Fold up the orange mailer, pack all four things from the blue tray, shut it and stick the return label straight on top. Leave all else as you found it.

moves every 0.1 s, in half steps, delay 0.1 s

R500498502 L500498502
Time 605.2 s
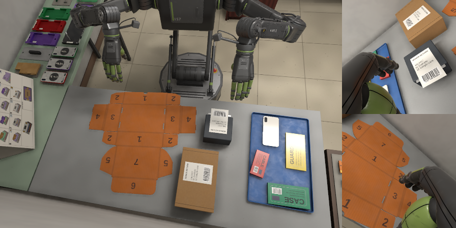C565 R426696392500600500487500401096t515488623i521606624m504606625r487607622l472604602e377684459 L543698366500600501513499599096t515512623i521394624m504394625r487393622l472396602e605687422

R500494502 L500494502
R500482502e500484500 L500482502e500484500
R502464502e500466500 L500466502e500468500
R502452502e502458498 L502452502e498456498
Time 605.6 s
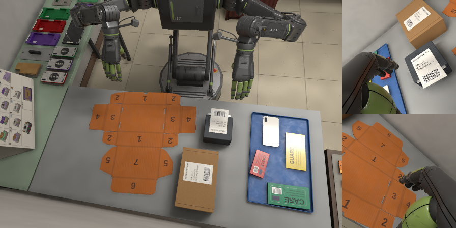C565 R426693392500600500487500401096t515488623i521606624m504606625r487607622l472604602e377683459 L543695366500600501513499599096t515512623i521394624m504394625r487393622l472396602e605685422

R500452502e502458498 L502450502e498458498
R500454502e502460498 L500452502e498458498
R500458502e500462498 L500458502e500462500
R500458502e500460500 L500460502e500460500
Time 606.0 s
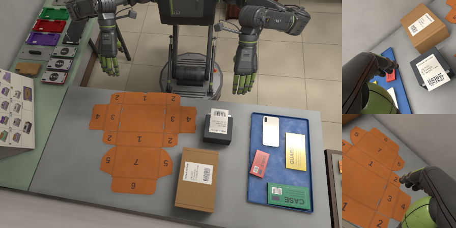C565 R426683392501600500487500401096t515488623i521606624m504606625r487607622l472604602e378673459 L543685366500600501513499599096t515512623i521394624m504394625r487393622l472396602e604676421

R500460502e500460500 L500460502e500462500
R500458502e500460500 L500458504e500460500
R500460504e500462500 L500460504e502462500
R500472504e498466504 L500472502e504466502
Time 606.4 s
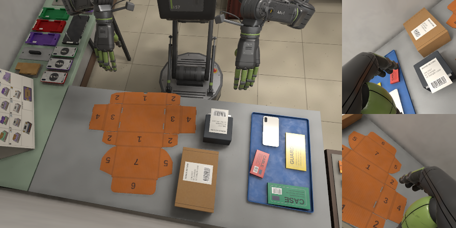C565 R426674392500600500487500401096t515488623i521606624m504606625r487607622l472604602e378664459 L543676366500600501513499599096t515512623i521394624m504394625r487393622l472396602e604667421

R502488502 L500488502
L502496502
R500498502
hold
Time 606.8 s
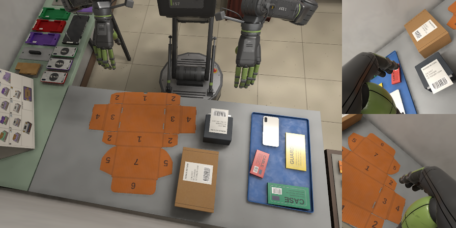C565 R426672392500600500487500401096t515488623i521606624m504606625r487607622l472604602e377660459 L543674366500600501513499599096t515512623i521394624m504394625r487393622l472396602e605663422

hold
hold
Lt517491502i501493497m500497500
Lt548461497i502480490m500484497r499493498l499498499
Lt559431479i504471482m500471491r498479491l496494496
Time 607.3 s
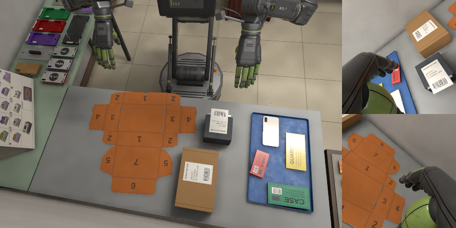C565 R426672392500600500487500401096t515488623i521606624m504606625r487607622l472604602e377660459 L543674366500600501513499599096t526507625i522391623m504392625r487393621l472396602e605663422

Lt537412459i505469476m500463482r496474486l492488490
Lt498422456i504481482m500471481r496473481l491486488
Lt480452472m500486489l492487487
Lm501493493r499490491
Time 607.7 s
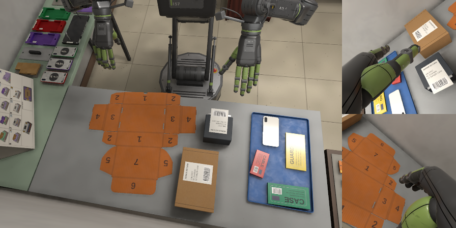C565 R426672392500600500487500401096t515488623i521606624m504606625r487607622l472604602e377660459 L543674366500600501513499599040t572410582i527359601m504351607r483362604l464383593e605663422

Lt489492497i500497496r499496495
Lt493496499l499498497
Rt518509502i501507497m500503500r500501500 Lr500498497
Rt548539497i502520490m500516497r499508497l499502499 Lt500500499r500498497
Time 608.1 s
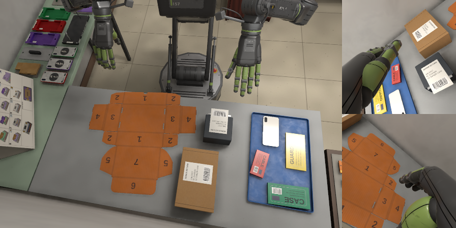C565 R426672392500600500487500401096t516488623i521606624m504606625r487607622l472604602e377660459 L543674366500600501513499599029t557397576i526359601m505347602r482357600l460379588e605663422

Rt559569479i504529482m500529491r498521491l496506496
Rt536588459i505531476m500537482r497525486l492512490 Lt500499499
Rt498578456i504519482m501529481r496526482l491514488
Rt481548471l492513487
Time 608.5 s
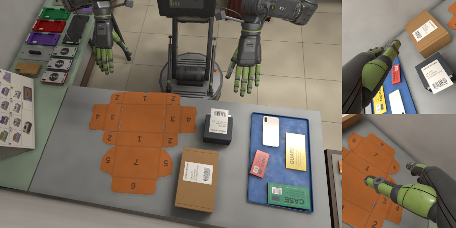C565 R426672392500600500487500401057t580568596i526638603m504642612r485630611l467612597e377660459 L543674366500600501513499599029t556397575i526359601m505347602r483358601l461380588e605663422

Rt481521488m500507493r498510490
Rt489508496i500503496r499504495
Rt494504498l499502497
R502498502
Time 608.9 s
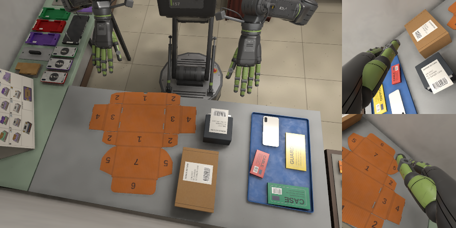C565 R426672392500600500487500401030t558602575i527640601m504654602r482644598l461621588e377660459 L543674366500600501513499599028t556396575i526359601m505347602r483358601l461380588e605663422

R506500504500502496500r500501500
R510502506502502490500
R514502506502504486500
R518502508504506482500r500500499e496498506
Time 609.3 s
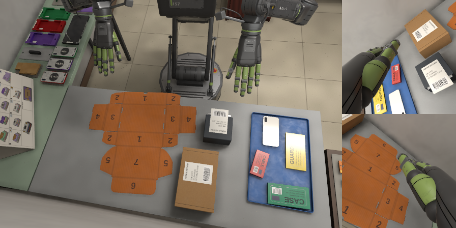C565 R429673393507600501485502401029t556604575i526641601m504654602r482645597l461620589e377661459 L543674366500600501513499599028t556396575i526359601m505347602r483358601l461380588e605663422

R524502510504508478500r500499500e496494508
R528502511505510472500e496498508
R532504513507512468500e496502508
R536502515511514464500e492504512
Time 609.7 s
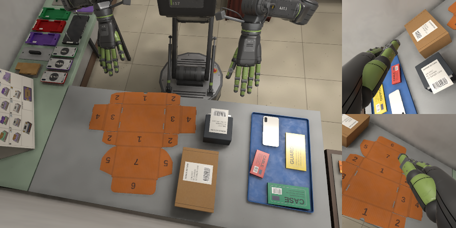C565 R434674395524597504480509402029t556604575i526641601m504654602r482644597l461620589e376660461 L543674366500600501513499599028t556396575i526359601m505347602r483358601l461380588e605662422

R540500517513518458500e494506510
R542496519517520454500e492504514
R546494521521522450500e492500516
R546488523525526448500e492502516
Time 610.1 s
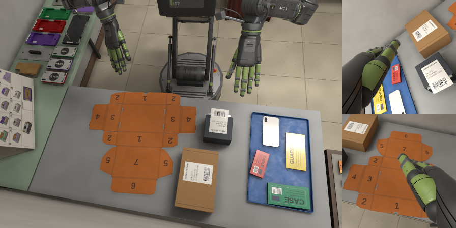C565 R444673398555583509473527408029t556604575i526641601m504654602r482644597l461620589e375661464 L543674366500600501513499599028t556396575i526359601m505347602r483358601l461380588e605663422

R546482523529528445500e492508514
R544478523535530441500e492508516
R542472523541534437500e492502520
R538464521547536435500e492502520
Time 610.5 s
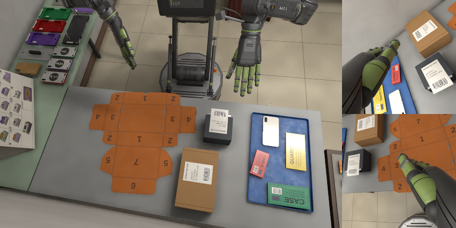C565 R456668403586550509473560425029t556604575i526641601m504654602r482644597l461620589e373662467 L543674366500600501513499599028t556396575i526359601m505347602r483358601l461380588e605663422

R534458519555536435500e492504518
R528454515561538431500e492508520
R522448510567538429500e490508524
R514444506573536427500e492508522
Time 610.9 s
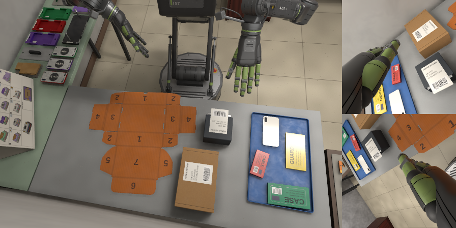C565 R463657405600500493497593463029t556604575i526641601m504654602r482644597l461620589e371663472 L543674366500600501513499599028t556396575i526359601m505347602r483358601l461380588e605663422

R506438500579536423500e492506524
R496436492587534420500e492504524
R486438484593532416500
R474444478596530414500
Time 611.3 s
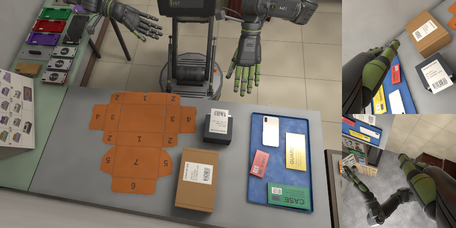C565 R463642403580461454550585516029t556604575i526641601m504654602r482644597l461620589e370664477 L543674366500600501513499599028t556396575i526359601m505347602r483358601l461380588e605662422

R464454473598526412500
R455464469600522410500
R451476467602518408500
R443488467602516404500
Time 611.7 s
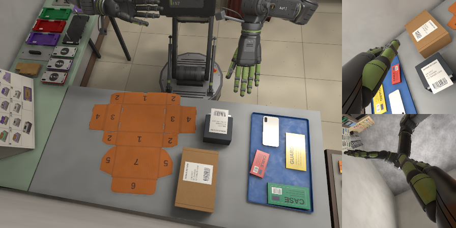C565 R453634394542472414591510541029t556604575i526641600m504654602r482644597l461620589e368666482 L543674366500600501513499599028t556396575i526359601m505347602r483358601l461380588e605662422

R439498463600516402500
R435502457592518404500
R435504451578524413500
R435510449569528425500e500502496
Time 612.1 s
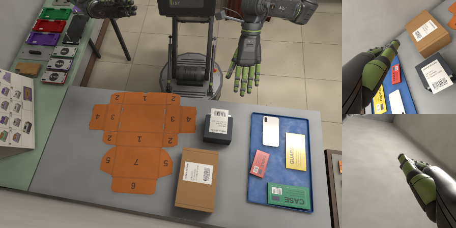C565 R438636385526517405568427505029t556604575i526641600m504654602r482644597l461620589e368667487 L543674366500600501513499599028t556396575i526359601m505347602r483358601l461380588e605662422

R441518449559530441500e502502484
R449530455557530455500e504504474
R461538465555526465500e505502470
R474550478556520473500e505506470
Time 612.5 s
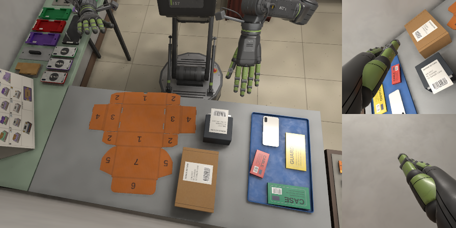C565 R426643374520550416528415456029t556604575i526641600m504654602r482644597l461620589e368667484 L543674366500600501513499599028t556396575i526359601m505347602r483358601l461380588e605663422

R488558492556512479500e505510470
R502566502558506483500e507512466
R516580506558498493500e511510458
R530598503556490507500e515516446
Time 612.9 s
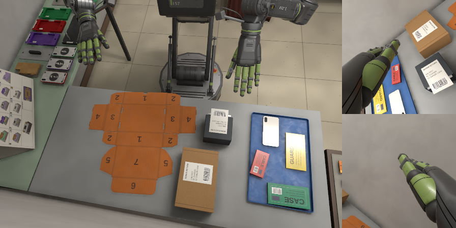C565 R425661374525581447513443419029t556604575i526641600m504654602r482644597l461620589e370669475 L543674366500600501513499599028t556396575i526359601m505347602r483358601l461380588e605663422

R540614497548480521500e525528434
R544622491540470527500e527538434
R542618491531468529500e531542437
R540606495522468528500e533542443
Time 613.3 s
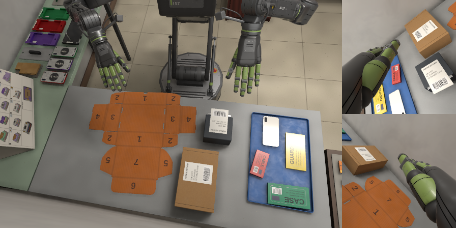C565 R432684373518596476534472410029t556604575i526641600m504654602r482644597l461620589e374674464 L543674366500600501513499599028t556396575i526359601m505347602r483358601l461380588e605663422

R538596499520468524500e531542453
R534588505518470520500e531540459
R532576507514472516500e529540467
R528564509512474514500e527534472
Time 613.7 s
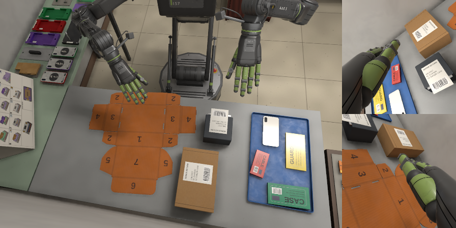C565 R440706374505600494557492418029t556604575i526641600m504654602r482644597l461620589e381683454 L543674366500600501513499599028t556396575i526359601m505347602r483358601l461380588e605662422

R526554512510478510500e524528478
R522544512508482508500e520524484
R516532510506486506500e516518488
R510522508504490504500e512516492
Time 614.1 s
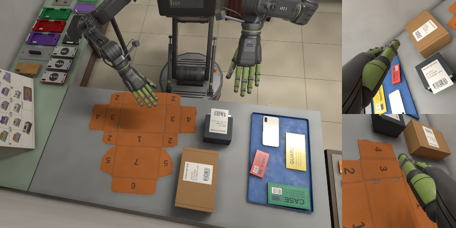C565 R445717376498600502570503428029t556604575i526641600m504654602r482644597l461620589e386690449 L543674366500600501513499599028t556396575i526359601m505347602r483358601l461380588e605662422

R506510504502496502500
R504502504502498500500
R500498502
hold
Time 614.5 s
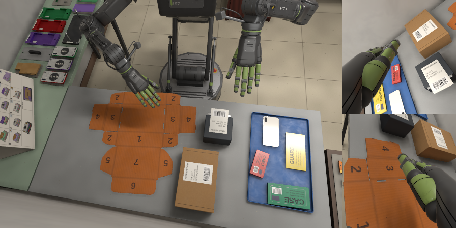C565 R446720376496600504572505431029t556604575i526641600m504654602r482644597l461620589e387692448 L543674366500600501513499599028t556396575i526359601m505347602r483358601l461380588e605663422

R500498502
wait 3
R500496504
hold
hold
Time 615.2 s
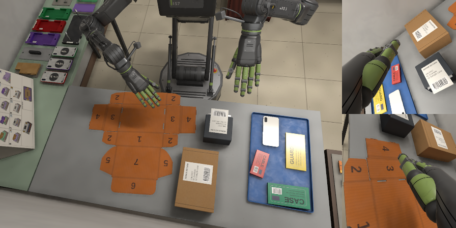C565 R446720377496600504572505431029t556604575i526641600m504654602r482644597l461620589e387692448 L543674366500600501513499599028t556396575i526359601m505347602r483358601l461380588e605663422

hold
L496512504500506500500
L492528508500514500500
L488548512500524500500
L482566514502532498500
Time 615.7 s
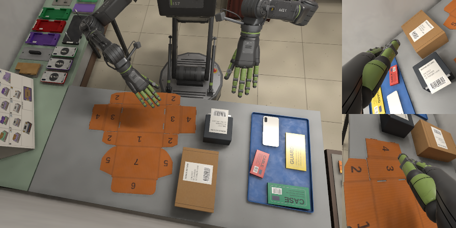C565 R446720377496600504572505431029t556604575i526641600m504654602r482644597l461620589e387692448 L542677366500600501518499598028t556396575i526359601m505347602r483358601l461380588e606664423

L478586516502540498500
L476594518502544498500
L476598518502546498500
L476596518502546498500
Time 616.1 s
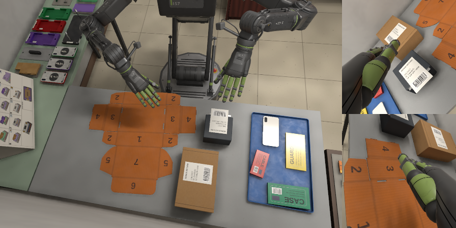C565 R446720377496600504572505431029t556604575i526641600m504654602r482644597l461620589e387692448 L538695369502600502545497589028t556396575i526359600m505347602r483358601l461380588e610674426

L476590518502544500500
L480578516502536500500
L486558512502526500500
L490534508500518500500r500497497
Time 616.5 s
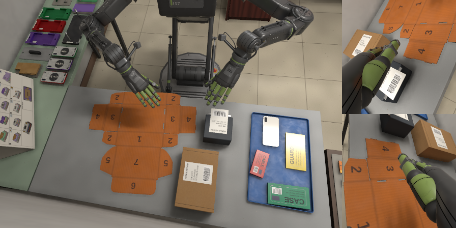C565 R446720377496600504572505431029t556604575i526641600m504654602r482644597l461620589e387692448 L533716373503600503572495569028t556396575i526359601m505347602r483358601l461380588e611684428

L496514506
L498504504500502500500r500497496
L500498502r500498497
Lr500499499
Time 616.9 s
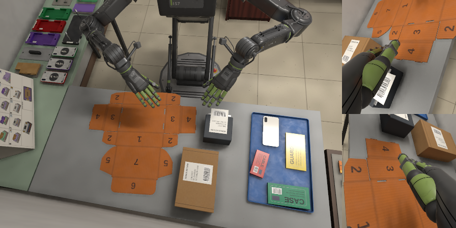C565 R446720377496600504572505431029t556604575i526641600m504654602r482644597l461620589e387692448 L532719374504600503576495564028t556396575i526359600m505347602r483355598l461380588e611685428

Lr500501500
hold
L500496502
hold
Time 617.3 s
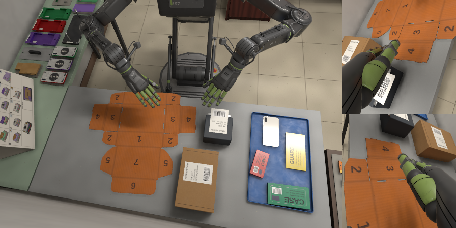C565 R446720377496600504572505431029t556604575i526641600m504654602r482644597l461620589e387692448 L532719374504600503576495564028t556396575i526359600m505347602r483356598l461380588e611685428

L500496504
hold
L500496502
hold
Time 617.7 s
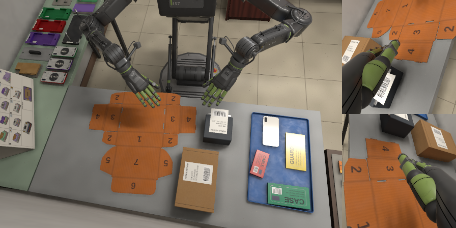C565 R446720377496600504572505431029t556604575i526641600m504654602r482644597l461620589e387692448 L532719374504600503576495564028t556396575i526359600m505347602r483356597l461380588e611685428

B501497499
B505486498
B509472496
R488502500 B513459494
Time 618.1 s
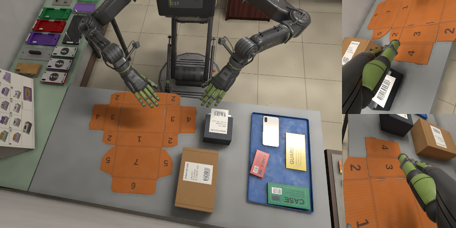C565 R443719376496600504572506431029t556604575i526641600m504654602r482644597l461620589e385692448 L529719373503600503577496564028t556396575i526359600m505347602r483356597l461380588e608684428

B516450492
L494498502500500498500 B518445491
L502498502 B518445491
B516451492
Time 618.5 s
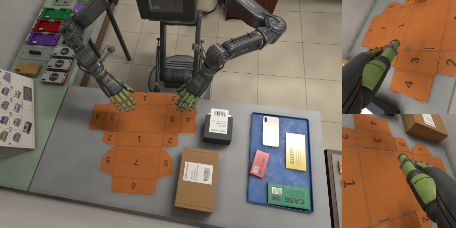C565 R414720373497600504570505429029t556604575i526641600m504654602r482644597l461620589e362692447 L501719368504600503578495562028t556396575i526359600m505347602r483356597l461380588e585685421

B514459494
B510471495
B505485497
hold
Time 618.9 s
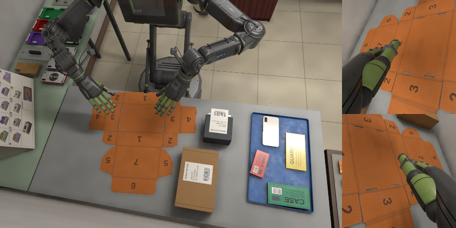C565 R395720372497600504569505428029t556604575i526641600m504654602r482644597l461620589e342692446 L481719365504600503579495561028t556396575i526359600m505347602r483356597l461380588e565684416

hold
hold
hold
hold
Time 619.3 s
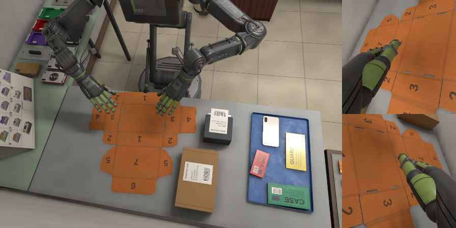C565 R397719372496600504569505428029t556604575i526641600m504654602r482644597l461620589e341692446 L483719365504600503579495561028t556396575i526359600m505347602r483356597l461380588e564684416

hold
hold
hold
hold
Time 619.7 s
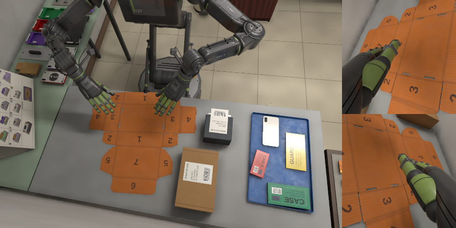C565 R396720372497600504569505428029t556604575i526641600m504654602r482644597l461620589e341692446 L482719365504600503579495561028t556396575i526359600m505347602r483356597l461380588e564684415

hold
E498510
E492534
E485563
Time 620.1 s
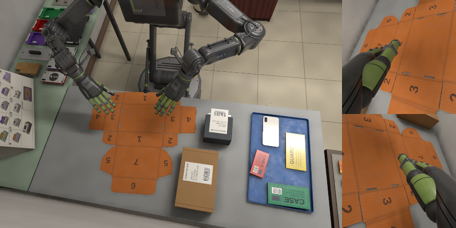C565 R396720372497600504569505428029t556604575i526641600m504654602r482644597l461620589e341692446 L482719365504600503579495561028t556396575i526359600m505347602r483356597l461380588e564684416

E480583
E480581
E486558
hold
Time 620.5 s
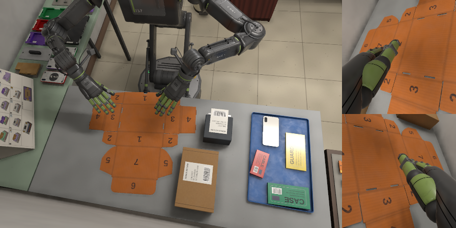C565 R396720372497600504569505428029t556604575i526641600m504654602r482644597l461620589e341692446 L482719365504600503579495561028t556396575i526359600m505347602r483356597l461380588e564684416

hold
hold
hold
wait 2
R500522500 L500522502
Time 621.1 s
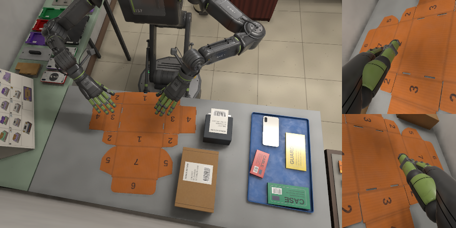C565 R396720372497600504569505428029t556604575i526641600m504654602r482644597l461620589e341692446 L482719365504600503579495561028t556396575i526359600m505347602r483356597l461380588e564684416

R500550500 L502548500
R502578498 L504578499
R502592498 L504596499
R502594500 L502596500
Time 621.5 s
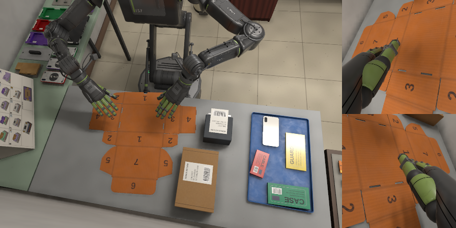C565 R396730371497600504569505428029t556604575i526641600m504654602r482644597l461620589e342696448 L483729365504600503579495561028t556396575i526359600m505347602r483356597l461379588e564688417

R500582500 L500586500500500500500
R500560502 L500568502
R500540502 L500550502
R500520502 L500528502
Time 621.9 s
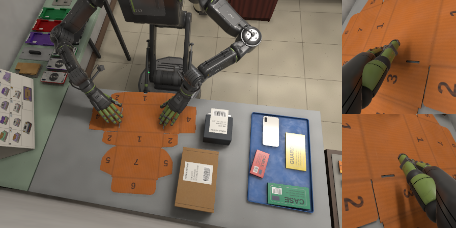C565 R396748371497600504569506428029t556604575i526641600m504654602r482644597l461620589e344704450 L483748364504600504579495561028t556396575i526359600m505347602r483356597l461379588e563696419

hold
R500498502
hold
L500498502
R500504502 L500504502
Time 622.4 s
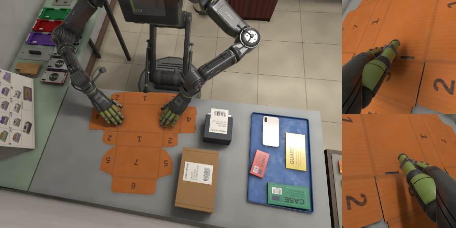C565 R396751371496600504569505428029t556604575i526641600m504654602r482644597l461620589e344705450 L483752364504600503579495561028t556396575i526359600m505347602r483356597l461379588e563697420

R500510502 L500512502
R500516502 L500516502
R500518502m500500499 L500518502
R499516506 L501516506
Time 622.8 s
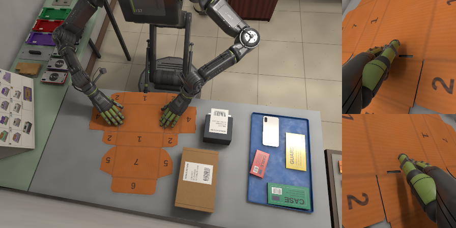C565 R397753371497600503569504427029t556604575i526641600m504655600r482644597l461620589e344706451 L483754364503600502579496561029t556396575i526359600m505345600r483356597l461379588e563698420

R500512514m501498502 L500512510i501498497m499502503
R503510530502502502500i501502497m501498502 L502510522505504495500i501498497m500503504
R504508548505502503500i502502497m502496505r500499501 L502508536505506495500i502498497m501503503e509492505
R503506564505504503500m503495506r500500501 L502508550503506495500i502499497
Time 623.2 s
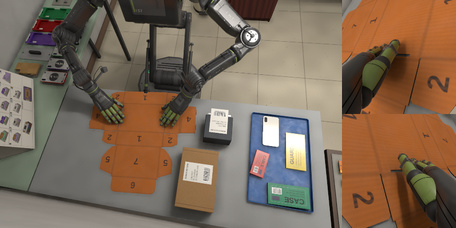C565 R397754374498600502567502426031t556604575i525643598m503657597r482645597l461620589e343707454 L483755366502600501580498560031t556396575i525357598m502343598r483355597l461379588e564699421

R504506572505504503500i503501497m503495507r501500501 L504508558503508495500i502499497m503504505r500501501
R505506578505504503500i503501497m503494508e473488543 L504506560505508495500i503499497m503505506r500500501
R505506576505504503500i503501497m503495506 L504506558505508495500i503500497m503506507r500499500
R506506570506504501500i502501496m503494508r500500499 L505506552505508495500i503499496m503507508r500501502
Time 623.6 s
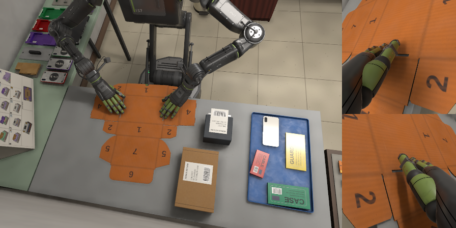C565 R398754388498600501564503423031t556604575i527643597m503657598r482645597l461620588e337705463 L484755377502600501582498557032t556396575i526356597m503343598r482355597l461379588e568697425

R504506562506504501500i501502495m503493508 L504506546505508495500m504507508r500501501
R502504548505502503500r500499500 L504506536i499500500
R502504534505502503500i499500501m504493508 L503508528i499499501
R501506520i498498504m503492509r500500501 Li499500502m504507509
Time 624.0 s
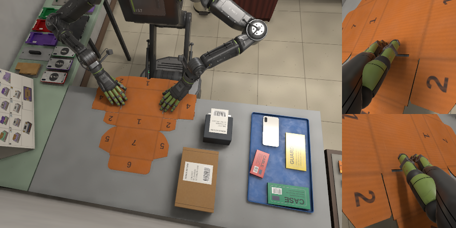C565 R399754399498600502562503422032t556604575i528645593m504656599r483645597l461620588e333703471 L484755385502600501584497554032t556396575i528356594m503344598r483355597l460379588e571696429

Rm503491510 Li499501502m504508509
Ri499499502 Li499502502m504509510
Rm503490511 Lm504510511
L501508508m504510511
R499506508m502489511 L502508510m504511512
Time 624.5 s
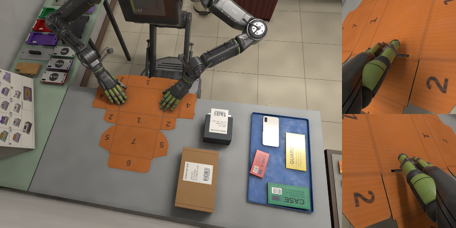C565 R399754400498600502561502421031t556604575i527644597m505656599r483645597l460621588e333703473 L484755385502600501584498554031t556396575i527357596m504344598r483355597l460379588e572696429

R500506512m502489512 L504508513
R500506514m502489512 L505508515m504512513
R498506512m502489512 L504506513m504513513
R498494511m502489511 L504494512m504513514
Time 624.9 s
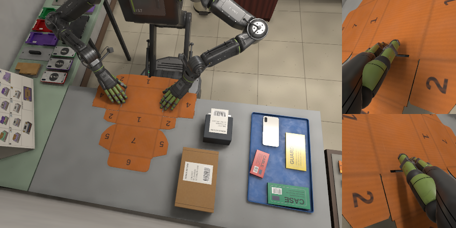C565 R399754401498600501561502421030t556604575i527643597m505655601r483645598l460621588e332703473 L484755387502600501584498554031t556396575i527357596m504344599r482355597l460379588e572696430

R499482508m502489511 L503482508m504513514
R499472504 L503472504m502512511
R496468499m499493506 L499470508503504495500m500511509
R489478486498496498500m499501498 L487480533500514498500m499506505
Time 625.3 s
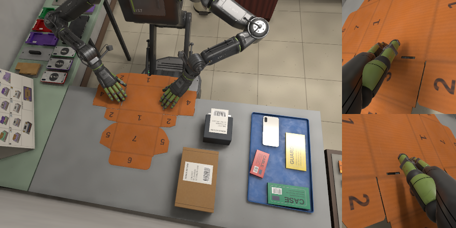C565 R399750402498600503562504421026t556604575i527643597m507646610r483645598l460621588e332701473 L485751388503600502584496554026t556396575i527357596m508354610r482355598l460379588e573694430

R479492469493492495500m498507493 L472492561498526502500m497493494
R462502443488486492500m498509492 L455500595499542504500m497491492
R448504417482480487500m499506494 L446502612499550504500m497489489
R435506399477476484500m500503497 L455502595499542504500
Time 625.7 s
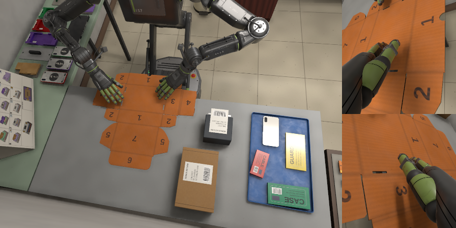C565 R395748395501600499566498425028t556604575i527643597m505650605r483645598l460621588e331700472 L479749400503600501593497537026t556396575i527357596m506353609r482356598l460379588e573695430

R429508392475474482500 L472502561501526504500
R434510395475476484500m500501499 L485500531500514502500
R437512403475478486500
R444512416478480487500
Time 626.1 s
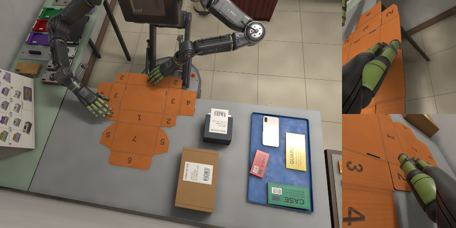C565 R380750372516597483577477440030t556604575i527643597m505653602r483645598l460621588e336705464 L472749415500600500599500514029t556396575i527357596m504347602r482356598l460379587e570698428

R452512429482484489500
R458514442487486492500 L502500502
R470520464491490495500 L502502502
R483528485494496499500 L502508502
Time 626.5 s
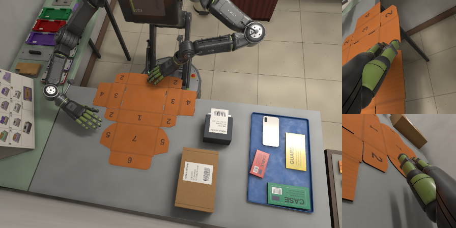C565 R370752355528592473581462455030t556604575i527643597m505654602r483645598l460621588e348709449 L472750415500600500599500514029t556396575i527357596m504347602r482356598l460379587e570698428

R489542498 L500518502
R492550501 L500526502
R498538502 L500530502e498506500
R500516502 L500530502
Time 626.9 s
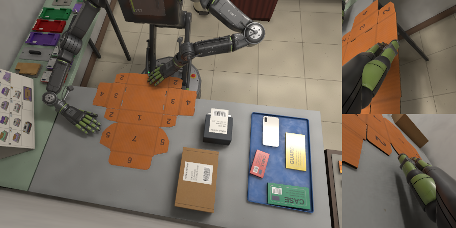C565 R367761353529591471581460458030t556604575i527643597m505654602r483645598l460621588e354710442 L472753415500600500599500514029t556396575i527357596m504347602r482356598l460379587e570699429

R498502502 L500522502
R500498500 L500512502
R508498497 L500504502
R519498491
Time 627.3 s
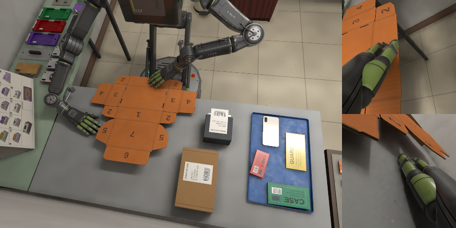C565 R367764353529591471581461457030t556604575i527643597m505654602r483645598l460621588e355710441 L472758415500600500599500514030t556396575i527357596m504346601r482355597l460379587e570701429

R533498480 Lm501501501
R546498472
R552496471
R553496475
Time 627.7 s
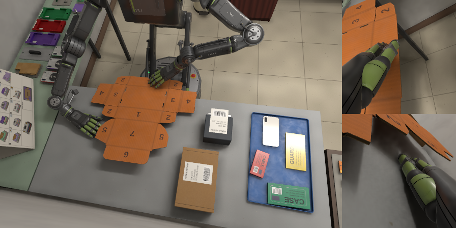C565 R375764347529591471582461457030t556604575i527643597m505654602r483645598l460621588e361710437 L472758415500600500599500515030t556396575i527357596m504346601r482355597l460379587e570701429

R553496479 Lm500501502
R556496481
R546498484
R537496488 Lm501500500
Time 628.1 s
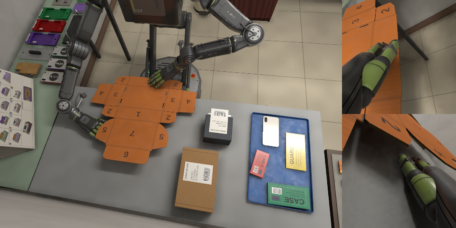C565 R386764343529591471582461457030t556604575i527643597m505654602r483645598l460621588e365711435 L472758415500600500599500514030t556396575i527357596m504346602r482355597l460379587e570701429

R519498495e505496495
R506498501e498494498
Lr500500501
Lm500501500
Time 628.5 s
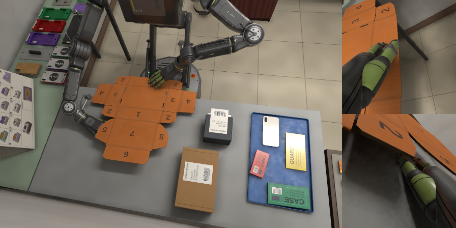C565 R391764341528591471582461457030t556604575i527643597m505654602r483645598l460621588e366710433 L472758415500600500599500514030t556396575i527357596m505346601r482355597l460379587e570701429

hold
L499492504m499501501r500503503
L499484508500498500500m499502503r500504504
L500474514500496502500m500501502r500502502
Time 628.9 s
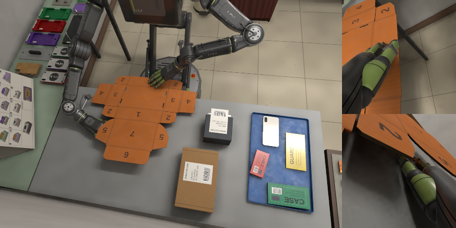C565 R391764341529591471581461457030t556604575i527643597m505654602r483645598l460621588e366710433 L472758415500600500599500514030t556396575i527357596m505346601r482355598l460378587e570700429

L499470516499496506500m500499500r500498498
L494474513499494508500m500499499r500497497l500499499
L485482505497488509500l500500499
L453490487494474515500r500499499
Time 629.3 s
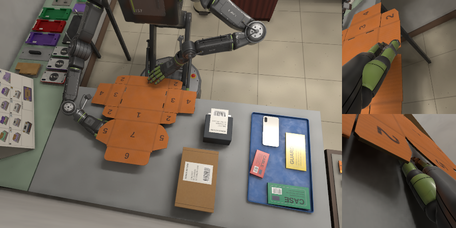C565 R391764341529591471581461457030t556604575i527643597m505654602r483645598l460621588e366710433 L471753417496600499598504518030t556396575i527357596m504346602r482355598l460378587e572699431

L422496470493462519500r500500499l500499498
L406498461491454522500
L404502459491452518500
L407508463490452514500
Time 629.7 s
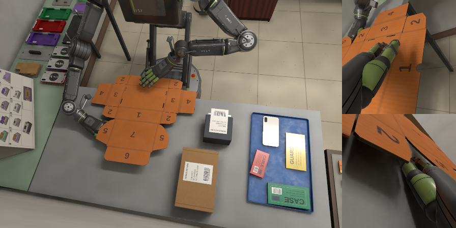C565 R391764341529591471581461457030t556604575i527643597m505654602r483645598l460621588e366710433 L457752411484598492589517542030t556396575i527357596m504347602r482355597l460377585e562713429

Rm499499500 L413514466490454512500
L431522473491462510500r500500501
L452526480495472505500e434544517
L476528488496486503500e467522511
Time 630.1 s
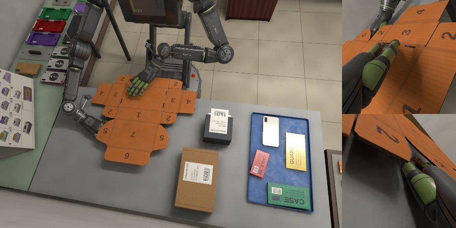C565 R390764341529591471581461457029t556604575i527643597m504652602r483645598l460621588e366710433 L438755403480596481569528567030t556396575i527357596m504347602r482355597l460377585e540732432

Rm500501500 L493530495r500500499e491510510
L500530500r500501500e502506510
L502530502m500500499
Rm501499501 L502528502r500501501
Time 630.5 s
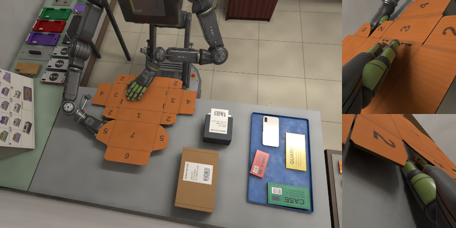C565 R390764341529591471581461457030t556604575i526643597m504654602r483645598l460621588e366710433 L435761401480595478564530571031t556396575i527357596m504345600r482354596l460377585e536735434

Ri500501499 L502526502i500501502m501503503
R502494502 L503522504i500501502m501502503r500501502
R503488506i501501498m500501499
R506480511500498500500i501500499 L502514502i500504505m501503505r500503504l500500501
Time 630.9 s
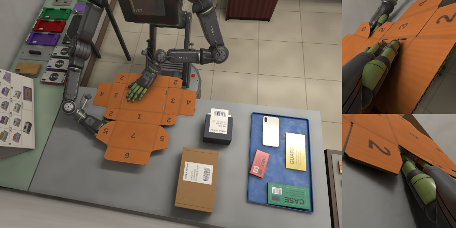C565 R391764341529591471581461457030t556604575i526644596m505653603r483645598l460621588e366710434 L435764401478595476563533570033t556396575i527354593m504343596r482352593l460377585e537736436

R509474519i501501498 Li500505506m501505507r501505506
R512470524i500499500 Li500506507m501506508r501506507
R513468528 Lm501506508l500502502
R515472528i500499501 Li501506507m501506507r501506507l500501500
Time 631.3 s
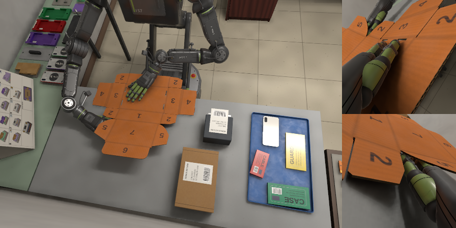C565 R392759345529591471582461458030t556604575i527644596m505654602r483645598l460621587e360712439 L435764401477594475563534570033t556396575i527354594m504343597r482353594l460377585e537736437

R517476530500498502500t501500499l500502498 Lm502506507r501506507l500502502
R518478534 Lm502506506l500499499
R518484537501498504500i501499502l500500499 Li500506506m502506506r501505506
R517488540501498508500t508498499l500501499 Lm502508507r501505506
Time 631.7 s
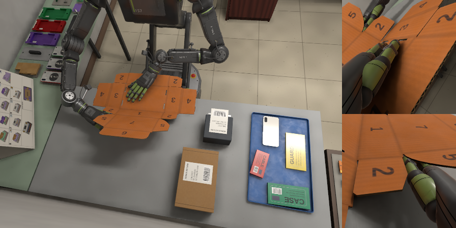C565 R394754350529592472582461457028t549605575i526643597m505654602r483645598l460623586e354712445 L435764401477594474563534570031t556396575i527356596m504345600r482355597l460378586e537736437

R515492540502498510500t510498499i500501500l500500499 Li500505506m502508508
R513494540502498512500t512497499 Li500505506r501504504
R509494539502500514500t510496500 Lm502505506r501505505
R507492539500500514500 Lr500504504
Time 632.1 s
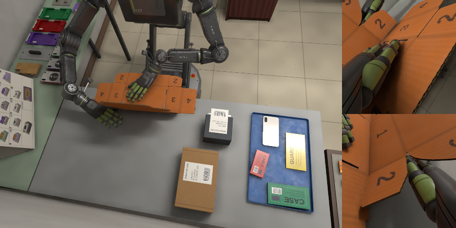C565 R396751358524594475584467457028t553605574i527644597m505654602r483645598l460622585e348711450 L435764401477594474563535570030t556396575i527356597m504346601r483355598l460377585e537736437

R507496539502500512500t507497500 Lm501506507
R507500539502500510500e477486522 Lm501508508
R506504536t505499499e480490524 Lm502508509
R508508535t506498499e484496523
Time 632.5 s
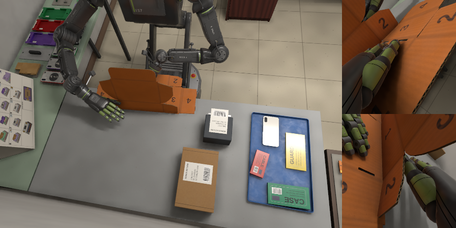C565 R397750365516596476586474455030t555604575i527644597m505654602r483645598l460622585e343708455 L435764401477594474563535570030t556396575i527356597m504346601r482355598l460377585e537736437

R508512533
R507514531t510497499
R504512522t511496499
R500504502t509496500 Lm501508508
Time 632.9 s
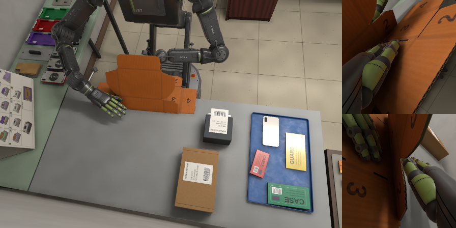C565 R398751372516596476586475455029t554605574i527644597m504654602r483645598l460622585e340708460 L435764401477594474563535570030t556396575i527357597m505346602r482356598l460377585e537736437

R497492482t508496500 Li500505504
R494488466t506497501 Lr500503503
R493490457498498498500t504498501
R494498452497498494500t503498501 Li499504505
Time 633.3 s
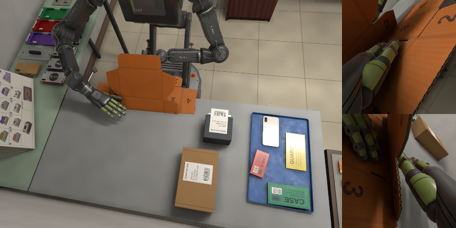C565 R397750369516596476586475456032t562602573i527644597m504654602r483645598l460622585e341708457 L434764401477594474563535570029t556396575i527357597m505346602r482356598l460377585e537736437

R495504448496498488500t500499501 L505518503i499503504m501508509
R495512448494500487500t500500501 L505510503i499504505
R493516448494500487500 L504498501
R488518453494500491500t495502500 L505480503m501508508r500502503
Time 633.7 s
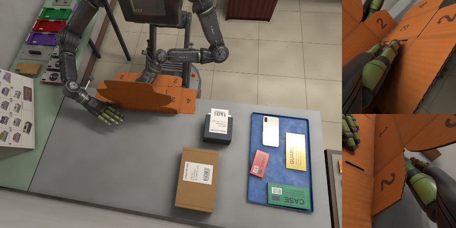C565 R396751358524594474584467457033t562601575i527644597m504654602r483645598l460622585e348711450 L435764401477594475563534570030t556396575i527357597m504346602r482356598l460377585e537736437

R481514461495500493500t494503500 L511462506507504493500
R457506485 L540450512507520491500i500499500m500507506r500499498
R432498507t497501500 L576446518508538488500i501497496m500498498r500498497e596416456
R414494516t498501500 L601454522510552486500i501497496m499493493
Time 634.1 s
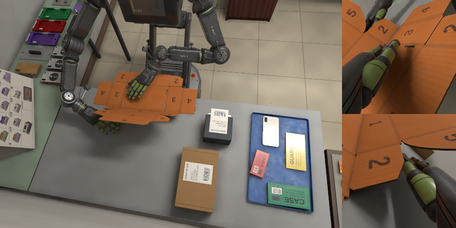C565 R391755350529591472582461459031t557603575i527644597m504654602r483645598l460622585e354712444 L438757402480596479569529567024t556396575i526360601m505354610r482358600l460377585e541732432

R404496520502500502500 L611460524510558486500i500500499
R412490529507500503500 L590468517509546492500i500501500m499496495
R426482541513500506500t501500500e464470516 L559478511505530495500i500497496
R448464555520500511500 L528488508504514497500m500499499
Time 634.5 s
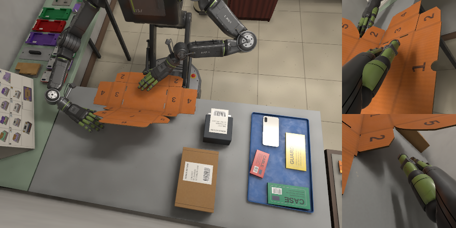C565 R372754354528592473582462458030t556604575i527644597m504654602r483645598l460622585e350709447 L459748407483598492591519538027t556396575i526361602m504348603r482356598l460377585e565707428

R471444568527500516500t499500500
R508426561525504518500t497501500
R542410548517506517500
R567402536511506516500t499501500
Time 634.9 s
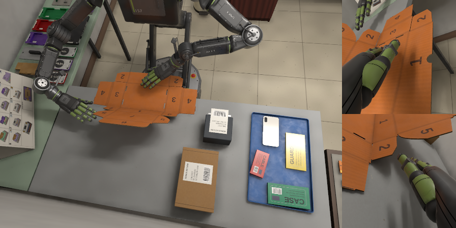C565 R365743367518598489585479452030t556604575i527644597m504654602r483645598l460622585e339701455 L463747408484598494593517532028t556396575i526360601m504347602r482356598l460377585e568702429

R578400530511508516500t501500500
R568418521508506513500
R551442514505504507500t499500500
R530468509503502504500t500500499e500482490
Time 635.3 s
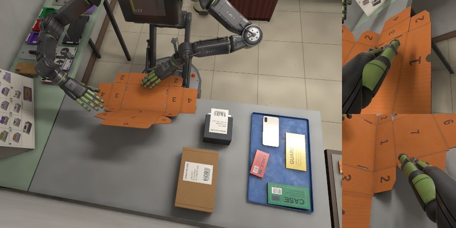C565 R379723374506600496584493447030t555604575i527644597m504654602r483645598l460622585e335692456 L463747408484598494593517533028t556396575i526360601m504347602r482356598l460377585e568702429

Rt501500500
R502496502
hold
hold
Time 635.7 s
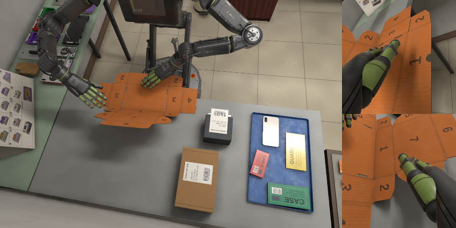C565 R383720375504600497584495446030t556604574i527644597m504654602r483645598l460622585e335690455 L463747407484599494593517533028t556396575i526360601m504347602r482356598l460377585e568702429

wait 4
R502494502 L502496502
R502484502e500486498 L502486502e500484498
R502468502e500470500 L500468500e499468496
R500452500e500460500 L500454500e500458498
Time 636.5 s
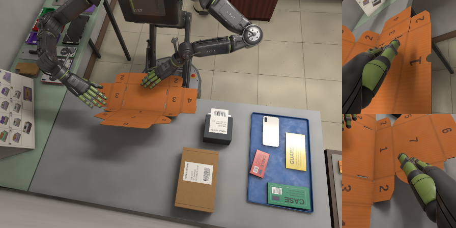C565 R383718375504600497584495446030t556604574i527644597m504654602r483645598l460622585e335689455 L463746408484599494593517533028t556396575i526360601m504347602r482356598l460377585e569701429

R500448500e502456498 L500448502e500456498
R500452502e500458498 L500452502e500458498
R500456502e500462500 L500458502e500460498
R500460502e500464500 L500462502e500462500
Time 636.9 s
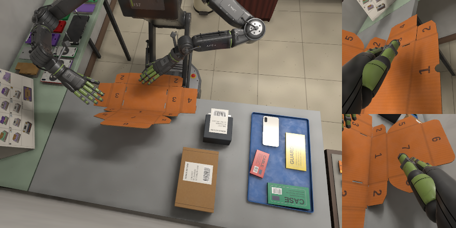C565 R383708375504600497584495446030t556604574i527644597m504654602r483645598l460622585e335679454 L463736407484598494593517533028t556396575i526360601m504347602r482356598l460377585e569692428

R500462502e500462500 L500462502500502500500e500462500
R500466502e500464502 L502466502e500464502
R500476502e500470502 L502476502e499470504
Le498486502
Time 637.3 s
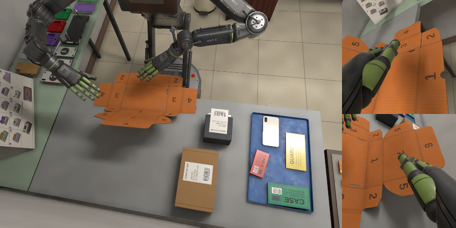C565 R383700375504600497584495446030t556604574i527644597m504654602r483645598l460622585e335671455 L463728407484599495593517532028t556396575i526360601m504347602r482356598l460377585e569683428

hold
hold
hold
hold
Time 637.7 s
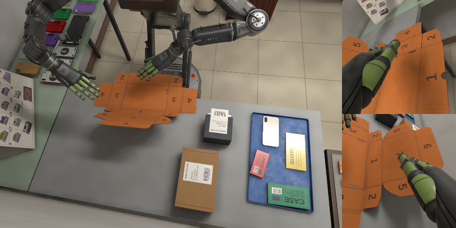C565 R383699375504600497584495446030t556604574i527644597m504654602r483645598l460622585e335670455 L463727407484599494593517532028t556396575i526360601m504347602r482356598l460377585e569682429

Ri499499501m500499501 L500498502
Rt502493506i494481517m499483514r500495505l500499501
Rt498480512i490449530m499436523r502458522l501484513
Rt489466513i491419525m501401495r505412509l509441516
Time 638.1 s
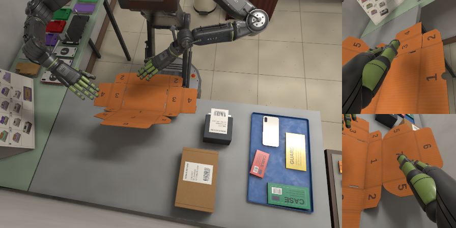C565 R383699375504600497584495446022t556600578i523633608m504642612r483641602l460621586e335669455 L463727407484599494593517532028t556396575i526360601m504347602r482356598l460377585e569682429

Rt475457504i497428510m502414459r507407465l516421488
Rt471460494i500459499r505442447l514439461
Rt478474495m500489472l511476463
Rt488486497i500498500
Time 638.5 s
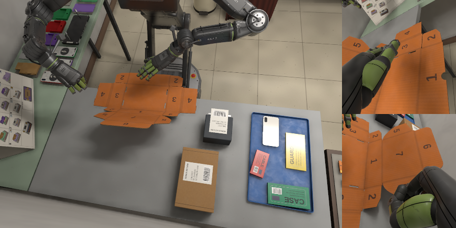C565 R383699375504600497584495446000t529553584i517554626m505544581r490540573l477539571e335669455 L463727407484599494593517532028t556396575i526360601m504347602r482356598l460377585e569682429

Rt496495498i500499500m501500496r500500497l501500494
R509500505t498497498i500498500m501500498 L499506506
R521506507i501495498 L495524519498500500500
R542516509l500500499 L489548534496502501500
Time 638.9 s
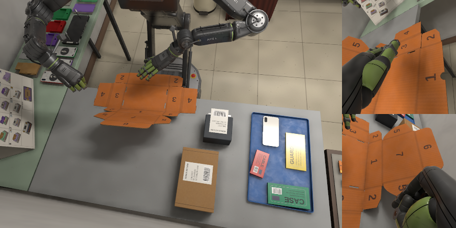C565 R384699375504600497584495446000t522544581i517552626m506544575r490540567l478539560e335670455 L462728408484599494593517532028t556396575i526360601m504347602r482356598l460377585e568682429

R565526512502500502500i500497499 L484574551494502501500
R586538516 L484588563494502501500
R600546518501500504500 L484590574494504503500
R607554521 L486582585492504503500
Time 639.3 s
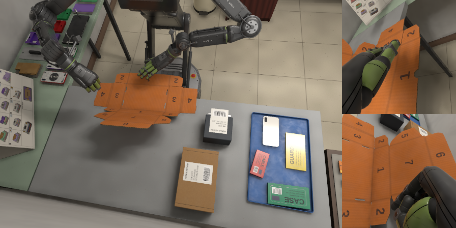C565 R399707377503600498584496446000t521544580i517548624m506544575r490540567l478539560e338673452 L459745419483598491594519530028t556396575i526360601m504347602r482356598l460377585e566693435

R607556519500500502500i500499500 L492566599491504506500
R598562518502500502500e541532467 L495558594489506508500
R588564516i500500501 L497562565487504508500
R567564513500500502500 L496568535486500511500
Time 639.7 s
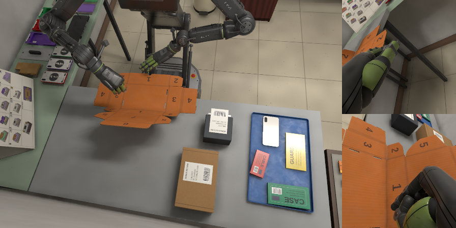C565 R422720381501600500584499446000t521544580i517548624m506544575r490540567l478539560e346680445 L457760438478596485593525525028t556396575i526360601m504347602r482356598l460377585e565704452

R540562510 L495572509484498511500
R519564505 L492566491485494509500
R507570503 L483544472492488503500
R500568502 L477524457496486501500
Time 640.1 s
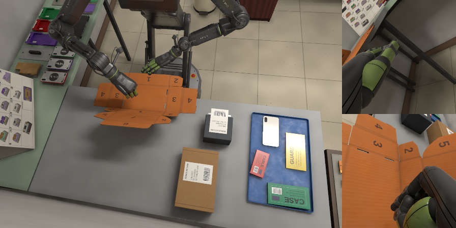C565 R430735382500600500584500446000t521544580i517547624m506544575r490540567l478539560e352688443 L455775439472593475591534525028t556396575i526360601m504347602r482356598l460377585e562711468

R500556502 L478510453498486500500e469522487
R500544502 L484504464500490500500e479514485
R500530502 L493502483e489506494
R500514502 L499498496500498500500e496502501
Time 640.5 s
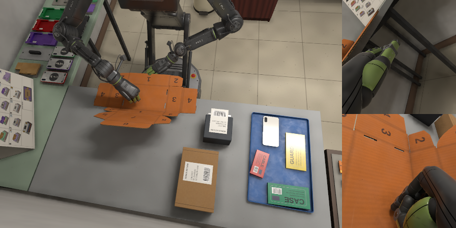C565 R430747382500600500584500446000t521544580i517547624m506544575r490540567l478539560e355693445 L451777430475593472588534533028t556396575i526360601m504347602r482356598l460377585e555716467

R500504502
hold
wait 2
Ri499503501
hold
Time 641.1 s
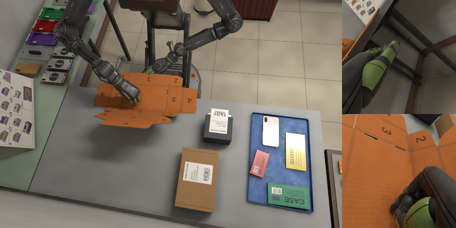C565 R430748382500600500584500446000t521544580i518546624m506544575r490540567l478539560e355694445 L451777430475593472588534533028t556396575i526360601m504347602r482356598l460377585e555716467

Ri499504501 L498500500
Ri499505501
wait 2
Le499500508
Le494504527
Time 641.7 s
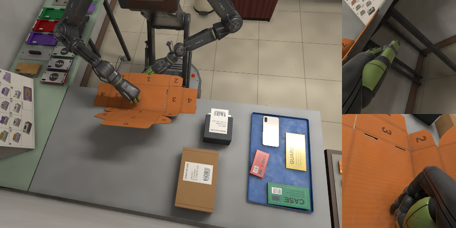C565 R430748382500600500584500446000t521544580i518546624m506544575r490540567l478539560e355694445 L451778430475593472588534533028t556396575i526360601m504347602r482356598l460377585e554716467

Ri499506502 Le489508542
Le487510547
Le485508545
Ri499507502 Le483508543
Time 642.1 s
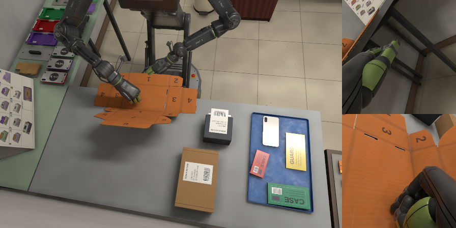C565 R430748382500600500584500446000t521544580i517546624m506544575r490540567l478539560e355694445 L451778430475593472588534533028t556396575i526360601m504347602r482356598l460377585e552718475

Le483506541
Le480506540
Ri499507502 Le478504540
Le476504540
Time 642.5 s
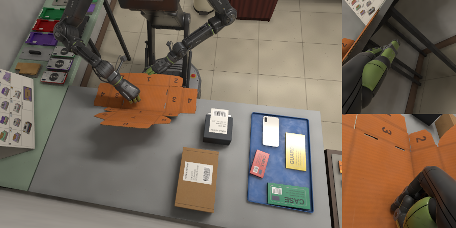C565 R430748382500600500584500446000t521544580i517547624m506544575r490540567l478539560e355694445 L451777430474592472588534533028t556396575i526360601m504347602r482356598l460377585e549719484

Ri498508502 Le472504541
Le470504541
Le466504542
R500506502
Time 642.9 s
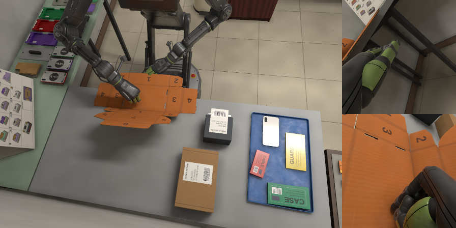C565 R430748382500600500584500446000t521544580i517547624m506544575r490540567l478539560e355694446 L451778430475592472588534533028t556396575i526360601m504347602r482356598l460377585e543720493

R500508502i498508502 L500496502
R500510502i498509502 L503488506
L504478512
L504468513
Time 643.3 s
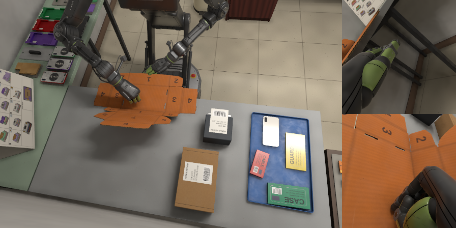C565 R430748382501600499584499446000t521544580i517546624m506544575r490540567l478539560e355694446 L451776431475592472588534533028t556396575i526360601m504347602r482356598l460377585e541720497

L502460514
Ri498510503 L502458510l500499499
Ri498511503 L500458502
L500458490
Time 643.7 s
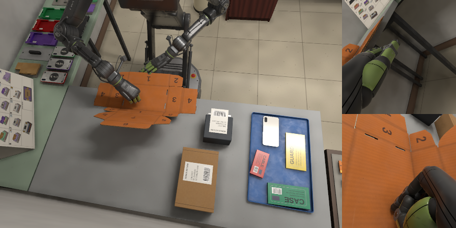C565 R430748382501600499584499446000t521544580i517547624m506544575r490540567l478539560e355694446 L452769434475593472588534533028t556396575i526360601m504347602r482356598l461377586e541718501

R498512502 L497456484l498498497
L496456478
L495460472l497497496
L494464464l496497495
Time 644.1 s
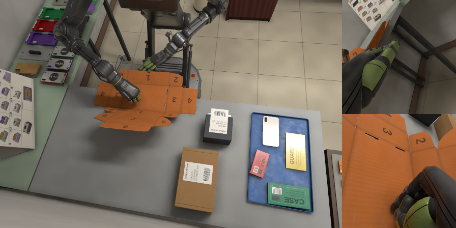C565 R430747382501600499584499446000t521544580i517547624m506544575r490540567l478539560e355694445 L452761432475593472588534533028t556396575i526360601m504347602r483356598l463380589e540718502

Ri498511502 L493470461l496496494
L493478459l495496493
R501514504 L495484458l495494493
L495490460l495494493
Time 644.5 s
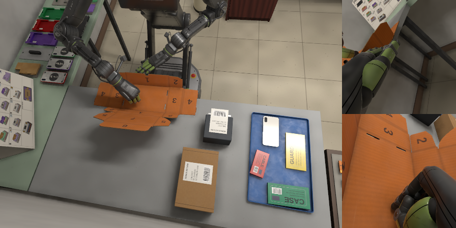C565 R430747382501600499584499446000t521544580i517548625m506544575r490540567l478539560e355694446 L451755425475593472588534533028t556396575i526360601m504347602r483356598l462381588e538721496

L495494460
L496500462
L496504464e487510472
L497508468e488510478
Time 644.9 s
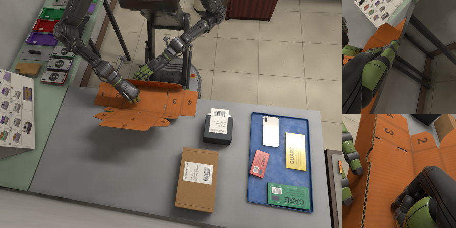C565 R430748382501600499584499446000t521544580i517549625m506544575r490540567l478539560e355694446 L450755417475592472588534532028t556396575i526360601m504347602r483356598l461376584e537723489

L497510472l496499498
L499508482l497499499
L501504494
L502496514r496500501l499501501
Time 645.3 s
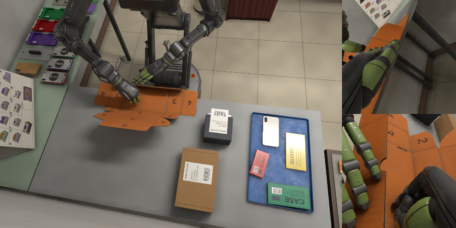C565 R430748382501600499584499446000t521544580i517549625m506544575r490540567l478539560e355694445 L449756412474592471588535532028t556396575i526360601m504347602r485355597l457374581e536725485

L505488532l500501501
L507490543r497500500l501501502
L508498549l501502503
L506512550r501500499l502504504
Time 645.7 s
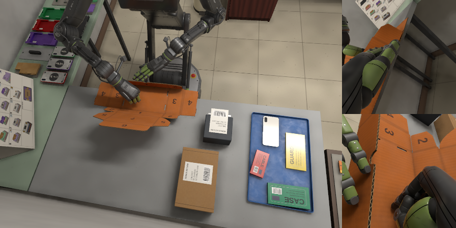C565 R430748382501600499584499446000t521544580i517549625m506544575r490540567l478539560e355694445 L450754418474592471588535533028t556396575i526360601m504347602r481355598l458374581e537723490

L506524548r501501500l501504504
Ri498510502 L505530544r501501500l501502502
L509532539r500497496l501500500
L526508532r500495494l501499499
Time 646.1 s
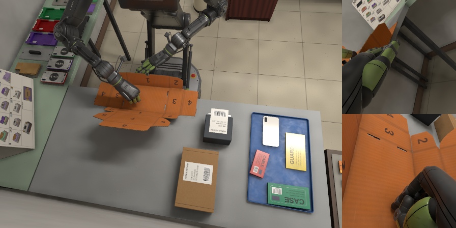C565 R430748382501600499584499446000t521544580i517549625m506544575r490540567l478539560e355694445 L451758429475592471588534533028t556396575i526360601m504347602r482360604l459378586e540719499

L551474524e550464520
Ri498510502 L576452508500502502500e583450498
Ri498510502 L592448493503506504500e610436468
Ri498510502 L590452481503510506500e613430447
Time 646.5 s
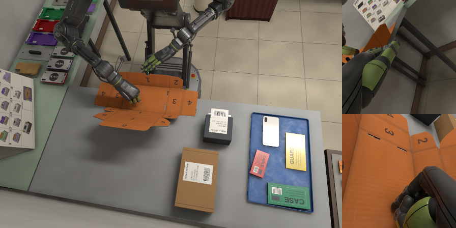C565 R430748382501600499584499446000t521544580i517550625m506544575r490540567l478539560e355694446 L461755434474592471588535532028t556396575i526359601m504347602r483358602l460378585e551712503

L579462473503512508500e604424430
L568468472503512508500e602406408
Ri498511502 L563462463505510505500e593390387
L555452452507508503500e572384383
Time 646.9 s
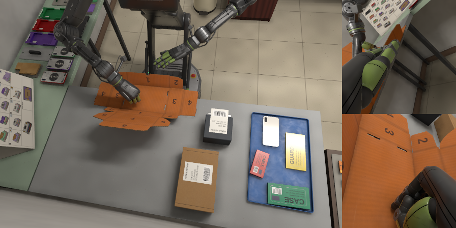C565 R430748382500600499584499446000t521544580i517549625m506544575r490540567l478539560e355694446 L478746429467591476588539526028t556396575i526359601m504347602r483358602l460377585e575694487

L539440431510504500500e540412400
Ri498512502 L520430403515500495500e510468425
L508426389517496491500e487524445
L500438403513496492500e475544449
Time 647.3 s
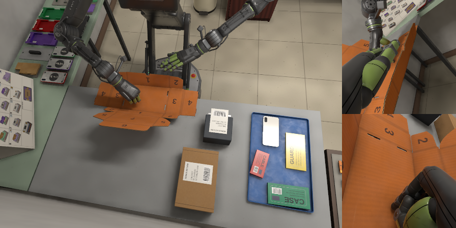C565 R430748382500600499584499446000t521544580i517549625m506544575r490540567l478539560e355694446 L487734414466593484589537525028t556396575i526359601m504347602r483358602l460377585e585677466

L498456427509496494500e476538455
Ri498513502 L498478466
L499492492
hold
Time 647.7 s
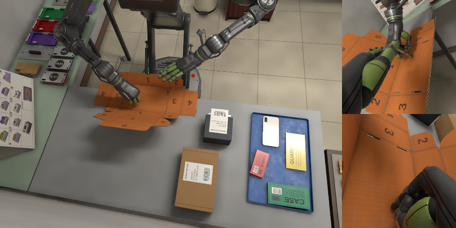C565 R430748382501600499584499446000t521544580i517549625m506544575r490540567l478539560e355694446 L487724399470595491590531530028t556396575i526359601m504347602r483358602l460377585e581684457

hold
Ri498513502 Li499500500
Ri498513502 Lt502507505i495514512m499515512r500501500l500500501
Ri498514502 Lt499519511i491544526m499561524r501536518l500512510
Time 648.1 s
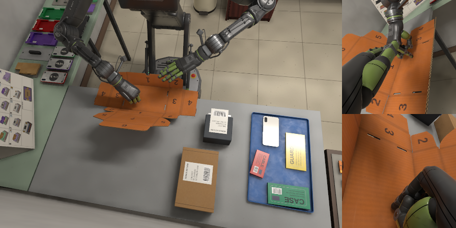C565 R430748382501600499584499446000t521544580i517549625m506544575r490540567l478539560e355694446 L487724399470595490590531530028t556396575i526360601m504347602r483358602l460377585e581684457

Lt490532513i492574523m501598497r505583506l508555518
Lt477541505i496569510m502587461r507592470l516579492
Lt472539495m502546454r505559445l515565463
Lt478529493i500516497m501512474l514528462
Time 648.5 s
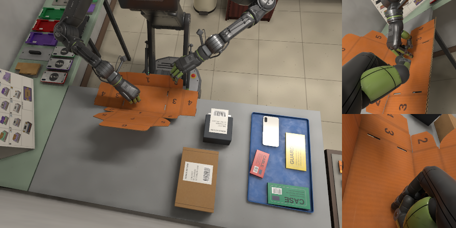C565 R430748382501600499584499446000t521544580i517549625m506544575r490540567l478539560e355694446 L487724399470595490590531530000t539433587i516438628m505452592r489452595l468450593e581684457

Lt487516497l504504479
Lt494504497i500502499m500500495l500500493
L501500494t497502499i501504499m500500496
R499514506 L503504481498500502500i500502500
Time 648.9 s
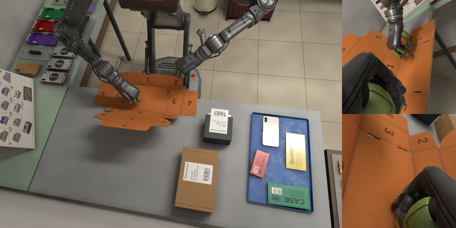C565 R430748382501600499584499446000t521544580i517549625m506544575r490540567l478539560e355694446 L487724399470595490590531530000t522454582i517447626m506456577r490460566l478462561e581684457

L508508462497500505500i500502500
L514514439497500509500i500503499
R501516506 L517520418496502513500
L518524402496502513500
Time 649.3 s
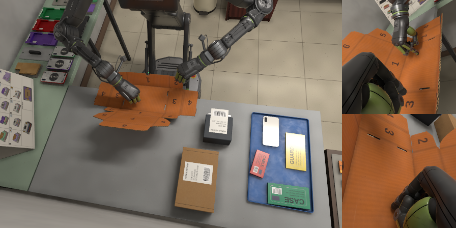C565 R430748382501600499584499446000t521544580i517549625m506544575r490540567l478539560e355694446 L489726391467594489589535530000t521455581i517451625m506457575r490460566l478461560e578688455

L519528393494502513500
L516532390494500513500
L513534394496500511500
L507534406497500509500
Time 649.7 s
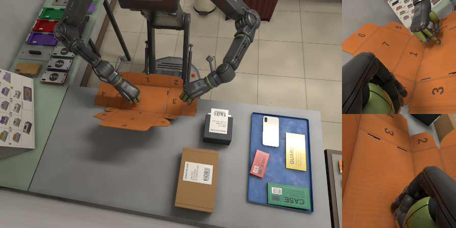C565 R430748382501600499584499446000t521544580i517549625m506544575r490540567l478539560e355694446 L493732368457589486585546527000t521456581i517454624m506457575r490460566l478461560e566701445

L496538415497500505500
L480546430
L463548445
L447542464
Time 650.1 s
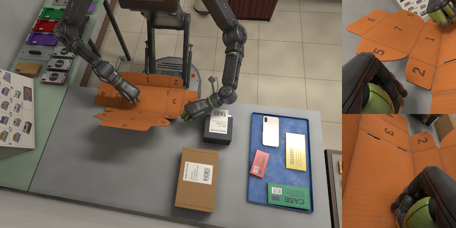C565 R430748382501600499584499446000t521544580i517549625m506544575r490540567l478539560e355694446 L491741349452586485583550525000t521456581i517454624m506457575r490460566l478461560e550705431

L447530485
L460516503500498498500
L483504517
L506498534501498496500
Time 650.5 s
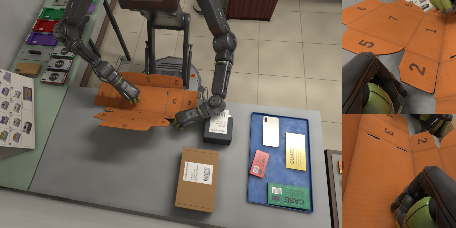C565 R430748382501600499584499446000t521544580i517549625m506544575r490540567l478539560e355694446 L481748344453587485583550526000t521456581i517454624m506457575r490460566l478461560e541707426

L516490546503498493500
L510478549503498493500e551492536
L498472549501496494500i500498501
L488468549501492496500
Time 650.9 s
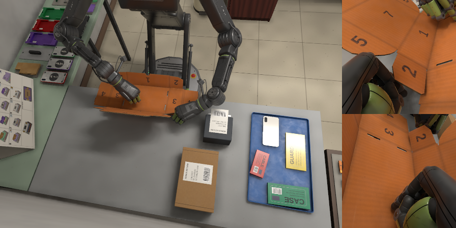C565 R430748382501600499584499446000t521544580i517549625m506544575r490540567l478539560e355694446 L482745353457589485584546528000t521456581i517454624m506457575r490460566l478461560e549707433

L476468549501486496500
L463470545502476498500i499498500
L451474536500468500500
L441480524500468500500i499500500
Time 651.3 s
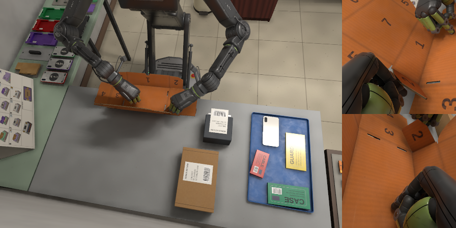C565 R430748382501600499584499446000t521544580i517549625m506544575r490540567l478539560e355694446 L478739363462591482582542538000t521456581i517452624m506457575r490460566l478461560e557706441

L435486513500466500500i500499501
L437492498500462500500i500501500
L445500487500462502500i500499500
L454508481500464500500
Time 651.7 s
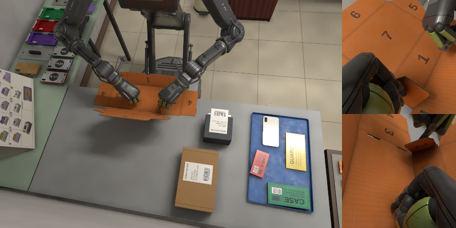C565 R430748382501600499584499446000t521544580i517549625m506544575r490540567l478539560e355694446 L465736365468591472570542558000t521456581i517452624m506457575r490460566l478461560e550713445

L464514480500466500500
L472518478500468500500
L478520479500474498500
L483520483500480498500
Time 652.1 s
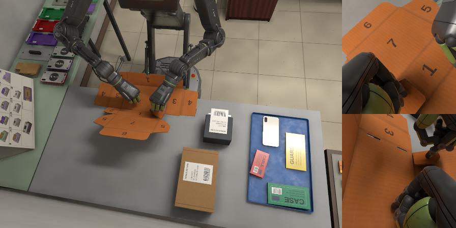C565 R430748382501600499584499446000t521544580i517549625m506544575r490540567l478539560e355694446 L457739361475590465553543573000t521456581i518454624m506457575r490460566l478461560e530724450

L490516487500486500500i499496501e466508506
L497502496500496500500
L509486507500508500500
L519470515500518500500i499495502
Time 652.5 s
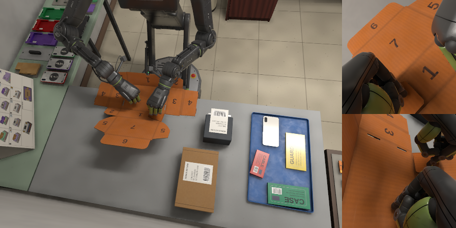C565 R430748382501600499584499446000t521544580i517549625m506544575r490540567l478539560e355694446 L454742358479591463546542578000t521456581i517454624m506457575r490460566l478461560e522726451

L526456520500524500500
L532436521500528500500i499495502
L534426521500528500500i500499500
L531430517502526500500i500501500
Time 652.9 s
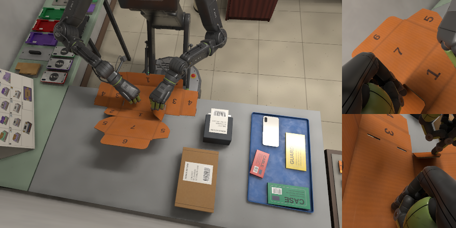C565 R430748382501600499584499446000t521544580i517549625m506544575r490540567l478539560e355694446 L459732362473590467558543569000t521456581i517450625m506457575r490460566l478461560e536720446

L524446512502520500500i500502499
L513470506i500502500
hold
Li500502500
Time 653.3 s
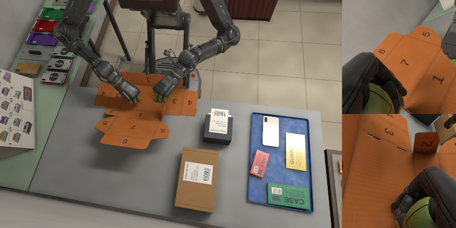C565 R430748382501600499584499446000t521544580i517549625m506544575r490540567l478539560e355694446 L463721365469591471568542561000t521456581i517452624m506457575r490460566l478461560e547713440

Li500501500
hold
Li500499500
Le487512506
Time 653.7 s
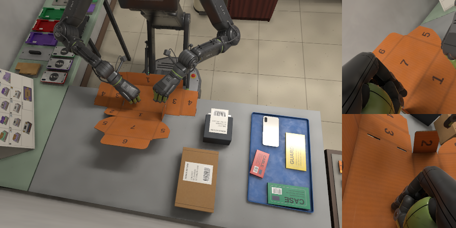C565 R430748382501600499584499446000t521544580i517549625m506544575r490540567l478539560e355694446 L463721365469591471567542561000t521456581i517453624m506457575r490460566l478461560e547713440

L500498500e466526516
Le451536522
Li500498501e443536526
Le439534524
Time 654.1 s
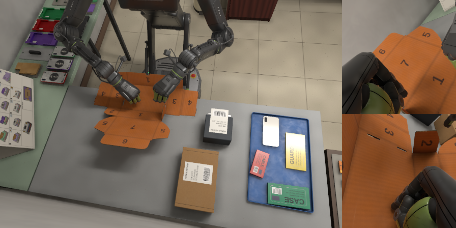C565 R430748382501600499584499446000t521544580i517549625m506544575r490540567l478539560e355694446 L463721365469591471567542561000t521456581i518454624m506457575r490460566l478461560e541717443

Le439530522
Le456518515
hold
hold
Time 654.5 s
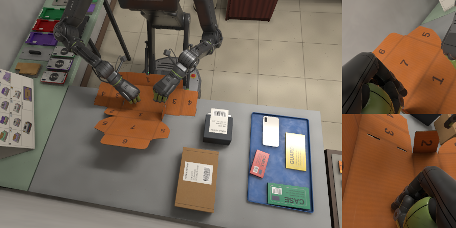C565 R430748382501600499584499446000t521544580i517549625m506544575r490540567l478539560e355694446 L463721365469591471567542561000t521456581i518452625m506457575r490460566l478461560e529723448

hold
L512502514498504502500
L529506530495506507500
L551512552492510512500e558500569
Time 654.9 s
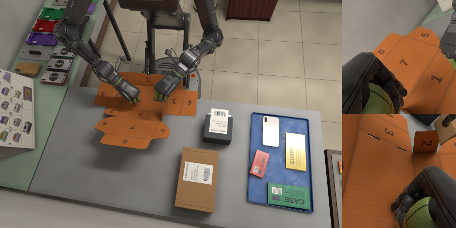C565 R430748382501600499584499446000t521544580i517549625m506544575r490540567l478539560e355694446 L465721367468590471568544559000t521456581i518452625m506457575r490460566l478461560e530723449

L567516572490514516500e577492595
L580524588489518520500e590476617
L586528593487522522500e582462626
L586532593486522525500e549464626
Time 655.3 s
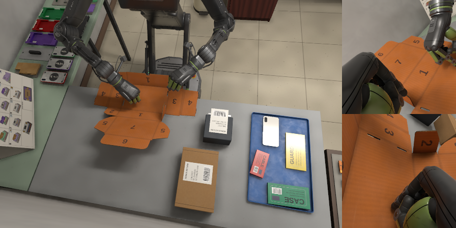C565 R430748382501600499584499446000t521544580i517549625m506544575r490540567l478539560e355694446 L479725383453583469568556547000t521456581i518452625m506457575r490460566l478461560e546721469

L584536589484520527500e509478614
L573540583485518529500e479494591
L558542571485518529500
L537550551487514529500
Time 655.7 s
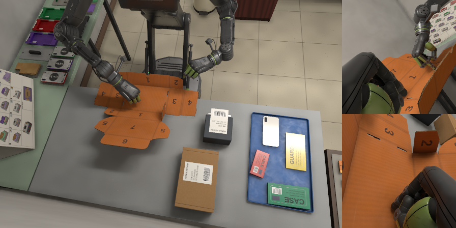C565 R430748382501600499584499446000t521544580i517549625m506544575r490540567l478539560e355694446 L496732402434567467560574530000t521456581i518452625m506457575r490460566l478461560e550716494

L516560534487510529500
L494576523487508531500
L474586516487506533500
L459568499491504522500
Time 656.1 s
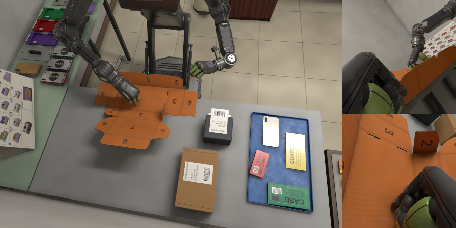C565 R430748382501600499584499446000t521544580i517549625m506544575r490540567l478539560e355694446 L498746409419547465543588518000t521456581i518452625m506457575r490460566l478461560e540720496

L452538478
L464512465
L482494463502500498500
L491480461503500493500
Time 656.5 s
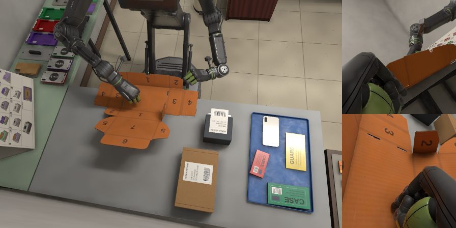C565 R430748382501600499584499446000t521544580i517549625m506544575r490540567l478539560e355694446 L490753404415540465537592515000t521456581i518452625m506457575r490460566l478461560e532725488

L495472460505502491500
L493470461504502489500
L487468460504502487500e522494476
L478470465507502481500e527492479
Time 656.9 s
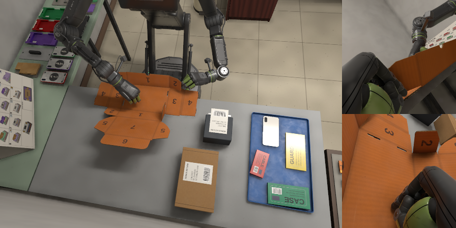C565 R430748382501600499584499446000t521544580i517549625m506544575r490540567l478539560e355694446 L488747396418547467544588517000t521456581i518453624m506457574r490460566l478461560e534726483

L473470470510502476500i499499500
L468472477513496469500
L465474486516488463500
L463474496516484461500
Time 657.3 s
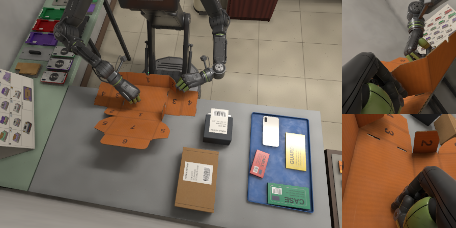C565 R430748382501600499584499446000t521544580i517549625m506544575r490540567l478539560e355694446 L482742390430566472561575525000t521456581i518455624m506457574r490460566l478461560e540724479

L460476503516486463500
L457478507516484465500e523490480
L456482513517482469500e491506483
L459488519517482471500i499496501
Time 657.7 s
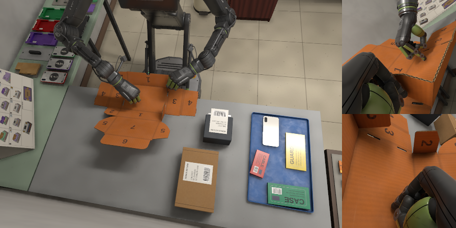C565 R430748382501600499584499446000t521544580i517549625m506544575r490540567l478539560e355694446 L474738391454585475575552540000t521456581i518455624m506457574r490460566l478461560e548720477

L463492522518480473500
L469496523518480473500i499496501
L474500525518482475500i499495502
L477504522518484477500
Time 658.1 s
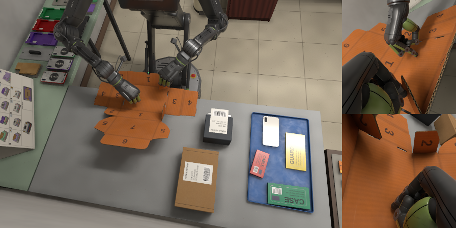C565 R430748382501600499584499446000t521544580i517549625m506544575r490540567l478539560e355694446 L467738396476595482577530556000t521456581i517454624m506457574r490460566l478461560e539725475

L483506521517486479500i499495502
L487506520515488481500
L489508520513488484500
L489510520514490486500i499498500e480504487
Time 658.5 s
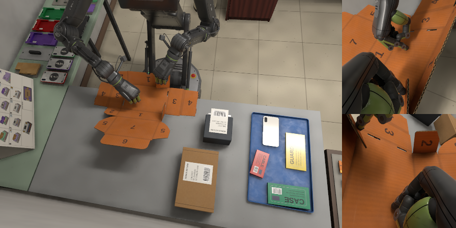C565 R430748382501600499584499446000t521544580i517549625m506544575r490540567l478539560e355694446 L464739401492599492573511567000t521456581i517448626m506457575r490460566l478461560e528728472

L491512520512492488500e499498482
L499506508505498495500i500501500e510498486
L506496497499502504500i500502500e515498495
L510482484490508512500i500503499
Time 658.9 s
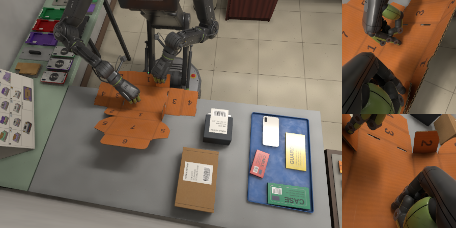C565 R430748382501600499584499446000t521544580i517549625m506544575r490540567l478539560e355694446 L463741404498600498571503570000t521456581i516447626m506457575r490460566l478461560e527728469

L516468473483514519500i500502499
L523448468478518526500i500502499
L527434469478518528500i500498501
L528434471480516526500i500502500
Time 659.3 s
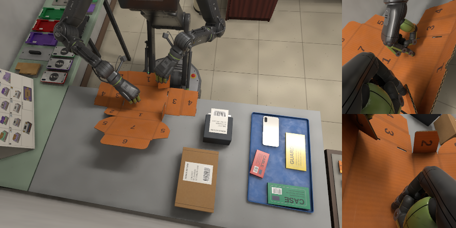C565 R430748382501600499584499446000t521544580i517549625m506544575r490540567l478539560e355694446 L466732398482597486576523561000t521456581i517450625m506457575r490460566l478461560e535726469

L524442476484514523500
L516466485490508514500
L505488495
L500498500
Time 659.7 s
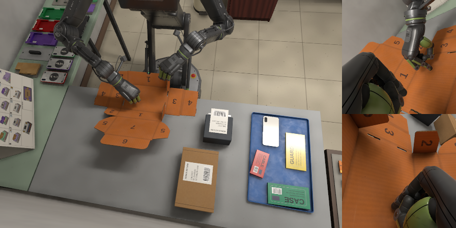C565 R430748382501600499584499446000t521544580i517549625m506544575r490540567l478539560e355694446 L469722394468592478577539551000t521456581i517452625m506457575r490460566l478461560e545722466

hold
hold
hold
hold
R499502506
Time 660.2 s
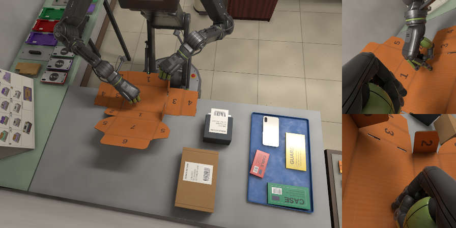C565 R430748382501600499584499446000t521544580i517549625m506544575r490540567l478539560e355694446 L469722394468592478577539551000t521456581i517452625m506457575r490460566l478461560e545722466

R499488506 L500500500500502500500
R500466502 L493500495502504498500
R498446500i500499500 L484500487505508491500e479504459
R490436504497502496500i501492498 L460502466511518478500e436508405
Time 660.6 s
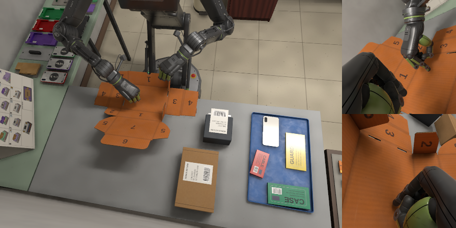C565 R430745382500600500584500446000t521544580i516558627m506544575r490540567l478539560e354693445 L469722393468593480578538551000t521456581i517452625m506457575r490460566l478461560e545722465

R481436505497502494500i501491498 L437502448516530465500e403496358
R466434504494502491500 L425502439517536459500e405470343
R446424505489504484500 L432506446516532463500
R429426510486506478500 L453518463512522474500
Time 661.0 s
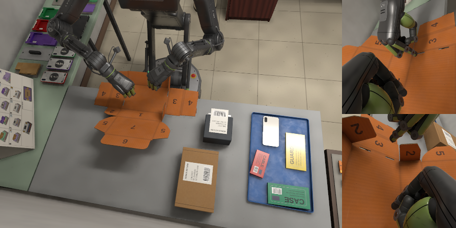C565 R426731382504600497583495445000t521544580i517548625m506544575r490540567l478539560e348687447 L457724383488599494592513536000t521456581i517452625m506457575r490460566l478461560e528720439

R417448514484506474500i500501500 L477540486504512487500
R413478510481504473500 L496564499
R403498504481502469500 L502580502
R410508497481502471500i500502501 L504582501
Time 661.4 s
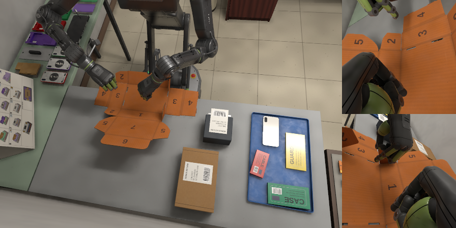C565 R409720384522596484578473444000t521544580i518546624m506544575r490540567l478539560e335682464 L451733379500600501597500526000t521456581i517452625m506457575r490460566l478461560e522716430

R448506494487502484500i500502501 L504566499
R486502498 L502546500
R500500500500500500500 L504528501
L502516502
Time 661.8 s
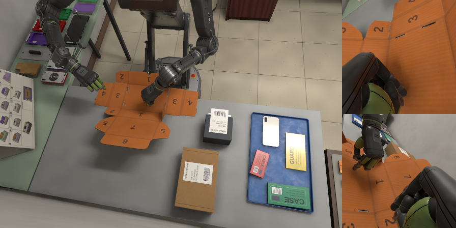C565 R396720383534591475573458446000t521544580i518547624m506544575r490540567l478539560e332683474 L451748378500600500596500526000t521456581i517452625m506457575r490460566l478461560e523719436

hold
hold
hold
Li499497501
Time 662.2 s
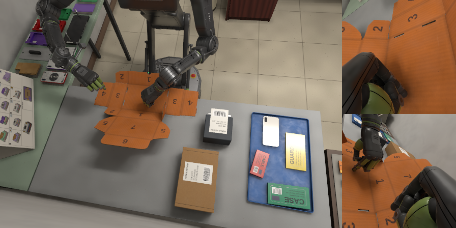C565 R396721383534591475573458446000t521544580i518547624m506544575r490540567l478539560e332683474 L451748378499600500596501526000t521456581i518454624m506457575r490460566l478461560e523719436

hold
Li499496501
R491508495498500498500 L507512505i499495502
R476522488497500496500 L507514503
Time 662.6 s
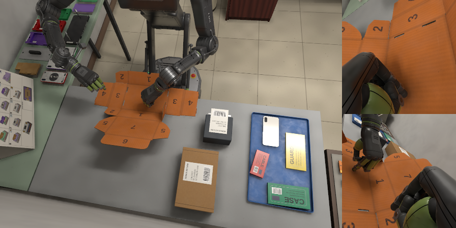C565 R396721383534591475573457446000t521544580i518547624m506544575r490540567l478539560e333683474 L451748378499600500596501526000t521456581i518454624m506457575r490460566l478461560e523719436

R457540475495500493500 Li500497501
R445556464494500491500 L507516503
R450562456495500493500
R464560451495500497500e536536460
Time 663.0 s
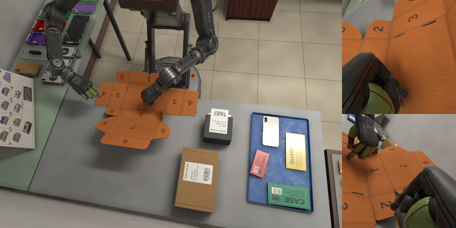C565 R386731376539587471570451448000t521544580i518547624m506544575r490540567l478539560e336690474 L450748378499600499596502526000t521456581i518455623m506457575r490460566l478461560e523719436

R489556447e541530444 Li499496502
R515552441e550526437
R538542447e549522441
R552532459e541518457 Li499495502
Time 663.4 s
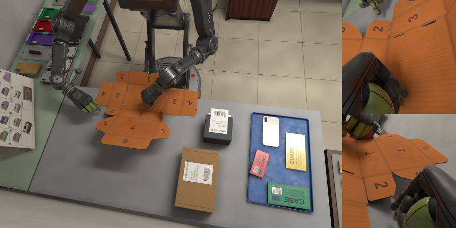C565 R385743364541586470569450449000t521544580i518547624m506544575r490540567l478539560e346697462 L451748378498600500596502526000t521456581i518455623m506457575r490460566l478461560e523719436

R542518483e519510483 Li498494502
R521506507503502504500e499502504 Li498493502
R513496528503502506500i499504501e482496525 Li498490503
R511488541503502506500e469490535 Li498489503
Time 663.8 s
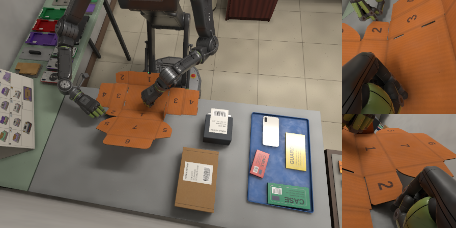C565 R391747361539587471570452447000t521544580i518544623m506544575r490540567l478539560e351700457 L451749378499600500596501526000t521456581i518458622m506457575r490460566l478461560e523720436

R518478546505500505500 Li497486504
R522468547505502505500
R530466544503508504500i499507502 Li497486504
R539468540503518504500 Li497485504
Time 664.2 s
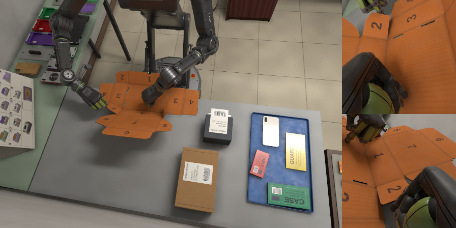C565 R394742371535590473571456445000t521543580i518545623m506544575r490540567l478539560e344696465 L451748378499600500596501527000t521457580i518457623m506457575r490460566l478461560e523719436

R543472529502520502500i499505502
R541478516502520500500i499505502 Li497484504
R537484506502520500500 Li497484504
R539488502500520500500i499504501 Li497483504
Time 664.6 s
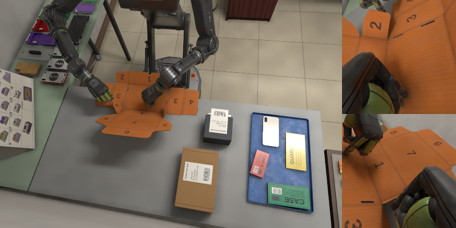C565 R403737376529591469562458434000t521544580i517549625m506544575r490540567l478539560e337690469 L451748378499600500596501526000t521456581i518456623m506457575r490460566l478461560e523719436

R540490495500520500500
R539492490500522500500i499503501 Li496482504
R538494484500526500500 Li496481504
R538498475500530500500i499503501 L501514504i497483504
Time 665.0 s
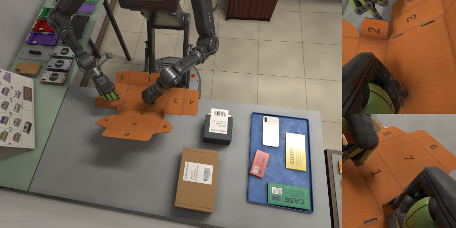C565 R411735375524591465552458426000t521544580i517549625m506544575r490540567l478539560e341695469 L451748378499600500596501526000t521456581i518456623m506457575r490460566l478461560e523719436

R538502469500534500500i499501500
R531508466498536500500 Li497483504
R523512468498534502500i500501500
R517516471500530502500i500501500 Li496482504
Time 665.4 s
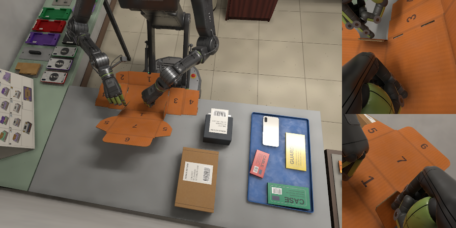C565 R418736368516590460532457415000t521544580i517549625m506544575r490540567l478539560e357711469 L452748378499600500596501526000t521456581i518456623m506457575r490460566l478461560e523719436

R514518475500524500500i500499500
R511520478500518500500i499500500 Li496481504
R506514485500512502500i500499500
R500500498500500502500i500501500
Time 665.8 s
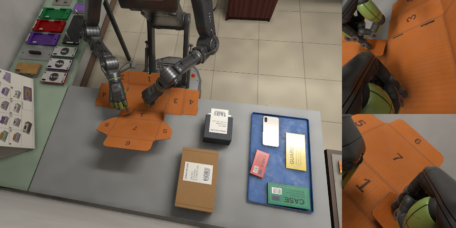C565 R421740363509591459518458411000t521544580i517547624m506544575r490540567l478539560e371719468 L452748378499600500596501526000t521456581i518455623m506457575r490460566l478461560e523719436

R494484511500490500500 Li496480505
R487470520500482500500
R482456527500476500500 Li496479505
R477436530500472500500i499504501 Li496478505
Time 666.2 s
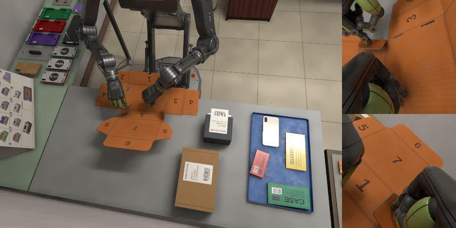C565 R420736366512591460526458413000t521544580i518546624m506544575r490540567l478539560e367717468 L452748378499600500596501526000t521456581i518455624m506457575r490460566l478461560e523719436

R474428529500470500500i499502501 Li496479505
R476434524500474500500i500502501 Li496480505
R481448517502482498500
R491474508502490498500
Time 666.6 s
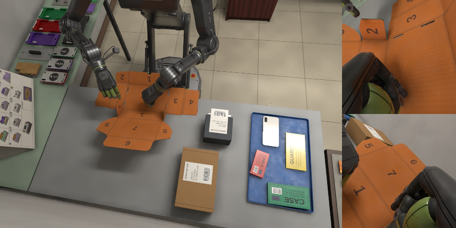C565 R415722372519591462542457420000t521544580i517548625m506544575r490540567l478539560e350705467 L452748378499600500596501526000t521456581i518455623m506457575r490460566l478461560e523719436

R498492500
Li496479505
hold
hold
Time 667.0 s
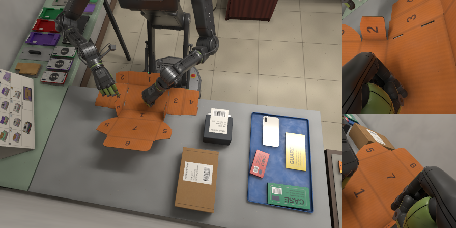C565 R414719373521591463544457421000t521544580i518548625m506544575r490540567l478539560e347701467 L452748378499600500596501526000t521456581i518454624m506457575r490460566l478461560e523719436

hold
R498502498
hold
Li496480504
R500500498 Li496481504
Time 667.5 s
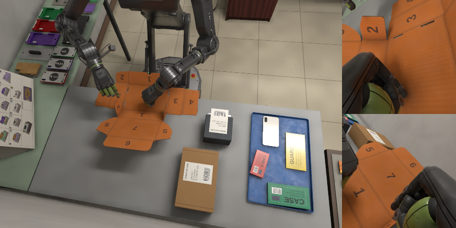C565 R414720372521591463544457421000t521544580i518548625m506544575r490540567l478539560e347701467 L452748378499600500596501526000t521456581i518454623m506457575r490460566l478461560e523719436

Li496481505
Li496481505
Re513518506 Li496482505
R500498500e535540513 Li497486504
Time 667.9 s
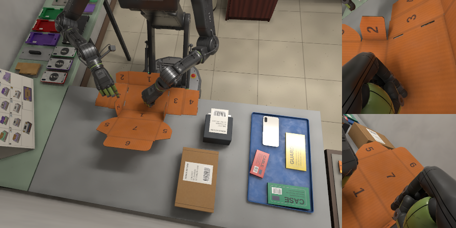C565 R414720372521591463544458421000t521544580i518548625m506544575r490540567l478539560e347701467 L452748378499600500596501526000t521456581i518455624m506457575r490460566l478461560e523719436

Re547550515 Li497483504
Re553550514 Li497482504
Re561550512
R500498500e567548511
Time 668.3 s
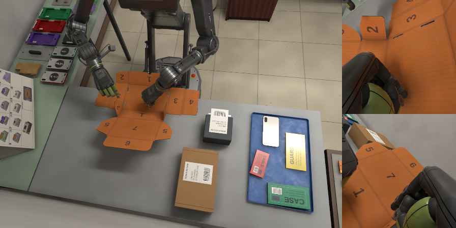C565 R414720372521591463544458421000t521544580i518548625m506544575r490540567l478539560e356711470 L452748378499600500596501526000t521456581i518455623m506457575r490460566l478461560e523720436

Re570544509 Li497481504
Re574540506
Re553526503 Li496480504
R498500498
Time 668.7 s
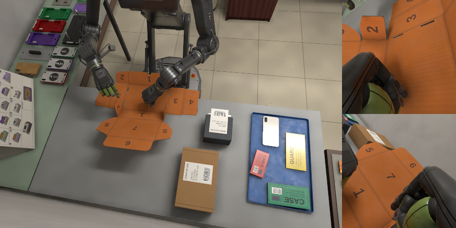C565 R414720372522590463544457421000t521544580i518548625m506544575r490540567l478539560e371720472 L452748378499600500596501526000t521456581i518455624m506457575r490460566l478461560e523719436

Li496480504
Li496479504
hold
R500498502 Li496478504
R494502515496500499500
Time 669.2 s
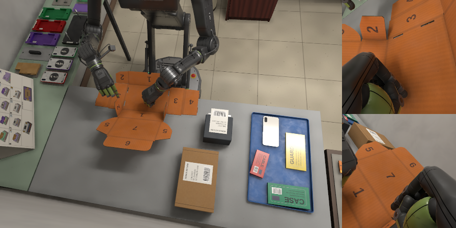C565 R414720372521591463544458421000t521544580i518548625m506544575r490540567l478539560e373721472 L452748378499600500596501526000t521456581i518455624m506457575r490460566l478461560e523719436

R485506533493500497500 Li496477504
R474512561489498494500
R463518585484496490500e468500623
R455524607480496487500e461482656 Li496476504
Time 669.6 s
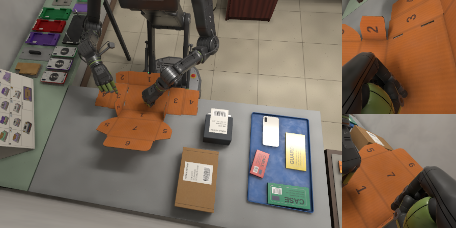C565 R411721379523588459544453423000t521544580i518548625m506544575r490540567l478539560e370722482 L452748378499600500596501526000t521456581i518455624m506457575r490460566l478461560e523719436

R455528617477494486500e447452669
R460528604478494487500e443430645 Li496475504
R465526583482496489500e472442610 Li496476504
R470526566486498488500e535480589
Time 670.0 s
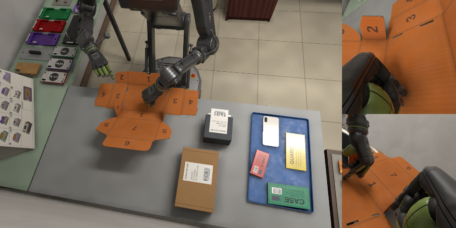C565 R403726403533578446542437434000t521544580i518548625m506544575r490540567l478539560e360713515 L452748378499600499596501526000t521456581i517451625m506457575r490460566l478461560e523720436

R473532567484496487500e593510582
R474538573477494486500e614520566 Li496480503
R480548562475492484500
R493556542477492482500 Li497481503
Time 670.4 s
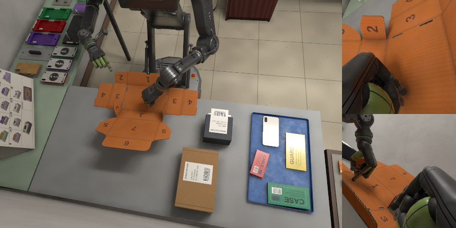C565 R397732418541566437537425445000t521544580i518548625m506544575r490540567l478539560e375712533 L452748378499600499596501526000t521456581i517450625m506457575r490460566l478461560e523719436

R506572521477490482500
R518590509477488482500 Li497482503
R526586498481484485500 Li497483503
R532564485486480490500
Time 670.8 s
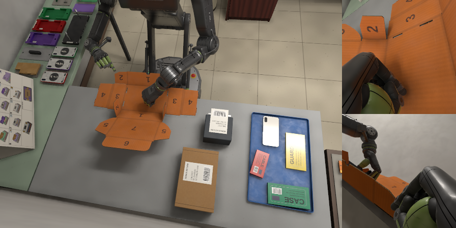C565 R397747425553548430529412462000t521544580i518548625m506544575r490540567l478539560e390720529 L452748378499600499596501526000t521456581i517450625m506457575r490460566l478461560e523720436

R527538469493480495500 Li497484503
R519516456500482500500
R507494454505486503500 Li497484503
R498478462507492505500e472498480
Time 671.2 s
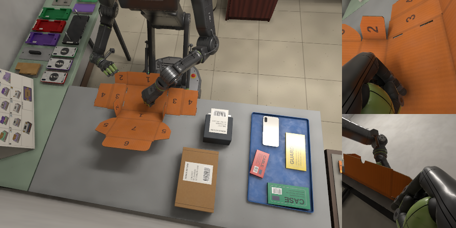C565 R403756420564540434529408472000t521544580i518548625m506544575r490540567l478539560e388725515 L451748378499600499596502526000t521456581i517450625m506457575r490460566l478461560e523720436

R495466468507498505500e475494494 Li497483503
R495460468505500505500 Li497484503
R498462466505498507500 Li497485503
R499464460508496509500
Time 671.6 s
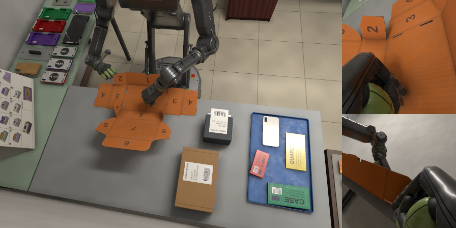C565 R403750413565545439533411469000t521544580i518548625m506544575r490540567l478539560e383725512 L451748378499600499596501526000t521456581i517450625m506457575r490460566l478461560e523719436

R505468457512496512500 Li497486503
R515472457517496517500
R524474464522500525500 Li497485503
R528476473525506530500
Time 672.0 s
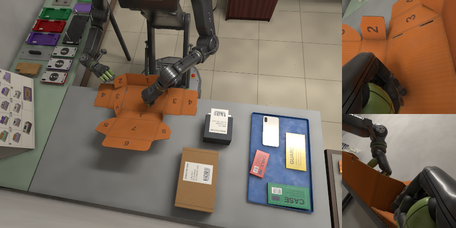C565 R404743404562556445542417463000t521544580i518548625m506544574r490540567l478539560e377724508 L451748378499600499596502526000t521456581i517451625m506457575r490460566l478461560e523719436

R533476480528508532500
R540476485529510530500i499502501 Li498486503
R545478491529512528500i499503501
R546482496526514524500 Li498487502
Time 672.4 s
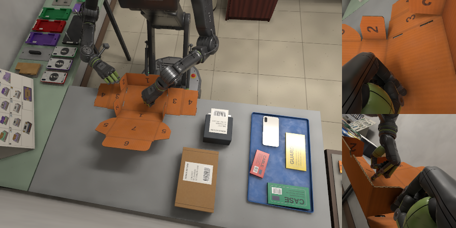C565 R411739400544579457557439445000t521544580i518546624m506544575r490540567l478539560e363718505 L451748378499600499596501526000t521456581i517451625m506457575r490460566l478461560e523719436

R543488503526518522500
R542492507526520522500i499502501
R536496510526520522500
R532500511524518520500
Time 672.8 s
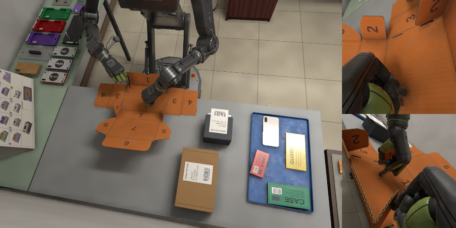C565 R421737402522593472558464427000t521544580i517548625m506544575r490540567l478539560e370722497 L451748378499600499596501526000t521456581i517452625m506457575r490460566l478461560e523719436

R526502512523516516500
R523504514523516514500
R521508515520514513500
R519508515518512511500i499502501
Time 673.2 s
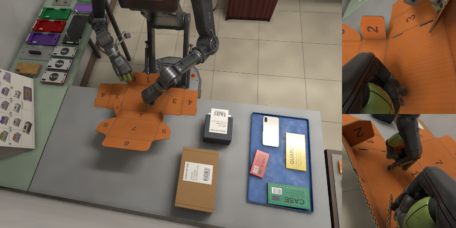C565 R426738405509598485552482417000t521544580i517548624m506544575r490540567l478539560e378726493 L451748378499600499596502526000t521456581i517452625m506457575r490460566l478461560e523719436

R516510513518510509500
R514514514516508510500
R508508509
R498496500500500500500
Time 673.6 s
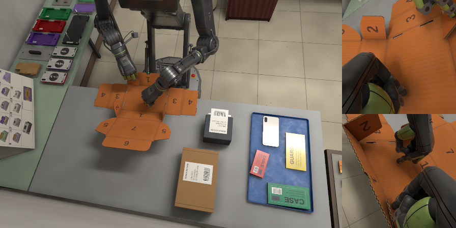C565 R429740409501600497546497411000t521544580i517550625m506544575r490540567l478539560e385728489 L451748378499600499596502526000t521456581i517452625m506457575r490460566l478461560e523719436

R488484488489494494500
R480472479480486487500
R472456476475482484500i500499500
R466440477472482480500 Li498487503
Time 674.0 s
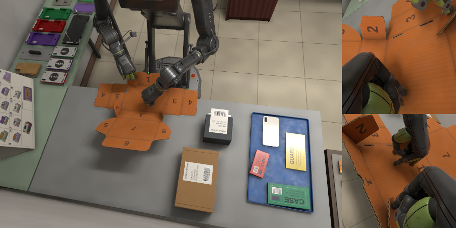C565 R428737407505599490550489414000t521544580i517550625m506544575r490540567l478539560e381727490 L451748378498600499596502526000t521456581i517452625m506457575r490460566l478461560e523719436

R464434480472482480500i500499500
R469440483475484482500i500498499e455482509
R480458489484490488500
R491482495493496495500 Li498488503
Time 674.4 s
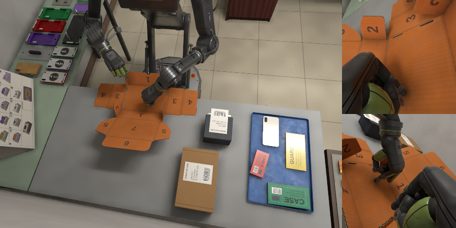C565 R421723402521594472557465426000t521544580i517548625m506544575r490540567l478539560e369722492 L451748378499600499596502526000t521456581i517452625m506457575r490460566l478461560e523719436

Ri500499500
hold
Ri500500501
Li498489503
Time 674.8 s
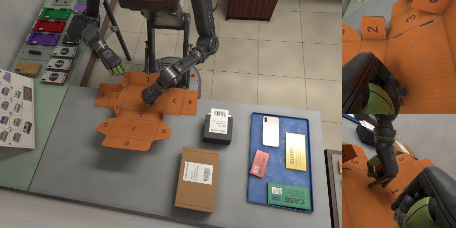C565 R420721401524592470558462428000t521544580i517547624m506544575r490540567l478539560e368722492 L451748378498600499596502526000t521456581i517451625m506457575r490460566l478461560e523720436

Li498490503
R502502498
hold
R502500500 Li498489503
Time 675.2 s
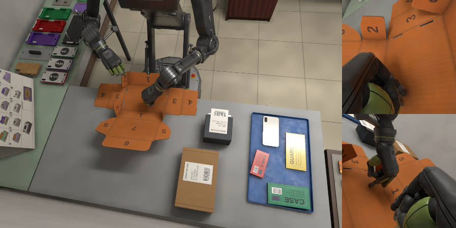C565 R420721401523592470558462428000t521544580i517547624m506544575r490540567l478539560e368722492 L451748378499600499596502526000t521456581i517452625m506457575r490460566l478461560e523720436

hold
hold
Ri500502500 Li498490502
Rt500501509i499511503m500500505r500500501
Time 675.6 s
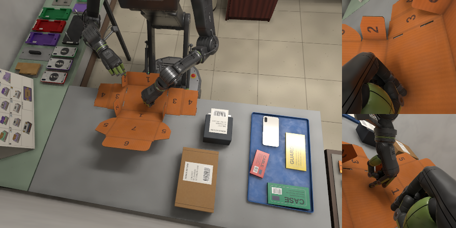C565 R420721401523592470558462428000t521544580i517547624m506544575r490540567l478539560e368722492 L451748378498600499596502526000t521456581i517452625m506457575r490460566l478461560e523720436

Rt498492530i497531505m499502522r500498515l501498507
Rt496467543i500546503m498525543r499511540l500502529
Rt495449532i503545497m498557542r498550552l497528546 Li498491503
Rt496455513i505526496m499558525r498566537l492557537
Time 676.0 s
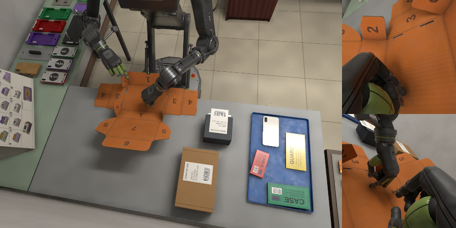C565 R420721401523592470558462428029t518526619i516584629m504556610r489543597l480537580e368722492 L451748378498600499596502526000t521456581i517451624m506457575r490460566l478461560e523720436

Rt498473499i502516496r499553513l495561512 Li498493503
Rt499489498i502509497m500514500r500522499l498535497 Li499494502
Rr500507498l500515494 Li499495502
Rr500503499l500506497 Li499497501
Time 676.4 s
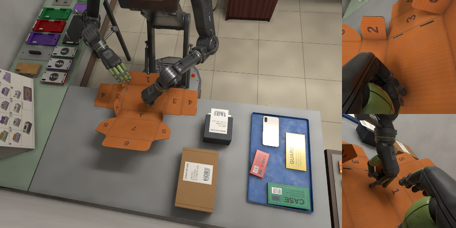C565 R420721401523592470558462428096t515489623i520602625m504606625r488604622l471599605e368722492 L451748378498600499596502526000t521456581i517452624m506457575r490460566l478461560e523720436

R502500500500502500500t500513501i501494500m500491500r500493500l501495502 Li499498501
R506500501502510502500t500511501i501491500m500488500r500488500l501491504
R513502504504518501500t500514501i500491500m500488500r500488500 Li500498500
R520502509505530503500t500512500i500491499m500488500r500488500l500493503 Li499495501
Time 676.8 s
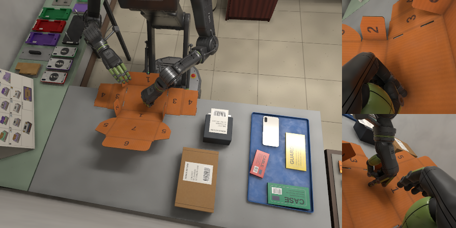C565 R421722401521593470554463425081t515499624i521594626m504596625r488596622l472595607e370723493 L451748378498600499596502526000t521456581i517454624m506457575r490460566l478461560e523720436

R526506512505542505500t500512500i500490500m500488500r500488500l500483502 Li499497501
R531508513507548507500t500512500i500489500m500488500r500488500l500484502e598526518 Li499497501
R531508515509550507500t500511500i500488500m500488500r500488500e583518511 Li499498501
R531510515507550505500t500503500i500498500m500499500r500495500l500501500e561510504 Li500499500
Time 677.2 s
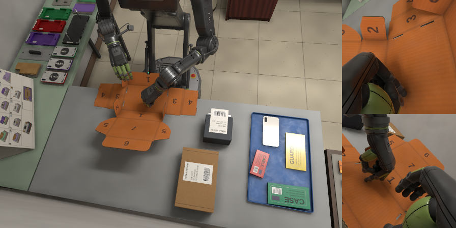C565 R426724404509595470529469410053t515513625i521581626m504582625r488581622l472578609e386728496 L451748378498600499596502527000t521456581i517453624m506457575r490460566l478461560e523720436

R527512516505544505500t500498500i500498500m500499500l500500499e545506501
R523514518505534505500t500500499i500498500m500499500r500498500l500499500e526502500 Li500501500
R519518519503522504500t501514498i500490499m500494499e507500503
R516524522500510502500t500504500i500497500m500495500e481498509 Li500502499
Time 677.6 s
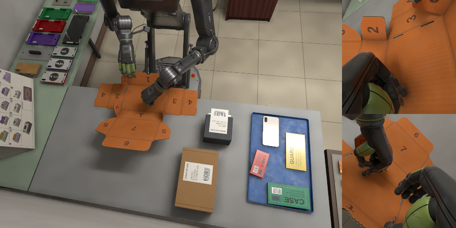C565 R432727408497596473503473404046t515516624i521577626m504578625r488577622l472578609e396729497 L451748378498600499596502526000t521456581i517453624m506457575r490460566l478461560e523720436

R510532525t501511499i500494499m500496499e466496516 Li500501499
R508538523t500496501i500502500m500499500e470492527
R507542519e481492534 Li500499500
R506542511e487494529
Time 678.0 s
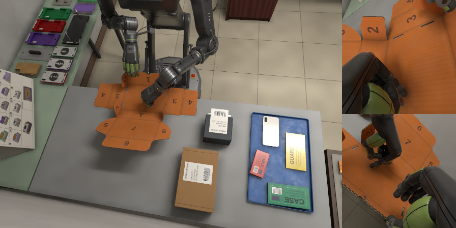C565 R434735413496596473500473404035t516523624i521572625m504574625r488575622l472577610e392729501 L450748378498600499596502527000t521456581i517454624m506457575r490460566l478461560e522720436

R503540506e489496518
R500532500e492496512 Li501504499
R500522500e493496507 Li500501500
R500512500 Li501506497
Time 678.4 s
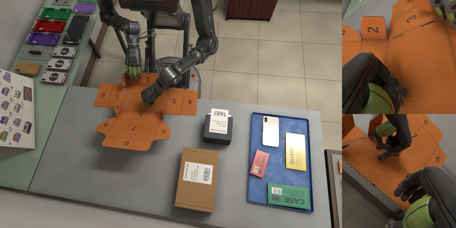C565 R434742414496596473501473404039t515520625i521574625m504574625r488575622l472577610e389728506 L451748378498600499596502527000t521456581i518453624m506457575r490460566l478461560e523720436

Li501505498
hold
Li500503499
Li500503498
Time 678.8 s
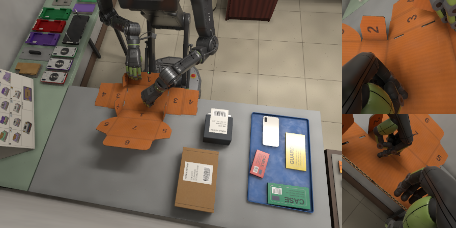C565 R434744414496596473500473404039t515520625i521574625m504574625r488575622l472577610e388727506 L451749378499600499596502527000t521456581i519459622m506457575r490460566l478461560e523720436

hold
R502496500
hold
R500496500 Li500499501
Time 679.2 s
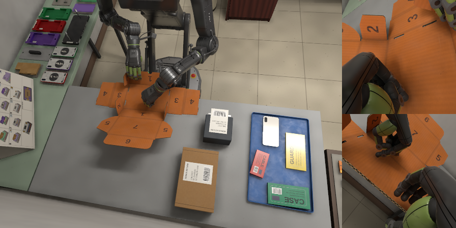C565 R434743414496596473501473404039t515520625i521574625m504574625r488575622l472577610e388727506 L451749378499600500596501527000t521456581i519463619m506457575r490460566l478461560e523720436

hold
hold
hold
R499496494506502499500t500503500i500498500m500498500r500497500l500499500 L505508503
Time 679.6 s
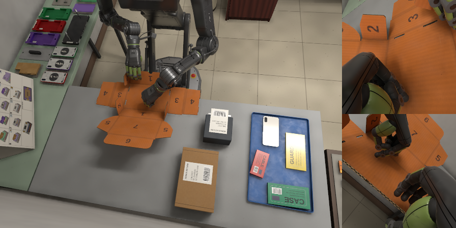C565 R434743414496596473501473404039t515520625i521574625m504574625r488575622l472577610e388727506 L451749378499600500596501527000t521456581i519464619m506457575r490460566l478461560e523720436

R500490488510502498500t500505500i500496500m500496500r500495500l500496500 L505510503
R499486480514500498500t500505500i500496500m500496500r500495500e509506454 Li499497502
R496486474516500499500t500505500i500496500m500496500r500495500l500496500e502506439
R495486470518500499500t500504500i500496500m500496500r500495500l500495500e496504426 Li499496502
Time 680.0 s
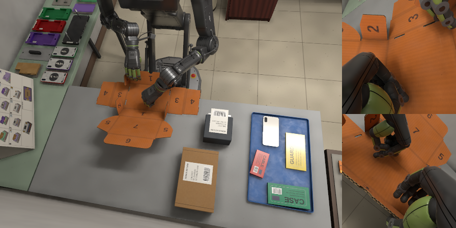C565 R434741411497598481499481402031t515524625i521570625m504570625r488570622l472574610e390728500 L451749378499600500596501527000t521456581i520464619m506457575r490460566l478461560e523720436

R497488468520500497500t500499500i500496500m500496500r500495500e491498418 L504512501i499496502
R496492464522500496500i500496500m500496500r500495500l501495500e488492417 Li499495502
R496494464520500497500i500496500m500496500r500495500l501494500e487488421 Li498494503
R496496474514500498500i500496500m500496500r500495500l500494500e485490444 L505510503i498493504
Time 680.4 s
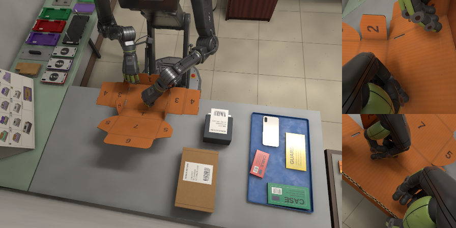C565 R433739405499600496499496400028t515522625i521565625m504565625r488564622l472568610e389728483 L451750378499600500596501526000t521456581i520465618m506457575r490460566l478461560e523720436

Ri500496500m500496500r500495500l500494500e485492472 L505510503
R500498498i500495500m500496500r500495500l500494500
Ri500495500m500496500r500495500l500494500
Ri500495500m500496500r500495500l500494500
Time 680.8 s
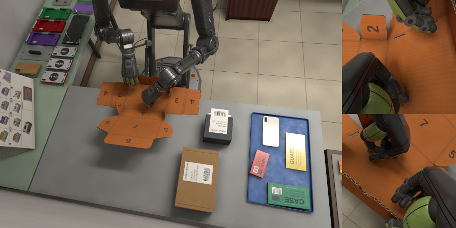C565 R432739403500600500499500400024t516521625i521560625m504560625r488558622l472560610e386726476 L451749378499600500596501527000t521456581i520465618m506457575r490460566l478461560e523720436

Ri500495500m500496500r500494500l500494500 Li498492504
R500500498i500495500m500496500
R499502496502500500500i500495500m500495500 Li498491504
R499504494504500499500i500496500m500495500 Li497490504
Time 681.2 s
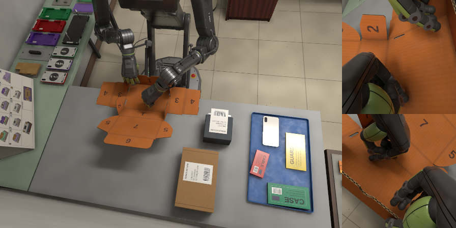C565 R432739403500600500499500400018t516521625i521554626m504555625r488551622l472553610e386726476 L451749378499600500596501526000t521456581i520464619m506457575r490460566l478461560e523720436

R499506492506500499500t500508499i500499499m500501500r500497500l500498500 Li497489505
Rt500517497i499495498m500500499
Rt501527493i499491496m500497498
Rt503530489i499488494m500494497
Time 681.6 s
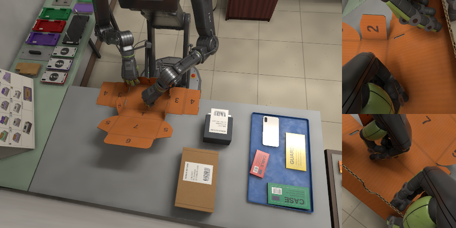C565 R432740402501600504499504400004t515531624i520547624m504552624r488548622l472551610e387726474 L451749378499600500596501527000t521456581i519463619m506457575r490460566l478461560e523720436

hold
Rt503524491i499488495m500495498r500499500l500498500
Rt503522492i499486494 L503500506i497490505
Rt503523492i498485494m501496500 L503486506
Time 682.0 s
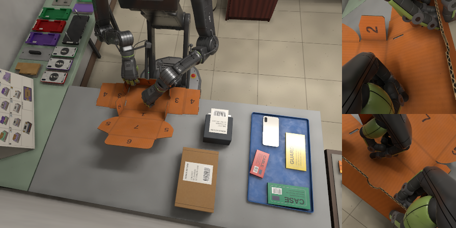C565 R432740402501600504499504400000t515534623i521548624m504547622r488548622l472550610e387726475 L451749378499600500596501527000t521456581i519463619m506457575r490460566l478461560e523720436

Rt503524491 L498462502
Rt503525491i498483492m501495499 L500440500i499496501
Rt503525490m500496498 L514426500499502504500i500499500e505490483
L534418496498504511500i500501500e518488487
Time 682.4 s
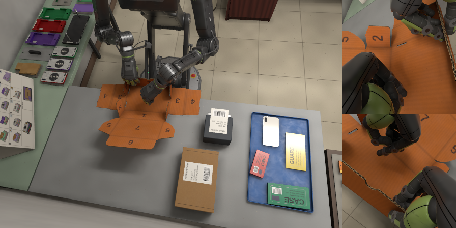C565 R432740401501600503499503400000t515534624i521547624m505546624r488547622l472549610e387726474 L452740378499600500597501526000t521456581i517453624m506457575r490460566l478461560e523718434

L556414493497508519500i500502500
L573410488496512525500i500501500
L567430489498514523500i500499500
L549454492501514516500
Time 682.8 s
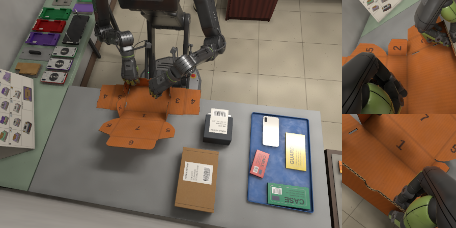C565 R432740401501600503499503400000t515534624i520547624m505546623r488547622l472549610e387726474 L464722376485599497597516519000t521456581i517453624m506457575r490460566l478461560e531715432

L529486491520516509500
L514508489543520505500
L505520491560522504500
L501522492567522503500e465456437
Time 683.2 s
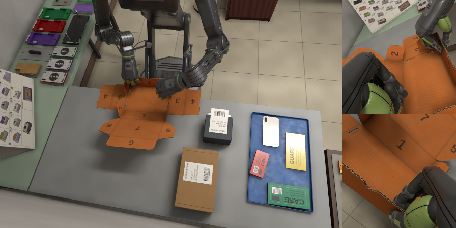C565 R432740401501600503499503400000t515534624i520547624m505546623r488547622l472549610e387726474 L470720374478595521597520510000t521456581i518454624m506457575r490460566l478461560e533711426

L501522494565520501500e475446435
L503520495557514499500e474448443
L503518495542510499500e473460460
L500508500522504500500e482478477
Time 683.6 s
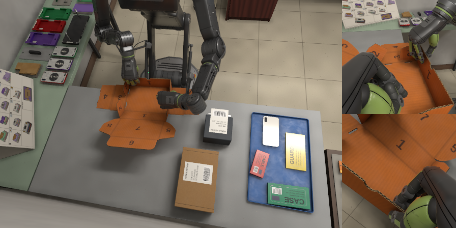C565 R432740401501600503499503400000t515534624i520547624m505546623r488547622l472549610e387726474 L470724374483576563598518506000t521456581i518454624m506457575r490460566l478461560e527700413

hold
hold
L500500502
Rm500495497 Lt501499500i500498501
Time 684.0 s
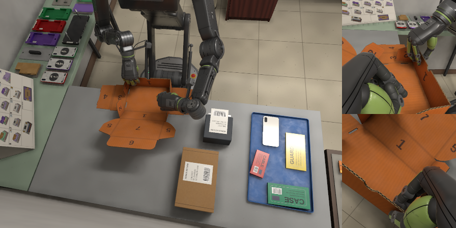C565 R432740401501600503499503400000t515534624i520547624m505546623r488547622l472549610e387726475 L470725374483572568598518506000t521456581i518454624m506457575r490460566l478461560e525698411

Lt507493504i498482504m500500508r500500502
Lt521478508i498448502m498486535r500502518l500501507
Lt530465505i501422487m497441550r497473548l496491531
Lt529458496i509420468m498398521r494421545l486453543
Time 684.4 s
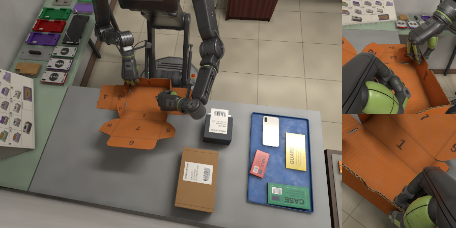C565 R432740401501600503499503400000t515534624i520547624m504546623r488547622l472549610e387726474 L471725374483572568598517506000t534443588i515423629m505452600r490462578l478462565e525698411

Lt515460484i510452473m500411494r493402514l481422520
Lt505474485i508482485r496425483l486431496
Li503497496m501487489l494464484
Lt496495495i501497496m501493493r500489490l501487490
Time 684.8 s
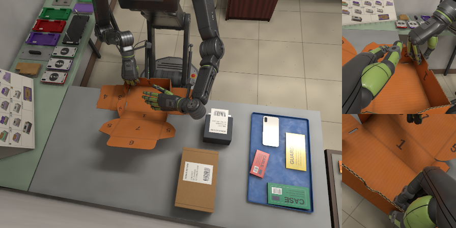C565 R432740401501600503499503400000t515534624i520547624m504546623r488547622l472549610e387726474 L471725374483572568598517506027t558397575i526360601m504352607r483360602l459384591e525698411

Lt497498499i499507506m500508507r502509508l501494494
Li498503504r503509509
Lt500500501i497503504m499510509r502510508
Li498510508m499511508r501510507l500499499
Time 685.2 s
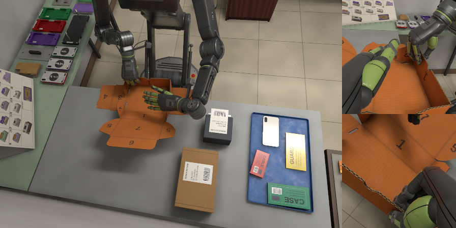C565 R432740401501600503499503400000t515534624i520547624m504546623r488547622l472549610e387726474 L471725374483572568598517506020t556396574i524362603m504359614r485367609l460378586e525698411

Li499509508m500511507r501511507
Li500510508m500512507r501511507
Li499510507m500512506r501511506
Li499511507m500512505r501512505
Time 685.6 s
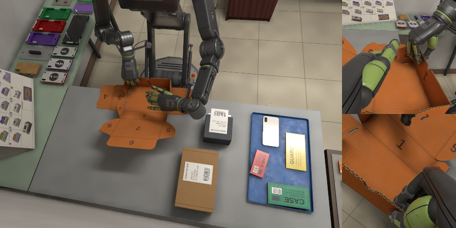C565 R432740401501600503499503400000t515534624i520547624m504546623r488547622l472549610e387726474 L471725374483572568598517506009t556396574i523373613m504372622r486379616l460377585e525698411

Li499511506m500512505r501511505
Li499511505m500509503r501509503
Li499511505m500507502r500507502
Li499512504
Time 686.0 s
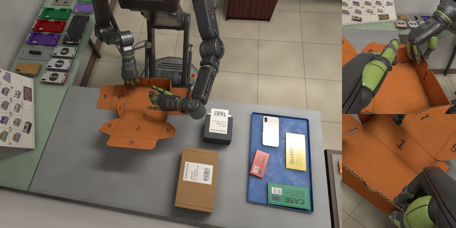C565 R432740401501600503499503400000t515534624i520547624m504546623r488547622l472549610e387726474 L471725374483572568598517506000t556396574i522388621m504386627r487392622l460377585e525698411

Li500512504m500503500r500503500
Li500509502m500503500r500503500
Li500507501m500503500r500503500
Li500505501m500503500r500503500
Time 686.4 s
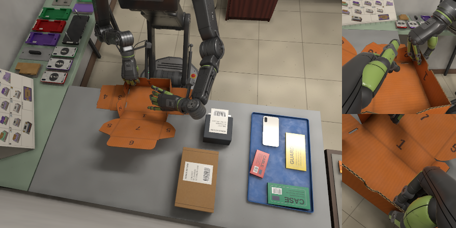C565 R432740401501600503499503400000t515534624i520547624m504546623r488547622l472549610e387726474 L471725374483572568598517506000t556396574i521401625m504391628r487397622l460377585e525698411

L499498504i500505500m500503499r500503500
Rt502525490 Li500504500m500503499r500503500
Li500503500m500503499r500503499
Li500502500m500504499r500503499
Lm500504499
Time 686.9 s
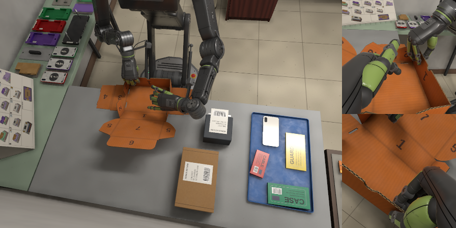C565 R432740401501600503499503400000t514534624i520547624m504546623r488547622l472549610e387726474 L470725375483572568598518506000t556396574i521408626m504396627r487402622l460377585e525698411

L500508498m500504499
L501522496500498500500m500504499
L505540491498496500500
L506554489498494500500m500502500
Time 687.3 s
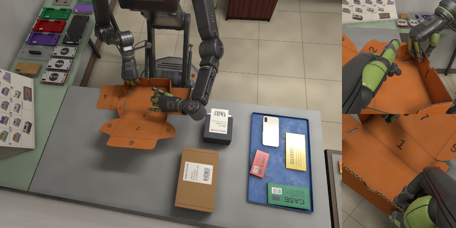C565 R432740401501600503499503400000t514534624i520547624m504546623r488547622l472549610e387726474 L471728373482572567598518507000t556396574i521409626m504401625r487404621l460377585e524698411

L505554493
L502544500498498498500
L501530508
L503520516
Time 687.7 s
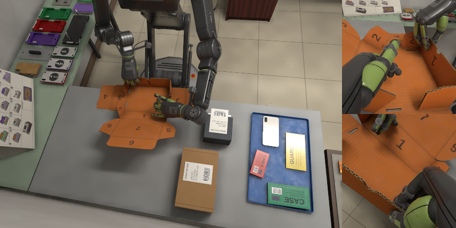C565 R432740401501600503499503400000t514534624i520546624m504546623r488547622l472549610e387726474 L472740372481572566598517509000t556396574i521409626m504403625r487404621l460377585e521698411

L503510520492498501500
L501506520484498503500
L502506524480500501500
L502506524482500501500
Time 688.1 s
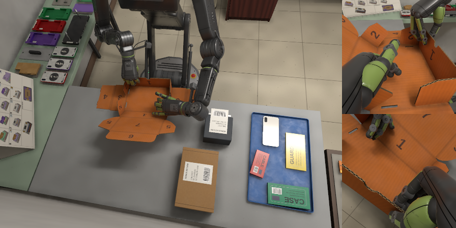C565 R432740401501600503499503400000t514534624i520547624m504546623r488547622l472549610e387726474 L472742375480578560598519508000t556396574i521409626m504403625r487404621l460377585e525703415

L502508522482500503500
L502508522482500503500
L502510522484500503500
L501510520484500503500
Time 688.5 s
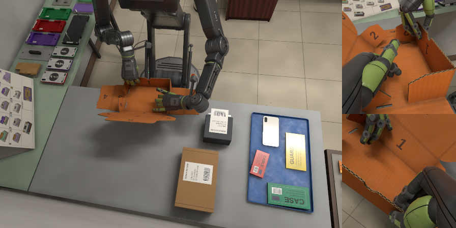C565 R432740401501600503499503400000t514534624i520546624m504546623r488547622l472549610e387726474 L473744379478585548597522505000t556396574i521409626m504403625r487404621l460377585e532708422

R500500500 L501512520482500501500
L501514520482500501500
R500500498 L501516520482502503500
L503516518482500503500
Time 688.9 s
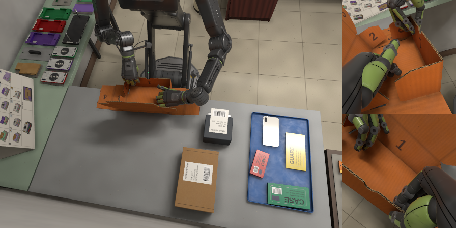C565 R432740401501600503499503400000t514534624i520546624m504546623r488547622l472549610e387726474 L473747382477591535597524502000t556396574i521409626m504403625r487404621l460377585e536711429

L503518518482500503500
R500500500m501494496 L501518518482500501500
L500518514486500500500
L501516508492500499500
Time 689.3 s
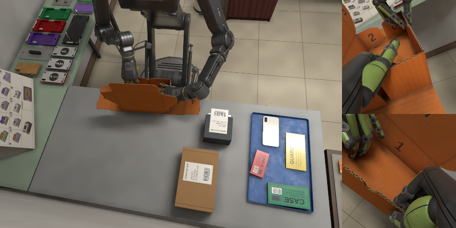C565 R432740401501600503499503400000t514533624i520546624m503545623r488547622l472549610e387726474 L473750384475594522597526499000t555396574i521409626m504403625r487404621l460377585e540714436

L501520508497502496500
L503524508501500494500
L503526508501500492500m498502501
L504528510500500490500
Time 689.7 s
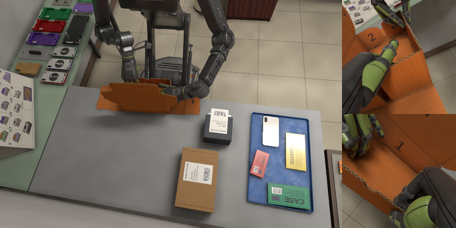C565 R432740401501600503499503400000t514534624i520546624m503546623r488547622l472549610e387726474 L473751384475595520597526498000t554395573i521409626m505401625r487403621l460377585e541714437

Lr501501501
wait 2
Rt502522492i499486493 Lr500502500
Rt501510497i500493497m501498499 L501528508499500492500r500503500
Rt500499500i500501500m500501500 L501528506497500492500r499505500
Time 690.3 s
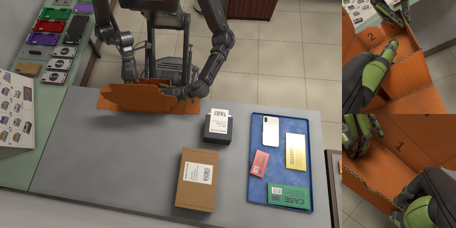C565 R432740401501600503499503400000t514533624i520547624m503546623r488547622l472549610e387726474 L474751384476595519597525498000t554395573i521409626m505400625r488402621l460377585e541714437

R500496500t500498500i499502500m499503500r500503500l500503500 L501528506497500492500r499505500
R500474500t500496500i499505501m499504500r500505500l500505500e483490472 L503528506r499505500
R498450500t500488500i500515501m499517501r500516501l500515500e480484455 Lr499505501
R498438498t501487500i500519501m500518502r499518500l500519500e490482449 L501526506499498492500
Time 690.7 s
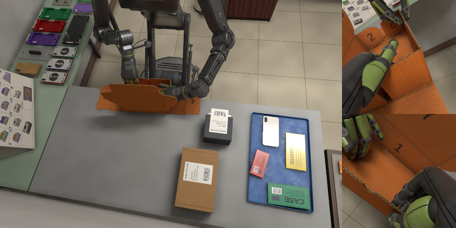C565 R432736401501600503499503400006t514530624i520551625m502550623r488551622l472553610e385725472 L474751384476595518597525497000t554395573i521409626m506401625r487404621l460377585e541714437

R500440498t501494500i501515500m500512501l500512500e489478447
R500460500t501502500i501508500m502508501r500508499l501508499e490482463
R498486500500498502500l501504499 L503528508
hold
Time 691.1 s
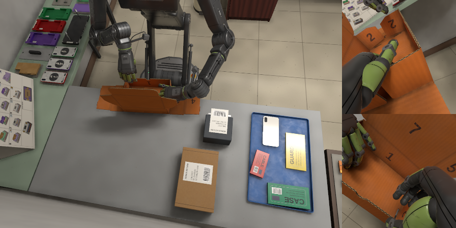C565 R432726401501600503499503400030t515523624i521568626m503567625r487568622l472569609e383721462 L473751383476596518597525497000t554395573i521409626m505401625r488405622l460377585e541714437

R498500500500500500500
Ri500501500
Rt515505500i501513501m500505502r500501500
Rt539525492i502539496m500523504r499513502l498504500
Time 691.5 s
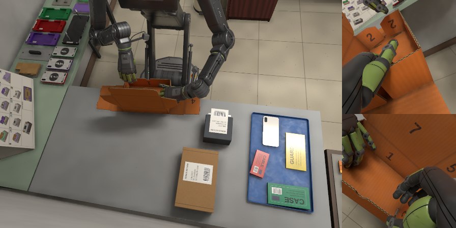C565 R432726401500600503499503400030t516524624i521570626m504569625r487569621l473572609e383721462 L473751383476596518597525497000t553395573i521409626m505401625r488405622l460377585e541714437

Rt550545477i504555486m500557496r498540499l494517498
Rt535558462i504554475m500571480r497555490l490534491
Rt501559455i503532480m500551479r496558474l490541481
Rt487539470i502515487l494529483
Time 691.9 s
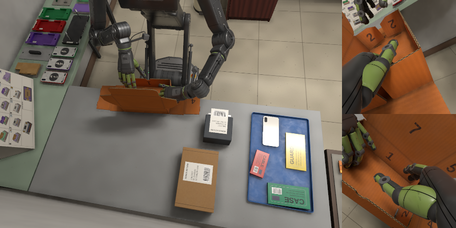C565 R432726401500600503499503400043t571576596i525631609m504636617r485618618l465598604e383721462 L473751383476596518597525497000t553395573i521409626m505401625r488405622l460377585e541714437

Rt488517486i501507493m501509491l498514489
Rt493505498i500505494m501507492r500505495l499506494
R498500500500498500500t497501501l499504495
R486502502498490498500i500502498
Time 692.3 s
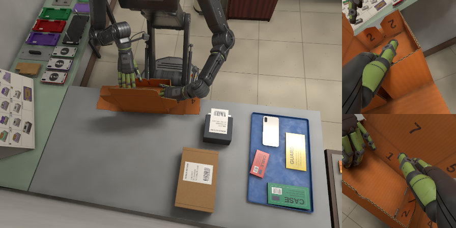C565 R432726401500600503500503400028t557604574i527642598m505652603r482645598l460620588e383721462 L473751383476596518597525497000t553395573i521409626m505401625r488405622l460377585e541714436

R469504507495478497500
R445512513493460493500t501499500l500501499
R424518521490442491500t501500500
R411522527488432490500t500500499
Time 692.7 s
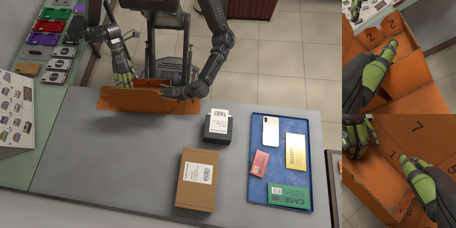C565 R424728403503600499522499403030t556604575i527644597m505653601r483645597l460623585e371720469 L474751383476595518597525497000t553395573i521409626m505401625r488405622l460377585e541714436

R408522530486428488500
R413522527486432488500t499500500
R419522524486440490500 Lr500497500
R425522523487444492500e444426544 Lr500495500
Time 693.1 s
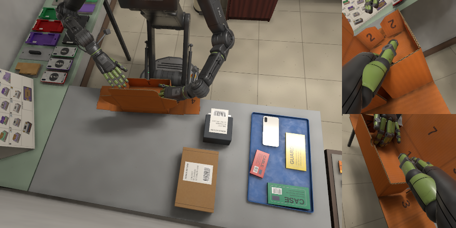C565 R405733409513599493567486427030t555604574i527644597m505653601r483645597l460623585e343702488 L473751383476596517597525497000t553395573i521409626m505401625r488406622l460377585e541714437

R425526525489446492500e467450534 Lr499493500
R426532529487448492500e484472525 Lr499497500
R434536531487458494500 Lr500501500
R451540534488472498500 Lr500503500
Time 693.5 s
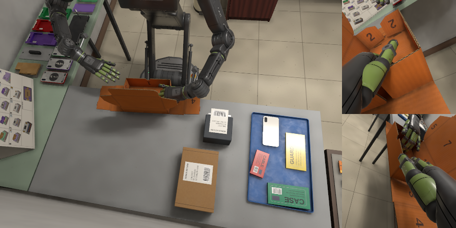C565 R389739414521597489588476459030t555604574i527644597m505653601r483645597l460623585e334690496 L473751383476596517597525497000t553395573i521409626m505401625r487400622l460377585e541714437

R470548539484492503500e495482543
R487558547477518510500e493466570
R496564551472532513500e502470585
R502572548472536513500
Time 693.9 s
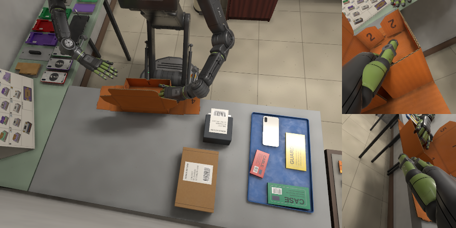C565 R382750423517595475589474462030t555604574i527644597m505653601r483645597l460623585e333686507 L473751383476596517597525497000t553395573i521409626m506401625r487402622l460377585e541714437

R502582538476534512500
R501580518485520509500
R501568496
R502542473
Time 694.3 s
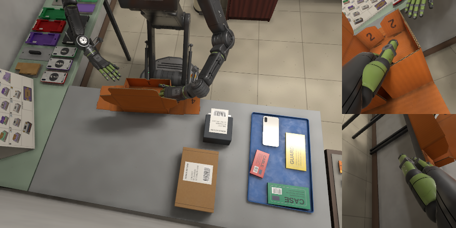C565 R381767429504591459582473449030t555604574i527644597m505653601r483645597l460623585e341692522 L474751383476596517597524497000t553395573i521409626m505400625r487402622l460377585e541714437

R499516460
R496504454
R497500456
R497494470502500500500
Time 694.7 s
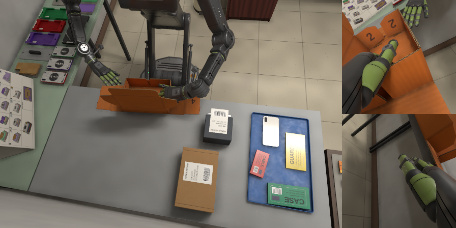C565 R381771421504591459582474449030t555604574i527644597m505653601r483645597l460623585e345699516 L473751383476596517597524497000t553395573i521409626m505401625r487402622l460377585e541714437

R500486488
R500476500504500497500
R500466502506498497500e474470492
R500458498507496495500e471466486
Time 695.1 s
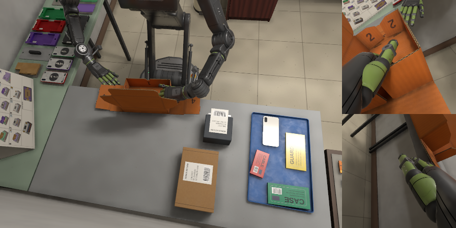C565 R381768418505592461582474449030t555604574i527644597m505653601r483645597l460623585e343699513 L474751383476596517597524497000t553395573i521409626m505400625r487402622l460377585e541714437

R501456494509496492500
R502454489511494492500
R504450487513490490500
R507448481513486490500m499499501
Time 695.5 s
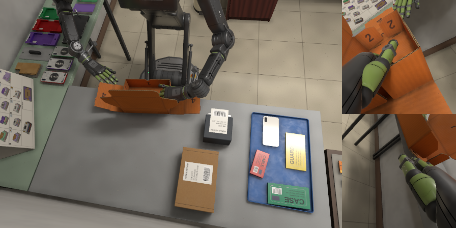C565 R381758417511594468583473450030t555604574i527644597m505653602r483644599l460623585e338692510 L474751383476596517597525497000t553395573i521409626m505401624r487402622l460377585e541714437

R510448474513484490500r499502498
R511450470511482490500m499501500
R514452465511482490500
R523454458511478492500m499501499r499502497
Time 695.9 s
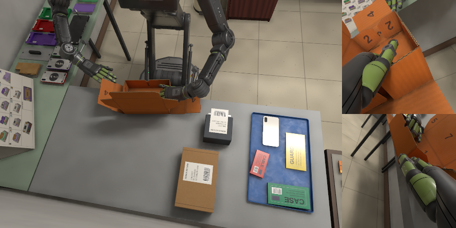C565 R383748412522595479586471459030t555604574i527644597m505653602r483644599l460623585e335691502 L474751383476596517597525498000t553395573i521409626m504401624r487402622l460377585e541714437

R529458453511476492500m498501498
R529464457509478494500m498501498r499503496
R525472465505482495500m497501499r500504496 Lr500501500
R515484479
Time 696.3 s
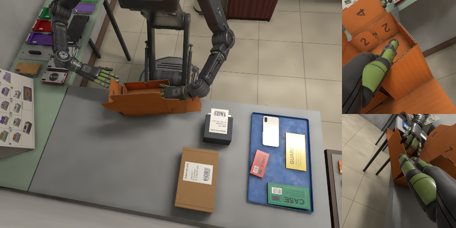C565 R389739404529595490591470472030t555604574i527644597m507653602r481643599l460623585e338696486 L473751383476596516597525498000t554395573i521409626m502400624r487402622l460377585e541714437

R507494493m495501499r501504496
Rr501504495
R502498500500500500500
Rm494501499r502503496
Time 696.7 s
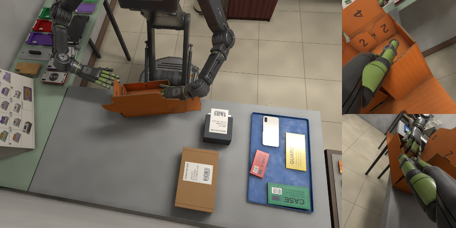C565 R391738403530595491592469474030t555604574i527644597m507653602r481646597l460623585e339697482 L474751383476596515597525498000t555395573i521409625m502399624r487403622l460377585e541714438

Rr502502497
Rm498500500r502498502
Rt511493504i500495505m498497502r502498502
R500498500t523468520i499488512m499491508r503473519l501492507
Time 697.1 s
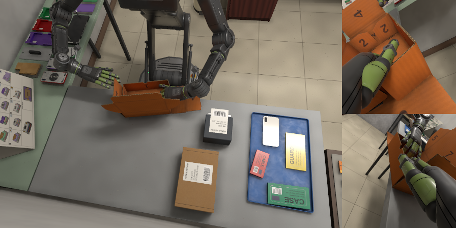C565 R391738402530595491592469475030t555603574i527644597m506653603r481643600l460623585e339697482 L474751383476596515597525498000t555395573i521409625m502399624r487403622l460377585e541714438

Rt514438538i498473522m500476517r505430516l506460519
Rt480415545i498473520m500470517r507405482l515426502
Rt442415529m501466513r505429447l517429468
Rt449448513i499486507m500477506l505459459
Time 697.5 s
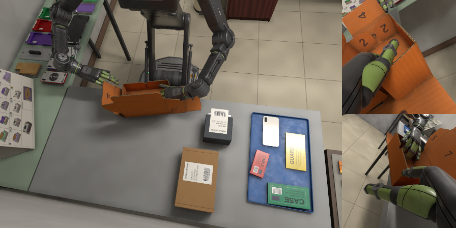C565 R391738402530595491591469474075t562530620i525616620m506624621r488553604l473562599e339697482 L474751383476596515597525498000t555395573i521409625m502399624r487403622l460377585e541714438

Rt466471499r501496476l506491472
Rt486489497l504500491
Rt494494498l502500496
hold
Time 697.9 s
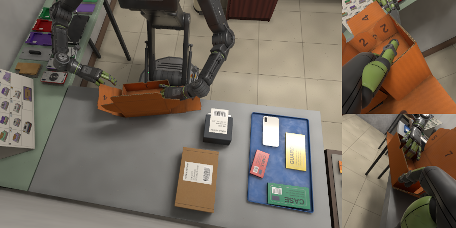C565 R391738402530595492591469474096t516489623i524606624m506607625r490540566l478539561e339697482 L474751383476596515597525498000t555395573i521409625m502399624r487403622l460377585e541714438

hold
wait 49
R482500501500498498500
R458500501500496498500 L502524514507502493500
R436498503500494498500
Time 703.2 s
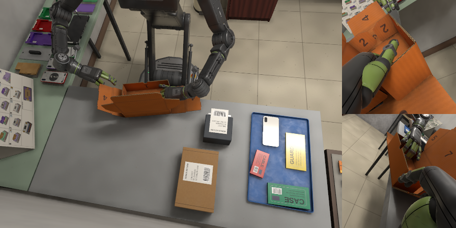C565 R389738403530595492591468475096t515488623i524606624m506607625r490540566l479539559e339697482 L474751383476596515597525498000t555395573i521409625m502399624r487403622l460377585e541714438

R424498505499490496500 L500526514507504493500
R434498503499488496500 L502526514
R450498494499488496500 L502526514507502493500
R471500462500488498500 L502526514r501501500
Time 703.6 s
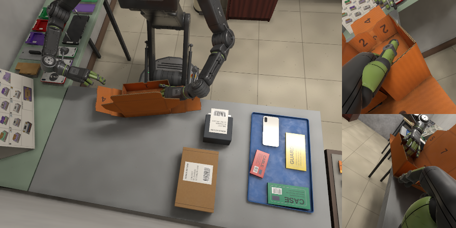C565 R374738403534594493592466481096t515488623i524606624m506607625r490540566l479539559e338695481 L473751383475595517597525498000t554395573i521409625m502399624r487403622l460377585e541714437

R488502429500488500500
R500500417500488500500 Lr502501500
R510498425500490500500 Lr501502500
R530496446500494498500
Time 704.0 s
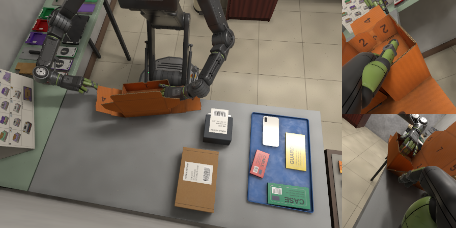C565 R370738391536593496593464489096t515488623i524606624m506607625r490540566l479539559e344696464 L473751383475595517597525498000t554395573i521409625m502399624r488403621l460377585e541714437

R551492467500496498500
R562488486
R562486498500500502500e501508506
R553486503
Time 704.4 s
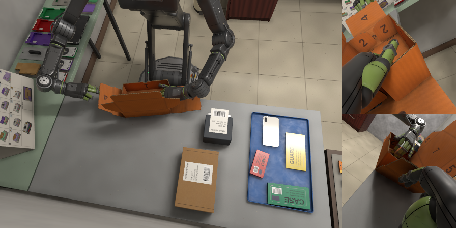C565 R380737383538593497592462493096t515488623i524606624m506607625r490540566l479539559e350696454 L473751383475595517597525498000t554395573i521409625m502399624r489404621l460377585e541714438

R539486504498500502500
R525490502
Rm501500500
hold
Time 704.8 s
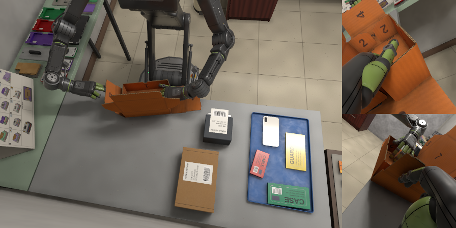C565 R388735383536593497593464493096t515488623i524606624m506606626r490540566l479539559e349697456 L473751383475595517597525498000t554395573i521409625m502399624r489404621l460377585e541714437

hold
Rm500500499
hold
hold
hold
Rm500502500
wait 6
Rm500502500
hold
hold
hold
hold
Rm499500500
hold
hold
hold
Rm501500500
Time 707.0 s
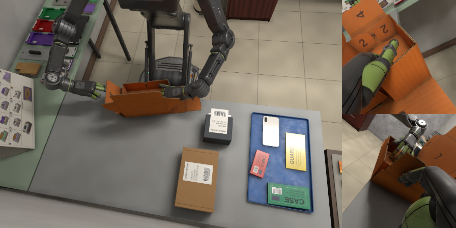C565 R388735383536593497593464493096t515488623i524606624m506607625r490540566l479539559e349697456 L473751383475595517597525498000t554395573i521409625m502399624r489404621l460377585e541714437

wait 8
Rt500502501i500498501m500499500
R506488501502500498500t500517501i500485501m500488500 L502526514507502491500
R514476500501500492500t500516501i500486501 L503526516
R522466498498500488500t500512501i500489500m500489500 L503526518509502492500r499499500
R528466499499500484500t500504500i500490499m500489499 L503528520511504492500r498499500
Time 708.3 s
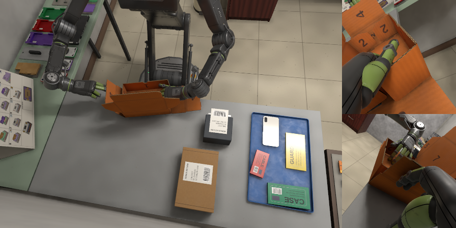C565 R390732383539592497592461493081t515499624i524593626m506596626r490540566l479539559e349697456 L473751384476595517597525499000t555395573i521409625m502399624r488404621l460377585e541714437

R536472496499500482500t500502499i500489500m500488500 L503528520509504492500r498498501
R544482495499498480500t500501498i500495500m500490500 Lr498499501
R551490491499496482500t500507499i500496500m500495500 L501528516507502493500r499500501
R553496491499496484500t500509500m500498500 Lm501505501r501502501
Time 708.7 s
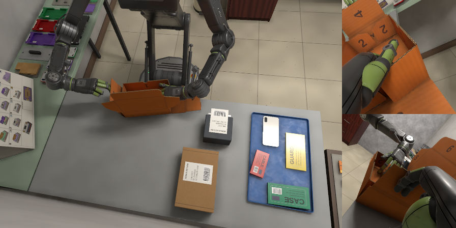C565 R398727382551586497586449494062t515505625i524582626m506581625r490540566l479539559e352700455 L474751384476595520597525499000t554395573i521409625m501398625r486402622l460377585e541714437

R554500493498498486500t500505500i500494500m500496500r500500499
R552506495498498488500t501516498i499490499m500491498r500500497l500501498
R546512498t502526495i499485498m499487497l501500497
R540518499t500499500i500505501m500504501r500500501l500500501
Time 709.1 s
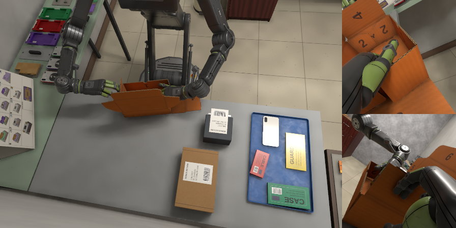C565 R409726380560580497580440497045t515515624i523574625m506575625r490540565l479539559e358703452 L474751385475595520597525499000t554395573i521409625m502399625r487402622l460377585e541714437

R536522498501500504500i501513502m500509502l500500502
R532522497500500512500i501518502l500500502
R526518498501502520500i501514500e497494494
R518516501500502526500e489488496
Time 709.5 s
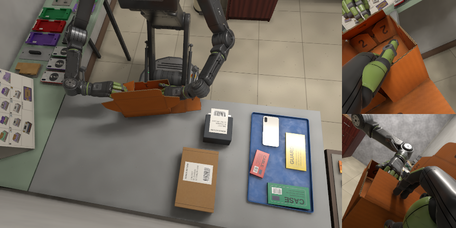C565 R417730380558582498582442497048t515516624i524579626m506578625r490540566l479539559e362705451 L473751385475595520597525499000t554395573i521409625m502399625r487402622l460377585e541714437

R512514502501500532500i500498500
R511510502500500536500i500495500
R508508501496502539500i500495500
R509510503492502540500
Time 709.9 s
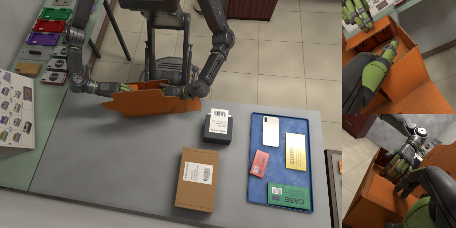C565 R419734380538593498593462496051t515514624i524582625m506579625r490540566l479539559e360702449 L473751385475595520597525499000t554395573i521409625m502399625r487402622l460377585e541714437

R511510502488502538500m500501501
R509510505484502539500
R507514505482502535500
R505516503483500529500
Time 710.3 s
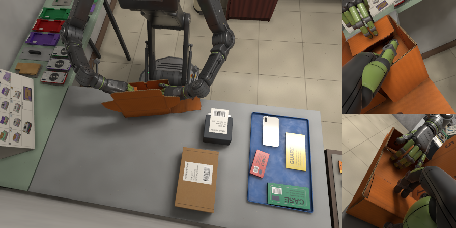C565 R420736380509599490599491496051t515514624i524580625m506580625r490540566l479539559e358699447 L474751385475595520597526499000t554395573i521409625m502399625r487402622l460377585e541714437

R502514502483498521500
R500512502484498515500
R498508502491498508500m500499499
R500504502
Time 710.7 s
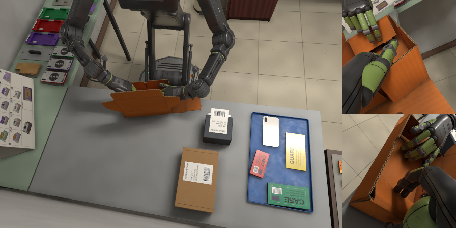C565 R421739380492597477600507497051t515514624i524580625m506580626r490540566l479539559e357699448 L474751385475595520597526499000t554395573i521409625m502399625r487402622l460377585e541714437

Ri500499501
hold
Rt500505500i499500500m500495500
R498500500498500502500i500501500
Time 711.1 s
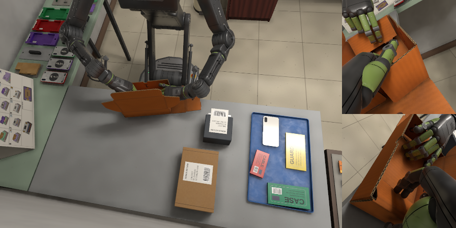C565 R421740380491597476600508497050t515514624i524579626m506579625r490540566l479539559e357699448 L474751385475595520597526499000t554395573i521409625m502399625r487402622l460377585e541714437

R496502501494498503500t500505500
R494504501491498506500t500504500m500501500
R492504503489498508500t500504500
R490506502487496510500t500504500
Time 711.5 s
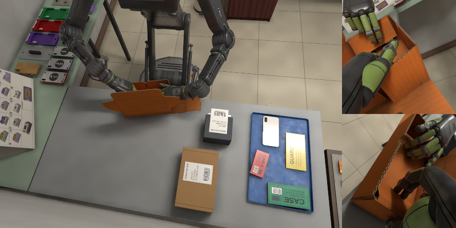C565 R420740380489596472599510498044t515519625i524580626m506577625r490540566l479539559e357699449 L474751385475595520597526499000t554395573i521409625m502399625r487402622l460377585e541714437

R490506502486496512500t500504500
R490506502486496511500t500504500
R492506501487496508500t500504500
R494504501491498508500t499504500i500500499
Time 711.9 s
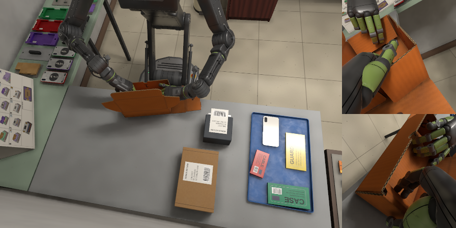C565 R418741380483591463598518499041t516524625i524581626m506579625r490540566l479539559e355699451 L474751385475595520597526499000t554395573i521409625m502399625r487402622l460377585e541714437

R496502501493500505500t499504500
R496502501496500503500t500503500
Rt500504500i500500501
hold
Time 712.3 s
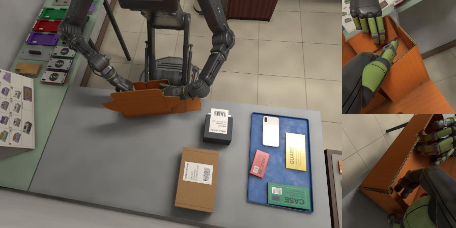C565 R417742380480588458598522499037t515529625i524582625m506579625r490540566l479539559e354700452 L474751385475595520597526499000t554395573i521409625m502399625r487402622l460377585e541714437

Rt500503500
Rt500503500
Rt500503500i500500499
Rt500504500
R498500500t501509497i499495500m500494499r500500499l500500499
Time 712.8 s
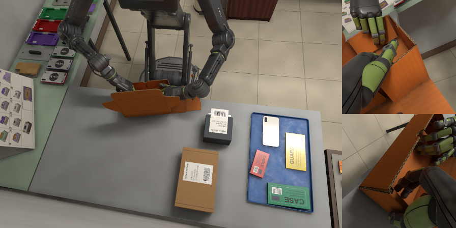C565 R417742380480588458598522499033t515533625i524583625m506579625r490540566l479539559e354700452 L474751385475595520597526499000t554395573i521409625m502399625r487402622l460377585e541714437

Rt502521491i499488499m500488497r500500497l501500497
R498500500t503529486i499483498m500483495
R500498502i499487498r500500497l501501497
R500498502t503526488i499488498m499486496r500500497l501500498
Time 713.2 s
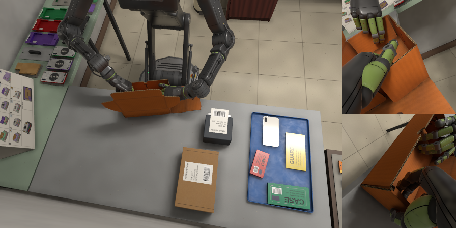C565 R416742379480588458598522499021t515539623i524576625m506574624r490540563l479539557e354699452 L473751385475595520597526499000t554395573i521409625m502399625r487402622l460377585e541714437

Rm499486496l500500498
Rt503525488i499489498r500500497l500500498
Rt503525488i499490498m500487496l500500498
Rt503525488r500501497l500501498
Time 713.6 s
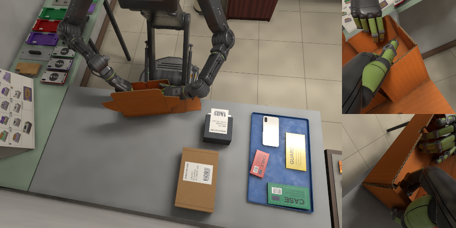C565 R415742379479588458598522499014t515542622i523572624m506570624r490540560l479540554e354699453 L473751385475595520597526499000t554395573i521409625m502400625r487402622l460377585e541714437

Ri500492498l500501498
Rt503524489m500489497
Ri500493499r500501499l500501499
Rt503524488m500490496l500501499
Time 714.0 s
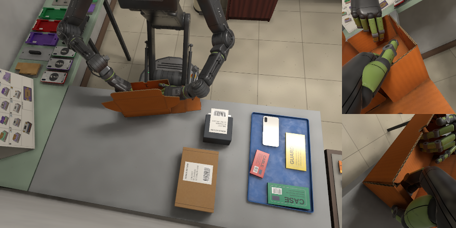C565 R415742379479588458597522499008t515544622i523568624m506567624r490541558l478541552e354699453 L473751385475595520597526499000t554395573i521409625m502400625r487402622l460377585e541714437

Rt503525488i499494499m499490496
Rr499501499
hold
Rr500501499
Rr500501499
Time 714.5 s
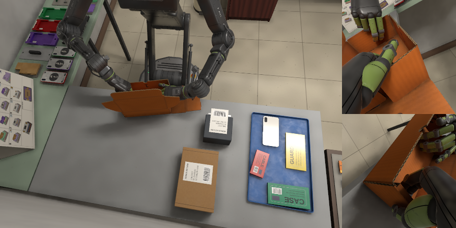C565 R414742379479588458597523499005t515545622i523566624m505565623r490542556l478542551e353699453 L473751385475595520597526499000t554395573i521409625m502400625r487402622l460377585e541714437

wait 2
R514500502t503522489i500496499
R514502502t503520490i500497499m500492497
R514508502t502519491m500493497
R514514502i500498500
R514518502t502518492i500499500m500494498
R514520502m500495499 L502528514
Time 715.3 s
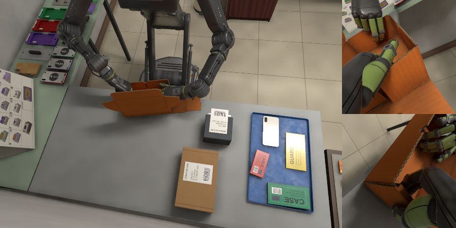C565 R415743379479588457597522498005t514544623i523565624m506564623r490543556l478542551e354699453 L473751385475595520597525499000t554395573i521409625m502400625r487402622l460377585e541714437

R512520502t504520491i499498499
R511522502
Rm500497499
Ri500499500
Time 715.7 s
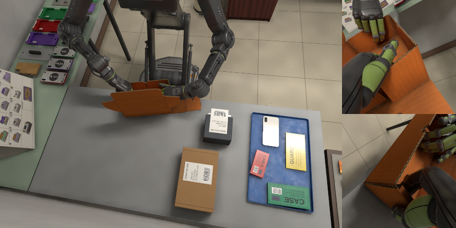C565 R415744379479588456598522498005t514543623i522564623m506562622r490543555l478542551e354700453 L473751385475595520597525499000t554395573i521409625m502399625r487402622l460377585e541714437

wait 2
R502500498500500500500t503521491
hold
Rt503519491
hold
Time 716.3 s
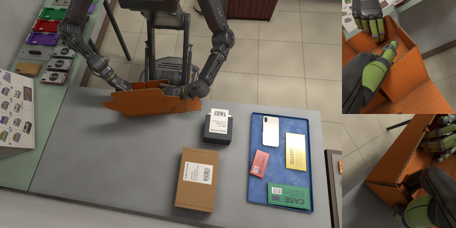C565 R415743379479587456597523498005t515544623i523565624m506563623r490543555l478542551e354700453 L474751385475595520597526499000t554395573i521409625m502399625r487402622l460377585e541714437

R500500500500500500500
hold
R502500500t502519492i500495499m500493498
hold
Rm500492498
R500500500500500500500
hold
R500500500
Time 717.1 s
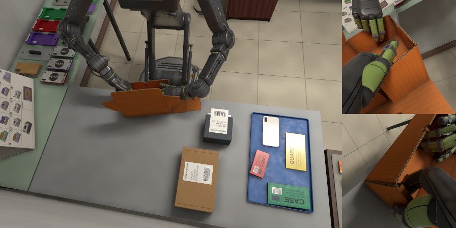C565 R415743379479587456597523499005t515545623i523565624m506564623r490543555l478542551e353699454 L474751385475595520597526499000t554395573i521409625m502399625r487402622l460377585e541714437

hold
Rt501511495i499497499m500495498
Rt500502499i500499500m500499500
Rt500498500i500502500m500502500
Rt500497500i500504500m500504500
Rt500497500i500504500m500504500
hold
Rt500490501i500500501m500501501r500498502l500499502
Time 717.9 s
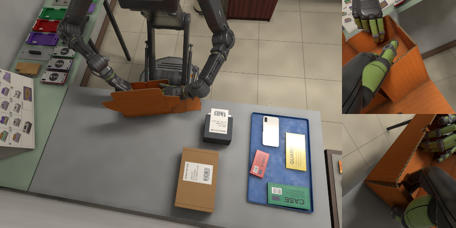C565 R415743379479587456597523499012t515541623i523569624m506568623r490543555l478542551e353699454 L474751385475595520597526499000t554395573i521409625m502399625r487402622l460377585e541714437

Rt500489501i500498501m500498502r500498506l500499503
Rt500490501i500496501m500497502r500498507 L500518514
Rt500495500i500496500m500497500r500499506 L500494514
R500496502504500499500r500500505l501500502 L500462512r501502499
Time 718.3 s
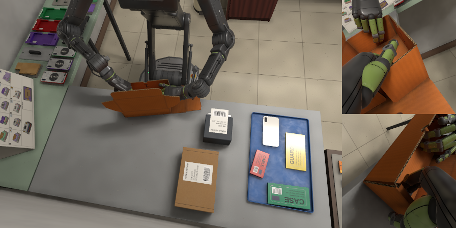C565 R415743379479587456597523499022t515531624i523568625m506567625r490541559l478541554e353699454 L474751385475595520597525499000t554395573i521409625m502399625r487401622l460377585e541714437

R509486505508500497500r500500505 L499424504m500502501r501502499
R515462504509502492500r500500504 L513408504496494499500r500500499
R514424502510502488500t500499500l500500502 L547416514482476501500
R511432502509502490500m500501501 L549446516482476501500
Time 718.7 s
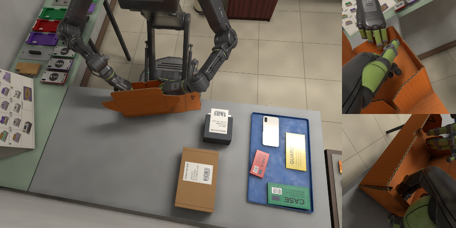C565 R416739379481590460598520499022t515529624i523566625m506565624r490540565l478540556e354698452 L475738386478595520597522500000t556396574i521409625m502403626r488404622l460377585e545712436

R505468503i501501500 L524478510492488501500
R500496502l500500501
hold
Rl500500501
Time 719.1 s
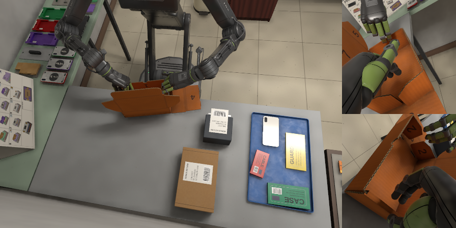C565 R418730380485592464599516499024t515528624i524566625m506566625r490540566l478540557e353696449 L481731388475596510597524510000t556396574i521409625m502403626r487404621l460377585e553710443

hold
hold
R503486504l501499501 L509490507496496501500
R509476505504502497500 L520482509492490499500
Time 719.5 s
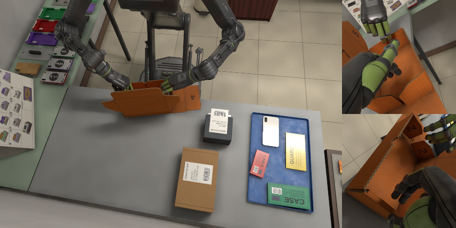C565 R418731379485592464599516499024t515528624i524566625m506566625r490540566l478540558e353696449 L481731387476596510597524509000t556396574i521409625m502403626r487404621l460377585e553710443

R533474503516512489500 L536476512484482501500
R559480500528526483500 L547474515480476501500
R591486497537544480500 L535482513486482500500
R605492495541552479500
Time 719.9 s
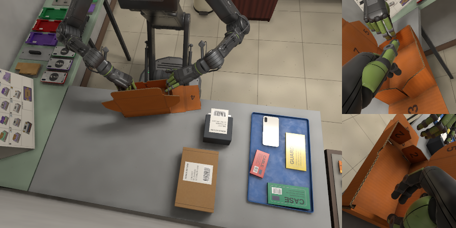C565 R425727380489596476599509491024t515528624i524566625m506566625r490540566l479540559e358696444 L488726389475597497595525519000t556396574i521409625m502403626r487404621l460377585e561709452

R578504495530540485500
R538522500515522493500
R513560504506508497500
R501590504
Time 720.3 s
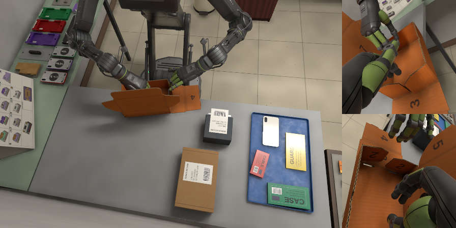C565 R442728380496600501593504464024t515528624i524567625m506566625r490540566l479540559e371699438 L490726389475597494594526521000t556396574i521409625m502403626r487404621l460377585e562708455

R498584502
R498558502
R500534502
R498520502
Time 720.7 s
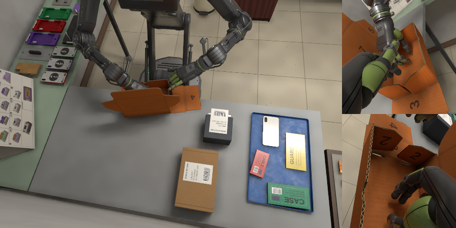C565 R442745380497600501593504464024t515528624i524567625m506566625r490540566l479539559e373705442 L489726389475597494594526521000t556396574i521409625m502403626r487404621l460377585e562708455

R498508502
hold
hold
Ri499500501 Li501479494m500474496r497471492
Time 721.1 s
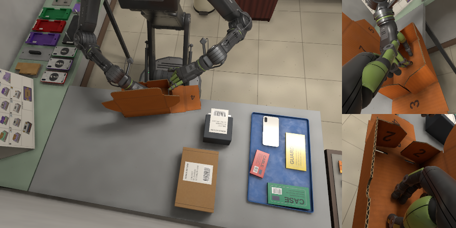C565 R442747380497600500593503464023t515528624i524566625m506566625r490540566l479539559e373706443 L490726389475597494594526521000t556396574i521409625m502403626r487404621l460377585e562708455

Lt500500501i505453477m502446477r495452476
Li505453473
Li503475483m502474482
Lt501500500i501491492m501493493r499495496
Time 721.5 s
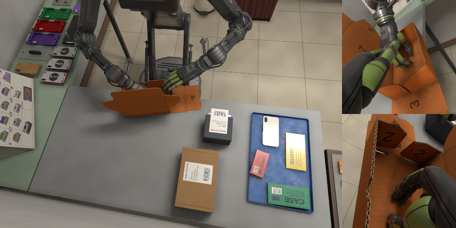C565 R443747380497600501593503464023t515528624i523565625m506566625r490540566l479539559e373706443 L490726389475597494594526521020t556396574i525367607m503355609r483361603l460377585e562708454

Ri500502500 Li501496496m501497498r500498499
Lt500500501m500498499
Lt498499500
Lt499500500
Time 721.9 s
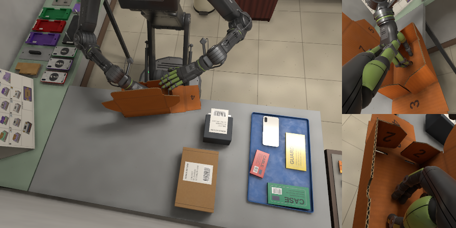C565 R443747380497600501593503464023t515528624i523566625m506566625r490540566l479539559e373706443 L490726389475597494594526521030t557396574i527357598m504346602r482355598l460377585e562708454

Ri501502501 L501500504t497499500
R496508501 L510506513t499500500
R496514503 L524512524t501500500
R496518503 L540524544498498500500
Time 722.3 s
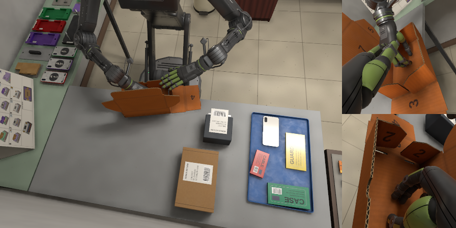C565 R443747380497600500593503464023t515528624i524565625m506566625r490540566l479539559e373706443 L491727390475597494594526521029t554396575i527357597m504346602r483355598l460377585e562708456

R494520503 L553536560498496500500e526490593
Ri500505501 L558546567496496499500e518488609
Ri500506502m500502501 L556550570496496499500e508486612
Rt501499500 L546556567493492497500
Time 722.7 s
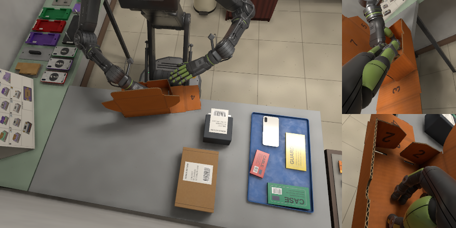C565 R443748380498600500593502464022t514528624i524564625m506565625r490540566l479539559e373706443 L501734402475596491594527523030t556396575i527357597m504346602r483355598l460377585e567706475

Ri500507502m500503501 L531562564491486497500
L515574564480474491500
Ri500508502m501503501 L509586565469460487500
L503586554469460485500
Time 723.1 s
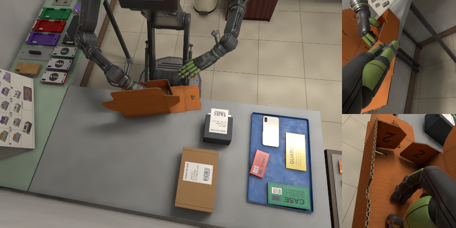C565 R443748380498600500593502464022t515527624i523563625m506565625r490540566l479539559e373706443 L509748416479596480591527532030t556396575i527357597m504346602r483355598l460377585e562704501

Ri501509502 L502586534476470488500e409502584
Rm500502501 L500582510487486494500e444516528
Ri501508502 L499576492
Ri501509502 L500550474
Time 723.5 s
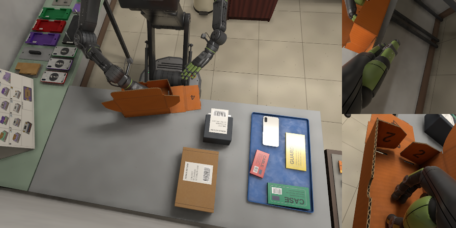C565 R443748380498600500593501464024t515527624i523565625m507567625r490540566l479539559e373706443 L511767424494591459584527547030t556396575i527357597m504346602r483355598l460377585e543705521

L500524464
L502508449
Ri501510502 L502502441
L502500451
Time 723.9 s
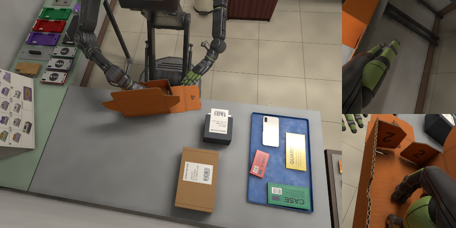C565 R443748380498600500593501464024t515527624i523565625m507567625r490540566l479539559e373706443 L511774416493591459584527547030t556396575i527357597m504346602r483355598l460377585e543710513

Ri501510502 L501496471
Ri501511502 L500486488502500500500
L499478496
L500468500502500502500
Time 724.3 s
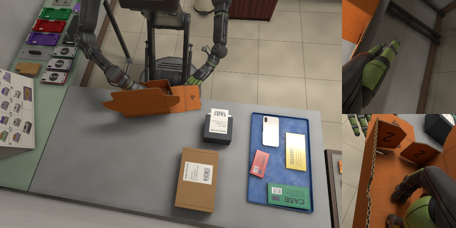C565 R443748380498600500593501464024t515527624i523565625m507567625r490540566l479539559e373706443 L512773409493591460584526547030t556396575i527357597m504346602r483355598l460377585e545713508

Ri502512502 L500462500505500503500
Rm499501501 L498458498507502503500e508494501
L499458496507502503500
L499454494509504507500
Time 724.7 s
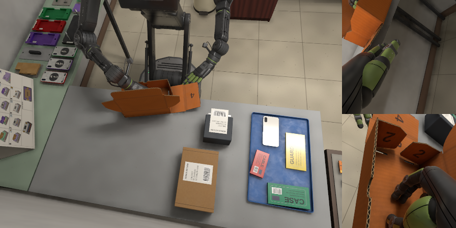C565 R443748380498600500593502464024t515527624i524565625m506567625r490540566l479539559e373706443 L511766410492592463584526547030t556396575i527357597m504346602r483355598l460377585e547712508

L496452490512508510500l500500499
L493448485514512510500m500501500
Ri501513503m500500502 L491446481514514510500m500498497
L488444476514518510500
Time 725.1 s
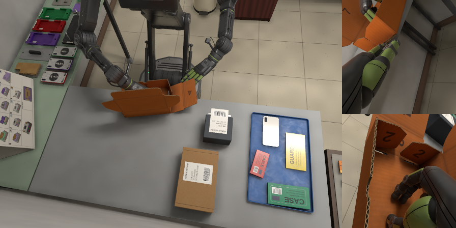C565 R443748380498600500593501464024t515527624i524565625m506567625r490540566l479539559e373706443 L511755409485595471585527544028t556396575i527357597m505349605r483355598l460378585e553710503

L481446471512522510500l500500501
L474450464512524510500m499496495
L467454459512526508500m499495495
Rm501501500 L467462461509524507500m499496495
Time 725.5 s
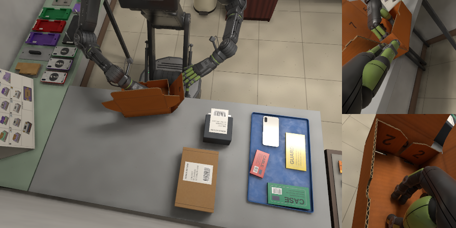C565 R443747380498600500593501464024t515527624i524566626m506566626r490540566l479539559e373706443 L506744403474595484590530533029t556396575i527357597m505349604r483355598l460377585e561710487

Ri501513501 L472472468507518505500m500497496
Rm501502500 L483484481505510503500m500501500
Lm500497495l500500499
L498500498500500500500m500496494
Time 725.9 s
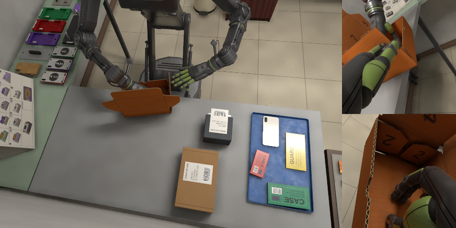C565 R443747380498600500593501464024t515527624i524566625m507566625r490540566l479539559e373706443 L501738397469595493592531522029t556396575i527357597m504348604r483355598l460377586e563710471

Lm500496493
Lm500497497r500499498
Lt508506503i499505505m501501501r499500499
Lt522529518i499514514m501509508r501524517l501508508
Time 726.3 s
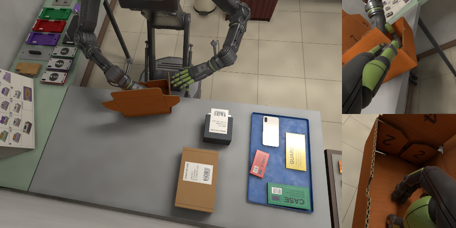C565 R443748380498600500593501464025t515527624i524567625m507566625r490540566l479539559e373706443 L501738397469595493592532522030t556396575i527357597m504347603r483355597l460378585e563710471

Lt516559536i498528522m502526517r503570521l505538520
Lt485583545i498529520m502535519r507597488l514573503
Rm500501500 Lt443584533i498519511m501533512r507576452l517572470
Ri500512502 Lt448559514i499510505m501518505r504534451l507543460
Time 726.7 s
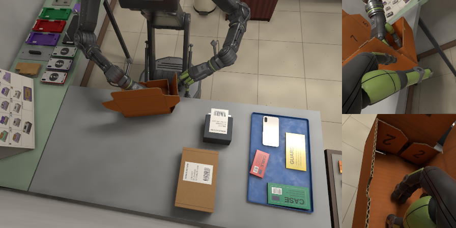C565 R443748380498600500593501464025t515527624i524567625m507566625r490540566l479539559e373706443 L501738397469595493592532522069t564466618i525386621m506378623r487444605l473437599e563710471

Lt467527501i499506502m500513501l506510471
Rm499501501 Lt490514497m500508501r500500493l503500490
L498498498t493498499i500505501m500509500l501499495
L494486491499502504500t495488500i500516501m500513500
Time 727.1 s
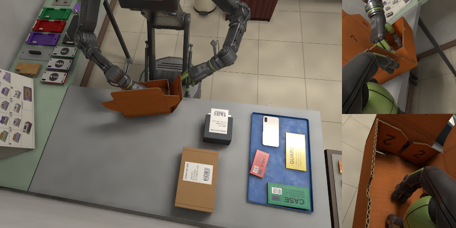C565 R443748380499600500593501464025t515527624i523567625m506567625r490540566l479539559e373706443 L501738397469595493592532522096t520509624i523394624m506397625r490460567l478462561e563710471

Ri501511503 L487472480498504511500t496486500i500516501m500512500
Rm500501501 L479458469497504517500t499489500i500513500m500512500l501500500
L472452464495506521500t499488500i500513500m500512500
Ri501512502 L464462465496506523500t500492500i500506500m500510500
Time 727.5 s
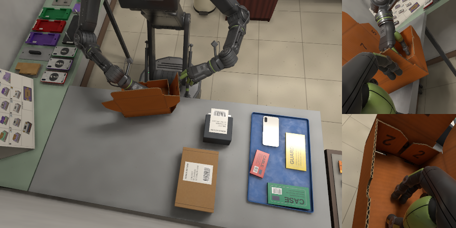C565 R443747380499600500593501464025t515527624i524566626m506567626r490540566l479539559e373706443 L497731392460591492589541519066t515494624i523412625m506412625r490460566l479461560e561711467

Rm501500500 L457478473498506523500t500494500i500506500m500505500
L450490480497506519500t500497500i500502500r500500499
Ri501512501 L449496484497504517500t501488499i500506500m500504499r500500498l500500498
L447502488496502515500t501480497i499510499m500509498r500500497l500500497
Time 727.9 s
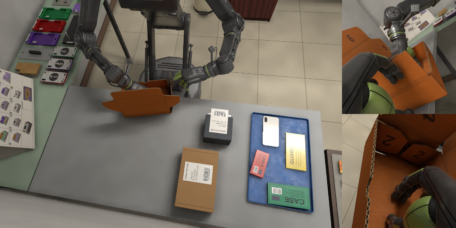C565 R443747380499600500593501464025t515527624i524566626m507567626r490540566l479539559e373706443 L487726387446584492583554513050t515486625i523420625m506421625r490460566l479461560e555715460

L448508490498502511500t500502500i501500500m500499500r500500501l500500501
L452514492499500506500i501496500m500495501l500500502
L458518491m500493501r500500502
Rm500499500 L464520492501500496500i500493501
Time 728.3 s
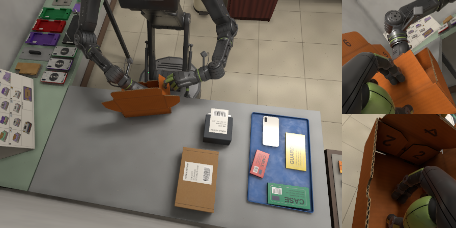C565 R443748380498600500593501464025t515527624i524566625m507567625r490540566l479539559e373706443 L477728385440579491578561512044t515483624i524426624m506422625r490460566l479461560e548719458

L468520493502500489500i500493501m500499500
L477518494501498482500i500494501m500501500
L483516495502498475500i500496500
Ri501512502 L487512496505500467500i500499500
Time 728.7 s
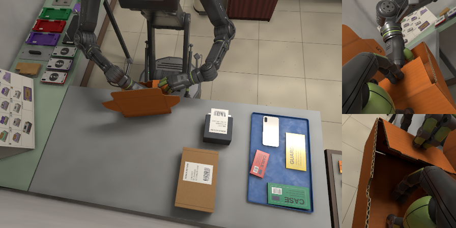C565 R443748380499600500593501464025t515527624i524566625m507567625r490540566l479539559e373706443 L471732384448585492584553513051t515485624i524419626m506421625r490460566l478461560e545720455

Rm499500500 L489510498506500463500i500502500e499488460
Rm499500500 L489510498502498461500m500499501
L490510500498498462500i500502500
L490510502493498461500
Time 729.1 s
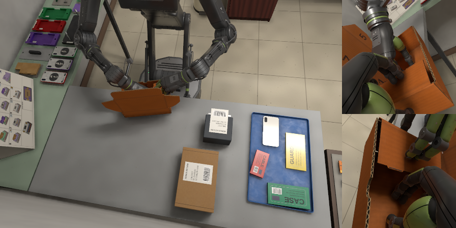C565 R443748380499600500593501464025t515527624i524567625m506566625r490540566l479539559e373706443 L470735384473596494595528514050t515486624i524420626m506421625r490460566l478461560e545717447

L490512502489496459500
Rm501500500 L490514502486498462500
L494516501487500468500
L496516501486502476500
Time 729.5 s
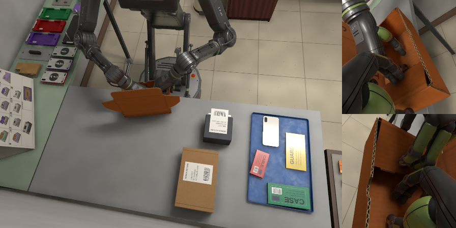C565 R443748380499600500593501464025t515527624i524567625m506566625r490540566l479539559e373706443 L469738384501599485599501515050t515486624i524420625m506421625r490460566l478461560e543715440

L496514501487504482500
Ri500509502 L496512501492504489500
L498508498497502496500
Lm500496500
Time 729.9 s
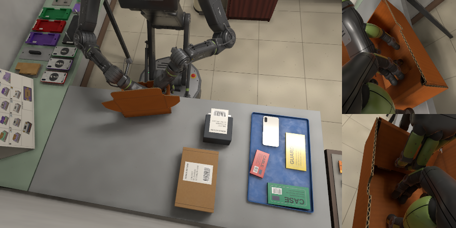C565 R442748380500600500593500464025t515527624i524568626m507566625r490540566l479539559e373706444 L469739384510597477599493513049t515486624i524420625m506423625r490460566l478461560e542715439

Ri500508502
Lt500495500i500505500m500499500
L498504500499500496500m501500500
L500506500497502494500t500495500i500499500m501500500
Ri500508501 L502506500494502491500t500496500i500499500m500499500
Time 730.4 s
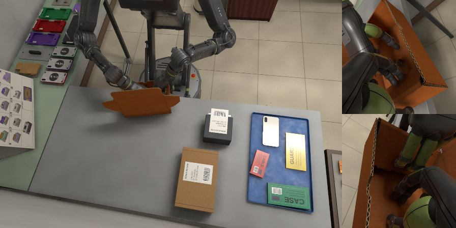C565 R442747380500600500593500464025t515527624i524567626m507566625r490540566l479540559e373706444 L469740384510597476599493514045t515482624i524422626m506424625r490460566l478461560e542715440

L504506501492504487500t500496500m500499500
L506508501489504486500t500496500
Ri500508502 L508510501488504486500t500496500
L508508501488504488500t500496500
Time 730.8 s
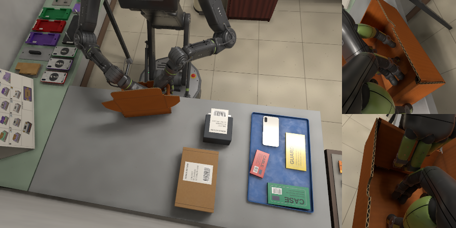C565 R443748380499600500593501464024t515527624i524567625m507566625r490540566l479539559e373706443 L470741384517594469598486512041t515478624i524421626m506423625r490460566l478461560e543715440

Ri500508502 L508506501490504489500t500496500
L506506499492502491500t500496500
L504506499493502493500t499496500
Lt499496500
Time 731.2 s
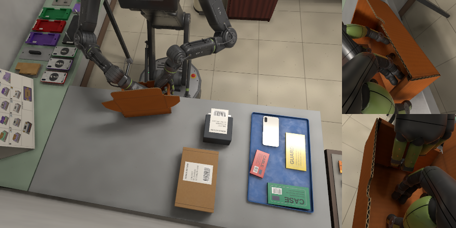C565 R443748380499600500593501464024t515527624i524566625m507566625r490540566l479539559e373706443 L472742384523589462597479511036t516473624i524421625m507423625r490460566l478461560e544715440

Lt500496500
L502500498t500497500
Lt500497500
Lt500497500
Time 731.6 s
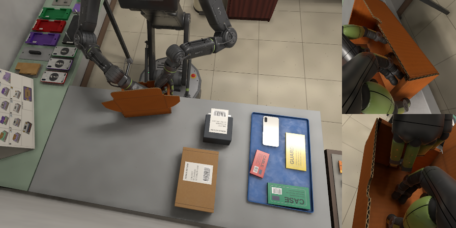C565 R443748380499600500593501464024t515527624i523566625m507566625r490540566l479539559e373706443 L472742384524588460597478511032t515468625i524420626m507423625r490460566l478461560e544715441

Lt500496500
L502502500t501491497i499506499m500505499r500499499l500500499
Lt502480492i499512498m499511497r500500497l501500497
L502500500t504471486i498518497m499516495
L500498500i499514497m499512496r500500497l501499497
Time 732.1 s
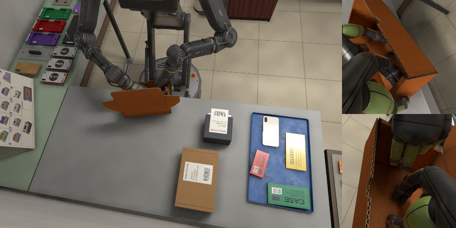C565 R443748380499600500593501464024t515527624i523566625m507566625r490540566l479539559e373706443 L473742384525588460597478511023t515464624i523424625m506427625r490460565l479461559e544715441

R494520503i501509502 L500498500t503475489i499513498m500513496r500500497l501500497
Lt503475489r500500497l500500498
L498498500t503475488i499512498r500500497l500500498
Lt503474487i499512497m500512496r500500497l500500498
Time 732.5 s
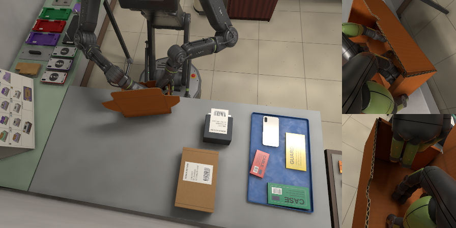C565 R443748380499600500593501464024t515527624i524565625m507566625r490540566l479539559e373706443 L473742384524588460597478511016t515461623i523428625m506430624r490460561l479461555e545715441

Ri501510502 Ll500499498
Lt503476489r500499498l500499498
Lt503476489r500499498
Ri501511502 Li499508498m499509497l500499499
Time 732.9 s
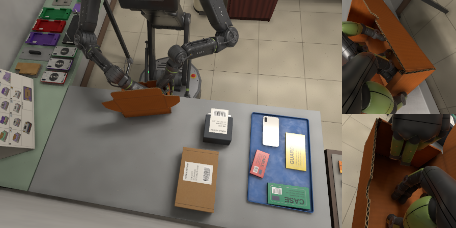C565 R443748380499600500593501464024t515527624i524565625m507566625r490540566l479540559e373706443 L474743384525588460597478511008t515457622i523433624m506435623r490460558l479460553e545714441

Lt503476489r499499499l500499499
Rm499501500 Li499508498m499509497
Lt503476488r500499499
Ri501512502 Lr500498499
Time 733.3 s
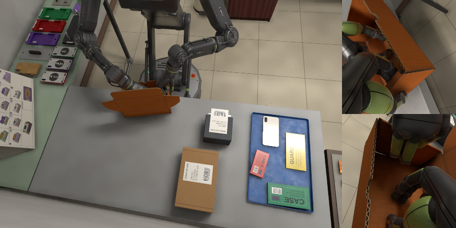C565 R443748380498600500593501464024t515527624i524565625m506566625r490540566l479539559e373706443 L474742384525588460597478511005t515456622i523436623m506436623r490459557l478458551e545714441

hold
Rm501500500
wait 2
L490500500t503477489i500505499
Ri501512502m500499500 L490504500t502479490m500506498
L490508500t502480491i500504499m500505498
L490514500t502481491i499503499
Ri501512502 L490520500t502481491
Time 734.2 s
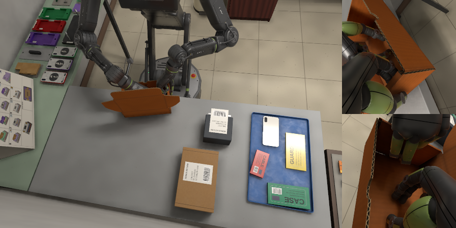C565 R443748380498600500593502464024t515527624i523566625m507566625r490540566l479539559e373706443 L474743384525588460597478511005t515457623i523436624m506437623r490457556l478458551e545715441

L490522500t502482492i500502500m500503499
Rm500501500 L490520500t503481491i500501500
L492520499t504480491i500502499m500503499
Ri502512502 Li500502499
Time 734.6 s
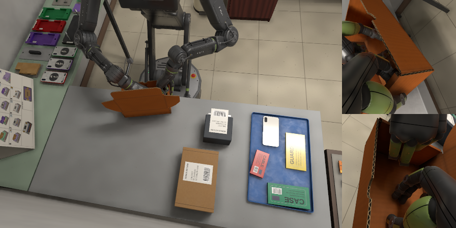C565 R443748380498600500593502464024t515527624i523566625m507566625r490540566l479539559e373706443 L474744384524588459597478512006t513458623i523437623m506438622r490457555l478458551e545715442

Ri502512502 L492518499m500502500
Ri502512503
hold
R496518503 Lt504480492
R494504503 Lt504481492i500500501m500501500
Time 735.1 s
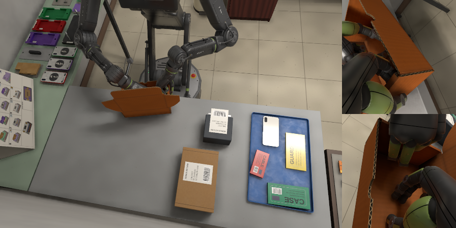C565 R443747380498600500593501464025t515527624i524566626m507567625r490540566l479539559e373706443 L474744384524588459597478512006t513459623i523438623m506439622r490457555l478458551e545715442

R496482503 Lt504482492
R498448500 L494512501
R498418498i500495498 L500506502t504483493
R498412500i499490497 L500500502m500501500
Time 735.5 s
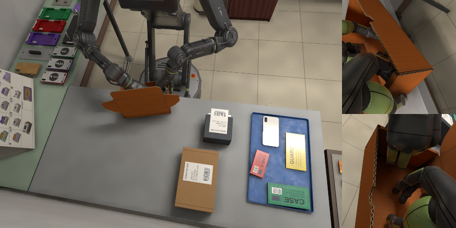C565 R442742380497600501593503464030t515527624i525578628m507567625r490540566l479539559e372704442 L473744384524588459597478511006t514459623i523437624m506439622r490457555l478458551e545715442

R496418503i499490498 L500494502m500501500
R487436504499500496500i499495499 L500494502t503483494i499503499m500503500
R471452509498500490500 Li499505498m500505498
R438464518492500479500 L500496502500502500500t501485494i499506498
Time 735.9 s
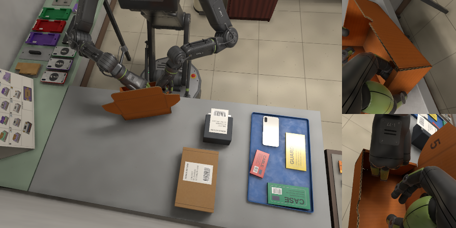C565 R441726380498600500593502464025t515527624i524567626m507567625r490540566l479539559e370699438 L473744383525588460597478511006t515457623i523435625m506437623r490457556l478458551e545715441

R407472526489498467500 L500496500500504500500t500491497i500504499m500503499
R387478529487498458500 L499494494500508500500
R379482526484498452500 L500494488500512500500t500491497
R378486522478502443500 L502494486500516500500i500505499m500504499
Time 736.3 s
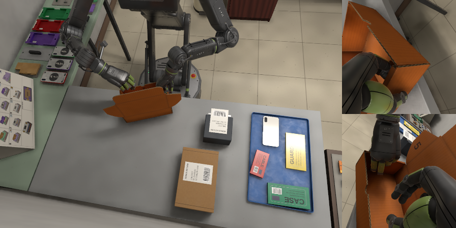C565 R424719384520598493591479465025t515527624i524567625m507567625r490540566l479539559e354701454 L474743383523588459597478507006t515457623i523434624m506437623r490457556l478458551e546714440

R379488516473508434500 L503494483500518500500
R378490512467514424500e518552596 L504494485500518500500
R386494509467516422500 L504496485500516500500
R420500507474514443500 L504496489500512500500t499490496
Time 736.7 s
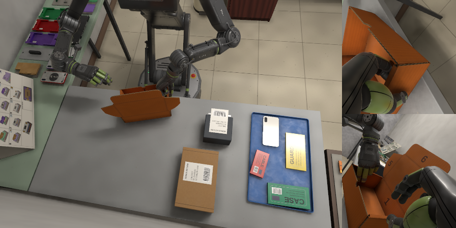C565 R399714387561574472568433471025t515527624i524567625m507567625r490540566l479539559e349707478 L474742379518588457597478495006t515457624i524434625m506438623r490457556l478458551e547711437

R460502505487508470500 L503498493500508500500
R488502502496504487500 L502498498
Lt499488495i499507498m500504498
R502500502500500500500 L502498502t499486494i499508498m500505498
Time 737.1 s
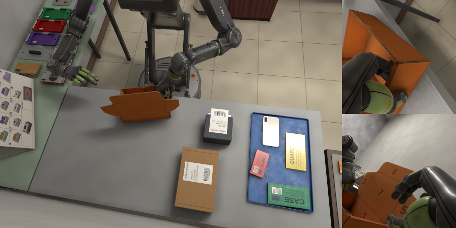C565 R388713388577550459544413477025t515527624i524567625m507567625r490540566l479539559e355714482 L474742377515588456597478489006t515457624i524434625m506438623r490457556l478458551e548710435

Lt499484494i499509498m500506498
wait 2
R502498502
L502500502
R503498504
hold
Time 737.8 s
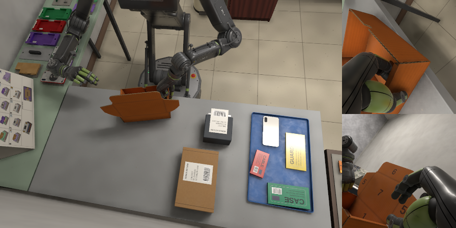C565 R388714388577550459544413477025t515527624i524567625m507567625r490540566l479539559e356714482 L474742377515588456597478489005t515456624i523434625m506438624r490457556l478458551e548710435

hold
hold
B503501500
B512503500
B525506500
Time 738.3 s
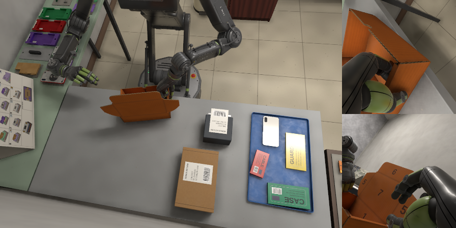C565 R388714388577550459544413477025t515527624i524567625m507567625r490540566l479539559e356714482 L474742377515588456597478489005t515456624i523434625m506438624r490457556l478458551e548710435

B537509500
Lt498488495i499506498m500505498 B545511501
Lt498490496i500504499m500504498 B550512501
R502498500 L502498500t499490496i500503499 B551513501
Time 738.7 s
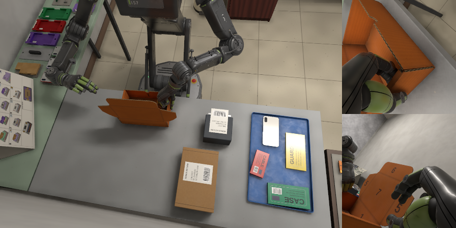C565 R389714373577550459544413477025t515527624i524567625m507567625r490540566l479539559e357714466 L475742362515588456597478489006t513457624i523436625m506437624r490457556l478458551e549710420

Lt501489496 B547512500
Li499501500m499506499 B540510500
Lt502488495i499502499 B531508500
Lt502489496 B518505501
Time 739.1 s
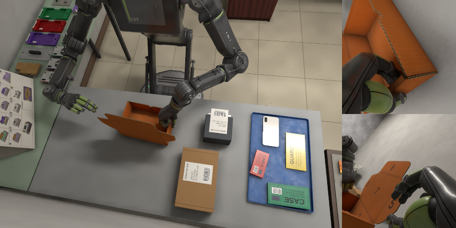C565 R391714351577550460544413477025t515527624i524567625m507567625r490540566l479539559e358714446 L477742340515589456597478489006t512457624i524436624m506437623r490457556l478458551e551710399

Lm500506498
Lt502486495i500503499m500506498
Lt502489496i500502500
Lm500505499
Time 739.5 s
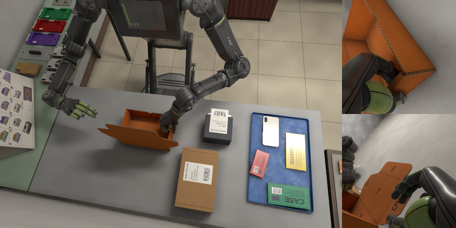C565 R392714347577550460544413477025t515527624i524567625m507567625r490540566l479539559e359714441 L478742336515588456597478489006t513457624i523436624m506437623r490457556l478458551e551710395

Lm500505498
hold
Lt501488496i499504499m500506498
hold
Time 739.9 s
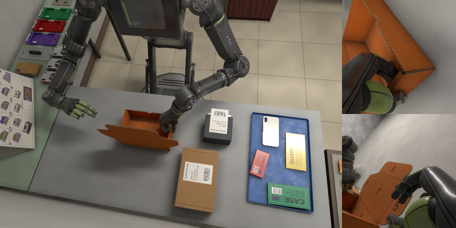C565 R392714346577550460544413477025t515527624i524567625m507567625r490540566l479539559e359714440 L477742336515588456597478489006t513457624i523435625m506437623r490457556l478458551e551710395

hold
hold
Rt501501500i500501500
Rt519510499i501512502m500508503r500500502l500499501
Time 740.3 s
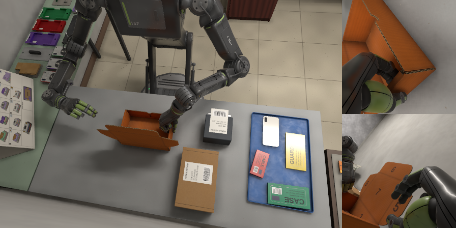C565 R392714347577550460544413477025t515527624i524567625m507567625r490540566l479539559e359714441 L477742336515588456597478489006t513457624i523435625m506437623r490457556l478458551e551710395

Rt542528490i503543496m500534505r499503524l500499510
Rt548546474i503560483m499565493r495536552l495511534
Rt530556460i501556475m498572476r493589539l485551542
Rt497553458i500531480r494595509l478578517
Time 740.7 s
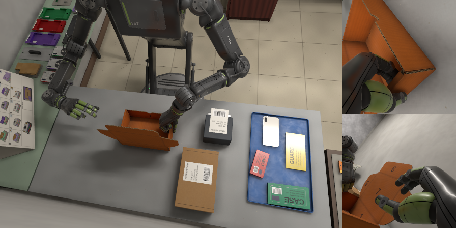C565 R392714346577550460544413477039t557551615i527607622m507603630r489544595l480539573e359714441 L477742336515588456597478489006t513457624i523435625m506437623r490457556l478458551e551710395

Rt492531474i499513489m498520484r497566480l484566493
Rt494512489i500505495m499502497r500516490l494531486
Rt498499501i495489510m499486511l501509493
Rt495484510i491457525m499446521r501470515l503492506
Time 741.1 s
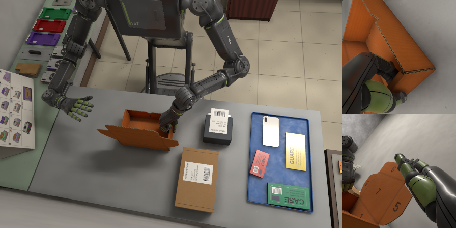C565 R392714347577550460544413477029t561601575i526640601m504650606r483639603l458616591e359714441 L477742336515588456597478489006t513457624i523435625m506437623r490457556l478458551e551710395

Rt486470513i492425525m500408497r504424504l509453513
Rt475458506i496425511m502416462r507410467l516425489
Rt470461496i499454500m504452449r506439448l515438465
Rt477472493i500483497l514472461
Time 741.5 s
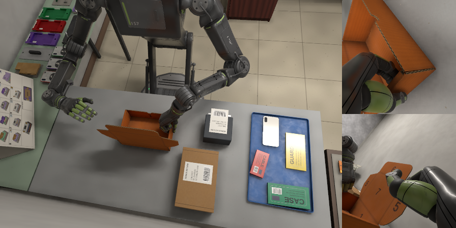C565 R392714347577550460544413477000t545574588i517570629m504557607r487560608l464567602e359714441 L477742336515588456597478489006t513457624i523435625m506437623r490457556l478458551e551710395

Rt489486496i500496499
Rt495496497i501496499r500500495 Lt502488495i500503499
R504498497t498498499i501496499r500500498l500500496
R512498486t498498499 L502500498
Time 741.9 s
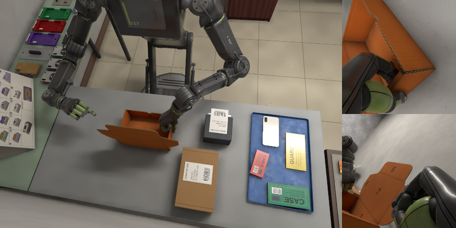C565 R392714347577550460544413477000t524546582i517552626m507544575r490540567l478539563e359714441 L477742336515588456597478489006t513457624i523435625m506437623r490457556l478458551e551710395

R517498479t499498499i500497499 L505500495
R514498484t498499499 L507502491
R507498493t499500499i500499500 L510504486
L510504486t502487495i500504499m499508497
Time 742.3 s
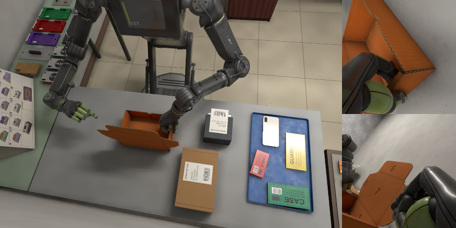C565 R394714343577550460544413477000t522544581i517548625m507543575r490540566l478539560e360714437 L478742335515588456597478489006t514457624i523436624m506437623r490457556l478458551e551709394

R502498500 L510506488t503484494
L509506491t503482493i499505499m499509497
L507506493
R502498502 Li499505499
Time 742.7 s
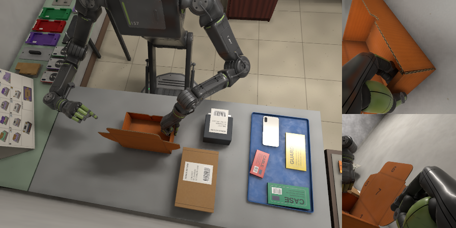C565 R394714343577550460544413477000t521544580i518547624m507543575r490540566l478539560e360714437 L479742332515588456597478489005t514457624i524436624m506437623r490457556l478458551e551709394

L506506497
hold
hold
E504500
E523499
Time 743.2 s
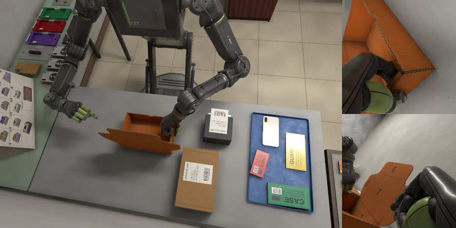C565 R394714343577550460544413477000t521544580i518547624m507543575r490540566l478539560e360714437 L479742332515588456597479489005t513457624i523436624m506437623r490457556l478458551e551709393

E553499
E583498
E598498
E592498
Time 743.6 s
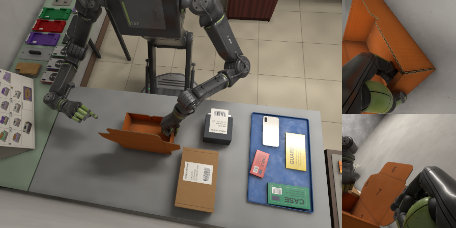C565 R394714343577550460544413477000t521544580i518547624m507543575r490540566l478539560e360714437 L479742332515588456597479489005t513457624i523436624m506437623r490457556l478458551e551709393

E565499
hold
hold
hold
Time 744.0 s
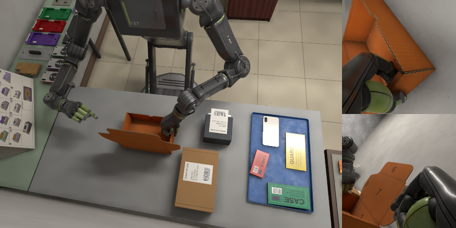C565 R394714343577550460544413477000t521544580i518547624m507543575r490540566l478539560e360714437 L479742332515588456597479489005t513457624i523436624m506437623r490457556l478458551e551709393

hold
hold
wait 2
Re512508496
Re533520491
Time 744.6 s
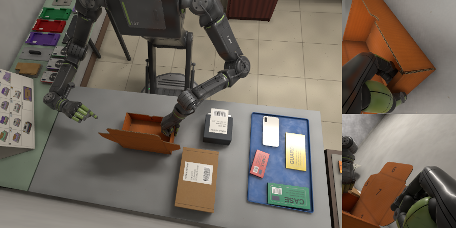C565 R394714343577550460544413477000t521544580i518547624m507543575r490540566l478539560e360714437 L479742332515588456597479489005t513457624i523436624m506437623r490457556l478458551e551709393

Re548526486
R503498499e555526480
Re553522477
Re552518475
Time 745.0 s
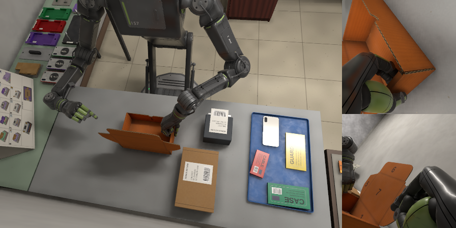C565 R394714343577549460544413477000t521544580i518547624m507543575r490540566l478539560e370719434 L479742332515588456597479489005t513457624i523436624m506437623r490457556l478458551e551709393

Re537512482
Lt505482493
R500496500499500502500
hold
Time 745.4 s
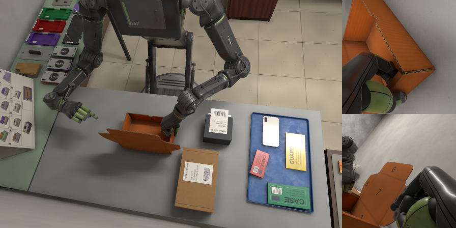C565 R395714343577550460544413477000t521544580i518547624m507543575r490540566l478539560e377722430 L479742332514588456597479489005t514457624i523436624m506437623r490457556l478458551e551709393

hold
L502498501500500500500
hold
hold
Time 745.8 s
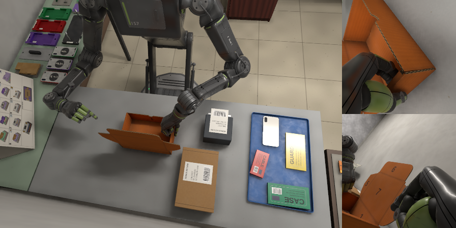C565 R394714342577550460544413477000t521544580i518547624m507543575r490540566l478539560e377722430 L479742332514589456597479489005t514456624i523436625m506437623r490457556l478458551e551709393

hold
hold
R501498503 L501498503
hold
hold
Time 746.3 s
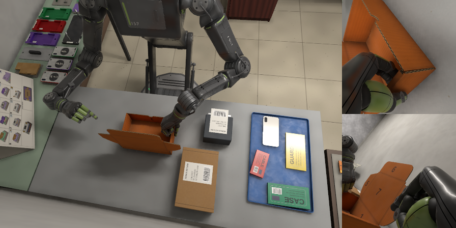C565 R394714342577550460544413477000t521544580i518547624m507543575r490540566l478539560e377722430 L479742332514589456597479489005t514456624i523436625m506437623r490457556l478458551e551709393

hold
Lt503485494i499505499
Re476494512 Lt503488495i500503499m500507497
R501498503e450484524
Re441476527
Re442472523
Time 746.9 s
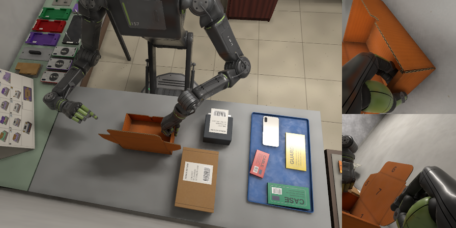C565 R395714342577550460545414477000t521544580i518547624m507543575r490540566l478539560e371720433 L479742332514589456597479489006t514457624i524435625m506437623r490457556l478458551e551709393

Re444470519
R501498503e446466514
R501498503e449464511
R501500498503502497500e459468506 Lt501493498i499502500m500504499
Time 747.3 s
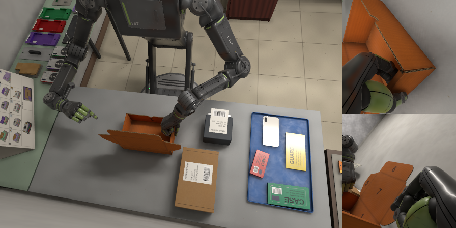C565 R394714342576550460545414477000t521544580i518547624m507543575r490540566l478539560e359714437 L479742332515588456597479489006t514457624i524435624m506437623r490457556l478458551e551709393

R500502483514508492500e482484497 Lt500499500i500501500m500501500
R499506463528518487500e499496491 Lt500502500i500498500m500498500
R499510440544528478500e506500485 Lt500503500i500496500m500496500
R501514423557536472500e504498478 L500492500502500501500t500509499i500493500m500493500r500501501l500501501
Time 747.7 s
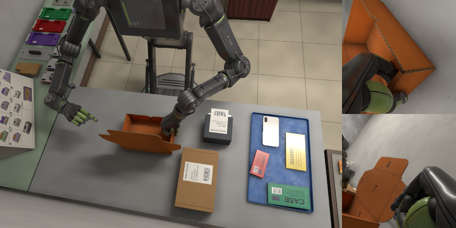C565 R394715338577550460538415464000t521544580i518547624m507543575r490540566l478539560e354709437 L479742332515588456597479489008t514459625i524435625m506437623r490457556l478458551e551709393

R502516413565540469500e496490471 L497472501504500501500t501514499m500492501r500500503l500500503
R504518414566542467500e490478464 L493448502509498505500t501511500i500499500m500497501r500501505l500501503
R507516424557538472500e485470460 L484430503513498511500i500504500m500503501r500501503l501503504
R515512437544530478500e486468458 L466428504520492514500i500505501m500505501r500502506l501502504
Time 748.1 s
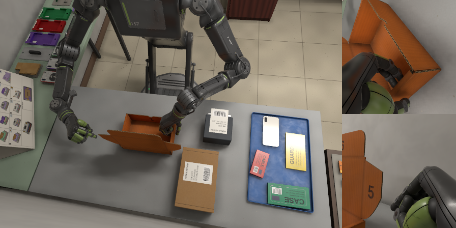C565 R394719320578550462504436423000t521544580i518547624m507543575r490540566l478539560e353707430 L478737332513590459597481489027t515471624i524429625m506429624r490457559l478459554e551707391

R525510460526518486500 L435454508533474514500l501501504
R543506477513510494500 L409476509541458515500r500501505
R563504485 L398488509543450516500r500500502
R568500489 L414500508536456513500r500500501l500500501
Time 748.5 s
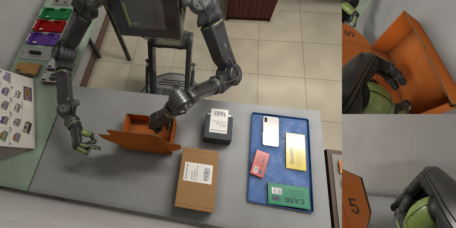C565 R400722310578550462484457411000t521544580i518547624m507543575r490540566l478539560e352702423 L465727334508598482600493503024t515473624i524433626m506434625r490460565l479461558e538707382

R544500495 L450522507521474508500
R519498501 L485552505506490502500
R507496503 L501582503
L504588501
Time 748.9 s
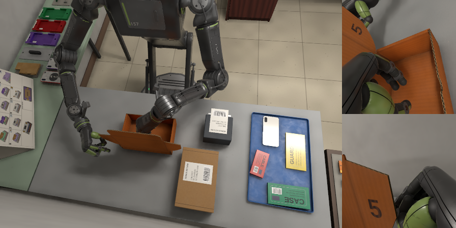C565 R409723308578550462484457411000t521544580i518547624m507543575r490540566l478539560e354703420 L452732335504600501597496524024t515473624i524434626m506434625r490460566l478461559e528711382

L504566501
L502540501
L499522502
R503496510 L501514503
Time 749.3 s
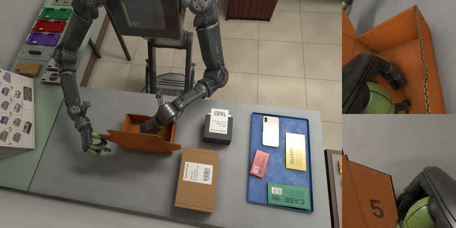C565 R409722308578550462484457411000t521544580i518547624m507543575r490540566l478539560e354703419 L453747335504600501597496524024t515473624i524434626m506434625r490460566l478461559e529715387

R507494528 L503514503500500500500i500499500
R507494545499504502500 L506514502
R506494553495514502500 L506514502i501496501
R508496559492522505500
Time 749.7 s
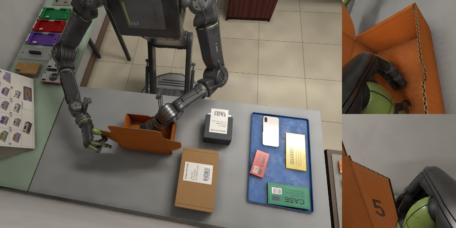C565 R410722313577550461483456412000t521544580i518547624m507543575r490540566l478539560e351701423 L452748335502600500597498524022t515473624i523437624m506434625r490460566l478461559e528715388

R514498561488522510500e469480537 Li501495501
R516500559485520518500e481490533 Li501494501m500499501
R522500551483514523500e489496524 Li501494502
R526496540481504527500 Li500493502m501498501
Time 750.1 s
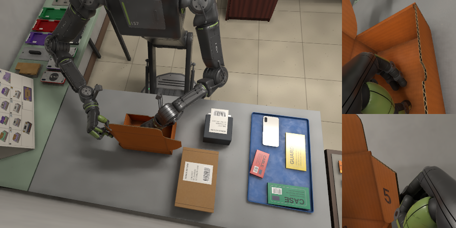C565 R411722325565552445474447419000t521544580i517549625m507544575r490540566l478539560e344697432 L452748335502600500597498524023t515473624i524436624m506434625r490460566l478461559e528715388

R526494529481494529500
R526492521480486531500i500497499 Li500492502
R527490512479484533500i500497499
R531486503482488532500i500497499 Li501491502
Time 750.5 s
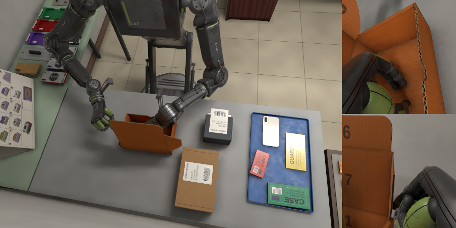C565 R415721331554556438488432428000t521544580i517549625m507544575r490540566l478539560e343697434 L452748335502600500597498524022t515473624i523436624m507434625r490460566l478461559e528715388

R538482495482494530500 Lm500498502
R540480485481504529500 Li501490503
R541484477481516527500
R536490471483522522500 Li501489503m499497502
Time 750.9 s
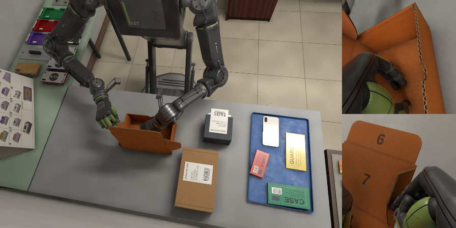C565 R422718330543559432508422438000t521544580i518546624m507544575r490540566l478539560e344696428 L452748335502600500597498524022t515473624i524436625m507434625r490460566l478461559e528715388

R532494471486526516500
R525498473487528512500i500502501 Li501488502
R520500475489528511500
R515500478493524508500i499503501
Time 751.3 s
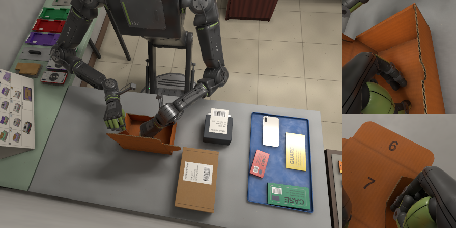C565 R428717324521555419508417445000t521544580i518545624m507544575r490540566l478539560e354702420 L452748335502600500597498524023t515473624i523436626m506434626r490460566l478461559e528715388

R509502476496518505500i499504501 Li501488501
R505502476499512502500 Li501487501m500498500
R501500481500508500500
R500500487i499505502
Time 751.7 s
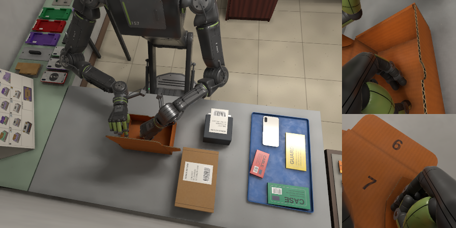C565 R430717319508553416505415447000t521544580i517546624m507544575r490540566l478539560e362707416 L452748335502600500597498524025t515473624i523433625m506433625r490460566l478461559e528715388

R498500493500502500500i499506502
Ri499505502 Lm501499501
Ri499502501 Li502490502
hold
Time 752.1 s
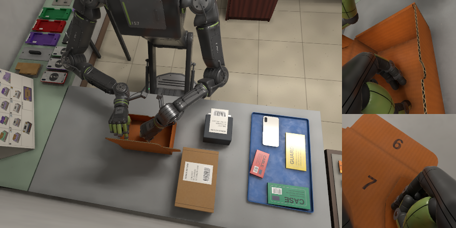C565 R430717318506553416504415447000t521544580i517549625m507544575r490540566l478539560e363707415 L452748335502600500597498524025t515473624i524433625m506433625r490460566l478461559e528715388

Ri500501500
Lm500500501
hold
Ri499504501 Li501490503
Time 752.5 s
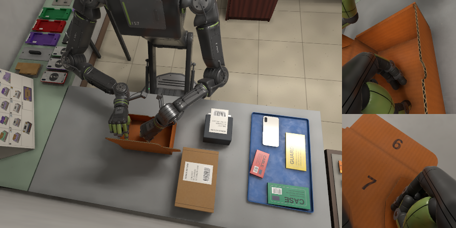C565 R430717318506553415503415447000t521544580i518546624m507544575r490540566l478539560e363707415 L452748335502600500597498524025t515473624i524433625m507433625r490460566l478461559e528715388

hold
hold
L503516503i500490502m499500500
Ri499505502
hold
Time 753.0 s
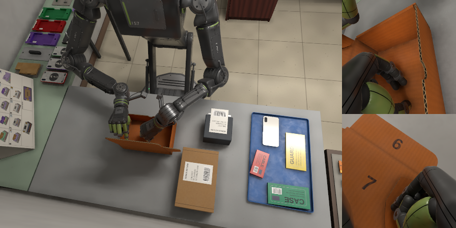C565 R430717318506553415504415447000t521544580i517547624m507544575r490540566l478539560e363707415 L452748335501600500597499524024t515473624i524434626m506433626r490460566l478461559e528715388

R499500502
R497498507500496500500 Li501490501
R490498520503486497500i499503501
R478496543509468488500i499503501
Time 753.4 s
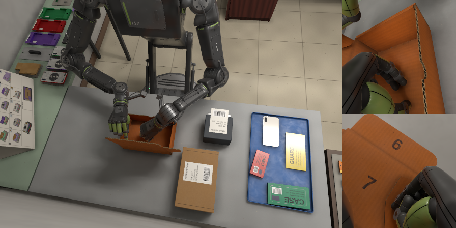C565 R429717319508553416505415447000t521544580i517550625m507544575r490540566l478539560e362707415 L452748335501600500597499524024t515473624i524434626m506433626r490460566l478461559e528715388

R464498555513456481500
R454498543520458475500i500501500 Lm501500500
R445500527522468474500i500499500
R432502522517480477500i501497499
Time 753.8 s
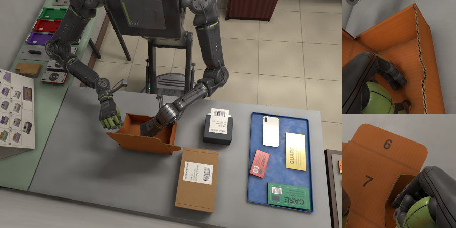C565 R422717329539558429508421440000t521544580i517552626m507544575r490540566l478539560e347698425 L452748335502600500597498524024t515473624i524434625m506434625r490460566l478461559e528715388

R427504530513492481500i501496499
R428498550508498490500
R446492552
R475494531
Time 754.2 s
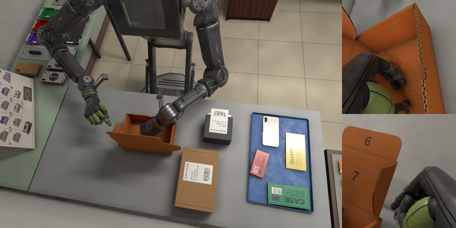C565 R407717338549559436504425434000t521544580i517548625m507544575r490540566l478539560e338691439 L452748335502600500597498524024t515473624i524434625m507434625r490460566l478461559e528715388

hold
R503500497
hold
Li501489502m499499500
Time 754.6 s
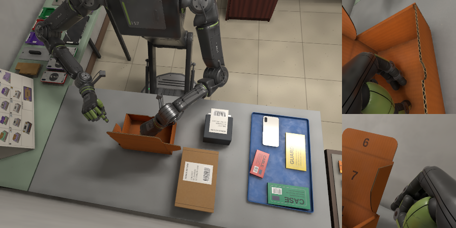C565 R406717340549559436504425434000t521544580i518548625m507544575r490540566l478539560e336688443 L452748335502600500597498524024t515473624i524434625m507434625r490460566l478461559e528715388

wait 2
R501500498
R499500497
hold
Lm500501500
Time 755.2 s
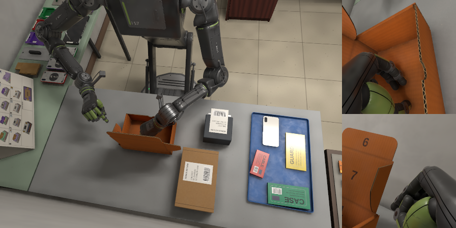C565 R405717340549559436504425434000t521544580i518548625m507544575r490540566l478539560e336689443 L452748335502600500597498524024t515473624i524434625m506433625r490460566l478461559e528715388

hold
Lt500504500i501485502m500496500
R496496511503498503500 L503498503t500516500i501471500m500484500
R488492526505494508500 L503478503t500527500i502455496m500478501
R478486547507488515500 L501444503t500529500i501453490m500474501
R470480568509484522500 L502412501i499485498m500479500
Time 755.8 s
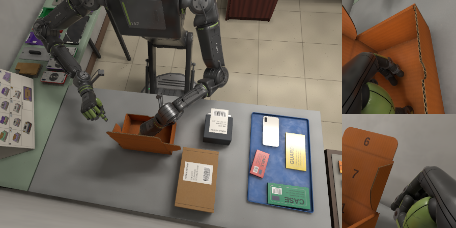C565 R404716342549562438508426433000t521544580i518548625m507544575r490540566l478539560e334685445 L453746335503600501597497524060t515487625i525406626m506419626r490460566l478461559e529715387

R467476584511482528500 L503408503t500510499i498506503
R465476589514480531500 L503420503i499514506
R466480579513480528500 L504442501500498500500i500509503
R472482564511484523500 L506466500500494500500
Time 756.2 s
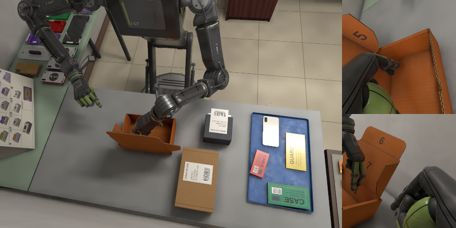C565 R396713359543575450530436429000t521544580i518548625m507544575r490540566l478539560e327664456 L453729336504600501597496524095t515507624i524396625m506399626r490460566l478461559e528710381

R478484554510488519500 L508482501502492501500i500501500
R480484554510488519500 L510486502500490500500
R478484560509486521500 L522484504500474500500e506510513
R478484564509484521500 L537482505499454502500
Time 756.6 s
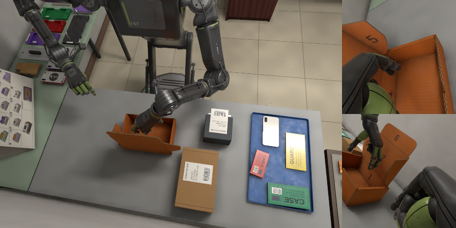C565 R389710372534585460547448429000t521544580i518548625m507544575r490540566l478539560e327644463 L454723335503600501596496529094t515508624i524399626m506399626r490460566l478461559e528709380

R486488550508488514500 L553482507497432501500
R494492528505494508500 L563482509497416501500
L573484510497402501500
R500498504 L579486510497394501500
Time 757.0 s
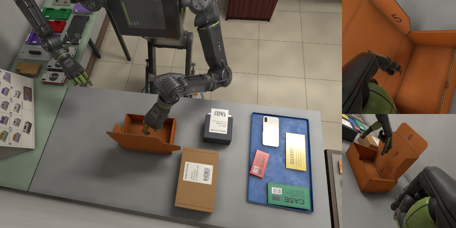C565 R386707382527590467558457431000t521544580i518548625m507544575r490540566l478539560e331627464 L464720337502600501571498570094t515508624i524399625m506399626r490460566l478461559e533713387

L576490509498404499500
L569492511500418500500
L563492509498428499500e506498500
L543490505497448501500e575436449
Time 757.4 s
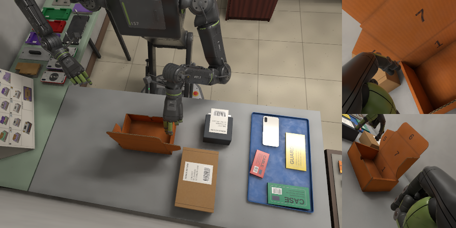C565 R385707383527591468558458431000t521544580i518548625m507544575r490540566l478539560e331626464 L480717339500600501508499600094t515508624i524399625m506399626r490460566l478461559e532717393

R503498499 L537494503500462500500e614390423
L541502505503468499500e587402443
L537500505503472499500e557422462
L530498505502474501500e542426467
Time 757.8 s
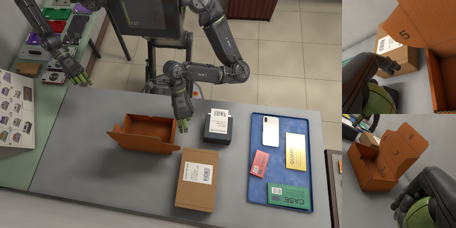C565 R386707382527591468558458431000t521544580i518548625m507543575r490540566l478539560e331626464 L489717339500600500475500597094t515508624i524399625m506399626r490460566l478461559e549701382

L530496505500474500500e536426471
L534496506500472500500e533428476
L557496508499460502500e540414483
L584496510499446502500e551406496
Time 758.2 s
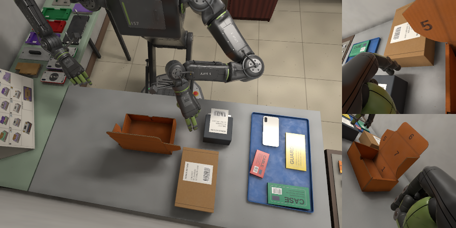C565 R385707383527591468558458431000t521544580i518548625m507544575r490540566l478539560e331626464 L495716340501600500456500590094t515508624i524399625m506399626r490460566l478461559e558685376

L598496513499446502500e556416515
L601496514500452500500e559430531
L611498516502456501500e564444552
L624500517502458501500
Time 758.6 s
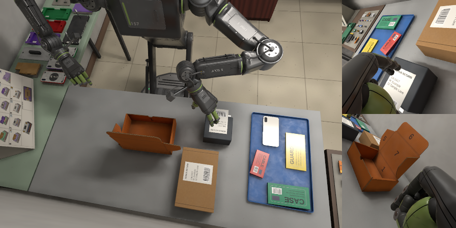C565 R386707382527591468558458431000t521544580i518548625m507544575r490540566l478539560e331626464 L518716343500600500423500564094t515508624i524399625m506399626r490460566l478461559e573664382

L636504519500458500500
L645504522500458500500
L648502521500458500500
L652504523501458498500
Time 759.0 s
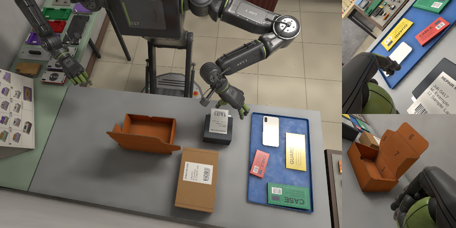C565 R386707382527591468558458431000t521544580i518548625m507544575r490540566l478539560e331626464 L544717347499600500408499540094t515508624i524399625m506399626r490460566l478461559e584659397

L647504523501460498500
L642502521500464500500
L632504519498468499500
L622504518499470497500
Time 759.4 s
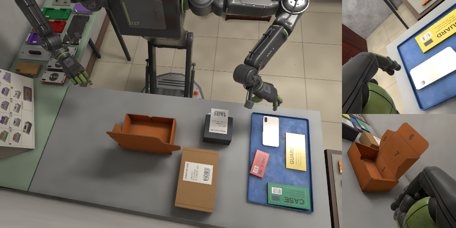C565 R386707383527591468558458431000t521544580i518548625m507543575r490540566l478539560e331626464 L576718351499600500401499511094t515508624i524399625m506399626r490460566l478461559e591651416

L605504516501474498500
L587502513501480498500
L560500510501486498500
L538500506500492500500
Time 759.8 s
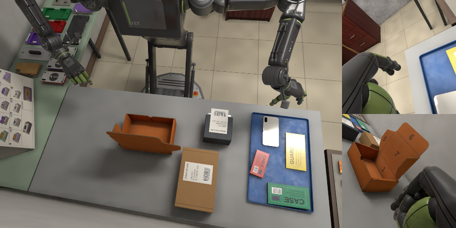C565 R386707383527591468558458431000t521544580i518548625m507544575r490540566l478539560e331626464 L600719355500600500400500491094t515508624i524399625m506399626r490460566l478461559e592647423

L518498503500496500500
hold
hold
hold
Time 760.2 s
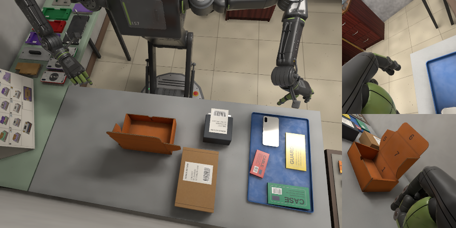C565 R386707383527591468558458431000t521544580i518548625m507543575r490540566l478539560e331626464 L605719355499600500401499487094t515508624i524399625m506399626r490460566l478461559e592647424

hold
hold
R497500501 L496498499
hold
hold
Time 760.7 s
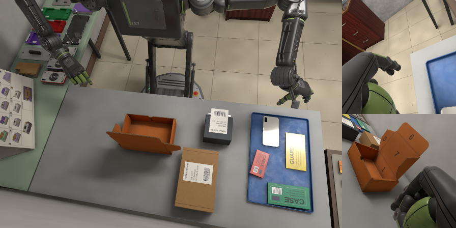C565 R386707383527591468558458431000t521544580i518548625m507544575r490540566l478539560e331626464 L605719355500600500401500487094t515508624i524399625m506399626r490460566l478461559e592647424

R497498501
hold
hold
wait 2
Le497488497
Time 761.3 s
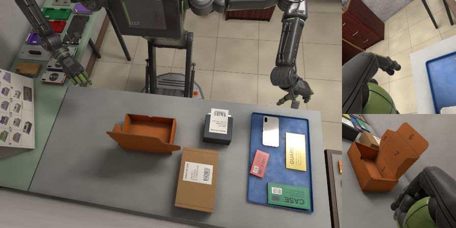C565 R386707383527591468558458431000t521544580i518548625m507544575r490540566l478539560e331626464 L605719355500600500401500487094t515508624i524399625m506399626r490460566l478461559e592647423

hold
Le498484495
hold
Le496484492
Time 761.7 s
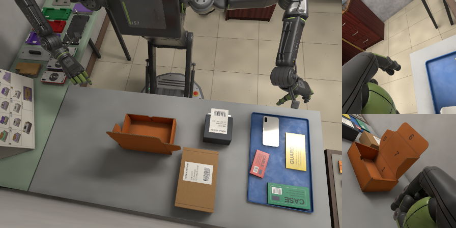C565 R386707383527591468558458431000t521544580i518548625m507543575r490540566l478539560e331626464 L605719355500600500401500487094t515508624i524399625m506399626r490460566l478461559e592645423

Le496480492
Le496480492
Le496482492
Le495480490
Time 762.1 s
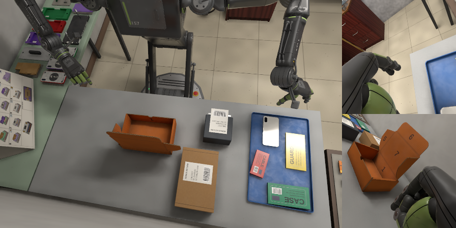C565 R386707383527591468558458431000t521544580i518548625m507544575r490540566l478539560e331626464 L605719355500600500401500487094t515508624i524399625m506399626r490460566l478461559e592641421

Le496478494
Le495476492
Le492472486
Le490466486
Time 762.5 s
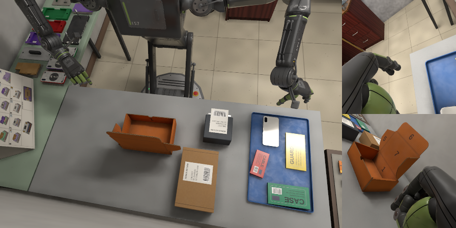C565 R386707383527591468558458431000t521544580i518548625m507543575r490540566l478539560e331626464 L605719355500600500401500487094t515508624i524399625m506399626r490460566l478461559e591636419

Le488466481
Le486464480
hold
hold
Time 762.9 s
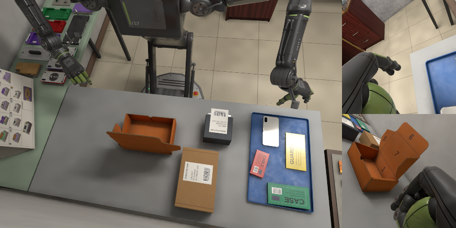C565 R386707383527591468558458431000t521544580i518548625m507543575r490540566l478539560e331626464 L605720355500600500401500487094t515508624i524399625m506399626r490460566l478461559e588629415

hold
hold
B499505494
B497516482
B495530468
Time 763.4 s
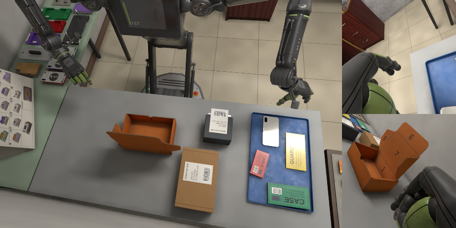C565 R385707383527591467558458430000t521544580i518548625m507544575r490540566l478539560e332626465 L604719354500600500401500488094t515508624i524399625m506399626r490460566l478461559e588628414

B493542456
B492550448
B492553444
B492552444
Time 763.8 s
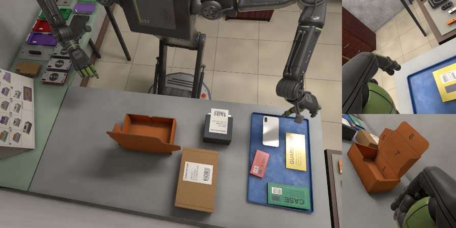C565 R395707393523591464549458424000t521544580i518548625m507544575r490540566l478539560e351626480 L608719337500600500400500500094t515508624i524399625m506399626r490460566l478461559e600629398

B493547448
L492494499 B494538458
B495528469
B497515483
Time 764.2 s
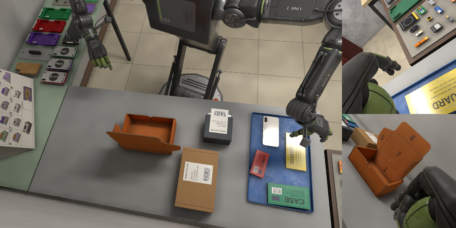C565 R408707403516591461537458417000t521544580i518548625m507544575r490540566l478539560e378626496 L611720314499600500401499516094t515508624i524399625m506399626r490460566l478461559e610628376

hold
hold
hold
hold
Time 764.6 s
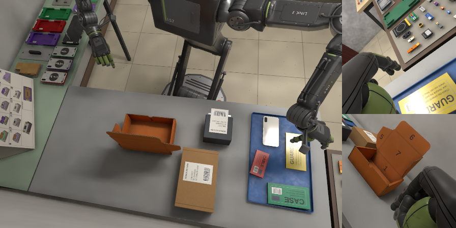C565 R410707405516591461534458416000t521544580i518548625m507544575r490540566l478539560e384626499 L609719310500600500402500518094t515508624i524399625m506399626r490460566l478461559e612628372

hold
hold
hold
hold
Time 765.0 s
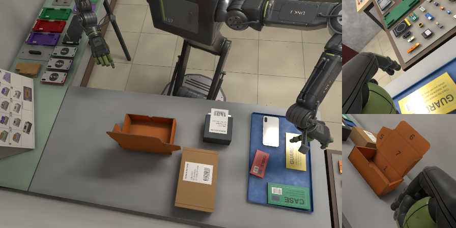C565 R410707404516591461534458416000t521544580i518548625m507544575r490540566l478539560e383626499 L610719310500600500402500518094t515508624i524399625m506399626r490460566l478461559e612628372

hold
L498510502t500497501i500503500m500503500
L498526500t500492502i500503501m500502500
L498546500500500498500t500498500i500502500m500503500
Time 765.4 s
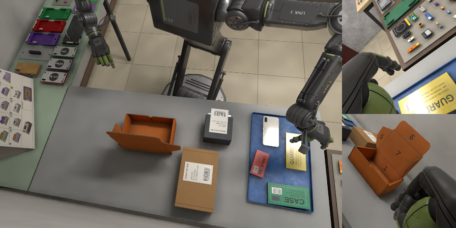C565 R410707404516591461534458416000t521544580i518548625m507544575r490540566l478539560e383626499 L609720310500600500402500518093t515507624i524400626m506399626r490460566l478461559e612629372

L498560500498500496500t500493501i500502501r500500499
L498568500t500486501i500507501m500506500r500500497l501499498
L496568500498500498500t500498500i500501500m500502500r500501500l501500500
L496556500t500495500i500503500m500504500r500500499l500500499
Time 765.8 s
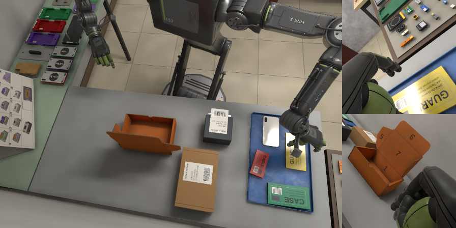C565 R410707404516591461534458416000t521544580i518548625m507544575r490540566l478539560e383626499 L609733310501600500402501518079t515498626i524404627m506403626r490460565l479461559e614642370

L498546502t500511498i500496498m500497499r500500502l500500501
L500536500i500497499l500500501
L500530500
L498522500
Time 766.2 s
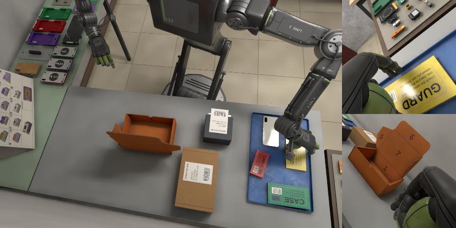C565 R410707404516591461534458416000t521544580i518548625m507544575r490540566l478539560e383626499 L609744310502600500402502518084t515502625i524403626m506403625r490460566l479461559e615655371

L498516502t500501500
L500508502
hold
hold
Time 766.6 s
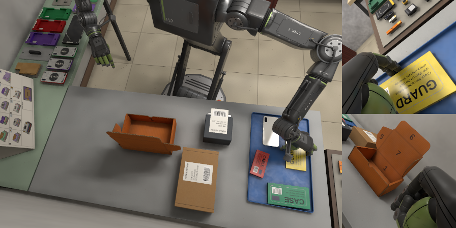C565 R410707404516591461534458416000t521544580i518548625m507543575r490540566l478539560e383626499 L609748310502600499402502518088t515505624i524402626m506402625r490460566l479461560e615660372

hold
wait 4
L500502502t500487500i500511500m500513500
hold
Lt500487500i500511499m500511500
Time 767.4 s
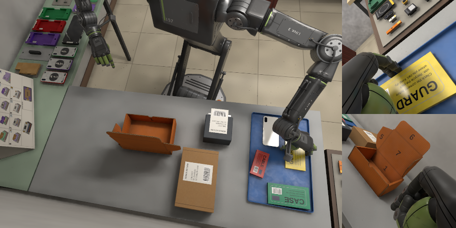C565 R410707404516591461534458416000t521544580i518548625m507544575r490540566l478539560e383626499 L609748310501600499402501518079t515503624i524408626m506409625r490460566l479461560e615660372

L502504500t500496501i500499500m500501500
Lt500491501i500501500m500503500r500500499l500500499
Lt500484501i499504501m500506500r500500497l501500497
Lt501482501i499506501m500507500
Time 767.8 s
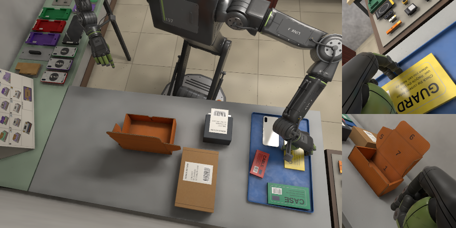C565 R410707405516591461534458416000t521544580i518548625m507544575r490540566l478539560e383626499 L609748310501600499402501518076t515501624i524410625m506410625r490460565l479461558e615660372

Lt501481501i499507501m500508500r500500497l501499497
Lt501482501r500500497l501500497
Li500506500m500508499r500500497
Lr500500497l500500498
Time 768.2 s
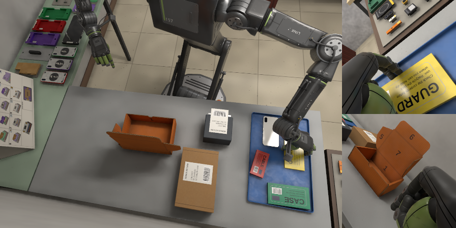C565 R410707405516591461534458416000t521544580i518548625m507544575r490540566l478539560e383626499 L609748310501600499402501518075t515500624i523411626m506411625r490460561l479461555e615660372

hold
Lr500499497l500499498
hold
hold
L502500502r499499499l500499499
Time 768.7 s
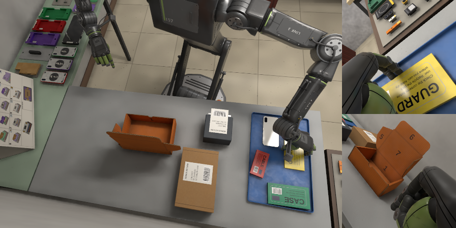C565 R410707405516591461534458416000t521544580i518548625m507544575r490540566l478539560e383626499 L609748310501600499402501518075t515500624i524411626m506411625r491459558l479460552e615660372

L502494502
L500482500
L500466500500500498500r500499499l500499499
L500438500
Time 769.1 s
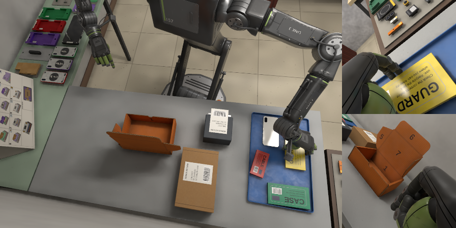C565 R410707404516591461534458416000t521544580i518548625m507544575r490540566l478539560e383626499 L609746310502600500402502518074t515500625i524410626m506411625r490459557l479459552e615658371

L500414500500500502500
L502406498
L500418500502500502500
L490448504502502502500
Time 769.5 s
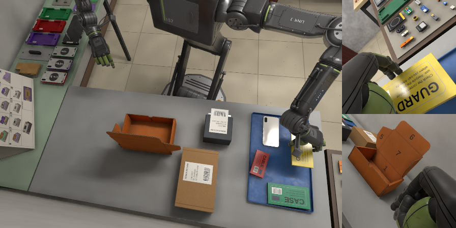C565 R410707404516591461534458416000t521544580i518548625m507544575r490540566l478539560e383626499 L610729310501600499402501518074t515499625i524410626m506411625r490458556l478458551e614639370

L478478505500504502500
L464492508500508500500
L447494512500512500500e496502494
L431494517500514500500e498508494
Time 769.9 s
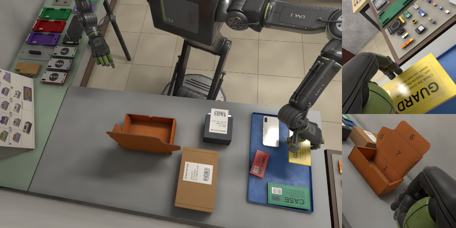C565 R410707404516591461534458416000t521544580i518548625m507544575r490540566l478539560e383626499 L603724311500600500403500523074t515499625i524410626m506410625r490458556l478458551e613633371

L417494520500516500500e502522494
L407496522502520500500e506552492
L405496522502522500500e514600499
L419496521500518500500e515652515
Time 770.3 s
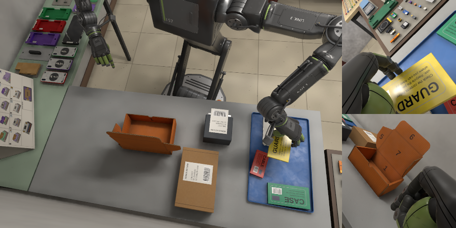C565 R410707404516591461534458416000t521544580i518548625m507544575r490540566l478539560e384626499 L585723315501600500407501536074t515499625i524410626m506410625r490458556l478458551e613638369

L435498517500514502500
L437498513500512502500
L439498513500514500500
L435498513500514500500t499484500i500507500r500499500
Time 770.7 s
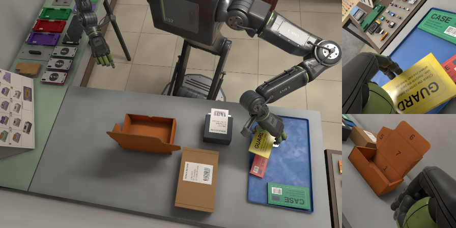C565 R410707404516591461534458416000t521544580i518548625m507544575r490540566l478539560e384626499 L571722319500600500411500546074t515499625i524410626m506410625r490458556l478458551e613667371

L431498515500516500500e467536473
L427498515500516500500e470498457
L427498515500516500500e466478447
L429498515500516502500e464476448
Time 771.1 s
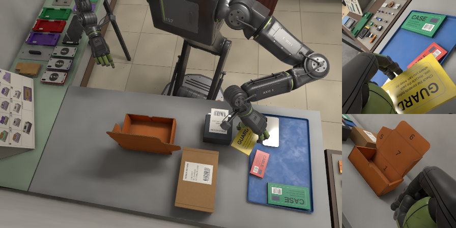C565 R410707404516591461534458416000t521544580i518548625m507543575r490540566l478539560e383626499 L555722322501600500417501556074t514500624i524411626m506410625r490457556l478458551e606676365

L429498517500518502500e460472448
L425498517500518502500t501484500e452474446
L415498518500520500500e438480441
L393498523502528500500e413478432
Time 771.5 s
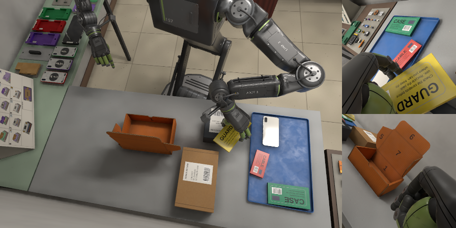C565 R410707404516591461534458416000t521544580i518548625m507544575r490540566l478539560e384626499 L539722326500600500425500567074t514500624i524410626m506410625r490457556l478458551e597670353

L377496525500532500500e395482431
L375496525500532500500e386492443
L377498525502532500500e384484453
L385498523500532502500e390464461
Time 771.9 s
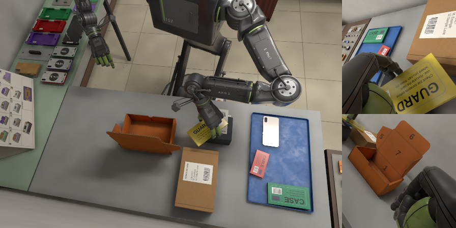C565 R410707404516591461534458416000t521544580i518548625m507544575r490540566l478539560e384626499 L513722331501600500443500582074t514500624i524410626m506411625r490457556l478458551e575667339

L393498517500534502500e397450472
L393498515500538500500t502484500i499507500e399442480
L393498511500542500500e406448490
L390500507500548500500e418470498
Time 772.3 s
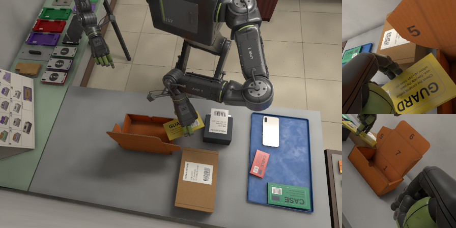C565 R409708404516591461534458416000t521544580i518548625m507544575r490540566l478539560e384626499 L488722334501600500467501594074t515500624i524410625m506411625r490457556l478458551e551658333

L394500503500548502500e430488505
L400504502502546502500e440496507
L408504500500540502500e450508508
L420506499500528502500e454522510
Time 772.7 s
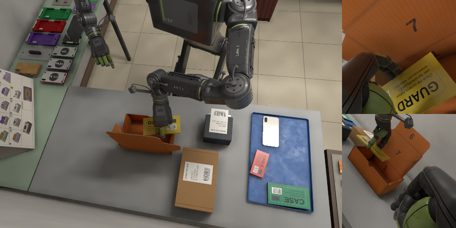C565 R409707404516591461534458416000t521544580i518548625m507544575r490540566l478539560e384626499 L465723335501600500502500600074t516500624i524410625m506411625r490457556l478458551e535653333

L436516497500518502500e460522510
L450524496500512502500
L468526497500506502500t499484501
L488514499
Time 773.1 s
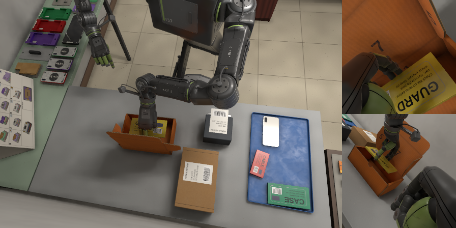C565 R409707404516591461534458416000t521544580i518548625m507544575r490540566l478539560e383626499 L451727335501600500514500599074t516500624i524410625m506411625r490457556l478458551e526657335

hold
hold
hold
hold
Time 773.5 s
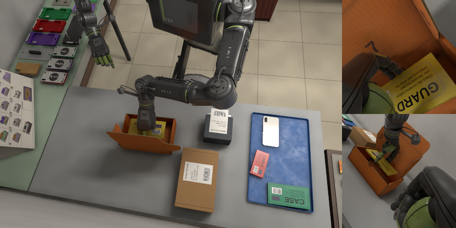C565 R410707404516591461534458416000t521544580i518548625m507544575r490540566l478539560e384626499 L450728334500600500515500599074t515500624i524410625m506411625r490457556l478458551e524658336

hold
L504496500
hold
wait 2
L502516500
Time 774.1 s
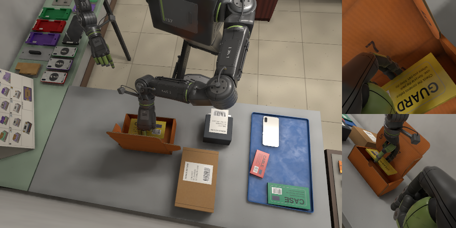C565 R409707404516591461534458416000t521544580i518548625m507544575r490540566l478539560e383626499 L450728334500600500514500599074t515500624i524410625m506411625r490457556l478458551e524658336

L502536500
L502552500
L502560500
L502560502e488530509
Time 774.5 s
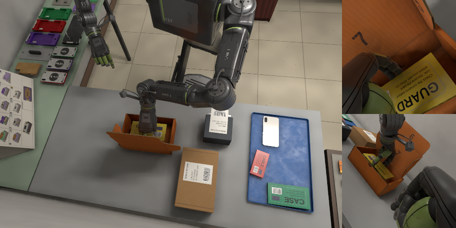C565 R409707404516591461534458416000t521544580i518548625m507544575r490540566l478539560e383626499 L450737334500600500515500599074t515500624i524410625m506411625r490457556l478458551e524663337

L502552502
L502536500
L504524500
hold
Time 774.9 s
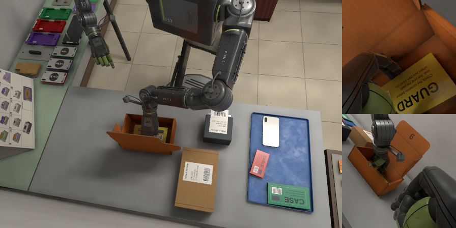C565 R409707404516591461534458416000t521544580i518548625m507543575r490540566l478539560e384626499 L450748334500600500514500599074t515500624i524410625m506411625r490457556l478458551e522669338

hold
L502500500
hold
Lt501488501i500505501m500506500
Lt500496500i500502500m500502500
Lt500501500i500499500m500499500
Lt500503500i500497500m500497500
Lt500504500i500495500m500495500
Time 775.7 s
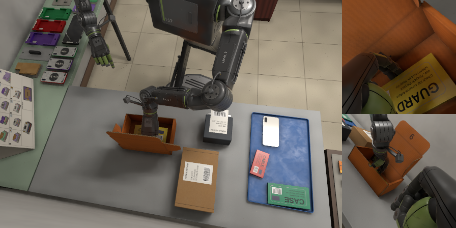C565 R409707404516591461534458416000t521544580i518548625m507544575r490540566l478539560e383626499 L450748334500600500514500599077t515501624i524410625m506410625r490457556l478458551e522670339

Lt500506500i500492500m500490500r500501502l500502504
Lm500489500r500502506l500501503
Lt500502500m501490500r500501504l501502506
Lt500499500l500501503
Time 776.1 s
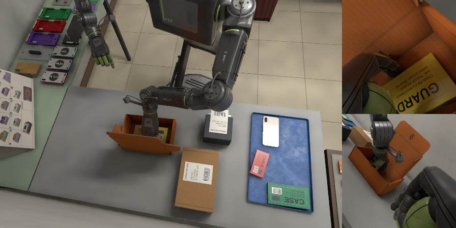C565 R409707404516591461534458416000t521544580i518548625m507543575r490540566l478539560e383626499 L450748334500600500514500599091t515508624i524402626m506402625r490458559l478460553e522670339

Lt500498501m500498501r500501505l501501505
Lt500494502i500502501m500505501l500500503
L502490500t500489502i500505501m500508501r500500501l501500500
L502478502t501483502i500508501m500512500r500500497l501500497
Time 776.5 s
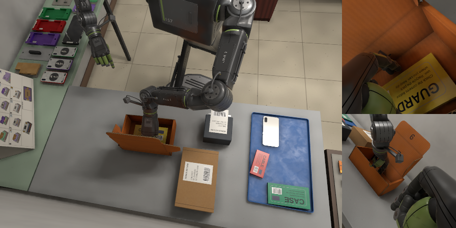C565 R409707404516591461534458416000t521544580i518548625m507543575r490540566l478539560e383626499 L450748334500600500514500599092t515506625i524401626m506397625r490460565l479461559e522670339

L502450500t501479502i499510501m500511500
L504426502t500508498i500495499m500496500r500500502l500500502e509458488
L510412502r500500502l500500502e513446487
L524408505500496500500r500500502e521448487
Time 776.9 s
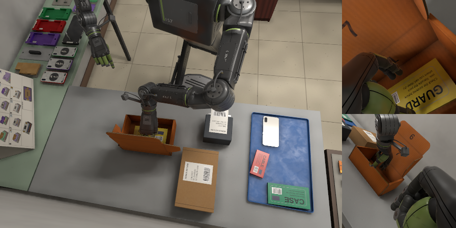C565 R409707404516591461534458416000t521544580i518548625m507544575r490540566l478539560e384626499 L450739334500600500514500599066t515489627i523409627m506409626r490460563l479461557e523664337

L558430504500486500500r500500502l500500501e539460486
L594456504500472500500
L612478503502454500500t500501500l500500501
L618488501502436500500e554502492
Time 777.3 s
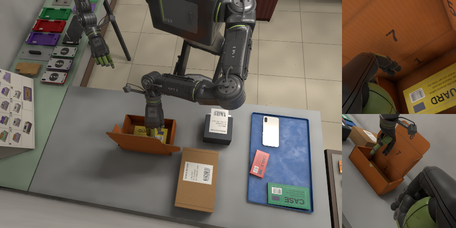C565 R409708404516591461534458416000t521544580i518548625m507544575r490540566l478539560e384626499 L462724335500600499504501600088t515504624i524401626m506401626r490460566l479461559e532656334

L620496501500422500500e536480496
L624498501500414498500e536464496
Re500500502 L628498500500416498500e550462498
L628498500500426500500e566464501
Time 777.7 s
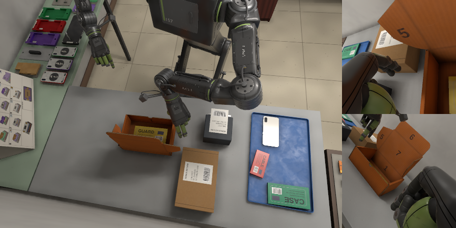C565 R409707404516591461534458416000t521544580i518548625m507543575r490540566l478539560e383626499 L487722335500600500451500587089t515505624i524401626m506401626r490460566l479461559e543652332

L630498500500440500500e584468506
L634500500502454498500e601488514
L640502500502464498500e625496525
L648502498500468500500
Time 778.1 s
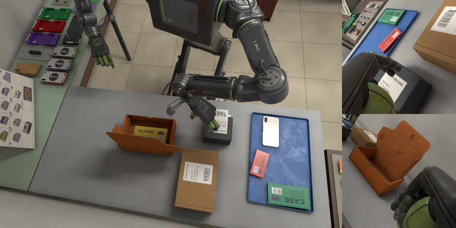C565 R409708404516591461534458416000t521544580i518548625m507543575r490540566l478539560e384626499 L515722335500600500418500557089t515505624i524401626m506401626r490460566l479461559e562646334

L654502497500470500500
L656504499500474498500
L654502501500476498500
L648502500500478498500
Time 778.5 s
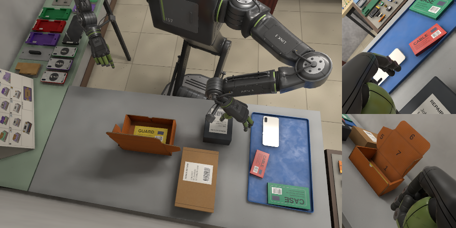C565 R410707404516591461534458416000t521544580i518548625m507543575r490540566l478539560e383626499 L548722334500600500407500538089t515505624i524401626m506401626r490460566l479461559e594648348

L636504500500480498500
L620506499500482498500
L598506500500486498500
L574508499498490498500
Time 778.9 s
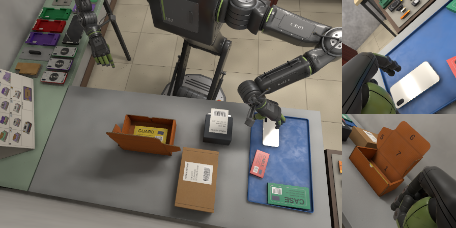C565 R410707405516591461534458416000t521544580i518548625m507544575r490540566l478539560e383626499 L577724334500600501403500523089t515505624i524401626m506401626r490460566l479461559e616652373

L544518498498494498500
L520530497
L506548498
L500558500
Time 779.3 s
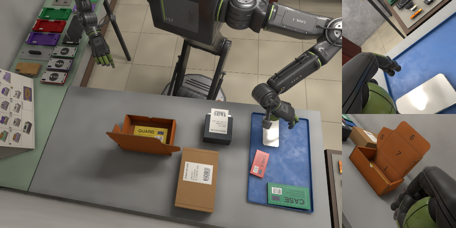C565 R410707405516591461534458416000t521544580i518548625m507544575r490540566l478539560e383626499 L588728334500600500402500518089t515505624i524401626m506401626r490460566l479461559e620654381

L498540502
hold
hold
hold
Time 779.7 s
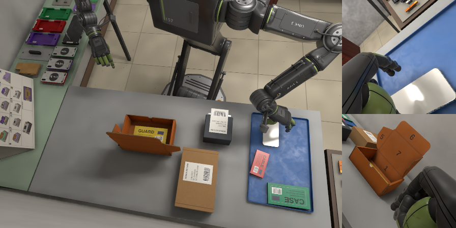C565 R410707404516591461534458416000t521544580i518548625m507543575r490540566l478539560e383626499 L588736334501600500402501518089t515505624i524401626m506401626r490460566l479461559e618653377

L500498500
L500500500t500499500i500501500
L498510500t500493501i500503501m500503500r500500499l500500499
L496522500500498498500t500498500i500502500m500502500r499500500l501500500
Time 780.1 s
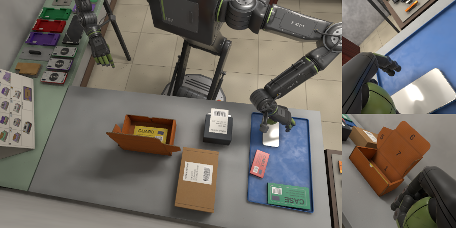C565 R410707404516591461534458416000t521544580i518548625m507543575r490540566l478539560e383626499 L589737334500600500402501518088t515504625i524402626m506401626r490460566l479461559e618653377

L496530500t500492501i500504501m500504500r500500499l500500499
L498534500t500502499i500500499m500500499r500500501l500500501
L500532500t500494501i500501500m500504500r500500499l500500499
L500528502t500504499i500499499m500499500r500500501l500500501
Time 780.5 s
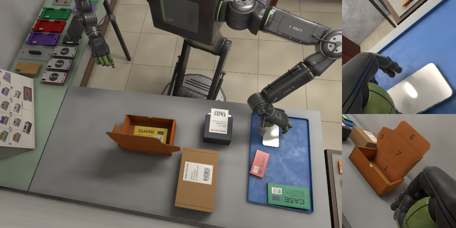C565 R410707404516591461534458416000t521544580i518548625m507544575r490540566l478539560e383626499 L588744334501600500402501517080t515500625i524405626m506404625r490460566l479461559e615653372

L500520502
L498514500e494506494
Li500499500e496506498
L500502500
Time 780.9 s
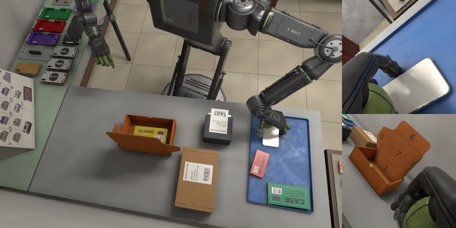C565 R410707404516591461534458416000t521544580i518548625m507544575r490540566l478539560e383626499 L588748334501600500402501517083t514502624i524404625m506404625r490460566l479461560e614654369

hold
Lm500499500
Lt500493500i500506500m500506500
Lt500487500i500512500m500512500
Lt500487500i500512500m500512500
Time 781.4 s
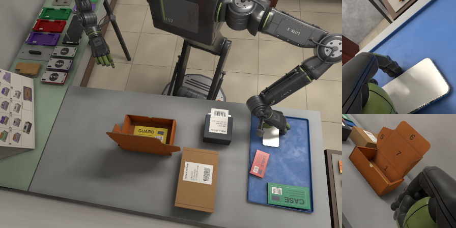C565 R410707405516591461534458416000t521544580i518548625m507543575r490540566l478539560e383626499 L588748334501600500402501517080t515501624i524407625m506406625r490460566l479461560e614654369

Lt500487500i500505500m500512500
Lt501492501m500501500r500500499l500500499
Lt501485500i499505500m500504499r500500497l501500497
Lt501479499i499508500m500507499
L502504500500500498500r500500497l501499497
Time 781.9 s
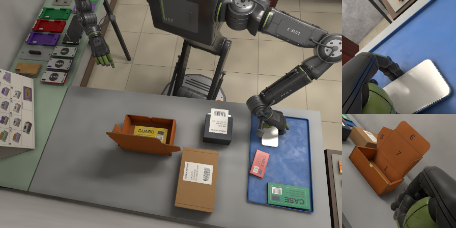C565 R410707405516591461534458416000t521544580i518548625m507543575r490540566l478539560e383626499 L588748334501600500402501517067t515495624i523414625m506413625r490460564l479461558e614654369

Lt501478499i500510500m500510499r500500497l501500497
Lr500500497
Lr500500497l500500498
Lr500500497l500500498
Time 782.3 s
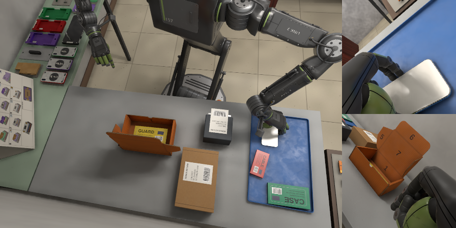C565 R410707405516591461534458416000t521544580i518548625m507544575r490540566l478539560e383626499 L588748334501600500402501517066t515495624i524414626m507414625r490460561l479461555e614654369

hold
Lm499509499r500499498l500499498
hold
hold
Lr499499499l500499499
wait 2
L502500502t502478499r500499499
L502494502
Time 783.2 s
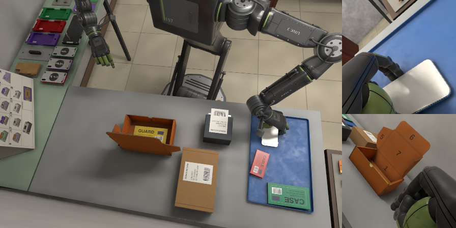C565 R410707405516591461534458416000t521544580i518548625m507543575r490540566l478539560e383626499 L588748334501600500402501517066t515495624i524414626m506414625r490459557l478459551e614654369

L502484500
L500468498
L498440500
L500414500500500502500
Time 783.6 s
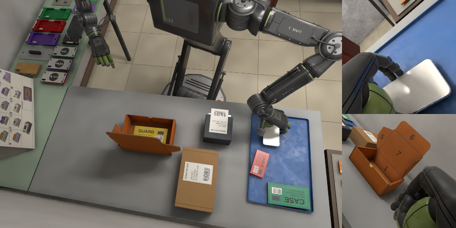C565 R410707404516591461534458416000t521544580i518548625m507543575r490540566l478539560e384626499 L588743334502600500402502517066t515494624i524414626m506414625r490458556l478459551e615654371

L500408500
L498418500500500502500
L484446497500502502500
L468476497500504500500
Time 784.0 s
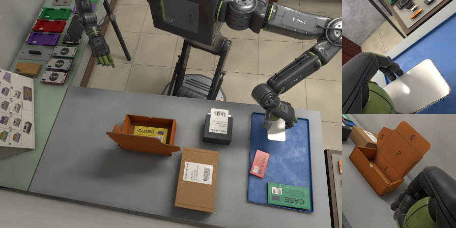C565 R410707405516591461534458416000t521544580i518548625m507544575r490540566l478539560e384626499 L588725334500600500402500518066t515494624i524414626m506414625r490458556l478459551e620653381

L446490498500506500500
L426492499500508500500
L408492500500512500500
L392492501500516500500
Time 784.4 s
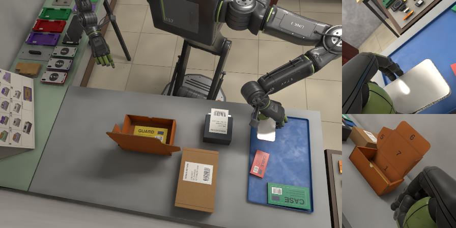C565 R410707404516591461534458416000t521544580i518548625m507544575r490540566l478539560e384626499 L575723333500600500403500523066t515494624i524414626m506414625r490458556l478459551e616653373

L382492501500518500500
L374494503500518500500t500479498i499511499r500499499
L368494502500520500500
L366494502500522500500
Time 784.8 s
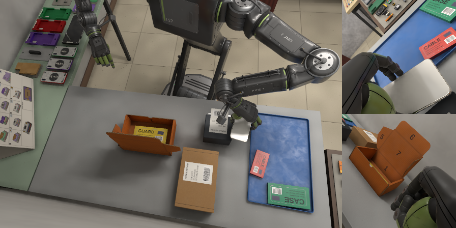C565 R410707404516591461534458416000t521544580i518548625m507544575r490540566l478539560e384626499 L548722333500600500407500536066t515494624i524414625m506414625r490457556l478459551e599653352

L368496502502524502500e375498433
L370496504502526502500e368476442
L378494503500526502500e372460458
L386496503500528500500e381476475
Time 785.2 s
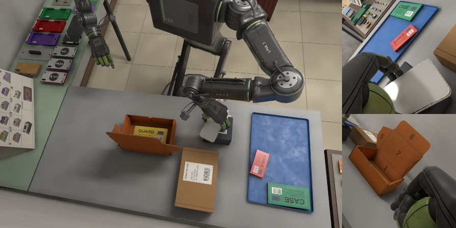C565 R410708404516591461534458416000t521544580i518548625m507543575r490540566l478539560e383626499 L520722334500600500415500553066t514494624i524414625m506414625r490457556l478459551e571652336

L390496501500538502500e401486486
L392498501500548502500e412496494
L392494499498558502500e424492499
L390500501500570500500e430492503
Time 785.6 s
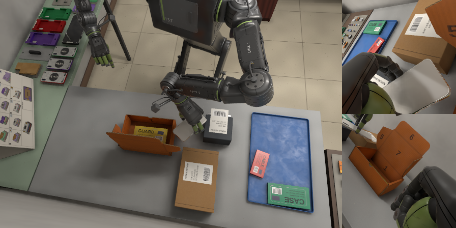C565 R409708404516591461534458416000t521544580i518548625m507543575r490540566l478539560e383626499 L495722334500600500435500576066t514494624i524414625m506414625r490457556l478459551e548648332

L392496501500574500500e442486505
L396500502498574502500
L402500500498568502500
L410500496500560502500
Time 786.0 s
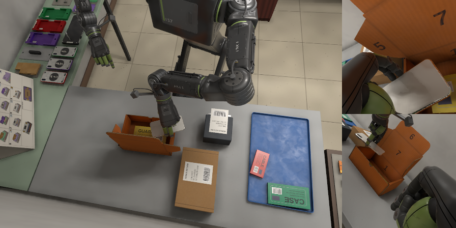C565 R409708404516591461534458416000t521544580i518548625m507544575r490540566l478539560e384626499 L471722334500600500484500599066t514494624i524414625m506414625r490457556l478459551e534646333

L424504495500542502500
L434510495500526502500
L446520496500516502500
L460524496498508502500
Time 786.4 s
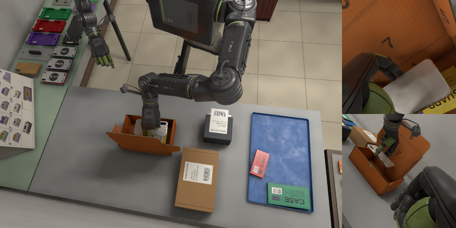C565 R409707404516591461534458416000t521544580i518548625m507544575r490540566l478539560e384626499 L454725333500600500512500599066t514494624i524414625m506414625r490457556l478459551e526647335

L480516499498504502500
hold
hold
hold
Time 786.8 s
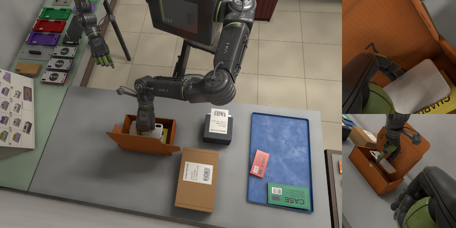C565 R409707404516591461534458416000t521544580i518548625m507544575r490540566l478539560e384626499 L449728333500600500515500599066t514494624i524414625m506414625r490457556l478459551e522651336

hold
L502496500
L502504500
L502520498
L504538500
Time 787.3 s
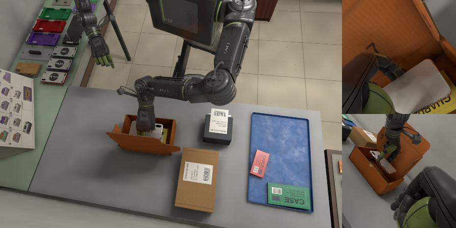C565 R409707404516591461534458416000t521544580i518548625m507543575r490540566l478539560e384626499 L450728333499600500515500599066t514494624i524414625m506414625r490457556l478459551e522651336

L504552500
L502554500500502500500e490528506
L502548500
L504538500
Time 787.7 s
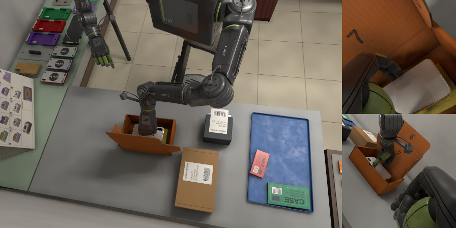C565 R409707404516591461534458416000t521544580i518548625m507543575r490540566l478539560e384626499 L450739333500600500515500599066t514494624i524414625m506414625r490457556l478459551e520657337

L502526502
L502514502
hold
hold
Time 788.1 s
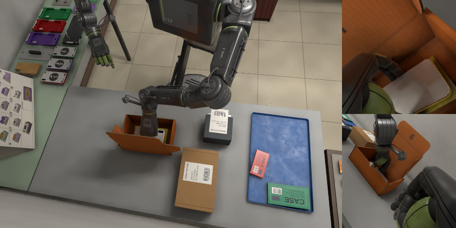C565 R409707404516591461534458416000t521544580i518548625m507543575r490540566l478539560e384626499 L450746333500600500515500599066t514494624i524414625m506414625r490457556l478459551e519662338

hold
L504498500t501489500i499505500m500505500
Lt500501500i500500501m500501500
Lt500502500i500498500m500498500
Lt500504500i500496500m500496500
Lt500506500i500492500m500493500r500501502l500501502
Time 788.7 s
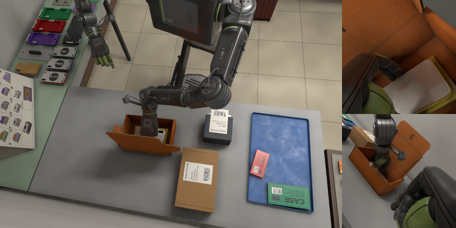C565 R409707404516591461534458416000t521544580i518548625m507544575r490540566l478539560e384626499 L450746333500600500515500599069t514497624i524413626m506412625r490457556l478459551e519662338

Lt500504500i500494500r500503503l501503503
Lt501502500r500502506l500502505
Lr500501504l500501503
Ll500500502
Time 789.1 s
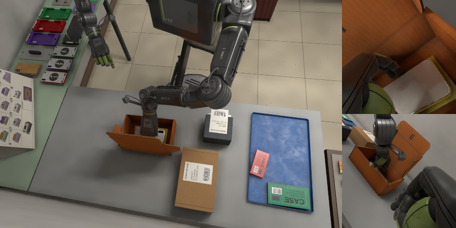C565 R409707404516591461534458416000t521544580i518548625m507543575r490540566l478539560e384626499 L450746333500600500515500599081t514501624i524406626m506406625r490460559l479461554e519662338

Lt500499500r500500502l501500502
L502494500
L502486500r500500502
L502464502r500500502l500500502
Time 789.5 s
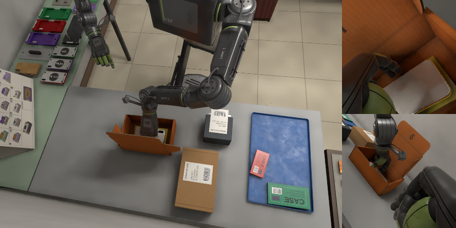C565 R409707404516591461534458416000t521544580i518548625m507544575r490540566l478539560e384626499 L450745333500600500515500599080t515501624i524406626m506406625r490460563l479461557e519662338

L502438502r500500502e504462494
L512418503r500500502e514446491
Re500500502 L528408503e533440487
L556424504e555448484
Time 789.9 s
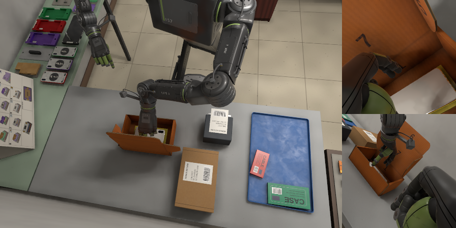C565 R409708404516591461534458416000t521544580i518548625m507544575r490540566l478539560e384626499 L451731333500600500515501599080t515501624i524406626m506406625r490460565l479461559e522654336

L586452504e577464483
L610478501e593478486
L620490499e607484491
L624494497502498500500e616490499
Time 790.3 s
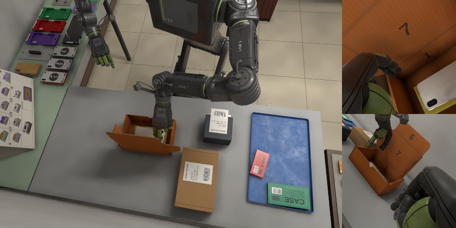C565 R409707404516591461534458416000t521544580i518548625m507544575r490540566l478539560e384626499 L470722333499600499516501599080t515501624i524405626m506406625r490460566l479461559e538645333

L624498495e622494509
L622498491e623496521
L619498485e629498534
L617498473e638508550
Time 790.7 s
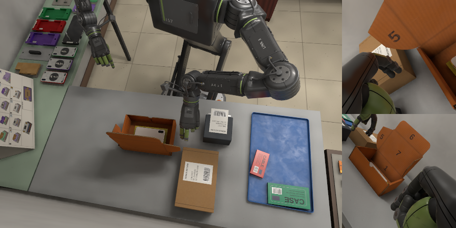C565 R409707404516591461534458416000t521544580i518548625m507544575r490540566l478539560e384626499 L497722332499600500515500599080t515501624i524405626m506406625r490460566l479461559e565644335

L622500459e647526572
L624500445e642530590
L629500433e626530601
L631500424
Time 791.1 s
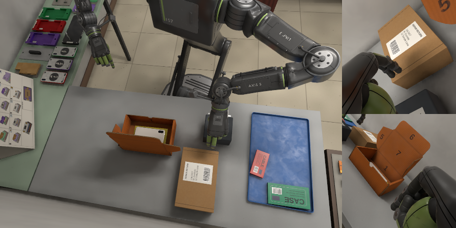C565 R410707404516591461534458416000t521544580i518548625m507543575r490540566l478539560e384626499 L523722321499600500515500599080t515501624i524405626m506406625r490460566l479461559e596648350

L632502418500500498500
L628500409
L622502407
L620502403
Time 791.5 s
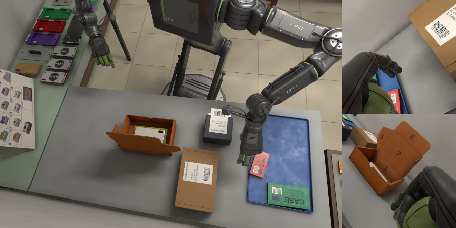C565 R410707405516591461534458416000t521544580i518548625m507544575r490540566l478539560e383626499 L551722303499600501515499599080t515501624i524405626m506406625r490460566l479461559e614652369

L614502405
L606502408
L598502412
L585502422
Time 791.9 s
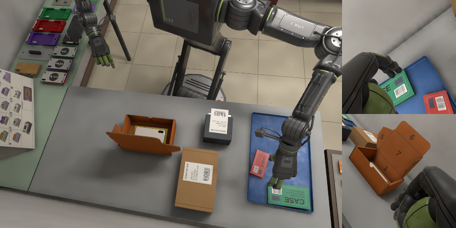C565 R410707404516591461534458416000t521544580i518548625m507544575r490540566l478539560e383626499 L575723282499600501515500599080t515501624i524405626m506406625r490460566l479461559e615652370

L575502429
Re500500498 L561504441e470492459
L546504456
L531506469498498498500
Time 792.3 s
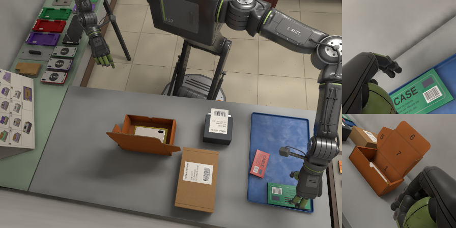C565 R410707404516591461534458416000t521544580i518548625m507544575r490540566l478539560e383626499 L590725267499600500515500599080t515501624i524405626m506406625r490460566l479461559e609651362

L517520487
L504536496
L500556500
L500552502
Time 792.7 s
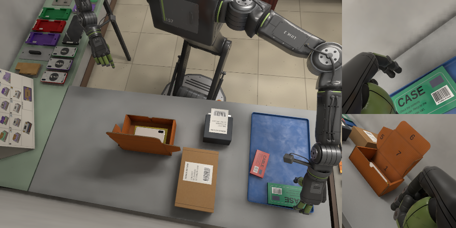C565 R410707404516591461534458416000t521544580i518548625m507543575r490540566l478539560e384626499 L594733264499600500514500599080t515501624i524405626m506406625r490460566l479461559e604653356

L500524502
hold
L498496502
hold
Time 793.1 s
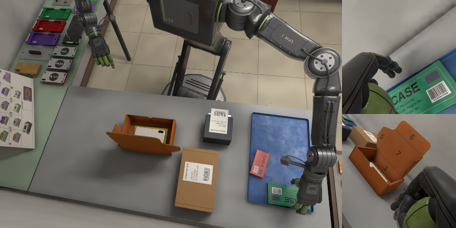C565 R410707404516591461534458416000t521544580i518548625m507544575r490540566l478539560e384626499 L594737264500600500514500599080t515501624i524405626m506406625r490460566l479461559e603655355

hold
Le502506502
Le504512504
Le506518506
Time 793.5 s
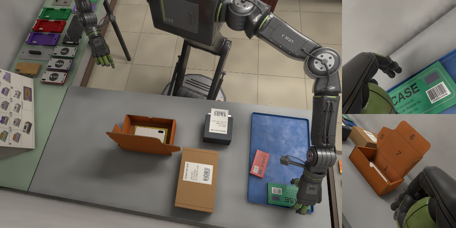C565 R410707404516591461534458416000t521544580i518548625m507544575r490540566l478539560e384626499 L593737264500600500514500599080t515501624i524405626m506406625r490460566l479461559e603655355

hold
Le504514504
R500498502 Le506522508
hold
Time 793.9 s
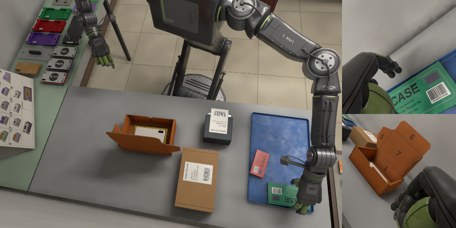C565 R410707404516591461534458416000t521544580i518548625m507544575r490540566l478539560e384626499 L593737264500600500514500599080t515501624i524405626m506406625r490460566l479461559e604658357

Le504516508
hold
Le502518504
hold
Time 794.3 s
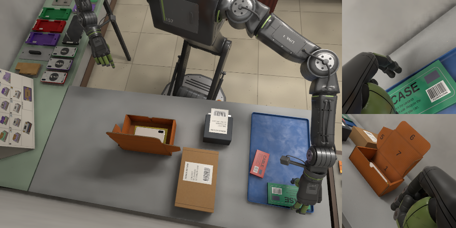C565 R410707404516591461534458416000t521544580i518548625m507544575r490540566l478539560e383626499 L594737264500600500514500599080t515501624i524405626m506406625r490460566l479461559e605662358

Le502520506
L498496500e500524506
Le500522506
Le500520506
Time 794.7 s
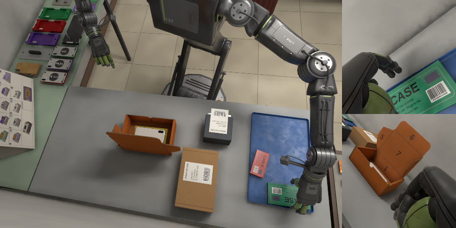C565 R410707404516591461534458416000t521544580i518548625m507544575r490540566l478539560e384626499 L594737264500600500514500599080t515501624i524405626m506406625r490460566l479461559e605666360

Le498524504
Le498524508
Le496524506
Le496524506
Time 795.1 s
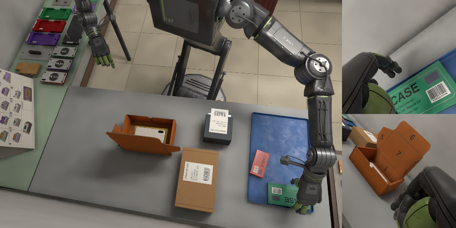C565 R410707404516591461534458416000t521544580i518548625m507544575r490540566l478539560e384626499 L594737264500600500514500599080t515501624i524405626m506406625r490460566l479461559e604671361

Le492532504
L498498502e490534506
Le488534503
Le486534503
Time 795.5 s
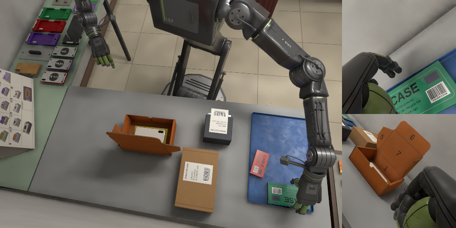C565 R410707404516591461534458416000t521544580i518548625m507544575r490540566l478539560e384626499 L594737264500600500514500599080t515501624i524405626m506406625r490460566l479461559e603677362

Le484534501
hold
hold
hold
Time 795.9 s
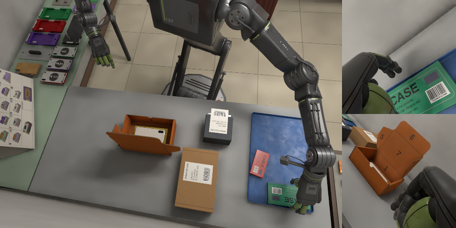C565 R410707404516591461534458416000t521544580i518548625m507544575r490540566l478539560e384626499 L593737264499600500514500599080t515501624i524405626m506406625r490460566l479461559e600683363

L496498492488502501500t500504500i500497500m500497500
L493500482474502503500t500507500i500494500m500493500
L491502476464500504500i500494500
L489502474462500506500
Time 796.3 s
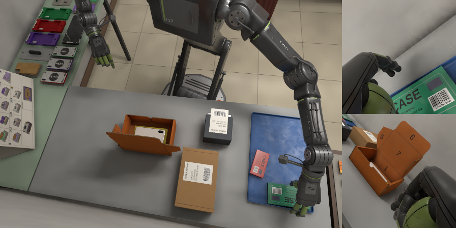C565 R410707404516591461534458416000t521544580i518548625m507544575r490540566l478539560e384626499 L593737261498599487515513598090t515506624i524401626m506401626r490460566l479461559e601685364

L493508484474500505500
L496514494488500501500
L498518498
L500520500
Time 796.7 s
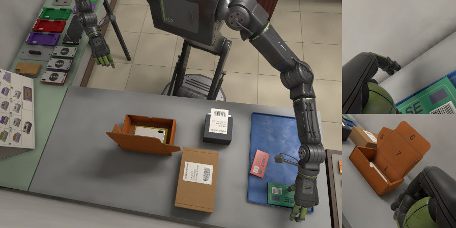C565 R410707404516591461534458416000t521544580i518548625m507543575r490540566l478539560e384626499 L591740257496596472514529595094t515508624i524399626m506399625r490460566l479461559e600690367

L500512502
hold
L500506506
L502506508
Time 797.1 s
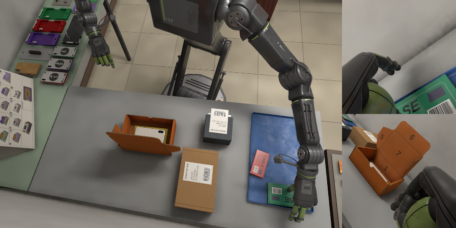C565 R410707405516591461534458416000t521544580i518548625m507544575r490540566l478539560e384626499 L591741257496596472514529595094t515507624i524399626m506399625r490460566l479461559e599691367

L503506516498500500500
L503506524
L503506528t500504499
L503506526t500505499
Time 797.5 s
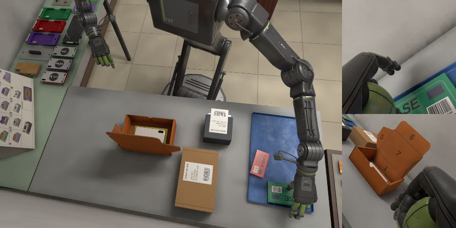C565 R410707404516591461534458416000t521544580i518548625m507544575r490540566l478539560e384626499 L592741260496596471514530595090t515504625i524399626m506399625r490460566l479461559e601690370

L501506518t500506499
L502504510t500506499
L500494506
L500486506504500500500t501505499
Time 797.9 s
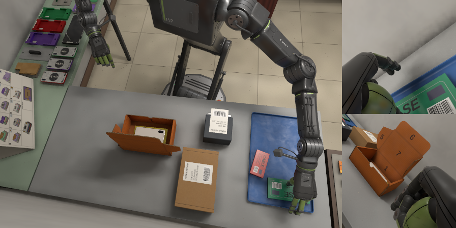C565 R410707404516591461534458416000t521544580i518548625m507544575r490540566l478539560e384626499 L592741263496596471514529595094t515508624i524399626m506399625r490460566l479461559e604690373

L501484512516500497500t501501500
L505494522530500495500t500498501
L503500528536500496500
L503500526536500494500
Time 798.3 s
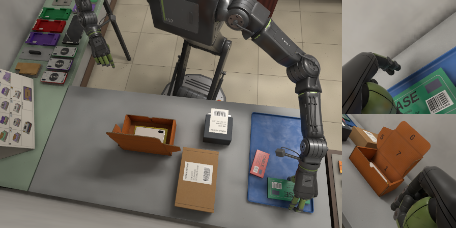C565 R410707404516591461534458416000t521544580i518548625m507544575r490540566l478539560e384626499 L593740266498599486514514598096t515509624i524399626m506399625r490460566l479461559e605686372

L501500516522500495500t500499500
L502498506508500498500
hold
hold
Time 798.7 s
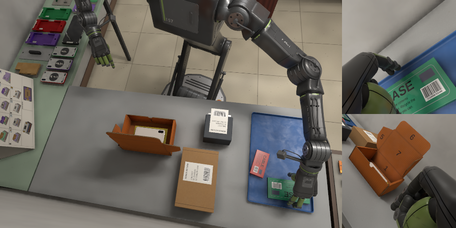C565 R410707404516591461534458416000t521544580i518548625m507544575r490540566l478539560e384626499 L594740270500600500515500599094t515508624i524399626m506399625r490460566l479461559e604684368

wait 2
L496496502
hold
L498498500
hold
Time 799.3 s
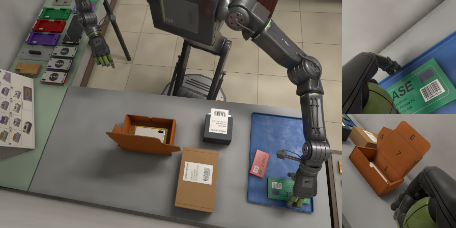C565 R410707404516591461534458416000t521544580i518548625m507544575r490540566l478539560e384626499 L593740270500600500515500599094t515508624i524399626m506399625r490460566l479461559e605683368

hold
hold
L500506502498500502500
L502514502496500502500
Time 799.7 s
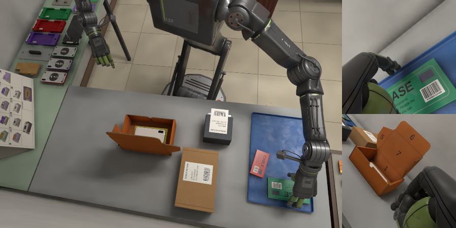C565 R410707404516591461534458416000t521544580i518548625m507544575r490540566l478539560e384626499 L593740270500600500515500599094t515508624i524399626m506399625r490460566l479461559e604684368

L502522502496500500500
L500524502
L500524502
L500520500
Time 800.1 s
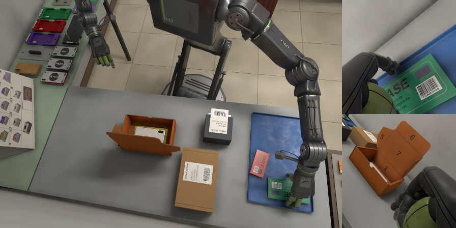C565 R410707404516591461534458416000t521544580i518548625m507544575r490540566l478539560e384626499 L593746270500600498515502599094t515508624i524399626m506399625r490460566l479461559e603686369

L498510500
hold
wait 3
L500502502t500493501i500505500m500506500
L500504502t500487501i500512500m500512500
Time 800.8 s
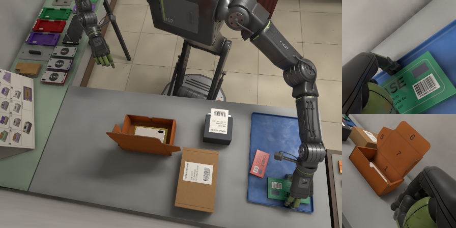C565 R410707404516591461534458416000t521544580i518548625m507544575r490540566l478539560e384626499 L593748270500600498515502599094t515508624i524399626m506399625r490460566l479461559e602688368

L500504502t500487500m500512500
L500506502t500488500i500510499m500511500
Lt500499500i500499500m500501500
Lt500494501i500502500m500503500r500500499
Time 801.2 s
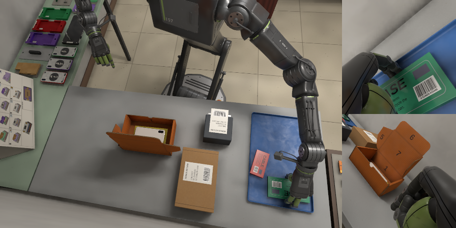C565 R410707405516591461534458416000t521544580i518548625m507544575r490540566l478539560e384626499 L594748270500600498515502599078t515502624i524409625m506408625r490460566l479461559e602688368

Lt501487502i500504501m500505500r500500497l501499498
Lt501483502i499507501m500506500
Lr500500497l501500497
Lt501483501i499507500m500508499r500500497l500500498
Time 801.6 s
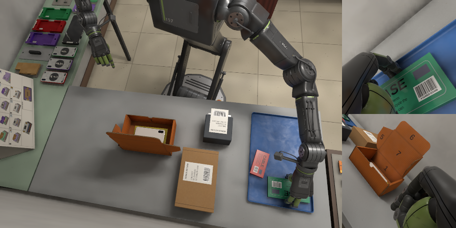C565 R410707405516591461534458416000t521544580i518548625m507543575r490540566l478539560e384626499 L594748270500600498515502599078t515502624i524409626m506409625r490460563l479460558e602688368

Li500507500l500500498
Lr500500497l500500498
Lm500507500l500499498
Lr500499497l500499498
hold
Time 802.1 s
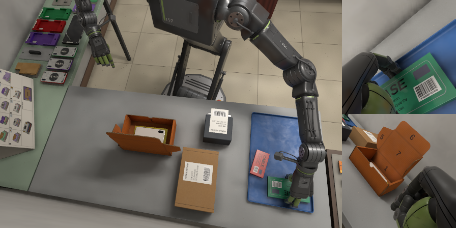C565 R410707405516591461534458416000t521544580i518548625m507544575r490540566l478539560e384626499 L594748270500600499515501599077t515502625i524410626m506410625r491460559l479460554e602688368

Lr499499498l500499498
L500506500
L500502500
L500498500r500499499l500499499
L500486500
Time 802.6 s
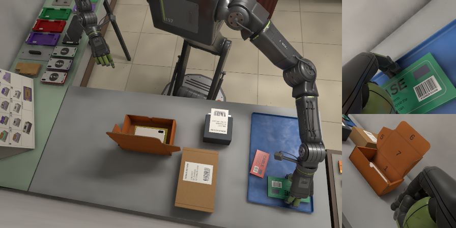C565 R410707404516591461534458416000t521544580i518548625m507544575r490540566l478539560e384626499 L594748270500600499515501599077t515501625i524410626m506410625r490459557l478459552e602687368

L500468500
L500436500
L500410502
L498404502502500500500
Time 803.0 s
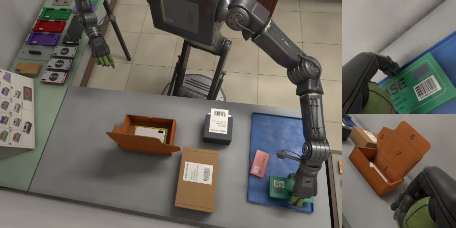C565 R410707404516591461534458416000t521544580i518548625m507543575r490540566l478539560e384626499 L594738269500600498515502599076t515501625i524410626m506410625r490458556l478458551e605684369

L498418504
L492448508502500500500
L481476517
L467490529
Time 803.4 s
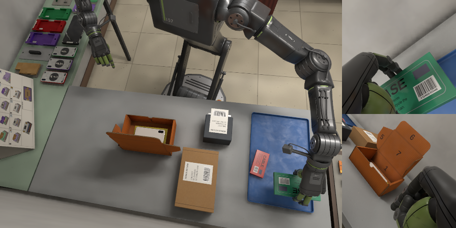C565 R410707404516591461534458416000t521544580i518548625m507543575r490540566l478539560e384626499 L592724271500600500515500599076t515501625i524410626m506410625r490458556l478458551e610675370

L456492540
L444492552
L433492559
L423494567
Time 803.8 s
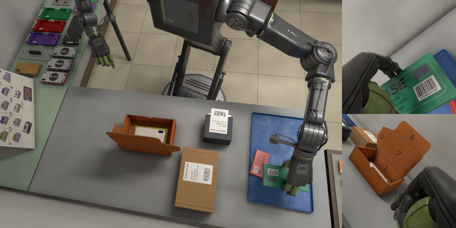C565 R410707404516591461534458416000t521544580i518548625m507544575r490540566l478539560e384626499 L582723280500600499515501599076t515501625i524410626m506410625r490458556l478458551e613673374

L413494572
L407494576
L401496578e500514508
L394496580500502502500e494506494
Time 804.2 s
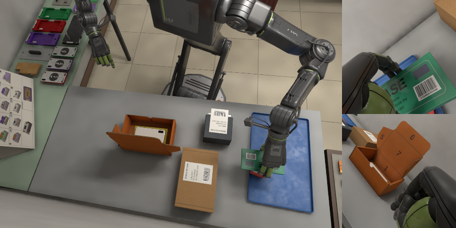C565 R410707404516591461534458416000t521544580i518548625m507544575r490540566l478539560e384626499 L563722296501600499515501599076t515501625i524410626m506410625r490458556l478458551e615676379

L388496581e485510479
L388496579e469532469
L387498575
L385498571
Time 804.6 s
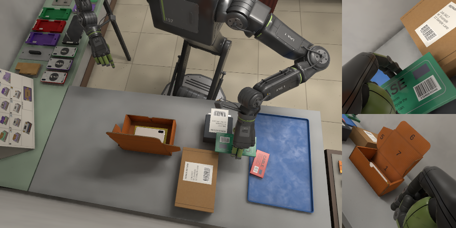C565 R410707404516591461534458416000t521544580i518548625m507544575r490540566l478539560e384626499 L539722313500600499515501599076t515501625i524410626m506410625r490458556l478458551e611680376

L383496567
L383496559
L388498551
L392498541
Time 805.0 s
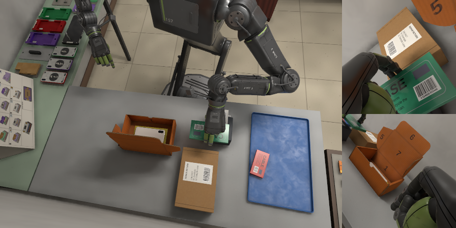C565 R410707404516591461534458416000t521544580i518548625m507544575r490540566l478539560e384626499 L514721327500600499515501599076t515501625i524410626m506410625r490458556l478458551e592699367

L397498532
L397500522
L395500514
L391500509e389506483
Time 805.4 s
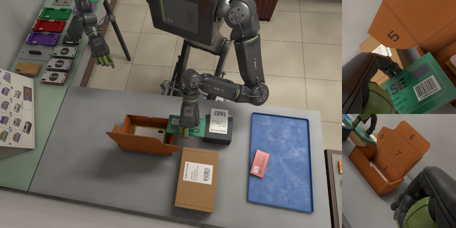C565 R410707404516591461534458416000t521544580i518548625m507544575r490540566l478539560e384626499 L491722333500600499515501599076t515501625i524410626m506410625r490458556l478458551e565709361

L390502507e392496487
L394502503e400494494
L400504502e408492500
L416508500
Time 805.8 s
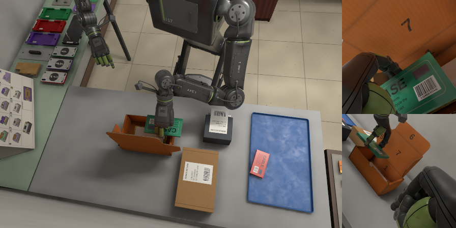C565 R409708404516591461534458416000t521544580i518548625m507544575r490540566l478539560e383626499 L466722334501600500515500599076t515501625i524410626m506410625r490458556l478458551e541709358

L430512499
L446520498
L460526496
L480518499
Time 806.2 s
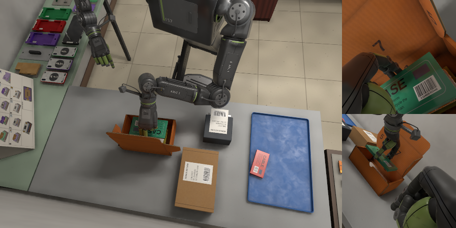C565 R409707404516591461534458416000t521544580i518548625m507544575r490540566l478539560e384626499 L450727334501600500515500599076t515501625i524410626m506410625r490458556l478458551e526708360

hold
hold
hold
hold
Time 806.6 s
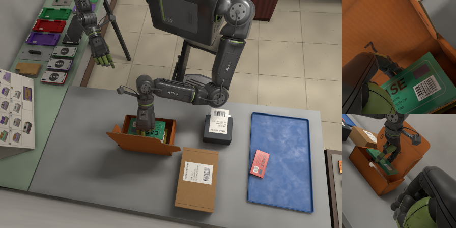C565 R410707404516591461534458416000t521544580i518548625m507544575r490540566l478539560e384626499 L449728334500600500515500599076t515501625i524410626m506410625r490458556l478458551e525708361

hold
L504498500
L506498500
hold
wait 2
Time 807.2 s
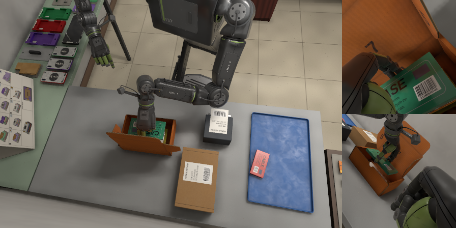C565 R410707404516591461534458416000t521544580i518548625m507543575r490540566l478539560e384626499 L450728334500600500515500599076t515501625i524410626m506410625r490458556l478458551e526708361

L504512500
L504528502
L504542502
L502548500
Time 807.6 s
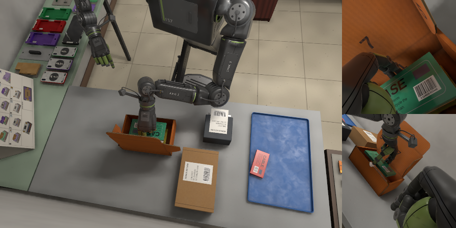C565 R409707404516591461534458416000t521544580i518548625m507544575r490540566l478539560e384626499 L450732334500600500515500599076t515501625i524410626m506410625r490458556l478458551e527709362

L502550502
L502542502e510508506
L502530500
L502518500
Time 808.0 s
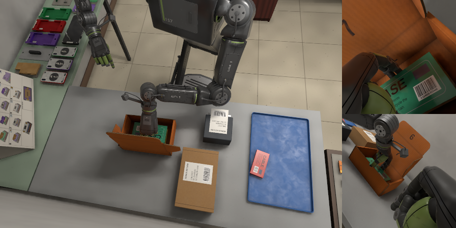C565 R410707404516591461534458416000t521544580i518548625m507543575r490540566l478539560e384626499 L450743334500600500515500599076t515501625i524410626m506410625r490458556l478458551e529712364

L502508500
hold
hold
hold
Lt500488501i500505501m500506500r500499500
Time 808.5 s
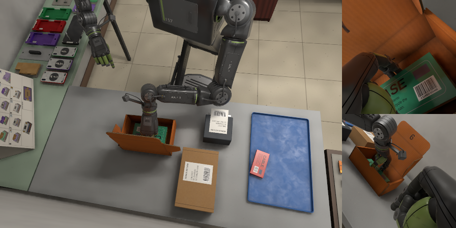C565 R410707404516591461534458416000t521544580i518548625m507544575r490540566l478539560e384626499 L450744334500600499515501599076t515501625i524410626m506410625r490458556l478458551e529712364

Lt500496500i500502500m500502500
Lt500501500i500499500m500499500r500501500
Lt500503500i500497500m500497500r500501500
Lt500504500i500495500m500495500
Lt500505500i500492500m500491500r500501504l501502502
Lt500502500i500494500m500493500l500501503
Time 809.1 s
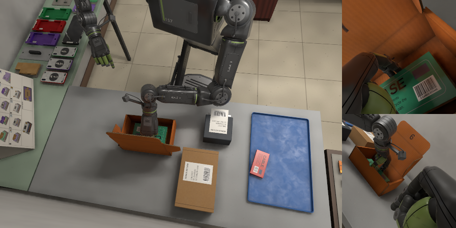C565 R409707404516591461534458416000t521544580i518548625m507544575r490540566l478539560e384626499 L450745334500600500515500599086t515506624i524405626m506405625r490458556l478458551e529712365

Lt500499500m500497500r500501507l501502505
Lt500498500l500501503
Lr500500504l501502503
Lr500500502l501501503
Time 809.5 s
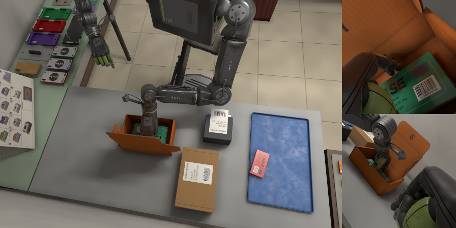C565 R410707404516591461534458416000t521544580i518548625m507544575r490540566l478539560e384626499 L450745334500600500515500599091t515506624i524400626m506400625r490460563l478460556e529712365

L502490500r500500502
L502478502l500500502
L502452502
L506426502
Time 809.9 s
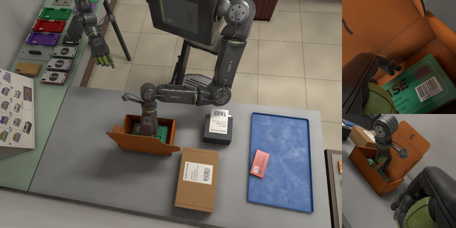C565 R410707404516591461534458416000t521544580i518548625m507543575r490540566l478539560e384626499 L450742334500600500515500599091t515506624i524400626m506400626r490460566l479461559e529712364

L526412503500496500500
L548416504500492500500
L562444505500488500500e525492483
L568476503500486500500e541488474
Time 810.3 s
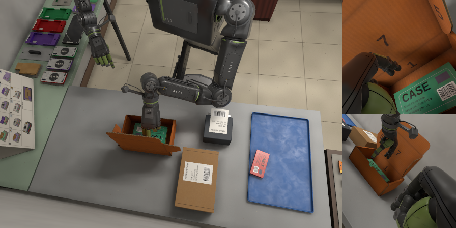C565 R409707404516591461534458416000t521544580i518548625m507543575r490540566l478539560e384626499 L457724334499600499512501599091t515506624i524400626m506400626r490460566l479461559e529709361

L566490501500484500500e563442429
L582492498500476500500e583380389
L610494495502462500500e590356400
L628498493502452500500e591370432
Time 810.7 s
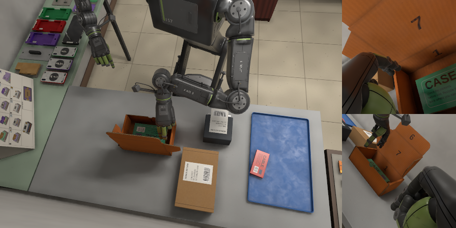C565 R410707404516591461534458416000t521544580i518548625m507543575r490540566l478539560e384626499 L473722334499600498496502600091t515506624i524400626m506400626r490460566l479461559e542696347

L628498493502452500500e584404466
L627498487502456500500e587418484
L625498477502458500500e592420496
L632498464502458500500e600420510
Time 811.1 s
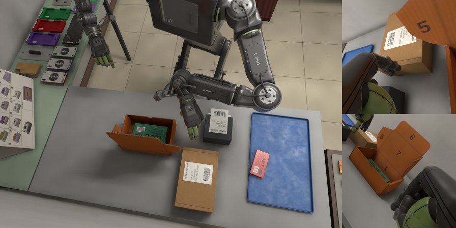C565 R410707404516591461534458416000t521544580i518548625m507544575r490540566l478539560e384626499 L500722332499600499463501593091t515506624i524400626m506400626r490460566l479461559e562673337

L636500454502458500500e607442529
L639502444502458500500e606466545
L641502436502456498500
L639500430500456498500
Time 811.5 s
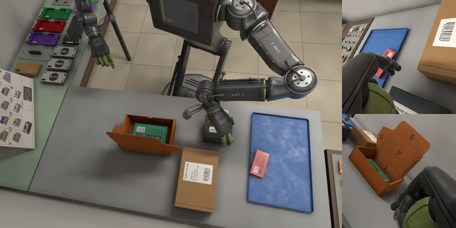C565 R410707404516591461534458416000t521544580i518548625m507544575r490540566l478539560e383626499 L529723321499600500435500576091t515506624i524400626m506400626r490460566l479461559e585661343

L631502430500460500500
L621504431500464500500
L607504437498466498500
L588504448498472498500
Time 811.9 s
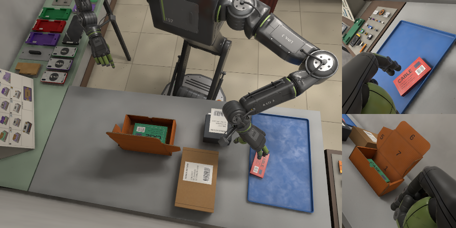C565 R410707404516591461534458416000t521544580i518548625m507543575r490540566l478539560e383626499 L557723306499600500416499554091t515506624i524400626m506400626r490460566l479461559e600657353

L568506459498480500500
L543514472498486500500
L523524487
L506542496500498500500
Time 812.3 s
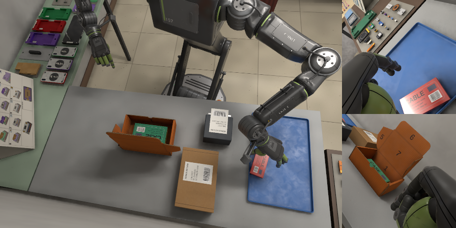C565 R410707404516591461534458416000t521544580i518548625m507544575r490540566l478539560e383626499 L570726297499600500409500541091t515506624i524400626m506400626r490460566l479461559e603657356

L500558500
L498548502
hold
L500500502
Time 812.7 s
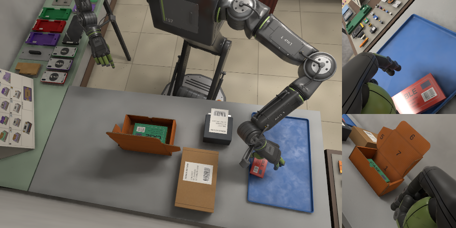C565 R410707404516591461534458416000t521544580i518548625m507543575r490540566l478539560e383626499 L570736297499600500409500541091t515506624i524400626m506400626r490460566l479461559e601660355

hold
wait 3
L498498502
hold
hold
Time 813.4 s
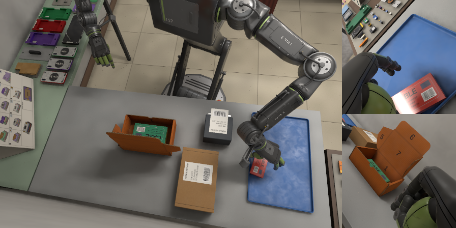C565 R410707404516591461534458416000t521544580i518548625m507543575r490540566l478539560e383626499 L570736297499600500409500541091t515506624i524400626m506400626r490460566l479461559e601660355

hold
L510500496495500488500t500491500i500507500m500508500
L520502493489500476500t500488500i500511500m500512500
L526504489485500467500t500494500i500510500e479510483
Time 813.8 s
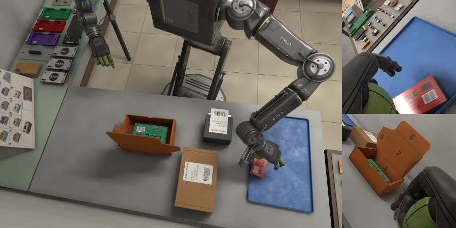C565 R410707404516591461534458416000t521544580i518548625m507543575r490540566l478539560e383626499 L572737296506600497409506541081t515501625i524405626m506405626r490460566l479461559e601661354

L527508487486500463500t500496500i500502500e473512479
L520512491489500474500i500498500m500501500
L510516498495500488500t500492500i500501500m500502500r500500499
L504520502t500499500m500500499r500500501
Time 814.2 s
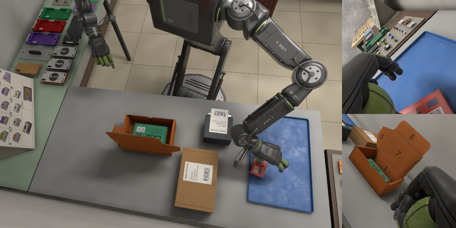C565 R410707404516591461534458416000t521544580i518548625m507544575r490540566l478539560e384626499 L577739294527596489413529539069t515495624i524409626m506412626r490460566l479461559e596664350

L502522502m500500499
L500512500m500499500r500500501
hold
L504508500t501504500
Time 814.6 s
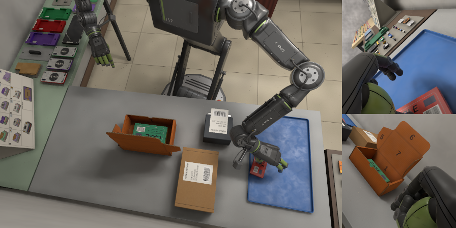C565 R410707405516591461534458416000t521544580i518548625m507544575r490540566l478539560e384626499 L577741294527596488413529539064t514491624i524412626m506412625r490460566l479461559e595665350

L508508498t501505500
L514508497500500498500t501505500
L520508495t501505500
L522510493t502503500
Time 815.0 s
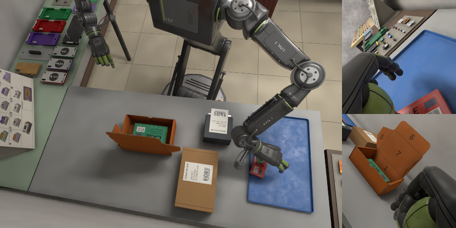C565 R410707405516591461534458416000t521544580i518548625m507544575r490540566l478539560e384626499 L579741293526596488412529539069t514496624i524412626m506412625r490460566l479461559e595665350

L524510493t502500500
L520512495t502496501
L514510497t502495501
L510500498t502494501
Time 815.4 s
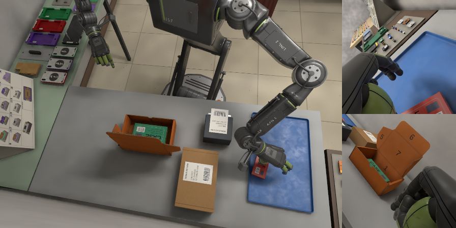C565 R410707405516591461534458416000t521544580i518548625m507544575r490540566l478539560e384626499 L581741292525596488412528539074t515500624i524412626m506412625r490460566l479461559e596664351

L506490500500500498500t502492501
L490488506505500512500t500494500
L473492515513500527500t499499500
L467496519515500535500
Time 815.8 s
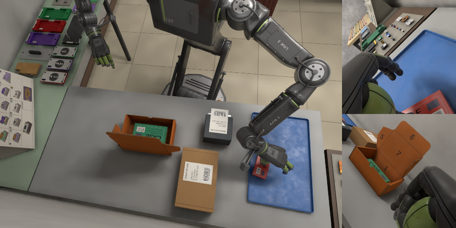C565 R410707404516591461534458416000t521544580i518548625m507544575r490540566l478539560e384626499 L580740292519598491411521540066t516493625i524412626m506412625r490460566l479461559e598663352

L469496517515500533500
L482496509509500520500
hold
hold
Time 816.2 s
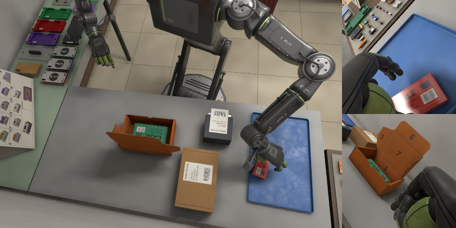C565 R410707404516591461534458416000t521544580i518548625m507544575r490540566l478539560e384626499 L574740295501600500409501541067t516494625i524412626m506412625r490460566l479461559e601661355

L494508502t499498500i500502500m500503500
L490518504
L492524504500498498500t500498500i500503500
L496526502t500494500m500503500r500500499
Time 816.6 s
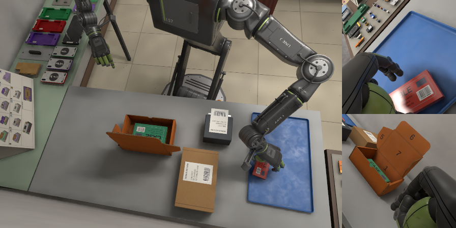C565 R410707404516591461534458416000t521544580i518548625m507543575r490540566l478539560e384626499 L573743296501600500409501541064t515492625i524413626m506414625r490460566l479461559e600662354

L498526502t500499500m500501500
L500522502t500494500i500502500m500503500
L502512502t500503500i500500499m500499500
hold
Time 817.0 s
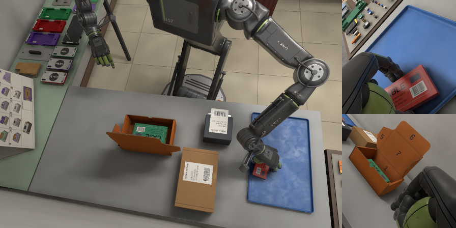C565 R410707404516591461534458416000t521544580i518548625m507543575r490540566l478539560e384626499 L573748296501600500408501540058t514489625i524416626m506417625r490460566l479461559e598664352

Li500499500m500498500
hold
Lt500496500i500507500m500506500
L498504502t500489500i500512500m500512500
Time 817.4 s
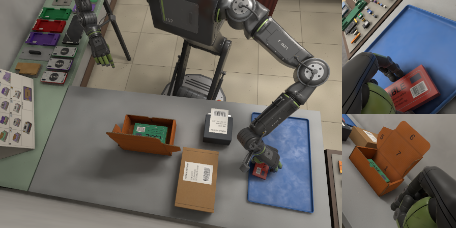C565 R410707404516591461534458416000t521544580i518548625m507544575r490540566l478539560e384626499 L573748296501600500408501540060t515490625i524415626m506415625r490460566l479461559e598664353

Li500512500m500512500
Lt500501500i499500500m500501500
Lt501495499i499501499m500501499
Lt501489499i499504499m500504498r500500497l500499498
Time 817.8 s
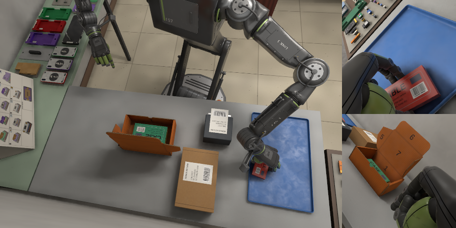C565 R410707404516591461534458416000t521544580i518548625m507543575r490540566l478539560e384626499 L573748296501600500408501540053t514489625i524422626m506422626r490460566l479461559e598664353

Lt501484498i500507499m500507498l501500497
Lr500500497l501499497
Lt501484498i500507499m500507498r500500497l501499498
Li499508499r500500497l500500498
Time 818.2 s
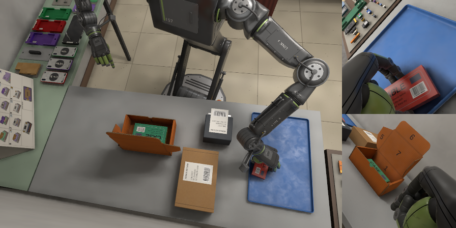C565 R410707404516591461534458416000t521544580i518548625m507544575r490540566l478539560e384626499 L572748296501600500408501540051t514488624i524423625m507422625r490460562l479460556e598665353

Lr500500497l500500498
Lm499507499r500500497l500500498
hold
Lr500499498l500499498
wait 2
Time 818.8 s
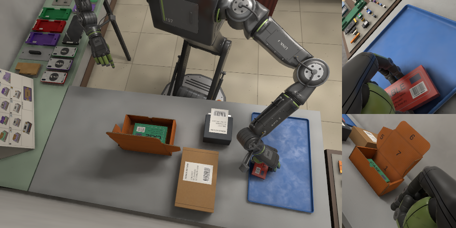C565 R410707404516591461534458416000t521544580i518548625m507543575r490540566l478539560e384626499 L572748296501600500408501540050t514488624i523423625m506423625r491459558l479460553e598665353

L502500500t502484499r499499499l500499499
L502494500
L502482500
L502464502t501483498r500499499e510480504
L500436502500500502500
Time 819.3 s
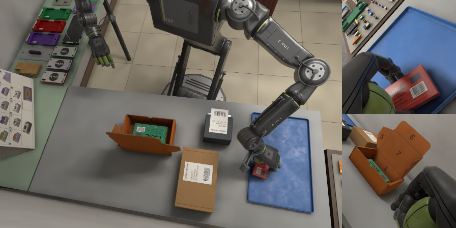C565 R410707404516591461534458416000t521544580i518548625m507544575r490540566l478539560e384626499 L573745295501600500408501540050t515488624i523423625m506423625r490458557l478458551e598664353

L500412502
L498410502
L494422504
L482452511500504502500
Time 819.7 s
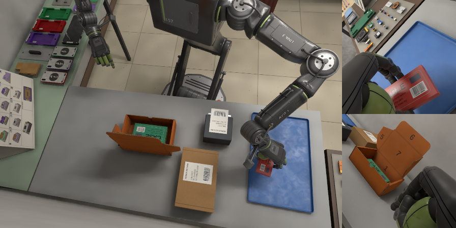C565 R410707404516591461534458416000t521544580i518548625m507544575r490540566l478539560e384626499 L572728296500600500408500540050t515488624i523423625m506423625r490458556l478458551e602658355

L465478521502510502500
L449490532500516500500
L432492543500520500500t500484498
L416492552500524500500e479504481
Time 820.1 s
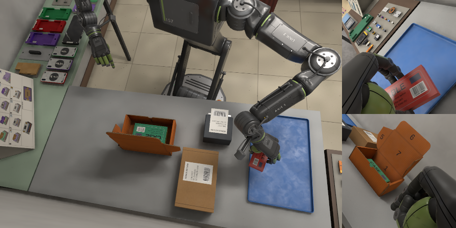C565 R410707404516591461534458416000t521544580i518548625m507543575r490540566l478539560e384626499 L564723301500600500412500548050t515488624i523423625m506423625r490458556l478458551e603657356

L403492560500528500500e469502473
L393494561500532500500
L387496563500534500500
L381496565502536500500
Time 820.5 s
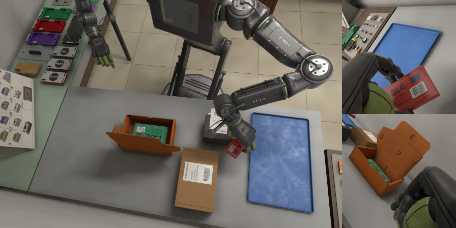C565 R410707404516591461534458416000t521544580i518548625m507543575r490540566l478539560e384626499 L542722313500600500425500566050t514488624i523423625m506423625r490458556l478458551e597658350

L379496563502538500500
L379496557500538500500e410518454
L382496551500536502500e402498456
L384496543500536502500e394476459
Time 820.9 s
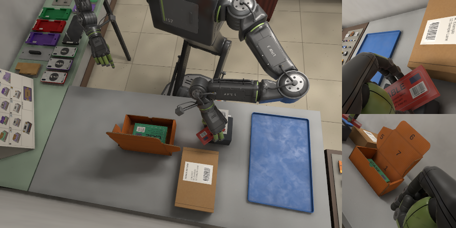C565 R410707404516591461534458416000t521544580i518548625m507543575r490540566l478539560e384626499 L516722326500600500446500584050t514488624i523423625m506423625r490458556l478458551e579663340

L388498533500536500500e395472467
L393498523502536500500e405484480
L393498515502536500500e414496488
L391498509500540502500e422498495
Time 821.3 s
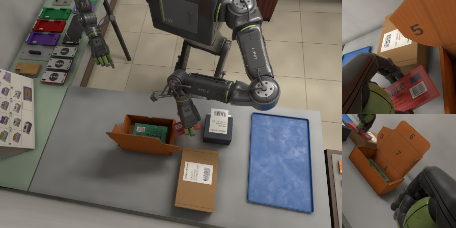C565 R409708404516591461534458416000t521544580i518548625m507544575r490540566l478539560e384626499 L491722333501600500471500596050t514488624i523423625m506423625r490458556l478458551e557659333

L388500505500542502500e424496499
L394502503500540500500e428498503
L402502500498536502500e438498505
L414506498500528502500
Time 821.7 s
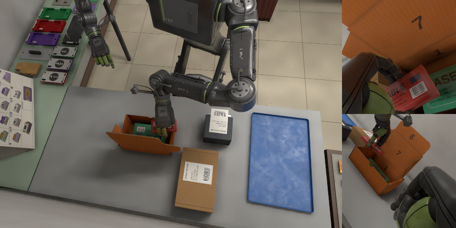C565 R409708404516591461534458416000t521544580i518548625m507544575r490540566l478539560e384626499 L467722334501600500501500600050t514488624i523423625m506423625r490458556l478458551e539659333

L428512497500520502500
L444522496500512502500e459526512
L460526496500506502500
L480518499500504502500
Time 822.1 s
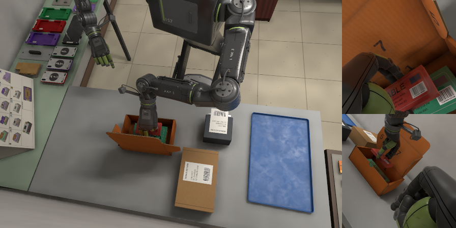C565 R409707404516591461534458416000t521544580i518548625m507543575r490540566l478539560e384626499 L450727333500600501515499599050t514488624i523423625m506423625r490458556l478458551e526662336

hold
hold
hold
hold
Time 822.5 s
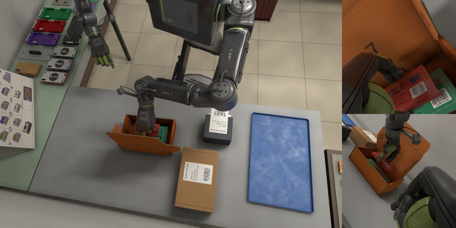C565 R410707404516591461534458416000t521544580i518548625m507543575r490540566l478539560e384626499 L450728333500600500516500599050t514488624i523423625m506423625r490458556l478458551e526663336

hold
L504498498
hold
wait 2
L502506498
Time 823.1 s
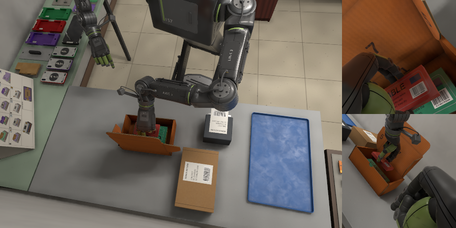C565 R410707404516591461534458416000t521544580i518548625m507544575r490540566l478539560e384626499 L450728333500600500515500599050t514488624i523423625m506423625r490458556l478458551e526663336

L500518494
L502532496
L502540498
L502538500
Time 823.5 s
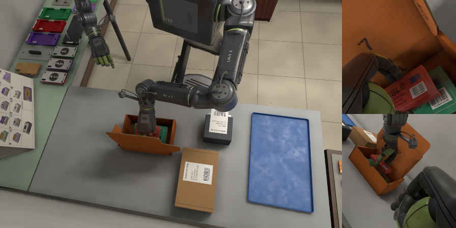C565 R409707404516591461534458416000t521544580i518548625m507544575r490540566l478539560e384626499 L450733332500600500515500599050t514488624i523423625m506423625r490458556l478458551e526665336

L502532502
L502522502
L502514500
L502506500
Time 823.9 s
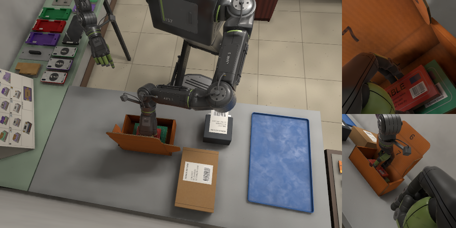C565 R410707404516591461534458416000t521544580i518548625m507544575r490540566l478539560e384626499 L450740332500600500515500599050t514488624i523423625m506423625r490458556l478458551e525670338

hold
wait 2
Lt500492499i500504499m500504499
Lt500499500i500501500m500501500
Lt500502500i500498500m500498500
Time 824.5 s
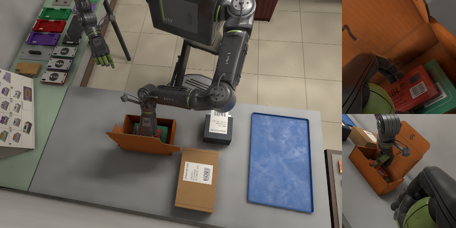C565 R409707404516591461534458416000t521544580i518548625m507543575r490540566l478539560e384626499 L450741332500600500515500599051t514489624i524423625m506423625r490458556l478458551e525671338

Lt500504500i500495500m500496500
Lt500506500i500491500m500491500r500501502l500501501
Lt501504500i500493500r500503503l500502504
Lt501501500m500496500r500501506l500501503
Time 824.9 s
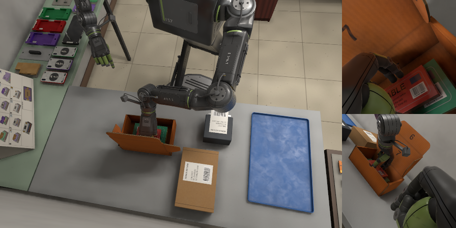C565 R409707404516591461534458416000t521544580i518548625m507543575r490540566l478539560e384626499 L450741332500600500515500599063t514494624i524416625m506416625r490458557l478459552e525671338

Lt501499500m500499500r500501504l501501506
Lr500500503
Lt500499500r500500502l501501504
L504494500r500500502
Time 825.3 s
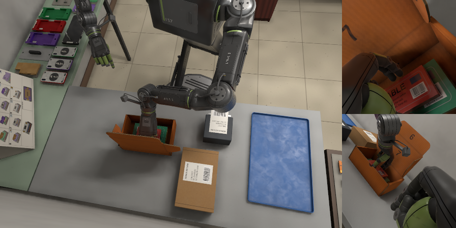C565 R409707404516591461534458416000t521544580i518548625m507544575r490540566l478539560e384626499 L450741332500600500515500599065t515494624i524414625m506414625r490460562l479461558e525671338

L504486500r500500502
L502466502r500500502e500476494
L502436504r500500502e502460490
L514424507500506500500e517456487
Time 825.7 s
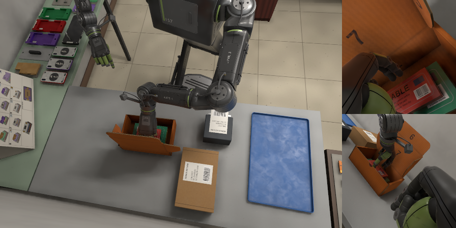C565 R410707404516591461534458416000t521544580i518548625m507544575r490540566l478539560e384626499 L450736332500600500515500599065t515493624i524414625m506414625r490460565l479461559e526668337

L534432509498518500500
L566446509498542500500e591452478
L604460504498568500500e649446482
L624470501496584502500e694450500
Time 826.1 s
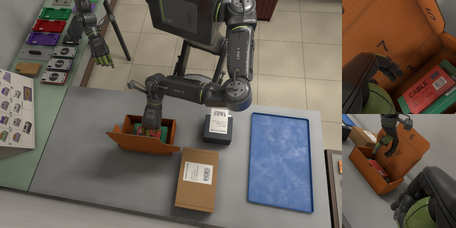C565 R409707404516591461534458416000t521544580i518548625m507543575r490540566l478539560e384626499 L459722334500600499538501593065t515493624i524414625m506414625r490460566l479461559e536658333

L620478501496588504500e693464526
Re500498498 L606480499498584506500e676470550
L576484491497570516500e636478556
L547488482497554526500e596488550
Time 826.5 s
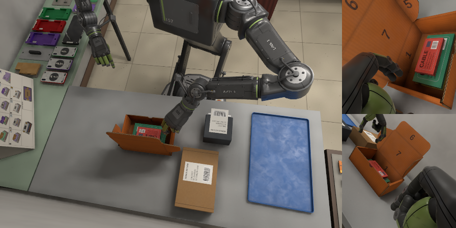C565 R410707404516591461534458416000t521544580i518548625m507543575r490540566l478539560e384626499 L483717333494600497584507553065t515493624i524414625m506414625r490460566l479461559e577650338

L527492481497536522500
L515494487497522514500
L510496490498516510500
L510498494500514508500
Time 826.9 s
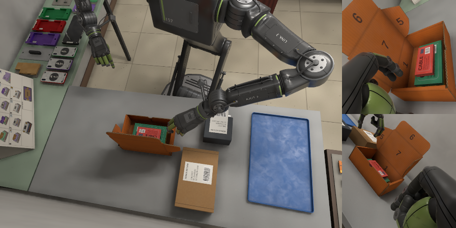C565 R410707404516591461534458416000t521544580i518548625m507543575r490540566l478539560e383626499 L488716330479598499593521530065t515493624i524414625m506414625r490460566l479461559e591647346

L510496494500512508500
L510496492500512510500e504486504
L512496493500514510500e508500506
L510498490498514510500
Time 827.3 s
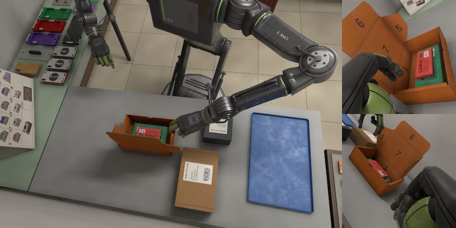C565 R410707404516591461534458416000t521544580i518548625m507543575r490540566l478539560e383626499 L490715328472596501594527521065t515493624i524414625m506414625r490460566l479461559e592644347

L511498488497516514500
L513496489499518516500
L513496489499518516500
L511496488499518516500
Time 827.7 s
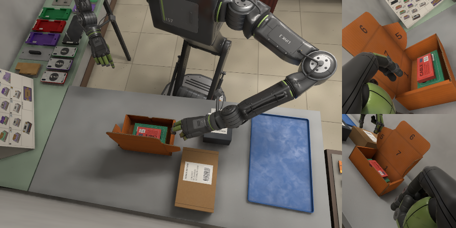C565 R410707404516591461534458416000t521544580i518548625m507544575r490540566l478539560e383626499 L492715325462593504592537510065t515493624i524414625m506414625r490460566l479461559e597653350

L509496488499516516500
L506494492499512514500
hold
hold
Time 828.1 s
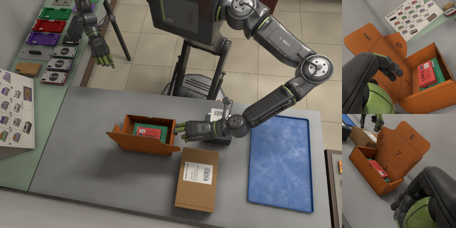C565 R410707404516591461534458416000t521544580i518548625m507544575r490540566l478539560e383626499 L493714323453588508588547501065t515493624i524414625m506414625r490460566l479461559e598660352

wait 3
L500498502
hold
L500498502
hold
hold
B500499502
B503494511
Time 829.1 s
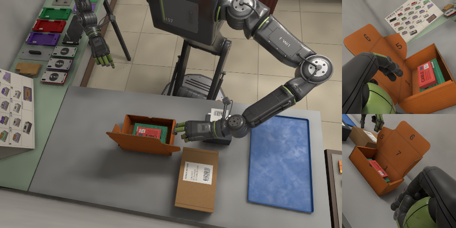C565 R410707404516591461534458416000t521544580i518548625m507543575r490540566l478539560e383626499 L492714323453588508588547501065t515493624i524414625m506414625r490460566l479461559e598660352

B507486527
B512477544
B516471556
B518467563
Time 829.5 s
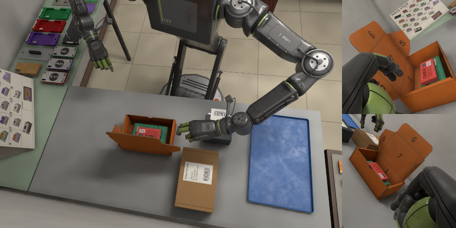C565 R408707398518591462540458419000t521544580i518548625m507544575r490540566l478539560e374626490 L497714323453588504588547507065t515493624i524414625m506414625r490460566l479461559e599660359

B518467563
B516470557
B513476546
B509485531
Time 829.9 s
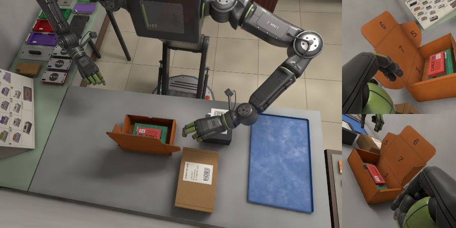C565 R401708380526591466554458428000t521544580i518548625m507543575r490540566l478539560e352626464 L502714323453588495585546523065t515493624i524414625m506414625r490460566l479461559e597660378

L508500503 B504494513
hold
hold
hold
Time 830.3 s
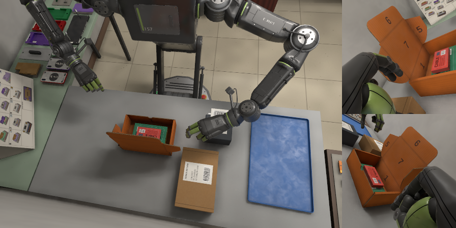C565 R401707374527591468559458431000t521544580i518548625m507544575r490540566l478539560e346626456 L505714323453588493584547528065t515493624i524414625m506414625r490460566l479461559e596660383

hold
hold
hold
hold
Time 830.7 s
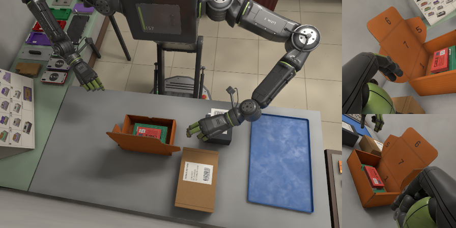C565 R401707374527591468559458431000t521544580i518548625m507543575r490540566l478539560e347626456 L505714323453588493584547528065t515493624i524414625m506414625r490460566l479461559e596660383

hold
E497500
E481503
E451509
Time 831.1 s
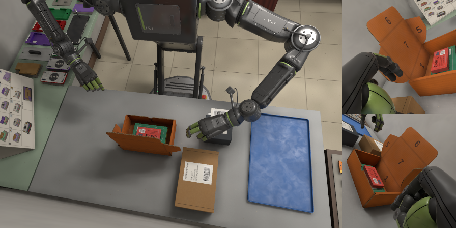C565 R401707374527591468559458431000t521544580i518548625m507544575r490540566l478539560e346626456 L505714323453588493584547528065t515493624i524414625m506414625r490460566l479461559e596660383

E419515
E397519
E394520
E411517
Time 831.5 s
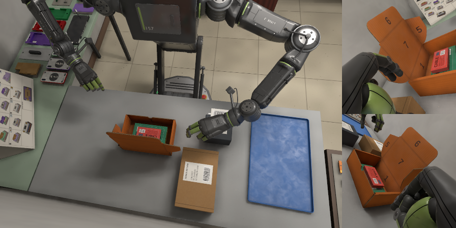C565 R401707374527591468559458431000t521544580i518548625m507544575r490540566l478539560e346626456 L505714323453588493584547528065t515493624i524414625m506414625r490460566l479461559e596660383

E443511
hold
hold
hold
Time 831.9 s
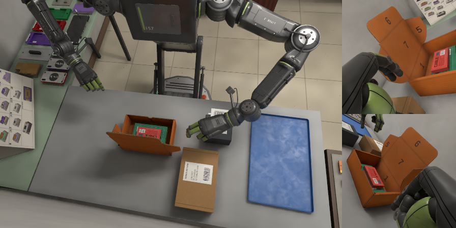C565 R401707374527591468559458431000t521544580i518548625m507544575r490540566l478539560e346626456 L505714323453588493584547528065t515493624i524414625m506414625r490460566l479461559e596660383

hold
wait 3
R500500498
R496504491497502505500
R489510480496504509500e493520496
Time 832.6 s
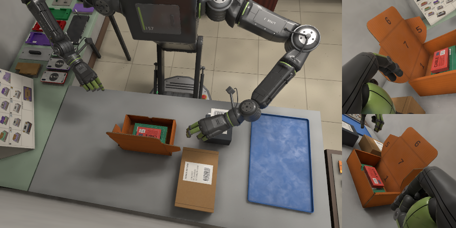C565 R401707374527591468559458431000t521544580i518548625m507544575r490540566l478539560e346626455 L505714323453588493584547528065t515493624i524414625m506414625r490460566l479461559e596660383

R484516469495506512500e489528490
R480524460496506516500e486542487
R477530456496508517500e486556487
R473534457499508519500
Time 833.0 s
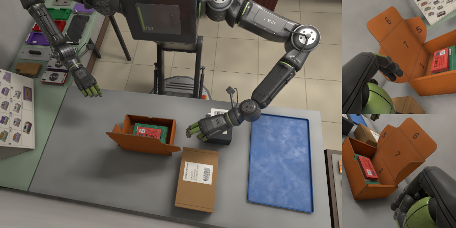C565 R397711367518592464559461430000t521544580i518548625m507544575r490540566l478539560e344633453 L505714323453588493584547528065t515493624i524414625m506414625r490460566l479461559e596660383

R474538461503506520500e492574492
R475542467507504521500
R482546478511498518500
R487548491515494511500
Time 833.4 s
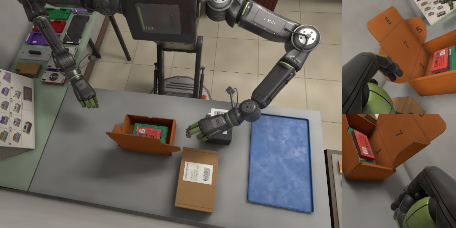C565 R391720359503594466561471426000t521544580i518548625m507544575r490540566l478539560e342648451 L505714323453588493584547528065t515493624i524414625m506414625r490460566l479461559e596660383

R497544503517488504500e511590503
R508538515518480500500e517594510
R517534527516474492500e523590517
R522522530511472485500e527580518
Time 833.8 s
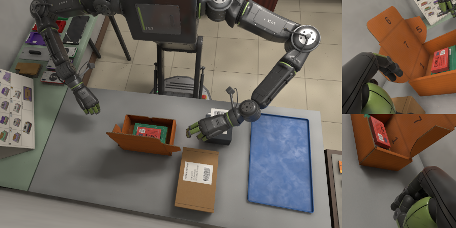C565 R390731359502598479568483429000t521544580i518548625m507543575r490540566l478539560e344668452 L505714323453588493584547528065t515493624i524414625m506414625r490460566l479461559e596660383

R527514532505470478500e532576521
R527502532498470476500e534568520
R524494531494472475500e534560520
R519490528490476476500e532550519
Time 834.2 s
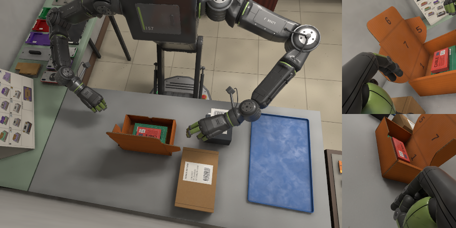C565 R396734366520597485579475444000t521544580i518548625m507543575r490540566l478539560e351685456 L505714323453588493584547528065t515493624i524414625m506414625r490460566l479461559e596660383

R515488525488480478500e527540516
R512488522489484482500e524532513
R508490515490490486500e517522510
R504494509494494491500
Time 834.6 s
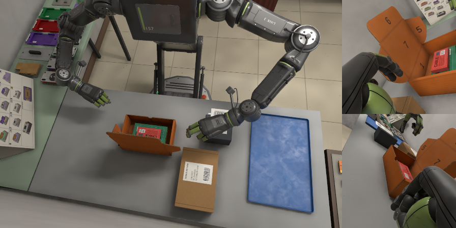C565 R400732371539590482581457460000t521544580i518548625m507544575r490540566l478539560e357694460 L505714323453588493584547528065t515493624i524414625m506414625r490460566l479461559e596660383

hold
hold
hold
Rt501501501i499504501
Rt512512506i498528504m499501514r500499505
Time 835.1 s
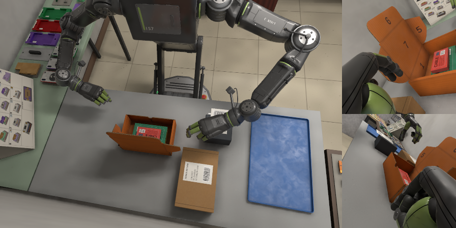C565 R401731372543588480580453463000t521544580i518548625m507544575r490540566l478539560e358695461 L505714323453588493584547528065t515493624i524414625m506414625r490460566l479461559e596660383

Rt525527508i500562497m497525543r499506530l500498511
Rt531539503i505582479m497576545r495544553l493518538
Rt524543492i508569469m499605510r494590536l484561539
Rt512535483i509538475m501583483r494593502l480578515
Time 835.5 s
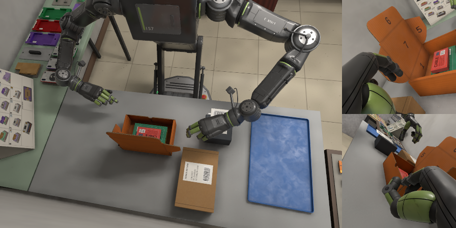C565 R401731372543588480580453463014t551576590i519617619m503592626r488562614l476545589e358695461 L505714323453588493584547528065t515493624i524414625m506414625r490460566l479461559e596660383

Rt502520486i506513488m501538478l487560490
Rt496509493i503505495m500510491l497529483
Rt496503498i501502498m500502497r499508492l501511490
Rt497501500r500505494 Lt503498501i500497500
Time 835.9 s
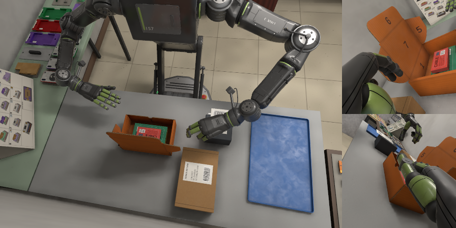C565 R401731372543588480580453463028t558603574i526640602m504654602r483640603l459620589e358695461 L505714323453588493584547528065t515493624i524414625m506414625r490460566l479461559e596660383

Rt498500501i500500499m500501498r500504496l501502497 Lt526485500i501488499m500491501r500500502l500500501
Rt500500501m500503497l500502497 Lt550460489i502466491m500472500r498493531l500501511
Rm500503497 Lt551438471i502456480m499450489r494454554l493482538
Ri501505494 Lt524427456i502460475m498448478r490409536l483441539
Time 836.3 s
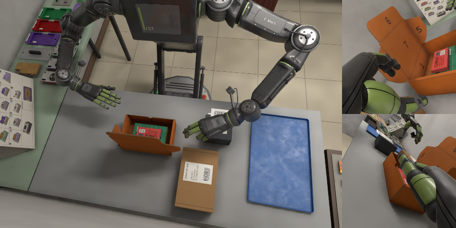C565 R401731372543588480580453463027t556604575i526638603m504653603r483645597l461621588e358695461 L505714323453588493584547528062t555469621i525389621m506394627r491459586l479462567e596660383

Rm500502498r500500499 Lt490438458m498464478r491407501l478420512
Rt501500499 Lt486466475i501489490m499485488r499441478l486439490
Rr500500499 Lt492489492i499500500m500498498r502488492l496477488
Rt499500500m501500500 Lt498504504i494520517m499518513r502505504l500497498
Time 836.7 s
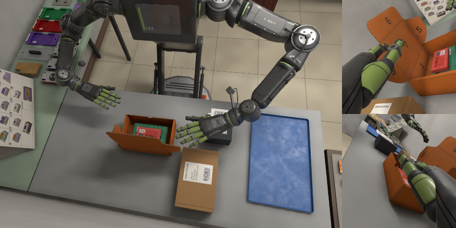C565 R401731372543588480580453463029t556604574i526641600m504655600r483645597l461621588e358695461 L505714323453588493584547528031t562399575i527357598m504349604r480360603l459384591e596660383

Rt499500500m500499501r500500501 Lt493518512i490552529m499565519r503542518l502515509
Lt483532513i492579523m501597489r506583498l511556508
Ri500499500m500499501 Lt472542504i497572508m503582455r507585463l516572484
Lt471538494i500541498m504540453r506552447l514556460
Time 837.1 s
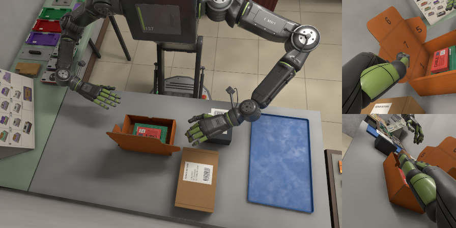C565 R401731372543588480580453463029t555604574i526641600m504654601r483645597l461621588e358695461 L505714323453588493584547528000t549422588i516422629m503436612r486429615l466423603e596660383

Ri500503496r500500499 Lt478526495l510522462
Lt488514497i500502499m500501493
Rr500500499 Lt495505498i500502500r500500496
R503504495499496496500 L499500494503496503500t498502497i501504499l500500498
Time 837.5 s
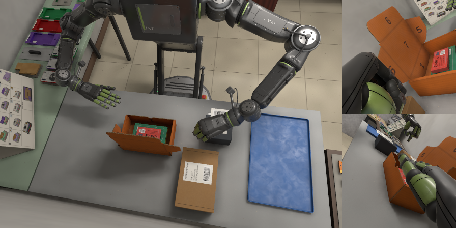C565 R401731372543588480580453463028t555604574i526640601m505654602r483645597l461621588e358695461 L505714323453588493584547528000t523455583i517449625m506457575r490460567l477462561e596660383

R511518479495488489500 L495504481509488510500t499501498
R525534459493478481500 L490510461520478522500e488540493
R537548441491468473500 L485514440532466535500i500501500e477570491
R546546435491468473500 L479522425540456544500i500501500e467590494
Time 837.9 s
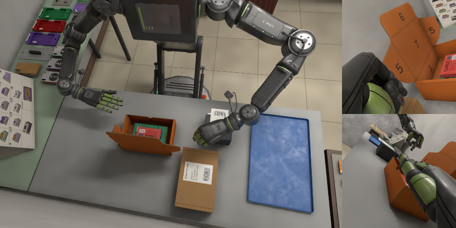C565 R405737366554583483579444475028t555604574i526640601m505654602r483645597l461621588e361702453 L503715317444583496574552543000t521456580i518452624m506457574r490460566l477462560e595665381

R549530442498478482500i501503496 L475524416543448549500i499500500e456602497
R548510455506490500500 L472526420543448549500e446604499
R549486465515506525500 L469522434539454542500e443592502
R550470471519516545500 L465516451529464532500i500499500e446572499
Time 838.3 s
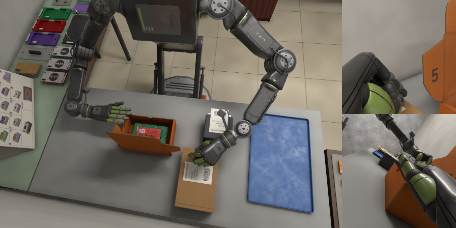C565 R416742353561579492577438484028t555604574i527640601m505654602r483645597l461621588e371711432 L496721299420560495532550580000t521456580i517453624m506457574r490460566l477462560e586685380

R553460474523524558500 L461510475515478519500e458548496
R551456475524526562500 L449508494506490509500e463532493
R544458477522526556500 L432504507i500498501e462526489
R531472482515522544500 L433502511i500498501e468518487
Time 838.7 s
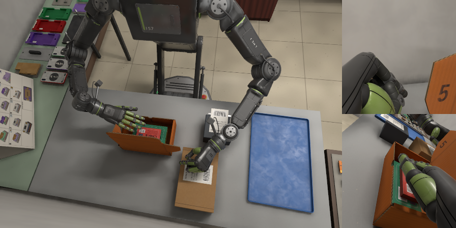C565 R426735348523597502591479463028t555604574i527640601m505654602r483645597l461621588e365704424 L487723294414550489514543589000t521456580i518454624m506457574r490460566l477462560e576697380

R516494492508512525500 L457498509e481510490
R506518500502504510500 L484496504
R503544505500502502500 L495496505500500500500
R501552504
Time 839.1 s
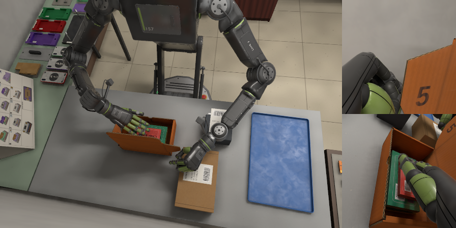C565 R428736346506600507589497455028t555604574i527640601m505654602r483645597l460621587e367702415 L478723295414550489514544589000t521456580i518453624m506457574r490460566l477461560e572699378

R500544502 L500498502
R500528502 L501498506
R500516502 L503494520
R500510502t499500500m499499501 L507492537498496500500
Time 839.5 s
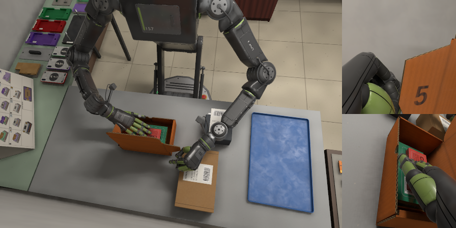C565 R428745346507600506589496455029t556604574i527641601m505655600r483645597l460621587e368705418 L479723296414550489514543589000t521456580i518453624m506457574r490460566l477461560e572699378

Rt499500501i500503496 L513494550496490501500
Rt499500501i500503495m499498502 L515496558494484500500
R499506504t500500502i500503495m499497503r499500501 L513498561486478495500
Ri500503495m498497504r499499502 L505498561481478490500
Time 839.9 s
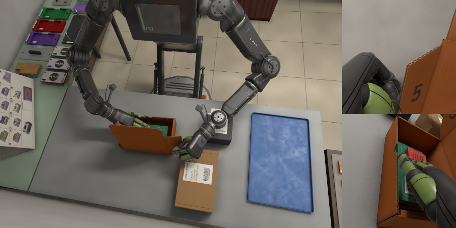C565 R429745346509599506589495455029t557604573i527641600m505655599r483645596l460622587e369705418 L482723306416550479506547588000t521456580i518452624m506457574r490460566l477461560e578701386

Ri500500499m498496504 L498498558478482485500e506522550
Rt500499502m498496505 L492496551475490482500
Ri500499500 L487494540472502478500
Ri500504495m498496505 L483492529471510476500i500501500
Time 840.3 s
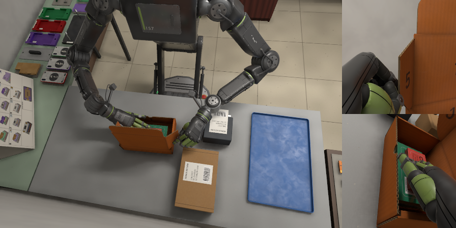C565 R429745346509599506589494455029t557604574i527640601m505655600r482645597l460622587e369705418 L482722317425554462504561579000t521456580i517450625m506457574r490460566l477462560e580705397

Rt500499502i500504494 L479490522471516476500
Ri500505493m497496505l500502497 L473486517472514478500i500503499
Ri500500499 L467484515472510478500
Rm497496504 L458482506474502478500
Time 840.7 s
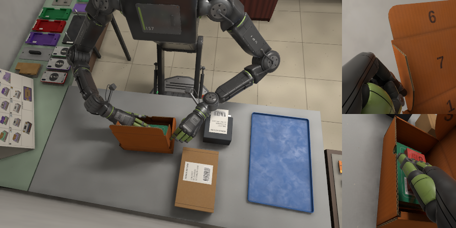C565 R429745346509599505589494455030t558603574i526642599m505654601r482645597l461622587e369705418 L478721320432558456522574564000t521456580i517453624m506457574r490460566l477462560e581704397

Rm497495504r499500500l499502498 L454482497474492480500
Rt499500501i501504495m497495504 L452484489475484482500
Rt498500501i501504494m497496504 L455490485478476487500i499498501
Ri501504494r500500499l500501498 L461496483481472490500
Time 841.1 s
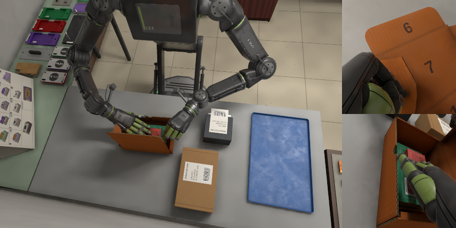C565 R429745346509599505589494455028t557604574i526640601m504654601r481645597l460623585e369705418 L470718318444558440528581551000t521456580i518455624m506457574r490460566l477461560e576705389

Ri500500499r501500499 L467500485485472491500i499496501
Rt497500502r501499500l500499500 L474500486488474493500
Ri500499500m498495506l500499501 L480500484493480496500i499498501
Ri500504495 L485502483495486497500i499497501
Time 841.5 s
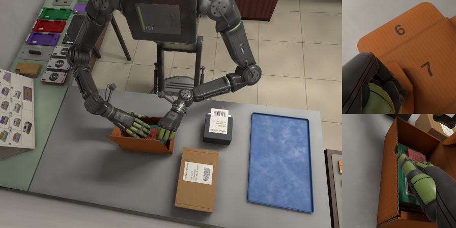C565 R429745346509599505589494455028t556604574i526640601m503654601r482645597l460623584e369705418 L464718314461554425523584548000t521456580i518454624m506457574r490460566l477461560e563712387

Ri501505494m499494506r500500501 L489502480498490499500
Rt497500502i501505493m499495506 L492500484500492500500
Ri500500499 L496500491500496500500
Ri500500499 Li499496502
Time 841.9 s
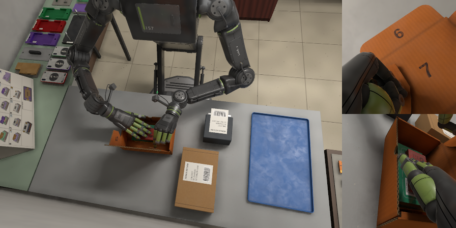C565 R429745346509599505589494455029t555604574i527642599m503654601r482645597l460623585e369705418 L463718311467553422520585549000t521456580i518455623m506457574r490460566l477461560e556715386

Ri500499500m500494506
Ri500504495m500495506
Ri500504494m500494506
Ri500505493m501494506
Ri500503496 Li499495501
Ri500499500
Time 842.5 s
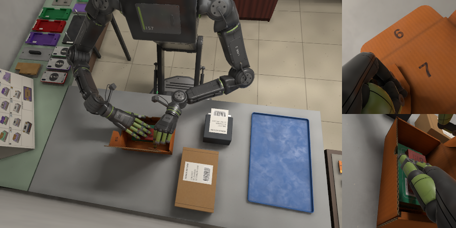C565 R429745346509599505589494455028t555604575i526641600m503653602r482645598l460623585e369705418 L463718311467553422520585549000t521456580i518454624m506457574r490460566l477461560e556715386

hold
Ri501503496 Li499494502
Ri501505494m501495506 Li498493503
Ri501505494 Li499495502
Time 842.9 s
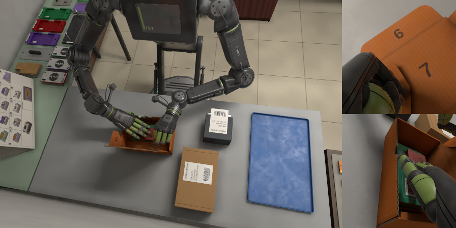C565 R429745346509599505589494455027t556604575i526639602m504653602r482645598l460623585e369705418 L463718311467553422520585549000t521456580i518453623m506457574r490460566l477462560e556715386

Li499497501
Rt498500501i500499500 Li500499500
Ri500499500
L508498508502508501500i500499500
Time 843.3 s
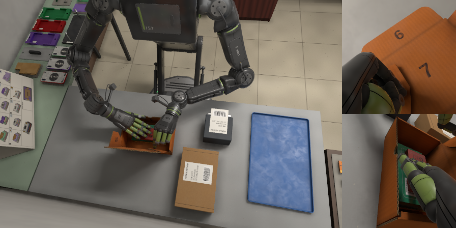C565 R429745346509599505589494454029t556604575i527641600m504654602r482645598l460623585e369705418 L462718311467553422520585549000t521456580i517452624m506457574r490460566l477461560e556715386

Ri500504495 L526498531507524504500i500501500
Ri500504494 L541498541513536509500
Rt501500499i500504494m500495506 L549496533519542512500i500502499
Ri500500499 L556498519526540514500i500503499
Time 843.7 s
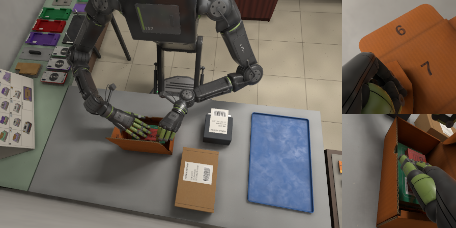C565 R428745346509599505589494455029t554604575i527641600m505654601r482645597l460623585e369705418 L466718316454555430525583549000t521456580i517453624m506457574r490460566l477461560e567710388

Rm500495505 L565500502530528521500i500503499
L573502502528516520500i500501500e550482549
Ri500503496 L580500515515508511500i500498501
Rm500493507 L581492527504506501500i499496502
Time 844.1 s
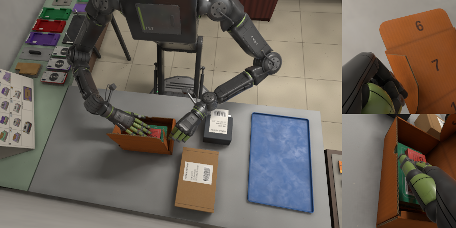C565 R429745346509599505589494454028t555604574i526640601m505654601r482645597l460623585e369705418 L479718319434559454526576560000t521456580i518456623m506457574r490460566l477461560e582701394

Ri500504495 L569484530500508494500
L555470523497524478500
Ri501504494m500493507 L540452513493552454500
Ri501503496 L532440504492570442500e528422437
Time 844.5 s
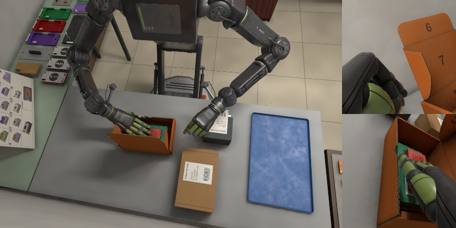C565 R429745346509599505589494454029t555604574i526641600m505654601r482645597l460623585e369705418 L495715325433564461536573558000t521456580i517454624m506457574r490460566l477462560e592696406

Rm500493508 L523448500494566444500e501452432
Ri500503496m500492508 L513462501496548458500
Rm499492509 L505478503499526478500
Rm499492508 L501492504
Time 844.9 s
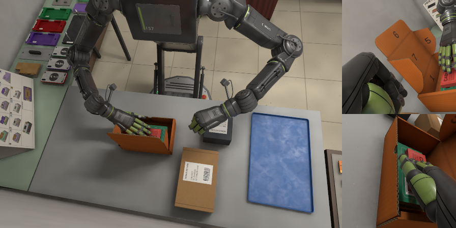C565 R429745346509599505589494454029t555604574i527642599m505654601r482645597l460623585e369705418 L501706326450585484581552527000t521456580i517454624m506457574r490460566l477462560e594684393

Rm499492509
Ri500502498
Ri501503496 Lt500500501i500497501
Ri500502497 Lt499500512i499485504m500499508r500501503
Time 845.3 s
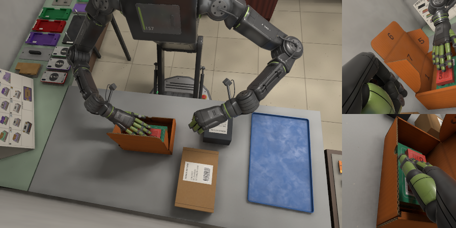C565 R429745346509599505589494454029t555604574i526642599m504654601r482645597l460623585e369705418 L501705326452587486583550524000t521456580i517454624m506457574r490460566l477462560e594683392

Ri500502497 Lt497513534i499469505m498490530r500501519l501502510
Ri500502497 Lt495540542i501454502m498462547r498479547l500494534
Ri500502498 Lt495551529i504458497m498441539r496445551l495464547
Lt497541510i504474496m500448519r497440533l494440533
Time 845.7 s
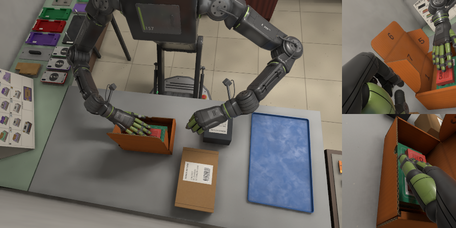C565 R429745346509599505589494454029t555604574i526642598m504654601r482645597l460623585e369705419 L501705326452587487583550524019t518469614i517423629m504446606r490460590l477464574e594683392

Ri501502497 Lt499522498i503486496m501476502r500455508l496443508
Ri501502497m499491509 Lm500491499r501480498l498468494
Ri500500499 Lm500496500r501491498l500488494
Ri500499501 Li500499500r500496499l500496498
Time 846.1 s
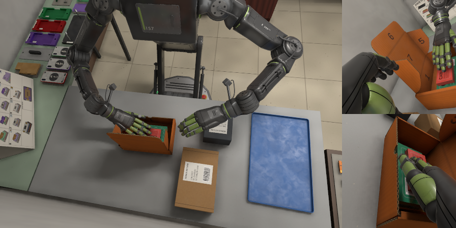C565 R429745346509599505589494454030t555604574i527645596m504654602r482645597l460623585e369705419 L501705326452587487583550524096t515511623i521395624m504397625r487397623l472400605e594683392

hold
Ll499497499
R497504505 L498494500500498500500t500490502i500508502m500506500r500506500l500505503
R497490505 L489472490498486499500t500482501i500512501m500512500r500512500l500509505
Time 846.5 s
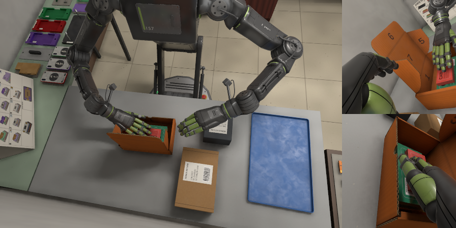C565 R429745346509599505589494455030t555604574i527644597m504653602r482645598l460623585e369705419 L501705326452587487583550524096t515512623i521394624m504393625r488393622l472396603e594683392

R497474505 L479448481498474499500t500484501i500514501m500512500r500512500l500510505
R497464503 L468432473500464498500t500488500i500510500m500512500r500512500l500510504
R497462503m500496504 L461424468500458498500t500487500i500511500m500512500r500512500l500510502
R499464502m501506494 L456422466500456500500t500493500i500510500m500512500r500512500l500512501
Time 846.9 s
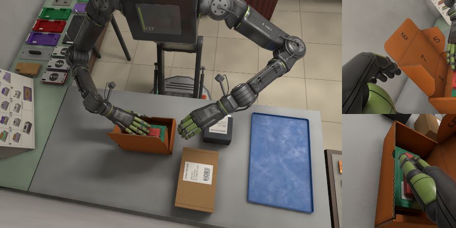C565 R429740346507600506589496455026t555604574i527644597m504646610r482645598l460623585e368704417 L497696322456587478579549538071t515494624i521410626m504407625r488407622l472408608e594679388

R497478505499498494500m501508492 L446426456502450500500t500494500i500510500m500512500r500511500
R496494507495494487500 L432434443507444496500t500497500i500504500m500505500r500505500l500503500
R489508515487486472500 L407446435515442492500i500504500m500504500r500504500l500501500
R484516520481480457500m500501499e500522556 L388462431520442491500t500497500
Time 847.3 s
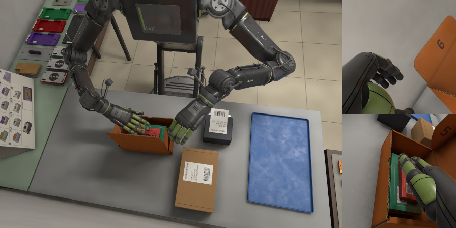C565 R428736347511599505590492457029t555604574i527644597m504652603r482645598l460623585e366703418 L486681311468589467561546565049t515485624i521421626m504421625r488421622l472420609e579682371

R480522526479478448500e514532556 L370472436526446487500t501489498i500508499m500504499
R480526526478476446500 L367478445527452485500t500496500i500503500m500502500
R477530524477476450500 L378486467519466487500t500502500i500499500m499500500
R479530522481480455500 L395498485510480491500m500499500
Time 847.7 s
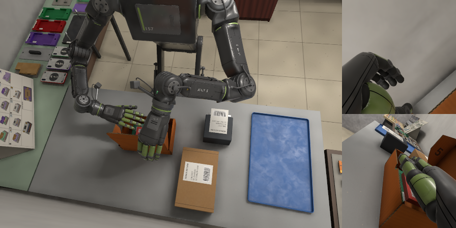C565 R425740351546589495586455475030t555604574i527644597m504653602r482645598l460623585e368708429 L460675297488596475533527590037t516477624i521427625m504424625r488423622l472421610e538674349

R477526516486488470500 L415516499505492495500m500499500
R472524511492494485500 L426532508
R465524509497496497500 L436542510500500500500
R465524507 L447540511
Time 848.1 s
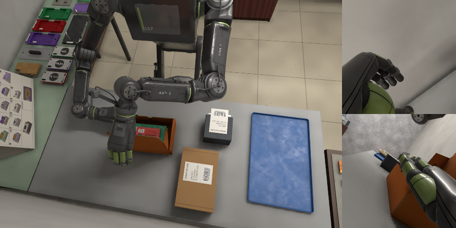C565 R420746354566574491574433489030t555604574i527644597m504653602r482645598l460623585e373713430 L440677295495598480526521594044t515483624i521424626m504423625r488423622l472421610e516669348

R476524504 L469528518
R494524501 L491512531
R504514501 L507502552e511512501
R503506503 L511500569e513514501
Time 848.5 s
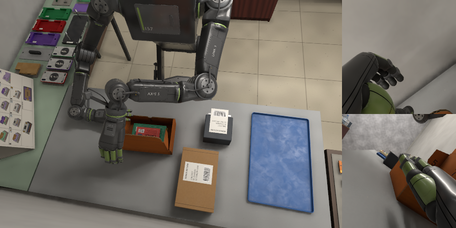C565 R414752355567574491573433490030t555604574i527644597m504653602r482645598l460625583e374713428 L432684299495598480526521594045t515483624i521424626m504423625r488423622l472421610e510672350

R503504503502500501500l500498503 L512502573
L510506572
Rl500497504 L509508568504500499500e510504500
Rr501499501l500495506 L508514566506500499500t500501500e516480490
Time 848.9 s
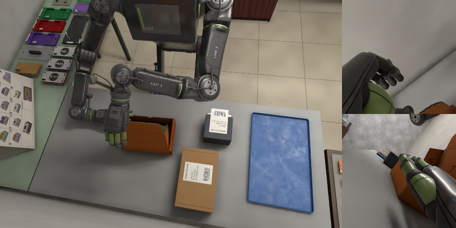C565 R414752355567574491573432491030t555604574i527644597m504653602r482645597l460626581e374713428 L434685314495598479526521594044t515482624i521424626m504423625r488423622l472421610e512676350

L510520564508500498500e516472488
Rl500494507 L511526561510500498500t500502501e512478491
L511530559512500497500e511482493
L508534556512500497500t499503501e509482494
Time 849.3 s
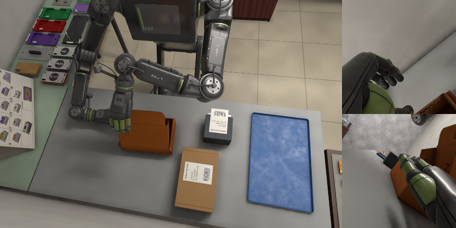C565 R414752355567573490573432491030t555604574i527644597m504653602r483645597l460625582e374713428 L436689328496599484526516595044t515482624i521424626m504423625r488423622l472421610e516672348

Rl501494507 L507532546510500498500e507482494
L506528533508500498500e505482495
Rl501493508 L504524526508500498500t500504500e503482495
L503522522508500498500e503480495
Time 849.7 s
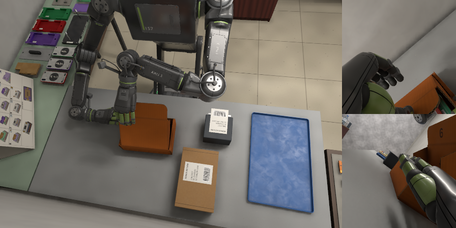C565 R414752355567573490573432491030t555604574i527644597m504653602r483645597l460625583e374713428 L437697338498600491526509596044t515482625i521424626m504423625r488423622l472421610e517668347

Rl500492508 L505522519510500498500t500504499e503480495
L505524521510502498500
Rl500492508 L505526519
Rr499501499l501492509 L505528519500500500500
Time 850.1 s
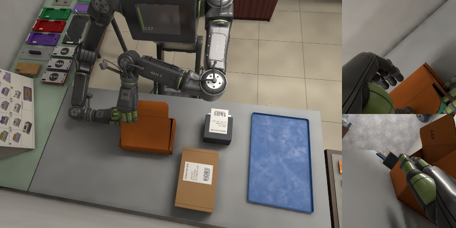C565 R414752355567573490573432491030t555604574i527644597m504653602r483644599l460624583e374713428 L438702343499600498526503596044t515483624i521424626m504423625r488423622l472421610e518665346

Rr498502498 L504530516492500502500
Rr498503497l501491509 L503528512484500504500
Rr497504495l501491509 L504524507481500505500t500505501
Rr497504495l502491509 L503520505477500506500
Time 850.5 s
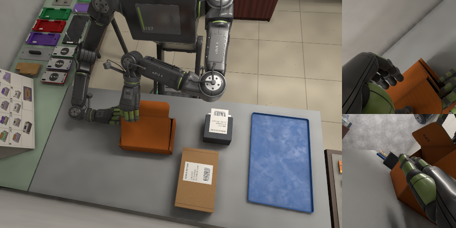C565 R415752355567573490573432492030t555604574i527644597m504653602r484642600l459624584e374713428 L438707346498600493526507596044t514482623i521424626m504423625r488423622l472421610e518668347

Rr497505494l502491510 L503520503475500506500t501505501
L503522503475500506500
Rr497505494l502490510 L502522500475500506500t501504501e495510503
Rr497505494l502491510 L502522491475500506500
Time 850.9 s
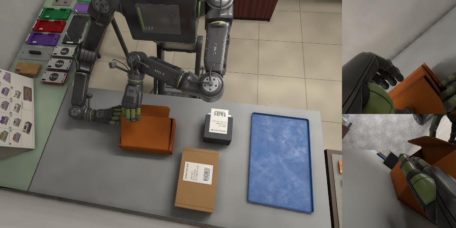C565 R414752355567574490573432492030t555604574i527644597m504653602r483643599l459624584e374713428 L438711346494597476525525594046t514484624i521424626m504423625r488423622l472421610e517671348

Rr497505494l502490510 L502524483477500506500e503520505
Rr497505494 L500524477479500505500
Rr497504494 L500518477484500504500t501499500
Rr498503495l502490510 L500510484490500502500
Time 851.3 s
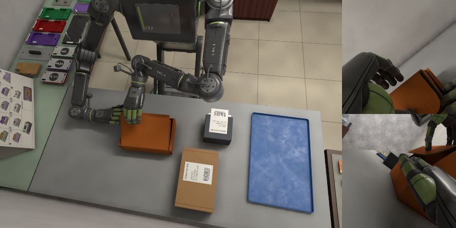C565 R414752355567573490573432492030t555604574i527644597m504653602r482646597l460624584e374713428 L438715342490592461524540588049t515487625i521424626m504423625r488423622l472421610e517674349

Rr499501499l502489510 L501504489t500498500
Rr499500500 Lt500497500
Lt500496500
Rr499501498l502490510 Lt500496500
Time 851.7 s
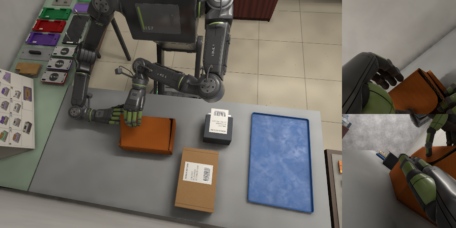C565 R414751355567573489573432492030t555604574i527644597m504653602r481646596l460623585e374713428 L437716341489590458524543587048t515486625i521424626m504423625r488423622l472421610e517674349

Rr500501497l502489510 Lt500495500
Rr500502496
Rl502490510
hold
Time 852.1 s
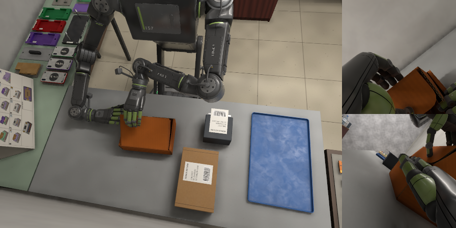C565 R414751355567573489573432492030t555604574i527644597m504653602r481646595l460622585e374713428 L437716341489590458524543587045t515483624i521424626m504423625r488423622l472421610e517674349

Rr500502497
Rr500501498 L501500498
Rr500501499 L502494501502500500500
L503486505508500498500
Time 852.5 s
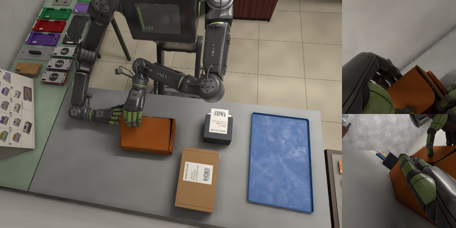C565 R414751355567573489573432492030t555604574i527644597m504653602r482647593l460623585e374713428 L437716341489590458524544587044t515482624i521424626m504423625r488423622l472421610e517674349

Rr500499502 L504476509512500497500
R501506506r501497504l502490509 L504472516514500497500
R497500511r501497504 L503476514514500497500
R489494513 L502484510510502498500
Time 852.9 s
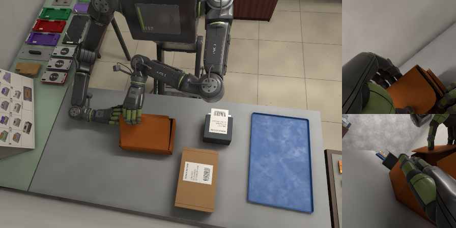C565 R414751355567573489573432492030t555604574i527644597m504653602r482647594l461622586e374713428 L438712343491593466525536590046t516483625i521422626m504423625r488423622l472421610e518673348

R473492515 L501492506
R463492509r500500501l501493506 L501496504500500500500i500503499
R458490496503502503500l499505496
R460490481502502508500l498509492 Li501503499
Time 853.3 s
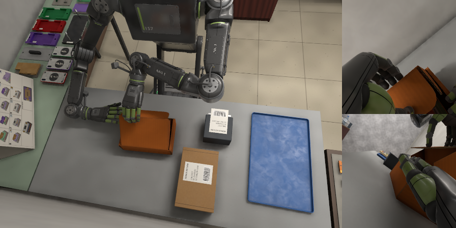C565 R409750357567574491573433490030t555604574i527644597m504653602r483645597l462613594e371711429 L438710344492595470526531591046t515483625i521422626m504423625r488423622l472421610e518672348

R468488454502500518500
R478486435504498524500l499504495
R490492445503500520500l500502498
R500502469501500512500
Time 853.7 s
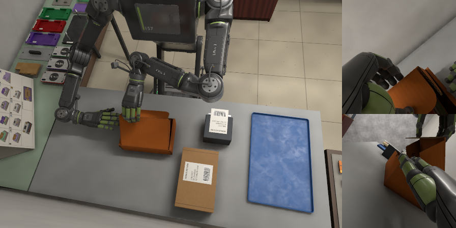C565 R401748348558581492580441489030t555604574i527644597m504653602r483645597l460622586e370707420 L438710344492595470526531591045t515483625i522423625m504423625r488423622l472421610e518672348

R504514491 Li499502500
R504522499 L503498503
R503524503 Lt499498499i499502501
R503522503m500498503
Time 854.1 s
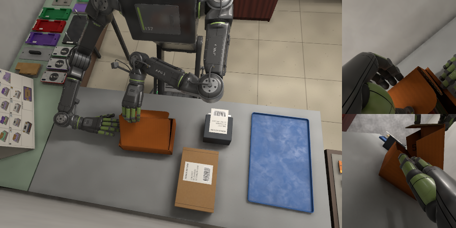C565 R400751344554584493583445488031t555604574i527644597m504656599r483645598l460623585e372706415 L438710344492595470526531591045t515483625i521423625m504423625r488423622l472421610e518672348

Rm500496505
R504508501 Lt500499500
Rm500492510 Li500502500
Rm500492510
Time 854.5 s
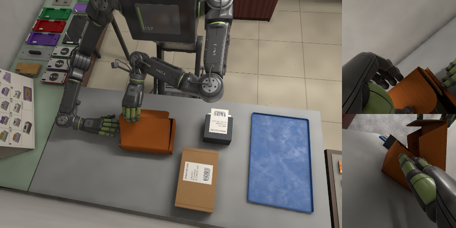C565 R400753344556583492582444489033t555604574i527644597m504660594r483645598l460623585e373707414 L438710345492595470526531591045t515483624i521423626m504423625r488423622l472421610e518672348

Rm500492510
R505508503m500491510
R505512503m500491510 L502502500498500500500i501501499
Rm500491510 L500506492492498502500
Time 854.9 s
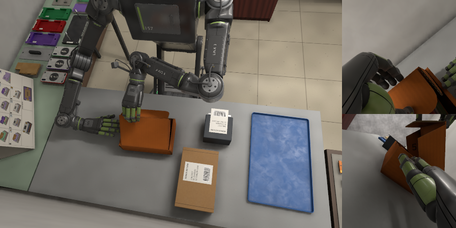C565 R400753343556582492581443489032t555604574i527644597m505658596r483645598l460623585e373707414 L438710345492595470526531591045t515483624i521424626m504423625r488423622l472421610e518672348

R505512503m500490510 L499510486487498505500
L500516485485500506500
Rm500490510 L501522487488500503500i499499500
Rm500487513 L500522492498500500500t501498500e498502500
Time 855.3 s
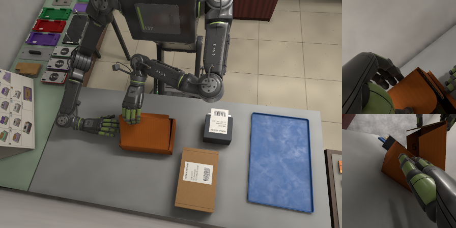C565 R400754344557582492581442489032t555604574i527644597m505659594r483645598l460623585e373707413 L437712342490592463524539589045t514484624i522425625m504423625r488423622l472421610e518673349

Rm500486515 L501520496508500498500
Rm499484517 L502518500
R505508503m499486516 L503518503496500501500
Rm500482518 L504518507487500505500
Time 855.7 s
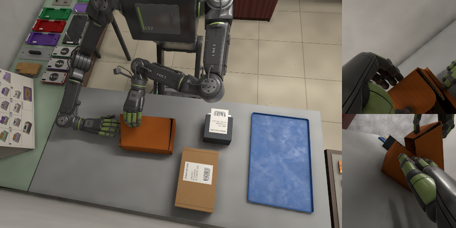C565 R400754344557582492581443489032t555604574i527644597m504658594r483645598l460623585e373707413 L437717341491593464524537590045t515484624i521424625m504423625r488423622l472421610e518674349

Rm500485517 L505518511481500507500
Rm500482519 L503518512481500505500
Rm500484518 L502518510481500505500
Rm500482519 L504518509481500505500i500499500
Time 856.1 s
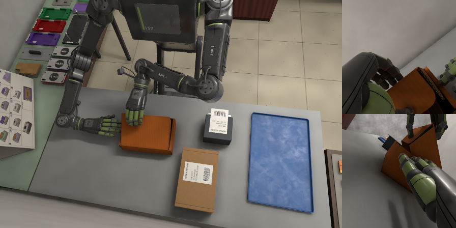C565 R400753344557582492581442489032t555604574i527644597m504658596r483645598l460623585e373707413 L438720343488588454523548585045t515484624i521424625m504423625r488423622l472421610e516678350

L504516509483500504500t501497501
L501510506
hold
Rm499484515 L502498500499500502500t502498500
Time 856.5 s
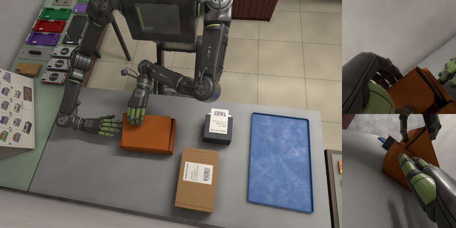C565 R400754344557582492581442489030t555604574i527644597m504655600r483645598l460623585e373707413 L438724344486582445522557579046t515483625i521423625m504423625r488423622l472421610e514681352

L502498500
hold
Rm500484516 L500500500500500500500
L503502503504500499500
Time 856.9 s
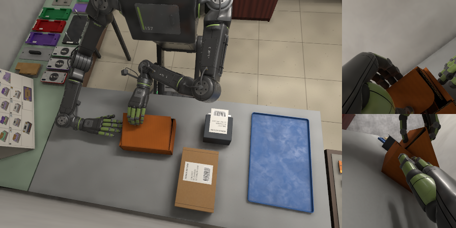C565 R400754344557582492581442489030t555604574i527644597m504654601r483645598l460623585e373707413 L438724345485582444521558579045t515483625i521423625m504423625r488423622l472421610e515681352

Rm500483516 L504504507510500498500e500494498
L504504507514500497500t501498499i500501500
R507508502 L504504507516502496500i500502500
R505500503m499485514 L506504507519502495500i500503501m500502500
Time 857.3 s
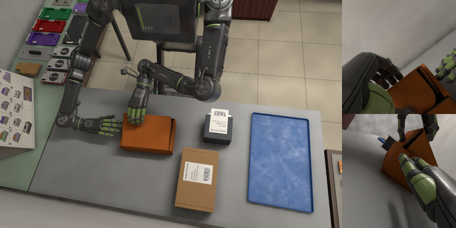C565 R400753343557581491581442489030t555604574i527644597m505654602r483645598l460623585e373707413 L438725346487586451523551583049t516485625i521421625m504421625r488423622l472421610e515680352

R505488503m499485514 L503502505521500495500t499494499i500503500r500504500l500504500
R505474503m499485513e481490513 L503502505521500495500t499493499i500504499
R499462502m499486511e476486512 L503504505521500495500
R479454505m499492506 L503504505521500495500t500504501i500502500r500497500l500497500
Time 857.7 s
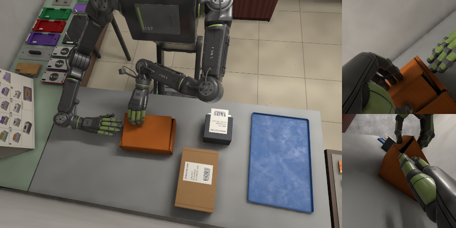C565 R400749343556583492582444489025t555604574i527644597m504644611r483645598l460623585e371706415 L439726347490593465525537590041t515478623i521422625m504421626r488426622l472424610e517680351

R460450506m499500500 L503506503521500493500
R454456507m500510492 L501508504521500493500m500503499
R459468508m501512490 L501510504521498495500m500504499
R477482506m501510491 L501512504517500496500
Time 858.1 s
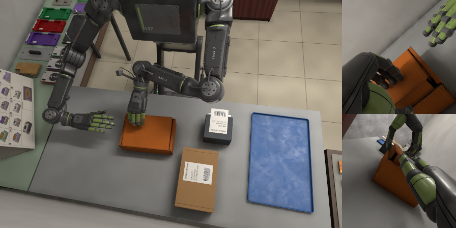C565 R392740345554584493583445489025t555604574i527644597m504645610r483645598l460623585e366702417 L439728348495598480526521594045t515482624i521423625m504422625r488423622l472421610e519680351

Rm501506494 L503512503514500497500e501496498
L502512501510500498500e501496498
R502498501m500501498 L502510501m500502500e500504502
L502508501e500506502
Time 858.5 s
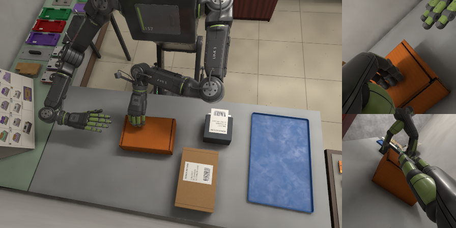C565 R390739345554584493583445488029t555604574i527644597m505653602r483645598l460623585e365700417 L439731349497599489527511596044t515483625i521423625m504424625r488423622l472421610e519681351

L502506501
hold
L502496501m500500501
L502484501m500499501
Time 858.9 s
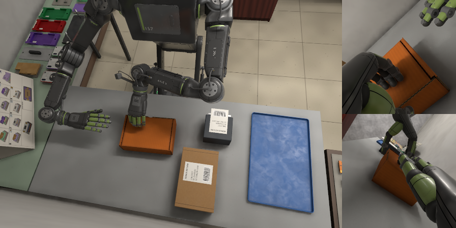C565 R390739345554584493583445489029t555604574i527644597m505653602r483645598l460623585e365701417 L439731349497599489527511596044t515483625i521423625m504425625r488423622l472421610e519681351

L502474501m500499500
L502480501m500499500
hold
Lm500499500
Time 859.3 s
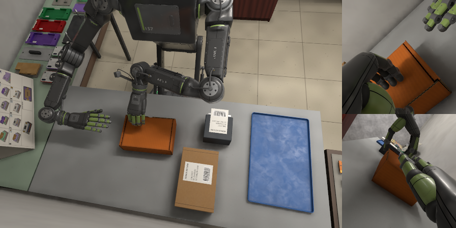C565 R390739345554584493583445489029t555604574i527644597m505653602r483645598l460623585e365701417 L439728349497599489527511596044t515483625i521424625m504423625r488423622l472421610e519680351

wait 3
R505496503
R507496502
hold
hold
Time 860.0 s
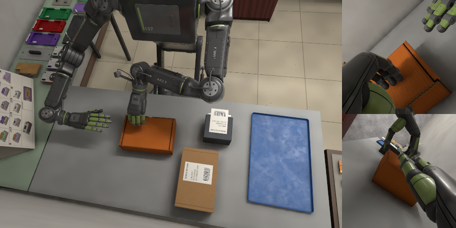C565 R390739345554584493583445489029t555604574i527644597m505653602r483645598l460623585e365701417 L439728349497599489527511596044t515483625i521424625m504423625r488423622l472421610e519680351

hold
Lt500502500i500498500m500501499
Lt500508501i499490502m500513493r500507498l501502500
Lt500518501i497480501m501528476r501526484l503518496
Lt500523499i495479499m502528462r502535464l507537479
Lt500521497i496482496m502518461r502527451l506535461
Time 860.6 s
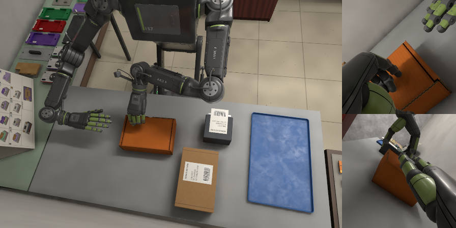C565 R390739345554584493583445489029t555604574i527644597m505653602r483645598l460623585e365701417 L439728349497599489527511596054t515495626i519408627m504445609r488442612l474434608e519680351

Li497490497m501506478r502511463l505519459
Lm500503491l501503473
Lm500500495l500500488
Lt500501500
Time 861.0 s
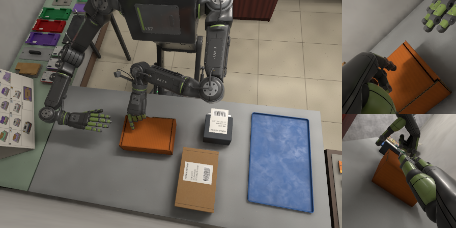C565 R390739345554584493583445489029t555604574i527644597m505653602r483645598l460623585e365701417 L439728349497599489527511596071t515512623i515394624m506457578r491461567l479461563e519680351

L504496501t500496501i500504501r499499499l500500498
L504486501t500482502i500518502m500500499
L502472501
L502458501t500487500i500514500
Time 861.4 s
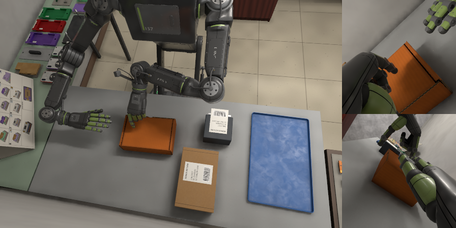C565 R390739345554584493583445489029t555604574i527644597m505653602r483645598l460623585e365701417 L439726349497599489527511596055t515501625i515406625m506456575r490460566l479461560e519680350

L502444501t500489500i500511500e496472491
L527432499490496502500t500487500i500512500e511464487
L561424495479490505500t500487500i500512500e533464485
L581428492471486507500t500490500i500512500e546470486
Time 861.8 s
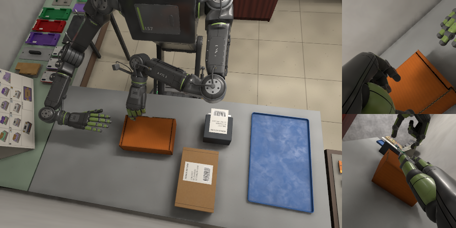C565 R390739345554584493583445488029t555604574i527644597m505653602r483645598l460623585e365701417 L443714348496599484525516596032t515486625i515422625m506456574r490460566l479461560e520674348

L581440494471486507500t500491500i500512500e543476491
L557462496481490505500t500491500i500505500e530482495
Lt500498500i500503500
L504498501t501492498i501511498m500500499r500500499l500500499
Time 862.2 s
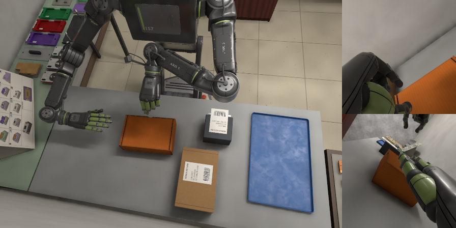C565 R390739345554584493583445489029t555604574i527644597m505653602r483645598l460623585e365701417 L457703346494594467516533593015t515474625i515433626m506456574r490460566l479461560e529668346

Lt500499500i500502500m501500500r501500500l500500499
L502498501498500500500i499500500m500500501l501500500
Lt500497499i500502499m500500501l501500500 B494499500
Lt500498500i500499500 B481498500
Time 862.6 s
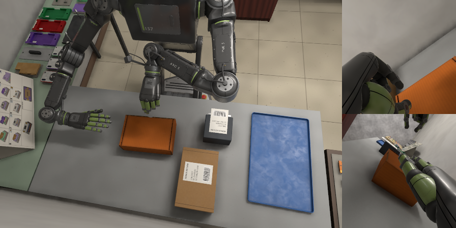C565 R390739345554584493583445488029t555604574i527644597m505653602r483645598l460623585e365701417 L456703346494594467516534593011t515472624i515436625m506456575r491460566l479461559e529668346

Lr499500500 B465496500
B454494499
B449493499
B452494500
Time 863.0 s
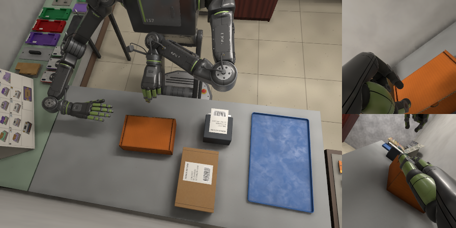C565 R391739361554584493583445489029t555604574i527644597m504653602r483645598l460623585e365701431 L457703362494594466516534593009t515470624i516436625m506456575r490460566l479461559e529668359

B462495500
B478497500
hold
hold
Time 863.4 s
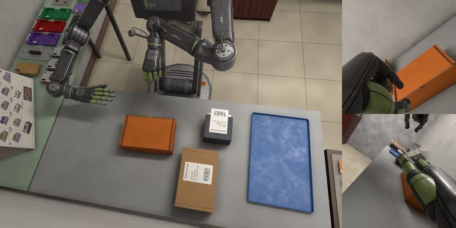C565 R391738376554584492583445489029t555604574i527644597m505653602r483645598l460623585e366701447 L458703378494594466516535593009t515470624i516436625m506456575r490460566l479461559e531668376

hold
hold
hold
hold
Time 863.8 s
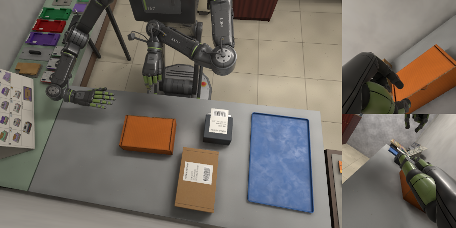C565 R391739374554584493583445488029t555604574i527644597m504653602r483645598l460623585e366701446 L458703375494594467516534593009t515470624i516436625m506456575r490460566l479461559e530668376

hold
hold
hold
hold
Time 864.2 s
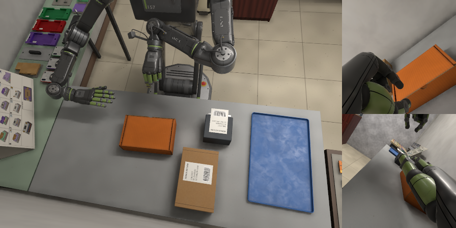C565 R391739375554584493583445488029t555604574i527644597m504653602r483645598l460623585e366701447 L458703376494594467516534593009t515470624i516436625m506456575r490460566l479461559e530668376

hold
L506500499499498502500
L512504489498494507500
L521508476497490511500e533522506
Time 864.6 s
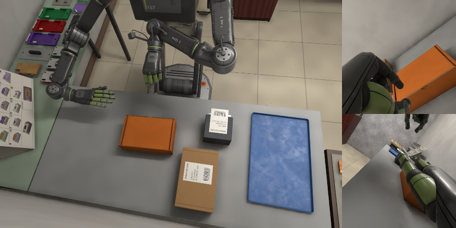C565 R391739375554584493583445488029t555604574i527644597m504653602r483645598l460623585e366701447 L458704375493594466514535593009t515470624i516436625m506456575r490460566l479461559e531668376

L530514465494488516500e547534513
L543518458490484519500e560538518
L556522453486480520500e570540524
L568526452482480519500e578542532
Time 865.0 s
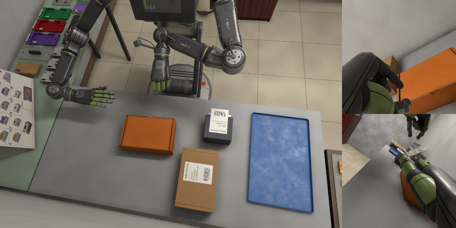C565 R391739375554584493583445488029t555604574i527644597m504653602r483645598l460623585e366701447 L465707366486591460500540591009t515470624i516436625m506456575r490460566l479461559e540675378

L583528452480480518500e589542542
L596528457475478517500e596542552
L607526467472480513500e598534562
L616526479470484505500e600522570
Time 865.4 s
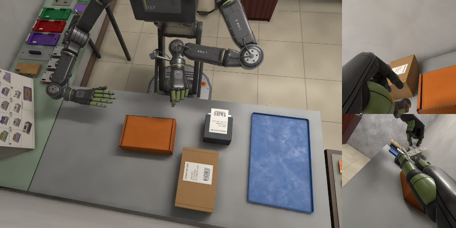C565 R391739375554584493583445488029t555604574i527644597m504653602r483645598l460623585e366701447 L483713356483581443480553582009t515470624i516436625m506456575r490460566l479461559e559684387

L617520491469488500500e597512574
L614514504468494496500e590502580
L610508518469498491500e587490581
L600504530470504487500e578478579
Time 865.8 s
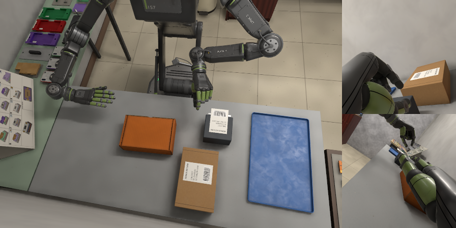C565 R391739375554584493583445488029t555604574i527644597m504653602r483645598l460623585e366701447 L509717354488566426475570567009t515470624i516436625m506456575r490460566l479461559e581686403

L586500538473508484500e568468572
L573496544477512481500e558462568
L559494545481514482500e548460560
L547494546485514483500e540460552
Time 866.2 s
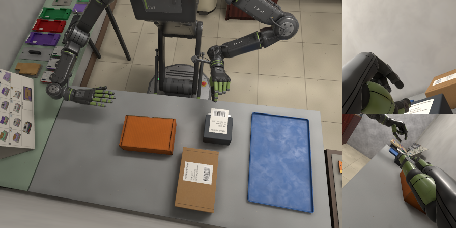C565 R392739375554584493583445488029t555604574i527644597m504653602r483645598l460623585e366701447 L527716362490552415489584553009t515470624i516436625m506456575r490460566l479461559e596680420

L535494543490514484500
L525496535492514485500
L517496527495512489500
L511496518496508493500
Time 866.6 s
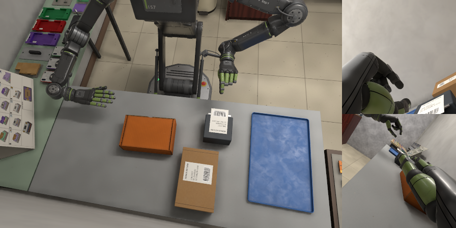C565 R392739375554584493583445488029t555604574i527644597m504653602r483645598l460623585e366701446 L534715370486548413504588547009t515470624i516436625m506456575r490460566l479461559e603671429

L505498511
hold
hold
hold
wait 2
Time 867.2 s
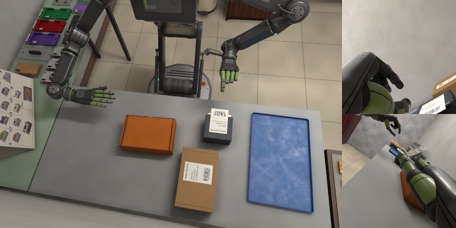C565 R392739375554584493583446488029t555604574i527644597m504653602r483645598l460623585e366701446 L535715371485547413507588546009t515470624i516436625m506456575r490460566l479461559e604669431

hold
L499496502
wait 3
E509497
E533489
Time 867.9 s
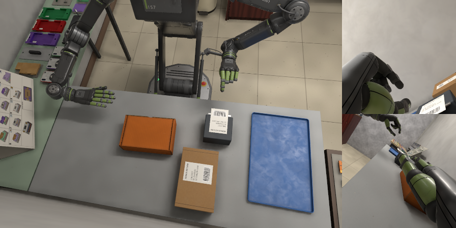C565 R392739375554584493583446488029t555604574i527644597m505653602r483645598l460623585e366701446 L534715371485547413507588546009t515470624i516436625m506456575r490460566l479461559e604669431

E562480
E582474
E581474
E558481
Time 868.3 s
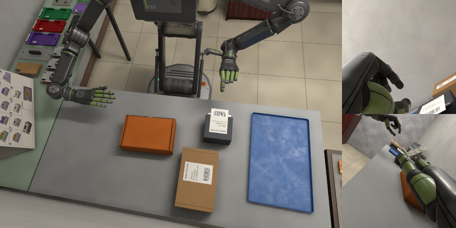C565 R392739375554584493583446488029t555604574i527644597m504653602r483645598l460623585e366701446 L534715371485547413507588546009t515470624i516436625m506456575r490460566l479461559e604669431

hold
hold
hold
hold
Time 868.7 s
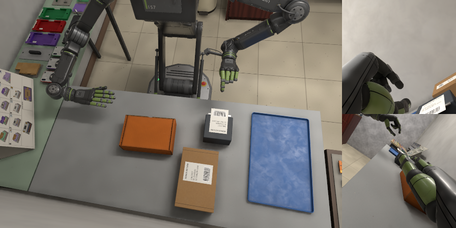C565 R392739375554584493583446488029t555604574i527644597m505653602r483645598l460623585e366701446 L534715371485547413507588546009t515470624i516436625m506456575r490460566l479461559e604669431

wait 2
L501520496
L500544490
L499560484
L497564479500500498500
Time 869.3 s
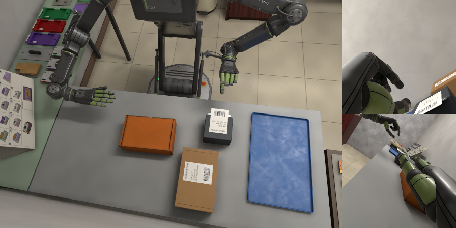C565 R392739375554584493583446488029t555604574i527644597m504653602r483645598l460623585e366701446 L534720370485547413507588546009t515470624i516436625m506456575r490460566l479461559e603672429

L496552473
L495534469
L497516479
hold
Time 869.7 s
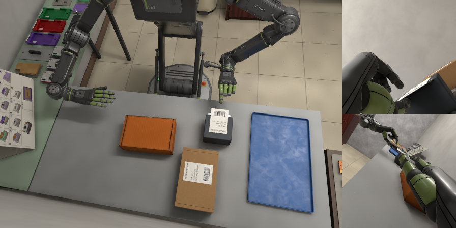C565 R392739375554584493583446488029t555604574i527644597m505653602r483645598l460623585e366701446 L534731364486547413508588546009t515470624i516436625m506456575r490460566l479461559e599680426

L500498502
hold
L500498500
L499500494
L498502488
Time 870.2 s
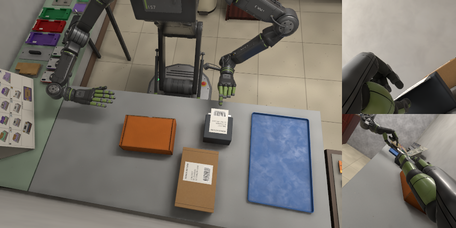C565 R392739375554584493583446488029t555604574i527644597m505653602r483645598l460623585e366701447 L534732363486547413508588546009t515470624i516436625m506456575r490460566l479461559e598681425

L497502481
L496500477
L496498477
L497498479
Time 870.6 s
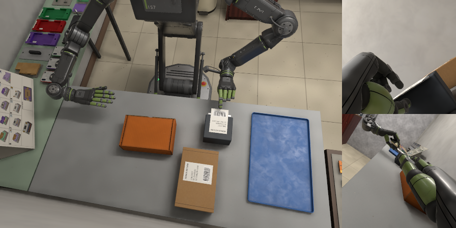C565 R392739375554584493583446488029t555604574i527644597m504653602r483645598l460623585e366701446 L533733359486547413508588546009t515470624i516436625m506456575r490460566l479461559e597682424

L498498488
hold
hold
hold
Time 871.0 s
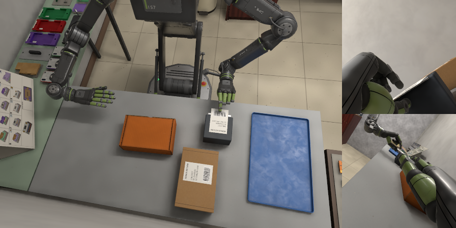C565 R392739375554584493583446488029t555604574i527644597m504653602r483645598l460623585e366701447 L532733355486547413508588546009t515470624i516436625m506456575r490460566l479461559e596682423

Lt500495500i500504500
hold
Li500504500
Lt499496500i500504500
Lt499496500i500504500
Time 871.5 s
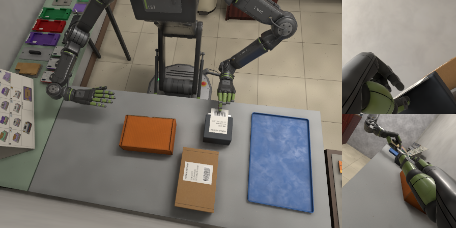C565 R392739375554584493583446488029t555604574i527644597m504653602r483645598l460623585e366701447 L532733355486547413508588546002t516466624i516440625m506456575r490460566l479461559e596682423

Lt500496500i501504500
Lt500495500i500505500
Lt500496500i500504500
Lt500495500i500504500
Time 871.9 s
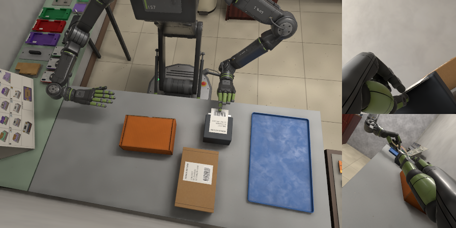C565 R392739375554584493583446488029t555604574i527644597m504653602r483645598l460623585e366701447 L532733356486547413508588546000t515461625i516445626m506456575r490460566l479461559e596682423

Lt501496498i501504498m500500499r500500499
Lt501494497i501506497m500500497r500500497l500500498
hold
Lt500495498m500500497r500500497l500500497
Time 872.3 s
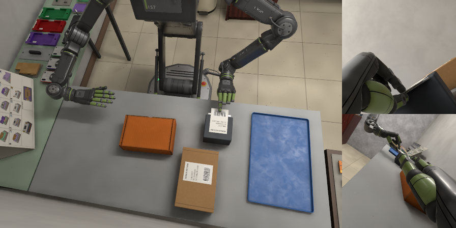C565 R392739375554584493583446488029t555604574i527644597m504653602r483645598l460623585e366701446 L532733355486547413508588546000t515460624i516445625m506456573r490460564l479461558e596682423

Lt500496499m500500497r500500497
Lm500500497l501500498
Lm500500497r500499498l500499498
L500496502m500500497r500499498
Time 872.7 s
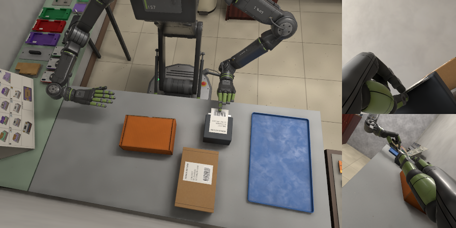C565 R392739375554584493583445488029t555604574i527644597m504653602r483645598l460623585e366701447 L532733355486547413508588546000t515460624i516446625m506456569r490460561l479461555e596682423

L500490502
L500480502
L499472504m500500499r500499499l500500499
L499462504
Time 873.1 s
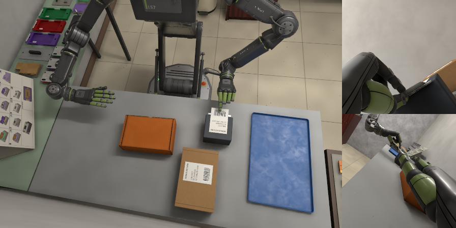C565 R392739375554584493583446488029t555604574i527644597m504653602r483645598l460623585e366701447 L532730355486547413508588546000t515459624i516447625m506456567r490459560l478460554e597681423

L501446504
L502428502i501503499
L500410500
L500412500
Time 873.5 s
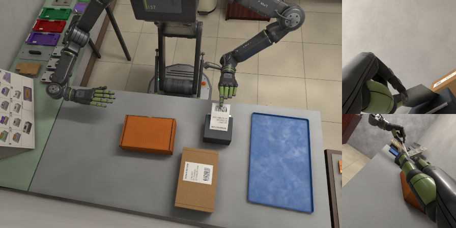C565 R392739375554584493583446488029t555604574i527644597m504653602r483645598l460623585e366701447 L532718356486547413508588547000t515459624i517447625m506456566r490459559l478460553e601674426

L500428502i500503499
L500452502
hold
L500494502
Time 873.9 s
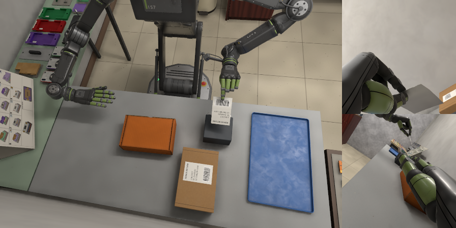C565 R392739375554584493583446488029t555604574i527644597m504653602r483645598l460623585e366701446 L532704356486547413508588547000t515459624i517447625m506456566r490459559l478460553e604666429

hold
hold
L492498501
L480498497
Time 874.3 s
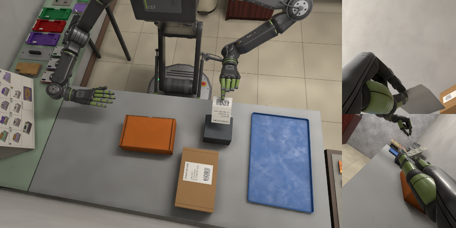C565 R392739375554584493583446488029t555604574i527644597m504653602r483645598l460623585e366701446 L532704356486547413508588546000t515459624i517447625m506456566r490459559l478460553e604666429

R500496498 L465498492
R500492490501502504500 L449498490
R502480464502506512500 L433498487502498500500e463548451
R505466434503510519500 L419498485e453556442
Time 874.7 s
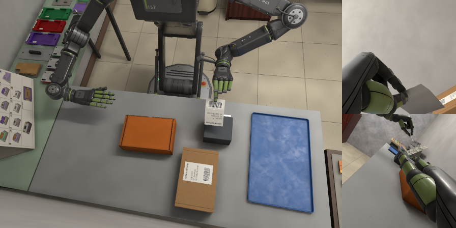C565 R392737371550586493585449486029t555604574i527644597m505653602r483645598l460623585e366699444 L521704353486548413508588547000t515459624i517447625m506456566r490459559l478460553e599674422

R507454408504512525500 L410498481e439562439
R507448396505514531500 L404498480e429566440
R506446400505516529500 L398496479500498500500e415564437
R506454416504514525500 L394498480502498500500t501496499e405558440
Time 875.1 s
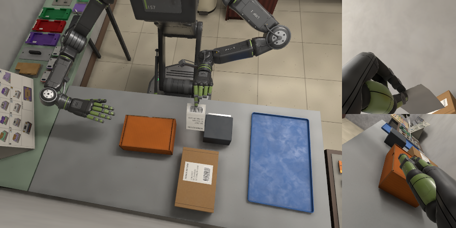C565 R392729352534594492591465477029t555604574i527644597m504653602r483645598l460623585e369693432 L503705349487548413508588547000t515459624i517447625m506456566r490459559l478460553e588685411

R505468444501508518500 L390496480e398550445
R502484474500504510500 L392498478e396542453
R501494494 L396498479500498500500e397534459
L398496481502498500500e396524465
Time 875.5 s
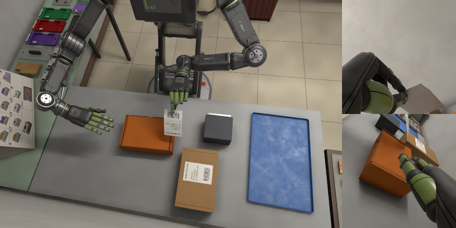C565 R392723341523597493593476471029t555604574i527644597m504653602r483645598l460623585e372686421 L479705343488549414507587548000t515459624i516447625m506456566r490459559l478460553e567696400

L406496482
L417496484
L431498487500500500500
R502496502 L445498489e441500488
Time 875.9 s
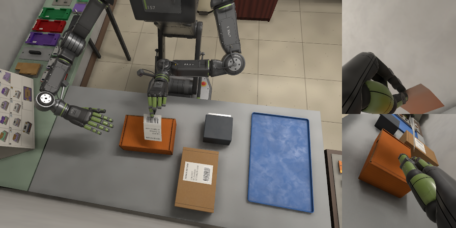C565 R392724341523597493593476471029t555604574i527644597m504653602r483645598l460623585e372685421 L459705339489550414507587549000t515459624i516447625m506456566r490459559l478460553e546701394

L463498494500500500500
L478498496
L492498499
hold
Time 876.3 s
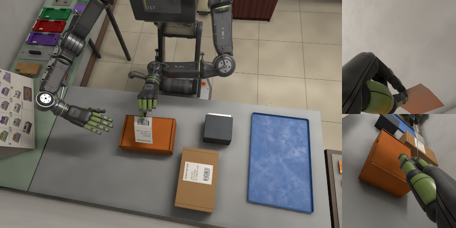C565 R392723341523597493593476471029t555604574i527644597m504653602r483645598l460623585e372685421 L451705337489550414507587549000t515459624i516447625m506456566r490459559l478460553e536701392

hold
L502498502
hold
E492500
E470501
E443501
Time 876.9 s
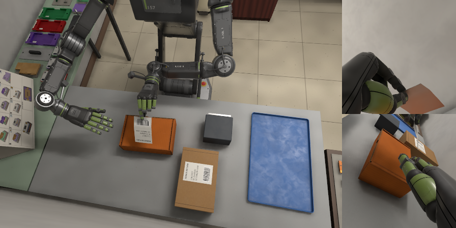C565 R392723341523597493593476471029t555604574i527644597m504653602r483645598l460623585e372685421 L451705337489550414507587549000t515459624i516447625m506456566r490459559l478460553e536701392

E426501
E430501
E454501
hold
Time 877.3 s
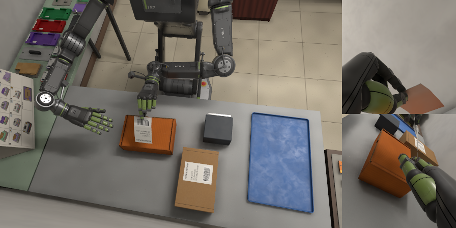C565 R392723341523597493593476471029t555604574i527644597m504653602r483645598l460623585e372685421 L451705337489550414507587549000t515459624i516447625m506456566r490459559l478460553e536701392

hold
hold
hold
hold
hold
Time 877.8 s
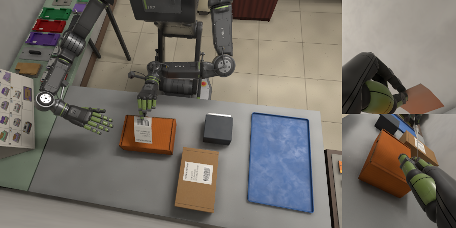C565 R392723341523597493593476471029t555604574i527644597m504653602r483645598l460623585e372685421 L451705337489550414507587549000t515459624i516447625m506456566r490459559l478460553e536701392

R515500495 L501510504500498500500
R532502488 L501524504500496500500
R553504478 L501534504500496500500
R568506471 L501536504
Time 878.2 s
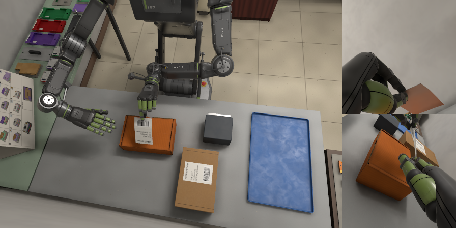C565 R396724339523597493593476471029t555604574i527644597m504653602r483645598l460623585e374686420 L451708338490550414506587550000t515459624i516447625m506456566r490459559l478460553e535702393

R578508471 L503534504
R578510473 L503530504t502496498e495506505
R572518482 L502528510e495504505
R563524490 L503524516
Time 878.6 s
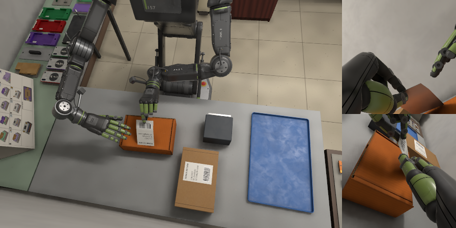C565 R413727332523597493593476471029t555604574i527644597m504653602r483645598l460623585e382687414 L451716338491550414506587549000t515459624i516447625m506456566r490459559l478460553e534705396

R558534495 L504524520
R552538496 L504526520
R532528498 L503526518498500500500
R514514499 L503528516496500501500
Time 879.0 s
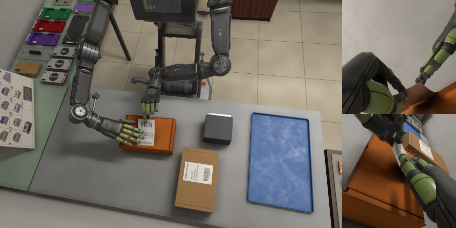C565 R424735331523597493593476471029t555604574i527644597m504653602r483645598l460623585e389690412 L451722342491550414506587549000t516459623i516447625m506456566r490459559l478460553e533707398

R505512503 L502526512496500501500
R503520504 L502522510496500501500
R502526502 L501512506
R502530502
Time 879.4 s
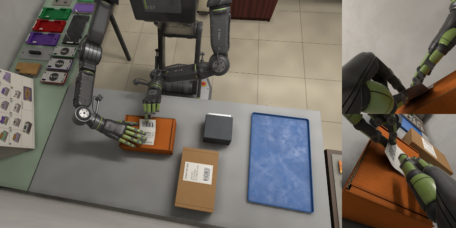C565 R425739331523597493593476471029t555604574i527644597m504653602r483645598l460623585e391692412 L451728344491547412505588547000t516459623i516447625m506456566r490459559l478460553e533710401

R501526504
R501518504m500499501 L502498502
R501512504m500499502r500501499
R503510504500500502500m500499502
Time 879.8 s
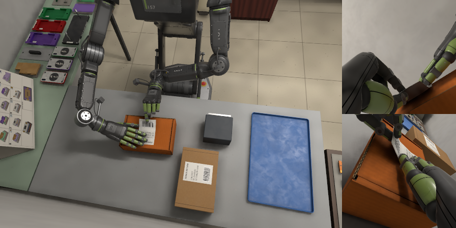C565 R425743330524597492592475471031t555604574i527645595m505656599r482646596l460623585e393692411 L451728344491547412505588547000t516459623i516447625m506456566r490459559l478460553e532710401

Ri500498502m500498503
Rm499496505r500499501
Ri499497503r500498502
Rm499495506
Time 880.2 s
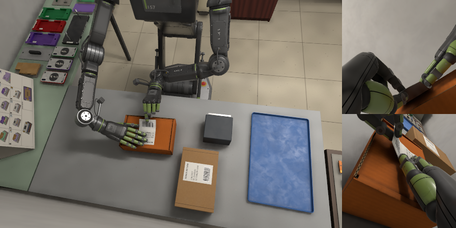C565 R425744330525596492592473471032t555604574i527645595m505656598r482647595l460623585e393693411 L451728344491547412505588547000t516459623i516447625m506456566r490459559l478460553e532710401

R501504504i500498503
Ri500497504m500495506r500497503 L504498501
Rm500494507r500497503
Rr500497503
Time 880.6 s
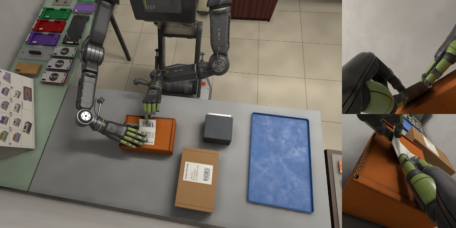C565 R425744330526596492592473471031t555604574i527644596m504656599r482646596l460623585e393693411 L452728344491547412505588547000t516459623i516447625m506456566r490459559l478460553e532710401

Rr500497503 Lt500496499
Ri500497503m499494507r500497503
Rr500496504 Lt500498500i500502500
Rm500494507r500497503 Lt500500499i500501500
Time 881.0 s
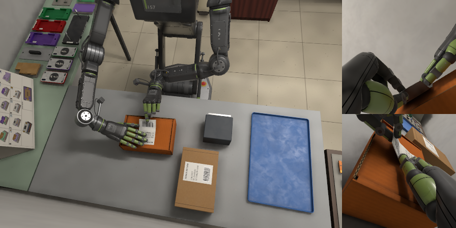C565 R425744330526596491592473471030t555604574i527643597m504655601r482645597l460623585e393693411 L452728344491547412505588547000t517459624i516447625m506456566r490459559l478460553e533710401

Ri500498503 Lt500502500i500498500
L502498500t500504500i500496500
Rm500495506r501498502 Lt499505500i499494500
Ri500499501
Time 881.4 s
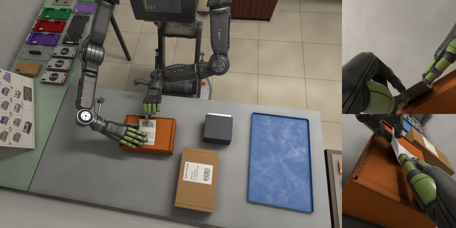C565 R425743330526596491592473472030t555604574i527643598m504654601r482644597l460623585e393693411 L452728344491547412505588547000t517462624i516444625m506456566r490459559l478460553e533710401

Ri500499501m500495505
Rm500494506r501499502 Lt500502500i500499500
Rm500494505
Rm499492507r501498503
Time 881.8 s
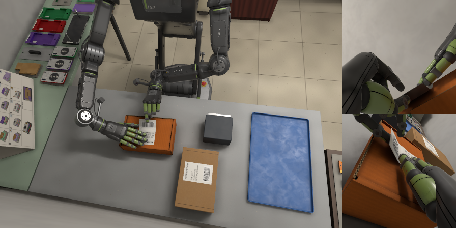C565 R425744330526596491592473471030t555604574i527643597m504655601r482645597l460623585e393693411 L452728344491547412505588547002t517465624i516441625m506456566r490459559l478460553e533710401

Ri500499501r501497504 L502496502t499500500
Rm499494507 L502492502
Rm499495506 L502490502t499499500
Rr501498502 L502490502
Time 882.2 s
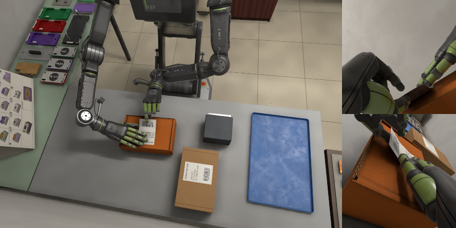C565 R425743330526596491592473471030t555604574i527643597m504654601r482645598l460623585e393693411 L452727344491547412505588547003t517466624i516441625m506456566r490459559l478460553e533710401

Ri500498501m499492508 L500492502
Rr500498502
Rm499492509 L501496506t499499500
Ri500497503 L502496510t499498499
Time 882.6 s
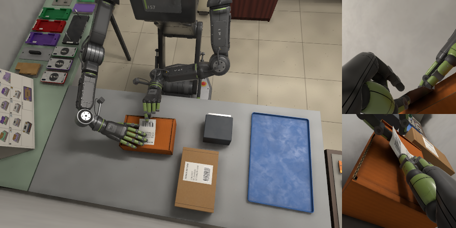C565 R426743330526596491592473471029t555604574i527643596m504653601r482644598l460623585e393693411 L452726344491547412505588547002t517466624i516441625m506456566r490459559l478460553e533710401

R497508505i500498503m499491509 L503496518e502500498
Rm499492509 L505496528e504502499
Rt499501500i500498503 L506494529
Rt501500500i500499501r499499501 L503494528t500497499
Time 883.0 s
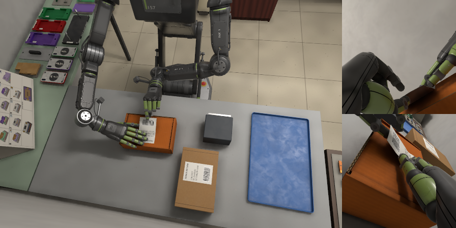C565 R425743331526596491592472472029t555604574i527642598m508654602r484644598l460623585e393693411 L452726347491547412505588547002t516465623i516441625m506456566r490459559l478460553e534710401

Ri500500501m495492508 L503498516t500501500i500498500m500500502r500500502l500500502
Ri500501500m495493507r499499501 Lt500503501r500502503l500500503
Rm494493507 Li499498500m500500502r500502504l500500503
Ri500500499m494492508 Lt499503501m500500502l500500503
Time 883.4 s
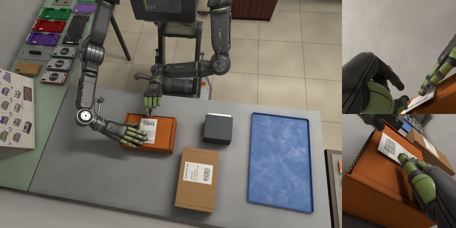C565 R425743331526596491592473472030t556604574i527643597m507654601r483645598l460623585e393693411 L453725350491547412505588547003t516466623i516440625m506456568r490460561l478460556e534711402

Ri500499500 Lm500500502r500500502
Ri500500499m494491509 L509496496502502500500m500500502r500500502
Rm493491508r499499501 L524494487508506499500i500499500m500500502l501500501
L542492476516514497500m500500502r500499502l501501502
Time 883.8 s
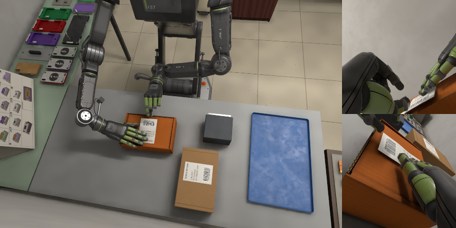C565 R425743331526596491592472473029t556604574i526642599m506653602r482644598l460623585e393693411 L454725349490548413506587548006t515468624i515439625m507456570r490461564l478460558e535710401

Ri501501498m493492508 L561488468523520494500m500500502l501501501e595454476
Ri501501497m494490509 L570484462527524493500m500500502e607438476
Rt499500500i501501497m494490510 L568484463528524495500m500500502e603434485
Ri501501497 L554490472522518496500e578446493
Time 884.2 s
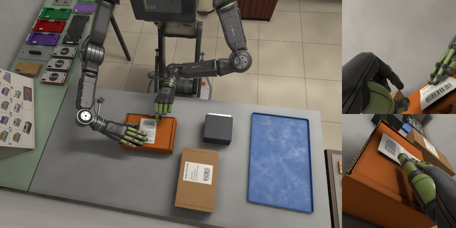C565 R426743331526596491592472473029t556604574i526642599m505653602r482644598l460623585e393693411 L466724343480563425518577561006t515468624i516438625m507456573r490460566l479461559e553702397

Ri501502496m494492509 L532498486512510498500
Ri501502495m494491509r500501500 L513514495506506499500
Ri501503494m493492508 L504530497
Ri501503494 L502534500
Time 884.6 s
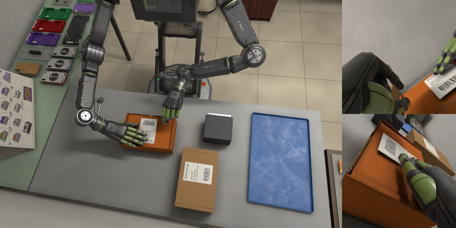C565 R425743331526596491592472473030t555604574i527644597m505654602r482645597l460623585e393693411 L472725340475570433524572566006t515468624i516438625m507456574r490460566l479461559e565694397

Ri500500501r500501499 L500526502
Ri499498504r501500500 L500516502
Rr500501499
Rm494491509
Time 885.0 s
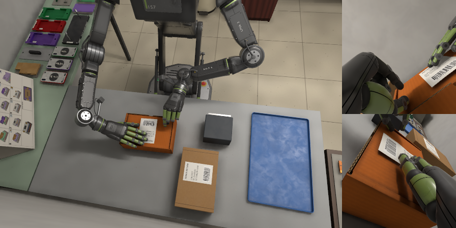C565 R425743331526596491592473473030t555604574i527644596m504654601r482646597l460623585e393693411 L472730340475570433524572565003t515465623i516438625m507456574r490460566l479461559e564696398

Lt501505501
Rr500500499 Lt501506502
R498508500m494490510 L500504498
R498508502 L500506498t501507502
R499508506r500501499 L500508500t501508502
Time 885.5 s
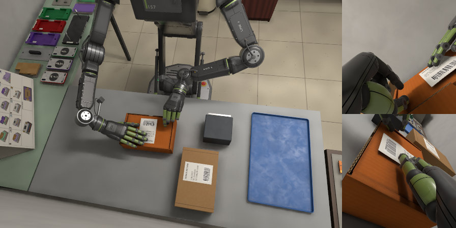C565 R426743331526596491592472473030t555604574i527643597m504653602r482645598l460623585e394693411 L472730340475570433524572565002t515464623i516438625m507456574r490460566l479461559e564696398

R500508512505504507500m495491509 L500508500t501509502
R499508518 Lt501510502
R501508526m498491509r500502497 Lt500511502
R501508538503502506500m499490509e468522537 Lt500512503
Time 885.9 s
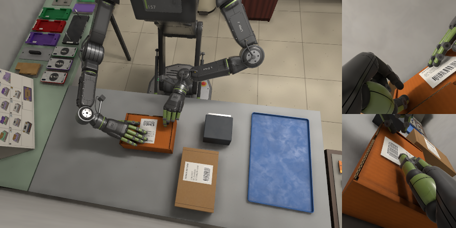C565 R426743333525596491592473471029t555604574i526643597m497653602r482646597l460623585e391695414 L472730340475569432524572565002t515464623i516438625m507456574r490460566l479461559e564697398

R503510550m505491510 Lt500513503
R505510558m507491510r500501499 Lt500514503
R506510562i501500500m509491510 Lt500514503
R508510562m509491510r500502497 Lt501515503
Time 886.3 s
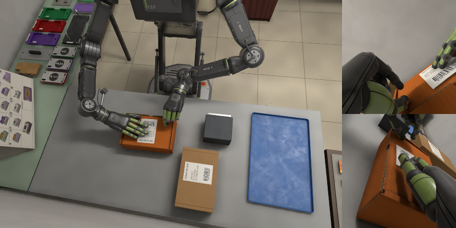C565 R427743343525596491591473470030t555604574i526644597m495653602r482645597l460623585e385701423 L472730340475569432524572565003t515465624i516438625m507456574r490460566l479461559e564697398

R507510558m510491510 L500510500
R505508548m509491509 Lt501516503
R503508538m507491509
R493508526m507491509r500502498 Lt501517502
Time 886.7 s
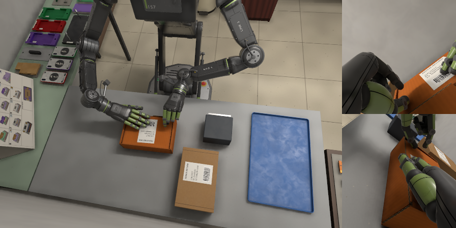C565 R428744353525596491592473470029t555604574i527644597m501653602r482645598l460623585e379705433 L472730340475569432524572565003t515465624i516438625m507456574r490460566l479461559e564697398

R473508517m507491508 Lt501518502
R465506509m507491509r500502497
R471506499r500500499 Lt500518503
R480506481m501491509r500499501 Lt500519503
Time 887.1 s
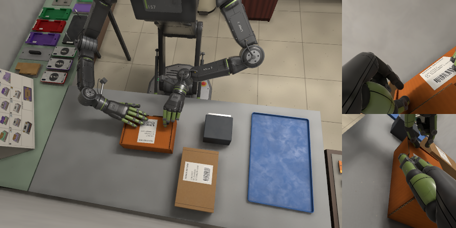C565 R424744355525596491592474470030t555604574i527644596m509653602r482647596l460623585e377705436 L472730340475569432523572565004t516466623i516438625m507456574r490460566l479461559e564697398

R486506458i499499501m501491509r500498502
R486504437 Lt500519503
R486504427m495491510r500499501 Lt500520503
R488506427m493491510
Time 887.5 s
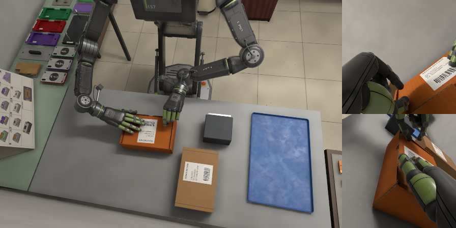C565 R421744345526596491592473472029t555604574i527643597m515653602r482645597l460623585e380702428 L472729340475569432523572565005t515466624i516438625m507456574r490460566l479461559e564697398

R489506433m491491509 Lt500520503
R492506449m490491510 Lt500520503
R498506470m490491510 Lt500521503
R517506484m490492509r500499501
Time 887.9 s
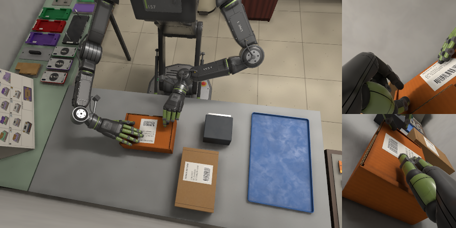C565 R420743333526596491592472472029t555604574i526643597m512653602r482645597l460623585e390693414 L472729339475569432523572565005t515467624i516438625m507456574r490460566l479461559e564697398

R542506488m490491509
R553508492m490491509 Lt500521503
R548508495m491491508
R534510508m494492507r500501500 Lt500522502
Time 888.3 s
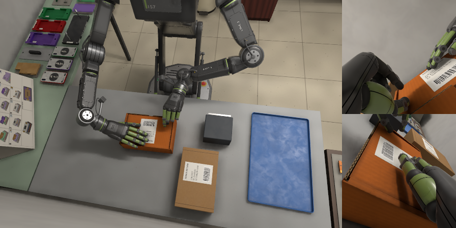C565 R428743330526596491592472471029t555604574i526643597m502652603r482644598l460623585e394693411 L472729340475569432523572565005t515467624i516438625m507456574r490460566l479461559e564696398

R519510527
R511512549m501493507e463530544 Lt500522502
R511510569m506493508r501498502
R511510579m507492509r501497503
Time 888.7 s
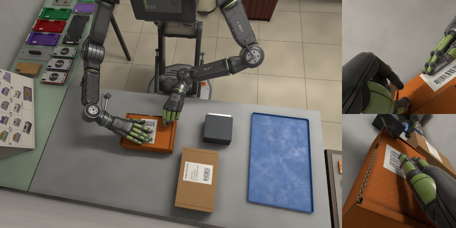C565 R432743336525596491591473470029t555604574i526643597m494652602r482645597l460623585e391698417 L472729339475569432523572565005t515467624i516438625m507456574r490460566l479461559e564696398

R509510582m508492509r501498502
R507508572m508493509r501501498 Lt500521502
R506508554m509493508r501501498
R504508534m508493508
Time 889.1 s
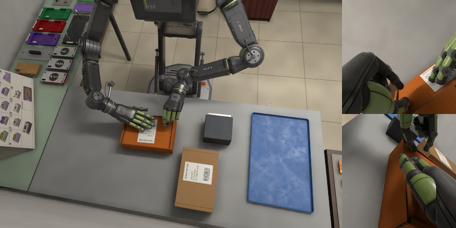C565 R434744351525596491592474470029t555604574i526643597m498653602r482645598l460623585e382705430 L472729340475569432523572565006t515467624i516438625m507456574r490460566l479461559e564696398

Rm506493507
Ri501500500m506493508r500500501
Rm507493508
Rm508492508
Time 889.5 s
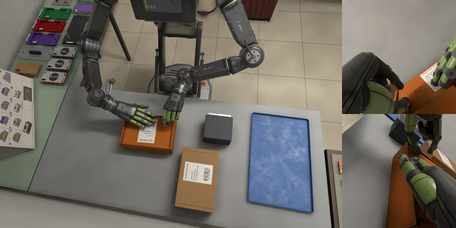C565 R434744353525596491592474470030t555604574i526643597m501654602r483645597l460623585e380706433 L472729340475569432523572565006t515468624i516438625m507456574r490460566l479461559e564696398

R501500508m508491508 L500508502
R501488508m508492508 L500498502
R499474506m506493506 L500482502t501520502e502488491
R499460504 L501466504e506482489
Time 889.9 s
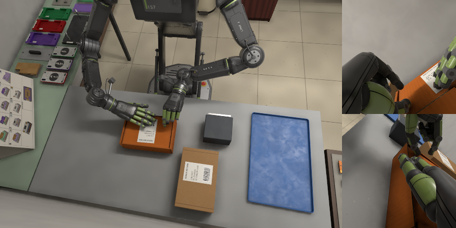C565 R435742354524597492592474470028t555604574i527643597m508649606r483645598l460623585e380705433 L472728339475569432524572565011t515473625i516438625m507456574r490460566l479461559e564696398

R487452507m499501499 L516448507t500511501e521474494
R465450511m496505495 L543432510t500495500e545462502
R433452521m495506494 L566428516t499484499e568450514
R396452530m496505495 L585430520t499484498e583444531
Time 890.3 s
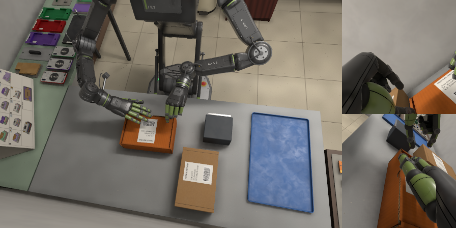C565 R429732355523597492592476471028t555604574i527643597m507649606r483645598l460623585e376702433 L478717341476570433524572566021t516483626i516438625m507456574r490460566l479461559e570690397

R372454534 L572446517t500489498e569452532
R365458538502500500500 L539470511t500495499
R380466533 L511490504
R407474524 L502498500t500499500
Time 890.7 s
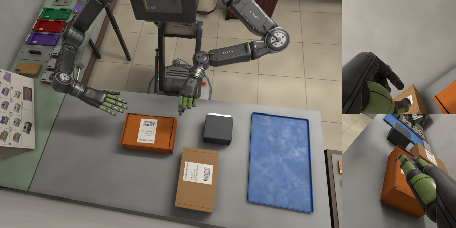C565 R402723363523597492592476470030t555604574i527643597m504653602r483645598l460623585e363695442 L490707344475570433524572565007t515469624i516438625m507456574r490460566l479461559e583681403

R446486514
R479492506
hold
hold
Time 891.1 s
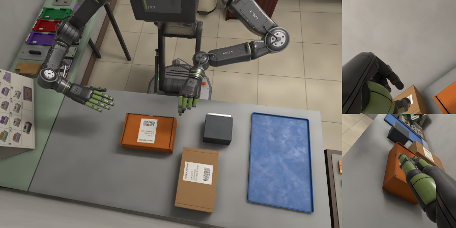C565 R392720365523597493592475470030t555604574i527643597m504653602r483645598l460623585e359691446 L490707343476570433524572565007t515469624i516438625m507456574r490460566l479461559e584681403

hold
hold
hold
L498498502
hold
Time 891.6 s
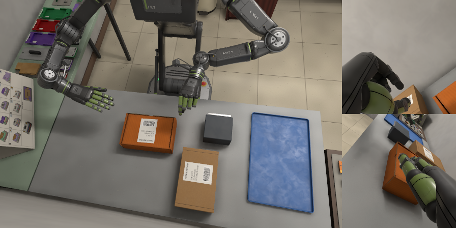C565 R392720365523597493592476470030t555604574i527643597m504653602r483645598l460623585e359691446 L490707343476570433524572565007t515469624i516438625m507456574r490460566l479461559e584681403

hold
hold
hold
hold
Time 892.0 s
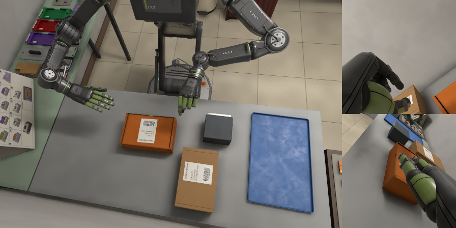C565 R392720365523597493592476470030t555604574i527643597m504653602r483645598l460623585e359691446 L490707343476570433524572565007t515469624i516438625m507456574r490460566l479461559e583681403

hold
hold
hold
hold
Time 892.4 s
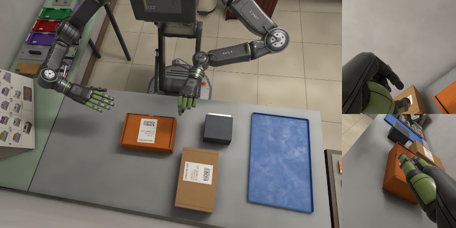C565 R392720365523597493592476470030t555604574i527643597m504653602r483645598l460623585e359691446 L490707343476570433524572565007t515469624i516438625m507456574r490460566l479461559e583681403

done
